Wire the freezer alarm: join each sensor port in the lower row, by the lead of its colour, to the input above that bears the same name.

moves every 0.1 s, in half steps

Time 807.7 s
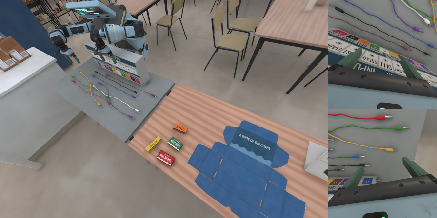C555 R257678532500600501409500541110e226635601 L364661492500600500408500540110e432623524

hold
R500494500e500508497 L500494500e501510496
R500482500e499516494 L500482500e497518487
R500468500e502512491 L500468500e496514486
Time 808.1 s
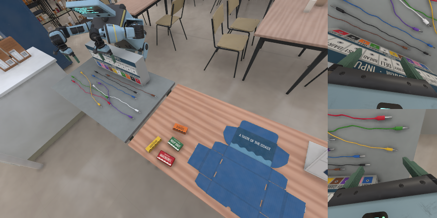C555 R257675532500600501409500541110e225636600 L364658492500600500408500540110e431624523

R500454500e505500491 L500454500499500502500e492502488
R500446500499500502500e508492491 L500446500e488496490
R500442500e509484492 L500440500e484490492
R500450500e509480495 L500448500e485484496
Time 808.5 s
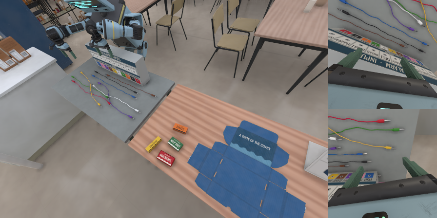C555 R257663532500600500409500540110e227635598 L364646492499600500408499540110e429624521

R500464500e508482496 L500464500498500499500e491482498
R500464500e507480498 L500466500e494482498
R500458500e510476498 L500460500e492474501
R500458500e511478496 L500458500e495468503
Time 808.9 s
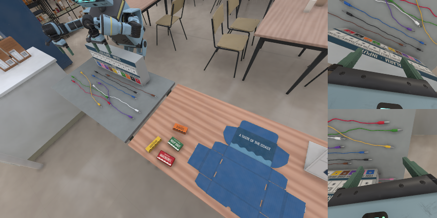C555 R257654532499600500408499540110e229630597 L364638492500600499408500540110e427619521

R500464500e511482496 L500462500e496466505
R500470500e511486496 L500470500e496468505
R500480500501500498500e510486500 L498478499e499472504
R498494499e507486504 L498492499503500500500e502480504
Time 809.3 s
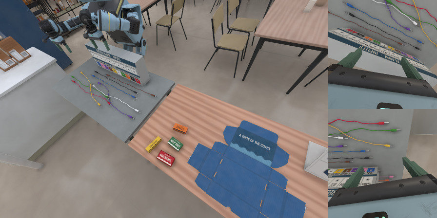C555 R257648532500600501408500540110e231626597 L364632492500600499408500540110e426612522

L500502497
hold
hold
hold
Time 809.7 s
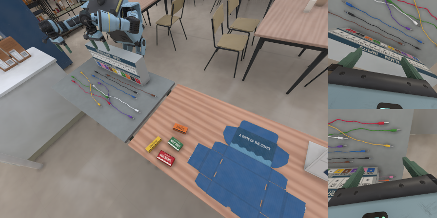C555 R257649532500600501408500540110e232626597 L364633491500600501408500540110e426611522

hold
hold
L497500500499500502500
L494500498497502503500
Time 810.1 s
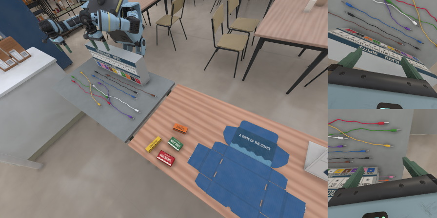C555 R257649532500600501408500540110e232626597 L363633491499600500408499540110e426611522

L489500494495504503500
L486502491492506506500
R500500500 L483502489491508508500
L480502486490510510500
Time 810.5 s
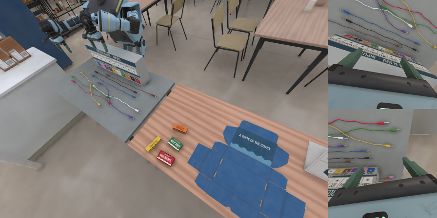C555 R257649532500600501408500540110e232626597 L360633489494600495411497545110e426612522

L474502484488512511500e506498502
L471502484484514513500
L468498482481518513500
L464496481480520515500
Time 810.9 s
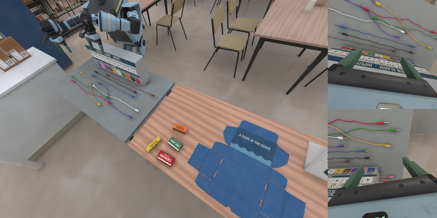C555 R257649532500600501408500540110e232626597 L354633486484597484417495555110e427612522

L460494480479520516500e504500501
L456492477476522517500e504500501
L454488478473524517500e503506500
L452486479469526519500e507506501
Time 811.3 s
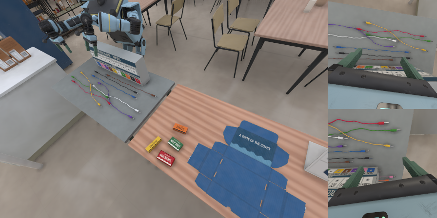C555 R257649532500600501408500540110e232626597 L346632481470592473426496568110e428613522

L448480481466530519500e507506501
L447474483465532518500e509504502
L446472487462532518500e507508501
L445462491456532519500e507508501
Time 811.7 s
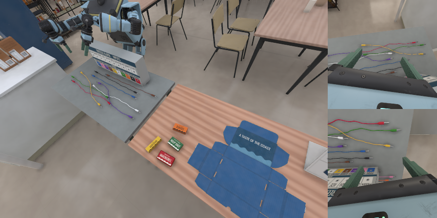C555 R257649532500600501408500540110e232626597 L334627478451577459444508582110e429614522

L443460497454536519500e507508501
L442452504452538518500e509504502
L445446514449538518500e507510501
L445442523444538519500e507510501
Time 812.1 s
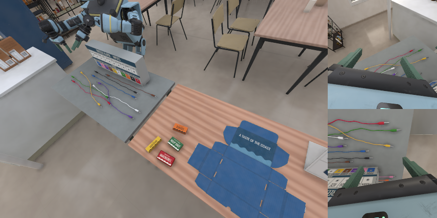C555 R257649532500600501408500540110e232626597 L320615479427549452467537587110e430616522

L449438531439538518500e507512501
L453432539434538518500e509508502
L459430547428538519500e509510502
L466428557419536517500e509510502
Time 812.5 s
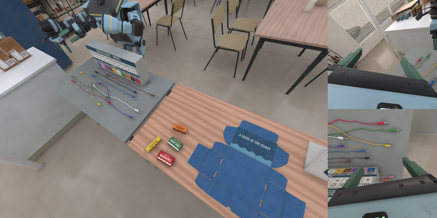C555 R257649532500600500408500540110e232625597 L311601488410515458483574565110e432617522

L474430567411534515500
L483436569402528513500
L492448563402520510500
L497460557407512507500
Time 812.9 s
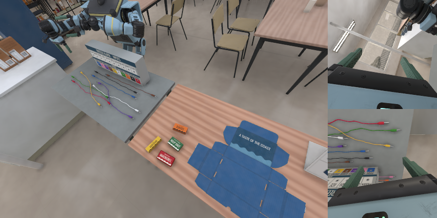C555 R257649532500600501408500540110e232626597 L308588502404485477483599503110e433620523

L500472551411506505500
L501480550412502503500
L501488550415502503500
L500494554415502503500
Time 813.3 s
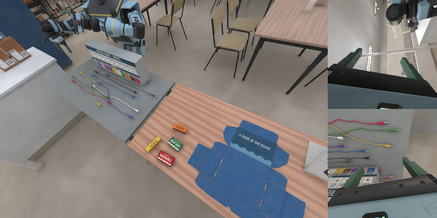C555 R257649532500600501408500540110e232626597 L307585513404473493481580443110e434622523

L496502562415504500500
L495510573415508500500
L496520581413512499500e496496499
L496534587413516496500e491494498
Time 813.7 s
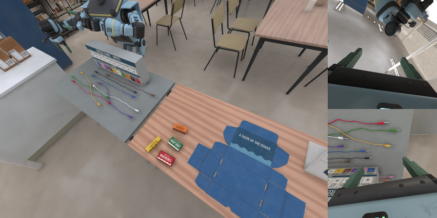C555 R257649532500600501408500540110e232626597 L306588529404477517476529407110e433622523

L496546590414520492500e494488498
L500560588415522490500
L504572583415524487500
L510584573415526485500e493482499
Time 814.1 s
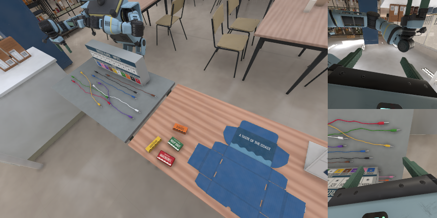C555 R257649532500600501408500540110e232626597 L307601547408504540460472413110e432618522

L516592559417526481500e490482500
L521598540420526478500e490480500
L525596523421524477500e492474501
L527592504422522478500e493472502
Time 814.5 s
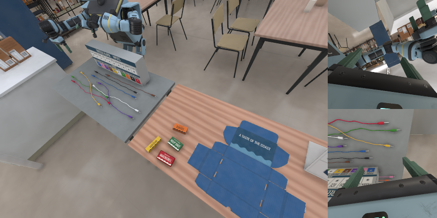C555 R257649532500600501408500540110e232626597 L312622555420543542440437451110e430615522

L530586488425520478500e493476502
L531578474428518475500e492478501
L534568461431516474500e493474502
L534554453434512477500e493476502
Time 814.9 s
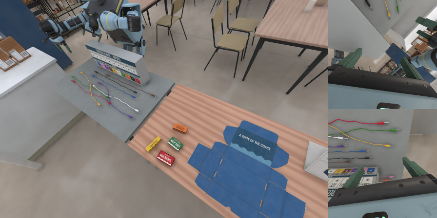C555 R257649532500600501408500540110e232626597 L318636550434571524426434490110e429609523

L533542447438510478500e495478503
L531530443441508478500e495476503
L531522440444506477500e493482502
L530516432445504479500
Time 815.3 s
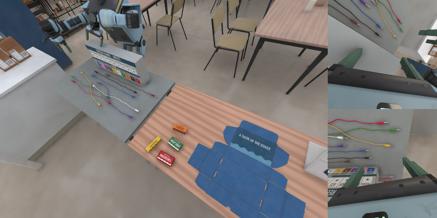C555 R257649532500600500408500540110e232626597 L325643538449585489415453524110e428605524

L528510430448504481500
L525500438453504485500e500488503
L522488451457502486500e496490502
L521482458459500487500e497486503
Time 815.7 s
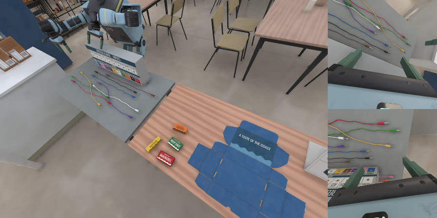C555 R257649532500600500408500540110e232625597 L331642525459582461411474539110e427602524

L520482460463498488500e496484505
L518480463469498490500e497490503
L517480467472498490500e499492502
L514480473475498493500e499494502
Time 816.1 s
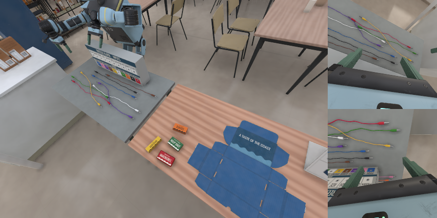C555 R257649532500600501408500540110e232626597 L335638517466574442410491542110e427600525

L512482479479498494500
L510484482484498495500
L507486485485498496500
L505490491490498497500
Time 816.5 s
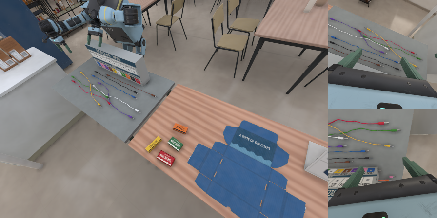C555 R257649532500600501408500540110e232626597 L337635514469568433409499541110e427598525

L504494495494498498500
hold
hold
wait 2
R500502497499500502500
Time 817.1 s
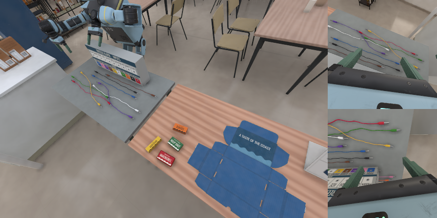C555 R257649532500600500408500540110e232626597 L337634513470567432409500540110e427597526

R501504493496498502500
R500506487492496504500
R498508483491494505500
R499508479487492507500
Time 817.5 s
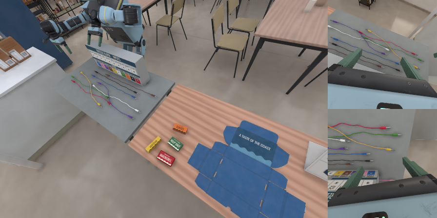C555 R257650529497600495407499537110e232626597 L337634513470567432409500540110e427597526

R500510474482490509500
R500510469480486509500e494500508
R501510464478484511500e494498508
R503508461474482513500e494502508
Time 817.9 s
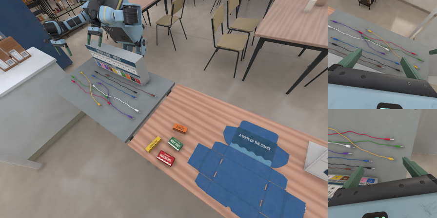C555 R257653522491597479404497527110e231626598 L337634513470567432409500540110e427597526

R506508458472478516500e492508509
R507504457469474519500e492506509
R511502455466470519500e491508511
R518496453465466521500e491508511
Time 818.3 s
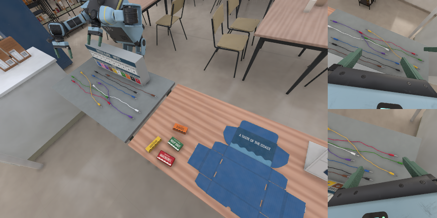C555 R259654512485588454401488509110e229628600 L337634513470567432409500540110e427597526

R525494453464462525500e491508511
R535488457463458527500e491508511
R543480460460456527500e490508512
R549472465458452530500e489508514
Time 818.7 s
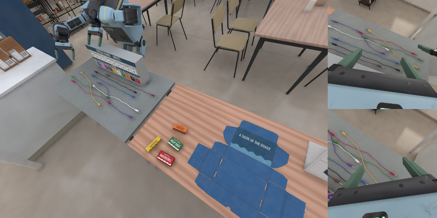C555 R267651503489568428407468484110e228630602 L337634513470567432409500540110e427597526

R554460469455450533500e490506515
R558444473452452533500e491504514
R559426476448452535500e493502512
R558410483443454539500e490498512
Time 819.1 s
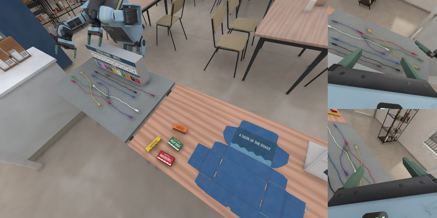C555 R279637497506536407428437471110e226630605 L337634513470567432409500540110e427597526

R556390491437456542500e490492512
R557382506435458545500e491490511
R560378518433458551500e490488512
R565390535433458557500e493490512
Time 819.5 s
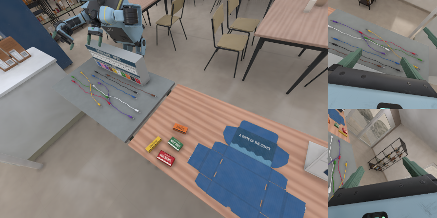C555 R292613499531496405464407492110e224628607 L337634513470567432409500540110e427598526

R569406548435460561500e493490512
R573426562435462563500e494490511
R574454571439462566500
R572474577440464570500
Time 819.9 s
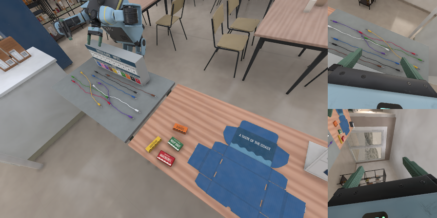C555 R308599513563479425508406533110e222625610 L337634513470567432409500540110e427597526

R568500578441464576500
R562524579441466581500e495486509
R555546578442468584500
R547566575441468588500
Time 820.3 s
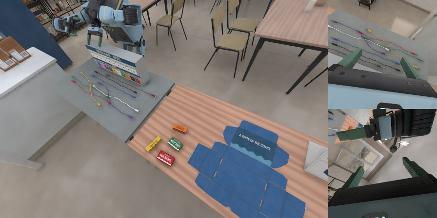C555 R321605530587499450541447574110e221622612 L337634513470567432409500540110e427597526

R537582569438466592500
R522590562438464592500e503476500
R507594552440464593500e505476497
R490592544441462591500e504474498
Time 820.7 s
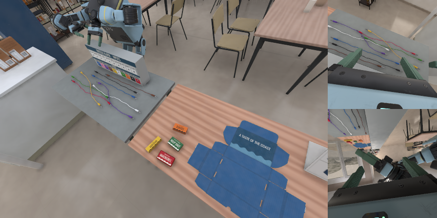C555 R324624542584541465531515594110e221616612 L337634513470567432409500540110e427597526

R472586531445462589500e504474498
R457580521449464588500
R446564510453466583500
R436552502457468581500
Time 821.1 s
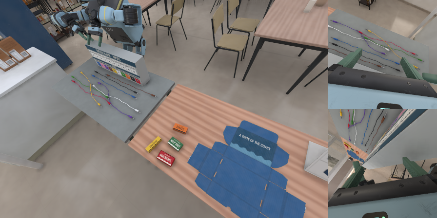C555 R314640546557574463483555582110e222610613 L337634513470567432409500540110e427597526

R430540497462470578500e504476501
R427526492468472574500e504480501
R419522483472476573500e504482501
R417516479473480568500e502484504
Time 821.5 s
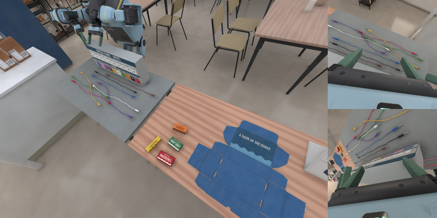C555 R302643546526585454443552564109e223604613 L338634514470567432409500540110e427597526

R418506477475482565500e502486504
R431494480478482559500e502486504
R446480490480486553500e502486504
R454474493482490547500e503482505
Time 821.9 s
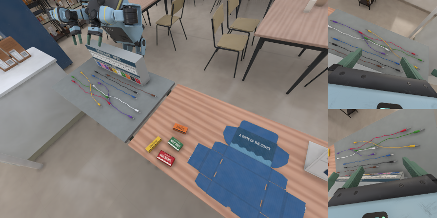C555 R286642542492580440416527547110e224601614 L337634513470567432409500540110e426597526

R457476493487492541500e502488504
R461476494491494536500e503488503
R468476495490496531500e504490501
R477480497493498525500e503492500
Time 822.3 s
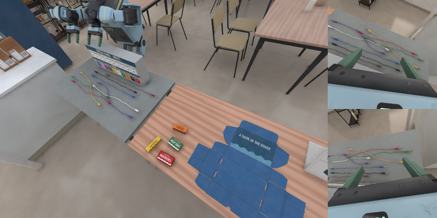C555 R278637541476571434409507541110e224599615 L337634513470567432409500540110e427597526

R483484499495498519500
R487488500497498513500
R492494501498500509500
R496498499
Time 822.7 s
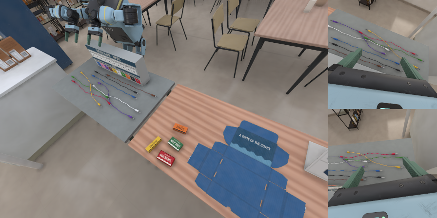C555 R275634541470567432409500541110e224597616 L337634513470567432409500540110e427597526

hold
hold
hold
R502500501500500500460 L500500500500500500460
R502500501500500500460 L500500500500500500460
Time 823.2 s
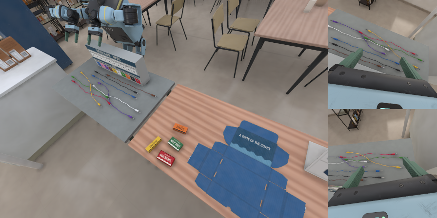C555 R276634541470567432409500541103e225597615 L337634513470567432409500540099e427597526

R500500500498500499460 L500500500500500500460
R500500500498500499460 L500500500500500500460
R500500500500500500460 L500500500500500500460
R500500500500500500467 L500500500500500500471
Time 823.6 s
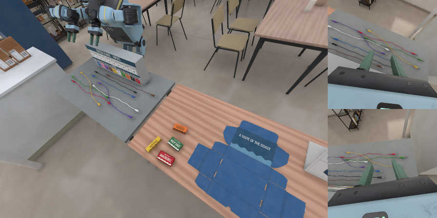C555 R276634541470567432409500541046e224597615 L337634513470567432409500540041e427597526

hold
R500500500
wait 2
B499501502
B497505508
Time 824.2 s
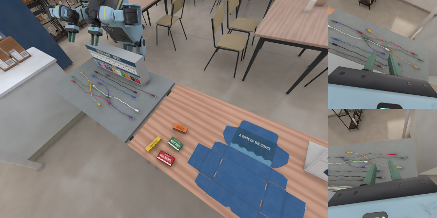C555 R276634541470567432409501541034e225597615 L337634513470567432409500540034e427597526

B494510518
B490515527
B486519536
B483523544
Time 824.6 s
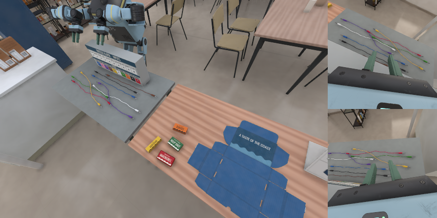C555 R287635537474567430406501535034e234597607 L350635513474567430406500535034e442597533

B480527551
B478530557
B476533562
B474534565
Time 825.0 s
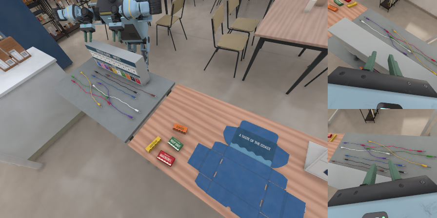C555 R324634530487567427402501517034e256597591 L391634518487567427401500517034e474597552

B473535567
B473535568
B473535567
B474534565
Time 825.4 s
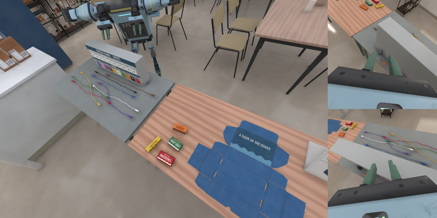C555 R366634531502567426400500497034e287597577 L433634533502567426400500497034e508597583

B476533562
B478531558
B480527552
B482524545
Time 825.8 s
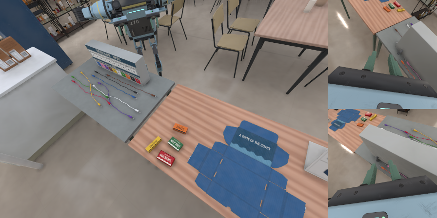C555 R401634539515567427402500480034e316597569 L467634552515567427402500480034e532597614

B485520538
B489515529
B493510520
B496506511
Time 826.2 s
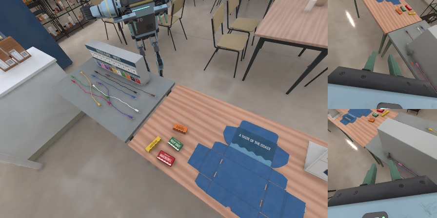C555 R419634545522567429404500471034e331597568 L483634565522567429404500471034e542597633

B501503504
B507503504
B515507509
B523511515
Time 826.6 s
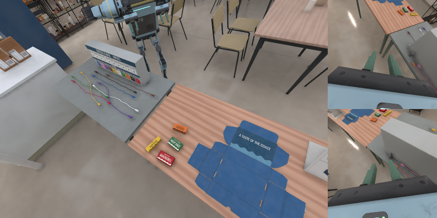C555 R423634544524566429405501469034e335597564 L487634564523567429405500469034e546597633

B531515519
B537519523
B543522527
B549525531
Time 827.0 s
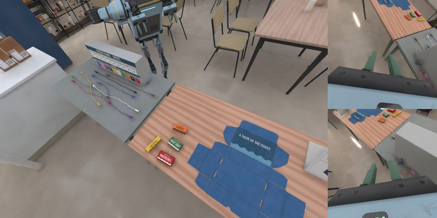C555 R444634532528567431407501463034e355597547 L506634557528567431407500462034e560597630

B554527535
B557530537
B560531538
B562532539
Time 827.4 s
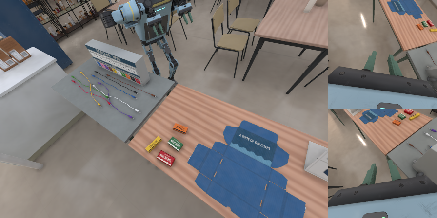C555 R474634518535567434411501454034e389597522 L534634549534567434411500454034e584597627

B563532540
B562533541
B561532540
B560531538
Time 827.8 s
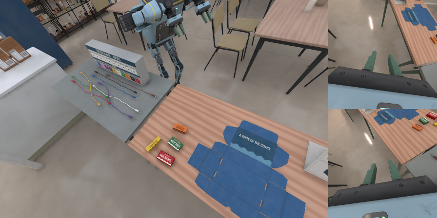C555 R520635504543567439418501443034e429597499 L575634543543567439418500442034e610597626

B557529536
B553527534
B548525531
B543522527
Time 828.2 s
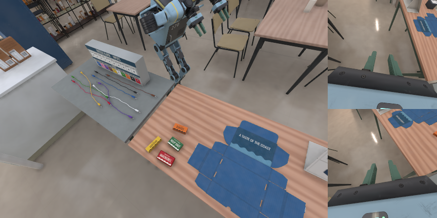C555 R556635498549567444424501434034e466597483 L607635542549567444425500434034e633597629

B537518524
B530515520
B523511515
B515507509
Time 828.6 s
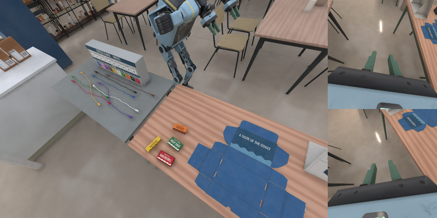C555 R577635496552567447429500430034e488597476 L625635543552567447429500430034e646597631

B507503504
B503501501
B505501500
B510502500
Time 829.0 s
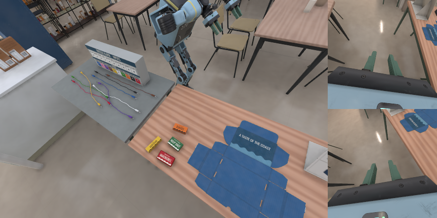C555 R579634496553567447429501429034e492597475 L627634543553567447429500429034e648597631

B516503500
B521503500
B525504500
B529505500
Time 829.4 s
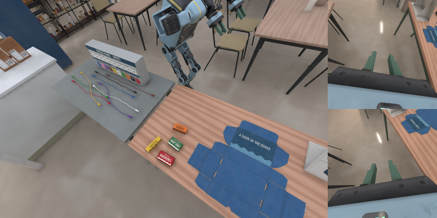C555 R586634491553567447429501429034e498597470 L634634538553567447429500429034e655597626

B534506500
B538507500
B542508500
B546508500
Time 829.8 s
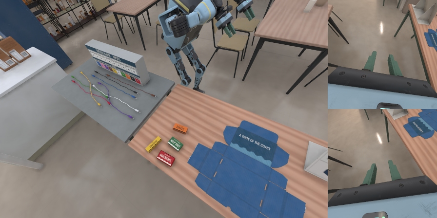C555 R600634481553567447429501429034e512597461 L648634529553567447429500429034e668597617

B550509500
B553510500
B557510500
B560510500
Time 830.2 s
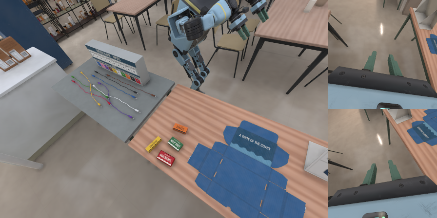C555 R619634468553567447429501429034e531597447 L667634516553567447429500429034e687597604

B562511500
B565512500
B567512500
B569512500
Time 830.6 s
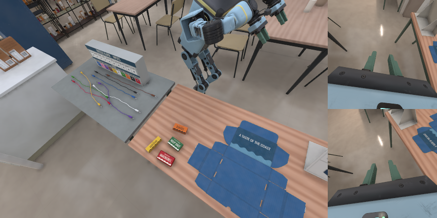C555 R639634454553567447429501429034e554597431 L686634502553567447429500429034e710597587

B571513500
B573513500
B574513500
B574513500
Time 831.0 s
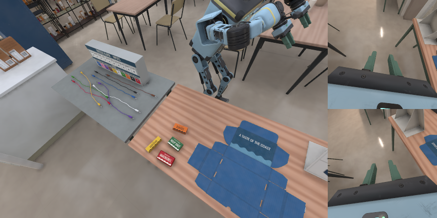C555 R668634434553567447429501429034e580597413 L716634481553567447429500429034e736597569

B574513500
B574513500
B574513500
B574513500
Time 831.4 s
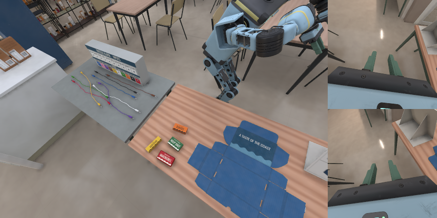C555 R695634415553567448429501429034e606597394 L742634463553567447429500429034e763597550

B573513500
B572513500
B571513500
B569512500
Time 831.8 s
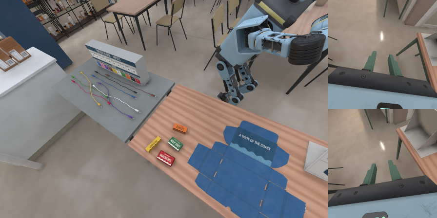C555 R717634399553567448429501429034e633597376 L765634447553567448429500429034e789597532

B566512500
B564511500
B561511500
B558510501
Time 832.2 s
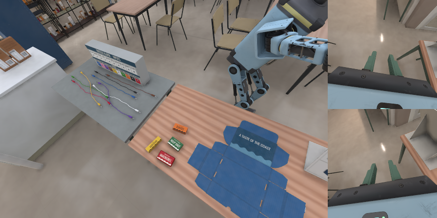C555 R744634380553567448429501429034e656597360 L792634428553567448429500429034e812597516

B555510500
B552509500
B549509500
B545508500
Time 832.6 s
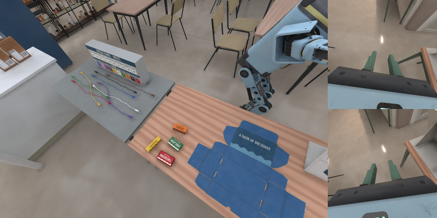C555 R761634369553567448429501429034e675597346 L809634416553567448429500429034e831597503

B540507500
B536506500
B532506500
B527505500
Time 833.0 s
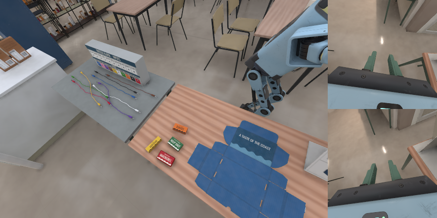C555 R775634359553567448429501429034e688597337 L823634406553567448429500429034e845597494

B523504500
B518503500
B513502500
B508502500
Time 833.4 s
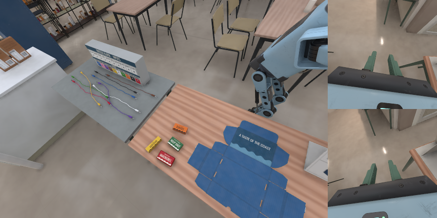C555 R783635353553567448429501429034e695597332 L831635401553567448429500429034e851597489

hold
hold
hold
hold
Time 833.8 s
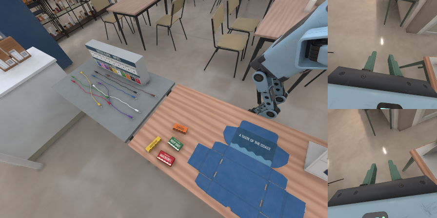C555 R784634353553567448429501429034e696597332 L831634401553567448429500429034e852597488

hold
hold
hold
hold
B501500500
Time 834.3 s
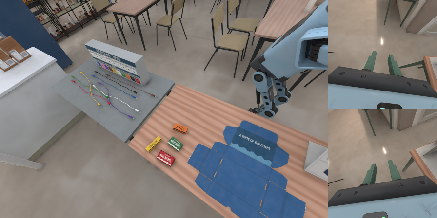C555 R784634353553567448429501429034e696597332 L831634401553567448429500429034e852597488

B506502498
B515505495
B523507492
B531509490
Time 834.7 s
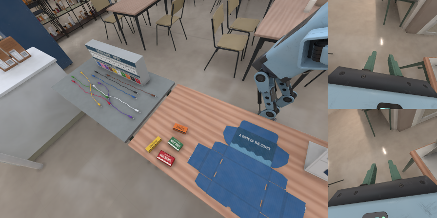C555 R787634350552566447428501430034e699597330 L835634397552567447428500430034e857597484

B539512488
B545514486
B551515484
B556516482
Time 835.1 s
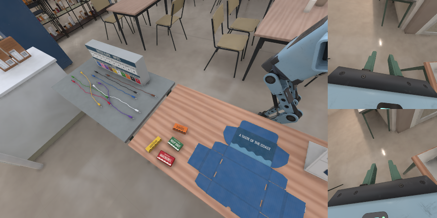C555 R799634338550567445426501433034e711597321 L850634383550567445426500433034e875597469

B560518480
B564519479
B566519479
B568520478
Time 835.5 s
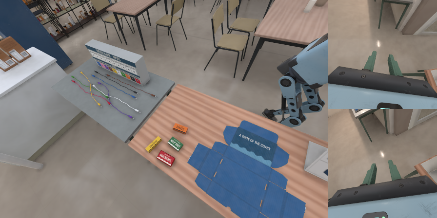C555 R816634319547567442422501438034e726597308 L869634361546567442422500438034e900597445

B568520478
B568520478
B566519479
B564518479
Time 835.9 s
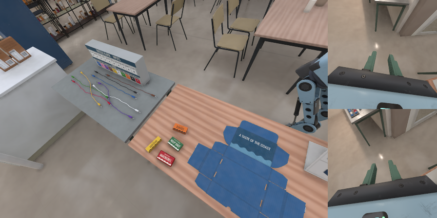C555 R833634298543567439418501443034e743597293 L889634336542567439418500443034e925597419

B560517480
B556517482
B550515484
B545513486
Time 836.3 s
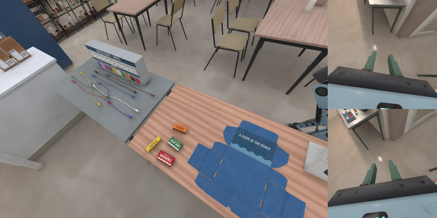C555 R846635279539567437415501448034e755597279 L904635314539567437415500448034e944597395

B538511488
B530510490
B523507492
B515505495
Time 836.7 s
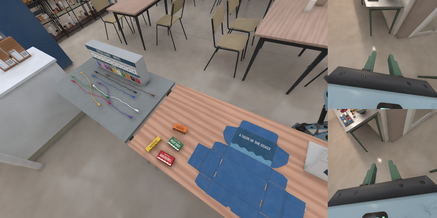C555 R853635268537567435413501451034e762597272 L912635301537567436413500450034e955597381

B507502498
B503501498
B505502494
B511504489
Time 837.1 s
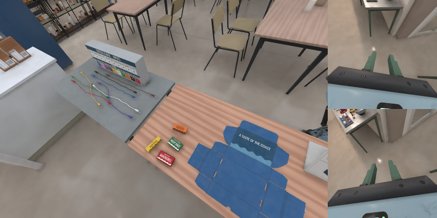C555 R853634267537567435413501452034e763597270 L912634299536567435413500451034e956597378

B518505483
B524507478
B528509473
B533510468
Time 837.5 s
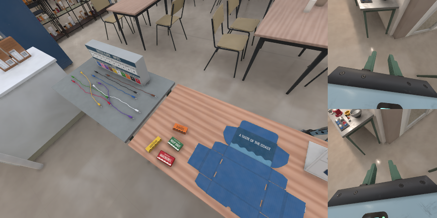C555 R852634258532567433410501457034e762597267 L913634286532567433410500457034e962597362

B538511464
B542512459
B546513455
B550514451
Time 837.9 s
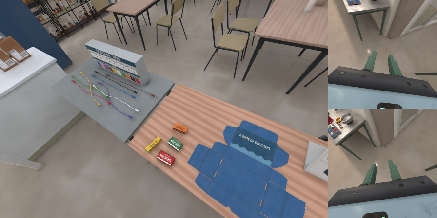C555 R849634244525567430406501467034e761597262 L913634267525567430406500466034e970597332

B554515448
B558515445
B561516441
B564517438
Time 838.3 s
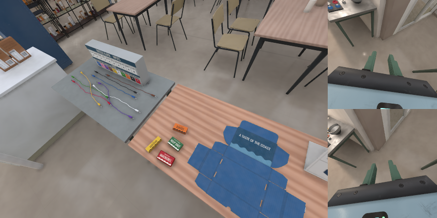C555 R841634221512567426401501484034e757597255 L908634231512567427401500484034e976597290

B566517436
B568518435
B570518433
B571518431
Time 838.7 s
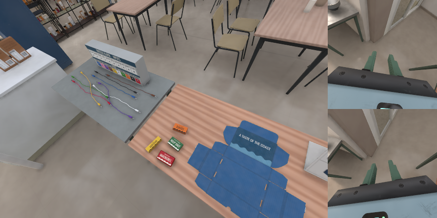C555 R827634198497567425400501504034e752597248 L895634195497567426400500504034e973597239

B572518430
B573519430
B573519430
B572518431
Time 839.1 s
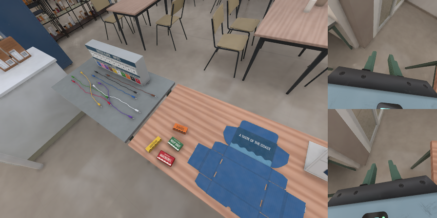C555 R808634176482567428403501525034e744597242 L873634160482567428403500525034e959597187

B571518432
B570518432
B568518434
B566517436
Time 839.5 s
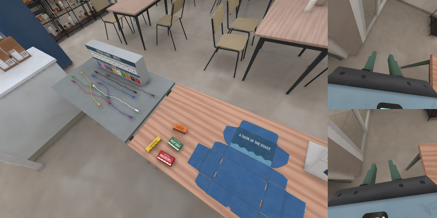C555 R785634160468567433410501544034e736597237 L845634131468567433410500544034e935597140

B564517438
B562517441
B558516444
B554515447
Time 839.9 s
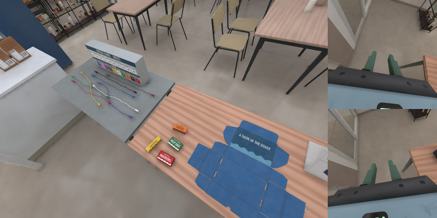C555 R762634150456567440419501559034e728597234 L817635110456567440419500559034e907597103

B551514451
B547513455
B542512459
B538511463
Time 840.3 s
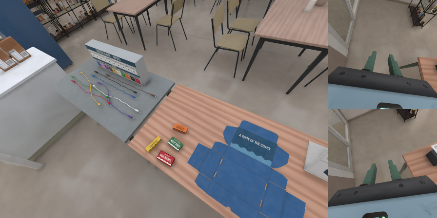C555 R746634145449567446427501569034e722597233 L795635099449567446427500569034e880597079

B533509468
B528508473
B523507477
B518506482
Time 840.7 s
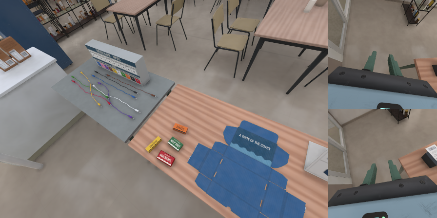C555 R732635143444567451435501576034e718597233 L776635092444567451434500576034e862597065

B512504488
B507502494
B503501497
B506502498
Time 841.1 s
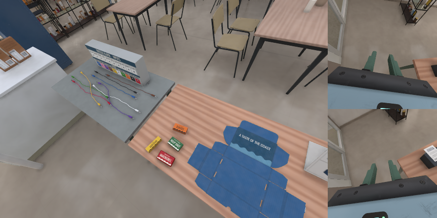C555 R729634143443567452437501577034e717597233 L772634091443567453436500577034e857597062

B512505496
B521509494
B529512491
B536515489
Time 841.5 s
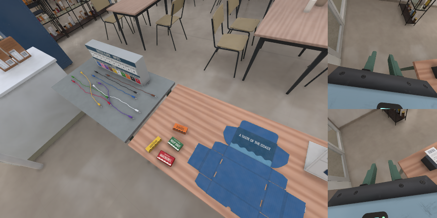C555 R724634138442567453438501578034e713597228 L766634085442567454438500578034e851597054

B542517487
B548519486
B553521484
B558523482
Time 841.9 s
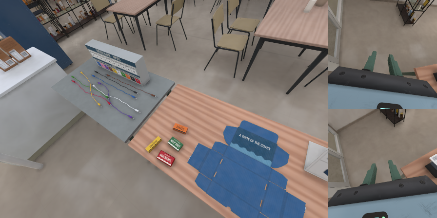C555 R713634126440567455441501581034e704597214 L753634072440567456441500580034e834597035

B561524481
B564525481
B565526480
B566526479
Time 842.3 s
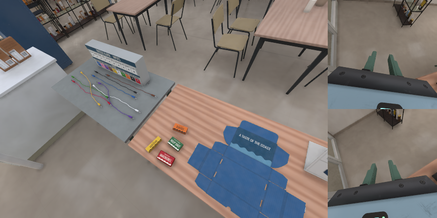C555 R693634107437567459446501584034e691597197 L729634050438567460446500584034e810597011

B566526479
B566526480
B564525481
B560524482
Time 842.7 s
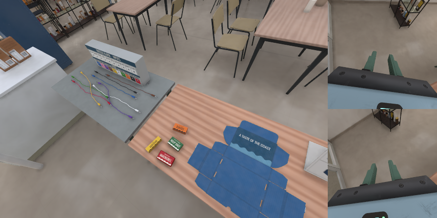C555 R672634089435567463451501587034e676597180 L705634030435567464451500587034e784597000

B556522483
B552521484
B547519485
B541516487
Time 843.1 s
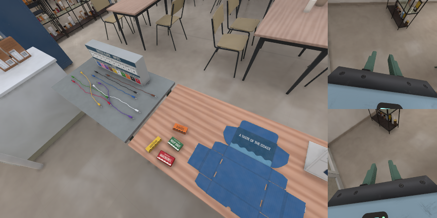C555 R655634077433567467456501590034e664597167 L685634016434567467455500590034e762597000

B535514489
B528511492
B520508494
B512505496
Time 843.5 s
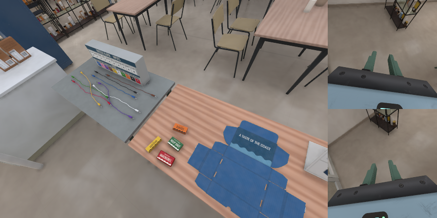C555 R645635070433567469458501591034e656597160 L673635009433567469458500591034e749597000

B505503498
B504501497
B508502494
B514504488
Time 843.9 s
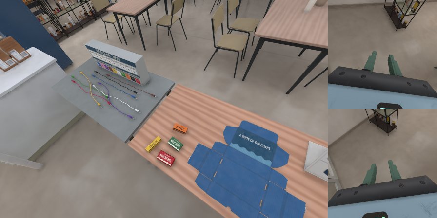C555 R644634070432566469459501591034e655597160 L671634009432567469459500591034e745597000

B520506483
B527508478
B532509474
B537511470
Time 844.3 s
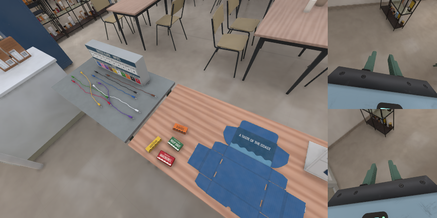C555 R634634071430567473465501594034e651597160 L658634008430567474465500594034e729597000

B542512466
B547513461
B552513458
B556514454
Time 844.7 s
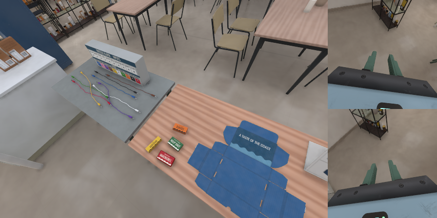C555 R616634074428567481476501597034e643597160 L633634008428567482475500597034e697597000

B559515451
B562516449
B565517447
B567517445
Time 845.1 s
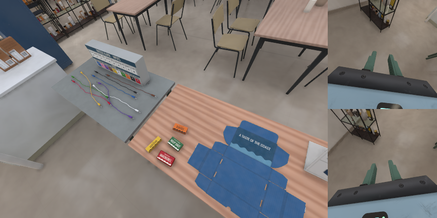C555 R594634081426567493491501600034e633597162 L600634014426567493490500600034e654597000

B569517443
B571518442
B572518441
B572518441
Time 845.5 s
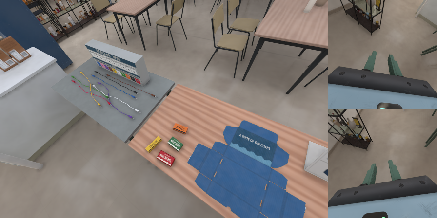C555 R569634093426567506508501600034e623597166 L564634026426567506508500600034e605597000

B571518441
B571518441
B570517442
B568517444
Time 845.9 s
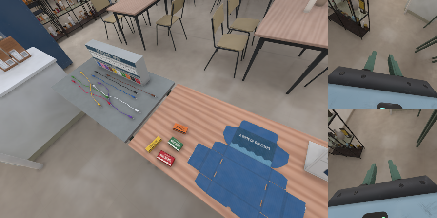C555 R547634110428567519526501597034e613597172 L530634044428567519525500597034e557597000

B566517446
B564516448
B560515450
B557515453
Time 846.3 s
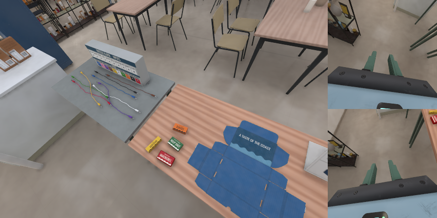C555 R530634128432567530540501591034e605597179 L503635066432567530540500592034e516597000

B553514457
B548513460
B543512464
B539511468
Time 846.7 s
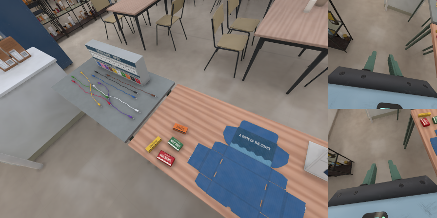C555 R519635144436567538551501586034e600597185 L484635086436567538551500586034e486597000

B534509472
B528508476
B522507481
B517505486
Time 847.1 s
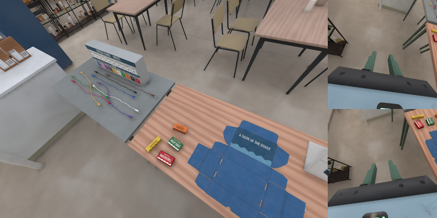C555 R514635154439567542557501582034e597597189 L475635099439567542557500582034e470597008

B511503491
hold
B503501499
B505501500
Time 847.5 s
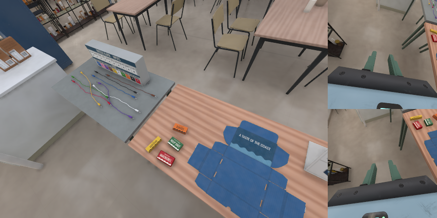C555 R513634156440567544559501581034e596597190 L473634102440567544559500581034e466597012

B510501499
B515502498
B519503497
B523503496
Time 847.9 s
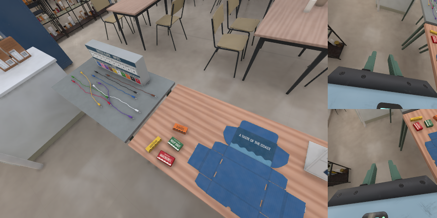C555 R509634159440567544559501581034e592597193 L469634104440567544559500581034e461597015

B528503496
B532504496
B536505495
B540505494
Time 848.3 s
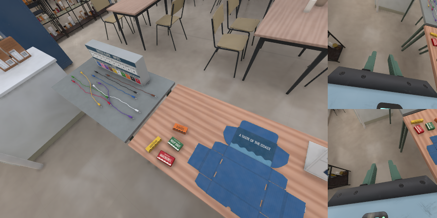C555 R498634167440567545560501580034e582597200 L457634113441567545560500580034e449597023

B544505494
B547506494
B550506493
B554507492
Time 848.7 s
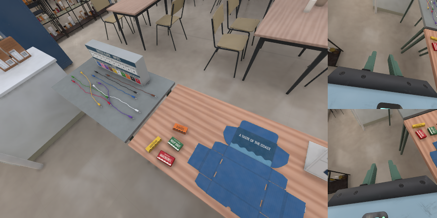C555 R482634178441567546562501579034e567597210 L441634125441567546562500579034e430597036

B557507492
B560507491
B562508491
B565508491
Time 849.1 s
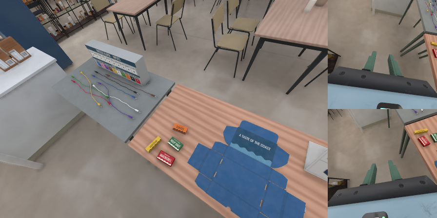C555 R463634194442567547564501577034e549597223 L420634142443567547564500577034e407597053

B567508491
B569508490
B571509490
B573509490
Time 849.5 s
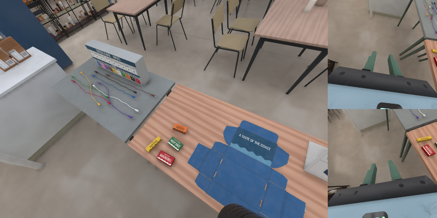C555 R444634210444567549566501575034e528597239 L399634159444567549566500575034e381597073

B574509490
B574509489
B575509489
B575509489
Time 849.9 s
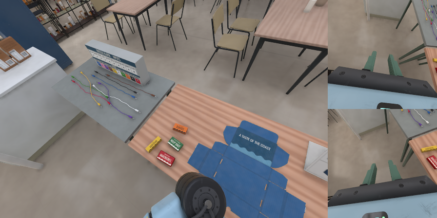C555 R418634233445567551568501573034e505597257 L372634184446567551568500573034e354597095

B576509490
B576509490
B575509489
B574509489
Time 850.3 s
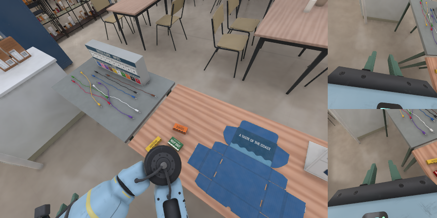C555 R395634255447567552571501571034e483597276 L347634207447567552571500571034e327597119

B573509490
B572509490
B571509490
B569509490
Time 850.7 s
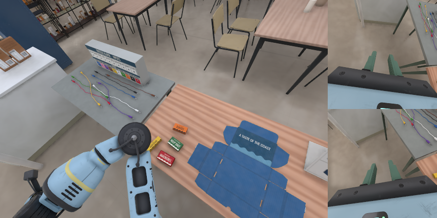C555 R374634276449567554573501568034e462597295 L324634230449567554573500569034e301597143

B567508491
B565508491
B562508491
B559507491
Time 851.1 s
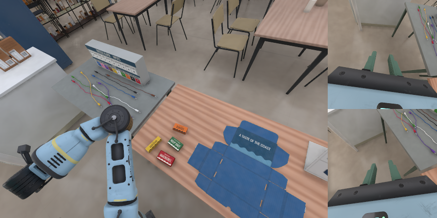C555 R355634296450567555575501566034e444597312 L305634252450567555575500567034e279597165

B557507492
B554507493
B550506493
B546506493
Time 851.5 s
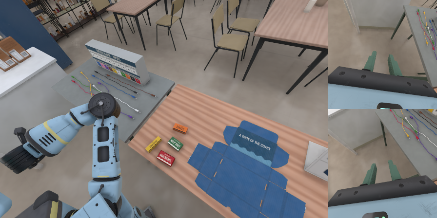C555 R340635313452567556576501565034e430597327 L288635270452567556576500565034e261597184

B543505494
B540505495
B536504495
B531504495
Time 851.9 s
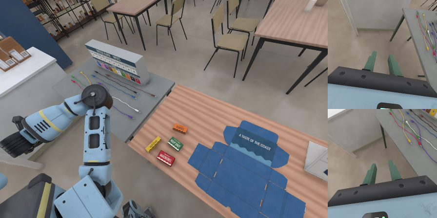C555 R329635326453567557577501563034e419597338 L277635283453567557577500564034e248597198

B527504496
B523503497
B518502498
B514502498
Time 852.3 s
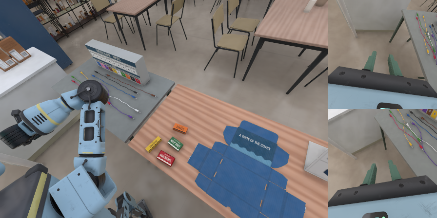C555 R323634334453567558578501563034e413597345 L270635291453567558578500563034e240597206

B510501498
hold
hold
hold
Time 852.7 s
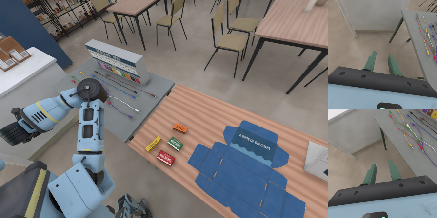C555 R321635336453567558578501562034e411597347 L269635294454567558578500563034e239597209

hold
hold
hold
B501501499
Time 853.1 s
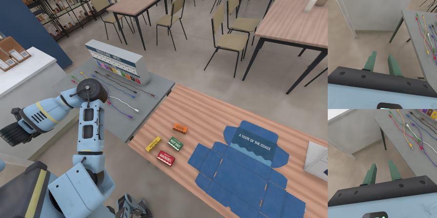C555 R322634336453567558578501562034e412597346 L269634294453567558578500563034e239597208

B504502495
B509505490
B515508485
B520512481
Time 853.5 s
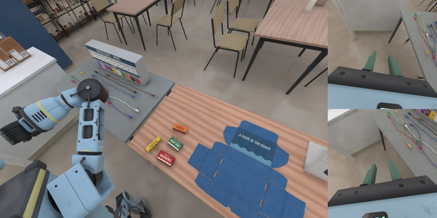C555 R322634337454567559579501561034e411597347 L268634296454567559579500561034e235597214

B525514476
B530516470
B534519465
B538521461
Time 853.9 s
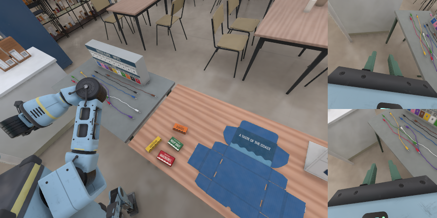C555 R319634348460567563585501553034e409597349 L262634312460567563585500553034e222597231

B543523458
B547524454
B550526450
B553528447
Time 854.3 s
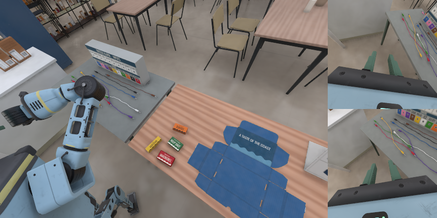C555 R317634364469567568591501541034e407597352 L255634336469567568591500541034e205597261

B556530444
B559531441
B562531439
B564532438
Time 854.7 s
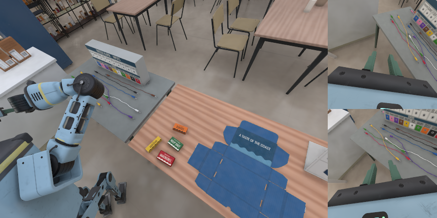C555 R318634383481567572597501525034e404597357 L252634367481567572597500525034e190597302

B565533436
B566533435
B566533434
B566534434
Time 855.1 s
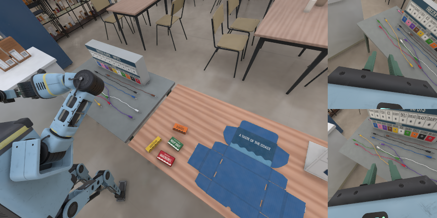C555 R323634405496567574600501505034e403597362 L255634402496567574600500506034e182597350

B566534434
B566533435
B565533436
B563532438
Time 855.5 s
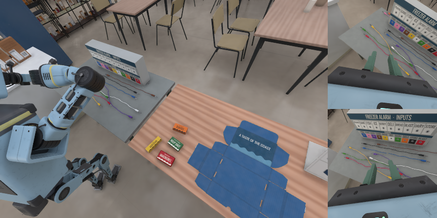C555 R332634426510567574599501486034e402597368 L265634436510567574599500486034e183597400

B561532440
B559531442
B557529443
B554527446
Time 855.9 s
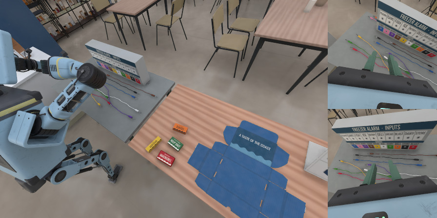C555 R344634443523567571595500469034e402597374 L280634464523567571595500469034e192597443

B550526450
B546525454
B542523458
B538521462
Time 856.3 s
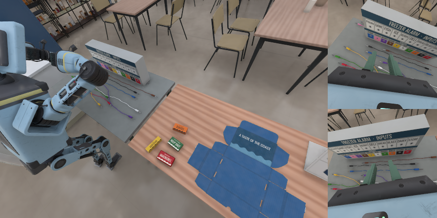C555 R354634454532567567590501457034e403597378 L293634483532567567590500457034e205597476

B534518466
B530516470
B525514475
B520511480
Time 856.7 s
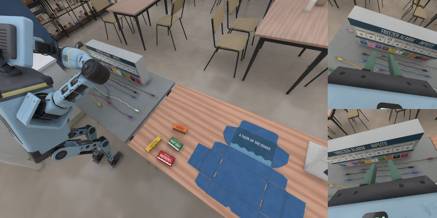C555 R364635462539567564585501447034e404597380 L306635497539567563585500448034e216597497

B515508485
B509506490
B504503495
hold
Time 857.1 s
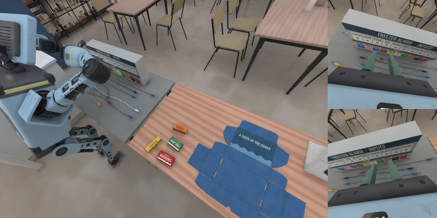C555 R367635464541567562583501445034e405597381 L311635501541567562583500445034e220597504

hold
hold
hold
hold
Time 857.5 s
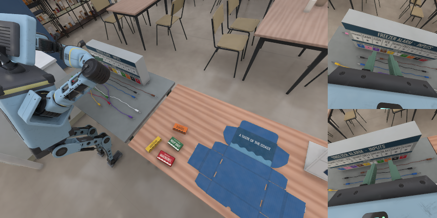C555 R367634463541567562583501445034e405597381 L311634501541567562583500445034e220597503

hold
hold
R503530505503500497500 L503530505503500497500
R508562512505500497500 L508562512505500497500
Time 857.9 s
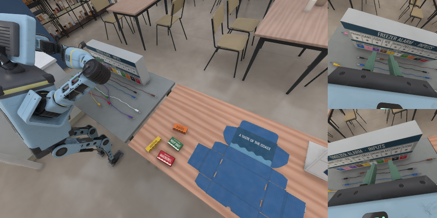C555 R367639464542565563583500445034e405599382 L311639501542566563583500445034e221599504

R510584519507500495500 L512584517507500495500
R513586519508500494500 L515586517508500494500
R510582516508500494500 L511582514508500494500
R507570513508500496500 L508570512507502495500
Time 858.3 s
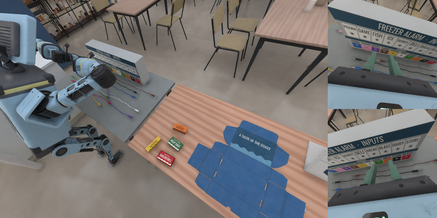C555 R370656468544560566583500444034e406610386 L314656505544560567583500445034e224610507

R504542508 L505542507505502497500
R503516503
hold
hold
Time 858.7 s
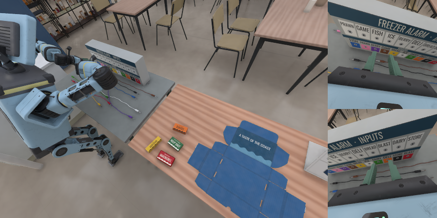C555 R370660468545559567583500445034e407613387 L314660506545559567583500444034e224613508

hold
B498496500
B495490500
B491483500
B487476500
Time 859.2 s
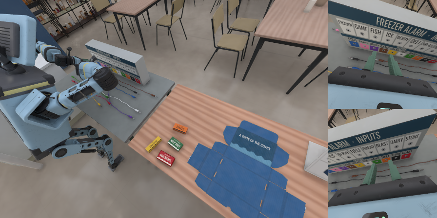C555 R371660466545559567583500445034e409613383 L315660504545559567583500444034e226613504

B484471500
B483468500
B482466500
R500500500 B482466500
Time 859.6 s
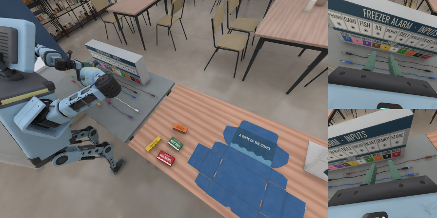C555 R379660451545559567583500445034e416613369 L323660489545559567583500444034e233613491

B483468500
B485471500
B487476500
B490482500
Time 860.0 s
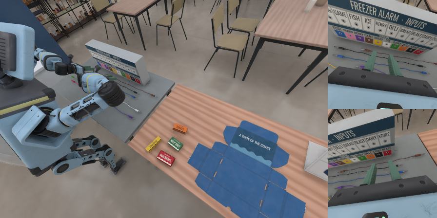C555 R386660438544559567583500445034e423613357 L330660476545559567583500444034e240613478

L497502503 B494488500
hold
hold
hold
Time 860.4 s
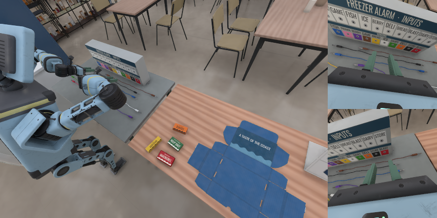C555 R388660435544559567583500445034e425613354 L332660473545559567583500444034e242614475

hold
hold
hold
hold
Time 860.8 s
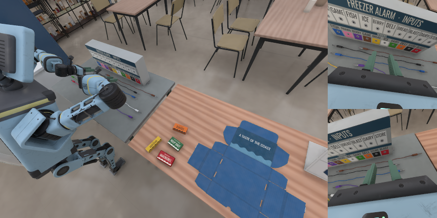C555 R388660436545559567583500445034e424613354 L332660473545559567583500444034e242614475

hold
L489512520496486502500
L477524538493470505500
L471530546492464504500
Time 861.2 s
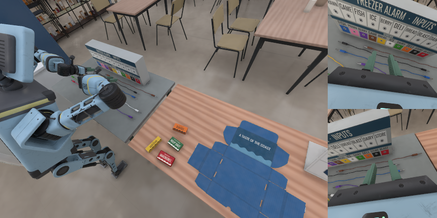C555 R388660436545559567583500445034e424613354 L329662477537561570588500453034e243615475

L469528544492464504500
L467528543491464505500
L467526540490464502500
L467528540490464502500
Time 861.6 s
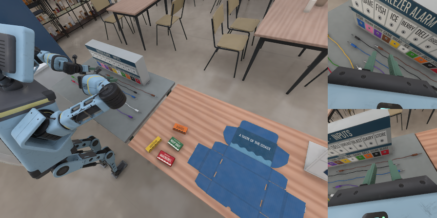C555 R388660436545559567583500445034e424613354 L321669487514567573598500482034e244618475

L466528542490464502500
L464526541492464501500
L466526539490464500500
L466524539490466500500
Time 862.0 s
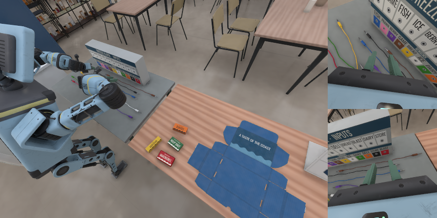C555 R388660436545559567583500445034e424613354 L314675496494573569600500509034e243621476

L466524539490466500500
L466526539491464498500
L466524539491464498500
L467524538491464498500
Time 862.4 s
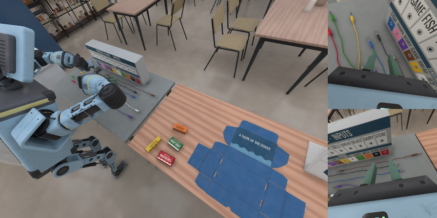C555 R388660436545559567583500445034e424613354 L307680503480577561595500531034e243624476

L468524539493464496500
L470526537491466495500
L470526537491466495500
L473524540492464494500
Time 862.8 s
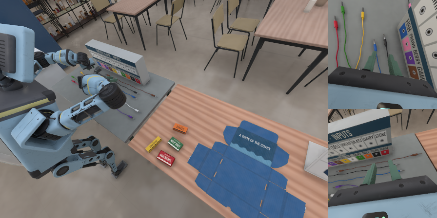C555 R388660436545559567583500445034e424613354 L300686513466582547581500558034e243628476

L476526539492464494500
L477524541494466495500
L479526542495466493500
L481532546495470493500
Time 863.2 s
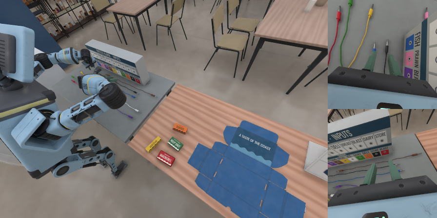C555 R388660436545559567583500445034e424613354 L296690520460585535566500575034e246631475

L481538552497476495500
L488550547498486496500
L492554538
L496538520
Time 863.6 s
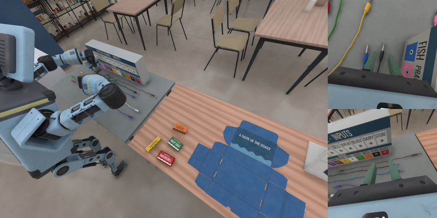C555 R388660436545559567583500445034e424613354 L292702531459587528556500583034e251636475

hold
hold
hold
L500522500500504500500
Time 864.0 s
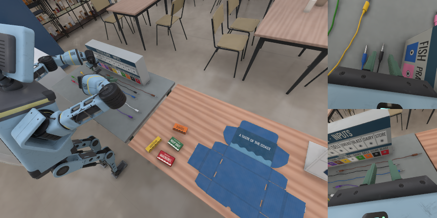C555 R388660436545559567583500445034e424613354 L292702531459587528556500583034e252637474

L500542500499506502500
L501548498499506502500
L503540500500504500500
L500532500
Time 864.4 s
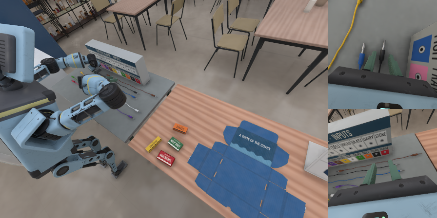C555 R388660436545559567583500445034e424613354 L293712531460587530560500580034e253641473

L500522500
L500512500
L500514500
hold
hold
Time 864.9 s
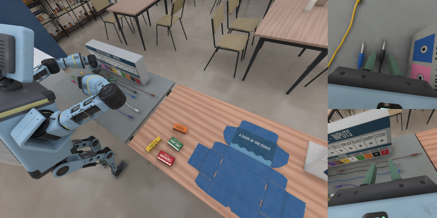C555 R388660435545559567583500445034e424613354 L292712531460586530560500580034e254642473

L500510500500500500467
L500506500
L499504502
L499504502
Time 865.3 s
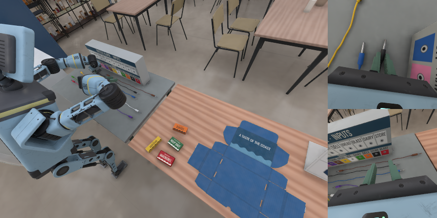C555 R388660436545559567583500445034e425613354 L293712531459586530560500580012e254642473

hold
hold
L499478494
L504452483498502499500
L515434463501508498500
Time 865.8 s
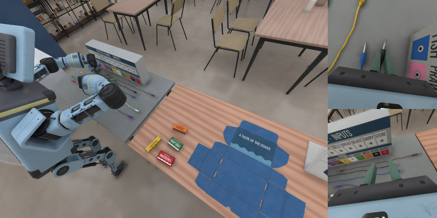C555 R388660436545559567583500445034e425613354 L293708529460587530560500580012e251640474

L525438441504514495500
L537450432508522494500e467468506
L549462434509530492500
L557474436508534491500
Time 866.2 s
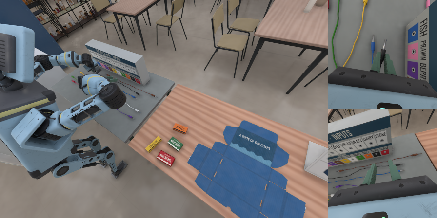C555 R388660436545559567583500445034e425614354 L301697516470586541572493569012e244633475

L565480437506534489500
L571484439507536488500
L575488443507536488500
L575492445507534488500
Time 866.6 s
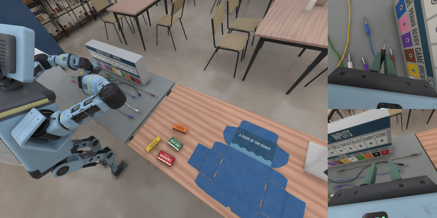C555 R388660436545559567583500445034e425613354 L315693503489585551587483547012e246632475

L578494445506534487500
L578496445504536485500
L580496446503536487500
L580498446501536486500
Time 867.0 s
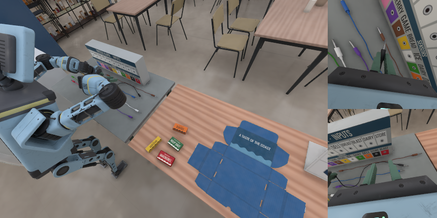C555 R388660436545559567583500445034e425613354 L332692491511583554594473522012e252633475

L583500446501536486500
L583502449501536486500e533504494
L583502449501534486500
L584504450500534484500
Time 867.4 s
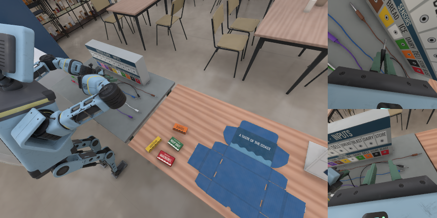C555 R388660436545559567583500445034e424613354 L350692480533580549593463497012e259634474

L584508450497536485500
L585508453497536485500
L586510454496536486500
L587516460496536486500
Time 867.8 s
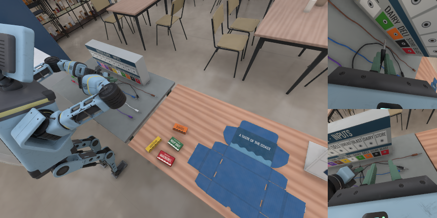C555 R388660436545559567583500445034e424613354 L369694470553577536585454474012e267639471

L586518467496536486500
L585526481493534487500
L581532496492532488500
L564530516496522492500
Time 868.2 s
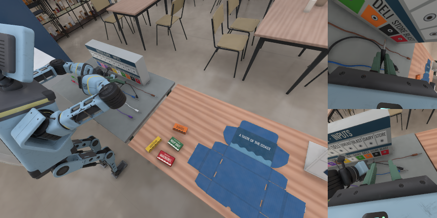C555 R388660436545559567583500444034e424613354 L387699465567572517571445457012e276643467

L543522527498512496500
L522512520
hold
hold
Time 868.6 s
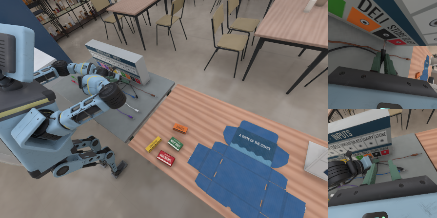C555 R388660436545559567583500445034e424613354 L393702469569571513568443453012e281644464

hold
L499500502
hold
L499500502
L499500502
hold
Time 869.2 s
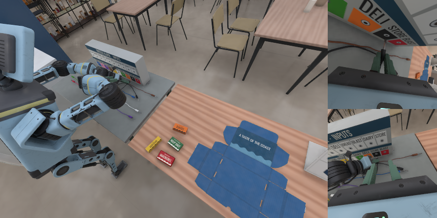C555 R388660436545559567583500445034e424613354 L393702469569571513568443454012e280644464

hold
L504498508
L509496515
L512496517
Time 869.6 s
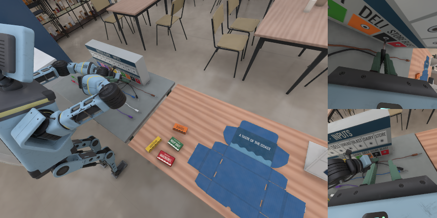C555 R388660436545559567583500445034e424613354 L394702471569571513568443453012e281643464

L510500516
L510500516
L512500517
L512500517
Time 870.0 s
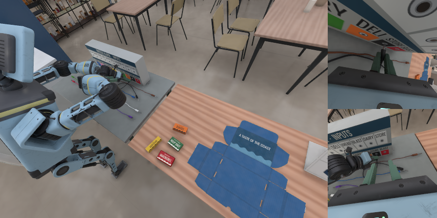C555 R388660436545559567583500445034e424613354 L396702474569571513568443453012e284643463

L512500517
L510500516
L509500515
L509502515
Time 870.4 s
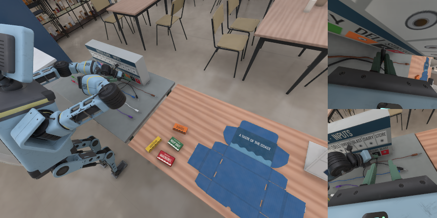C555 R388660435545559567583500445034e424613354 L397702476569572512568443454012e285644462

hold
hold
hold
L508502512
L512502517
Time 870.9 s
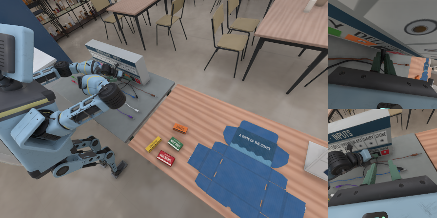C555 R388660436545559567583500445034e424613354 L398702477569572512568443454012e286644461

L513502519
L514502521
hold
hold
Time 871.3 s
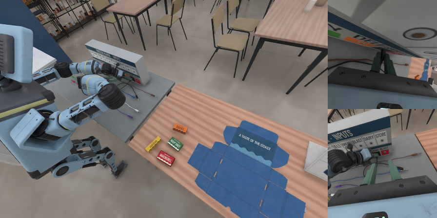C555 R387660435545559567583500445034e424613354 L398702478568572511568443453012e287644460

hold
L504502511
L496502505
L495502503
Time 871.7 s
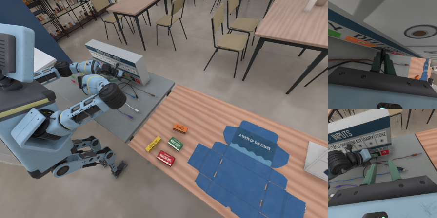C555 R388660436545559567583500444034e425613354 L398702478569571512567443453012e286644461

hold
hold
hold
L495502503500498500516
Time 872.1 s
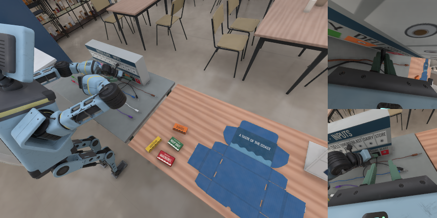C555 R388660436545559567583500445034e425613354 L398702478570571512567442453012e286644461

Le499492504
hold
hold
L497498497
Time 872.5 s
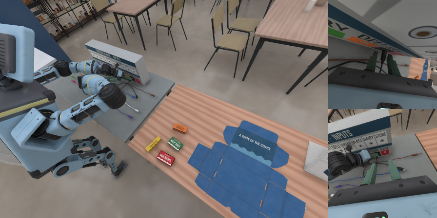C555 R388660436545559567583500445034e424613354 L397702478569571513567442454028e286643462

L472484493502498501500
L445468491502494504500
L425468493504482508500
L417478494505470509506
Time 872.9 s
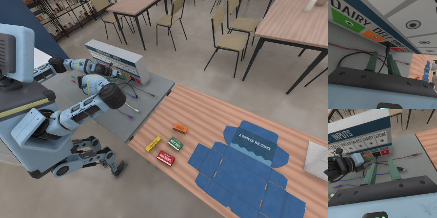C555 R388660436545559567583500445034e425613354 L385697476565573521574446459028e277638468

L413486502507464511500
L413490509506464512500
L412494516504464514500
L411498520503464515500
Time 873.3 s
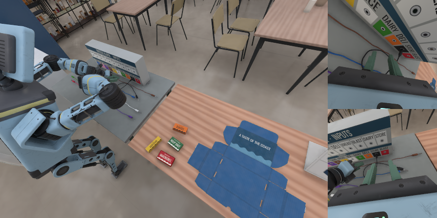C555 R388660436545559567583500445034e425613354 L367695478551577539586454478034e266635472

L410500528503462515500
L412500532501462514500
L413500537500464516500
L416502540500464516500
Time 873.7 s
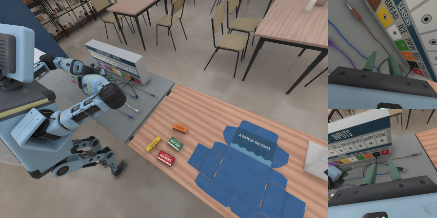C555 R388660436545559567583500445034e425613354 L348694485530581551593464502034e259633474

L417502541499464514500
L418502544499464514500e475486505
L421500544497464516500
L421502544496464515500
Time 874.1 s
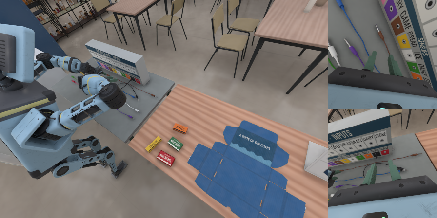C555 R388660436545559567583500445034e425614354 L330695494507584554592474528034e253631475

L422500545494464513500
L422502545494464513500
L422500545494464513500
L423500543494464513500
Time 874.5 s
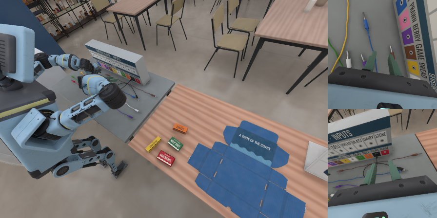C555 R388660436545559567583500445034e425613354 L313695504485586549583484553034e247630476

L423500543493464512500
L422502542491466511500
L422506542491466511500
L427512539491466511500
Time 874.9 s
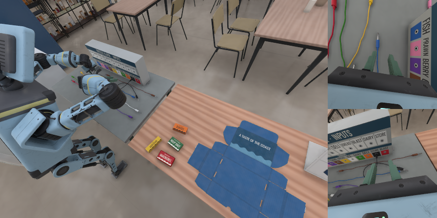C555 R388660436545559567583500445034e425613354 L297695513467587537568494573034e242630476

L439526530491470508500
L455536520493476505500
L476528511497486503500
hold
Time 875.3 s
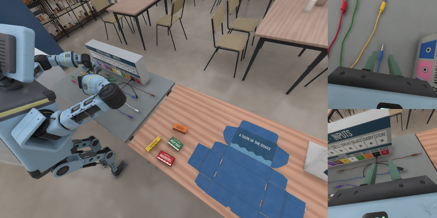C555 R388660436545559567583500445034e425614354 L289701517459587528556500583034e241634475

hold
hold
hold
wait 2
L503500500
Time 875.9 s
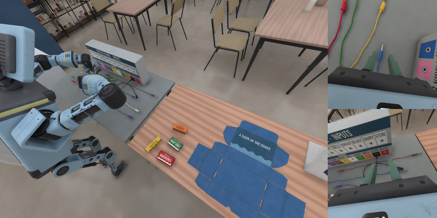C555 R388660436545559567583500445034e425613354 L289701517459586529556500583034e242634475

hold
hold
hold
L498522499
L498542499500502500500
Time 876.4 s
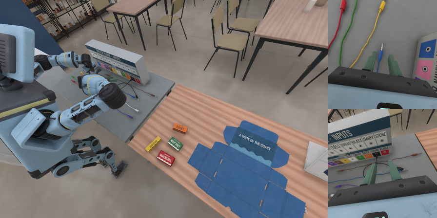C555 R388660436545559567583500445034e425613354 L289703517459587529556500583034e242634475

L498550499
L500540500500502500500
L501530498
L501518498
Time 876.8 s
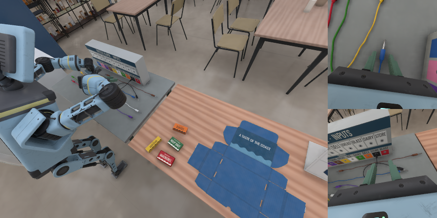C555 R388660436545559567583500445034e425613354 L289712516459586529557500582034e243639475

L500510500
hold
L500504500
L500504500498500499466
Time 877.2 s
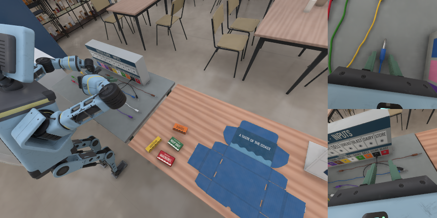C555 R388660436545559567583500445034e425613354 L289712516459586529557500582034e244639475

hold
hold
hold
hold
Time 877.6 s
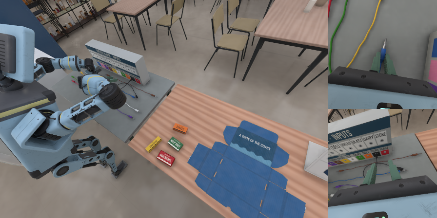C555 R388660436545559567583500445034e425614354 L289712516459587529557500582013e244639475

hold
R510510500497516503500 L493478505500504503500
R517522501495532503500 L490450510503506505500
R520526501493538505500 L482420519510514510500e482452506
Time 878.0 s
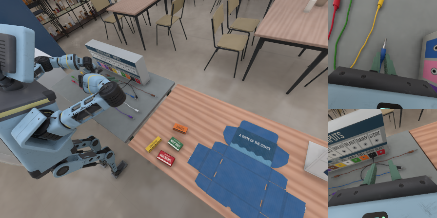C555 R390662436551561561576500435034e423615358 L288707517458586531559500580013e242637475

R521526499495538506500 L475406524515522517500
R523524498495538506500 L473396527518524520500
R521526496495538506500 L472396528519524521500
R520526498495538506500e478494534 L472394531520524519500
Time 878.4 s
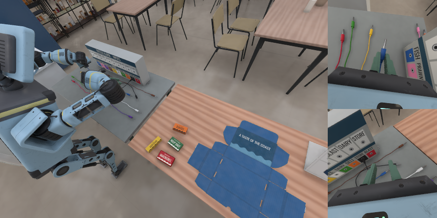C555 R395669435564566539552500415034e419618365 L282683524454573550574500567013e236625475

R520526498496538507500e476484532 L470396530520524516500
R520522498498538506500e480484528 L472396531520524516500
R519528495496538507500e481492526 L472398531522526518500
R518524497496536507500e480486525 L475392531524526515500
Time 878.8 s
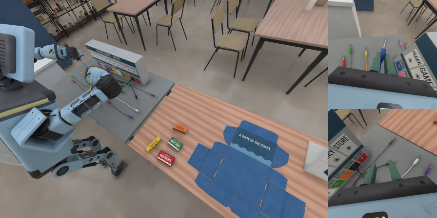C555 R399674435569570518526500403034e415615371 L276661530458559569586500552013e227615474

R518524497499536507500e478480524 L473394530524524512500
R518524497499538507500e478484524 L475396531524524512500
R517524498499538507500e484502520 L475396531524524512500
R515524497498538509500e487508516 L475396531525526510500
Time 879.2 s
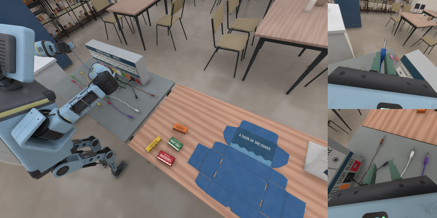C555 R403678434568573501501500400034e411613376 L271641536466544583593500538013e216609469

R517524495501538508500e486504517 L478394531525526507500
R515524497502536507500e487506516 L476396529525524507500
R515526497501536508500 L476396529526524506500
R516522500502538507500 L479390529527526504500
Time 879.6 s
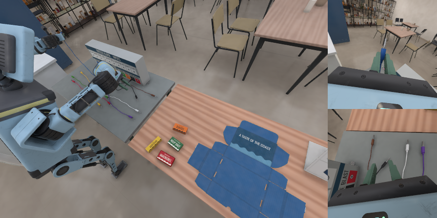C555 R407684433560578481470500405034e408615379 L265615543483523596598500517013e204607464

R515528497502538507500 L479396529527526504500
R516524500504538508500 L477394528527526501500
R514524499504538508500 L477394528527526501500
R513524500503536505500 L479396526526526500500
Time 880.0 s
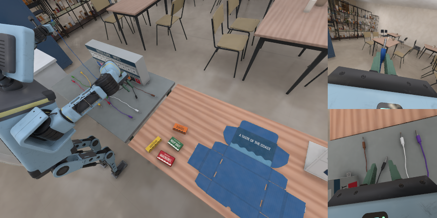C555 R410689433548581467444500417034e407621381 L260593550502504600600500498013e195608458

R512526502503536505500 L479396526527524499500
R510528500505538507500 L479396526527524496500
R510528500506538505500 L480396525527526496500
R507528501506538505500 L481406520523522498500
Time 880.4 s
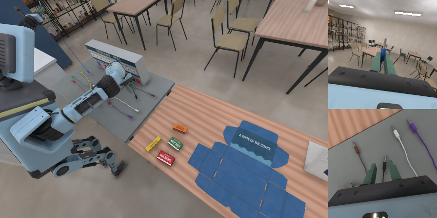C555 R412695433534584458423500436034e405627383 L255570555520485597598500480013e191609456

R504528501506536505500 L483432515515516497500
R503534503506532502500 L492490494500510500500
R502536501504526501500 L500546469487508503500e474528484
R500522500503514503500 L508582452478508505500e467542481
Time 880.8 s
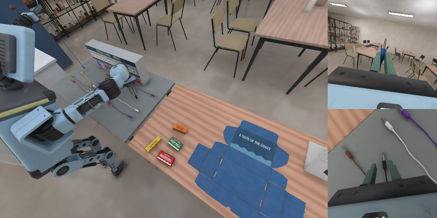C555 R412702434523586455411500455034e404632384 L254572552527487595596500472013e188611454

R500506500502504501500 L516598446472508509500e469536478
R500498500 L525602443471508510500e474524479
L531606446471508510500e481520482
L536604449474508510500e487514487
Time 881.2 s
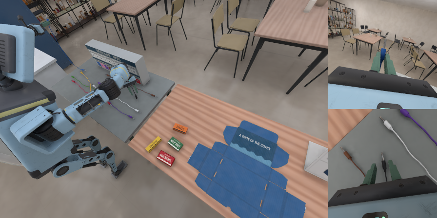C555 R412702434522587455411500455034e404633384 L260594540533509594594500467013e182618449

L539604452474508510500
L542604454471508510500
L543606457471508510500
L542608462473508511500
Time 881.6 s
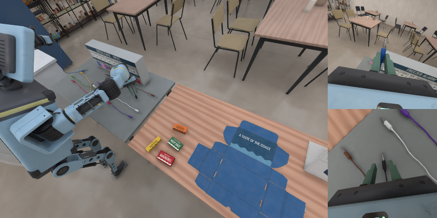C555 R412702434522587455411500455034e404633384 L269616530537529588592500461013e181620449

L539610468474508513500
L537612476473508514500
L535612482473508511500
L530614488473508511500
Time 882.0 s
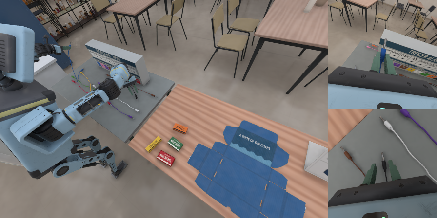C555 R412702434523587455411500455034e404633384 L276637526538547579590500457013e184620452

L528616494474508513500e524498525
L524616502475508515500e528494528
L519614508475508515500e537498530
L516616513473508514500e537504530
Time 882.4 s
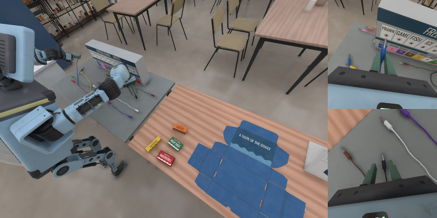C555 R412702433523587455411500455034e404633384 L281665526536567564587500451013e191620457

L515614517474508513500e543504533
L514614521476508514500
L514612524476508517500
L517606530476508517500
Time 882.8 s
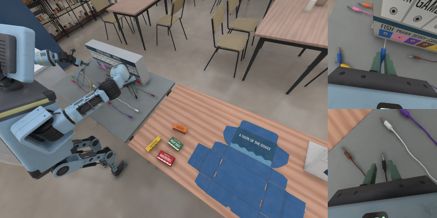C555 R412702434523587455411500455034e404633384 L284687530532580551584500446013e202622465

L522594536479508514500
L527564540488504508500
L525536539
L517512524500500500500
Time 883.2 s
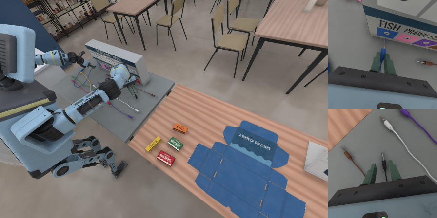C555 R412702434523587455411500455034e404633384 L290702539528587541582500443013e217626472

L505502509
R500500500
hold
hold
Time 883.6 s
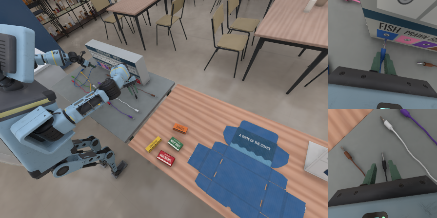C555 R412702434522587455411500455034e404633384 L290702540529587541582500443013e218626472

hold
R497522500500502500500 L503498505
R496542499500504500500 L508496512
R496550499500504500500 L512498517
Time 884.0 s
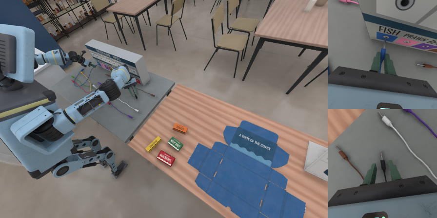C555 R412708433522586455410500457034e403636385 L291702541529587541582500443013e220626472

R497542500500504500500 L512500517
R497530500 L512500517
R500520500 L512500517e525494505
R500512500 L513500516e525494505
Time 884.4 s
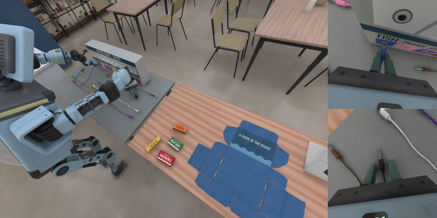C555 R411713433521587454409500458034e400640386 L293702544528587541582500443013e224627474

R500514500 L513500519e522500505
L515500520e517506504
L513500519e513510503
L512500517e515504504
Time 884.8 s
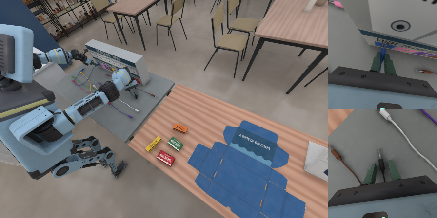C555 R411713433521587455409500458034e400640386 L294701546528587540582500443013e227627474

Le509502502
L510500516
hold
R500514500500500500466
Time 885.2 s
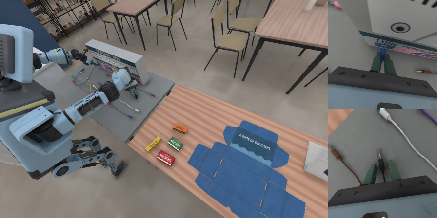C555 R411713433521587454409500458034e400640386 L294701546528587540582500443013e228627474

R500510500
R502506501
hold
hold
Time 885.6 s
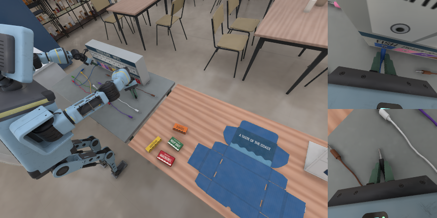C555 R411713433521587454409500458013e400640386 L294701546528587540582500443013e228627474

R504504501
hold
hold
hold
L512500517
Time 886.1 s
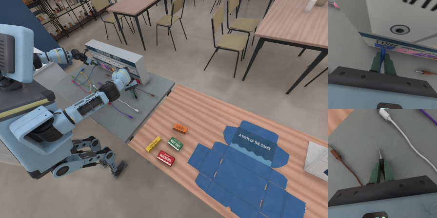C555 R411713433521587455409500458013e400639386 L295701547528587540582500443013e228627474

L515500523
L520500529
L522502530
L520500526
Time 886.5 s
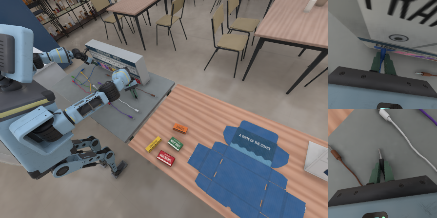C555 R411713433521587455409500458013e400640386 L296701548527588539582500443013e231628475

hold
hold
hold
hold
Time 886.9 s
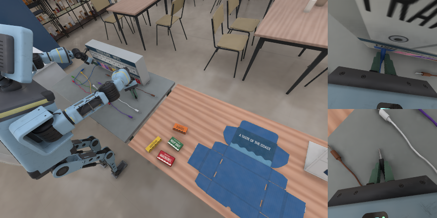C555 R411713433521587455409500458013e400640386 L296701548527588539582500443013e231628475

hold
L517500524
L506500515
L496498505
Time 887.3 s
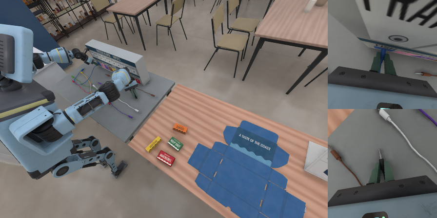C555 R411713433521587455409500458013e400640386 L296701548527588539582500443013e230628475

L495498503
hold
hold
R500484497500494500500 L497498503503500500516
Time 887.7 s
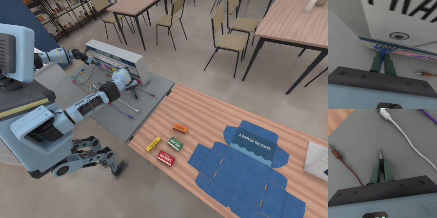C555 R412713434521587454409500458013e400639386 L296702548528587540582500443013e229628475

R498464496500486500500 L494494501503498500500
R498456499500476500500 L488476483501496498500
R497460497500466500500 L483458460501492498500
R497462497500462500500 L481458451502480501500
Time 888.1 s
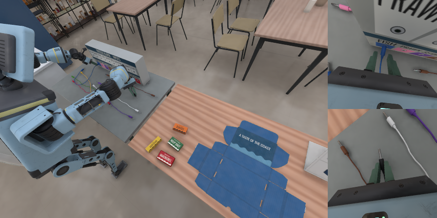C555 R411705433529587459418500443013e405633383 L293697544528586542584500446029e223624473

R497462497500462500500 L485470446500468500506
R497464497500462500500 L490482446500462500500
R494464498500462500500 L494488444500460500500
R493464496500462500500 L498488442500460500500e504486501
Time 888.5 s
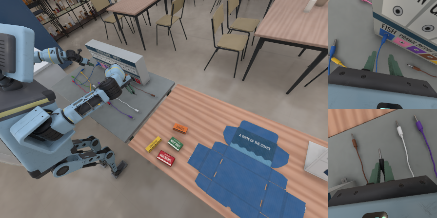C555 R410697432539587469437500422013e409626379 L291692532515586548595500469035e217620472

R491464498500462500500 L501490442500460500500e509486502
R491466498500462500500 L507492441498460499500e519490505
R490466500500462500500e512464482 L510492444498460499500
R488466498500462500500 L513492443500460500500
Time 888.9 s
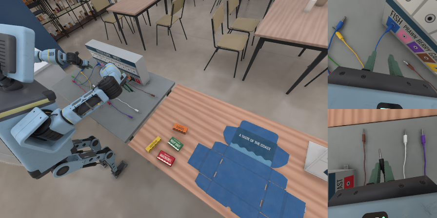C555 R408690432546587481462500407013e413619375 L292690520501586550600500498035e221618472

R487464500500462500500 L517490444500462500500
R487466500499462502500 L518492443499462502500
R486466501500462500500 L518492443499460502500
R485466503500462500500 L518492443498460499500
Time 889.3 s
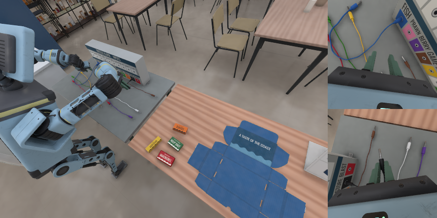C555 R405682432550587495490500400013e415613370 L295688507486586549596500527035e230616474

R482468506500462500500 L518492443498462499500
R481468510500462500500 L519490446500462500500
R480470515500462500500 L518492443500460500500
R483478525500462500500 L517490441500460500500
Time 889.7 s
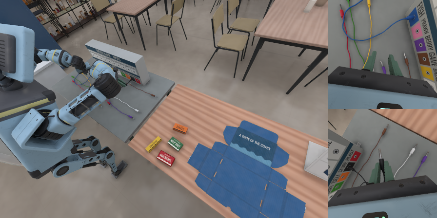C555 R401675434549587509519500402013e417609367 L299686495474587543585500553035e240616475

R486486533500462500500 L514492442500462500500e547496499
R494492539500462500500 L513490443500466500500e540496499
R500498541500462500500 L510490446499474502500e533496498
R504502539501462498500 L505494465499484502500
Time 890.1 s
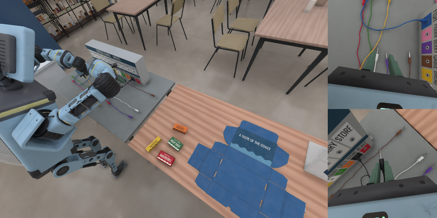C555 R399673442544587523546500411013e417608367 L302684483464586535569500572035e249616475

R507506539501462498500
R510508539500462500500
R511508537500462500500
R512508536500462500500
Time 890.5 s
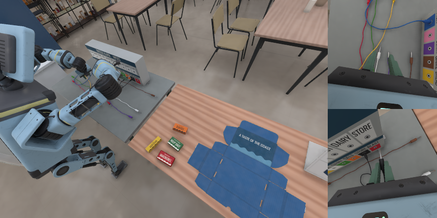C555 R401675450536587534569500428013e418610366 L302683481462586534567500574035e250616475

R513510534500464500500
R518512535500474500500
R519512536500486500500
R512508523
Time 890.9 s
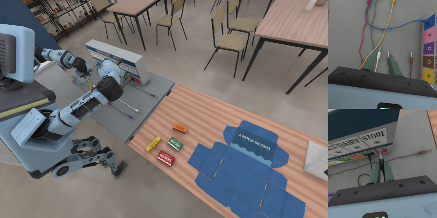C555 R405677458529587540582500443013e418613366 L302683481462586534567500574035e250616475

hold
R500500500
R500500500
L503502503500500500494
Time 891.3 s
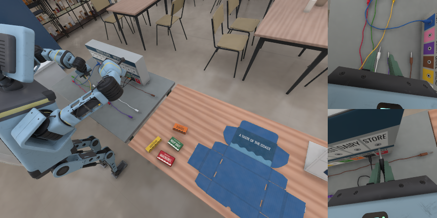C555 R406678459529587541582500443013e418614367 L302683481462586534567500574035e250616475

R504500508e496496505 L519510521500502500500
R508498512e495494506 L536518542500506500500
R510498516 L549526558500508500500
R511500514 L555530565498508499500
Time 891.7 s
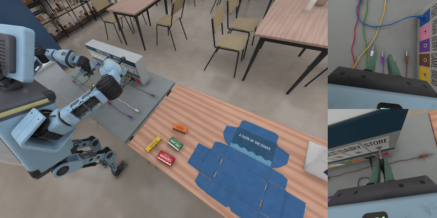C555 R407677461529587541582500443013e417613368 L309687489464586535569500572029e255618475

R512500517 L560532569500508500500
R513500519 L561530571501508498500
R512500517 L561530571501508498500
R511500514 L555532568
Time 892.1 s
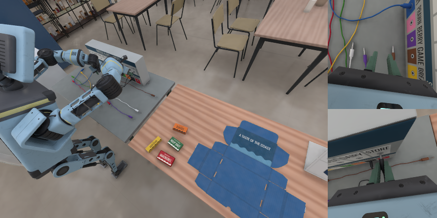C555 R409677465528587540582500443013e416614370 L322693504466587536573500568029e268624472

R513500516 L542540553
R513500519 L526544534
R513500516 L513532519500502500500
hold
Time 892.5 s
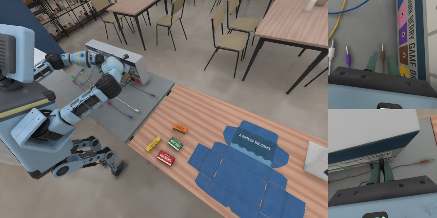C555 R411677467528587540582500443013e415615372 L328700512466587537574500568029e277630468

hold
hold
R512500517 L503522505
R518500525 L505544509
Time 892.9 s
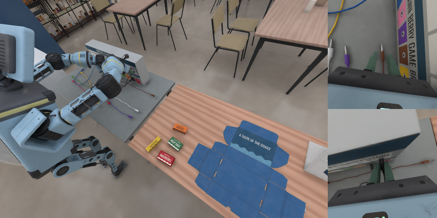C555 R411677468528587540582500443013e414615373 L328702512466587537574500567029e277631468

R517500524 L505552509
L505546509500502500500
R518500522 L505536507
L503524505
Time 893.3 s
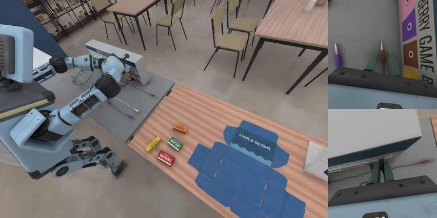C555 R411677468528588538582499443013e413615373 L328711513467587538575500567029e280637466

L503514505
L502510504
hold
L502506504500500500472
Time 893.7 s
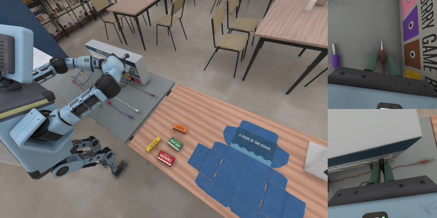C555 R411677468528588538582499443013e413615373 L329712513467587538575500566028e281638466

hold
hold
hold
hold
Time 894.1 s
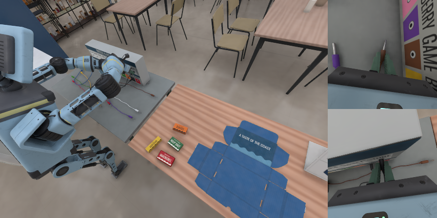C555 R411677468528588538582499443013e413616373 L328712513467586538575499567013e280638466

hold
R507500513
R496500505
R495500503
R495498503
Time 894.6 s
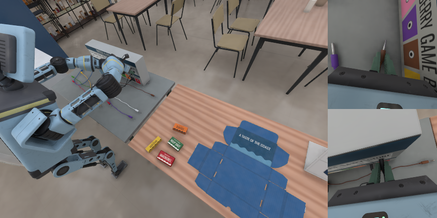C555 R411677468529587540582499442013e414615373 L329712514467586538575500567013e280637466

R495498503503498500500
hold
R495498503503498500516 L499502502
L494480498
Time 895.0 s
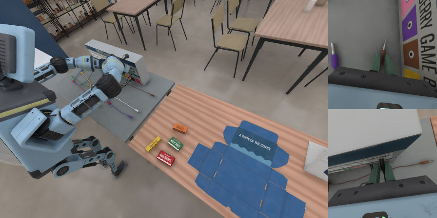C555 R411677468528587540582500443022e414615372 L329712514467586538575500566013e280637466

R494494501 L488452496
R493472487 L482426493502504501500
R487452469500504500500 L478414489506510505500
R476460441500512500500 L478414489511520509500
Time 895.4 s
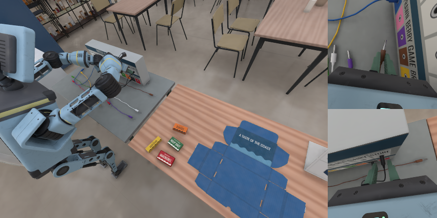C555 R408671463529587540581500441029e416612370 L325696512467585542578499562013e273628470

R470486414500520500506 L479422494514526511500
R483508401500526500500e527482447 L481428495518530512500e465442508
R501522398500526500500e528490443 L481428495518530512500e465442505
R518530399500526500500 L481428492518530510500e461448504
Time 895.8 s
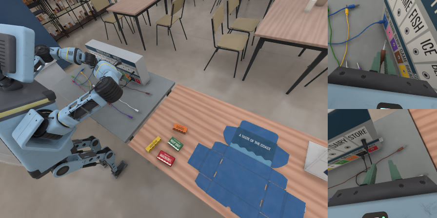C555 R406673442536586535569500428035e421608359 L321680510472575559590500543013e265615472

R530534403500526500500 L481428492519530508500e458448501
R525530415499520502500 L482428493521530506500
R514524429499514502500 L482428493521530506500
R506514458500508500500 L482428493521530506500
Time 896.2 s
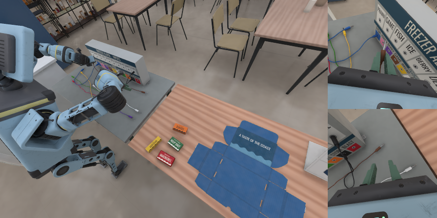C555 R410678426540587530559500420035e427610346 L317667509482565574597499524013e255605472

L482426493520530504500
R500502500 L482428493522530502500
L484428492522530502500
L485428490520530501500
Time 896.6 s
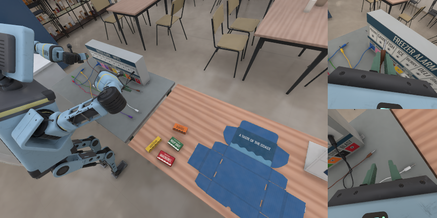C555 R410679425541586530558500419035e427611345 L313649507502551586600500498013e242597471

L486426489521530499500
L485426490523530498500
L486428489521530496500
L486428489519530495500e416514486
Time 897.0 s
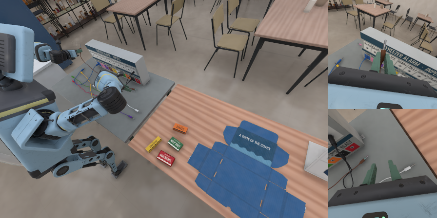C555 R410679425541586530558500419035e427611345 L310635505520539590598500479013e226593468

L484426487521532494500e412532485
L483426489522530492500e410540484
L484422487520530491500e418534477
L486426486519530490500e421540474
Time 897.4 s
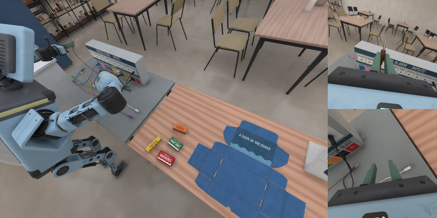C555 R410679425541586530558500419035e427611345 L307617502545522587589500454013e208600464

L487424484519532490500e426542471
L484428485519532490500e430548469
L484424485517530488500e440542469
L484432485514526489500
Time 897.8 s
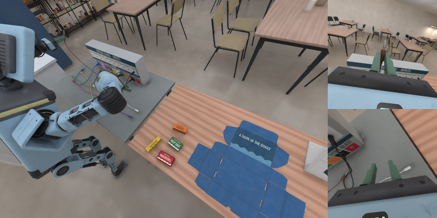C555 R410679425541586530558500419035e427611345 L303601498564507576576500435013e193609457

L487444487510520490500
L504496493500510500500
L521554499488502511500
L539592503480496518500
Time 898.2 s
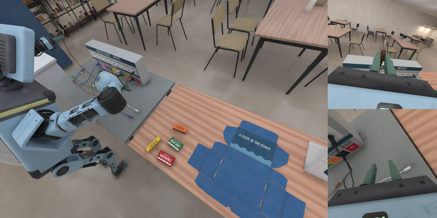C555 R410679425541586530558500419035e427611345 L305604497569510572572500431013e190611456

L549606506478494521500
L555608506477494522500
L557606506475494521500
L558606508475494521500
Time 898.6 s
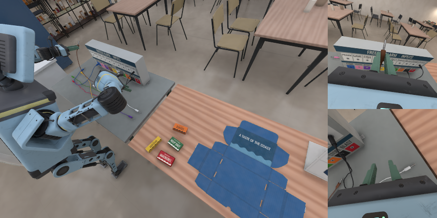C555 R410679425541586530558500419035e427611345 L317627498562533571575500434013e204609464

L554608510475496521500
L545610511475496521500
L535612511475494521500e568506524
L525614510475494521500e559510520
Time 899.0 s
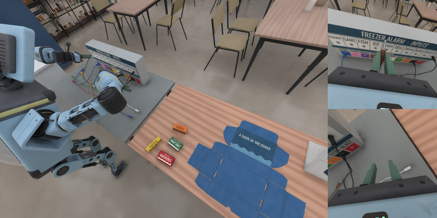C555 R410679425541586530558500419035e427611345 L326651501553555565578500437013e220610471

L512616510475496521500e547518515
L500620510474496520500e537524512
L491618511475494518500
L486618511475494518500
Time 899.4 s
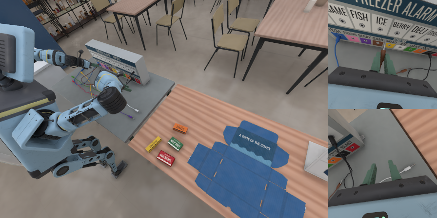C555 R410679425541586530558500419035e427611345 L326677503541573555580500440013e229615474

L486618514474496520500
L495608525475496518500
L508596535478496518500
L520568539487496510500
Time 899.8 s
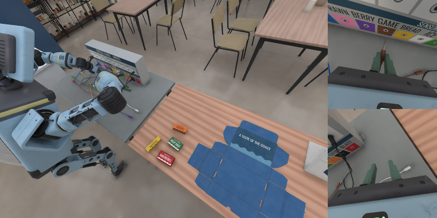C555 R410679425541586530558500419035e427611345 L325697508530585543582500443013e238622476

L524536537
L515512525500500500500
L505502509
hold
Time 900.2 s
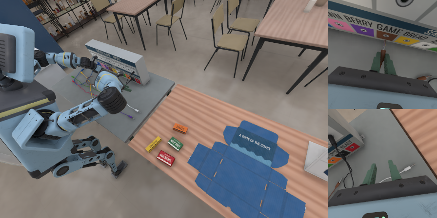C555 R410679425541586530558500419035e427611345 L329702513529586541582500443013e243625476

hold
hold
hold
hold
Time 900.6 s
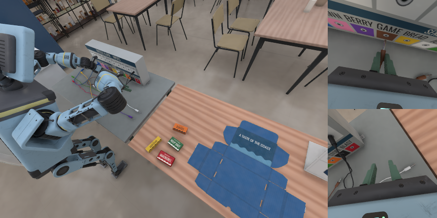C555 R410679425541586530558500419035e427611345 L329702513529586541582500443013e243625476

hold
hold
hold
hold
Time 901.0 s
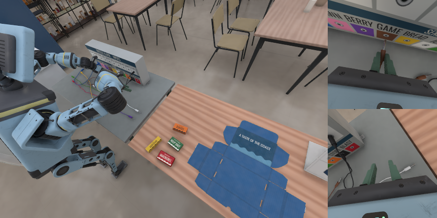C555 R410679425541586530558500419035e427611345 L329702513529586541582500443013e243625476

hold
L505498507
L509498515
L512500517
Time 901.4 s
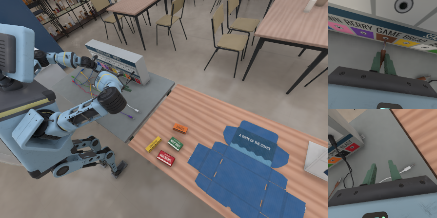C555 R410679425541586530558500419035e427611345 L330702515529586541582500443013e244625476

L510500516e516496500
L512500517
L513498519
L515500520
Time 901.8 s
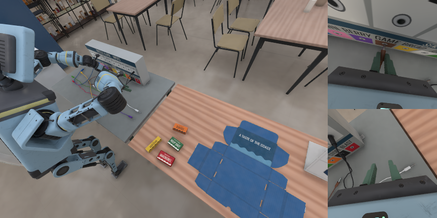C555 R410679425541586530558500419035e427611345 L332702519528587541582500443013e248625476

L515500523
L516500521
L517500524
L518500528
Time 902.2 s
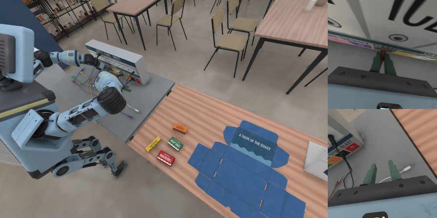C555 R410679425541586530558500419035e427611345 L334701522528587541582500443013e251626475

L518500525
L517500524
hold
L517500524
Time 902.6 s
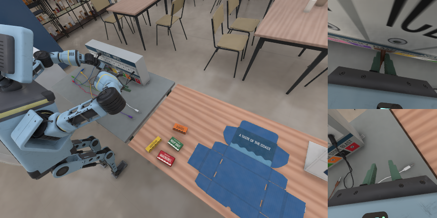C555 R410678424541586530558500419035e427611345 L335702522527588540582500443013e253627475

hold
L515500523
L506500515
L496498505
L496498502
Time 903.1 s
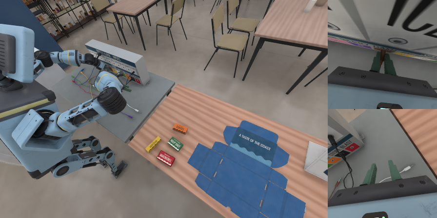C555 R411679425541586530558500419035e427611345 L334702522528587540582500443013e251626475

hold
hold
hold
L496498502501500498516
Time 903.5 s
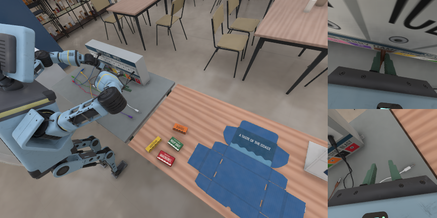C555 R411679425541586530558500419035e427611345 L334702522528587540582500443013e251626475

L496498502
hold
hold
L498496496
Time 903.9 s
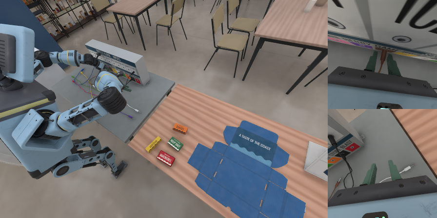C555 R410679425541586530558500419035e427611345 L334701522529587541582500443029e250626475

L485480477
L467462455
L452458432
L443464418502500501506e429466496
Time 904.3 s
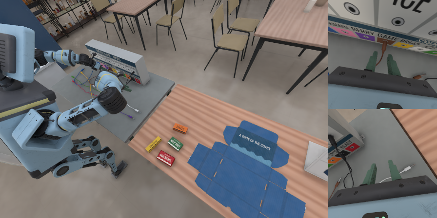C555 R410679425541586530558500419035e427611345 L328695514529586541582499443029e241622476

L438474411e431472493
L440480412e431482490
L444488420e444492490
L455490435
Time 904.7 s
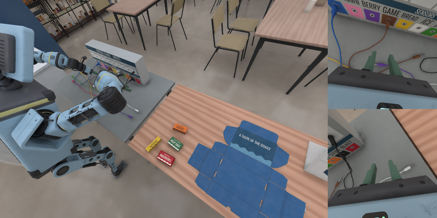C555 R410679425541586530558501419035e427611345 L315690495529586542582500443035e227617474

L473498460
hold
hold
hold
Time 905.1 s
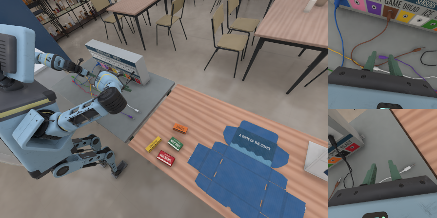C555 R410679425541586530558500419035e427611345 L312690490528586541582500443035e224617473

hold
B500502500
B501506500
B502510500
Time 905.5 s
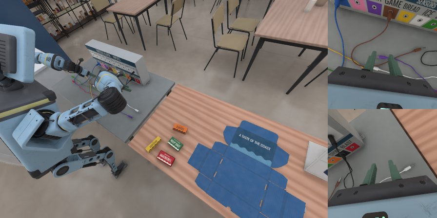C555 R410679425541586530558501419035e426611346 L311690491528587541582500443035e223617474

B503514500
B504518500
B505522500
B506526500
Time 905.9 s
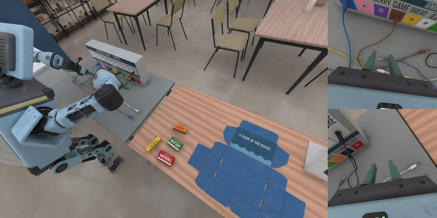C555 R405679431541586530558500419035e421611351 L306690496528587541582500443035e218617479

B506528500
B507531500
B507533500
B507535499
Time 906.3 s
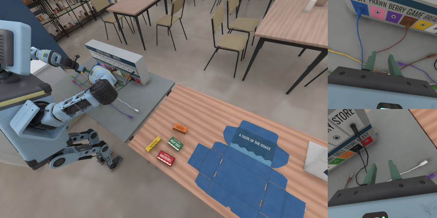C555 R395679441541586530558500419035e412611361 L297690506528587541582500443035e208617489

B508537499
B508538500
L499500502 B508538500
B508538500
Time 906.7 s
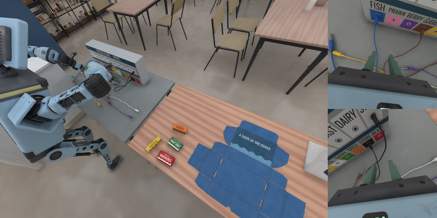C555 R384679452541586530558500419035e400611372 L285690518528587541582500443035e197617501

B508538500
B508538500
B508536500
B508534500
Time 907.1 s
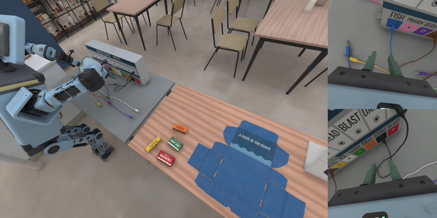C555 R372679464541586529558500419035e389611384 L273690530528587541582500443035e185617513

B507532500
B506530499
B506528499
B505524500
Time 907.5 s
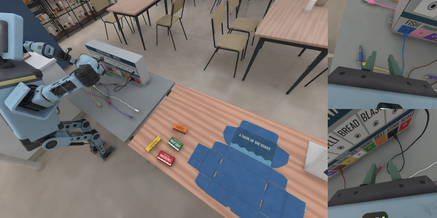C555 R363679474541586529558500419035e379611394 L264690540529587541582500443035e176617522

B504521500
B504517500
B503513500
B502508500
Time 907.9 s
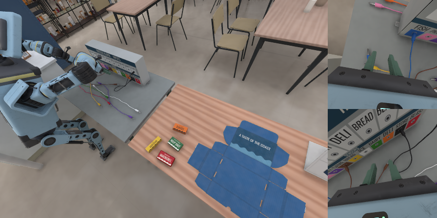C555 R357679479541586529558500419035e374611400 L259690545529587541582500443035e171617528

L501500498 B501504500
hold
hold
hold
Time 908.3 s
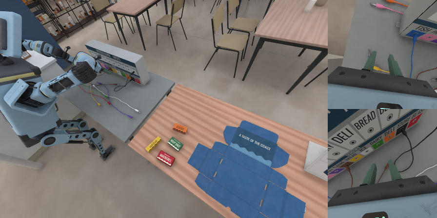C555 R357679480541586529558500419035e373611400 L258690546528587541582500443035e170617529

hold
R498514499500514500500
R500528497500528500500
R500536497500534500500
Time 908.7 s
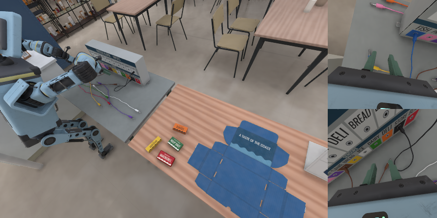C555 R357682480543586525550500413035e372613403 L258690546528587541582500443035e170617529

R498536496500534500500
R498536496500534500500
R498534496500534500500
R498534496500536500500
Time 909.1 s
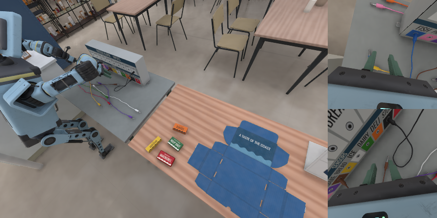C555 R356688479548586515529500404035e370617411 L258690546528587541582500443035e170617529

R497534495499534502500
R497534495499534502500
R498534496500534500500
R497538497500528500500
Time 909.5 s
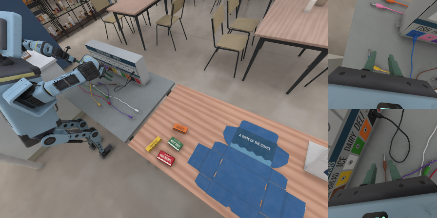C555 R356696478550587500500500400035e368622417 L258690546528587541582500443035e170617529

R498536496500522500500e489518520
R500524497500512500500
hold
hold
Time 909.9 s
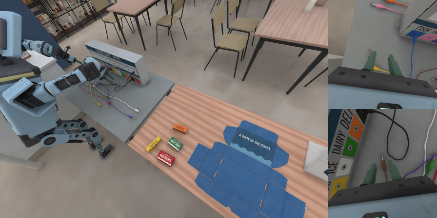C555 R356702477550586495490500401035e366625420 L258690546528587541582500443035e170617529

hold
R496520502
R493542502
R494550501
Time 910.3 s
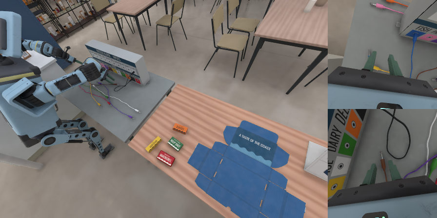C555 R355705478550586495490500400035e365628421 L258690546528587541582500443035e170617529

R497542500502498501500
R498530499
R500518500
R502508501
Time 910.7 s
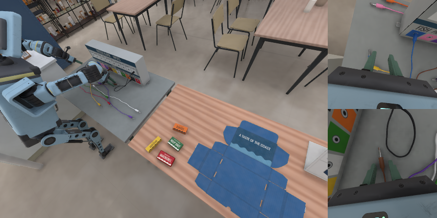C555 R355713477550587496491500400035e365631422 L258690546528587541582500443035e170617529

R500504500
hold
hold
R500504500500500500466
hold
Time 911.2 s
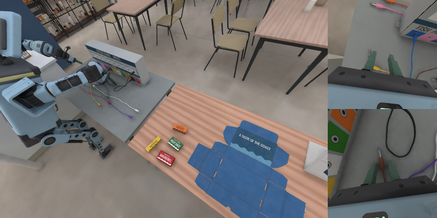C555 R354713477550587495491499400024e365632422 L258690546528587541582500443035e170617529

hold
hold
hold
hold
hold
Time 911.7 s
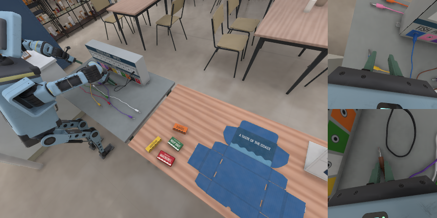C555 R355713477550587495491500400013e365632422 L258690546528587541582500443035e170617529

hold
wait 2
R497480500502498501500
R492452501503492500500
R477424502506482499500
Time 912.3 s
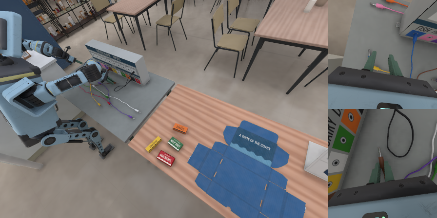C555 R353706478550587499495502400013e366629421 L258690546528587541582500443035e170617529

R462414502506472499500
R448410510507466501500
R439414515507466501500e498448499
R431424521507466501500e488448511
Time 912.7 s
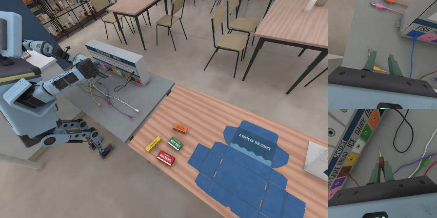C555 R342688480548587516520507402013e367618418 L258690546528587541582500443035e170617529

R423432528509466502500e482458519
R417442538509466502500
R414458546507466504500
R412466557507464504500
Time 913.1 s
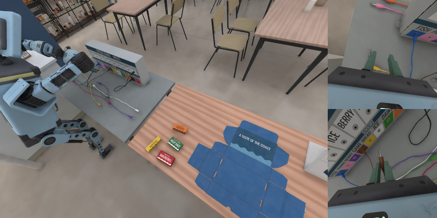C555 R324676489540586532543513411013e362611424 L258690546528587541582500443035e170617529

R414472564507464504500
R418482570508466506500
R422490576508466506500
R433498585508466506500
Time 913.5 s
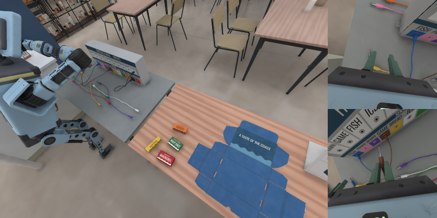C555 R308673502528585544562519424013e354611434 L258690546528587541582500443035e170617529

R445504592508466506500
R467512594506466505500
R488518591506468505500
R507518573505480504500
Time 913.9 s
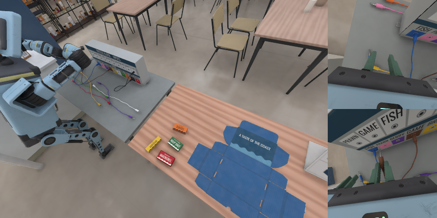C555 R300675522513584553578525442013e348616441 L258690546528587541582500443035e170617529

R518516551503492503500
R515510525
R506504508500500500500
hold
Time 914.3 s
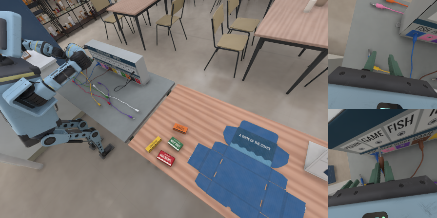C555 R302677529510584554579526445013e347618442 L258690546528587541582500443035e170617529

hold
hold
R506502508
R513502516
R515502517
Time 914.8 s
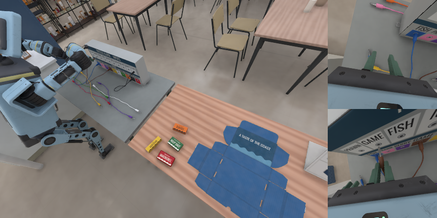C555 R304678530510584554579526445013e347619442 L258690546528587541582500443035e170617529

R513500516
R512500517
R513500519
R513500519
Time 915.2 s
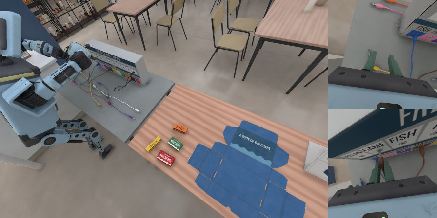C555 R306678534510584554579526445013e346620443 L258690546528587541582500443035e170617529

R515500523
R515500523
R517500524
R517500524
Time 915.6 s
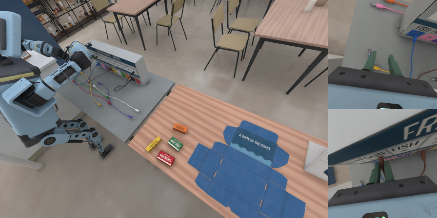C555 R309677537509584553579526445013e345620444 L258690546528587541582500443035e170617529

R518500525
R520500526
hold
hold
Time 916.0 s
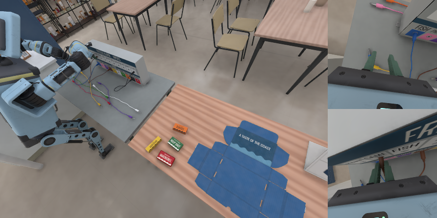C555 R309677537509585552580525445013e344621444 L258689545529586542582500443035e170617529

R507498513
R496498505e503488497
R493496502
hold
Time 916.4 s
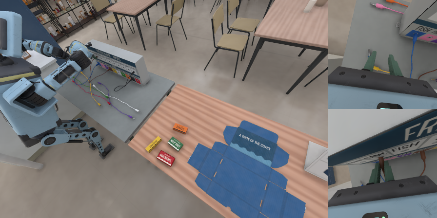C555 R309678538510584553579526444013e344619444 L258690546528587541582500443035e170617529

R496496502
hold
R496496502503498500516
hold
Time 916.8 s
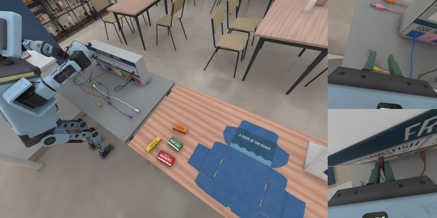C555 R308677538510584553579526445021e344619444 L258690546528587541582500443035e170617529

hold
hold
R500496497
R501474483500502500500
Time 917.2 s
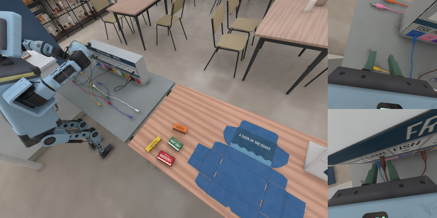C555 R308677537510584554580526445029e345619444 L258690546528587541582500443035e170617529

R504454460500506500500
R517466429498514499500
R530490403497522497506
R543506396495526496500
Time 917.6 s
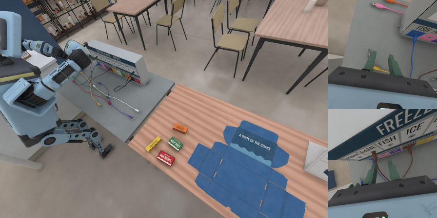C555 R311671524516584552574525438035e352613437 L258690546528587541582500443035e170617529

R552512395495528496500
R559514399495528496500
R564512400495528496500e542488439
R567512402495528496500
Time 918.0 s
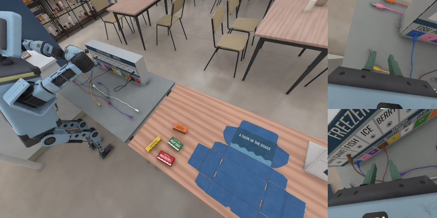C555 R323673502528585546561521423035e362611424 L258690546528587541582500443035e170617529

R568512403495528496500
R570512405494528498500
R573508407494528498500
R574508406494528498500
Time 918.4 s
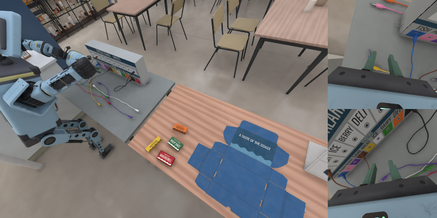C555 R338675481538585536544518412035e371611408 L258690546528587541582500443035e170617529

R574510406494528498500e528504415
R573510407496528499500e521506414
R573510410496528499500e519510407
R575508409494528498500e514510403
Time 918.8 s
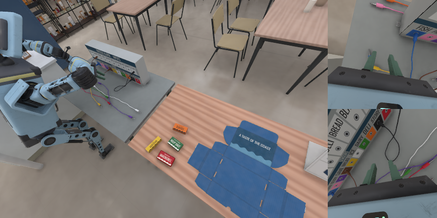C555 R352677464544586526528515405035e376613388 L258690546528587541582500443035e170617529

R573510407494528498500
R573512407494526498500
R572512409494526501500
R572512409494528501500
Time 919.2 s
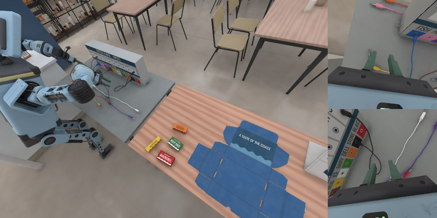C555 R369679441549586512506511401035e376618367 L258690546528587541582500443035e170617529

R572514409494528498500
R570516408494528498500
R569518406494528501500
R567520405494526501500
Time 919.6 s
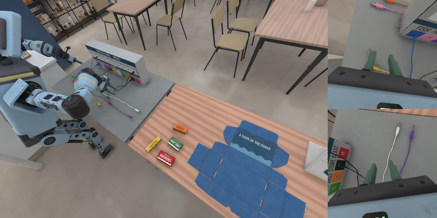C555 R384683421550587498485507401035e372623347 L258690546528587541582500443035e170617529

R566524407494526501500
R563528407494528501500
R560534407494528501500e468522448
R556540409496526502500e470522455
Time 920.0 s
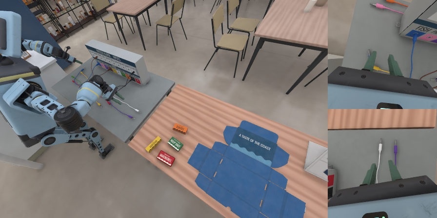C555 R396688404548587487468503405035e365628334 L258690546528587541582500443035e170617529

R552548414497526500500e474516466
R540554432497522500500e485508480
R525556453497516500500e495504493
R512536476497508500500
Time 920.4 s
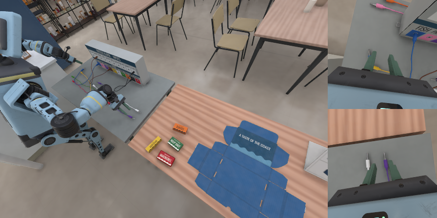C555 R407700386544587476451500413035e361630329 L258690546528587541582500443035e170617529

hold
hold
R499500502
R499504502
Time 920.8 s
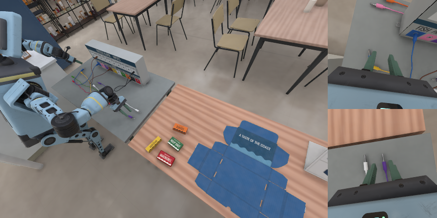C555 R407702385543587475450500413035e361630329 L258690546528587541582500443035e170617529

R493522502500502500500
R487540503
R487546503
R493542502
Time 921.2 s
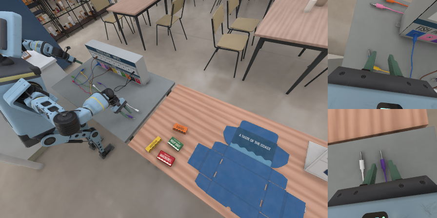C555 R405708386543586474449500414035e363630331 L258690546528587541582500443035e170617529

R496530502
R499518502
R500510500
R500506500
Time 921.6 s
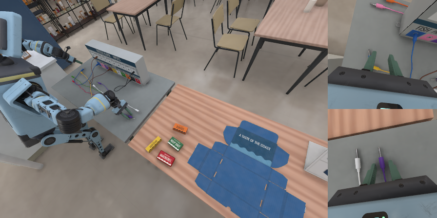C555 R405713386543586474449500414035e365630334 L258690546528587541582500443035e170617529

hold
hold
R500504500502500501466
hold
hold
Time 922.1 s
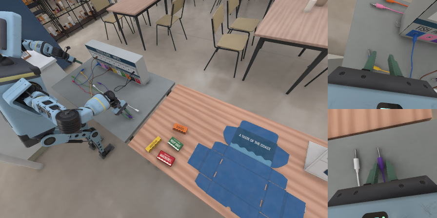C555 R404713385543587474449499414015e364630333 L258690546529587541582500443035e170617529

hold
hold
hold
hold
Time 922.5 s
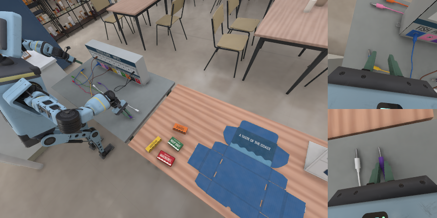C555 R404713386543587475449500414012e365630334 L258690546528587541582500443035e170617529

R497478503501498498500
R494450508501494498500
R481426520501486498500
R465416536504478498500
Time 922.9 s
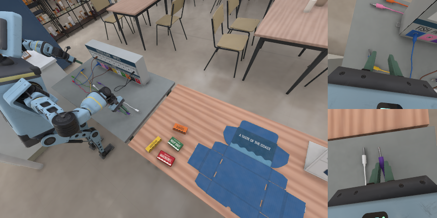C555 R401702389545587479456502410012e362630330 L258690546528587541582500443035e170617529

R454420553504474498500
R447432565504474498500
R441446576504474498500
R437458580503474500500
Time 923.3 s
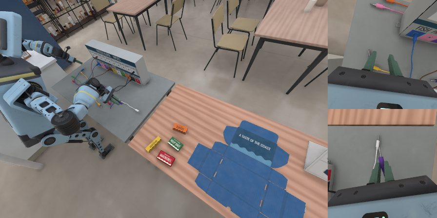C555 R390688404550586492475505403012e363629331 L258690546528587541582500443035e170617529

R436468585503474500500
R434474588506474499500
R434480591506474499500
R434484591504474501500
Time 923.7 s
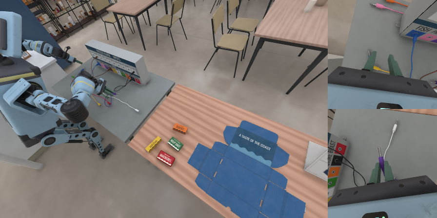C555 R376682422551586504494508401012e371625345 L258690546528587541582500443035e170617529

R432488589504474501500
R433490592504474501500e527480600
R433492592504474501500e521476605
R433492592506474502500
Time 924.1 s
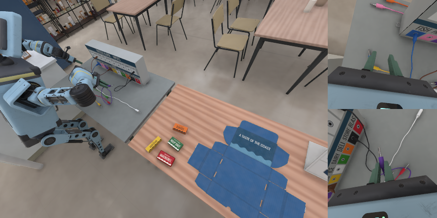C555 R361680442548586516513511401012e377621367 L258690546528587541582500443035e170617529

R433494592506474502500
R433496592506474502500
R431498591504472501500
R433498592504472501500
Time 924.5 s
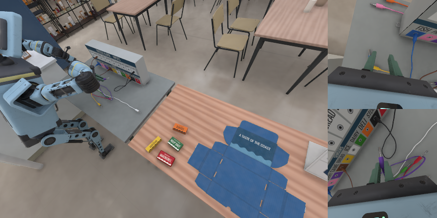C555 R347679462543586528532514406012e376620389 L258690546528587541582500443035e170617529

R433500592506474502500e480492592
R433500592506474502500
R434500591506474502500
R435504592505474504500
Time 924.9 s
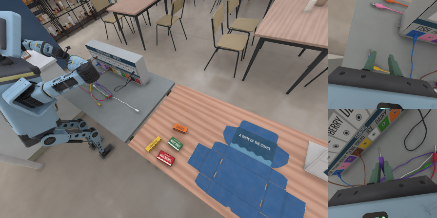C555 R334680479536585538547518414012e371619409 L258690546528587541582500443035e170617529

R437502593503474503500
R437504593503472503500
R439506594506472502500e463504565
R444512597506474502500
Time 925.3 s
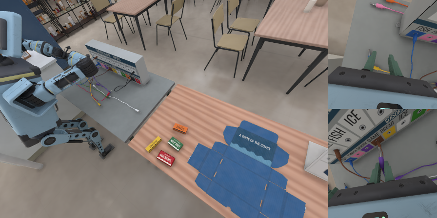C555 R319681502525585547565522427012e363620424 L258690546528587541582500443035e170617529

R461524595505474504500
R480538592505474504500
R498566568503474503500
R508584540503476503500
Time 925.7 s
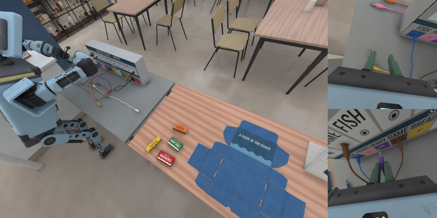C555 R315692519514584552577524441012e357627433 L258690546528587541582500443035e170617529

R507578516503484503500
R505560504
R501532498
R501512498500500500500
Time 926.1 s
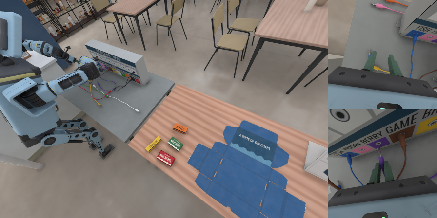C555 R315702520510584554579526445012e356635433 L258690546528587541582500443035e170618529

hold
hold
hold
hold
R505500507
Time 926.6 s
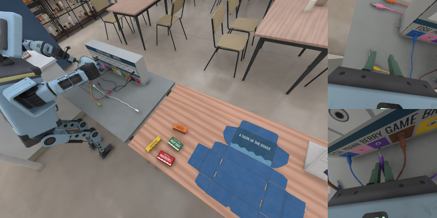C555 R316702520510584554579526445012e356635433 L258690546528587541582500443035e170618529

R510500513
R511500514
R511500514
R512500517
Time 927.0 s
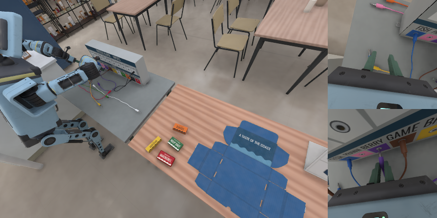C555 R318702523510584554579526445012e356635434 L258690546528587541582500443035e170618529

R513500519
R515500520
R515500523
R515500523
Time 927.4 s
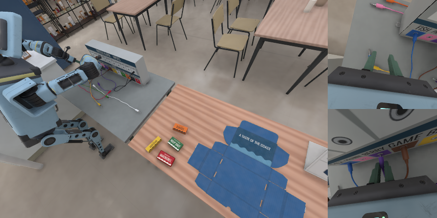C555 R320703527510584553579526445012e354635435 L258690546528587541582500443035e170618529

R518500525
R520500526
R518500525
R520500526
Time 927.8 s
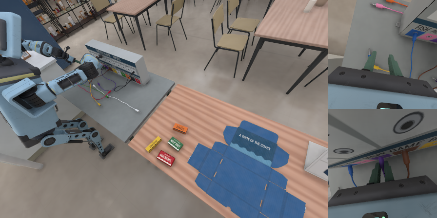C555 R321702529509585552579526445012e353635436 L258689545529586542582500443035e170618529

hold
R520500526
hold
R518500525
R509498515
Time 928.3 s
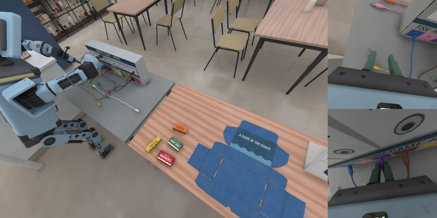C555 R321702529509585552579525445012e353635436 L258689545529586541582500443035e170618529

R498496506
R495496503
hold
hold
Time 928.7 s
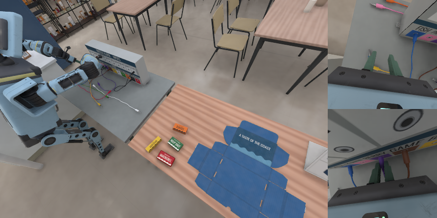C555 R321702529511584553579525444012e354635436 L258690546528587541582500443035e170618529

R495496503503498500516 L492478488
R493492499 L483456476
R481476482e509480492 L479446472
R473460460 L480454474
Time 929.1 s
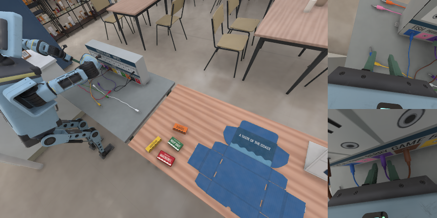C555 R319700527510584554579526445028e354633435 L255682542529586541582500443035e166615527

R470436455 L488472483
R471424456499500502506
R472432459
R470456458500500500500 L502500501
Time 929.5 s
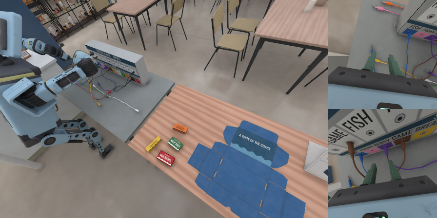C555 R313686518510584554579526445034e358625431 L254679540529587541582500443035e164613527

R472500462
R478536470
R488536483
hold
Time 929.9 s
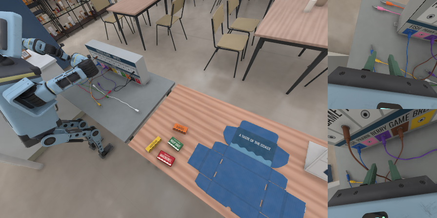C555 R309689511510584554579526445034e359627431 L254679540528587541582500443035e164613527

hold
hold
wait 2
B500496500
B500491500
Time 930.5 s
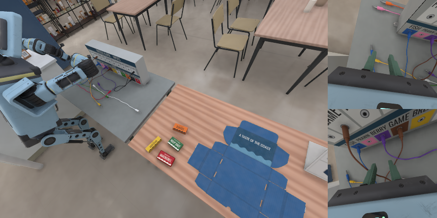C555 R309689511510584554579526445034e359627430 L254679539529587541582500443035e164613526

B500484500
B500478500
B500473500
B500469500
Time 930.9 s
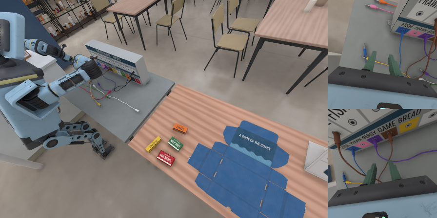C555 R316689506510584554579526445034e366627426 L262679535529587541582500443035e172613522

B499466500
B499465500
B500466500
B500467500
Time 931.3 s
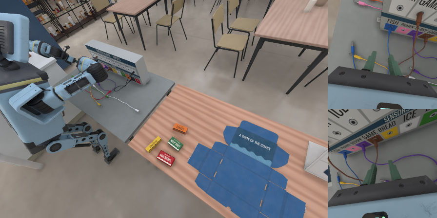C555 R330689496510583554579526445034e379627417 L275678525528587541582500443035e184613513

R499502502 B500469499
B500473499
B500478500
B500484500
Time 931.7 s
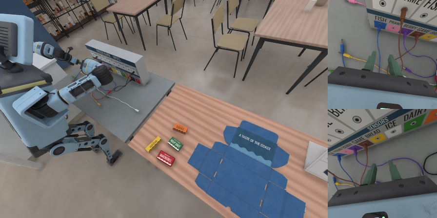C555 R339689490510583554579526445034e389627410 L285679519528587541582500443035e194613507

B500490500
hold
hold
hold
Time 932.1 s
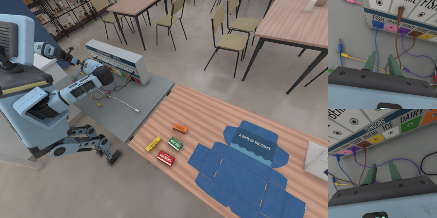C555 R340689489510583554579526445034e391627409 L286679518528587541582500443035e196613505

hold
hold
R504498495500502500500 L503500497500498500500
R522488476498512499500 L512502489500484500500
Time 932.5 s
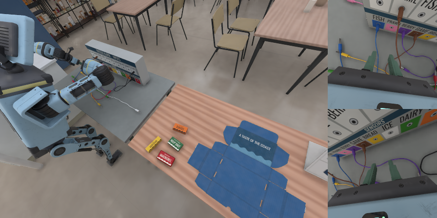C555 R341689489511584554579526444034e391627409 L286679518528587542583500444035e196613505

R542480454497526497500 L520504478500470500500
R558478439495534496500 L527504473500462500500
R564480431495536496500 L528504472500462500500
R565484429495536496500 L527504473500462500500
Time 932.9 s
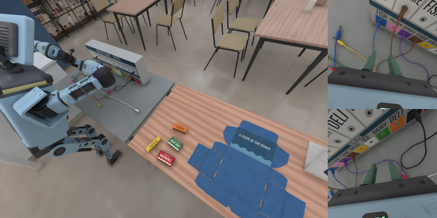C555 R352685477524584548565523428034e396624401 L291679513517587547594500465035e210612508

R567488431495536496500 L526506472500462500500
R567490431495536496500e524484455 L528504472500462500500e580494500
R565492429493538496500 L528504472500462500500
R567494428493538496500 L526504472500462500500
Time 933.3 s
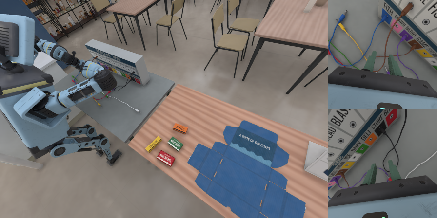C555 R367682460539585534541517410034e401621391 L298680506501586550600500497035e227612509

R567494428494538498500 L526506472500462500500
R567496428494536498500 L527508470500462500500
R564498428493536499500 L527508470500462500500
R564498428493536499500 L526510472500462500500
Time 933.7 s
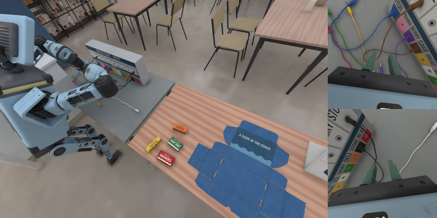C555 R382682444547586519515513402034e406621379 L304682500487586549597500525035e242614507

R564498428493538499500e513494443 L526512472500462500500
R565500427493538499500 L526516472500462500500e558508480
R565500427493536499500 L526518472500462500500e559496476
R562500427493536499500 L523522472500462500500e553500476
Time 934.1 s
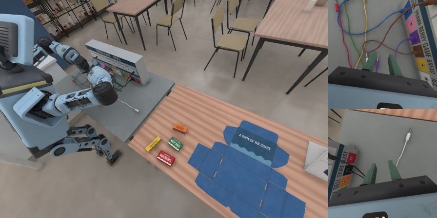C555 R395681429550586501488508401034e409621366 L309686494474586543586500552035e255616502

R561502426494538501500 L521526474500462500500
R561502428494538501500 L519528477500464500500e543518479
R559504427493536502500 L516534477498464499500e538508479
R559504427493536502500 L514536480498462499500e534512481
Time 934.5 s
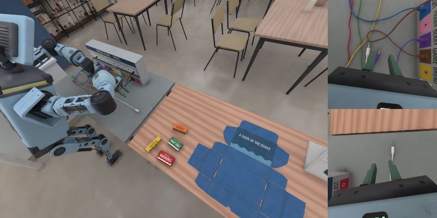C555 R408682413547587484461504408034e409622352 L313692489463587534568500574035e265618497

R558506426493536502500 L511538483500462500500
R553508432496530502500 L507542488500468500500
R545508444496522502500 L504542493500474500500
R527506467497512500500 L501526496500486500500
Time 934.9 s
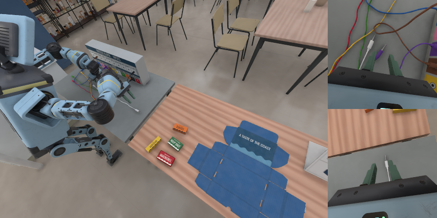C555 R419684399541587472443500418034e408624340 L314701486456586525550500587035e270625495

L500510497
hold
R497500500500500500500
L500500500500502500500
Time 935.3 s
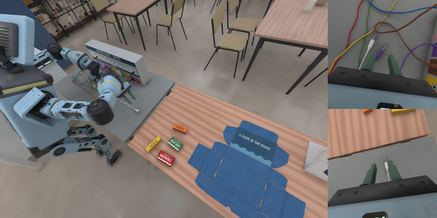C555 R419684399541587471443500418034e407624339 L314701486456586525549500587035e270626494

L498508499500514500500
L497516497500528500500
L495520496500534500500
L495520496500534500500
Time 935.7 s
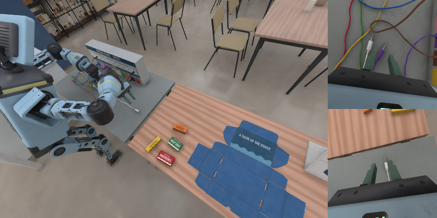C555 R419684399541587471443500418034e407624339 L314704485461586532563500578035e270626495

L495520496498534499500
L497522497498532499500
L498524499500526500500
L498528499500520500500
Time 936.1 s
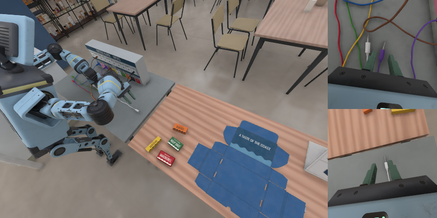C555 R419684399541587471443500418034e407624339 L313709485470587540580500560035e269627495

L500524497
L500516500500504500500
L500508500
L500506500
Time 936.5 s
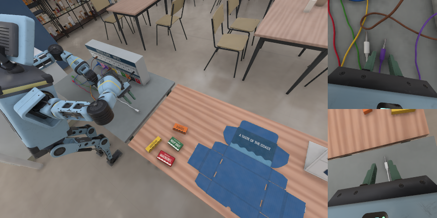C555 R419684399541587471443500418034e407624339 L313712485471587541582500557035e269629495

hold
L500504500500500500466
hold
hold
hold
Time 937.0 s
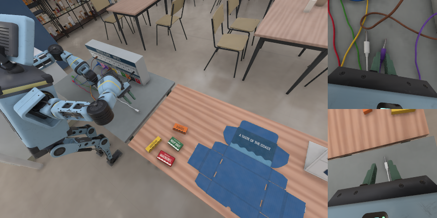C555 R419684399541587472443500418034e407624339 L313712485472586541582500557012e269629495

hold
hold
L500480500500504500500
L502454501500512500500
L505438504500522500500
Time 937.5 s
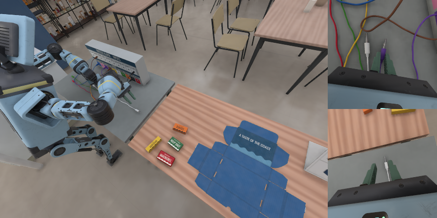C555 R419684399541587471443500418034e407624339 L313710485473586542584500555012e268626496

L506438502500532500500
L509436502500538500500
L510436500500538500500
L512438502500538500500
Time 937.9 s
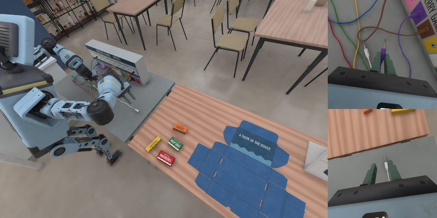C555 R419684399541587471443500418034e407624339 L315694485485587548596500530012e264615497

L513438503500538500500e477446502
L516438503500538500500
L519438502500536500500
L526444503500536500500
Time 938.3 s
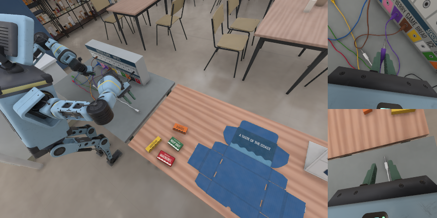C555 R419684399541587471443500418034e407624339 L318681485499587550600500502012e259605498

L535448511500538500500
L545464521500538500500
L550480530500538500500
L552496537500538500500
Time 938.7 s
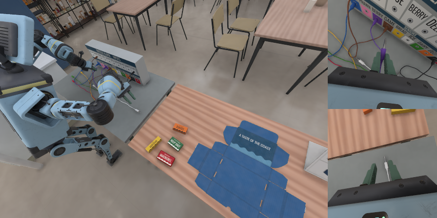C555 R419684399541587471443500418034e407624339 L327673490513587548596500474012e256601498

L550506540500538500500
L547512544501538498500
L544514544501536498500
L537516543500524500500
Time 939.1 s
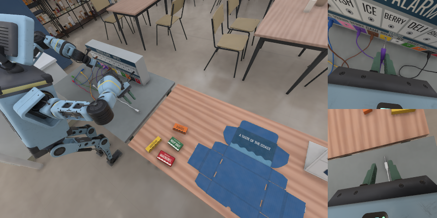C555 R419684399541587472443500418034e407624339 L337675499526587543585500448012e254605501

L531514538500512500500
L518508522
hold
hold
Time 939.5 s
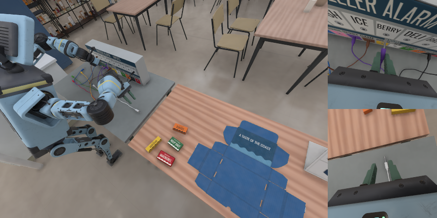C555 R419684399541587471443500418034e407624339 L342677504528587541583500444012e255608501

hold
hold
hold
R496536499 L504500508
R491572498500502500500 L509498515
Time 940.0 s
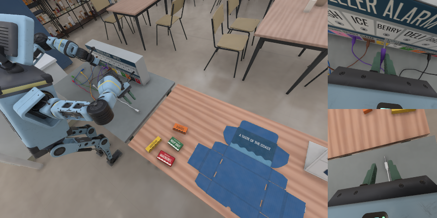C555 R418686399541587472443500418034e408624340 L342677505528587541583500444012e255608501

R491588498 L510500516
R491578498 L510500516
R494548498e501508514 L512500517
L513500519
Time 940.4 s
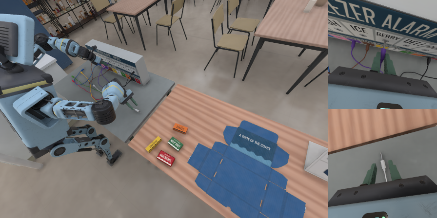C555 R417701398541587471442500419034e408629343 L344677508528587541583500444012e256609501

L513500519
L515500523
L515500523
L518500525
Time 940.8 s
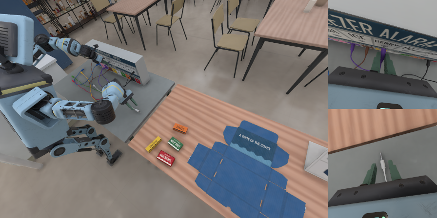C555 R416702398541587471442500418034e408628343 L346676511528587541583500444012e257610500

L518500528
L518500525
L518500528
hold
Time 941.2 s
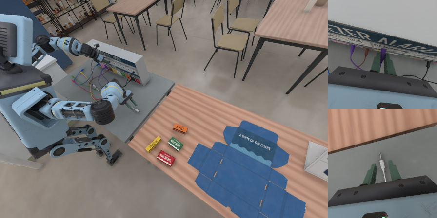C555 R416701398541587471442500418034e408628343 L347677512526588539583501444012e259611499

hold
hold
hold
R505504507
R508506509
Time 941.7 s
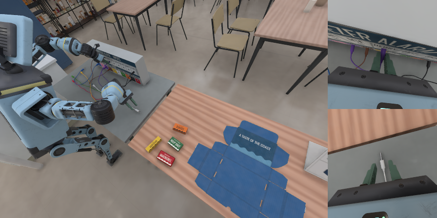C555 R416701398541587471442500418034e408628343 L347677512526588539583501444012e259611499

R508508509
hold
hold
R505506504 L515500525
R505524504 L507500516
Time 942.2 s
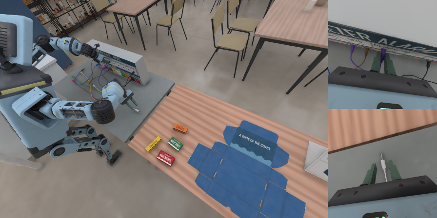C555 R417702399541587471442500418034e408628344 L347677512526589539583501444012e259611500

R507544504499498502500 L498498506
R506550502 L496498502e490488502
R500542500
R498528499
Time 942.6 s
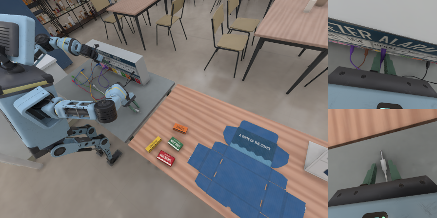C555 R418711399540587471443499418034e409632346 L347677513528587541582500443012e257610500

R500516500
R500510500
hold
hold
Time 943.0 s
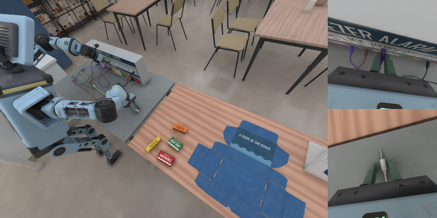C555 R418713399541586471443499418034e408632347 L347677513529587541582500443012e257610500

R498508499502500501466
hold
R499508502
R502508501
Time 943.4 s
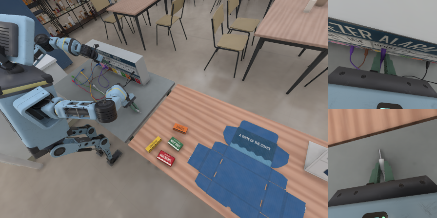C555 R417713399541587471443499418012e408632347 L347677513529587541582499443012e257610500

hold
hold
R506484505500496497500 L496498502502500501516
R510456510498492493500 L493494499
R513422516493486487500 L481472492
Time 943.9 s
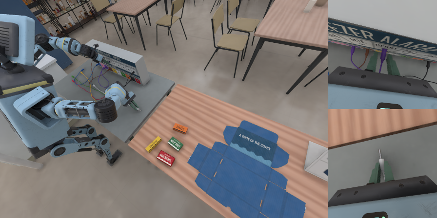C555 R419707400545585472446500416012e408631346 L346676513528587541582500443028e257609500

R516404521490480481500e502468507 L465452482500498500500
R521396525488476477500e502464517 L434462477
R523398526487476474500 L404488479500498500506
R520398526489476476500 L389508494
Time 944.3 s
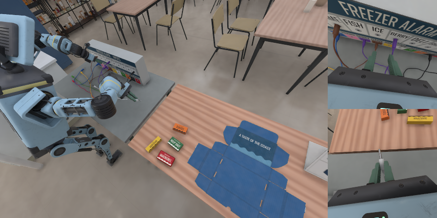C555 R423688405561575474460500408012e409625348 L333670508528586541583500444034e245603503

R518396528492474475500 L389512513
R520396526490474474500 L390516527e394502517
R520396526491476472500 L394516538e392506510
R518396528495476475500 L398516546500498500500e391514504
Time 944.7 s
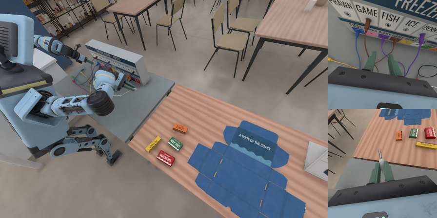C555 R428663412579559484481500402012e409618348 L307673515528586542583500444034e222603507

R517398527496474473500 L398518549e392520497
R517394527497474472500 L402512554e394518488
R515398525499476473500 L402518554
R517394527500476474500 L405514557
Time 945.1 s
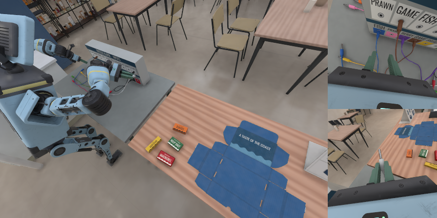C555 R431640418591542500499500400012e408613346 L286676526528586542583500444034e198608505

R515394525500474474500 L404516558499498502500
R514396524501474473500e492480475 L404518558
R511394524504476473500 L405516557502498501500
R509394523504476473500 L403518555
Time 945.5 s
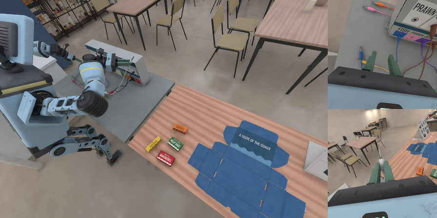C555 R434617423595524518518500402012e406609341 L265680538527587542584500445034e179615498

R509394523506474474500 L405520554500498500500
R508392522507474475500 L414518546
R506392521509474474500 L428516534
R505394519509474474500 L458510520
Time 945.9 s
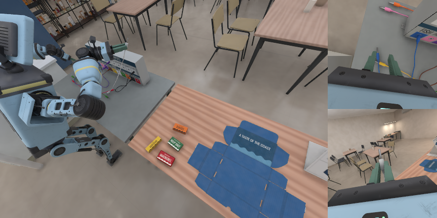C555 R435594428593504537537500407012e405608335 L248684547527587542584500446034e166621489

R506394518510474475500e497510482
R505392517512474476500e497508487
R503396515513476477500e498502490
R498404512512480482500e500500497 L500498500
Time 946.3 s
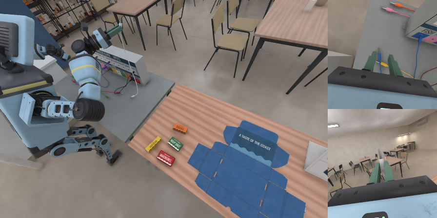C555 R436571431584485553553500415012e404609333 L247683547527587542584500446034e165622489

R495428509509484486500e502504501
R486484511501488498500
R471540513494492508500
R457578514489492514500
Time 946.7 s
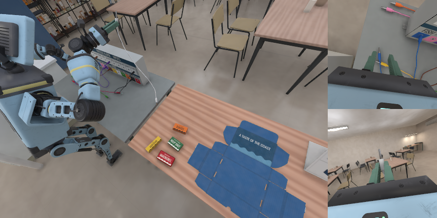C555 R432572434579486559560500420012e404610333 L247683547527587542584500446034e165622489

R449594518485492519500
R444596524484492520500
R442594527485492519500
R440592529485492519500
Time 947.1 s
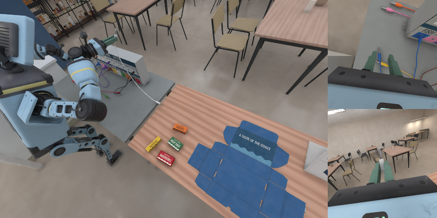C555 R421589438577501564564500423012e405612334 L247683547527587542584500446034e165622489

R438592529484492520500e504488529
R436588531484492520500
R435584532483492517500
R433586535483492517500
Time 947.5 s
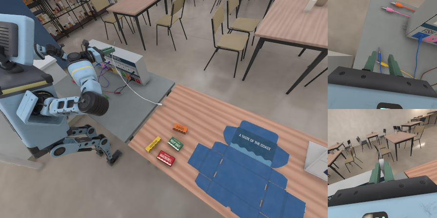C555 R406611445571522567569500428012e406610341 L247683547527587542584500446034e165622489

R431584537483492517500
R430580538482490519500
R429578540482490519500e500488572
R427576542482492516500e496488584
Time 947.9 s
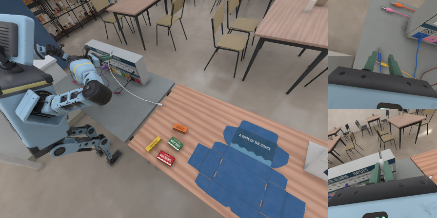C555 R391628453562539568573500432012e407608356 L247683547527587542584500446034e165622489

R426574543482492516500e493494587
R423572543480492518500e488498591
R423570543482492516500
R422568545482492516500
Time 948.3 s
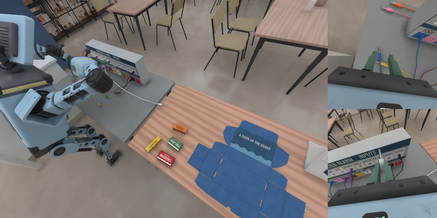C555 R374644463553555564577500436012e405608376 L247683547527587542584500446034e165622489

R422566545482490516500
R421562546482490516500
R421560546480492515500
R425554545481492513500
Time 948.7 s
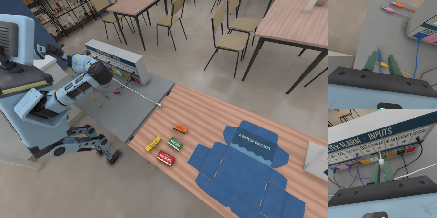C555 R357657473543570558581500441012e398611395 L247683547527587542584500446034e165622489

R434546539484492513500
R461528522
R485508509497498503500
hold
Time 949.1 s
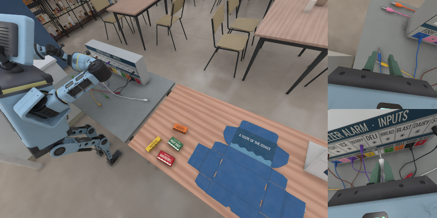C555 R350662477538575555582500443012e394614404 L247683547527587542584500446034e165622489

hold
hold
hold
R501498498
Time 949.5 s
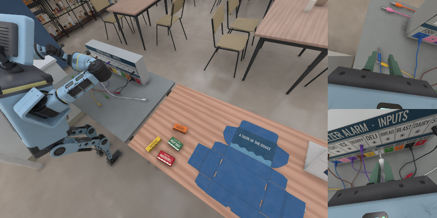C555 R351662477538575555582500443012e394614404 L247683547527587542584500446034e165622489

R498496496
hold
hold
R498500499
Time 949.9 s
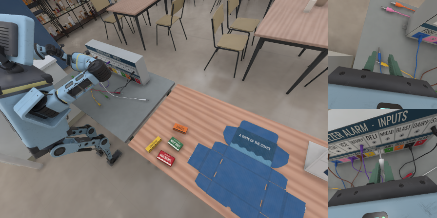C555 R350661476538575555582500443012e394614404 L247683547527587542584500446034e165622489

hold
R500500500 L500502500500500500494
R495524509499500502500 L500526500
R488556521495500503500e485522524 L500560500
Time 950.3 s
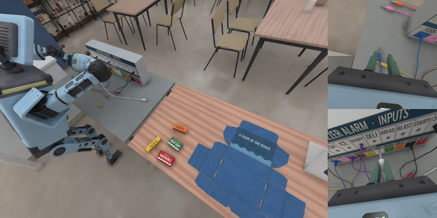C555 R350663477537575555582500443012e393615404 L247685547527587542584500446028e166622489

R491582534491500505500 L500580500
R497588544489500507500 L502578501
R514584553488500508500 L500556500
R529572562488500508500 L500522500
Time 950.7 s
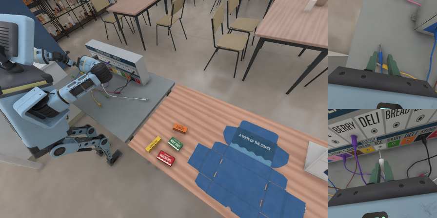C555 R351683488533582547582499443012e389623410 L247701547527587542584500446028e169625492

R531574554488498511500
R522586533490498510500
R511582514492500506500
R503564503
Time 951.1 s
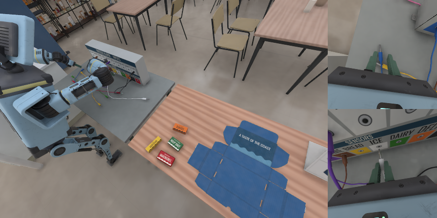C555 R355700494528586541582500443012e387633413 L247701547527587542584500446028e169625492

R498536499
R498514499
hold
hold
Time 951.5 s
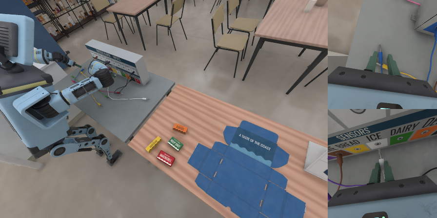C555 R354703494528586542582500443012e386635413 L247701547527587542584500446028e169625492

R504498508 L500514497500486500506
R509498515 L498526496500474500500
R512500517 L498530496500470500500
R512500517 L500530497500472500500
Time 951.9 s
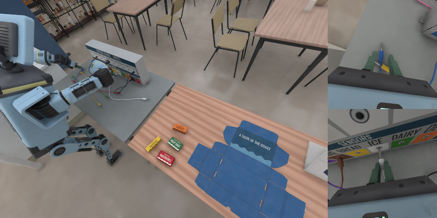C555 R356703497528586542582500443012e385635414 L247706547519587546592500462034e171626494

R512500517 L498532496500476500500
R512500517 L497532497500482500500
R513500519 L498524499
R515498520 L500516500
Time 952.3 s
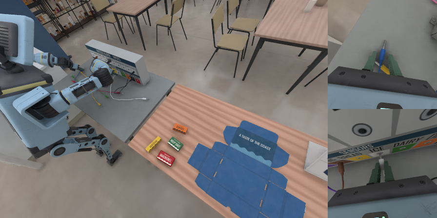C555 R358703500528587541582500443012e384635415 L246712546514587548596500472034e175627496

R517498524 L500510500
R517498524 L502508501
R522500530
R526500534
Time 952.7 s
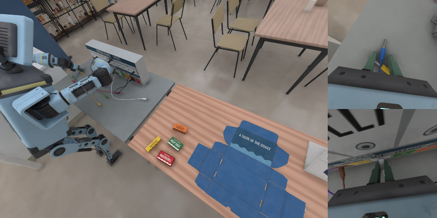C555 R361703503528587540582500443012e383636416 L246713546514587548596500471034e176628497

R518500525
hold
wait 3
L501504506
L501506508
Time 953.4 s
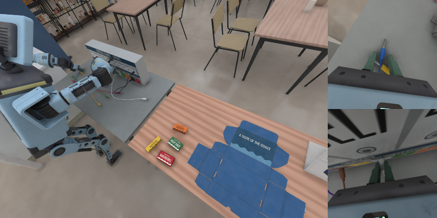C555 R361702503527588539582500443012e382636417 L246713546515587548596500471034e176628497

hold
hold
L502506507500500500466
L502508507
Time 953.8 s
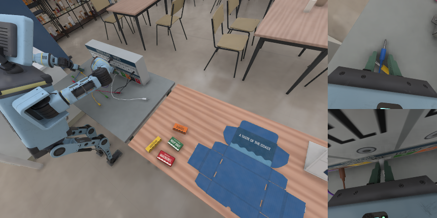C555 R361702503527588539582500443012e382636417 L246713546514586548596500472024e176628497

hold
hold
hold
hold
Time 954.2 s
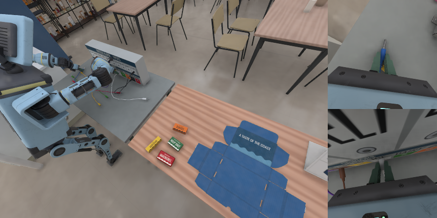C555 R361702503527588539582500443012e382636417 L246713546514586548596500471013e176628497

hold
hold
R507500511 L504484501
R500498500 L510456498501502498500
R498498499 L517426488503506500500
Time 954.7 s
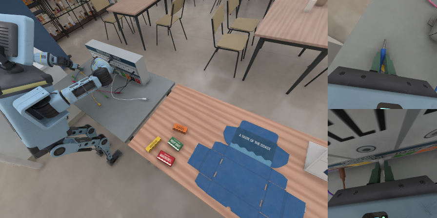C555 R361702503528587541582500443012e383635416 L247708546515586548596500471013e174627496

R498498499501498498516 L523410475503508500500
L532406464503510500500
R497494495500500500500 L543414457503510500500e502474501
R485480477 L554424453503510500500
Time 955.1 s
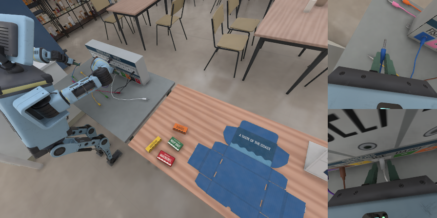C555 R360702503528587541582500443028e383635416 L254689539519585549593500464013e172623494

R472458459 L564434449503510500500
R470432452500504500500 L574446444503510500500
R475414454500508500506 L578458442501510498500
R489410453500518500500 L584470445501510498500e572470535
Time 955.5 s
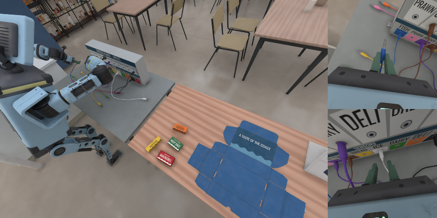C555 R354689493529587541581500441031e387628413 L269677527523584549591500458013e181617499

R509418445500528500500e506468492 L590478447501510498500e585468535
R534450430500532500500e529468464 L596486452503512497500e594472533
R556488412499532502500 L598494459501512498500
R574502413499532502500 L602494472503510497500
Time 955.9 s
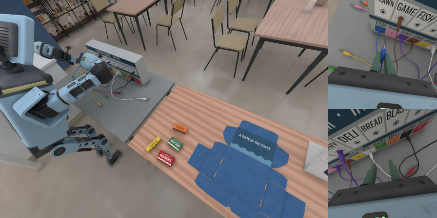C555 R360677479537586534566501425034e393621405 L289674517528583549587500450013e201611506

R581510416497532500500 L604504487501510498500
R586508423498532499500 L600512510501510498500
R588508427500532500500 L589518526504510498500
R588508430500530500500 L565518535
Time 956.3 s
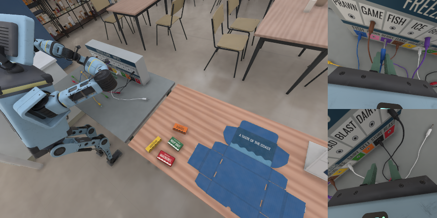C555 R378679462544587524547500412034e402622389 L310676518531582548583500445013e220612509

R590506431500530500500 L542514534503504497500e530506501
R590508434498532499500e523500428 L519506524
R591510435498532499500e516498433 L504502508
R592512438500532500500
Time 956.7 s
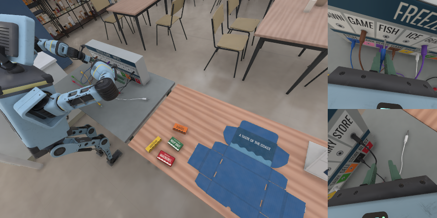C555 R398680447549586513526500403034e407622373 L316677523534581548582500443013e224613509

R592522438499532502500
R592528441500530500500
R590536444500530500500
R584548450500532500500
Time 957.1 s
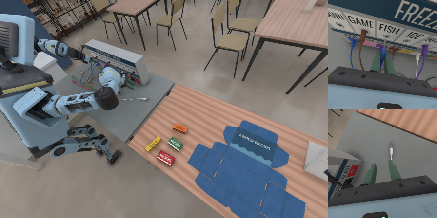C555 R415686436550587503506500400034e409626360 L316678523533581548582500443013e224613509

R577558457498530499500
R557566469498524499500
R535564482500518500500e499516504
R516538493500510500500
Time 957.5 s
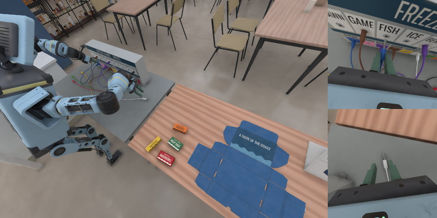C555 R430700427549587492484500401034e409630358 L316678523533581548582500443013e224613509

R504512498
hold
hold
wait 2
L500498500
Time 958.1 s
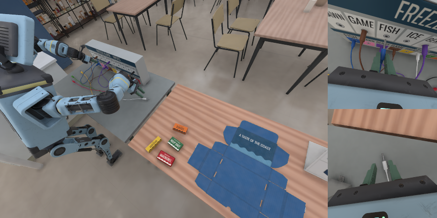C555 R430702427549587491482499402034e409631359 L316678523533581548582500443013e224613509

L500496497
hold
hold
R500504500
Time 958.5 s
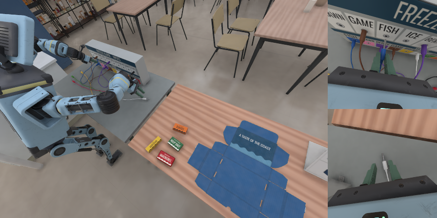C555 R430701427549587491482499402034e409631359 L316677522533581548582500443013e224613509

R495522496 L503502505
R492542494500498500500 L508502512
R494548495 L510502516
R495542496501498498500 L512500517
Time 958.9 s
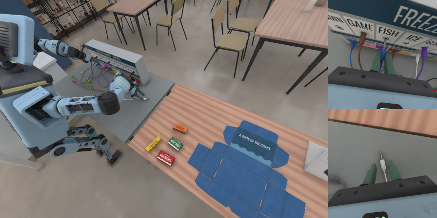C555 R429709426549587491483499401034e409633359 L317677524533581548582500443013e225613509

R496528499 L512500517
R499518502 L514502521
R502510501 L509502518
R500506500 L505502517
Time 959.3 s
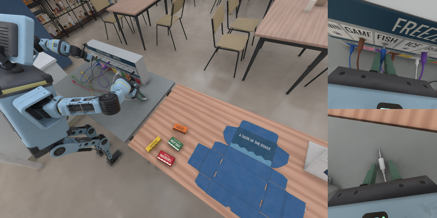C555 R429713426550586492484500401034e409635360 L320677528534581548582500443013e227613509

R500502500 L500502513
hold
hold
R500502500499500502466
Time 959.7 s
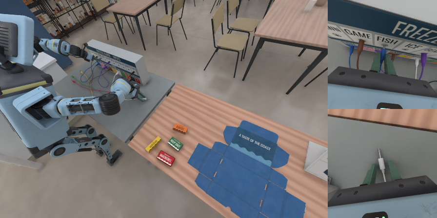C555 R429713426550586492484500401034e409635360 L320677528534581547582499442013e227614509

hold
hold
R502502504
hold
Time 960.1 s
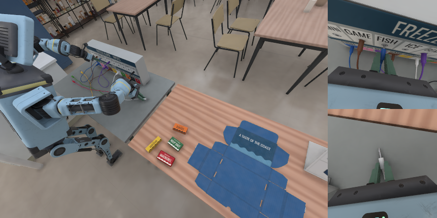C555 R429713426549587492484500401012e409635360 L320677528534581547582499442013e227614509

hold
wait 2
L504502511
L511502514
L515502520
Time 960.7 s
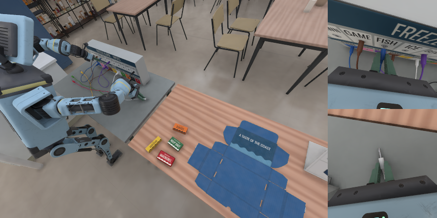C555 R429713426549587492484500401012e409635360 L321677529533581548582500443013e228614509

L515502525
L518502528
L518502528
hold
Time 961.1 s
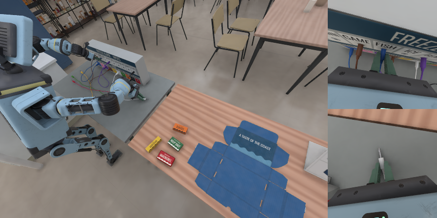C555 R428713425549587492484500401012e408635360 L322677531532582547582500443013e230614509

hold
L517502527
R503504505500500500500
hold
L515502525
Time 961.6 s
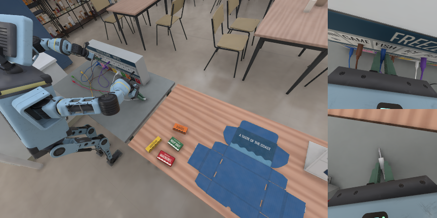C555 R428713426549587492484500401012e409636360 L322677531532582547582500443013e230614509

L506502515
R505504504 L496500505
L494500501
hold
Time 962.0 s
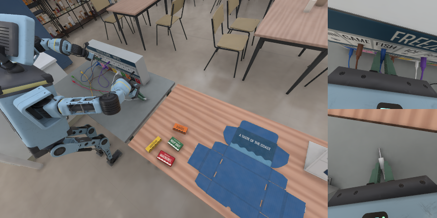C555 R429713426549587492484500401012e409635360 L322677531534581547582500443013e228614509

L496498502
hold
hold
R494476498500498500500 L496498502503498500516
R487448500500494500500 L493494499
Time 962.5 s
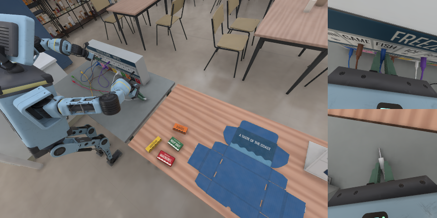C555 R429712426549587492484500401012e409635359 L321677531533581548582500443019e228614509

R469422506503486500500 L484472492502496501500
R453414511506478499500 L474454484500492500500
R436414518506476499500 L456460475500480500500
R424424526506476499500e502470501 L438484468499468502506
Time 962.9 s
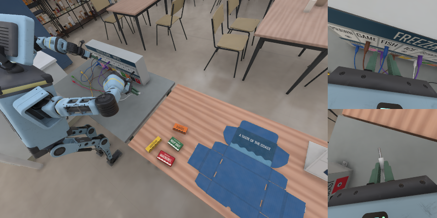C555 R419694428550587502498503400012e409629354 L315670527530581550586500449029e224610509

R416436537506476499500e502470520 L429500473497464500500
R412448542504476501500 L424508479496462502500
R408458549504476501500 L420512487496462502500e473494499
R407464554506476502500 L422512491499462502500
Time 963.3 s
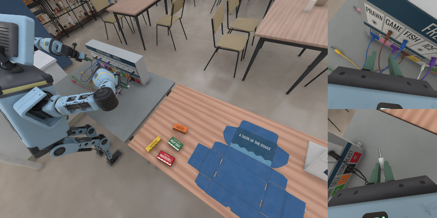C555 R400682437549586515517507402012e409624361 L299671522514582555597500475035e218609508

R405472557506476502500 L423512497499462502500
R405476559506476502500 L420512500497462500500
R407480564506476502500 L421512502497464500500
R407484564506476502500 L421514505497464500500
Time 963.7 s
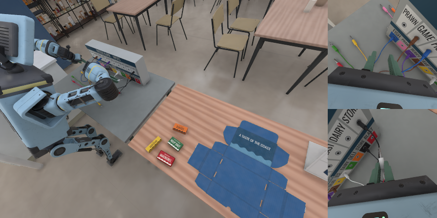C555 R380676450544586527534512407012e407622377 L282673522499583556600500502035e210610508

R407488564505474504500e473490581 L421514505497462500500
R407488566505474504500e468488580 L421512505497462500500
R408490569506476502500 L422512506497462500500
R409490570506476502500 L422512506497462500500
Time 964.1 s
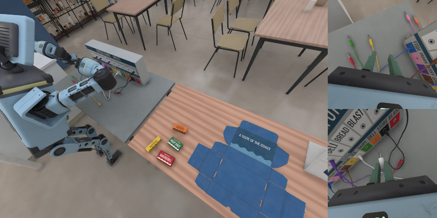C555 R360674464536585537550516415012e400621395 L266676523484584552595500530035e200613506

R411494572505474504500 L422514504497464500500e456508487
R414496574505474504500 L422512504498464499500e454506483
R415498575505476504500 L423512502498462499500
R417498580506476505500 L423514502496462499500
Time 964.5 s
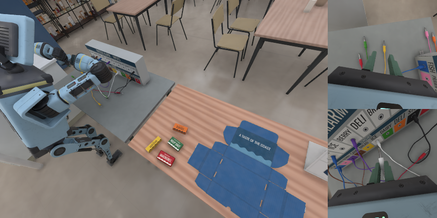C555 R342673480527585546564520426012e390621410 L249679524471585544583500555035e189615503

R425504586506476505500 L423516499496462499500
R437506590505476504500 L424516498498464499500
R454510594505476504500 L428516493498470499500
R475516593503476505500 L438514491500476500500
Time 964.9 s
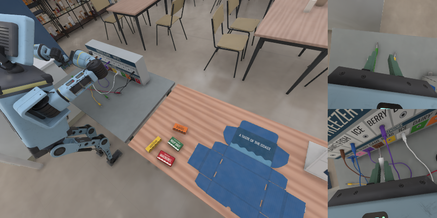C555 R328674499515584552576524439012e378624421 L232683523462587533566500575035e178619498

R499518577503484503500 L464508494500486500500
R515514554 L488502498
R516508528502498501500
hold
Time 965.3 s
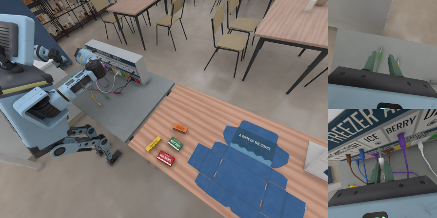C555 R328677512510584554580526445012e374627424 L228684522460587531561500579035e175621496

hold
hold
hold
R506502508
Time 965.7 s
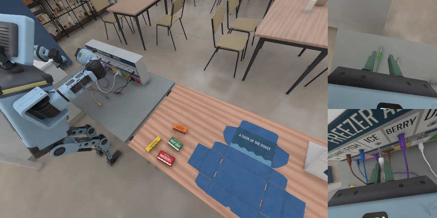C555 R329677512510584554580526445012e374627424 L228683522460587531561500579035e175621496

R512502517
R513502519
R512500517
R512500517
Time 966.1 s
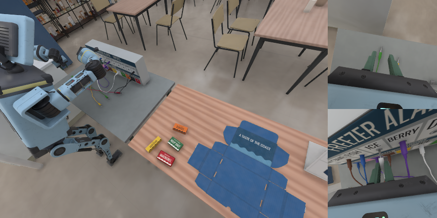C555 R331678516510584554580526445012e373627425 L228683522460587531561500579035e175621496

R513500519
R513500519
R517500524
R517500524
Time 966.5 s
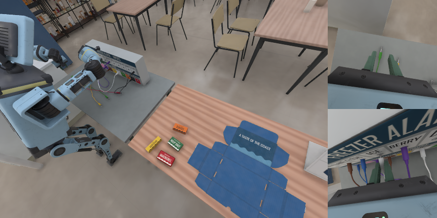C555 R333678518509584553579526445012e372627426 L228683522460587531562500579035e175621496

R521500528
R525500533
R523502532
hold
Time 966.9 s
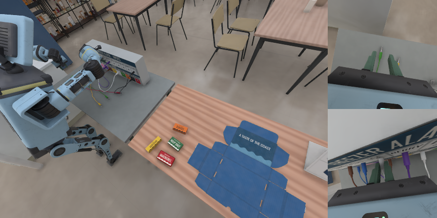C555 R335678521508585552579526445012e370628427 L227683522460586531562500579035e175621496

R520500526
hold
hold
hold
hold
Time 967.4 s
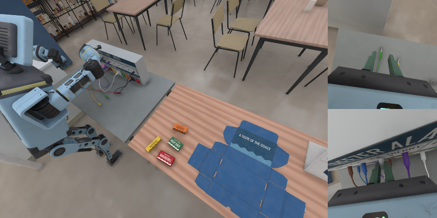C555 R335677521508586551579525445012e370628427 L227683522460586531562500579035e175621496

R507498513
R496498505
R495496503
R495496503
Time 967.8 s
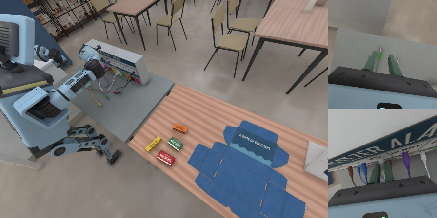C555 R335678521510584553579525445012e371627427 L228683523460587531562500579035e175621496

hold
hold
R495496503503498500516
hold
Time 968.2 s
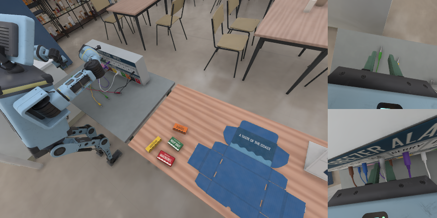C555 R334677521510584554579526445025e371627427 L228683522460587531561500579035e175621496

hold
hold
R501498496
R495476483500504500500
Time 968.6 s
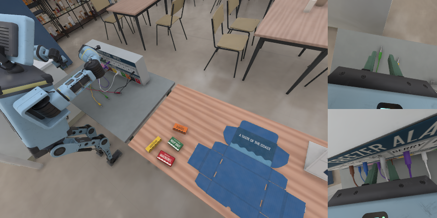C555 R334677520510584554580526445028e371627427 L228684522460587531562500579035e175621496

R491454470498508499500
R486464450497520497500
R486490432497532497506
R488508423495538496500
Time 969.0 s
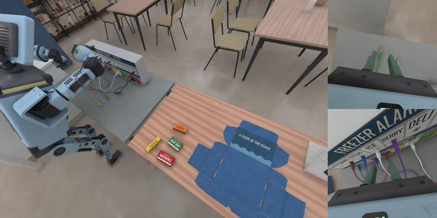C555 R331671508520584550569524432034e373622425 L228684522460587531562500579035e175621496

R494512422495538496500
R496514422495538496500
R500514420495538496500
R502512419494538498500
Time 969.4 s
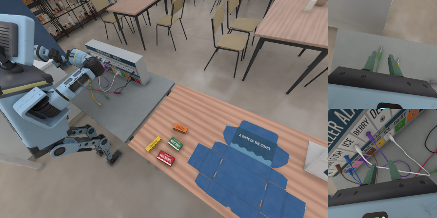C555 R330674491535585540548520415034e373621425 L228684522460587531562500579035e175621496

R504514419494538498500
R506514417493538496500e497482500
R507514418491538498500e496458499
R507512418493538499500e494452498
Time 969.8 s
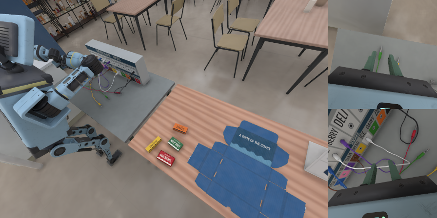C555 R332676474546585524523515404034e374618424 L228683522460587531561500579035e175620496

R506516417493538499500e495454496
R506516417493538499500e493454496
R506518417492538501500e494458495
R504520419493540502500e498464493
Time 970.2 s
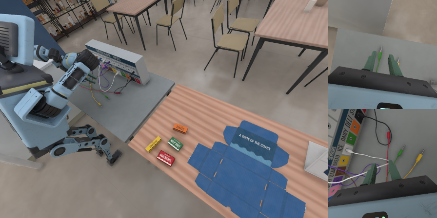C555 R333680456551586507495510401034e372608423 L228683522460587531562500579035e175620496

R504522419493540502500
R503526420493538502500
R501530423493538502500
R498534426493538502500
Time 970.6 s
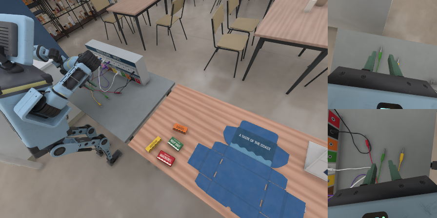C555 R334685439549586488467506406034e374609422 L228684522460587531562500579035e175620496

R497540428493538502500
R496546432495538503500
R494550438495536503500e511538496
R492556452495532503500e510540498
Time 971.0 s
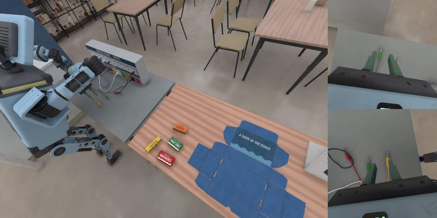C555 R333695425542586472443502418034e378617421 L228683522460587531562500579035e175620496

R494556467495526503500e507542498
R495536483497514503500
R498512496
hold
R500500500500500500500
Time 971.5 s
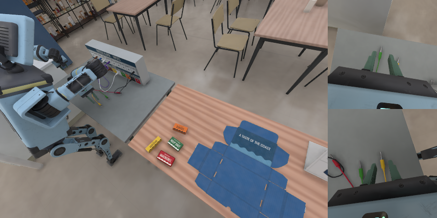C555 R332702422538587467435500424034e379623421 L228683522460587531562500579035e175620496

R500504500500500497500
R502518501490502487500
R503536503482502478500
R500544503479500478500
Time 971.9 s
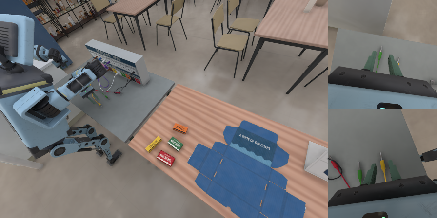C555 R332706422545581461435500424034e374627425 L228683522460587531562500579035e175620496

R500542500484500482500
R500530500490500490500
R502518501
R500510500
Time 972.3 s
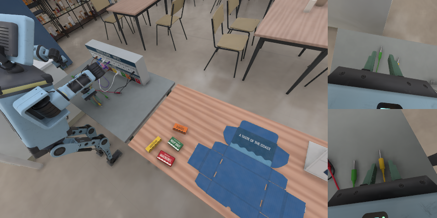C555 R332712422552573455435500424034e368633428 L228683522460587531562500579035e175620496

R500508500
hold
hold
R500506500502500501466
R500504500
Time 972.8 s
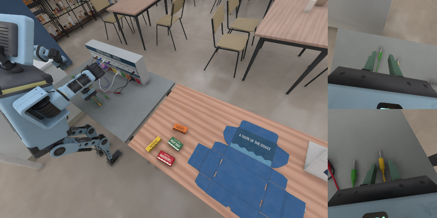C555 R332712422552572455435500424028e367633428 L228684522460587531561500579035e175620496

hold
R503504500
hold
hold
R502480501503496500500 L500536500
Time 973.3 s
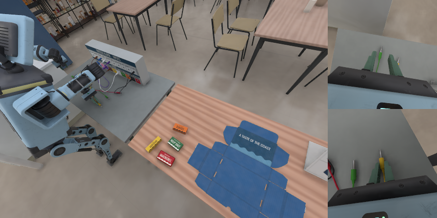C555 R332712422552572455435500424013e367633428 L228684522460587531562500579035e175620496

R501454506501488498500 L502572501
R497434513503478497500e487440510 L502584501e520518514
R495428519504468495500e469414516 L501576498e518514512
R494426529505464497500e464406512 L501546498
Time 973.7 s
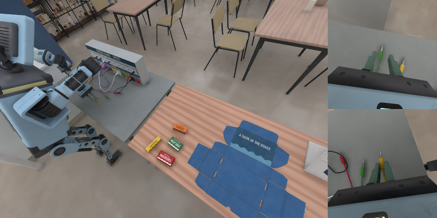C555 R332700425559573465447503415013e364621430 L228699523460586531561500579035e178624498

R497430536504464498500e459404506 L500516500
R499436546504464498500e467418499
R500444557505464497500
R504454568506464499500
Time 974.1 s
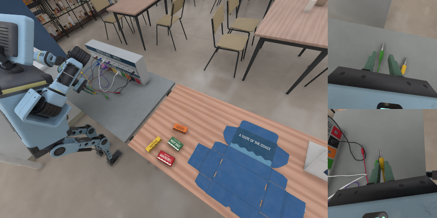C555 R331686434567572485472507404013e358604430 L228701523460586531561500579035e179625499

R509464574506464499500
R511474578506464499500
R512482580507464498500
R514488581507462501500
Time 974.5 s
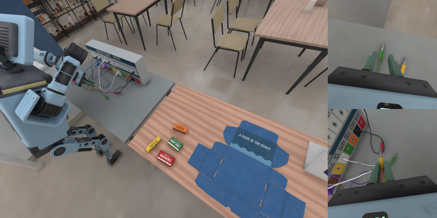C555 R333680451569572506498510401013e358599429 L228701523460586531561500579035e179625499

R514490581507462501500
R514494581506464502500
R513498583506464502500
R513502583506464502500e522508492
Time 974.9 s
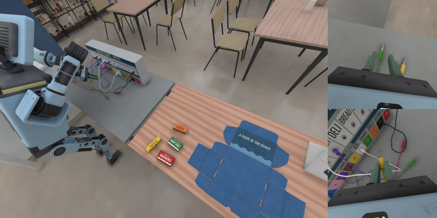C555 R336679469563573527525515404013e361597427 L228701523460586531562500579035e179625499

R512504580506464502500
R511506578506464502500
R511508578506464502500
R508516576505464504500
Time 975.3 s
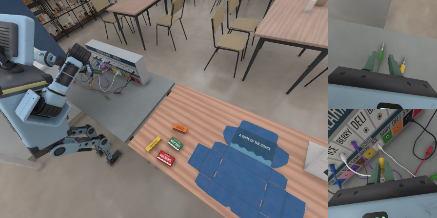C555 R339680484554572544546518413013e365600425 L228701523460586531562500579035e179625499

R507524573505464504500
R511536566506464505500
R511548556505464507500
R510562539503464505500
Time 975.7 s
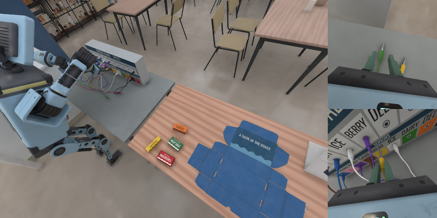C555 R341687500536572560569523431013e370606424 L228701523460586531562500579035e179625499

R505572522503466505500
R501568508503478503500
R497554500503490500500
R497530497 L498500499
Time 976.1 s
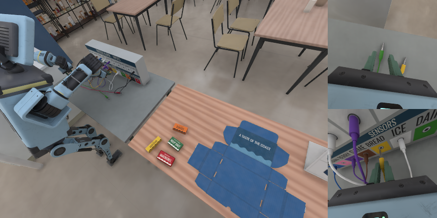C555 R342701503524571567579525445013e374616424 L228701523460586531562500579035e179625499

R498510499
hold
hold
R508500506 L502524501
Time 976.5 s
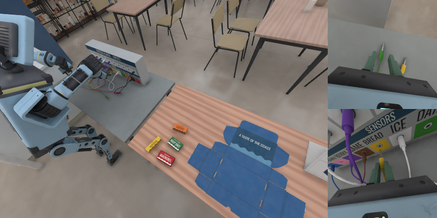C555 R342702503524571567580525445013e374617424 L228702523460586531561500579035e179625499

R514500514 L502544501
R516502515e500498500 L500548500
R513500516e496496502 L500540500
R512498517e496498502 L500530500
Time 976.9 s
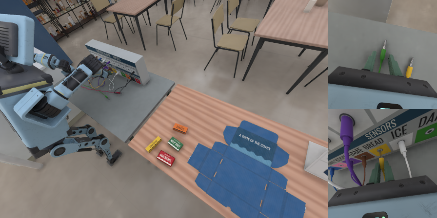C555 R345702506523571567580526445013e374617424 L228711523460586531561500579035e181628500

R516500521e499504502 L502518501
R515502520e497504503 L500512500498500499500
R516500521e493500505 L500504500498500499466
R515500523 L500506500
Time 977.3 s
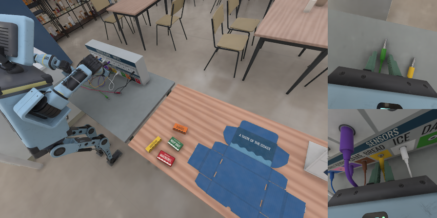C555 R347702510523571566580526445013e373617425 L228713522460587531562500579024e182629500

R520502526
R521502528 L500506503500500500500
R520502526
R521500528
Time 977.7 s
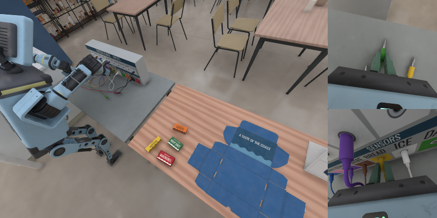C555 R348702511523572566580525445013e372618425 L228713522461586531562500579013e182629501

hold
hold
R509500515
R497498503
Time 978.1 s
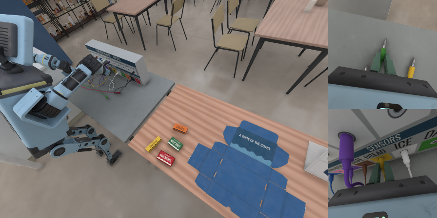C555 R348702511523572566579525445013e372617425 L228713522460586531561500579013e182629500

R494496501
hold
hold
R496496502503498500516 L500478500501504498500
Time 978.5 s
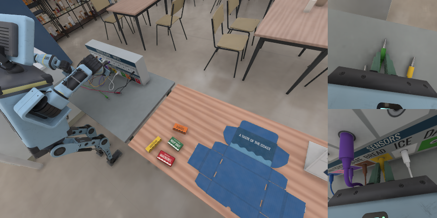C555 R348702511524571566579525445013e372618425 L228712522460587531562500579013e182629501

R493494499 L507448498503508497500
R484480479 L523418493504516495500
R472462459 L539404488505526497500e489466494
R470436452500502500500 L555404480507530495500
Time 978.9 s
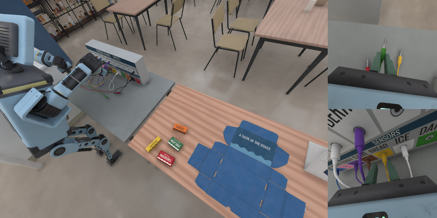C555 R343696506523570567580526445029e374614424 L234695521469587539573495569013e178624498

R471420456497504500506e501430483 L568414473507530495500
R485410462491506498500 L581426470505530494500
R496412461487510497500 L591438468505530494500
R518438443487512497500 L597452466504530493500
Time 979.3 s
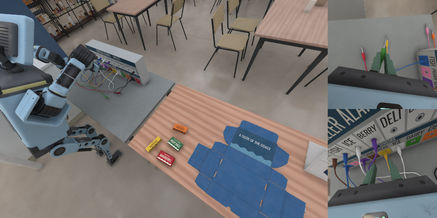C555 R341678497528574561577521439035e374598419 L252680514483586548586489550013e186617502

R538468422487514497500e523450456 L603460465504530493500e579468526
R556494412486514499500e535468451 L607468463504530493500e585470525
R565504414486514499500e541476446 L608476462502530491500e587476520
R570508418486512499500e547488443 L611484462502530491500e588484515
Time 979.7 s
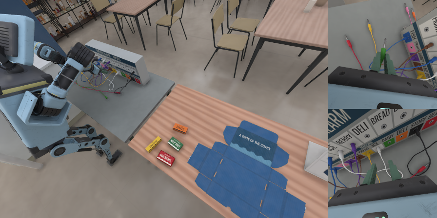C555 R353676478534579550570514430035e380591409 L275673506499585552594483530013e204611507

R573508420486512499500e559512437 L612488464502530491500e590488514
R574508421486514499500e560518433 L613494463500530490500e586492505
R573508420484514500500e561526426 L613496463500530490500e582496500
R571506419484514500500e553522422 L611500462500530490500e581502496
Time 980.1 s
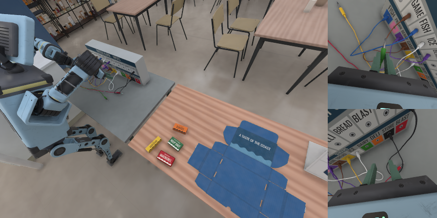C555 R368677461538584538563506423035e393594394 L300672498516584551597477508013e224609508

R569508419487512500500e550526420 L611506462500532490500e579508498
R560506430490510500500e542530423 L613510463500532490500e577512491
R545506441492508501500 L612514464500530490500e574518488
R525502466 L609522465498530490500e567522487
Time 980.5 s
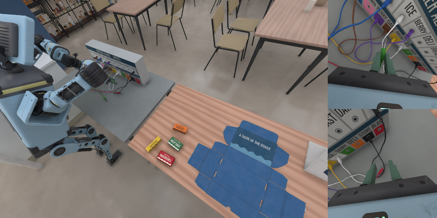C555 R379679447540587530558501419035e402599378 L324674490533583546595470486013e241611506

R508498491498502499500 L607528466498530490500
R500502500 L602540470498530490500
L602546472498530490500
L599556477498532490500
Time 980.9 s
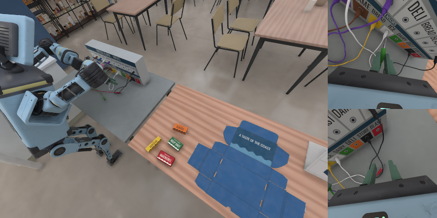C555 R380679446541587529558500418035e402599376 L344682484545581537588465469013e255619503

L591566484498532490500
L582574497496530492500
L572574510496526492500
L555558521497518495500
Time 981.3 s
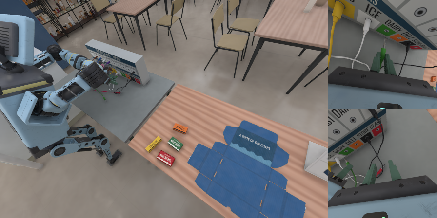C555 R380679446541587529558500418035e402599377 L364698483557579522576459450013e263631498

L537540528
L518518522498502499500
L504508508
hold
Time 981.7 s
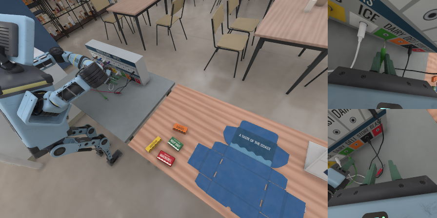C555 R380679446541587529558500418035e402599377 L367702486559578520575457449013e265634497

hold
hold
hold
hold
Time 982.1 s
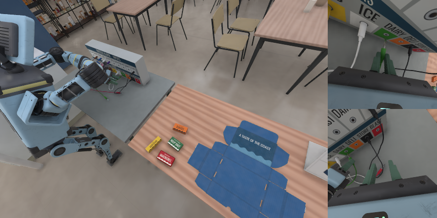C555 R380679446541587529558500418035e402599377 L367702486558579520575458449013e265634497

hold
hold
hold
hold
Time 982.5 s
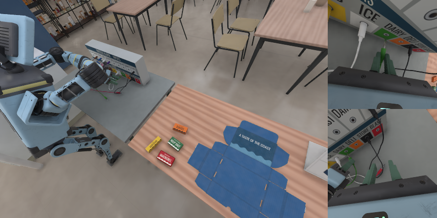C555 R380679446541587529558500418035e402599377 L367702486558579520575458449013e265634497

L502498507
L506498515
L509500518
L510500516
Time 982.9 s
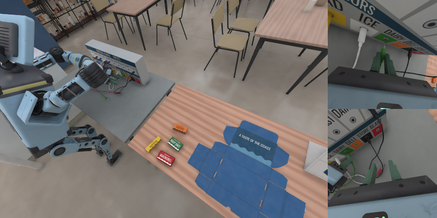C555 R380679446541587529558500418035e402599377 L368702489558579520575457449013e265634497

L511500514
L514500521e509494495
L514500521
L515498525
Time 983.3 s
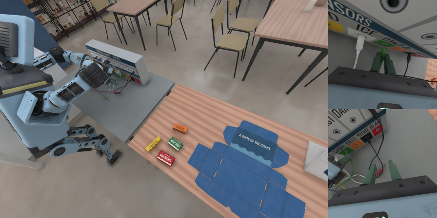C555 R380679446541587529558500418035e402599377 L371702492558579520575457449013e267634496

L515500523
L517500527
L522500533
L520500532
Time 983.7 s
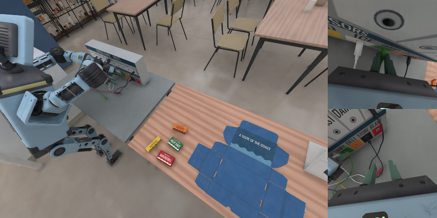C555 R379678446541586529558500418035e402599376 L373702495558580519575458449013e269634495

L516498528
hold
hold
L506500515
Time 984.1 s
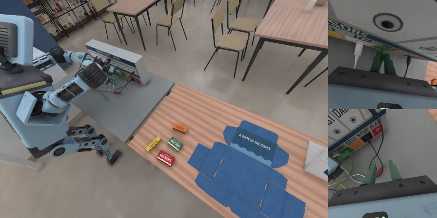C555 R379678446541586529558500418035e402599376 L373702495557580518575458449013e269634494

L496500505
L495500503505498497500
hold
hold
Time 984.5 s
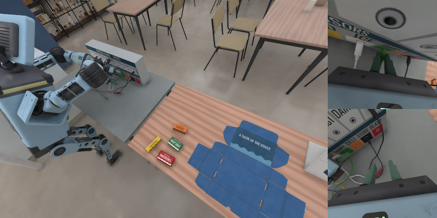C555 R380679446541587529558500418035e402599377 L373702495559579519574457448013e268634495

hold
L496500502503498500516
hold
hold
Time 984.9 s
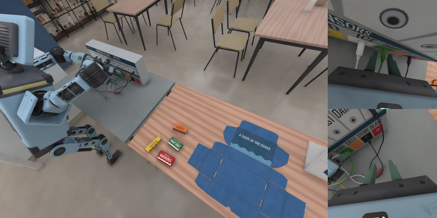C555 R380679446541587529558500418035e402599377 L372702495559578521575458449029e268634495

L500500500500500500500
L498496496
L484478479
L470456458
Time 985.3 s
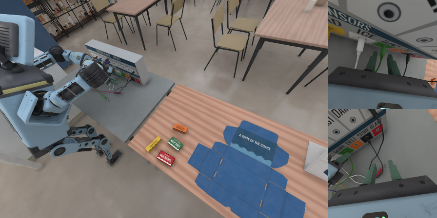C555 R380679446541587529558500418035e402599377 L370699492559578521575458449029e267633496

L465432454502496501500
L468414461502490504506
L459408477502480507500e489430504
R497502500500502500486 L444416496504470508500e483432505
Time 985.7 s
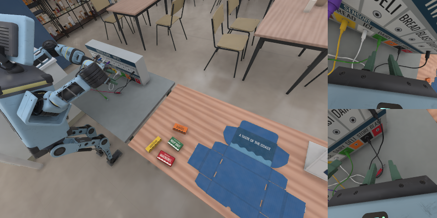C555 R380679446541587529558500418035e402599377 L363683485555579526579460454035e263621499

R482512506500516500500 L419446514505464509500e471446510
R466524511500532500500 L398480528504464511500e458466517
R456530513500538500500 L389496544503464513500e445478523
R454532512500538500500 L390506550501464511500e444486521
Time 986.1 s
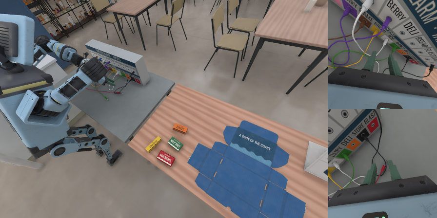C555 R373684448547586519538500407026e398600389 L340676492539582542592468478035e254613502

R457532509500540503500 L391506551501464511500e444486519
R457530509500540503500 L393506552501464511500
R457534509500540500500 L393508555500464513500
R457534511500538500500 L395506556500464513500
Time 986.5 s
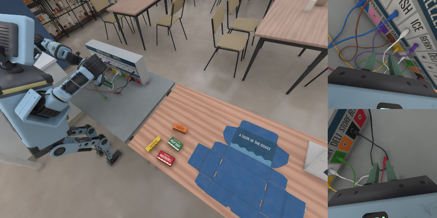C555 R363691450550586505509500400021e391606405 L317677503520584550597475503035e241611506

R458536510499538502500 L393508555500464513500
R460538508500538500500 L395508553498466512500
R467542506500534500500 L397506553498466512500e432498507
R472544506500528500500 L396506555498464512500e436494502
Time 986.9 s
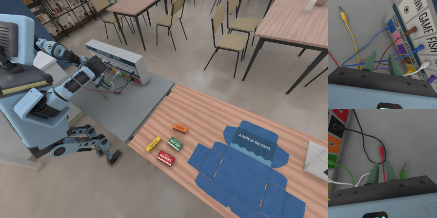C555 R356698452550586492485500401021e383614416 L297678513502585552595482525035e226611509

R485528503 L397506553496464512500
R494510501502504501500 L397508550496464512500
L396510549497466510500
L396510549495466509500
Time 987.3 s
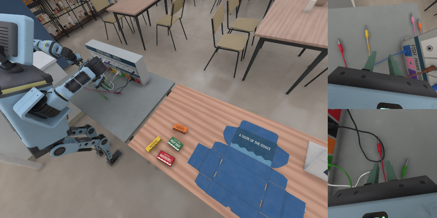C555 R354702452549587489478500402021e382617418 L272680525480586547585492552035e211612508

L396510549494464511500
L399512544492466509500e442506489
L410512538495472506500e446504487
L426510530496480505500
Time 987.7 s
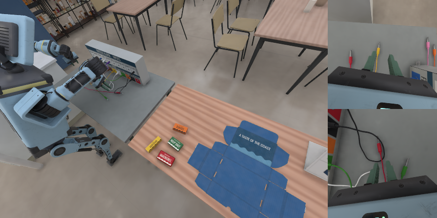C555 R354702452549587489478500402021e382617418 L253683533467587537572498569035e198614506

L458506517499490504500
L486504504500496503500
L502500501
L503498500500500500500
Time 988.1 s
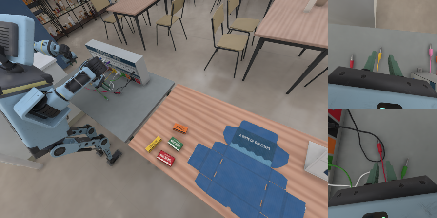C555 R354702452549587489478500402021e382617418 L248683535463586535569500572035e195614505

R500504500500500500497
R500522503 L500500500
R501542506
R501546506
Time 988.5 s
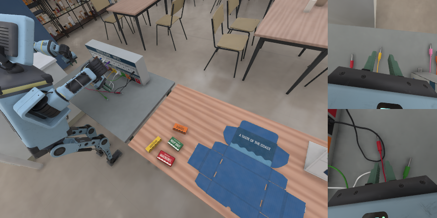C555 R354708453549587489478500402018e381620419 L248683535464586535569500572035e195614505

R499540504
R500530500
R500520500
R500510500500500500500
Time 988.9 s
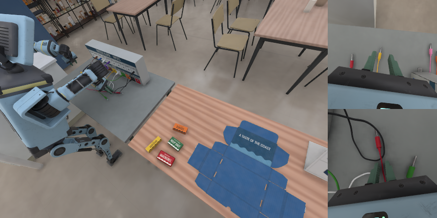C555 R354713453549587489478500402018e380625420 L248683535464586535569500572035e195614505

R500504500
R500504500500500500483
hold
hold
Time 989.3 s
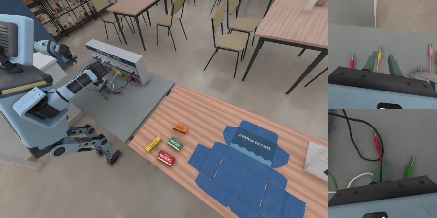C555 R354713452549586489478500402002e380625420 L248683535464586535569500572035e195614505

hold
hold
hold
R492484506
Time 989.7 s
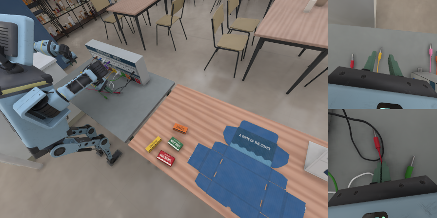C555 R354713453549587489478500402002e380625420 L248683535464586535569500572035e195614505

R484458507
R483426502500504500500
R493408489500510500500
R522412469500514500500e529438464
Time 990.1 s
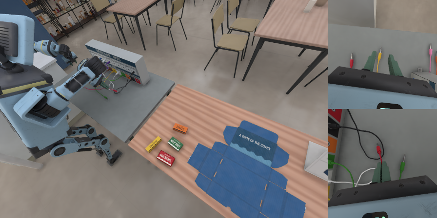C555 R352697452548587488474501403002e380617419 L248683535464586535569500572035e195614505

R554428453498514499500
R574450441497514500500
R583468436499514502500
R587486434500514500500
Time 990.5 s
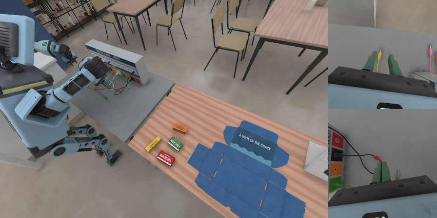C555 R368687439546587482464500407002e392608404 L248683535464586535569500572035e195615505

R587496434500514497500e552492414
R587510434498514499500e544498414
R583522436498514499500
R569550448498514499500
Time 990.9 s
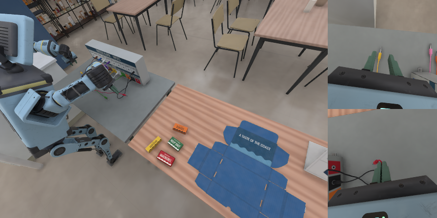C555 R384689427545587478456500410002e402608385 L248683535464586535569500572035e195614505

R549574462500512500500
R520584485500512500500
R494582501500510500500
R482566509500508500500e496556527
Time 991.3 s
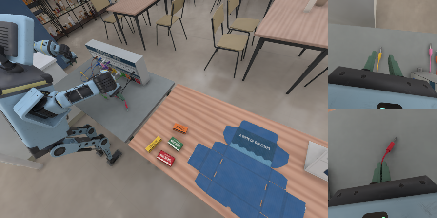C555 R389708423542586473447499415002e404618384 L248683535464586535569500572035e195614505

R484544510e496546517
R491522505
hold
hold
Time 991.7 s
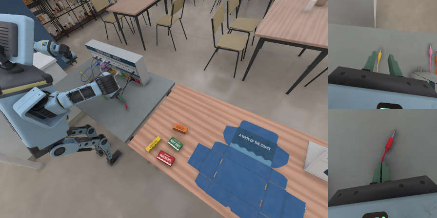C555 R387712424542587473446500416002e404624386 L248683535464586535569500572035e195614505

R500500500
R500500500500500500528
hold
R500500500
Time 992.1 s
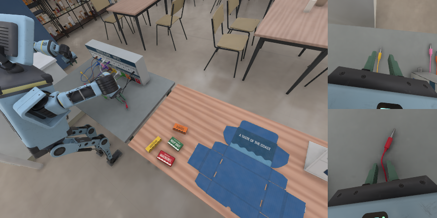C555 R387712424542587473446500416026e404624386 L248683535464586535569500572035e195614505

hold
R502496501500500500504
R505474497
R516452490
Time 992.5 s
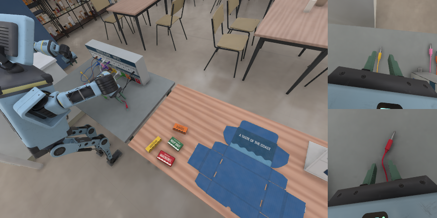C555 R388708423542587473446500416034e404623385 L248683535464586535569500572035e195614505

R535446477
R552454468
R555478465
R544500471
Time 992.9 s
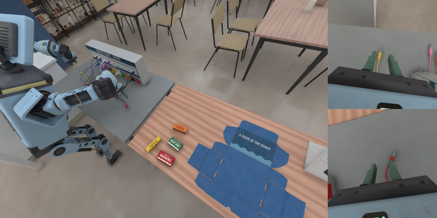C555 R398701417542587473446500416034e407618372 L248683535464586535569500572035e195614505

R525508485
hold
hold
R500500500
hold
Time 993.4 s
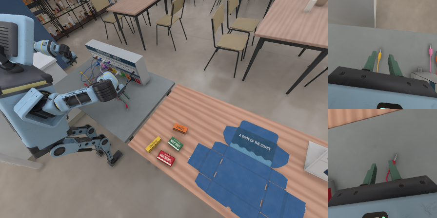C555 R400702415542587473446500416034e408619369 L248683535464586535569500572035e195614505

B500498500
B500494500
B500488500
B500483500
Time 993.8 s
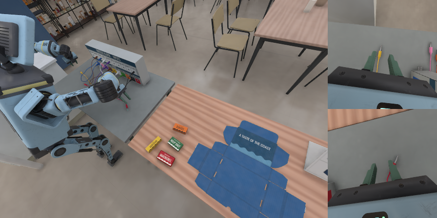C555 R401702414542587473446500416034e410619368 L250684534464587535569500572035e197614504

B499479500
B499475500
B500471500
B500468500
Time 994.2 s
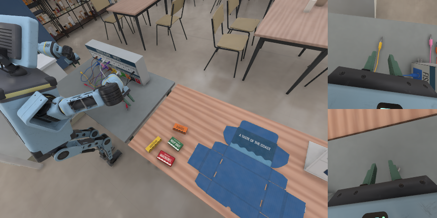C555 R412702407542587473446500416034e419619362 L260683527464587535569500572035e206614498

B499466500
B499464500
B500463500
B500463500
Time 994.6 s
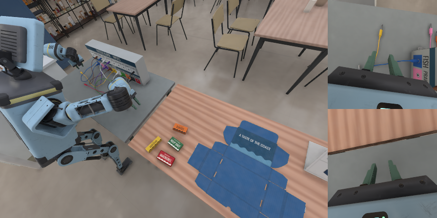C555 R425702398542587473446500416034e431619353 L273683518464586535569500572035e218614489

B499463500
B499463500
B499464501
B500467501
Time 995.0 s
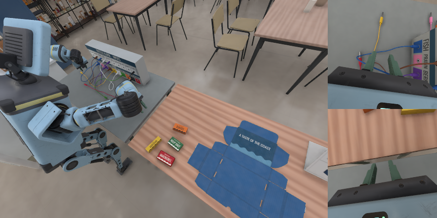C555 R436702390542587473446500416034e444619344 L284683510464586535569500572035e231614480

B500470500
B500473500
B499476500
B499480500
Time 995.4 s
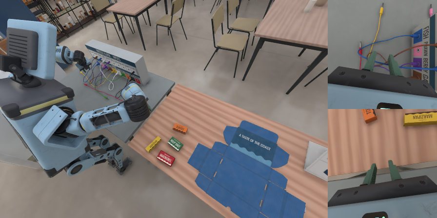C555 R447702383542587473446500416034e454619337 L295683503463586535569500573035e241614473

B500485500
B500490500
B500495500
hold
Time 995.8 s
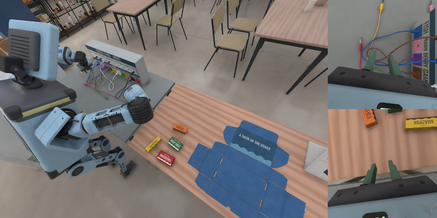C555 R450702381542587473446500416034e458619335 L298683500463586535569500573035e245614470

hold
hold
R500500500
hold
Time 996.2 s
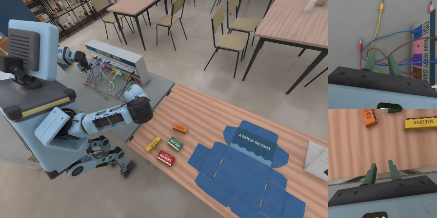C555 R450702381542587473446500416034e458619335 L298683501464586535569500572035e245614470

hold
hold
L480512481500492500500
L458524463500484500500
L441532449500476500500
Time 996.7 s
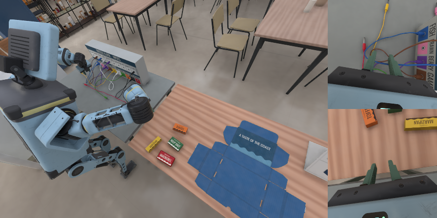C555 R450702381542587473446500416034e458619335 L294686497462586532565500576035e242616469

L436538443500474500500
L434544439500472500500
L437548444500474500500
L451550455498478499500e469520485
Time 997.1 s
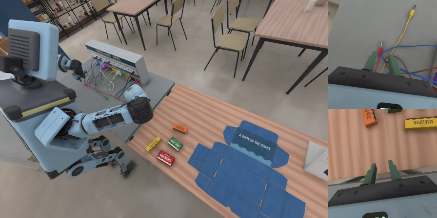C555 R450702381542587473446500416034e458619335 L280695484456586525548499587035e232622465

L468546469498484499500e484514492
L484528485e497508497
hold
hold
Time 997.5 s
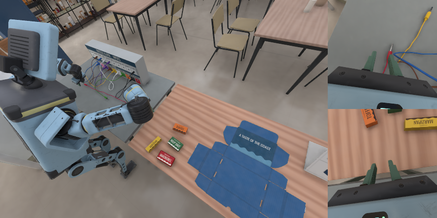C555 R450702381542587473446500416034e458619335 L276702480455587521542500591035e230623464

hold
hold
L504510514505504509500
L508522525508508519500
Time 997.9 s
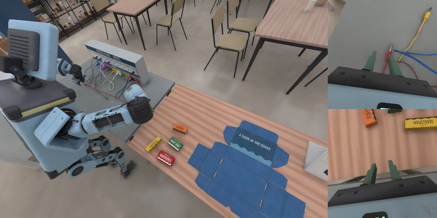C555 R450702381542587473446500416034e458619335 L276702481453585523543500590035e232624465

L511530527511510522500
L509530523511510522500
L506530518509510518500
L504530511507506511500
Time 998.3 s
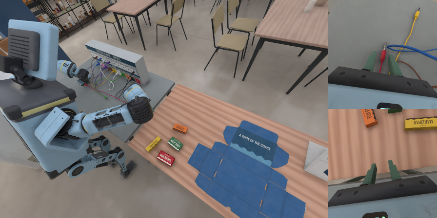C555 R450702381542587473446500416034e458619335 L278709486442575532549501587035e244627471

L501524506503504505500
L502516501502502501500
L500510500
L500506500
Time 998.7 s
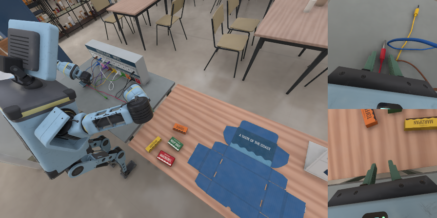C555 R450702381542587473446500416034e458619335 L278712487441573535551500586034e247629472

hold
hold
L500506500498500499466
hold
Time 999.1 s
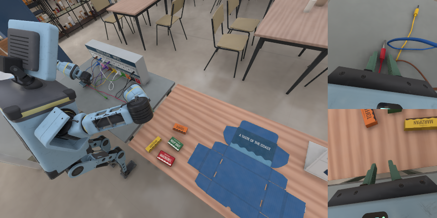C555 R450702381542587473446500416034e458619335 L278712487441573535551500586021e247629472

hold
hold
hold
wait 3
L503478500500504500500
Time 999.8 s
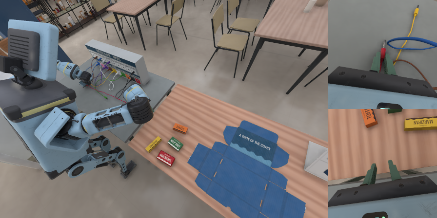C555 R450702381542587473446500416034e458619335 L278712487441573535551500586013e247629472

L510448498502510501500e491472498
L529418490504520498500e494458498
L548408479505530497500e498456499
L565414471505536497500e520460504
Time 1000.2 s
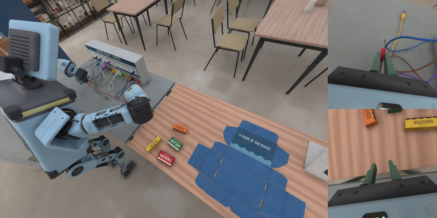C555 R450702381542587473446500416034e458619335 L284697485448573544563497578013e245621471

L579426466503536497500
L590442462503534497500
L600454460504534495500
L605468457504536495500e595472510
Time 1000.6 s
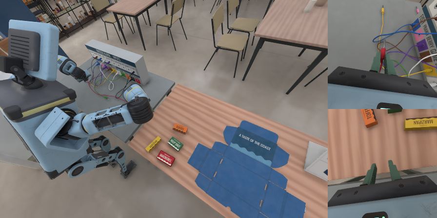C555 R450702381542587473446500416034e458619335 L303684477464573558581493559013e258615474

L608476456502536494500e605456501
L611482456501536496500e603460497
L611486456499536494500e597480489
L611492456499536494500e587490488
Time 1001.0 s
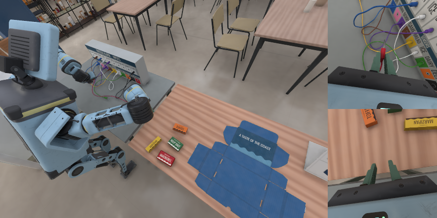C555 R450702381542587473446499416034e458619335 L327680467483573567593490535013e280608473

L612492457501536493500
L612500457501536493500
L612498460501536493500
L614498461499536494500
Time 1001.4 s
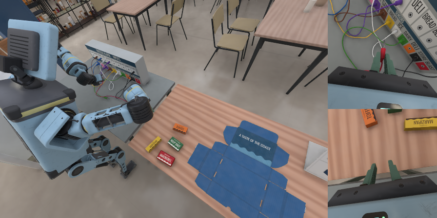C555 R450702381542587473446500416034e458619335 L348679459502572569598486512013e297607469

L614502464499536494500
L616506468498536493500
L617506477498536493500
L618510488498536493500
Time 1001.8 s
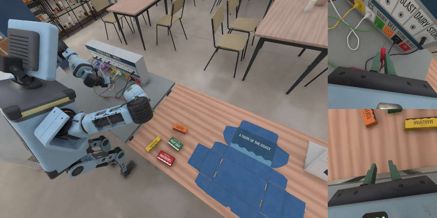C555 R450702381542587473446500416034e458619335 L376679451525573564597482483013e310609464

L615514501498536493500e530510486
L608524523498536493500
L595536541498536493500
L567562542497534495500
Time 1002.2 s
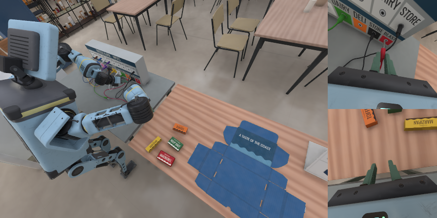C555 R450702381542587473446500416034e458619335 L399684455544572554588477459013e315614462

L540582533497532495500e483568517
L518580520499522494500e487568513
L504564508501510496500
L499534502
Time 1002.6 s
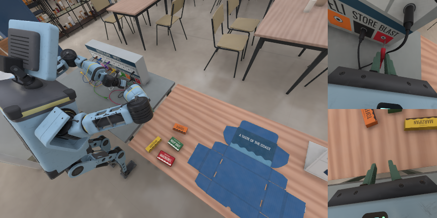C555 R450702381542587473446500416034e458619335 L405698459554571545580474446013e313626464

hold
hold
hold
L499502502
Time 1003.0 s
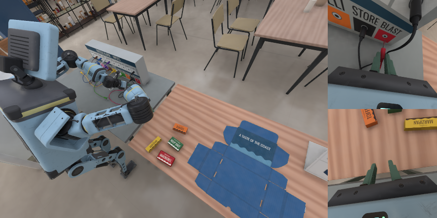C555 R450702381542587473446500416034e458619335 L405701459554571545579474445013e313627464

L499502502
L499502502
L499502502
hold
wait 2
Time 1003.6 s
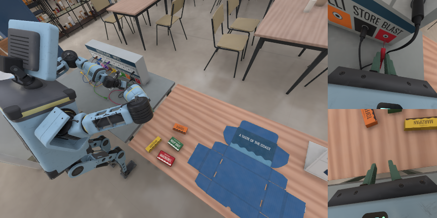C555 R450702381542587473446500416034e458619335 L405702460554571545580474445013e313627464

L504500511
L508500519
L509500520
L510500519
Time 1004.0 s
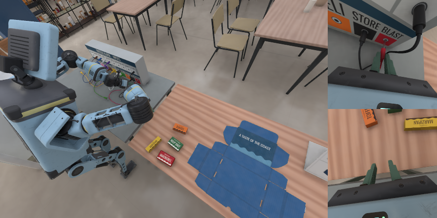C555 R450702381542587473446500416034e458619335 L406701463555571545579474445013e313627464

L512500520
L512502523
L512502523
L514502527
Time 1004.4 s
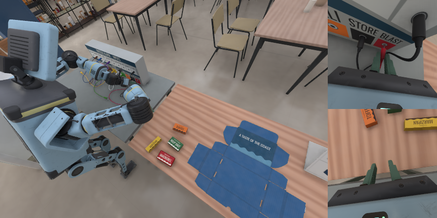C555 R450702381542587473446500416034e458619335 L409702466555571544579474445013e314628464

L516500528
L518500532
L522502539
L521502538
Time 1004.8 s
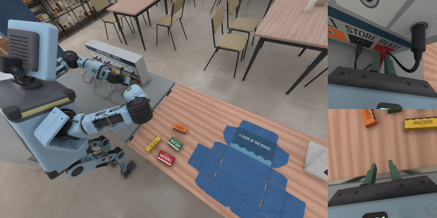C555 R449701381542587473446500416034e458619335 L410701468554572543579474445013e314628463

L516502531
hold
hold
L503502518
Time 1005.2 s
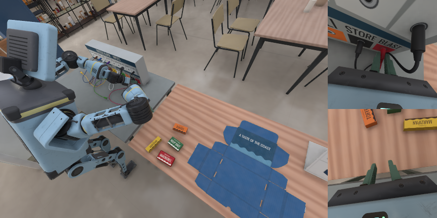C555 R449701380542587473446500416034e458619335 L410701468554572543579474445013e315628463

L495502506
L493502505
hold
hold
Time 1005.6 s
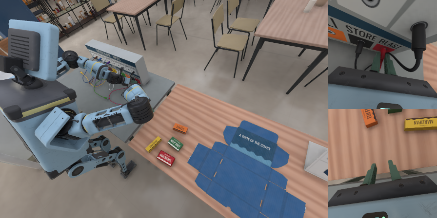C555 R450702381542587473446500416034e458619335 L410701468555571544579473445013e314628464

hold
L495502503502498501516
hold
hold
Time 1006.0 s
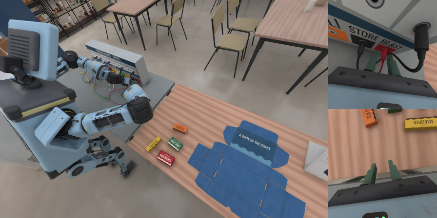C555 R450702381542587473446500416034e458619335 L409702469554571545579474445029e314628464

hold
L498498496
L485480477
L472456459
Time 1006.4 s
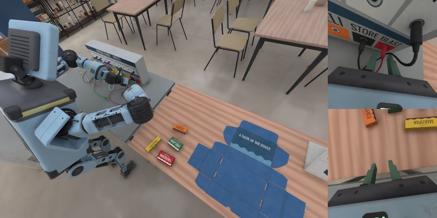C555 R450702381542587473446500416034e458619335 L408700467554571545579474445029e313627464

L467428455
L470410458500500500506e483432505
L468408453
L465422448
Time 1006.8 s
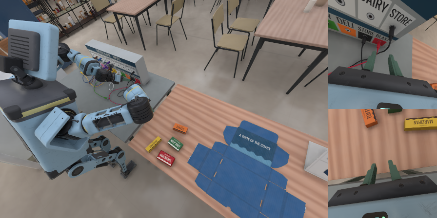C555 R450702381542587473446500416034e458619335 L400681455555571545579474445035e309614465

L459456443
L460488444
L475502464
hold
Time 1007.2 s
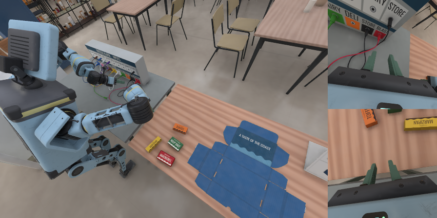C555 R450702381542587473446500416034e458619335 L394677446554571545579474445035e307610465

hold
L500500500
hold
B500503500
B500507500
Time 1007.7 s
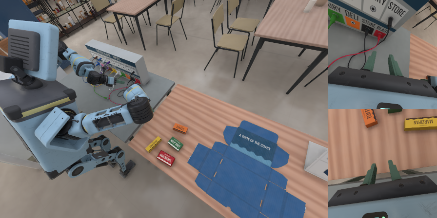C555 R450702381542587473446500416034e458619335 L394677446554571545579474445035e307610466

B500512500
B500516500
B500521500
B501525500
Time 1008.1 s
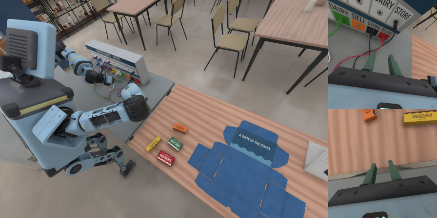C555 R444702385542587473446500416034e452619338 L388677450554571545580474445035e302610469

B501529500
B500531500
B500534500
B500536500
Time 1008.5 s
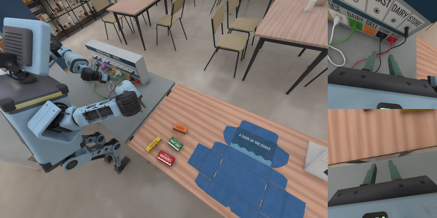C555 R433702392542587473446500416034e441619346 L377677457554571545580474445035e291610477

B501537500
B501537500
B500537500
B500537500
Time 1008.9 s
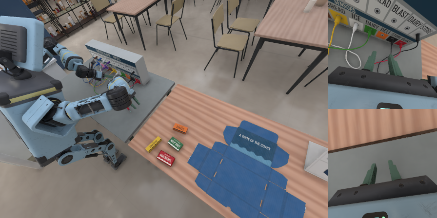C555 R420702402542587473446500416034e428619355 L364678467554571545580474445035e277610486

B500536500
B501533500
B501530500
B500528500
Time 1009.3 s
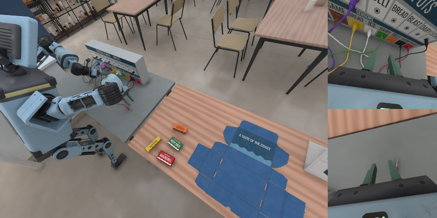C555 R409702409542587473446500416034e416619364 L353677474554571545579474445035e265610494

B500524500
B500520500
B500515500
B500511500
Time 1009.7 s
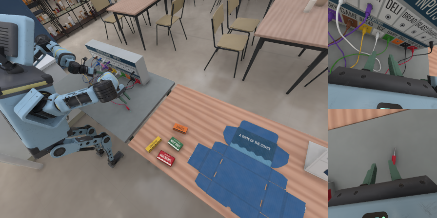C555 R400702415542587473446500416034e409619368 L344677480554571545579474445035e258610499

B500506500
hold
hold
hold
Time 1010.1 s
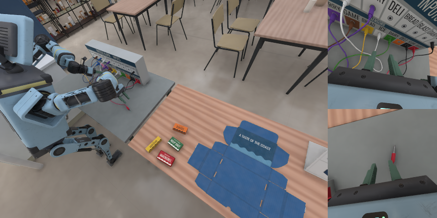C555 R399702416542587473446500416034e407619369 L343677481554571545579474445035e257610500

hold
hold
R483470505500502500500 L469502519500488503500
R466438511500506500500 L441504537499474507500
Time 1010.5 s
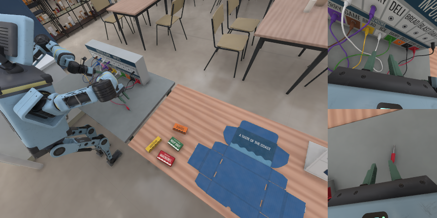C555 R398700416542587473446500416034e407618369 L341678482552571547581475448035e256610500

R444424521500508500500 L424504549498468509500
R429428527500508500500 L419504552496466507500
R415442534500510500500e477466569 L416504553496464507500
R406460537500510500500e470472584 L416504553498464509500e457490511
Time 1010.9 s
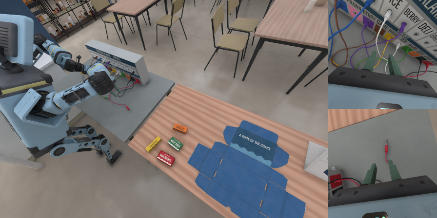C555 R383685421540587471441500419034e404611379 L324678493535575556593479470035e246609504

R400480540500510500500e463488593 L417504551497464510500
R399498542499510502500e459502595 L417502551495464509500
R399518542499508502500e452514597 L416504550494464508500
R402532541500508500500e443520595 L416504550495464506500
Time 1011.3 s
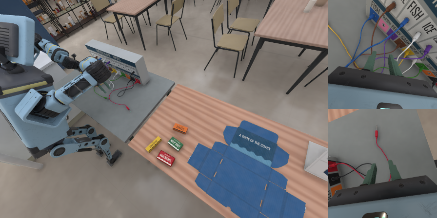C555 R362684430538587468435500424034e395611399 L306679504515579560599484497035e235609507

R408548536500510500500 L418502550496466507500
R421564531502510501500 L420504548495466506500
R446578518500506503500 L417510545492464506500
R470568512502504501500 L418502547493464505500
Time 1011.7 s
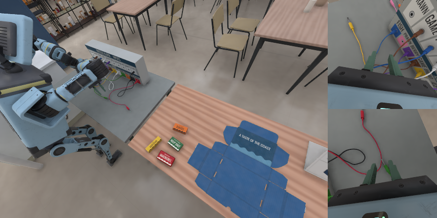C555 R346696437536586465431500428034e384619415 L288680514496581558597489523035e223609508

R486542504 L418502547492464506500
R497514500500502500500 L418504547492464506500
L419504545493464505500
L419506545492466504500
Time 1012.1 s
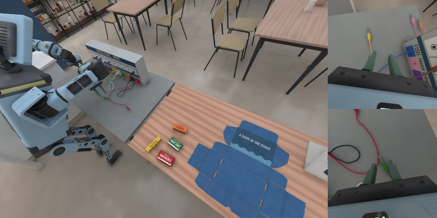C555 R344702437536586465430500429034e383623417 L270681524478584550587494548035e210610508

L419506545492466504500e444504493
L419508542493466502500e449504490
R500500500 L427510539494470501500
L438508535494476501500
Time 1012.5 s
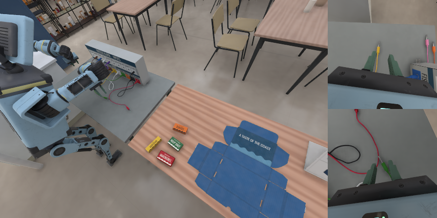C555 R344701437536587465430500429034e383623417 L253682533466586538573498568035e198612506

L462508521
hold
hold
hold
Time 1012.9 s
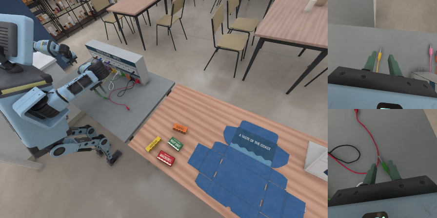C555 R344702437536587465430500429034e383624417 L248684536464587534569500572035e195613505

hold
hold
L501500498
L503498497
hold
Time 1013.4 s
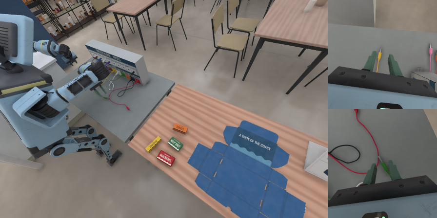C555 R344702437536587465430500429034e383624417 L248683535464587535569500572035e195613505

hold
hold
R496512502500484500500
R490524502500470500500
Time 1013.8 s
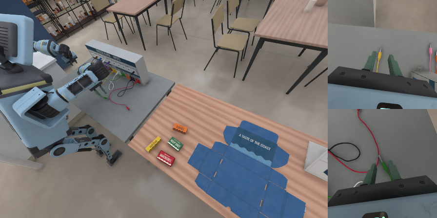C555 R343703437538586467435500424034e382624417 L249683535464587535569500572035e195613505

R489528501500464500500
R492528504500466500500
R493532502500472500500
R496534502500478500500e490510510
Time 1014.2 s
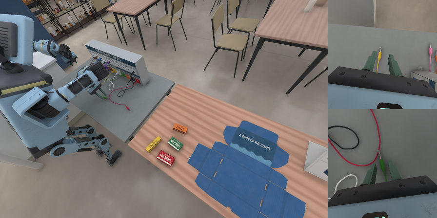C555 R342710438545586477454500411034e379627420 L249683535464587535569500572035e195613505

R499526502
R499516502
R500510500
R500506500
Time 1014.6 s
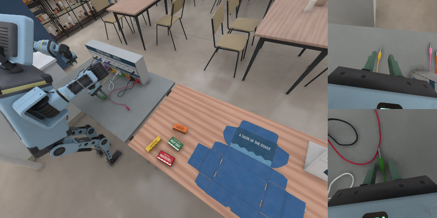C555 R342713438545586478457500410034e378628421 L248683535464587535569500572035e195613505

R500504500500500500466
hold
R500504500502500501500
hold
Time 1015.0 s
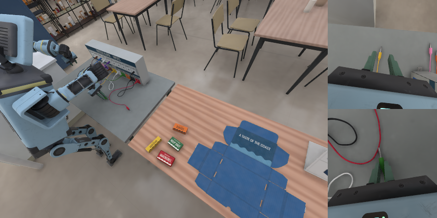C555 R341713438545586478457500410012e378629421 L248683535464587535569500572035e195613505

hold
hold
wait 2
R504482501502494501500 L502536501
R507456501502488501500 L502572501
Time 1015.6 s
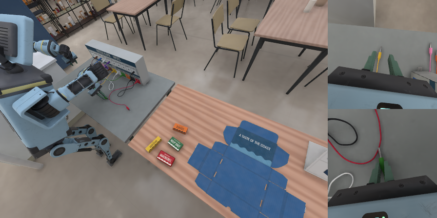C555 R342712438545587479459500409012e378628421 L249686535464587535569500572035e196614505

R510438500500480500500 L500586500500498500500
R510432500498470499500 L500576500e519526508
R516430500500466497500 L498548499
R520432501501464498500
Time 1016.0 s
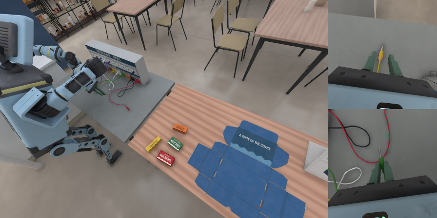C555 R344698438549587489478500403012e381617417 L248701535464586534569500573035e200620507

R523434503500464500500
R529438506498464499500
R536442509498464499500
R543446514500464500500e530452444
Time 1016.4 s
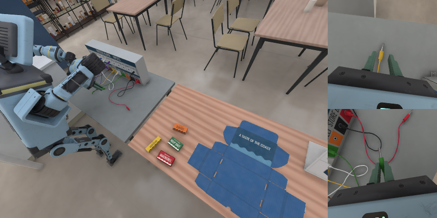C555 R350684439550587502505500400012e387606409 L248701535464587535569500573035e200620507

R549454519500464500500
R555462521501464498500
R558470527501466498500
R560476531501464498500
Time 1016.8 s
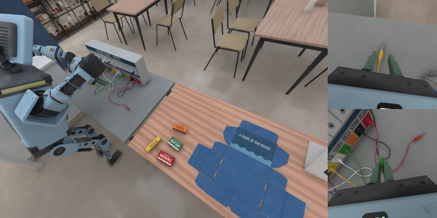C555 R361676444547587516531500405012e395600395 L248701535464587535569500573035e200620507

R562484532498464499500
R562490532498464499500
R560494534500464500500
R559498535501464498500
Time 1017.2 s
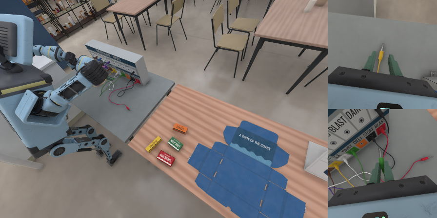C555 R374673451541587527555500417012e401601382 L248701535464587535569500573035e200620507

R557504538501464498500
R555508540500464500500e511510468
R553512543498464499500
R547512546501466498500
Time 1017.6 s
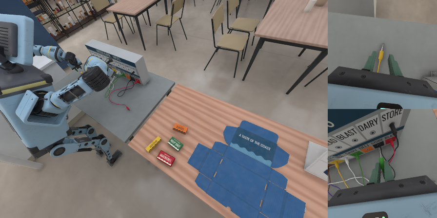C555 R386675460533587537575500434012e404604375 L248701535464587534569500573035e200620507

R540514543500476500500
R532514537500488500500
R515508523
R505504507
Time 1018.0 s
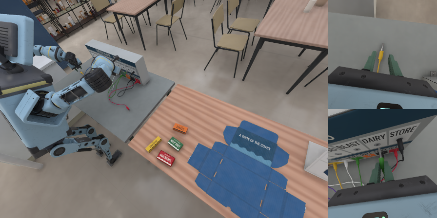C555 R393678467528587541582500443012e404606376 L248701535464587534569500573035e200620507

L500500500
hold
hold
hold
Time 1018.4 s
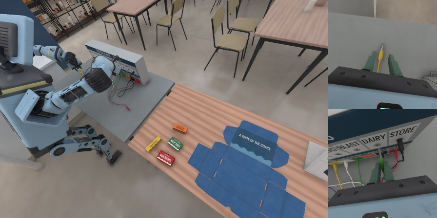C555 R393678467528587541582500443012e404607376 L248701535464587535569500573035e200620507

R499498507 L500522500
R501500514 L498544499500502500500
R505502517 L498550499
R509500515 L500542500
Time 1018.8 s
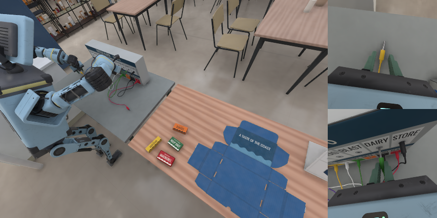C555 R394678470528587541582500443012e404607378 L248708535464587535569500572035e201624508

R513498516 L500528500
R513500519 L500518500
R514500521 L500510500
R515500523 L500506500500500500466
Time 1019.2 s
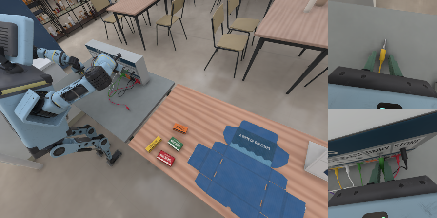C555 R396678473528587541582500443012e403607380 L248712535464586535569500572034e202626508

R515500523
R517500524
R517500527
R517500527
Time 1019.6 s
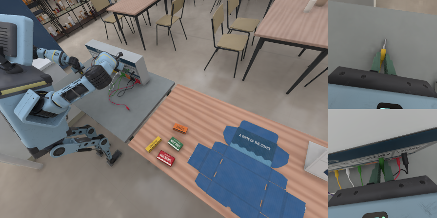C555 R398677476528587540582500443012e402608383 L248712535464586535569500572012e203626508

R518500525
hold
hold
R506500512e498494499
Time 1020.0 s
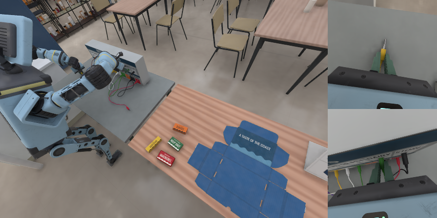C555 R398677476527588539582500443012e402608384 L248712535464586535569500572012e203626508

R495498503
R493498502
hold
hold
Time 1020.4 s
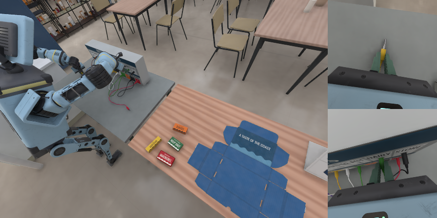C555 R398678476529587540582500442012e402607383 L249712535464586535569500572012e203626508

R493498502502498501516 L502478501500504500500
R492494501 L508448496501510498500
R489472491500500500500 L526418487504518495500e479458494
R491454477501508498500 L542408477505528494500e489452494
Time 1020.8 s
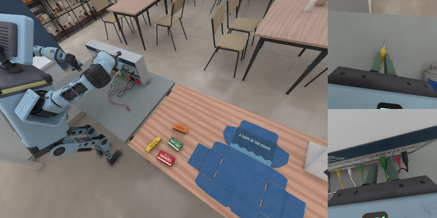C555 R397675475529587540582500443028e402606382 L251703534468587539575498567012e200621507

R490460468503520500500 L561410467506532492500
R491484464500532500506 L570422459506532492500
R491494464499538502500 L582434453505532491500
R492502462499538502500 L589448448505534491500
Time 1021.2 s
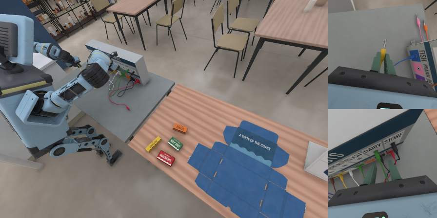C555 R394670467538587533566500424034e402602380 L268684524486586549589489544012e202613507

R493504461500538500500e495486503 L592458444503534490500e553472507
R494504459500538500500 L595464441503534490500
R494504459500540500500 L598472440503532490500
R497510459500540500500 L598478440500532490500
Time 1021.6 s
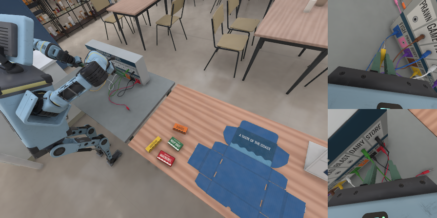C555 R393671458546586521541500409034e401600381 L289677511505585553596482520012e215608508

R500510459500538500500 L600482440500534490500e571490498
R501508457499538502500 L602484438502534488500e571488496
R501508457499538502500 L602486438500534487500e570492493
R503510458500538500500 L602490441499534489500
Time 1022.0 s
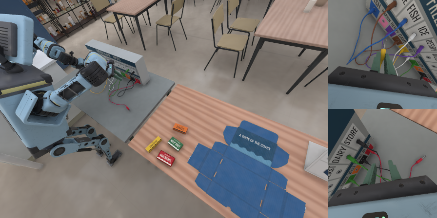C555 R393673449549587507514500401034e401600381 L311673498525584549596474496012e230606507

R503510458500538500500 L604492443498532490500
R504510460500538500500 L605494444498532490500
R504510460500538500500 L607494445499534489500
R504510460500538500500 L607498448497534487500e565512481
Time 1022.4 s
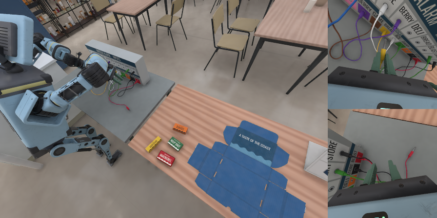C555 R394675440550586493485500401034e402602380 L334672486541582540591467473012e246608504

R504510460499538502500 L609502458496534489500e560512480
R507510459499538502500 L612506470495534491500
R507510459500540500500 L611510490495532491500
R504512460500540500500e504502488 L602516508495530491500
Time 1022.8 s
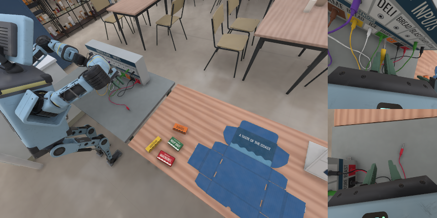C555 R395677431545587479457500410034e403604378 L358674481555580525579460454012e258612500

R503510461500538500500 L577518526498520493500
R503508461500538500500 L547516534498510496500
R503512458500538500500 L522510523
R502512460500538500500 L507502511
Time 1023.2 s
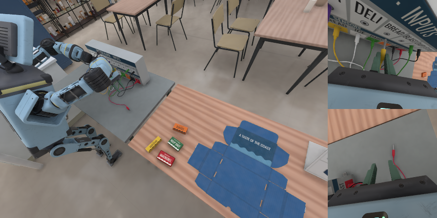C555 R396679423538587467433500425034e404605375 L367677486558579520575458448012e263617498

R502510460500538500500
R500510462499538502500
R500512462499538502500
R498512462500538500500
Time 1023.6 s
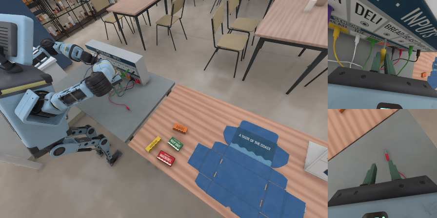C555 R396681414526587457415500447034e406608370 L367677486558579520575458449012e263617498

R494514459500534500500e506506471
R496512461500526500500
R497506475500514500500
R499502492
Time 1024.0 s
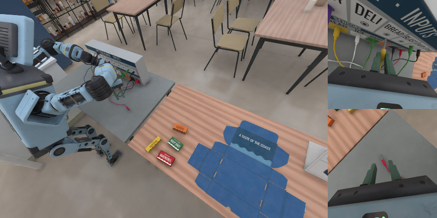C555 R395683408519587454408500462034e407609364 L367676486558579520575458449012e263617498

hold
hold
L506502508
L511502514
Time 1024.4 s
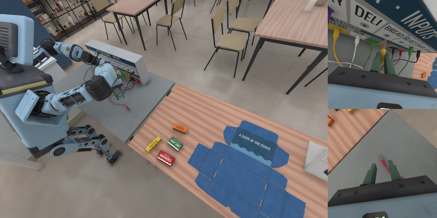C555 R395683408519587454408500462034e407609364 L367677488558579520575458449012e263618498

L515500517
L513500516
L513500516
L512500517
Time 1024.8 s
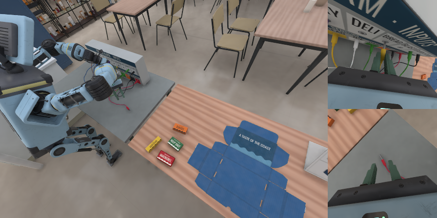C555 R395683408519587454408500461034e407609364 L370677491558579520575458449012e264619497

L513500519
R500500500 L515500523
L515500523
L517500527
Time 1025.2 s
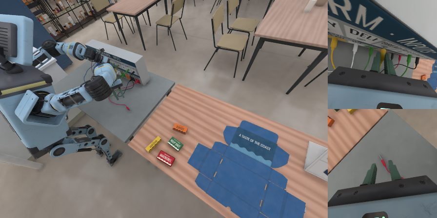C555 R395683408519587454408500461034e407609364 L372677494558579519575458449012e266620496

L520502529
L518502525
hold
hold
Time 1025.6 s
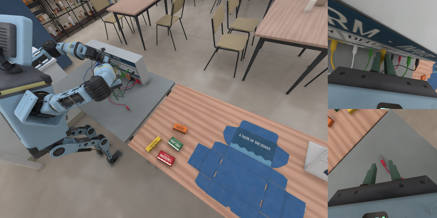C555 R394683407520587454408500461034e407609364 L373677495557580518575458449012e267621495

hold
L507502513
L497502503
L496502502
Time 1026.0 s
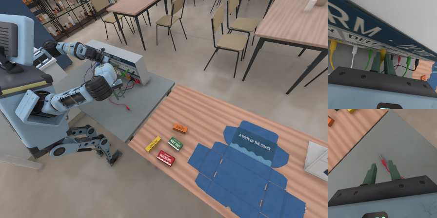C555 R395684408519587454408500461034e407609364 L373677495558579519575458449012e266620496

L496502502
hold
hold
L496502502502498501516
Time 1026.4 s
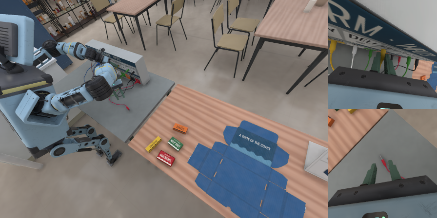C555 R395683408519587454408500461034e407609364 L373677495559578520574457448012e266620497

hold
hold
L500500500500500500500
L500496497
L491472485e494474501
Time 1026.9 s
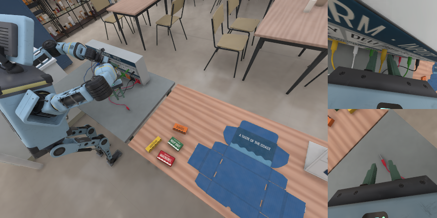C555 R395683408519587454408500461034e407609364 L372677495558579520575458449028e265620497

L478448470
L459454443
L444480420500500500506
L437494410
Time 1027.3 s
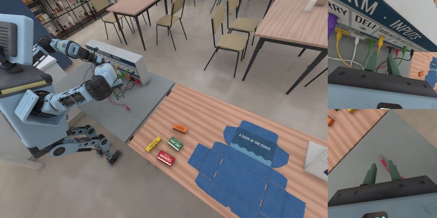C555 R395683408519587454408500461034e407609364 L364669484559578520575458449031e261612498

L436500407
L436502407
L435504409e500486497
L443504418e505482494
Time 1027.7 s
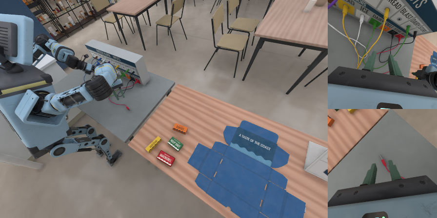C555 R395683408519587454408500461034e407609364 L351669464559578521575458449034e259609499

L455504432
L475504461
L490504487
hold
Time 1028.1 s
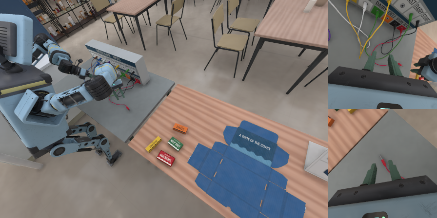C555 R395684408519587454408500461034e407609365 L344669455558578521575458449034e260608497

hold
hold
B503503500
B507509500
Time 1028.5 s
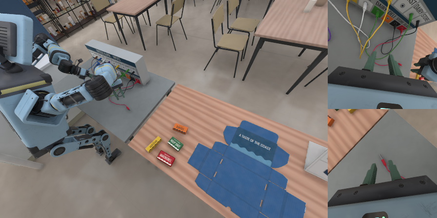C555 R395683408519587454408500461034e406609365 L344669455558579521575458449034e260608498

B512516500
B516523500
B520528500
B523531500
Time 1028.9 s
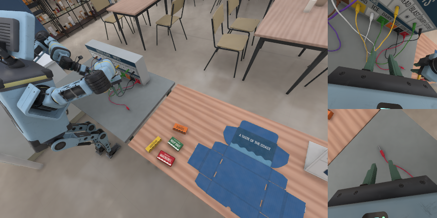C555 R390683421519587454408500461034e403609375 L340669467558579521575458449034e256607508

B525533499
B526534499
B525534500
B524532500
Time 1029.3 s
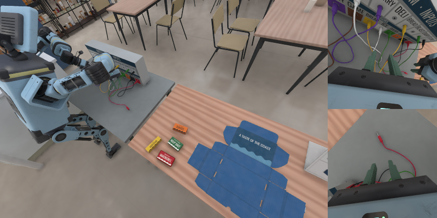C555 R384683438519586454408500462034e397609392 L334670485558579520575458449034e251607525

B521529500
B518524500
B514519500
B509512500
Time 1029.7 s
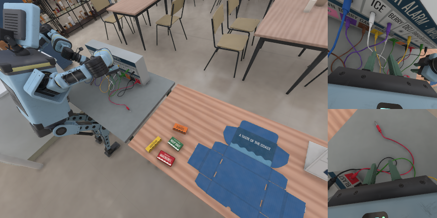C555 R380683450519586454408500462034e392609405 L329670497558579520575458449034e246608538

B504505500
hold
hold
hold
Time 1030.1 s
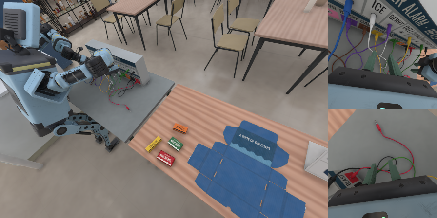C555 R380683450519587454408500462034e392609407 L330669497558579520575458448034e246608540

hold
R508496499500484500500 L473510517495488506510
R518492497500470500500 L446518531491476511500
R522490495500464500500 L433520538489472514500
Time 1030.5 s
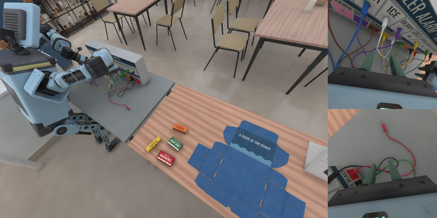C555 R383682449525587457414500449034e392608405 L322672501552582523582460459044e242608542

R522490495500462500500 L433516541487472513500
R524494496498462499500 L435514545486470514500
R522496495498462499500 L435514545486470514500e448500520
R522496495500464500500 L436514546486470511500e440498520
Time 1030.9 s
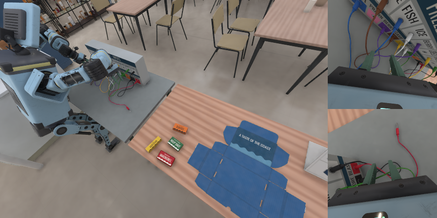C555 R388681448537586466432500427034e392609400 L308675511538589524592465482044e232609546

R522496495500464500500 L436512546484470510500
R522496495500464500500 L438512548484470510500
R522498495500464500500 L440512549482470509500
R522498495501462498500 L443512551484470507500
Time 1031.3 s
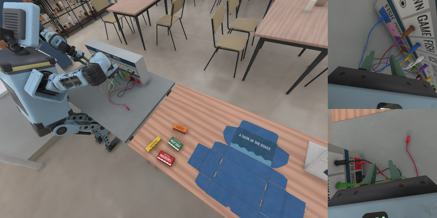C555 R392681447544587477454500411034e392610391 L295677521528594519595470508044e217611550

R522498495500462497500e498524455 L443512551482470506500
R521498496498464499500 L446510554482470506500
R521498496500464500500 L450510555482470503500e433508500
R523498498500464500500e495528447 L452510556483470502500
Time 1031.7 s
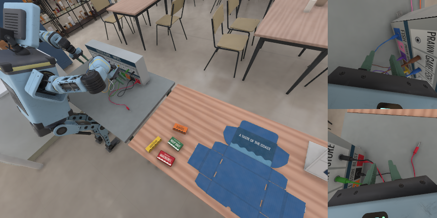C555 R396680447549586488477500403034e391614381 L284680531522597513592475530044e201614551

R521500496500464500500 L453512557482472500500
R521500496498464499500 L459512560482472500500
R521498499498462499500 L464512563482470500500
R521500499500462500500 L471514567481470498500
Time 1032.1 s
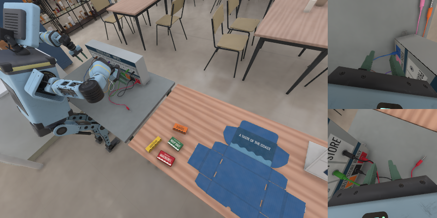C555 R401680446550586504508499400034e389620371 L274682546520598503582482555044e188618550

R521502499500464500500 L478514568483470496500
R521502499500464500500 L486514568483470496500
R523502501500464500500 L494516570481470495500
R525502505500468500500 L503518572482470493500
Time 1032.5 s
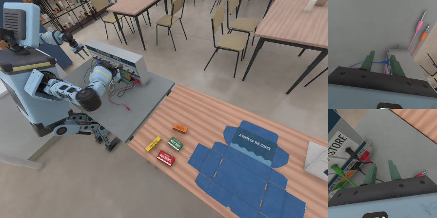C555 R406681446547587517534500406034e385624361 L272686561524597494567488574044e184622549

R526504506498474499500 L512518571484470492500e510512503
R517502504500484500500 L518518569485470490500e519512505
L524518569486470489500e528516507
L530518568486472489500
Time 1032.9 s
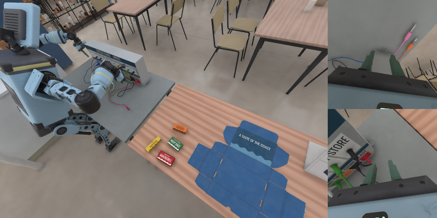C555 R409681447545587522543500410034e383626358 L275689574532594489550493586044e188625550

L534520566486470489500
L538522564487470487500
L542522563489470486500
L548524565490474487500
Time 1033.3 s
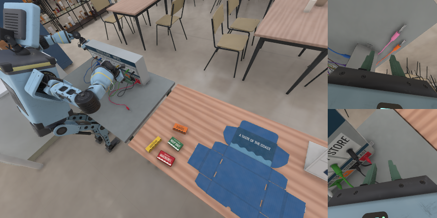C555 R409681447545587522543500410034e383626358 L284694590545589488527499596044e197631552

L551530564493478489500
L549540558498486493500
L542544547500494497500
L525528526
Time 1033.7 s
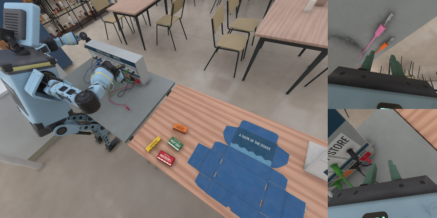C555 R409681447545587522543500410034e383626358 L294702601549586490519501598044e215638551

hold
R500500500 L499500502
hold
hold
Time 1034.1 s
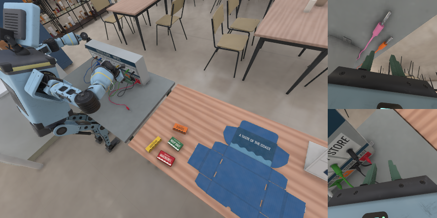C555 R409681447545587522543500410034e383626358 L294702601549586490519500598044e217639550

hold
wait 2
R501502498
hold
hold
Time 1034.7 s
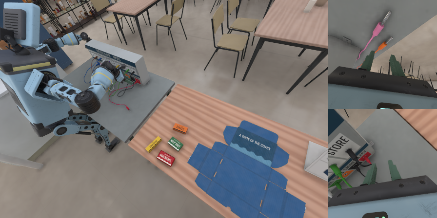C555 R409681447545587522543500410034e383626358 L294702601549587490519500598044e217639550

hold
L503520497500498500500
L505538497500496500500
L505544497
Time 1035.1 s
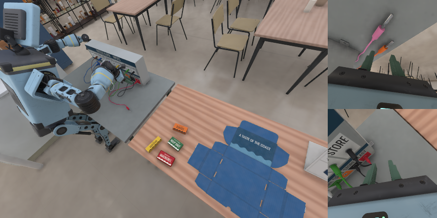C555 R409681447545587522543500410034e383626358 L295707601549587491517500598044e218641550

L504536498500498500500
L501528498
L500518500
L500510500
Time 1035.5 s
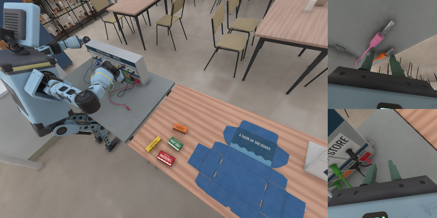C555 R409681447545587522543500410034e383626358 L295712601549586491517500599044e220645548

R499500502
R499500502 L500508500
hold
L500508500499500502460
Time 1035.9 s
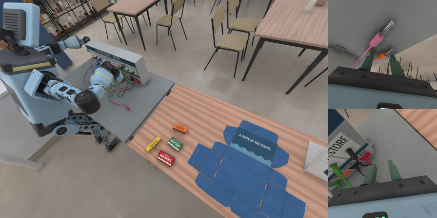C555 R409681447545587522543500410034e383626358 L295712601550586492517500599044e220645548

L500508500499500502460
L501508498499500502461
hold
hold
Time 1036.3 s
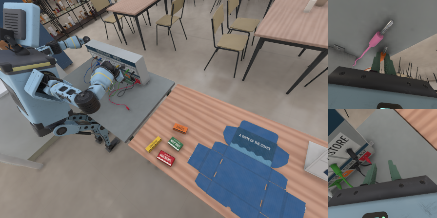C555 R409681447545587522543500410034e383626358 L295712601549587492516500599012e221645548

hold
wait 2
L488480493500504500500
L472452487500508500500
L443436482500514500500
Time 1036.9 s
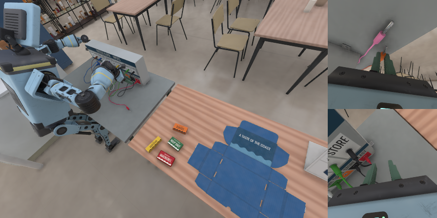C555 R409681447545587522543500410034e383626358 L291706599549587490520500598012e214642550

L416446470498520499500e399460510
L400464465498522499500
L396482459497522500500
L400506455499522502500
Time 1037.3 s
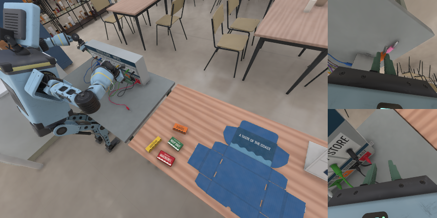C555 R409681447545587522543500410034e383626358 L273700593547587483533500594012e192635550

L409522454500522500500
L428540462500520500500
L452550474498516499500
L476548485497510500500
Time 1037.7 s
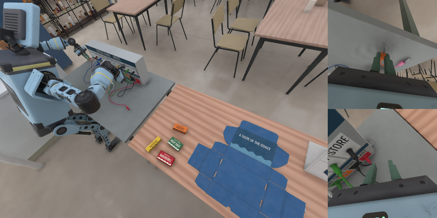C555 R409681447545587522543500410034e383626358 L257709584545586476547500588012e179638547

L491538495499504502500
L498520499
hold
L500500500
hold
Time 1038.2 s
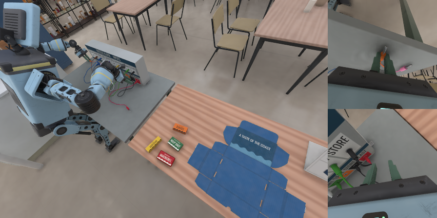C555 R409681447545587522543500410034e383626358 L256712584544587476548500588012e180640547

R498498499 L500500500500500500518
R495486491
R490472484 L498494499500500500522
R488466480 L492468488
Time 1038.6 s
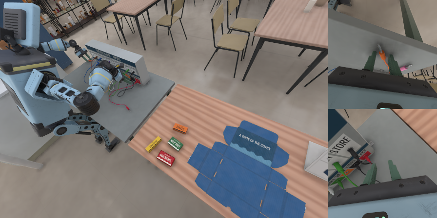C555 R408678445545587522543500410034e382627356 L256712584544587476548501588034e179640547

R487468481 L482440472
R492480488 L464430450
L450434431
L444444420
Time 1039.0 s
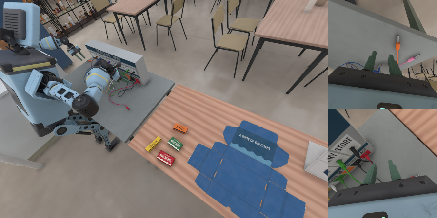C555 R406674443545587522543500410034e381628354 L248697572544587476548500588034e166633542

L442454416500500500500
L445464422
L455472435
L475484461
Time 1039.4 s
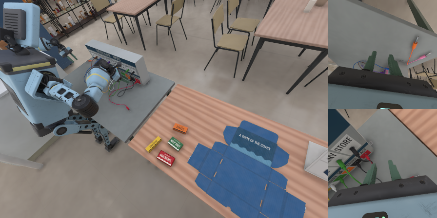C555 R406674443545587522543500410034e381628354 L237690557544587477547500588034e150629531

hold
hold
hold
hold
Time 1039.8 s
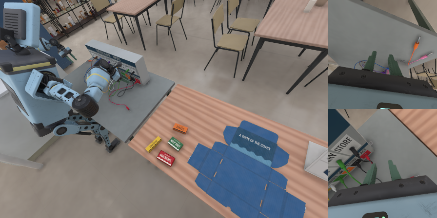C555 R406674443545587522543500410034e381628354 L237690556544587476548500588034e148629529

B498497500
B496492500
B494487500
B492482500
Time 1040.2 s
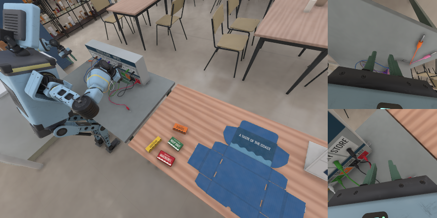C555 R408674439545587522543500410034e382628351 L239690553544587476548500588034e150629527

B489478500
R501500498 B487474500
B485470500
B484467500
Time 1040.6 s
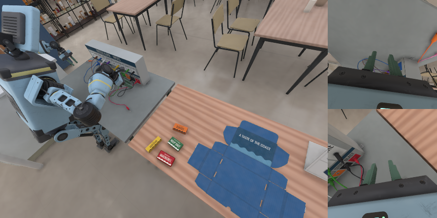C555 R415674428545587522543500410034e388628340 L246690541544587476548500588034e156629516

B483465500
B483464500
B482463500
B482463500
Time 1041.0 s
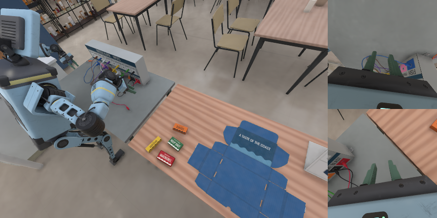C555 R424674413545587522543500410034e397628325 L255690526544587476548500588034e165629501

B483464500
B484466500
B484468500
B486471500
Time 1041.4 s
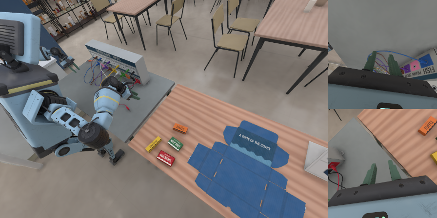C555 R432674399545587522543500410034e405628311 L263690512544587476548500588034e173629487

B488475500
B490479500
L499502502 B492484500
B495489500
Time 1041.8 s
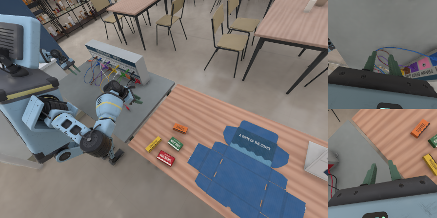C555 R437674391545587522543500410034e411628302 L267690504544587476548500588034e178629478

B497494500
hold
hold
hold
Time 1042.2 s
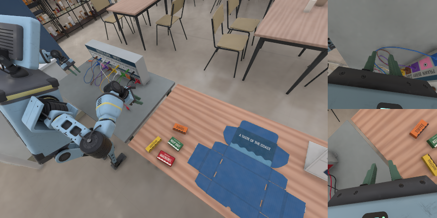C555 R437674390545587522543500410034e411628301 L268690503544587476548500588034e179629476

hold
hold
L495486525507506511526
L490472554512510520500
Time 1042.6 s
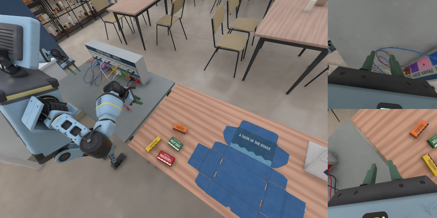C555 R437674390545587522543500410034e411628301 L267688507539589478550500586048e180629477

L483468571515514525500
L475474575518514528500
L468482577518514528500
L464488579520516526500
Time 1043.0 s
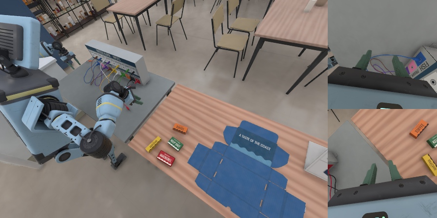C555 R437674390545587522543500410034e411628301 L261683523518597486559500581060e188627484

L462492578521516528500
L462498578523514526500
L466504580523514526500e532490518
L467508582524516525500
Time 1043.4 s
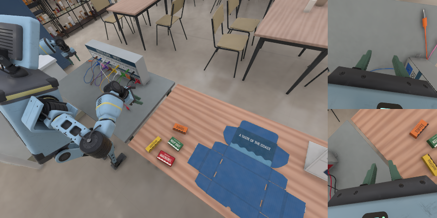C555 R437673390545587522543500410034e411627301 L253682540498600501568500574060e195626488

L473510584524516525500
L477518585524516525500
L487520585525514523500
L497522583526514521500
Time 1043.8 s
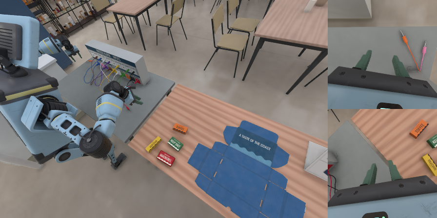C555 R437674390545587522543500410034e411627301 L249686558482597519575501566060e203626492

L508526582528516520500
L514532581526516519500
L521538579523514516500
L527544574520512514500
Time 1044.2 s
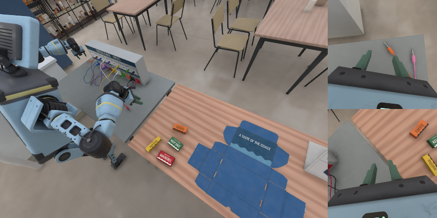C555 R437674390545587522543500410034e411627301 L252692575473589537582501558060e216630496

L527554558
L524556540
L514538521
hold
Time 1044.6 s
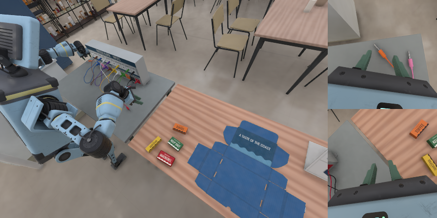C555 R437674390545587522543500410034e411627301 L256701582471587541583501556060e229636498

hold
hold
hold
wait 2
L500502500
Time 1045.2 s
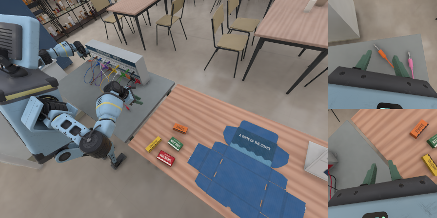C555 R437674390545587522543500410034e411627301 L256701582472587541583500556060e229636498

hold
hold
hold
L497508503507490504500
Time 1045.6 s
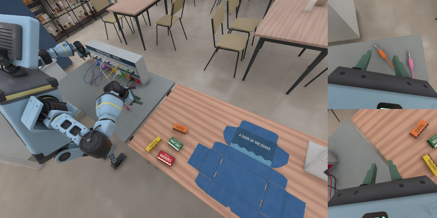C555 R437674390545587522543500410034e411627301 L256701582471586541582500557060e229636498

L493516505514480509500
L492522504514474511500
L490520502513474513500
L492520501513474513500
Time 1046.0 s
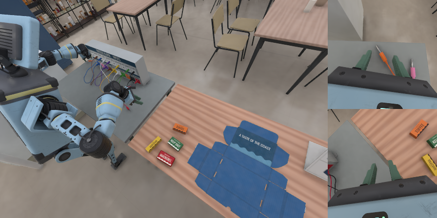C555 R437674390545587522543500410034e411627301 L254706583456579543570500571060e236639498

L493520502511476512500
L496524502510480510500
L507530498506486508500e559528488
L515530497e540524492
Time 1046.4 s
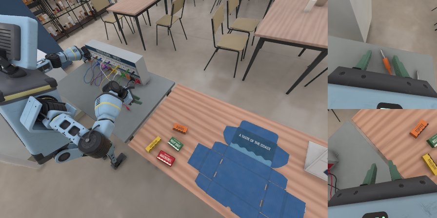C555 R436673390545586522544500410034e412627301 L249710583445573541558499581060e248645495

L523524498e525516495
L525518497499504502500e517510495
Le513508497
hold
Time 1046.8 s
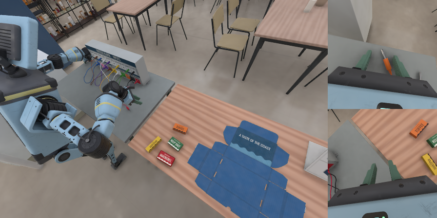C555 R436673390545586522543500410034e412627301 L249711584445573541558499581060e251647495

hold
L531510497
L531510497497504500460
L532510495497504500460
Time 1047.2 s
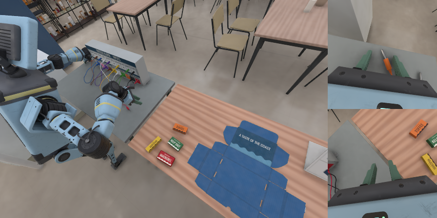C555 R436673389545586522543500410034e411627301 L249711583444573540558499582052e251647494

L533510498497506500460
L536510501497506500460
L534510499500506500470
L507502504499500502500
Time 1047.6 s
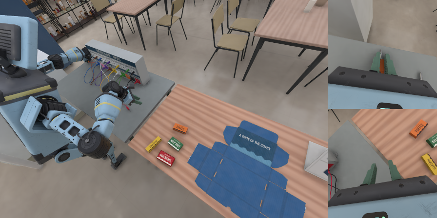C555 R436673389545586522543500410034e411628301 L249711583444573540558500581013e252647494

hold
L512502502
hold
hold
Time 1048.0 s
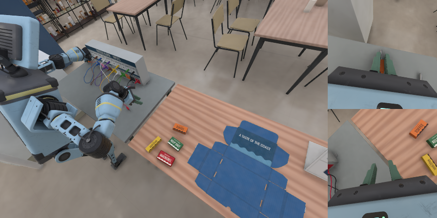C555 R437673390545587522543500410034e411628301 L248711584443572539557500582012e253648494

L496494492500500500500 B500500500
L490488481
L486482473
L484484466500496500500
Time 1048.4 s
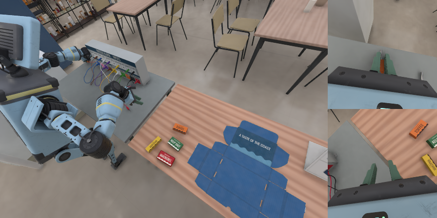C555 R437674389545587522543500410034e411627300 L247709580443572540558500582012e241643497

L472484449500480500500
L467486432500468500500
L468488422500462500500
L470498419499460502500
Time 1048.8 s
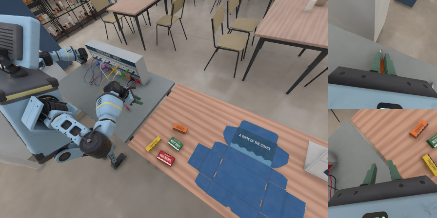C555 R437674390545587522543500410034e411627300 L241706565436572526538500593012e229639498

L474508422499462502500
L477518430499466502500
L482524449498476499500
L488524470498488499518
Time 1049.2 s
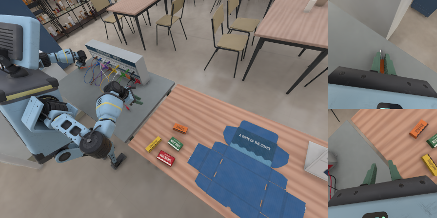C555 R437674390545587522543500410034e411628301 L236710553432572512518500598012e223641497

L494516485500496500500
hold
hold
L502492501500500500506
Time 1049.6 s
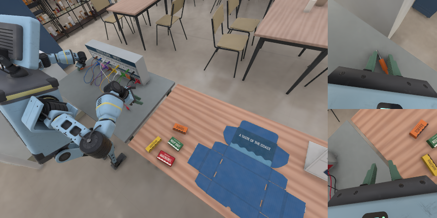C555 R437674390545587522543500410034e411627301 L236712551432572512517500599030e222641496

L510472500
L517454498
L519446495
L517452495
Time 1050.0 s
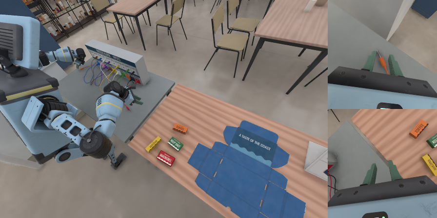C555 R437674390545587522543500410034e411627301 L239702551432572512517500599036e221638497

L510472498
hold
hold
L502516504498486493492
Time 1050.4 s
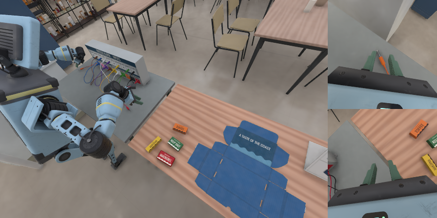C555 R437674390545587522543500410034e411627301 L240700551432573511516500599036e221636497

L505528507499472486500
L506534508500466484500
L505534507501468483500
L503536505501474486500
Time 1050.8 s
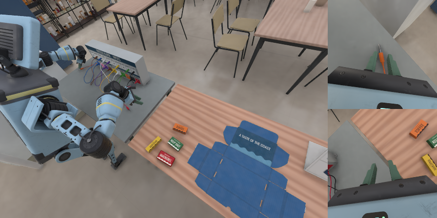C555 R437674390545587522543500410034e411627301 L241707552441580495492500600028e227640497

L502536504502480488500
L502530501501488493500
L502518501
L500510500
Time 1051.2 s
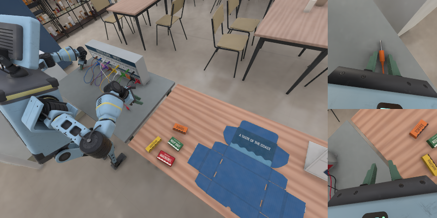C555 R437674390545587522543500410034e411627301 L241712553445583491485500599028e230643497

L500506500
hold
hold
L500506500500502500472
hold
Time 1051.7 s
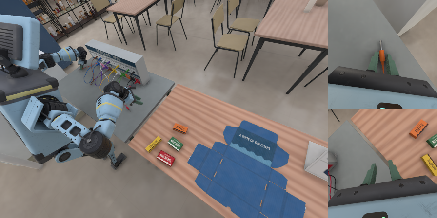C555 R437674389545587522543500410034e411627301 L242712553444583492485500599015e230643497

hold
hold
hold
hold
L495480503500504503500
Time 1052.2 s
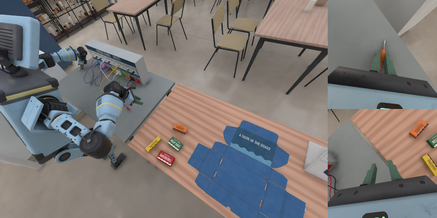C555 R437674389545587522543500410034e411627301 L242712552444583492485500599013e230643497

L492454506501510506500
L487430510498520512500
L486420511499528517500
L484416513499532520500
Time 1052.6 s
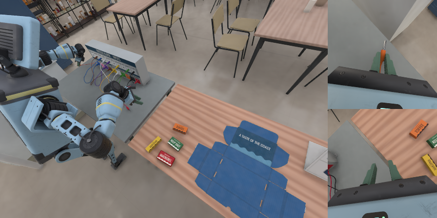C555 R437674390545587522543500410034e411627301 L239699554438578500499500600013e226637498

L483418515501532521500
L485420516502532520500
L483418517504532521500
L483418517505532519500
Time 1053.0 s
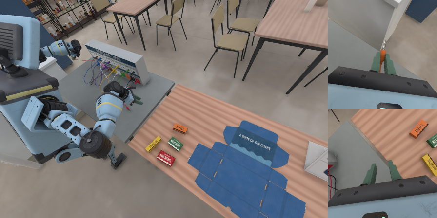C555 R437674390545587522543500410034e411627301 L236682558429568517523500597013e219629497

L485418516506530518500
L485418516508530519500
L486418517508532519500
L487418516509532518500e465458487
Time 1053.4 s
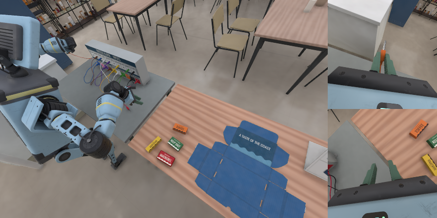C555 R437674390545587522543500410034e411627301 L233664561426556537545500589013e212622495

L489418517510532516500e464450484
L489418517512532517500
L490420515512532517500
L491416514514532514500
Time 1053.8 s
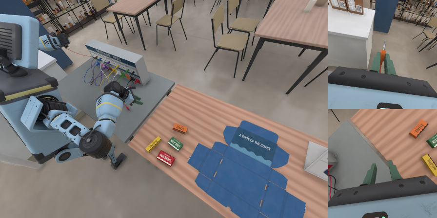C555 R437674390545587522543500410034e411627301 L230646565432544559565500576013e203613491

L491416514514532514500
L493416512516532513500
L494416511516532513500
L494416511517530511500
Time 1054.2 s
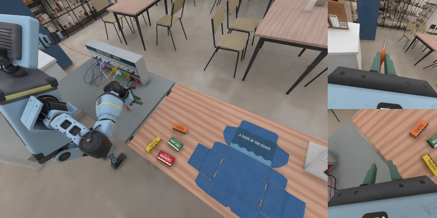C555 R437674390545587522543500410034e411627300 L229628567445530578582500558013e193612486

L496416512517530511500
L495416509518532510500
L495416506519532508500
L496416505519532508500
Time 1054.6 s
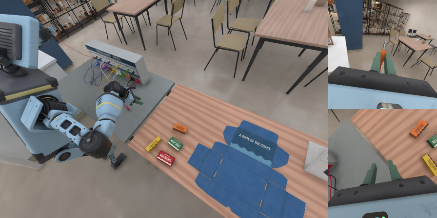C555 R437674390545587522543500410034e411627301 L228612569460518590592500540013e183613479

L493416505519532508500
L492418504519532505500
L487418503519532502500
L484420500519534502500
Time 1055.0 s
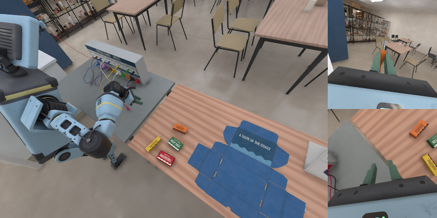C555 R437674390545587522543500410034e411627300 L226592570486502599599500514013e176617472

L483422496520534501500
L488426480521532499500
L498432462521532499500
L518448443518530500500
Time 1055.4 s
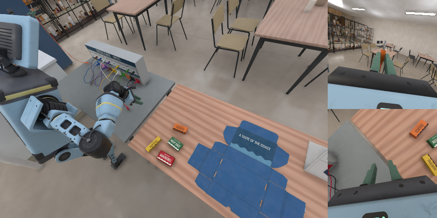C555 R437674390545587522543500410034e411627300 L223576566510487599600500490013e170622466

L538464428515526497500
L554480421510514498500
L566490419
L576494420
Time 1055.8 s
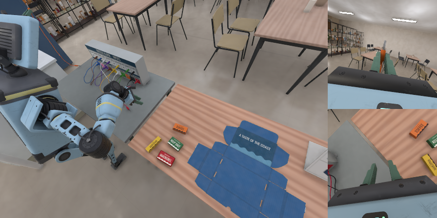C555 R437674390545587522543500410034e411627301 L234571550521479595598500478013e167624463

L579496422
L582498428
L584500432
L589500436e548460552
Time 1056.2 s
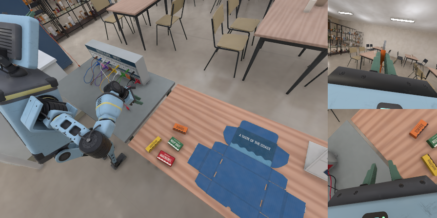C555 R437674390545587522543500410034e411627301 L252570534521479596598500479013e173617469

L588500440
L580500449
L568502458500502500500
L556532473492504501500
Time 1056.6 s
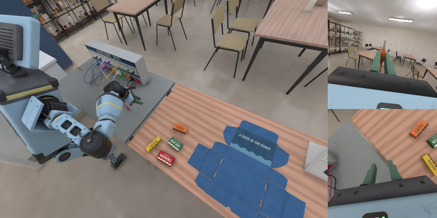C555 R437674390545587522543500410034e411627301 L269571522521479595598500478013e185608480

L545564485483506505500
L547588489477510507500
L553600486472512509500e527494514
L559604481471510507500e533486519
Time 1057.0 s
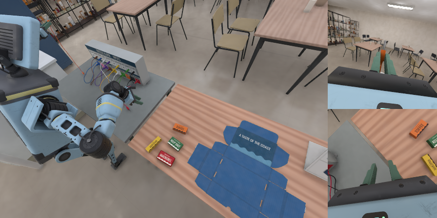C555 R437674390545587522543500410034e411628301 L278585519527493596596500473013e191607484

L563602477472510509500
L566600473471512510500
L565598471471512510500
L566594469471510510500
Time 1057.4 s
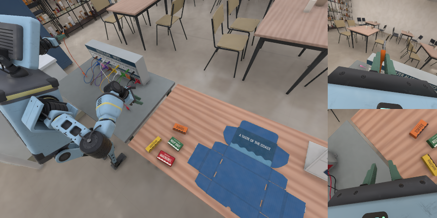C555 R437674390545587522543500410034e411628301 L294609513535517592593500464013e202606490

L569592466473510511500e573498528
L571590460471512513500e575500525
L571588457471512513500e578504522
L572586456473512511500e583508519
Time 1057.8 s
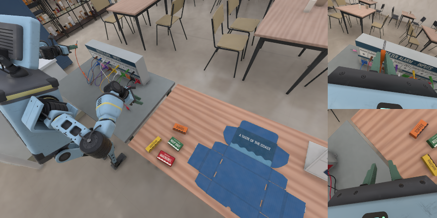C555 R437674390545587522543500410034e412628301 L309629505539539583590500457013e219607495

L574582454474512513500
L574578450473510514500
L576578448475510515500
L577574447475512515500
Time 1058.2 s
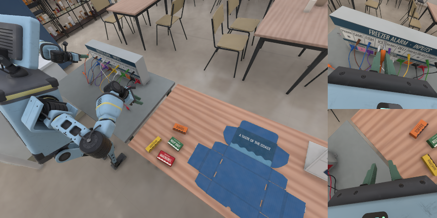C555 R437674390545587522543500410034e411627301 L325646494540558571587501451013e239610498

L575570445475512515500
L570562446476510514500
L560554451480510512500
L537532471489506507500
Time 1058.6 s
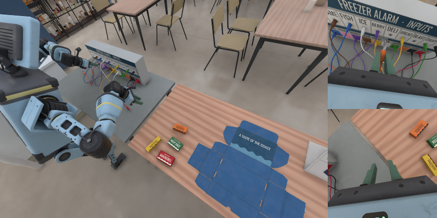C555 R437674390545587522543500410034e412627301 L340660483538573557583500444013e256615496

L513510490496502502500
L500500500
hold
hold
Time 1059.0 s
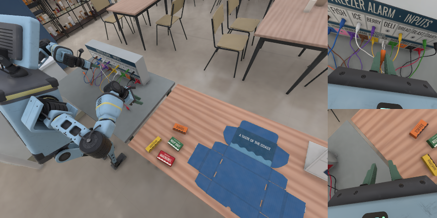C555 R437674390545587522543500410034e411627301 L342661482538574555582500443013e258616496

hold
hold
L500498500
hold
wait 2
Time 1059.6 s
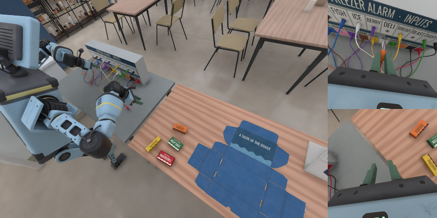C555 R437674390545587522543500410034e411627301 L342661482538574555582500443013e258616496

L531512481497500497500
L564528462493500496500
L582546453489502494500
L587558457485502493500
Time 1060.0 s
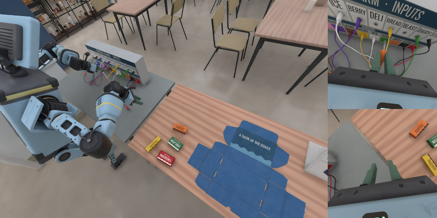C555 R438674390545587522543500410034e411627301 L355668475540576550582494443013e268620493

L586566467485502493500
L589566480484502492500
L589562505484502492500
L584562527484502492500
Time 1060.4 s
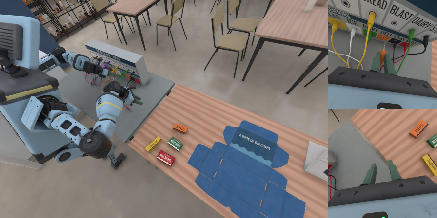C555 R437674390545587522543500410034e411627301 L374682473545580541581483444013e280630486

L563576533485502490500
L537588528486502491500
L515580517492500494500
L504560508
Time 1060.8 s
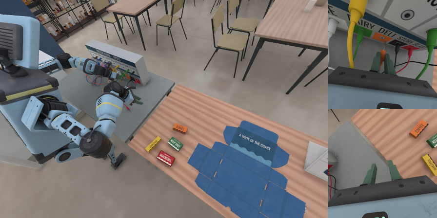C555 R437674390545587522543500410034e411627301 L381699478549580534580475445013e282641483

L499532502500500497500
hold
L499502502
hold
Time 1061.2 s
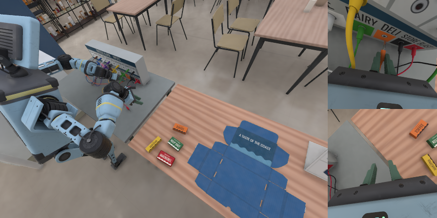C555 R437674390545587522543500410034e411627301 L381702478549580534579474445013e282644483

hold
hold
hold
L501500506
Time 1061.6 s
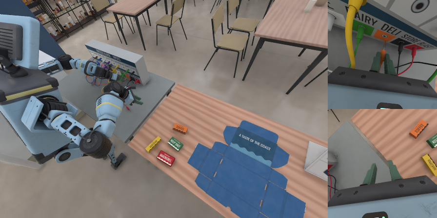C555 R437674390545587522543500410034e411627301 L381702478549580534579474445013e282644483

L500500510
L500500513
L504500511
L508500512
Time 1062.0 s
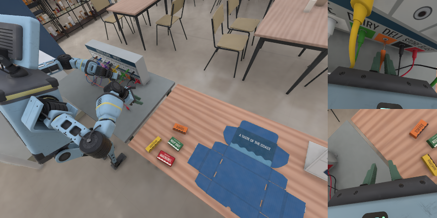C555 R437674390545587522543500410034e411627301 L381702480549580534579474445013e282643483

L511500512
L512500517
L515500520
L516500521
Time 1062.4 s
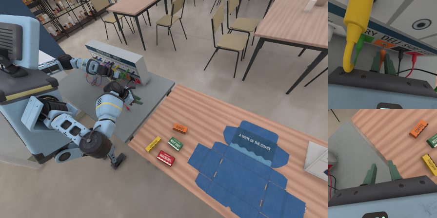C555 R437674390545587522543500410034e411627301 L383702483549580534580474445013e283643483

L518500522
L518500525
R502502501 L520500526
L525500533
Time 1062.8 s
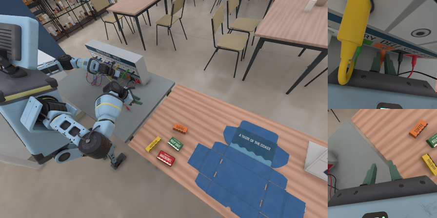C555 R437673389545586522543500410034e411627301 L385702485548581533580475445013e284643481

L527500540
L523500532
L518500525
hold
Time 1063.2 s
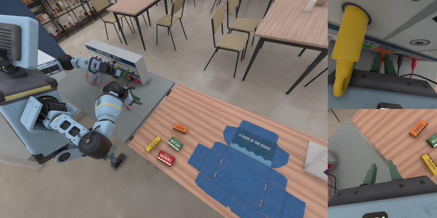C555 R437673389545586522543500410034e411627300 L386702487548581532580475445013e285643481

hold
L507500513
L497500503
L496500502
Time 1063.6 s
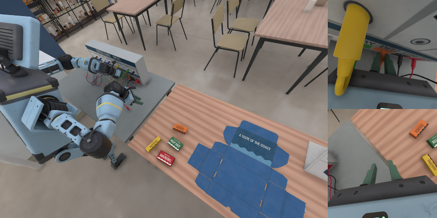C555 R438674390545587522543500410034e411627300 L386702487549581533579474445013e284643482

hold
hold
hold
L497500500502500501516
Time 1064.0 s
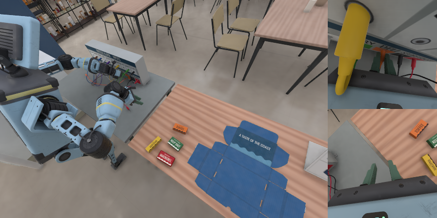C555 R437674390545587522543500410034e412627300 L386702487549580533579474445013e284643482

hold
L497500500
hold
L498498496
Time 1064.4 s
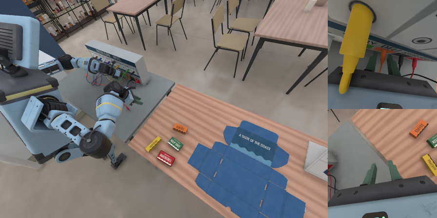C555 R437674390545587522543500410034e411627301 L385702487549580534580475445029e284643482

L485478477
L470456458
L465428454500496500500
L465412461502490501506
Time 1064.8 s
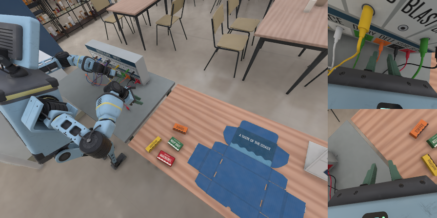C555 R437674390545587522543500410034e411627301 L380693480549580534580474446029e281639485

L456410475502480504500
L439422492501472506500
L416454509499466507500
L394484522501466508500
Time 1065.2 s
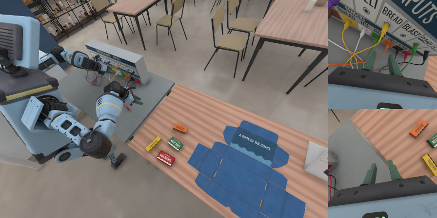C555 R437674390545587522543500410034e411627300 L365677478537581544591478464035e277630488

L387504534501466508500
L388508543499466507500
L390508550498466509500
L392508554498466509500
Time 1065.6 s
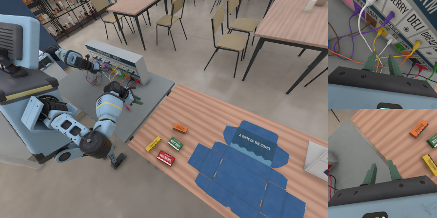C555 R437674390545587522543500410034e411627300 L341678487521583551598483487035e263629495

L392508554498466509500
L395508553498466509500
L396508555498466509500
L396508555498466506500
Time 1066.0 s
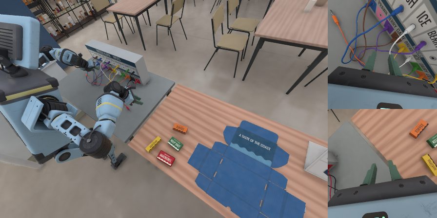C555 R437674390545587522543500410034e411627300 L318680499504584553599488512035e247629498

L396510555498466506500
L397512553496466507500
L397514553496466507500
L399518552498466506500
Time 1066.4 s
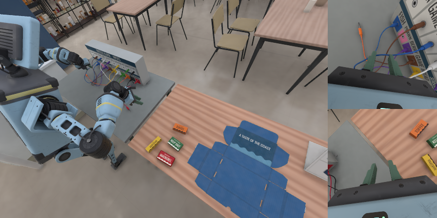C555 R437674390545587522543500410034e411627300 L299682509489585551594492534035e230630499

L398526549495466506500
L401534546495468506500
L406544542496468505500
L414556536496468505500
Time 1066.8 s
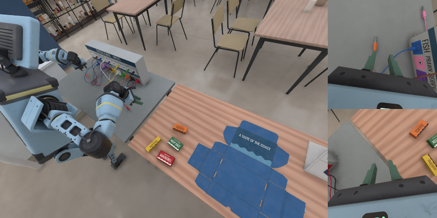C555 R437674390545587522543500410034e411627300 L275691520472586542581498558035e215632496

L434564527496472505500e474514491
L457562514497480503500
L481538505499490502500
L494514501
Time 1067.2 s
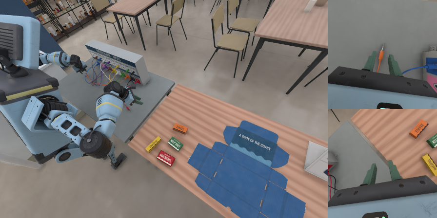C555 R437674390545587522543500410034e411628301 L267701522466586537573500568035e211636495

hold
hold
L503520500
L501542498500502500500
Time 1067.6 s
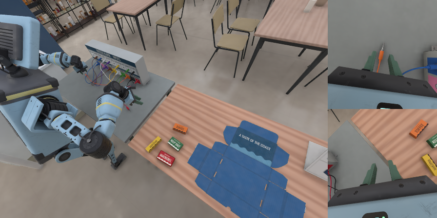C555 R437674390545587522543500410034e411628300 L267704522466586537573500568035e212636495

L500550497
L500542500
L500528500
L500516500
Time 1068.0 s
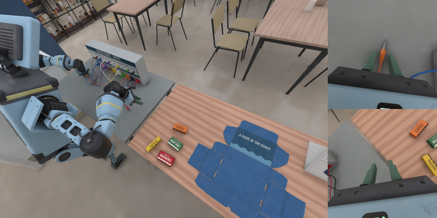C555 R437674390545587522543500410034e411628301 L267712522466586537574500567035e213640494

L500510500
L500506500
hold
L500502500498500499466
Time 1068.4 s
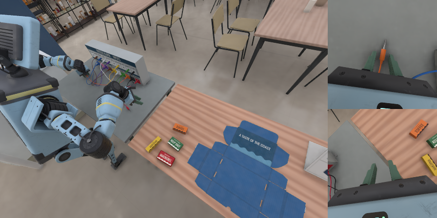C555 R437674390545587522543500410034e411628301 L267713522466586537574500567033e213641494

hold
L500502500500500500500
hold
hold
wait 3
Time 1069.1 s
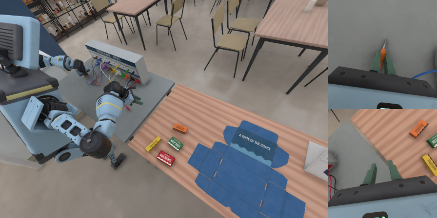C555 R437674390545587522543500410034e411628301 L267713522466587537574500567013e213640494

R484508507500516500500 L503476500500504500500
R467518515500530500500 L508446496500512500500
R458520520500536500500 L522420492500522500500
R457516521500536500500 L534410484500532500500
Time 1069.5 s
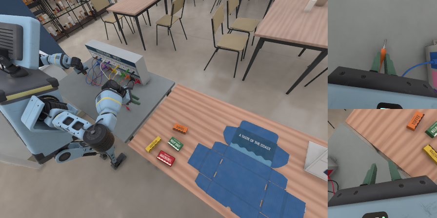C555 R432677392548587513526500404034e416623309 L269703521470587540580500560013e211637494

R455514520502536501500 L547410474500538500500
R455514520502536501500 L557418469500538500500
R455512520500538500500 L567428462500538500500e534468512
R455512520500538500500e519472588 L575438455500538500500e548468514
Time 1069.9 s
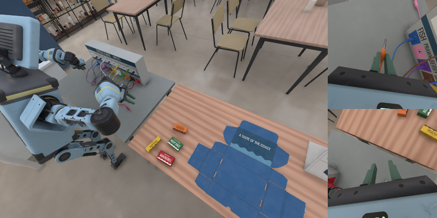C555 R422679396550586500499500400034e422618326 L281685514482587547593500536012e215630496

R455514520502536501500e513476585 L580452452500538500500
R456514519502536501500 L586462449500538500500
R456518519502538501500 L590470447500538500500
R456520519502538501500 L591474448500538500500
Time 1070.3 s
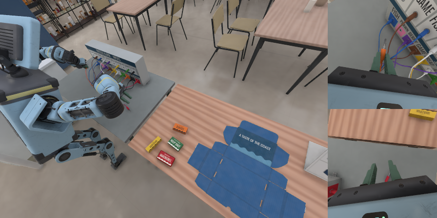C555 R413682400548586486472501404034e424614344 L300676504496587550600500508012e228626499

R458526517499536502500 L593482449500538500500
R460528517499536502500 L597486450500538500500
R463534514502536501500 L599492454498538499500
R467538512502536501500 L603496460498538499500
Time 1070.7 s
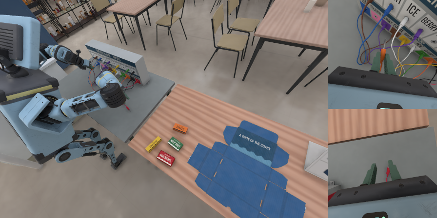C555 R404688404543586473447500415034e423617359 L320673493510587549598501480013e245624499

R471542510500536500500e492518548 L603500468500538500500
R477546507500536500500 L606504481501538498500
R483548505502532501500 L604510502500538497500
R489548504502524501500 L594518520498536499500
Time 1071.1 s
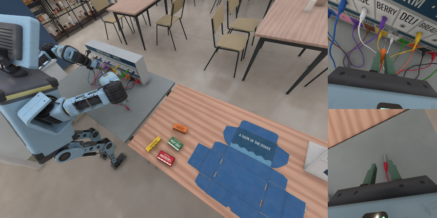C555 R399697405535586464429500430034e422622367 L340673489521587545590500456013e260624496

R494530501500514500500 L572516532500524500500
L546516535501512498500
L521510525
hold
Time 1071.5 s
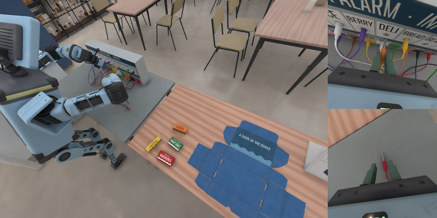C555 R398702405532586461423500437034e421624369 L354677495528587541582500443013e265626494

hold
hold
hold
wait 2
R500498503
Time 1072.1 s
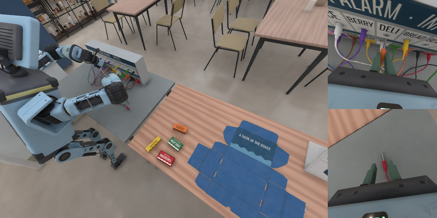C555 R398702405532586461423500436034e421624368 L354677495529587541582500443013e264626494

hold
hold
hold
R497522497500502500500 L505500507
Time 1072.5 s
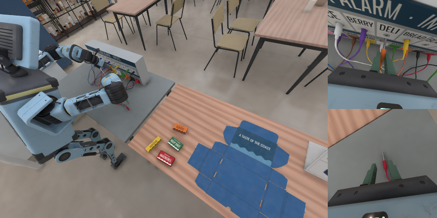C555 R398702406532586461423500436034e421624369 L354677495529587541582500443013e264626494

R494544495500504500500 L510500513
R495550496 L511500514
R498540499502502501500 L510500516
R498530499 L512500517
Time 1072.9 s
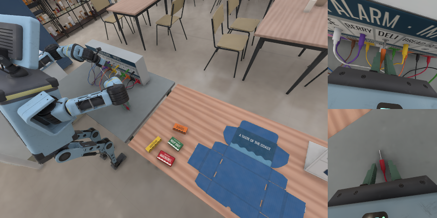C555 R398711405531587461421500438034e421629370 L356677499528587541582500443013e266626494

R498518499 L515500520
R500510500 L515500520
R500506500500500500466 L516500521
L516500521
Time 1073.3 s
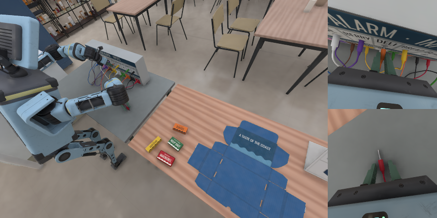C555 R397713405531587461421500438033e420630370 L358677502528587540582500443013e268626493

R502506501 L518500525
L520500529
L520500529
hold
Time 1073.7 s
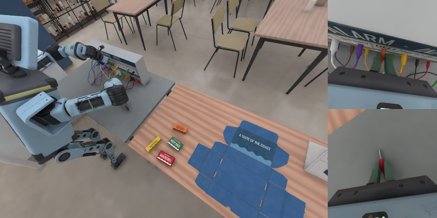C555 R397713405531587461421500438013e420631371 L360677504527588539582500443013e269626492

L517500527
hold
hold
L507498513
L497498503
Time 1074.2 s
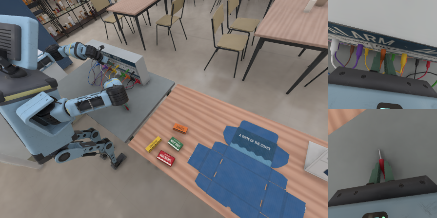C555 R397713405531587461421500438013e420631371 L360677504527588539582500443013e269626492

L496498502
hold
hold
R502482501500494500500e500482503 L497498500503498500516
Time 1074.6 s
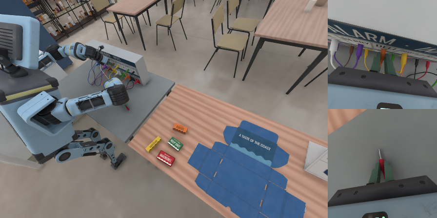C555 R397713405531587460421500438013e420630371 L360677504529587540582499443013e268627493

R500460503500488500500 L496492499
R494444508500478500500 L485470490
R491442511500468500500 L472450477500496500500
R490442515501464498500 L445460460500490500500
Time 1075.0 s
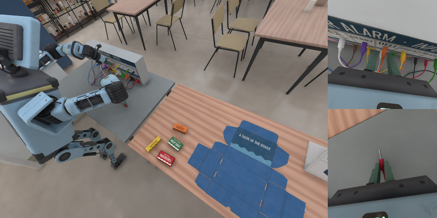C555 R396703407536587466432500427013e421624370 L356671502528587541583500444029e266624494

R489444520498464499500 L418486451500484500506
R485446524498464499500 L398508463500480500500
R483446527500462500500 L392516484500480500500
R482448529500462500500 L388522504499480502500
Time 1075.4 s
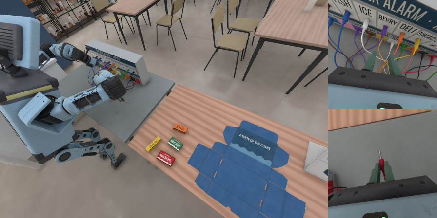C555 R393691411544587478455500411013e420617372 L337671494523586545589500455035e252623498

R482452532500464500500 L390524518499478502500
R480456538500464500500 L390526527499478502500e404506507
R479460542500464500500 L395526525499480502500
R478464546500464500500e485472524 L405522515500484500500
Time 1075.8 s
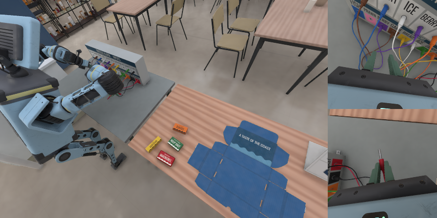C555 R389681419549587491481500402013e418611376 L313676499516587547595500469035e233625499

R478470549500462500500e483470525 L421520505500488500500
R479474555500462500500e484476526 L453510501
R479476558501464498500
R480488556500464500500
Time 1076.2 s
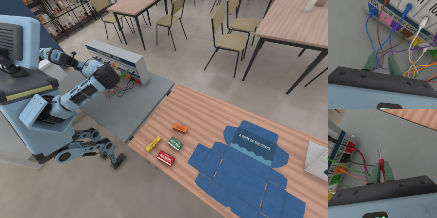C555 R384676431550587504508500400013e414606381 L302678499513587548597499474035e222626498

R482486560500462500500
R482490560500462500500
R481492562503464500500
R484496561502464501500 L500502500
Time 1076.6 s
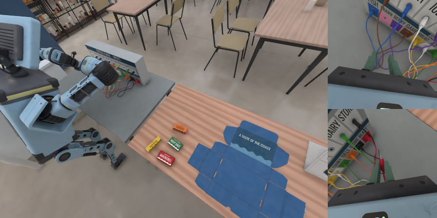C555 R380673444547587518535500406013e411605386 L303678499513587548597500474035e223626498

R485498563500462500500
R488502562500462500500
R491504562501464498500
R494506562501464498500
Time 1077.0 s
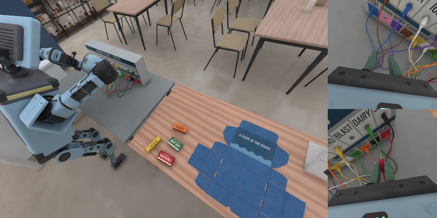C555 R378673457540587530560500420013e410606389 L303678499513587548597500474035e223626498

R498508563500462500500
R502510561500462500500
R507512558502466501500
R514514553502476501500e496508507
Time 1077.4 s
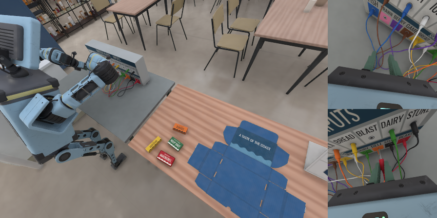C555 R378675469532587538577500436013e409609391 L303678499513587548597500474035e223626498

R519512544500488500500
R511508524
R505506507
hold
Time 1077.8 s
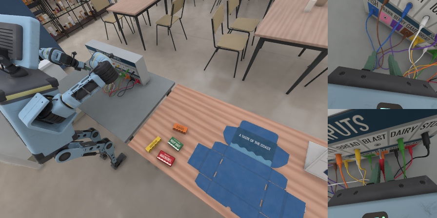C555 R381678476528587541582500443013e408610393 L303679499513587548597500474035e223626498

hold
R502498507
R507498516
R509500518
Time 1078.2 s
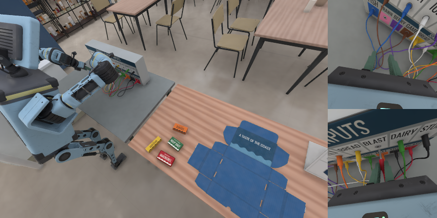C555 R381677478528587541582500443013e408610394 L303678499513587548597500474035e223626498

R510500516
R512500517
R515498520
R515498520501500498500
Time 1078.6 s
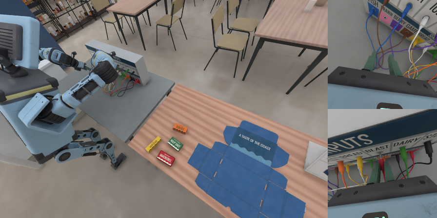C555 R384677482528587541582500443013e407611395 L303678499513587548597500474035e223626498

R516498521
R516498521
R519500524
R521500528
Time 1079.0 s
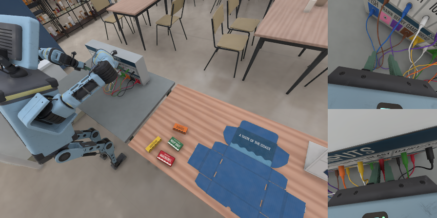C555 R386677485528587540582500443013e406612396 L302678499513587548597500474035e223626498

R520500526
R519500524
hold
hold
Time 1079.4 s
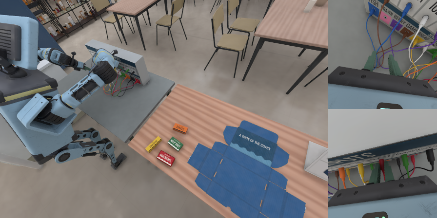C555 R386677485527588539582500443013e405612397 L302678498513587548597499474035e223626498

R507498511
R497498503
R494498501
hold
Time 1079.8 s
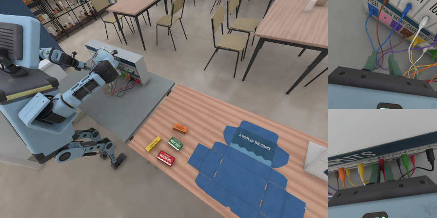C555 R386678485528587540582500443013e406612397 L303678499513587548597500474035e223626498

hold
hold
R496496502503498500516
hold
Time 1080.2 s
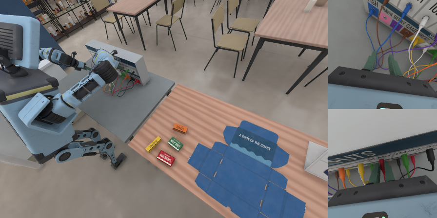C555 R386677486528587541582500443021e406612397 L303678499513587548597500474035e223626498

hold
R500502500500500500500
R500496497
R490472487
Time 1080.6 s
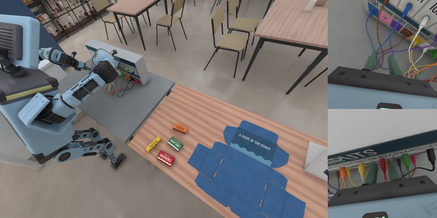C555 R385677485528587541582500443029e406612397 L303678499513587548597500474035e223626498

R479448472
R462456446
R447478423500500500506
R440494412e514476473
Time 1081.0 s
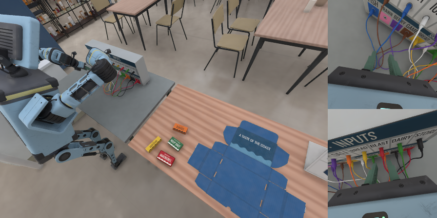C555 R378669475528586542582500443034e408606392 L303678499513587548597500474035e223626498

R438500408e509480476
R438504408e504484485
R438508411e499488494
R445506422 L500498500
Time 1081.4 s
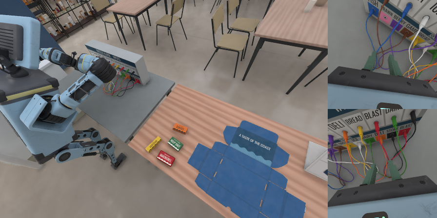C555 R366669458529586542582500443035e409602388 L303679499513587548597500474035e223626498

R455504435499500502500
R475504461
R490502487
hold
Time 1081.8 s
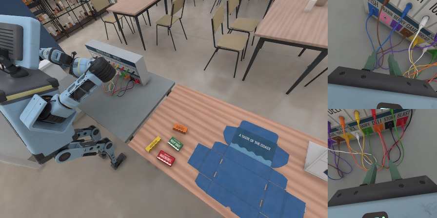C555 R359670446528586542582500443035e409601388 L303678499513587548597500474035e223626498

hold
hold
B501503500
B503508500
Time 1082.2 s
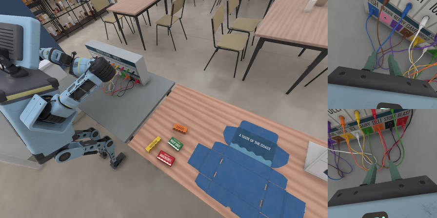C555 R358670446528587541582500443035e408601389 L302678499513587548597500474035e222626498

B505514500
B507519500
B508524500
B509529500
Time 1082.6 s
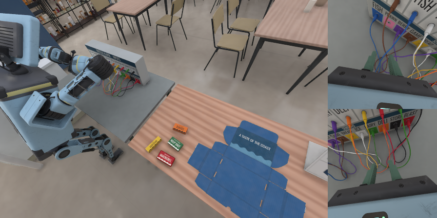C555 R353670453528587541582500443035e404601395 L298678506513587548597500474035e218626505

B511532500
R499500502 B512534499
B512536499
B512536500
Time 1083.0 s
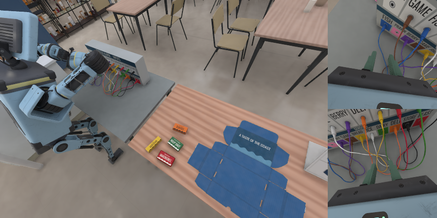C555 R344670465528587541582500443035e394602407 L289678518513587548597500474035e209626517

B512536500
B512535500
B511533500
B510529500
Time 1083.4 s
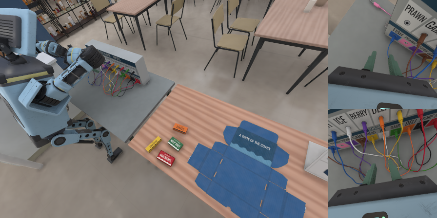C555 R334670478528587541582500443035e385602420 L279678531513587548597499474035e199626530

B509525500
B508521500
B506516500
B503511500
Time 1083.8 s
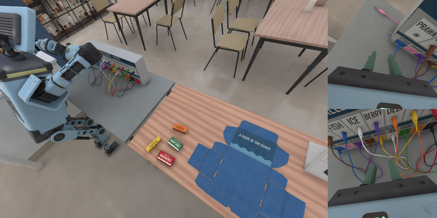C555 R329670486528587541582500443035e379601428 L273678539513587548597499474035e193626538

hold
hold
B501501500
hold
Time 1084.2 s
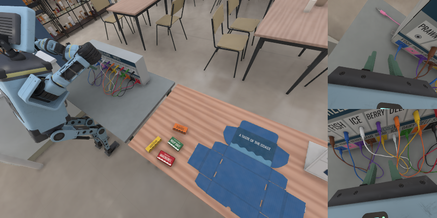C555 R328670487528587541582500443035e378601429 L272678539513587548597500474035e192626539

B501503500
B501504500
B502505499
B502506500
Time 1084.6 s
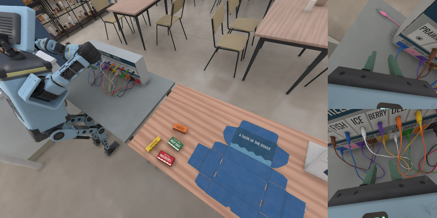C555 R327670488528587541582500443035e377602430 L271678541513587548597500474035e191626540

B502507500
B502507500
B503507500
B503508500
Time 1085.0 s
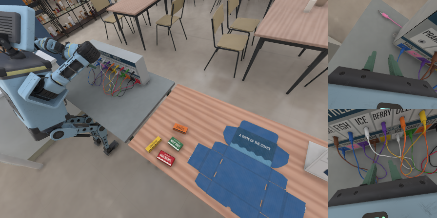C555 R325670491528587541582500443035e375602433 L269678544513587548597500474035e189626543

B503509500
B503509500
B503509500
B503510500
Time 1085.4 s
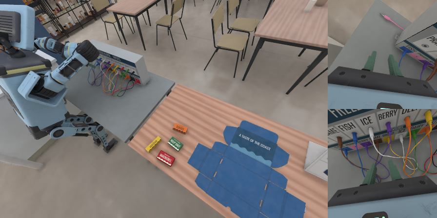C555 R323670494528587541582500443035e372602436 L267678547513587548597500474035e187626546

B504510500
B504510500
B503510500
B503511500
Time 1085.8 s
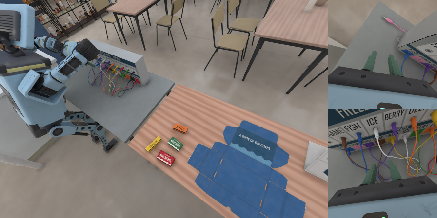C555 R320670498528587541582500443035e370602440 L264678551513587548597500474035e184626550

B504510500
B504510500
B503510500
B503510499
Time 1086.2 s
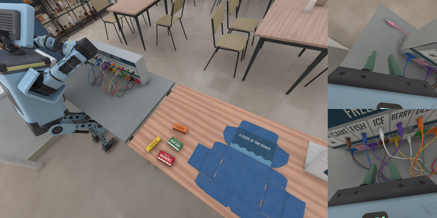C555 R317670502528587541582500443035e367602444 L261678554513587548597500474035e181626554

B503509500
B503509500
B503508500
B503507500
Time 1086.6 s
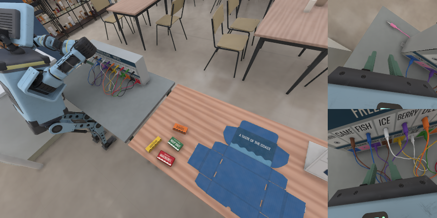C555 R314670505528587541582500443035e364602447 L259678558513587548597500474035e179626557

B502507500
B502506500
B502506500
B502505500
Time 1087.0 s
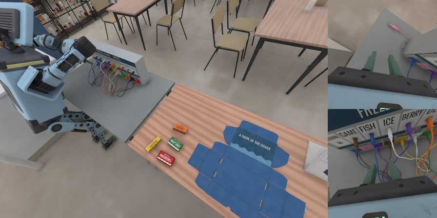C555 R313670507528587541582500443035e363602449 L257678560513587548597500474035e177626559

B501504500
B501503500
hold
B500501500
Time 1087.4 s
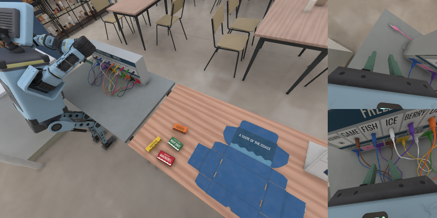C555 R312670508528587541582500443035e362601450 L256678561513587548597500474035e176626560

hold
hold
hold
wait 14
R522486482500506500500 L479512478490490502510
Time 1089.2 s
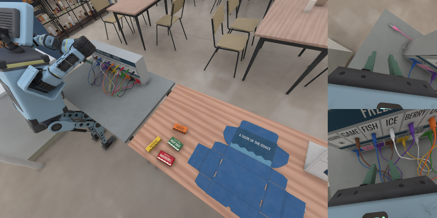C555 R312670508528587541582500443035e362602450 L256679561513587548597499475035e176626560

R549476462500514500500 L460526460481480505500
R570478449500520500500 L459540472476474504500
R582492443500522500500 L468548498475472503500
R588504443500522500500e539512405 L493546528475472503500
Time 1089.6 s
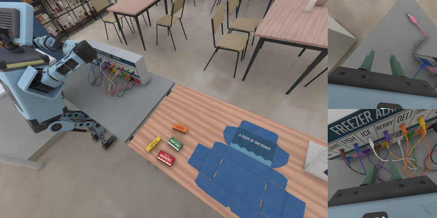C555 R327666497534587537573501432035e369601435 L248688557503594533600499494045e173630559

R590512444498522499500e533518406 L516534547475472503500
R591520445498522499500e526526408 L531524557474474500500
R590530447498522499500e521532411 L537520556473474499500
R586536454501522498500e516536417 L543514555474472497500
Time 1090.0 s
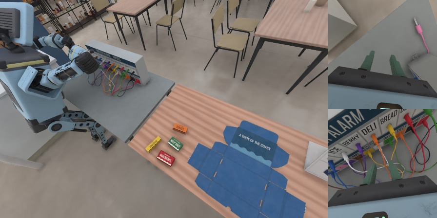C555 R347671485539587531561500421035e375607415 L255692569498599513599500515045e178633560

R584546460500522500500e511538426 L544514554475472495500
R572548471500518500500 L545512555477474494500
R554544485498514499500 L547512554475474493500
R529526493 L548512555476472491500
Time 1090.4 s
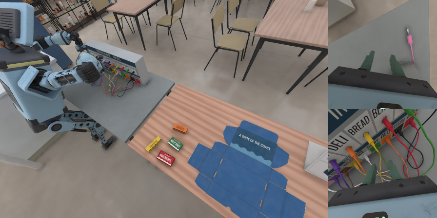C555 R360681480543587525551500414035e377614403 L265695580502600494594500534045e188636561

R510510498 L548514555479474491500
L548514555482478490500
L548516555485482493500
L545522552491488495500
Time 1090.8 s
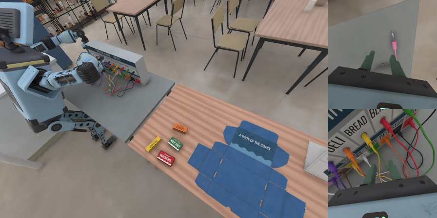C555 R361681480543587525551499414035e377615403 L275698592510598482588500548045e204639559

L540532546497494497500
L526530534
L512516517
L502502507
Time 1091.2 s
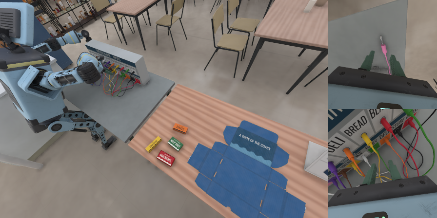C555 R361681480543587525551499414035e377615403 L280703597511598481587500550045e218640555

hold
hold
L503520500
L507538498
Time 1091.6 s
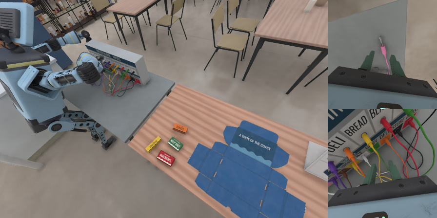C555 R361681480543587525551499414035e377615403 L280705597511598482587500550045e219641555

L507544495
L503536497502498501500
L500526500
L500518500500500500500
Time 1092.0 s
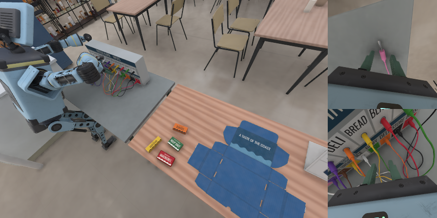C555 R361681480543587525551499414035e377615403 L281712597510598482586500550045e222644553

L500512500
hold
L500504500
L500504500500500500460
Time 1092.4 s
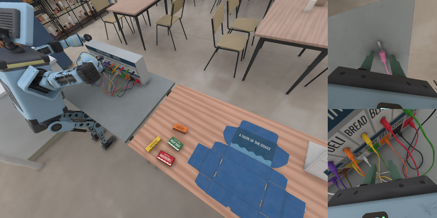C555 R361681480543587525551500414035e377615403 L281713597510598482587500550044e223645552

L500504500500500500460
L500504500500500500460
hold
hold
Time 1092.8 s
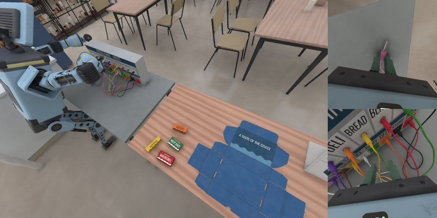C555 R361681480543587525551500414035e377615403 L281713597510598482586500550013e222645552

hold
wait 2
L494482492500494500500
L484460485500486500500
L471454476500478500500
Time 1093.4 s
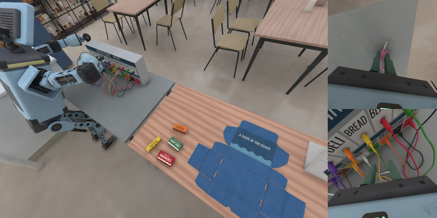C555 R361681480543587525551500414035e377615403 L280711596511598483585500553013e215644555

L462462464500472500500
L457470457500466500500
L454476452498464499500e403486511
L452482448498462499500
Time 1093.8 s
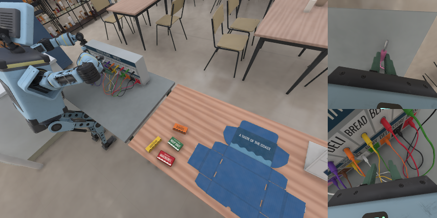C555 R361681480543587525551500414035e377614403 L271703587515598487569499573013e194641560

L450484447498462499500
L450490447497462500500
L451490450499462502500
L450494447500462500500
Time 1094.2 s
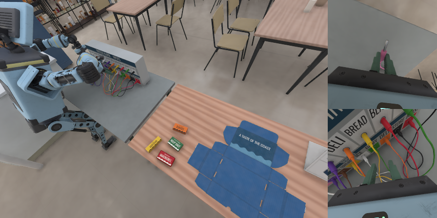C555 R361681480543587525551499414035e377614403 L261700577518598490549500587013e176640559

L452498445500462500500
L452502445498462499500
L453504446498462499500
L453506446498462499500
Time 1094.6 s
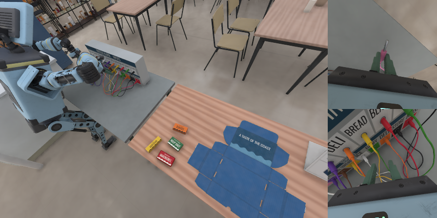C555 R361681480543587525551500414035e377614403 L250700564521598497519499598013e162639555

L453510446499462502500
L453516446499462502500
L456522446500462500500e458498482
L460528452500464500500
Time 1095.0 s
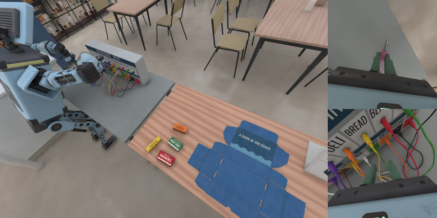C555 R361681480543587525551500414035e377614403 L240704552521598503490499600013e152639551

L464538458497464500500
L476542470497472500500
L487538484500484500500
L494524495
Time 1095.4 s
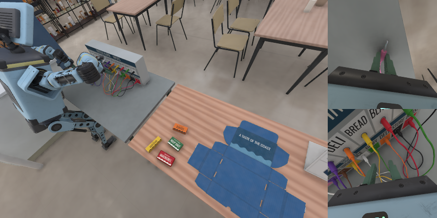C555 R361681480543587525551500414035e377614403 L234711546520598506472500596013e148642548

L498510499
hold
hold
L500500500500500500518
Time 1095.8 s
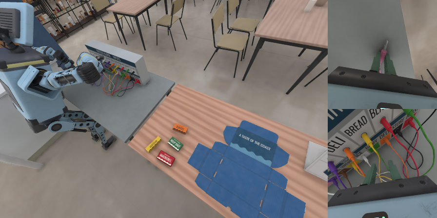C555 R361681480543587525551500414035e377614403 L234713545520598506470500596013e148642548

hold
hold
hold
L500494500500500500504
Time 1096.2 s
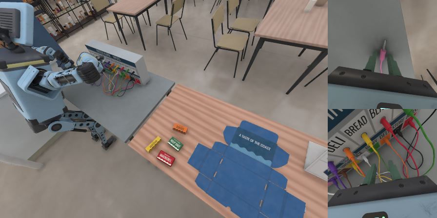C555 R361681480543587525551499414035e377614403 L234713545520598506470500595031e148642548

L500472500
L500448500
L500428500
L500420500
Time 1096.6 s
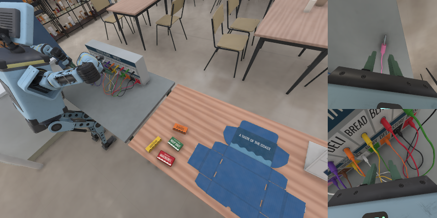C555 R361681480543587525551499414035e377614403 L234703545520598506470500595035e147639548

L500426500
L500444500e500474503
L500470500
L500490500
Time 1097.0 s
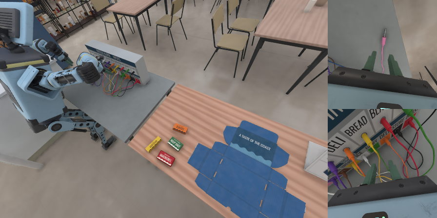C555 R361681480543587525551499414035e377614403 L234691545520598507470500595035e146634549

hold
hold
hold
B499497500
B496492500
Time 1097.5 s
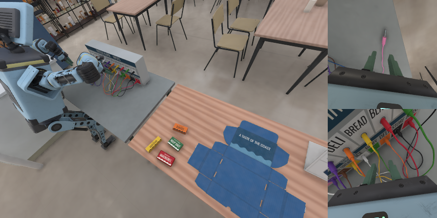C555 R361681479543587525551499414035e377614402 L234691545520598506470500595035e147634548

B494487500
B492482500
B490477500
B488473500
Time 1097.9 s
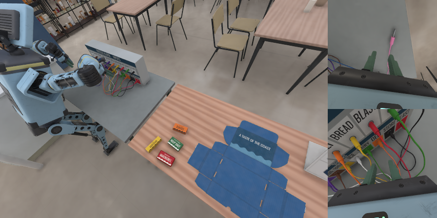C555 R366681471543587525551499414035e381614396 L239691537520598506470500595035e151634542

B486470500
B485467500
B484465500
B484464500
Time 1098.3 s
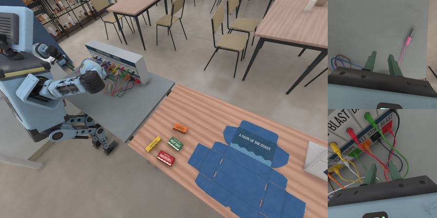C555 R374681458543587525551499414035e389614383 L248691523520598506470500595035e159634528

B484463500
B483463500
B484464500
B485466499
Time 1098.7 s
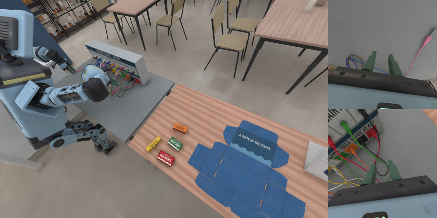C555 R383681443543587525551500414035e398614368 L257691508520598506470500595035e168634514

B486468499
B487471500
B488475500
B490480500
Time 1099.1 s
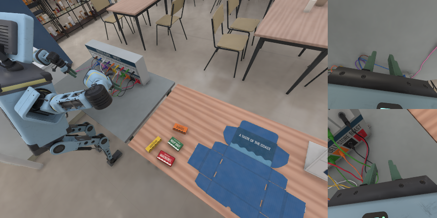C555 R390681431543587525551500414035e406614356 L264691497520598506470500596035e175634502

B493484500
B495489500
B498494500
hold
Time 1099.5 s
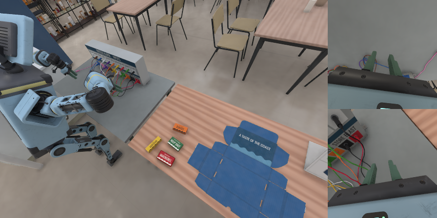C555 R393681428543587525551500414035e408614351 L266691493520598506470500596035e178634497

hold
hold
hold
hold
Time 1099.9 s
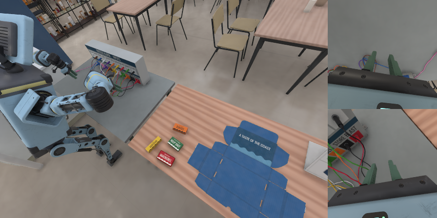C555 R393681428543587525551500414035e409614351 L266691494520598506470500596035e178634497

hold
hold
L485482524498500509500
L471466551495500519500
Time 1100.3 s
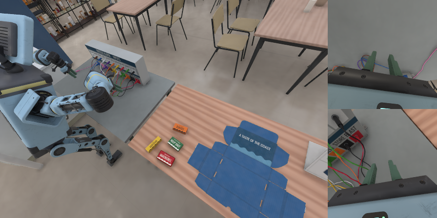C555 R393681428543587525551499414035e409614351 L264688497516599505470500595035e178633497

L458462571491500526500
L450470580492500529500
L444480588490500531500
L441492588490500531500
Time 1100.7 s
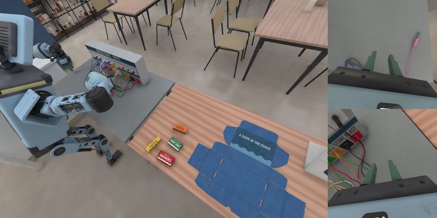C555 R393681428543587525551499414035e409614351 L255683512497600499470500596035e180631499

L439502587490500531500
L439512587492500532500e527496514
L441522588493500531500
L445532587493500531500
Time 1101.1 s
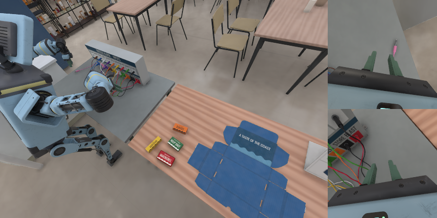C555 R393681428543587525551499414035e409614351 L240685533473596491470501595035e186630502

L450550578492500532500
L457562568493502531500
L470568550495502525500
L482564529498500519500
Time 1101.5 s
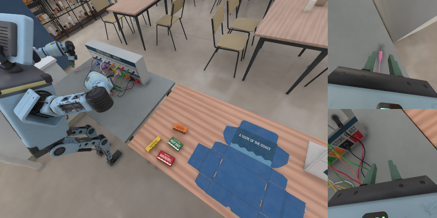C555 R393681428543587525551499414035e409614351 L232698546455588485470501595035e197635505

L491542511500500510500
hold
L500502500502502501500
hold
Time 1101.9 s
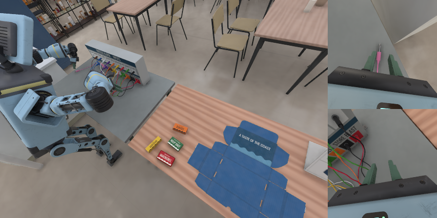C555 R393681428543587525551500414035e409614351 L231701546452587485471500596035e200637506

L502502501499500502500
L506512499497496510500
L508524496495492519500
L508530494492490522500e561512511
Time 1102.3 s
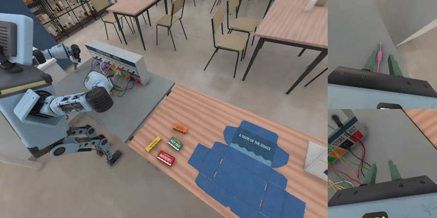C555 R393681428543587525551499414035e409614351 L233705546445581481467500594035e205639507

L508530494492490522500e565508509
L505528497493492518500e559508507
L504528498496494512500e547508502
L501524498498498506500
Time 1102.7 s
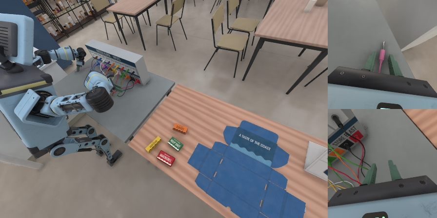C555 R393681428543587525551500414035e409614351 L234711545437573474462500592035e218641508

L501518498
L498512499
hold
hold
L500506500500500500466
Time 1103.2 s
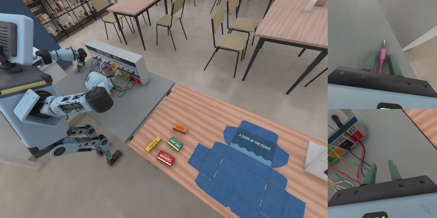C555 R393681428543587525551500414035e409614351 L234712545437573474462500592034e219642508

hold
hold
hold
hold
hold
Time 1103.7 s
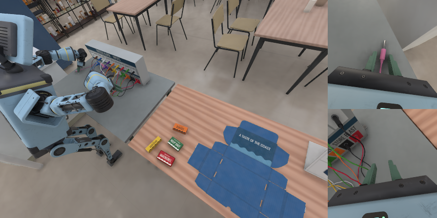C555 R393681428543587525551500414035e409614351 L234712545436573474462500592024e220642508

hold
hold
hold
hold
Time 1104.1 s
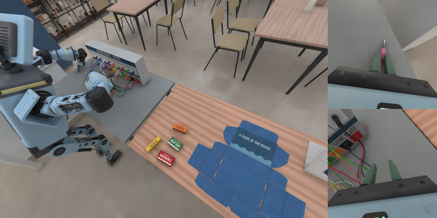C555 R393681428543587525551500414035e409614351 L234712545436573474462500592011e220642508

L496482502500504500500
L493454505497512503500e489460507
L490430510498522509500e492438509
L486424511496530515500e496436507
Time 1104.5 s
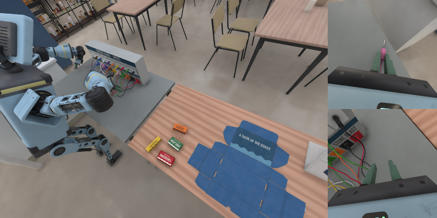C555 R393681428543587525551499414035e409614351 L232703546432571479470499595011e218635509

L484424513495532516500e496438505
L486422514497534516500e490442502
L485422516499534517500e486448499
L486422517499534517500
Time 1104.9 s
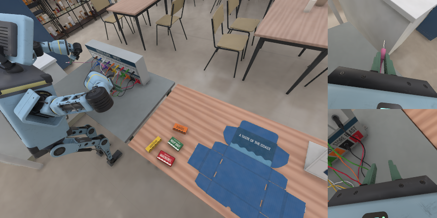C555 R393681428543587525551500414035e409614351 L229685550420560499498500600011e216622510

L486422517500534516500
L488424518502534517500
L488424518502534517500
L489422517505534517500e479448491
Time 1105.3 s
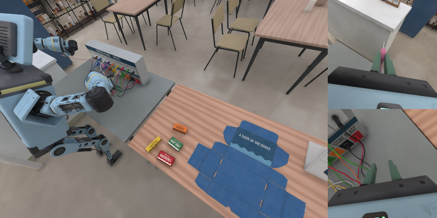C555 R393681428543587525551499414035e409614351 L226668553416550520524500597011e210613508

L490422518505534517500e480446486
L490422518506534515500
L490424518506532515500
L492422519509532515500
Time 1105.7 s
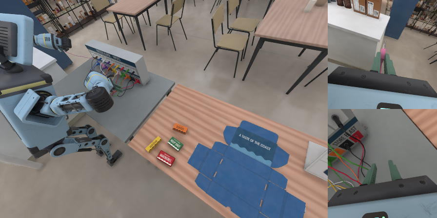C555 R393681428543587525551500414035e409614351 L224651557419539543547500588011e204602505

L495422519509534515500
L498422519510534513500
L498422519510534513500e448488478
L499422517511534512500e438510481
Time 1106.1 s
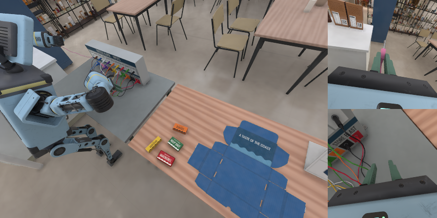C555 R393681428543587525551500414035e409614351 L223635561430528565568500573011e195597500

L500422518512534510500e438520481
L500422518514534511500e440522479
L502422517514534511500e441528478
L505420517515534510500e444532477
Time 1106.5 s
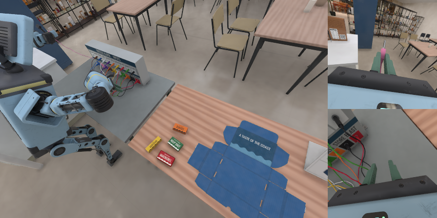C555 R393681428543587525551500414035e409614351 L224618565447516583584500554011e181601496

L505422517514534509500e446536477
L503420515515534507500e448538475
L501422514515534507500e452534474
L503422513516534505500e454524471
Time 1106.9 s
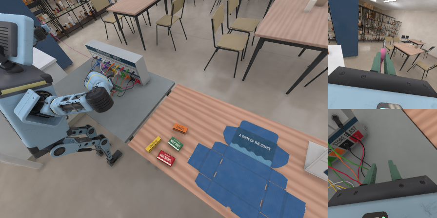C555 R393681428543587525551500414035e409614351 L224603568466506594594500534011e171609491

L501420511517534504500e455516466
L501422508517536504500
L499424502516536503500
L501424493517534501500
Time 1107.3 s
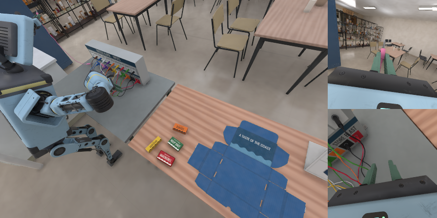C555 R393681428543587525551500414035e409614351 L224584570495492600600500505011e162613484

L513432475517534501500
L525442456516534500500
L538458438514530499500
L548470428513524497500
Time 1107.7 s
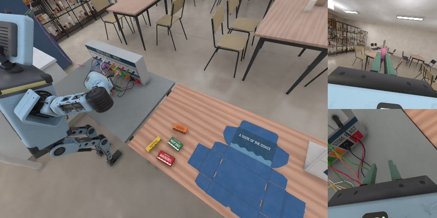C555 R393681428543587525551500414035e409614351 L229574561516482597599500484011e158619480

L554482421507514498500e502496504
L560490417e515480517
L559496421
L550502435499500502500e527476527
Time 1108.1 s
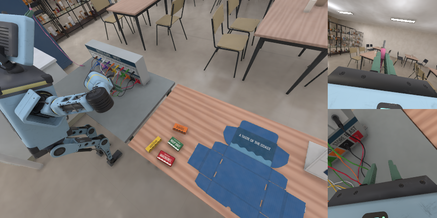C555 R393681428543587525551500414035e409615351 L241571544522479595598500478011e160615482

L543528460493504502500
L542562480485506503500
L549582484478508505500
L559592481474510507500
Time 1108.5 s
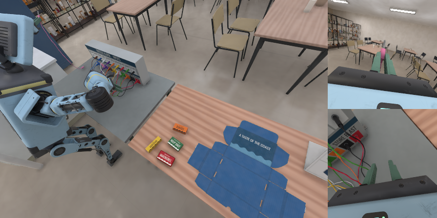C555 R392681428543587525551499414035e409614351 L253584537527492596596500473011e164614486

L565596478475510508500
L564596475475510508500
L565594471474510507500
L568590467474510510500e553478533
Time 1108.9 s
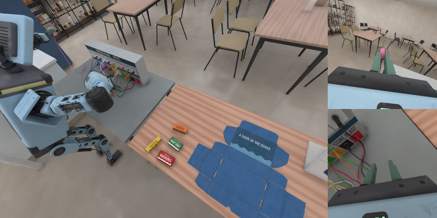C555 R393681428543587525551499414035e409614351 L267605531534511594594500466011e172612492

L569588466474510510500
L572584463474510510500
L573584461474510510500e575480535
L574582460476510511500e579480533
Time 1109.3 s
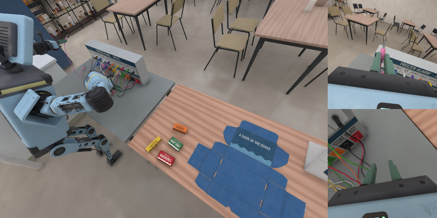C555 R393681428543587525551499414035e409614351 L282623523539531587591500460011e186607500

L575578455476510511500
L575578453476510511500
L574572450477510512500
L576570448476510514500
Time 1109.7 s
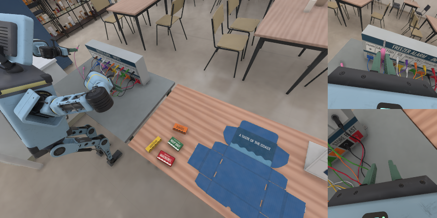C555 R393681428543587525551499414035e409614351 L298639512541549577588500453011e206606506

L577568447476510514500
L578566445477510512500e595504507
L580564444477510512500
L578562442477510512500
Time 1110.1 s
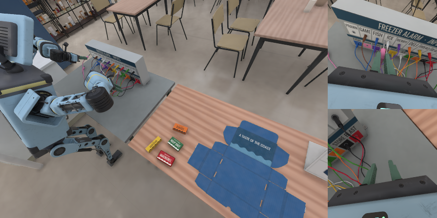C555 R393681428543587525551499414035e409614351 L316654501540565565585500447011e228608508

L573556446479510514500
L562546452483510512500
L537526471489506507500
L512508489
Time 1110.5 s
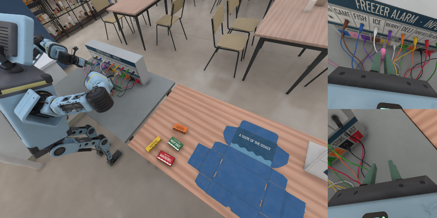C555 R393681428543587525551499414035e409614351 L326662492538574555582500443011e243612506

hold
L499500502
hold
L494502501
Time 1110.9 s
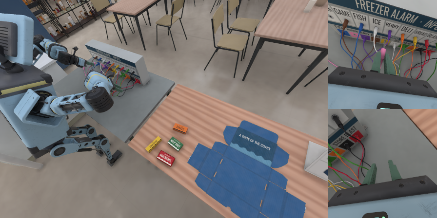C555 R393681428543587525551499414035e409614351 L326662492538574555582500443011e243612506

L466504501498500496500
L433510503496500489500
L416524514490502484500
L414536526487502481500
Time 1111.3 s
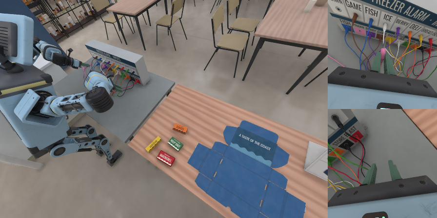C555 R393681428543587525551500414035e409614351 L315664493544573552581492442011e228615509

L423544541485502480500
L434548552485502480500
L447550562485500480500
L459548572485500480500e394526468
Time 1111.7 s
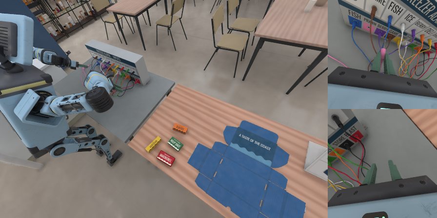C555 R392681428543587525551500414035e409614351 L299676506556571543578472444011e198626507

L479544583485500480500
L499540590485500480500
L517540586482500480500
L528546580484500479500
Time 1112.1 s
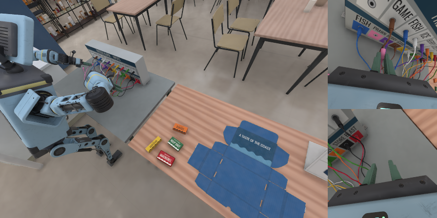C555 R393681428543587525551500414035e409614351 L299685525566566534573454449011e188630503

L527562556485500480500
L519576531487498481500
L508568512493496487500
L502552504501496493500
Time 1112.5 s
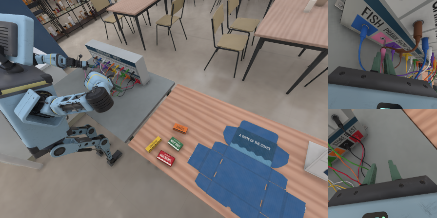C555 R393681428543587525551499414035e409614351 L302698531573561531567443453011e191638503

L500528500
hold
hold
hold
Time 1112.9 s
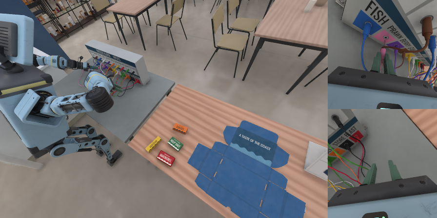C555 R393681428543587525551500414035e409614351 L302702531573560532567443453011e191642502

hold
hold
hold
L488496477
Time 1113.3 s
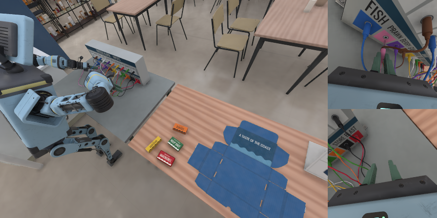C555 R393681428543587525551499414035e409614351 L302701531573560532567443453011e191642502

L475494454
L469494443e463500482
L470490445e467496483
L474478459e470488486
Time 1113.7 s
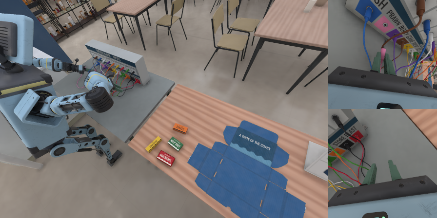C555 R393681428543587525551500414035e409614351 L297700520573560532567443453011e184642499

L479466472
L480458481
L481456482
L482456480
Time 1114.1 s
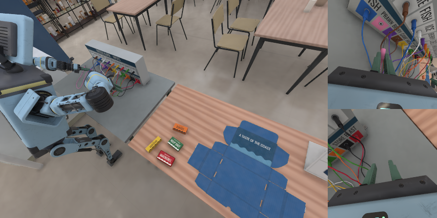C555 R393681428543587525551499414035e409614351 L292690514573560532567443453011e178637496

L481458485
L484474510
L485490537
L486500548
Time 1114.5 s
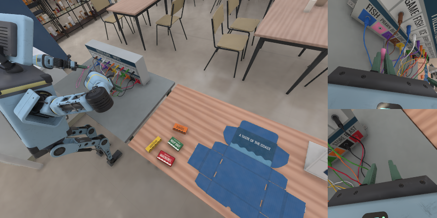C555 R393681428543587525551499414035e409614351 L288686518573560532567443453011e174634494

L490502551
L505508545
L521512540
L530516540
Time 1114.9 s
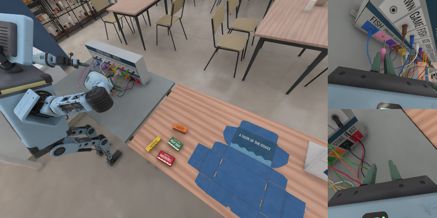C555 R393681428543587525551499414035e409614351 L290688528573560532567443453011e176634496

L530516540e538502523
L530516540
L528516536
L523526519
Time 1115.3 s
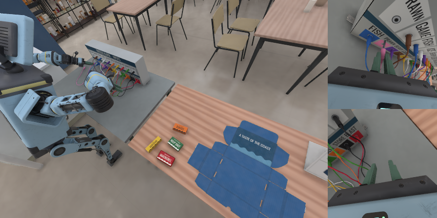C555 R393681428543587525551499414035e409614351 L296691535573560532567443453011e184634500

L518534500
L514538489
L514536489
L520530482
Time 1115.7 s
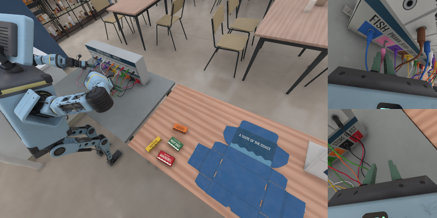C555 R393681428543587525551499414035e409614351 L300699533573560532567443453011e188640501

L524522481
L515512484
hold
hold
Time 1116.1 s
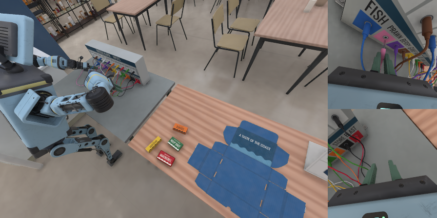C555 R393681428543587525551499414035e409614351 L302702531573560532567443453011e190643502

hold
L505500507
L511500512
L511500514
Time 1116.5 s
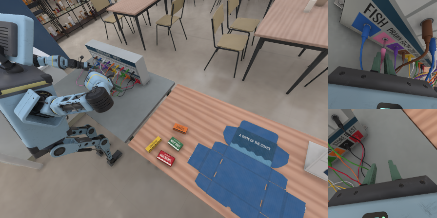C555 R393681428543587525551499414035e409614351 L304701532573560532567443453011e191643502

L511502514
L510500516
L512500517
L514500521
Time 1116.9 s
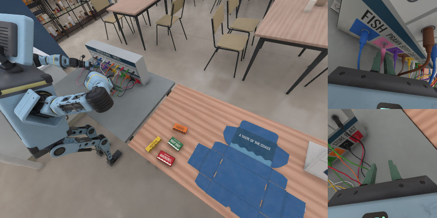C555 R393681428543587525551499414035e409614351 L306702535573560532567443453011e194643503

L515500523
L515500523
L515498525e522490508
L521500535
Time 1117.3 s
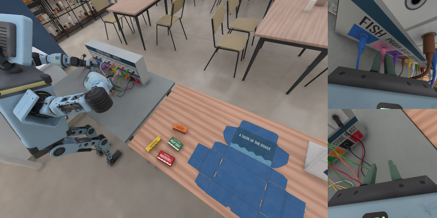C555 R392681428543587525551500414035e408614351 L308702538573561531567443453012e198641505

L524500537
L515500525
hold
hold
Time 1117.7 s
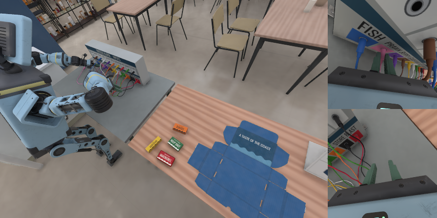C555 R392681427543587525551500414035e408614351 L309702539573561530567443453012e200640505

hold
L504500514
L496502505
L496502502
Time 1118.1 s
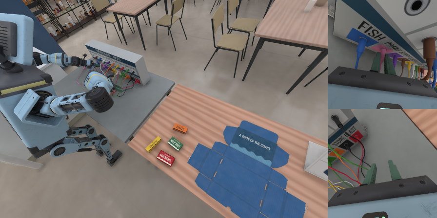C555 R393681428543587525551500414035e409614351 L309702539573560531567443453012e198641505

L496502502
hold
hold
L496502502500500500517
hold
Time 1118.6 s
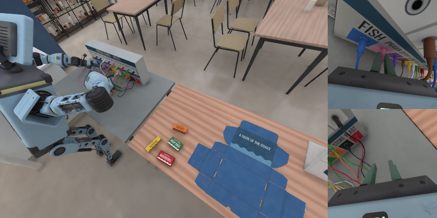C555 R393681428543587525551500414035e409614351 L309702539574560531567442453012e198641505

hold
hold
L498496496
L483478476
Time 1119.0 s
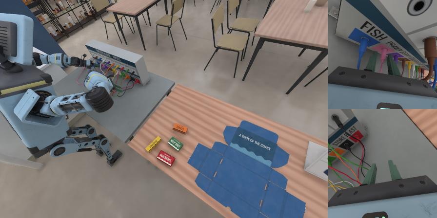C555 R393681428543587525551499414035e409614351 L308702539574560532567442453028e197641505

L469454456502498501500
L464428453502496504500
L466412459501492508506
L459410474503484515500
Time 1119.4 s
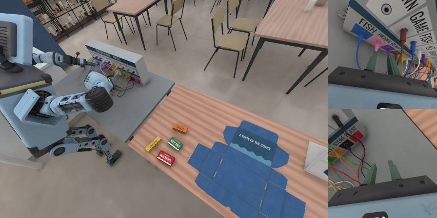C555 R392681428543587525551500414035e408614351 L301688530571562535570445455031e188636502

L445422486504476521500
L419456504503472525500e465464487
L399490523503472525500e458474479
L392510541500472526500e458486476
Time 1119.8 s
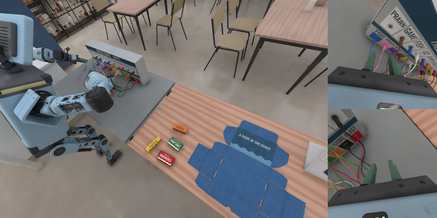C555 R393681428543587525551500414035e409614351 L284678530551571548586459469034e180629499

L395512553497472526500e464488478
L400512563497472526500
L404516567497472526500
L410526569495474525500
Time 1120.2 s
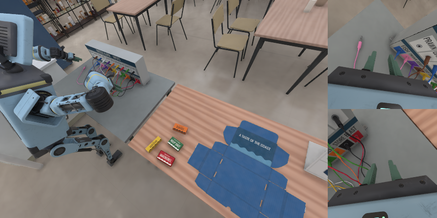C555 R393681428543587525551500414035e409614351 L262681543527580554596476488034e174627495

L418536570494474523500
L429554568491472524500
L444568563491472524500
L464576548492478519500e547514528
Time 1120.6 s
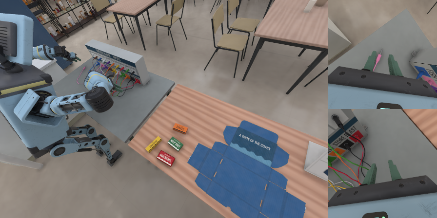C555 R393681428543587525551499414035e409614351 L247691557502585552599493509034e177629497

L480570530493482515500e542512524
L491544514
hold
hold
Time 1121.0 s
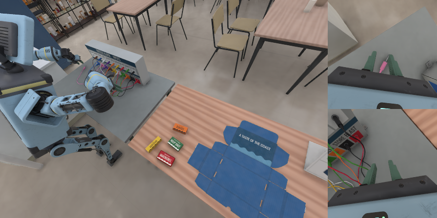C555 R393681428543587525551499414035e409614351 L244701561492587549599500517034e183631500

hold
L509510486500512500500
L519522474500526500500
L521528468500532500500
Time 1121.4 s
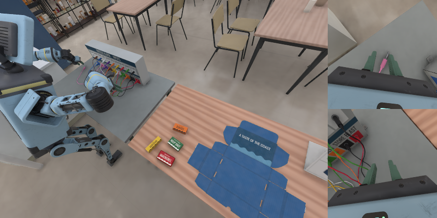C555 R393681428543587525551499414035e409614351 L246703559496587550600500508034e182632500

L518530471500532500500
L515534476500526500500
L511534483500520500500
L508528491
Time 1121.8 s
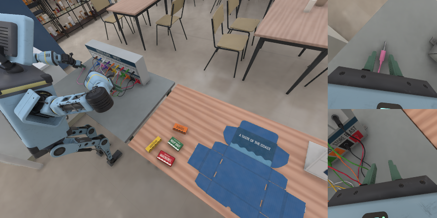C555 R393681428543587525551499414035e409614351 L249710554506587549599500488034e180634498

L503518497
L501510498
hold
L500504500
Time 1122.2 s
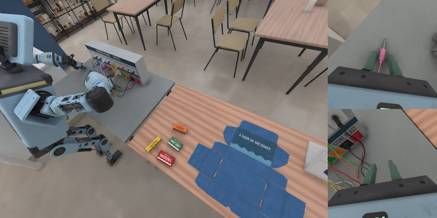C555 R393681428543587525551500414035e409614351 L249713553506587550599500487034e181635499

L500504500500500500466
hold
hold
hold
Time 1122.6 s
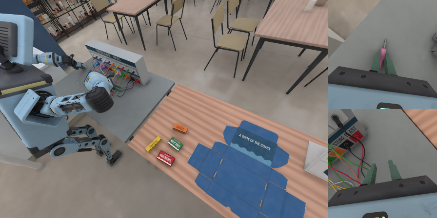C555 R393681428543587525551500414035e409614351 L249713553506587550599500487013e181635498

hold
hold
L500478497500502500500
L501450493500506500500
L502422481500512500500
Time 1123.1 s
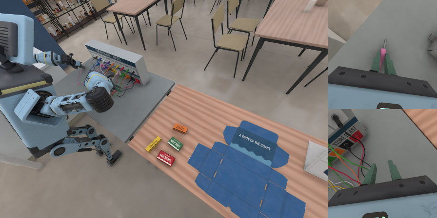C555 R393681428543587525551499414035e409614351 L249708552507587549599500485013e179633498

L505408468500516500500
L510404459500520500500
L516406451500520500500
L527414445500520500500e485472490
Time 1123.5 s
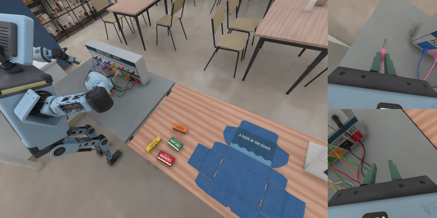C555 R393681428543587525551500414035e409614351 L252688544514586548596500472013e172628493

L540424442500520500500
L558438444500520500500
L579456451499520502500
L595476469499520502500
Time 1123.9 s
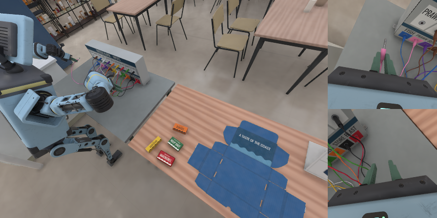C555 R392681428543587525551499414035e409614351 L264674532521587545591500458013e176624496

L603494491500520500500
L597510517500520500500
L586516537500518497500e571500530
L563518543500512497500
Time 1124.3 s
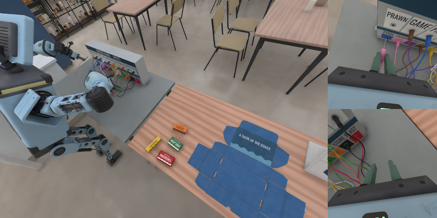C555 R393681428543587525551499414035e409614351 L284675534527587541584500445013e193623505

L540514540501506498500
L518510522
hold
L499500502
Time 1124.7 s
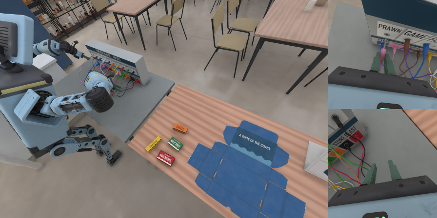C555 R393681428543587525551499414035e409614351 L290677539529586541582500443013e198624506

hold
hold
L500500500
L502500501
L508500506
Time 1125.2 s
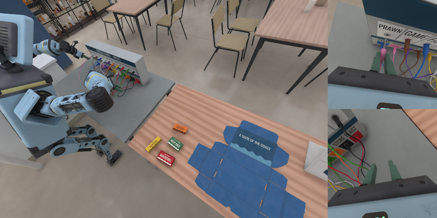C555 R393681428543587525551499414035e409614351 L290677540529586541582500443013e198624506

L514500511
L514500514
L510500516
L512498517
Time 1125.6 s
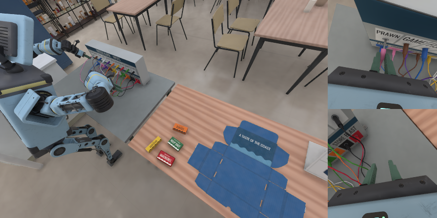C555 R393681428543587525551499414035e409614351 L292677543529586541582500443013e201624507

L513500519
L515500520
L517500524
L518500525
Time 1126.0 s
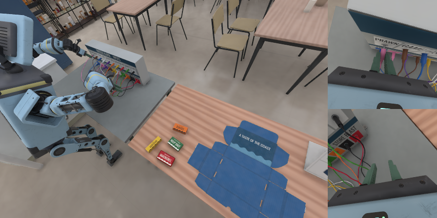C555 R392681428543587525551500414035e409614351 L294677546528587540582500443013e204624508

L518500528
L523500535
L525500536
L518500528
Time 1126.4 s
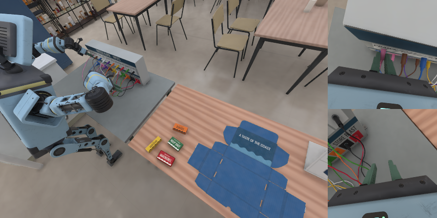C555 R392681428543587525551500414035e409614351 L296677548527588539582500443013e207624509

hold
hold
hold
L506500515
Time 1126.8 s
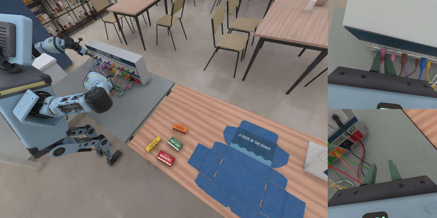C555 R392681427543587525551500414035e409614351 L296677548527588539582500443013e207624509

L496500505
L495498503
hold
L497498503
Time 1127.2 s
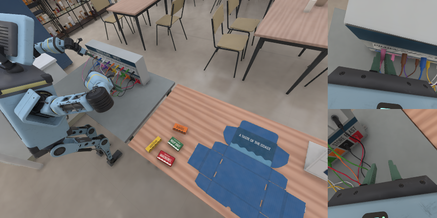C555 R393681428543587525551500414035e409614351 L296677548528587540582499443013e205625508

hold
R497496503501498498516 L497498503503500500516
R491476514505488494500
R481452526507476488500 L496496499
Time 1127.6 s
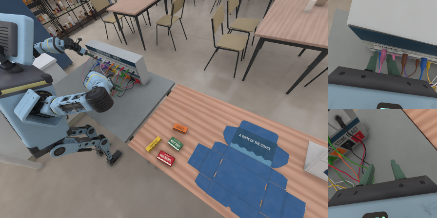C555 R392680428544586526552500415047e409614351 L296677548528587541582500443027e205624508

R478440534510470485500 L493474489
R477438535513468484500 L486450479503500497500
R478436534514468486500 L474446453508500494500e453478488
R476436532516468487500 L461460427512500492522e436484481
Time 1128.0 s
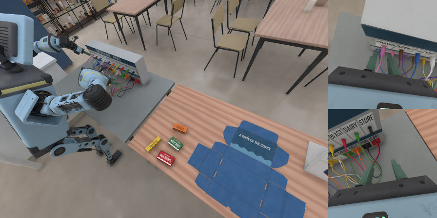C555 R387666437544577545572500430051e408610350 L292669543531585543582500443029e199621507

R476438532513472490500 L460468416516500490500e440492479
R478446531509478492500 L468468412516500490500
R486468520507488495500 L482464411516500490500
L494456412514500489500
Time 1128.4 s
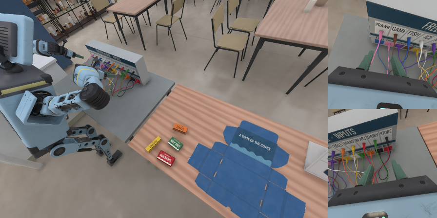C555 R383655443540571558582500443051e407607350 L286661524537576553582500443051e189620503

L495462424512500492500
L491470438509500495500
L493486464
L499496489501500498500
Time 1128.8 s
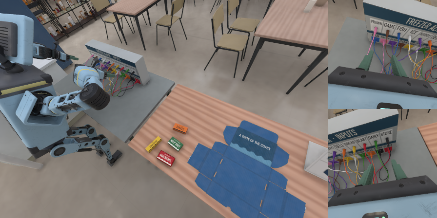C555 R383655442540571558582500443051e407607350 L284655511540571558582500443051e189618503

L500500500
hold
hold
hold
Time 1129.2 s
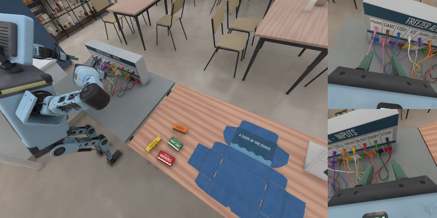C555 R383655442540571558582500443051e407607350 L284655511540571558582500443051e189619503

hold
hold
hold
hold
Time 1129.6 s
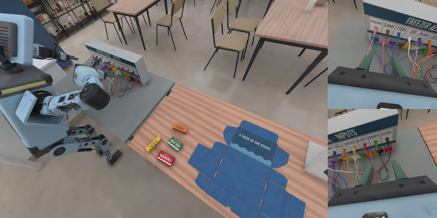C555 R383655442540571558582500443051e407607350 L284655511540571558582500443051e189619503

done
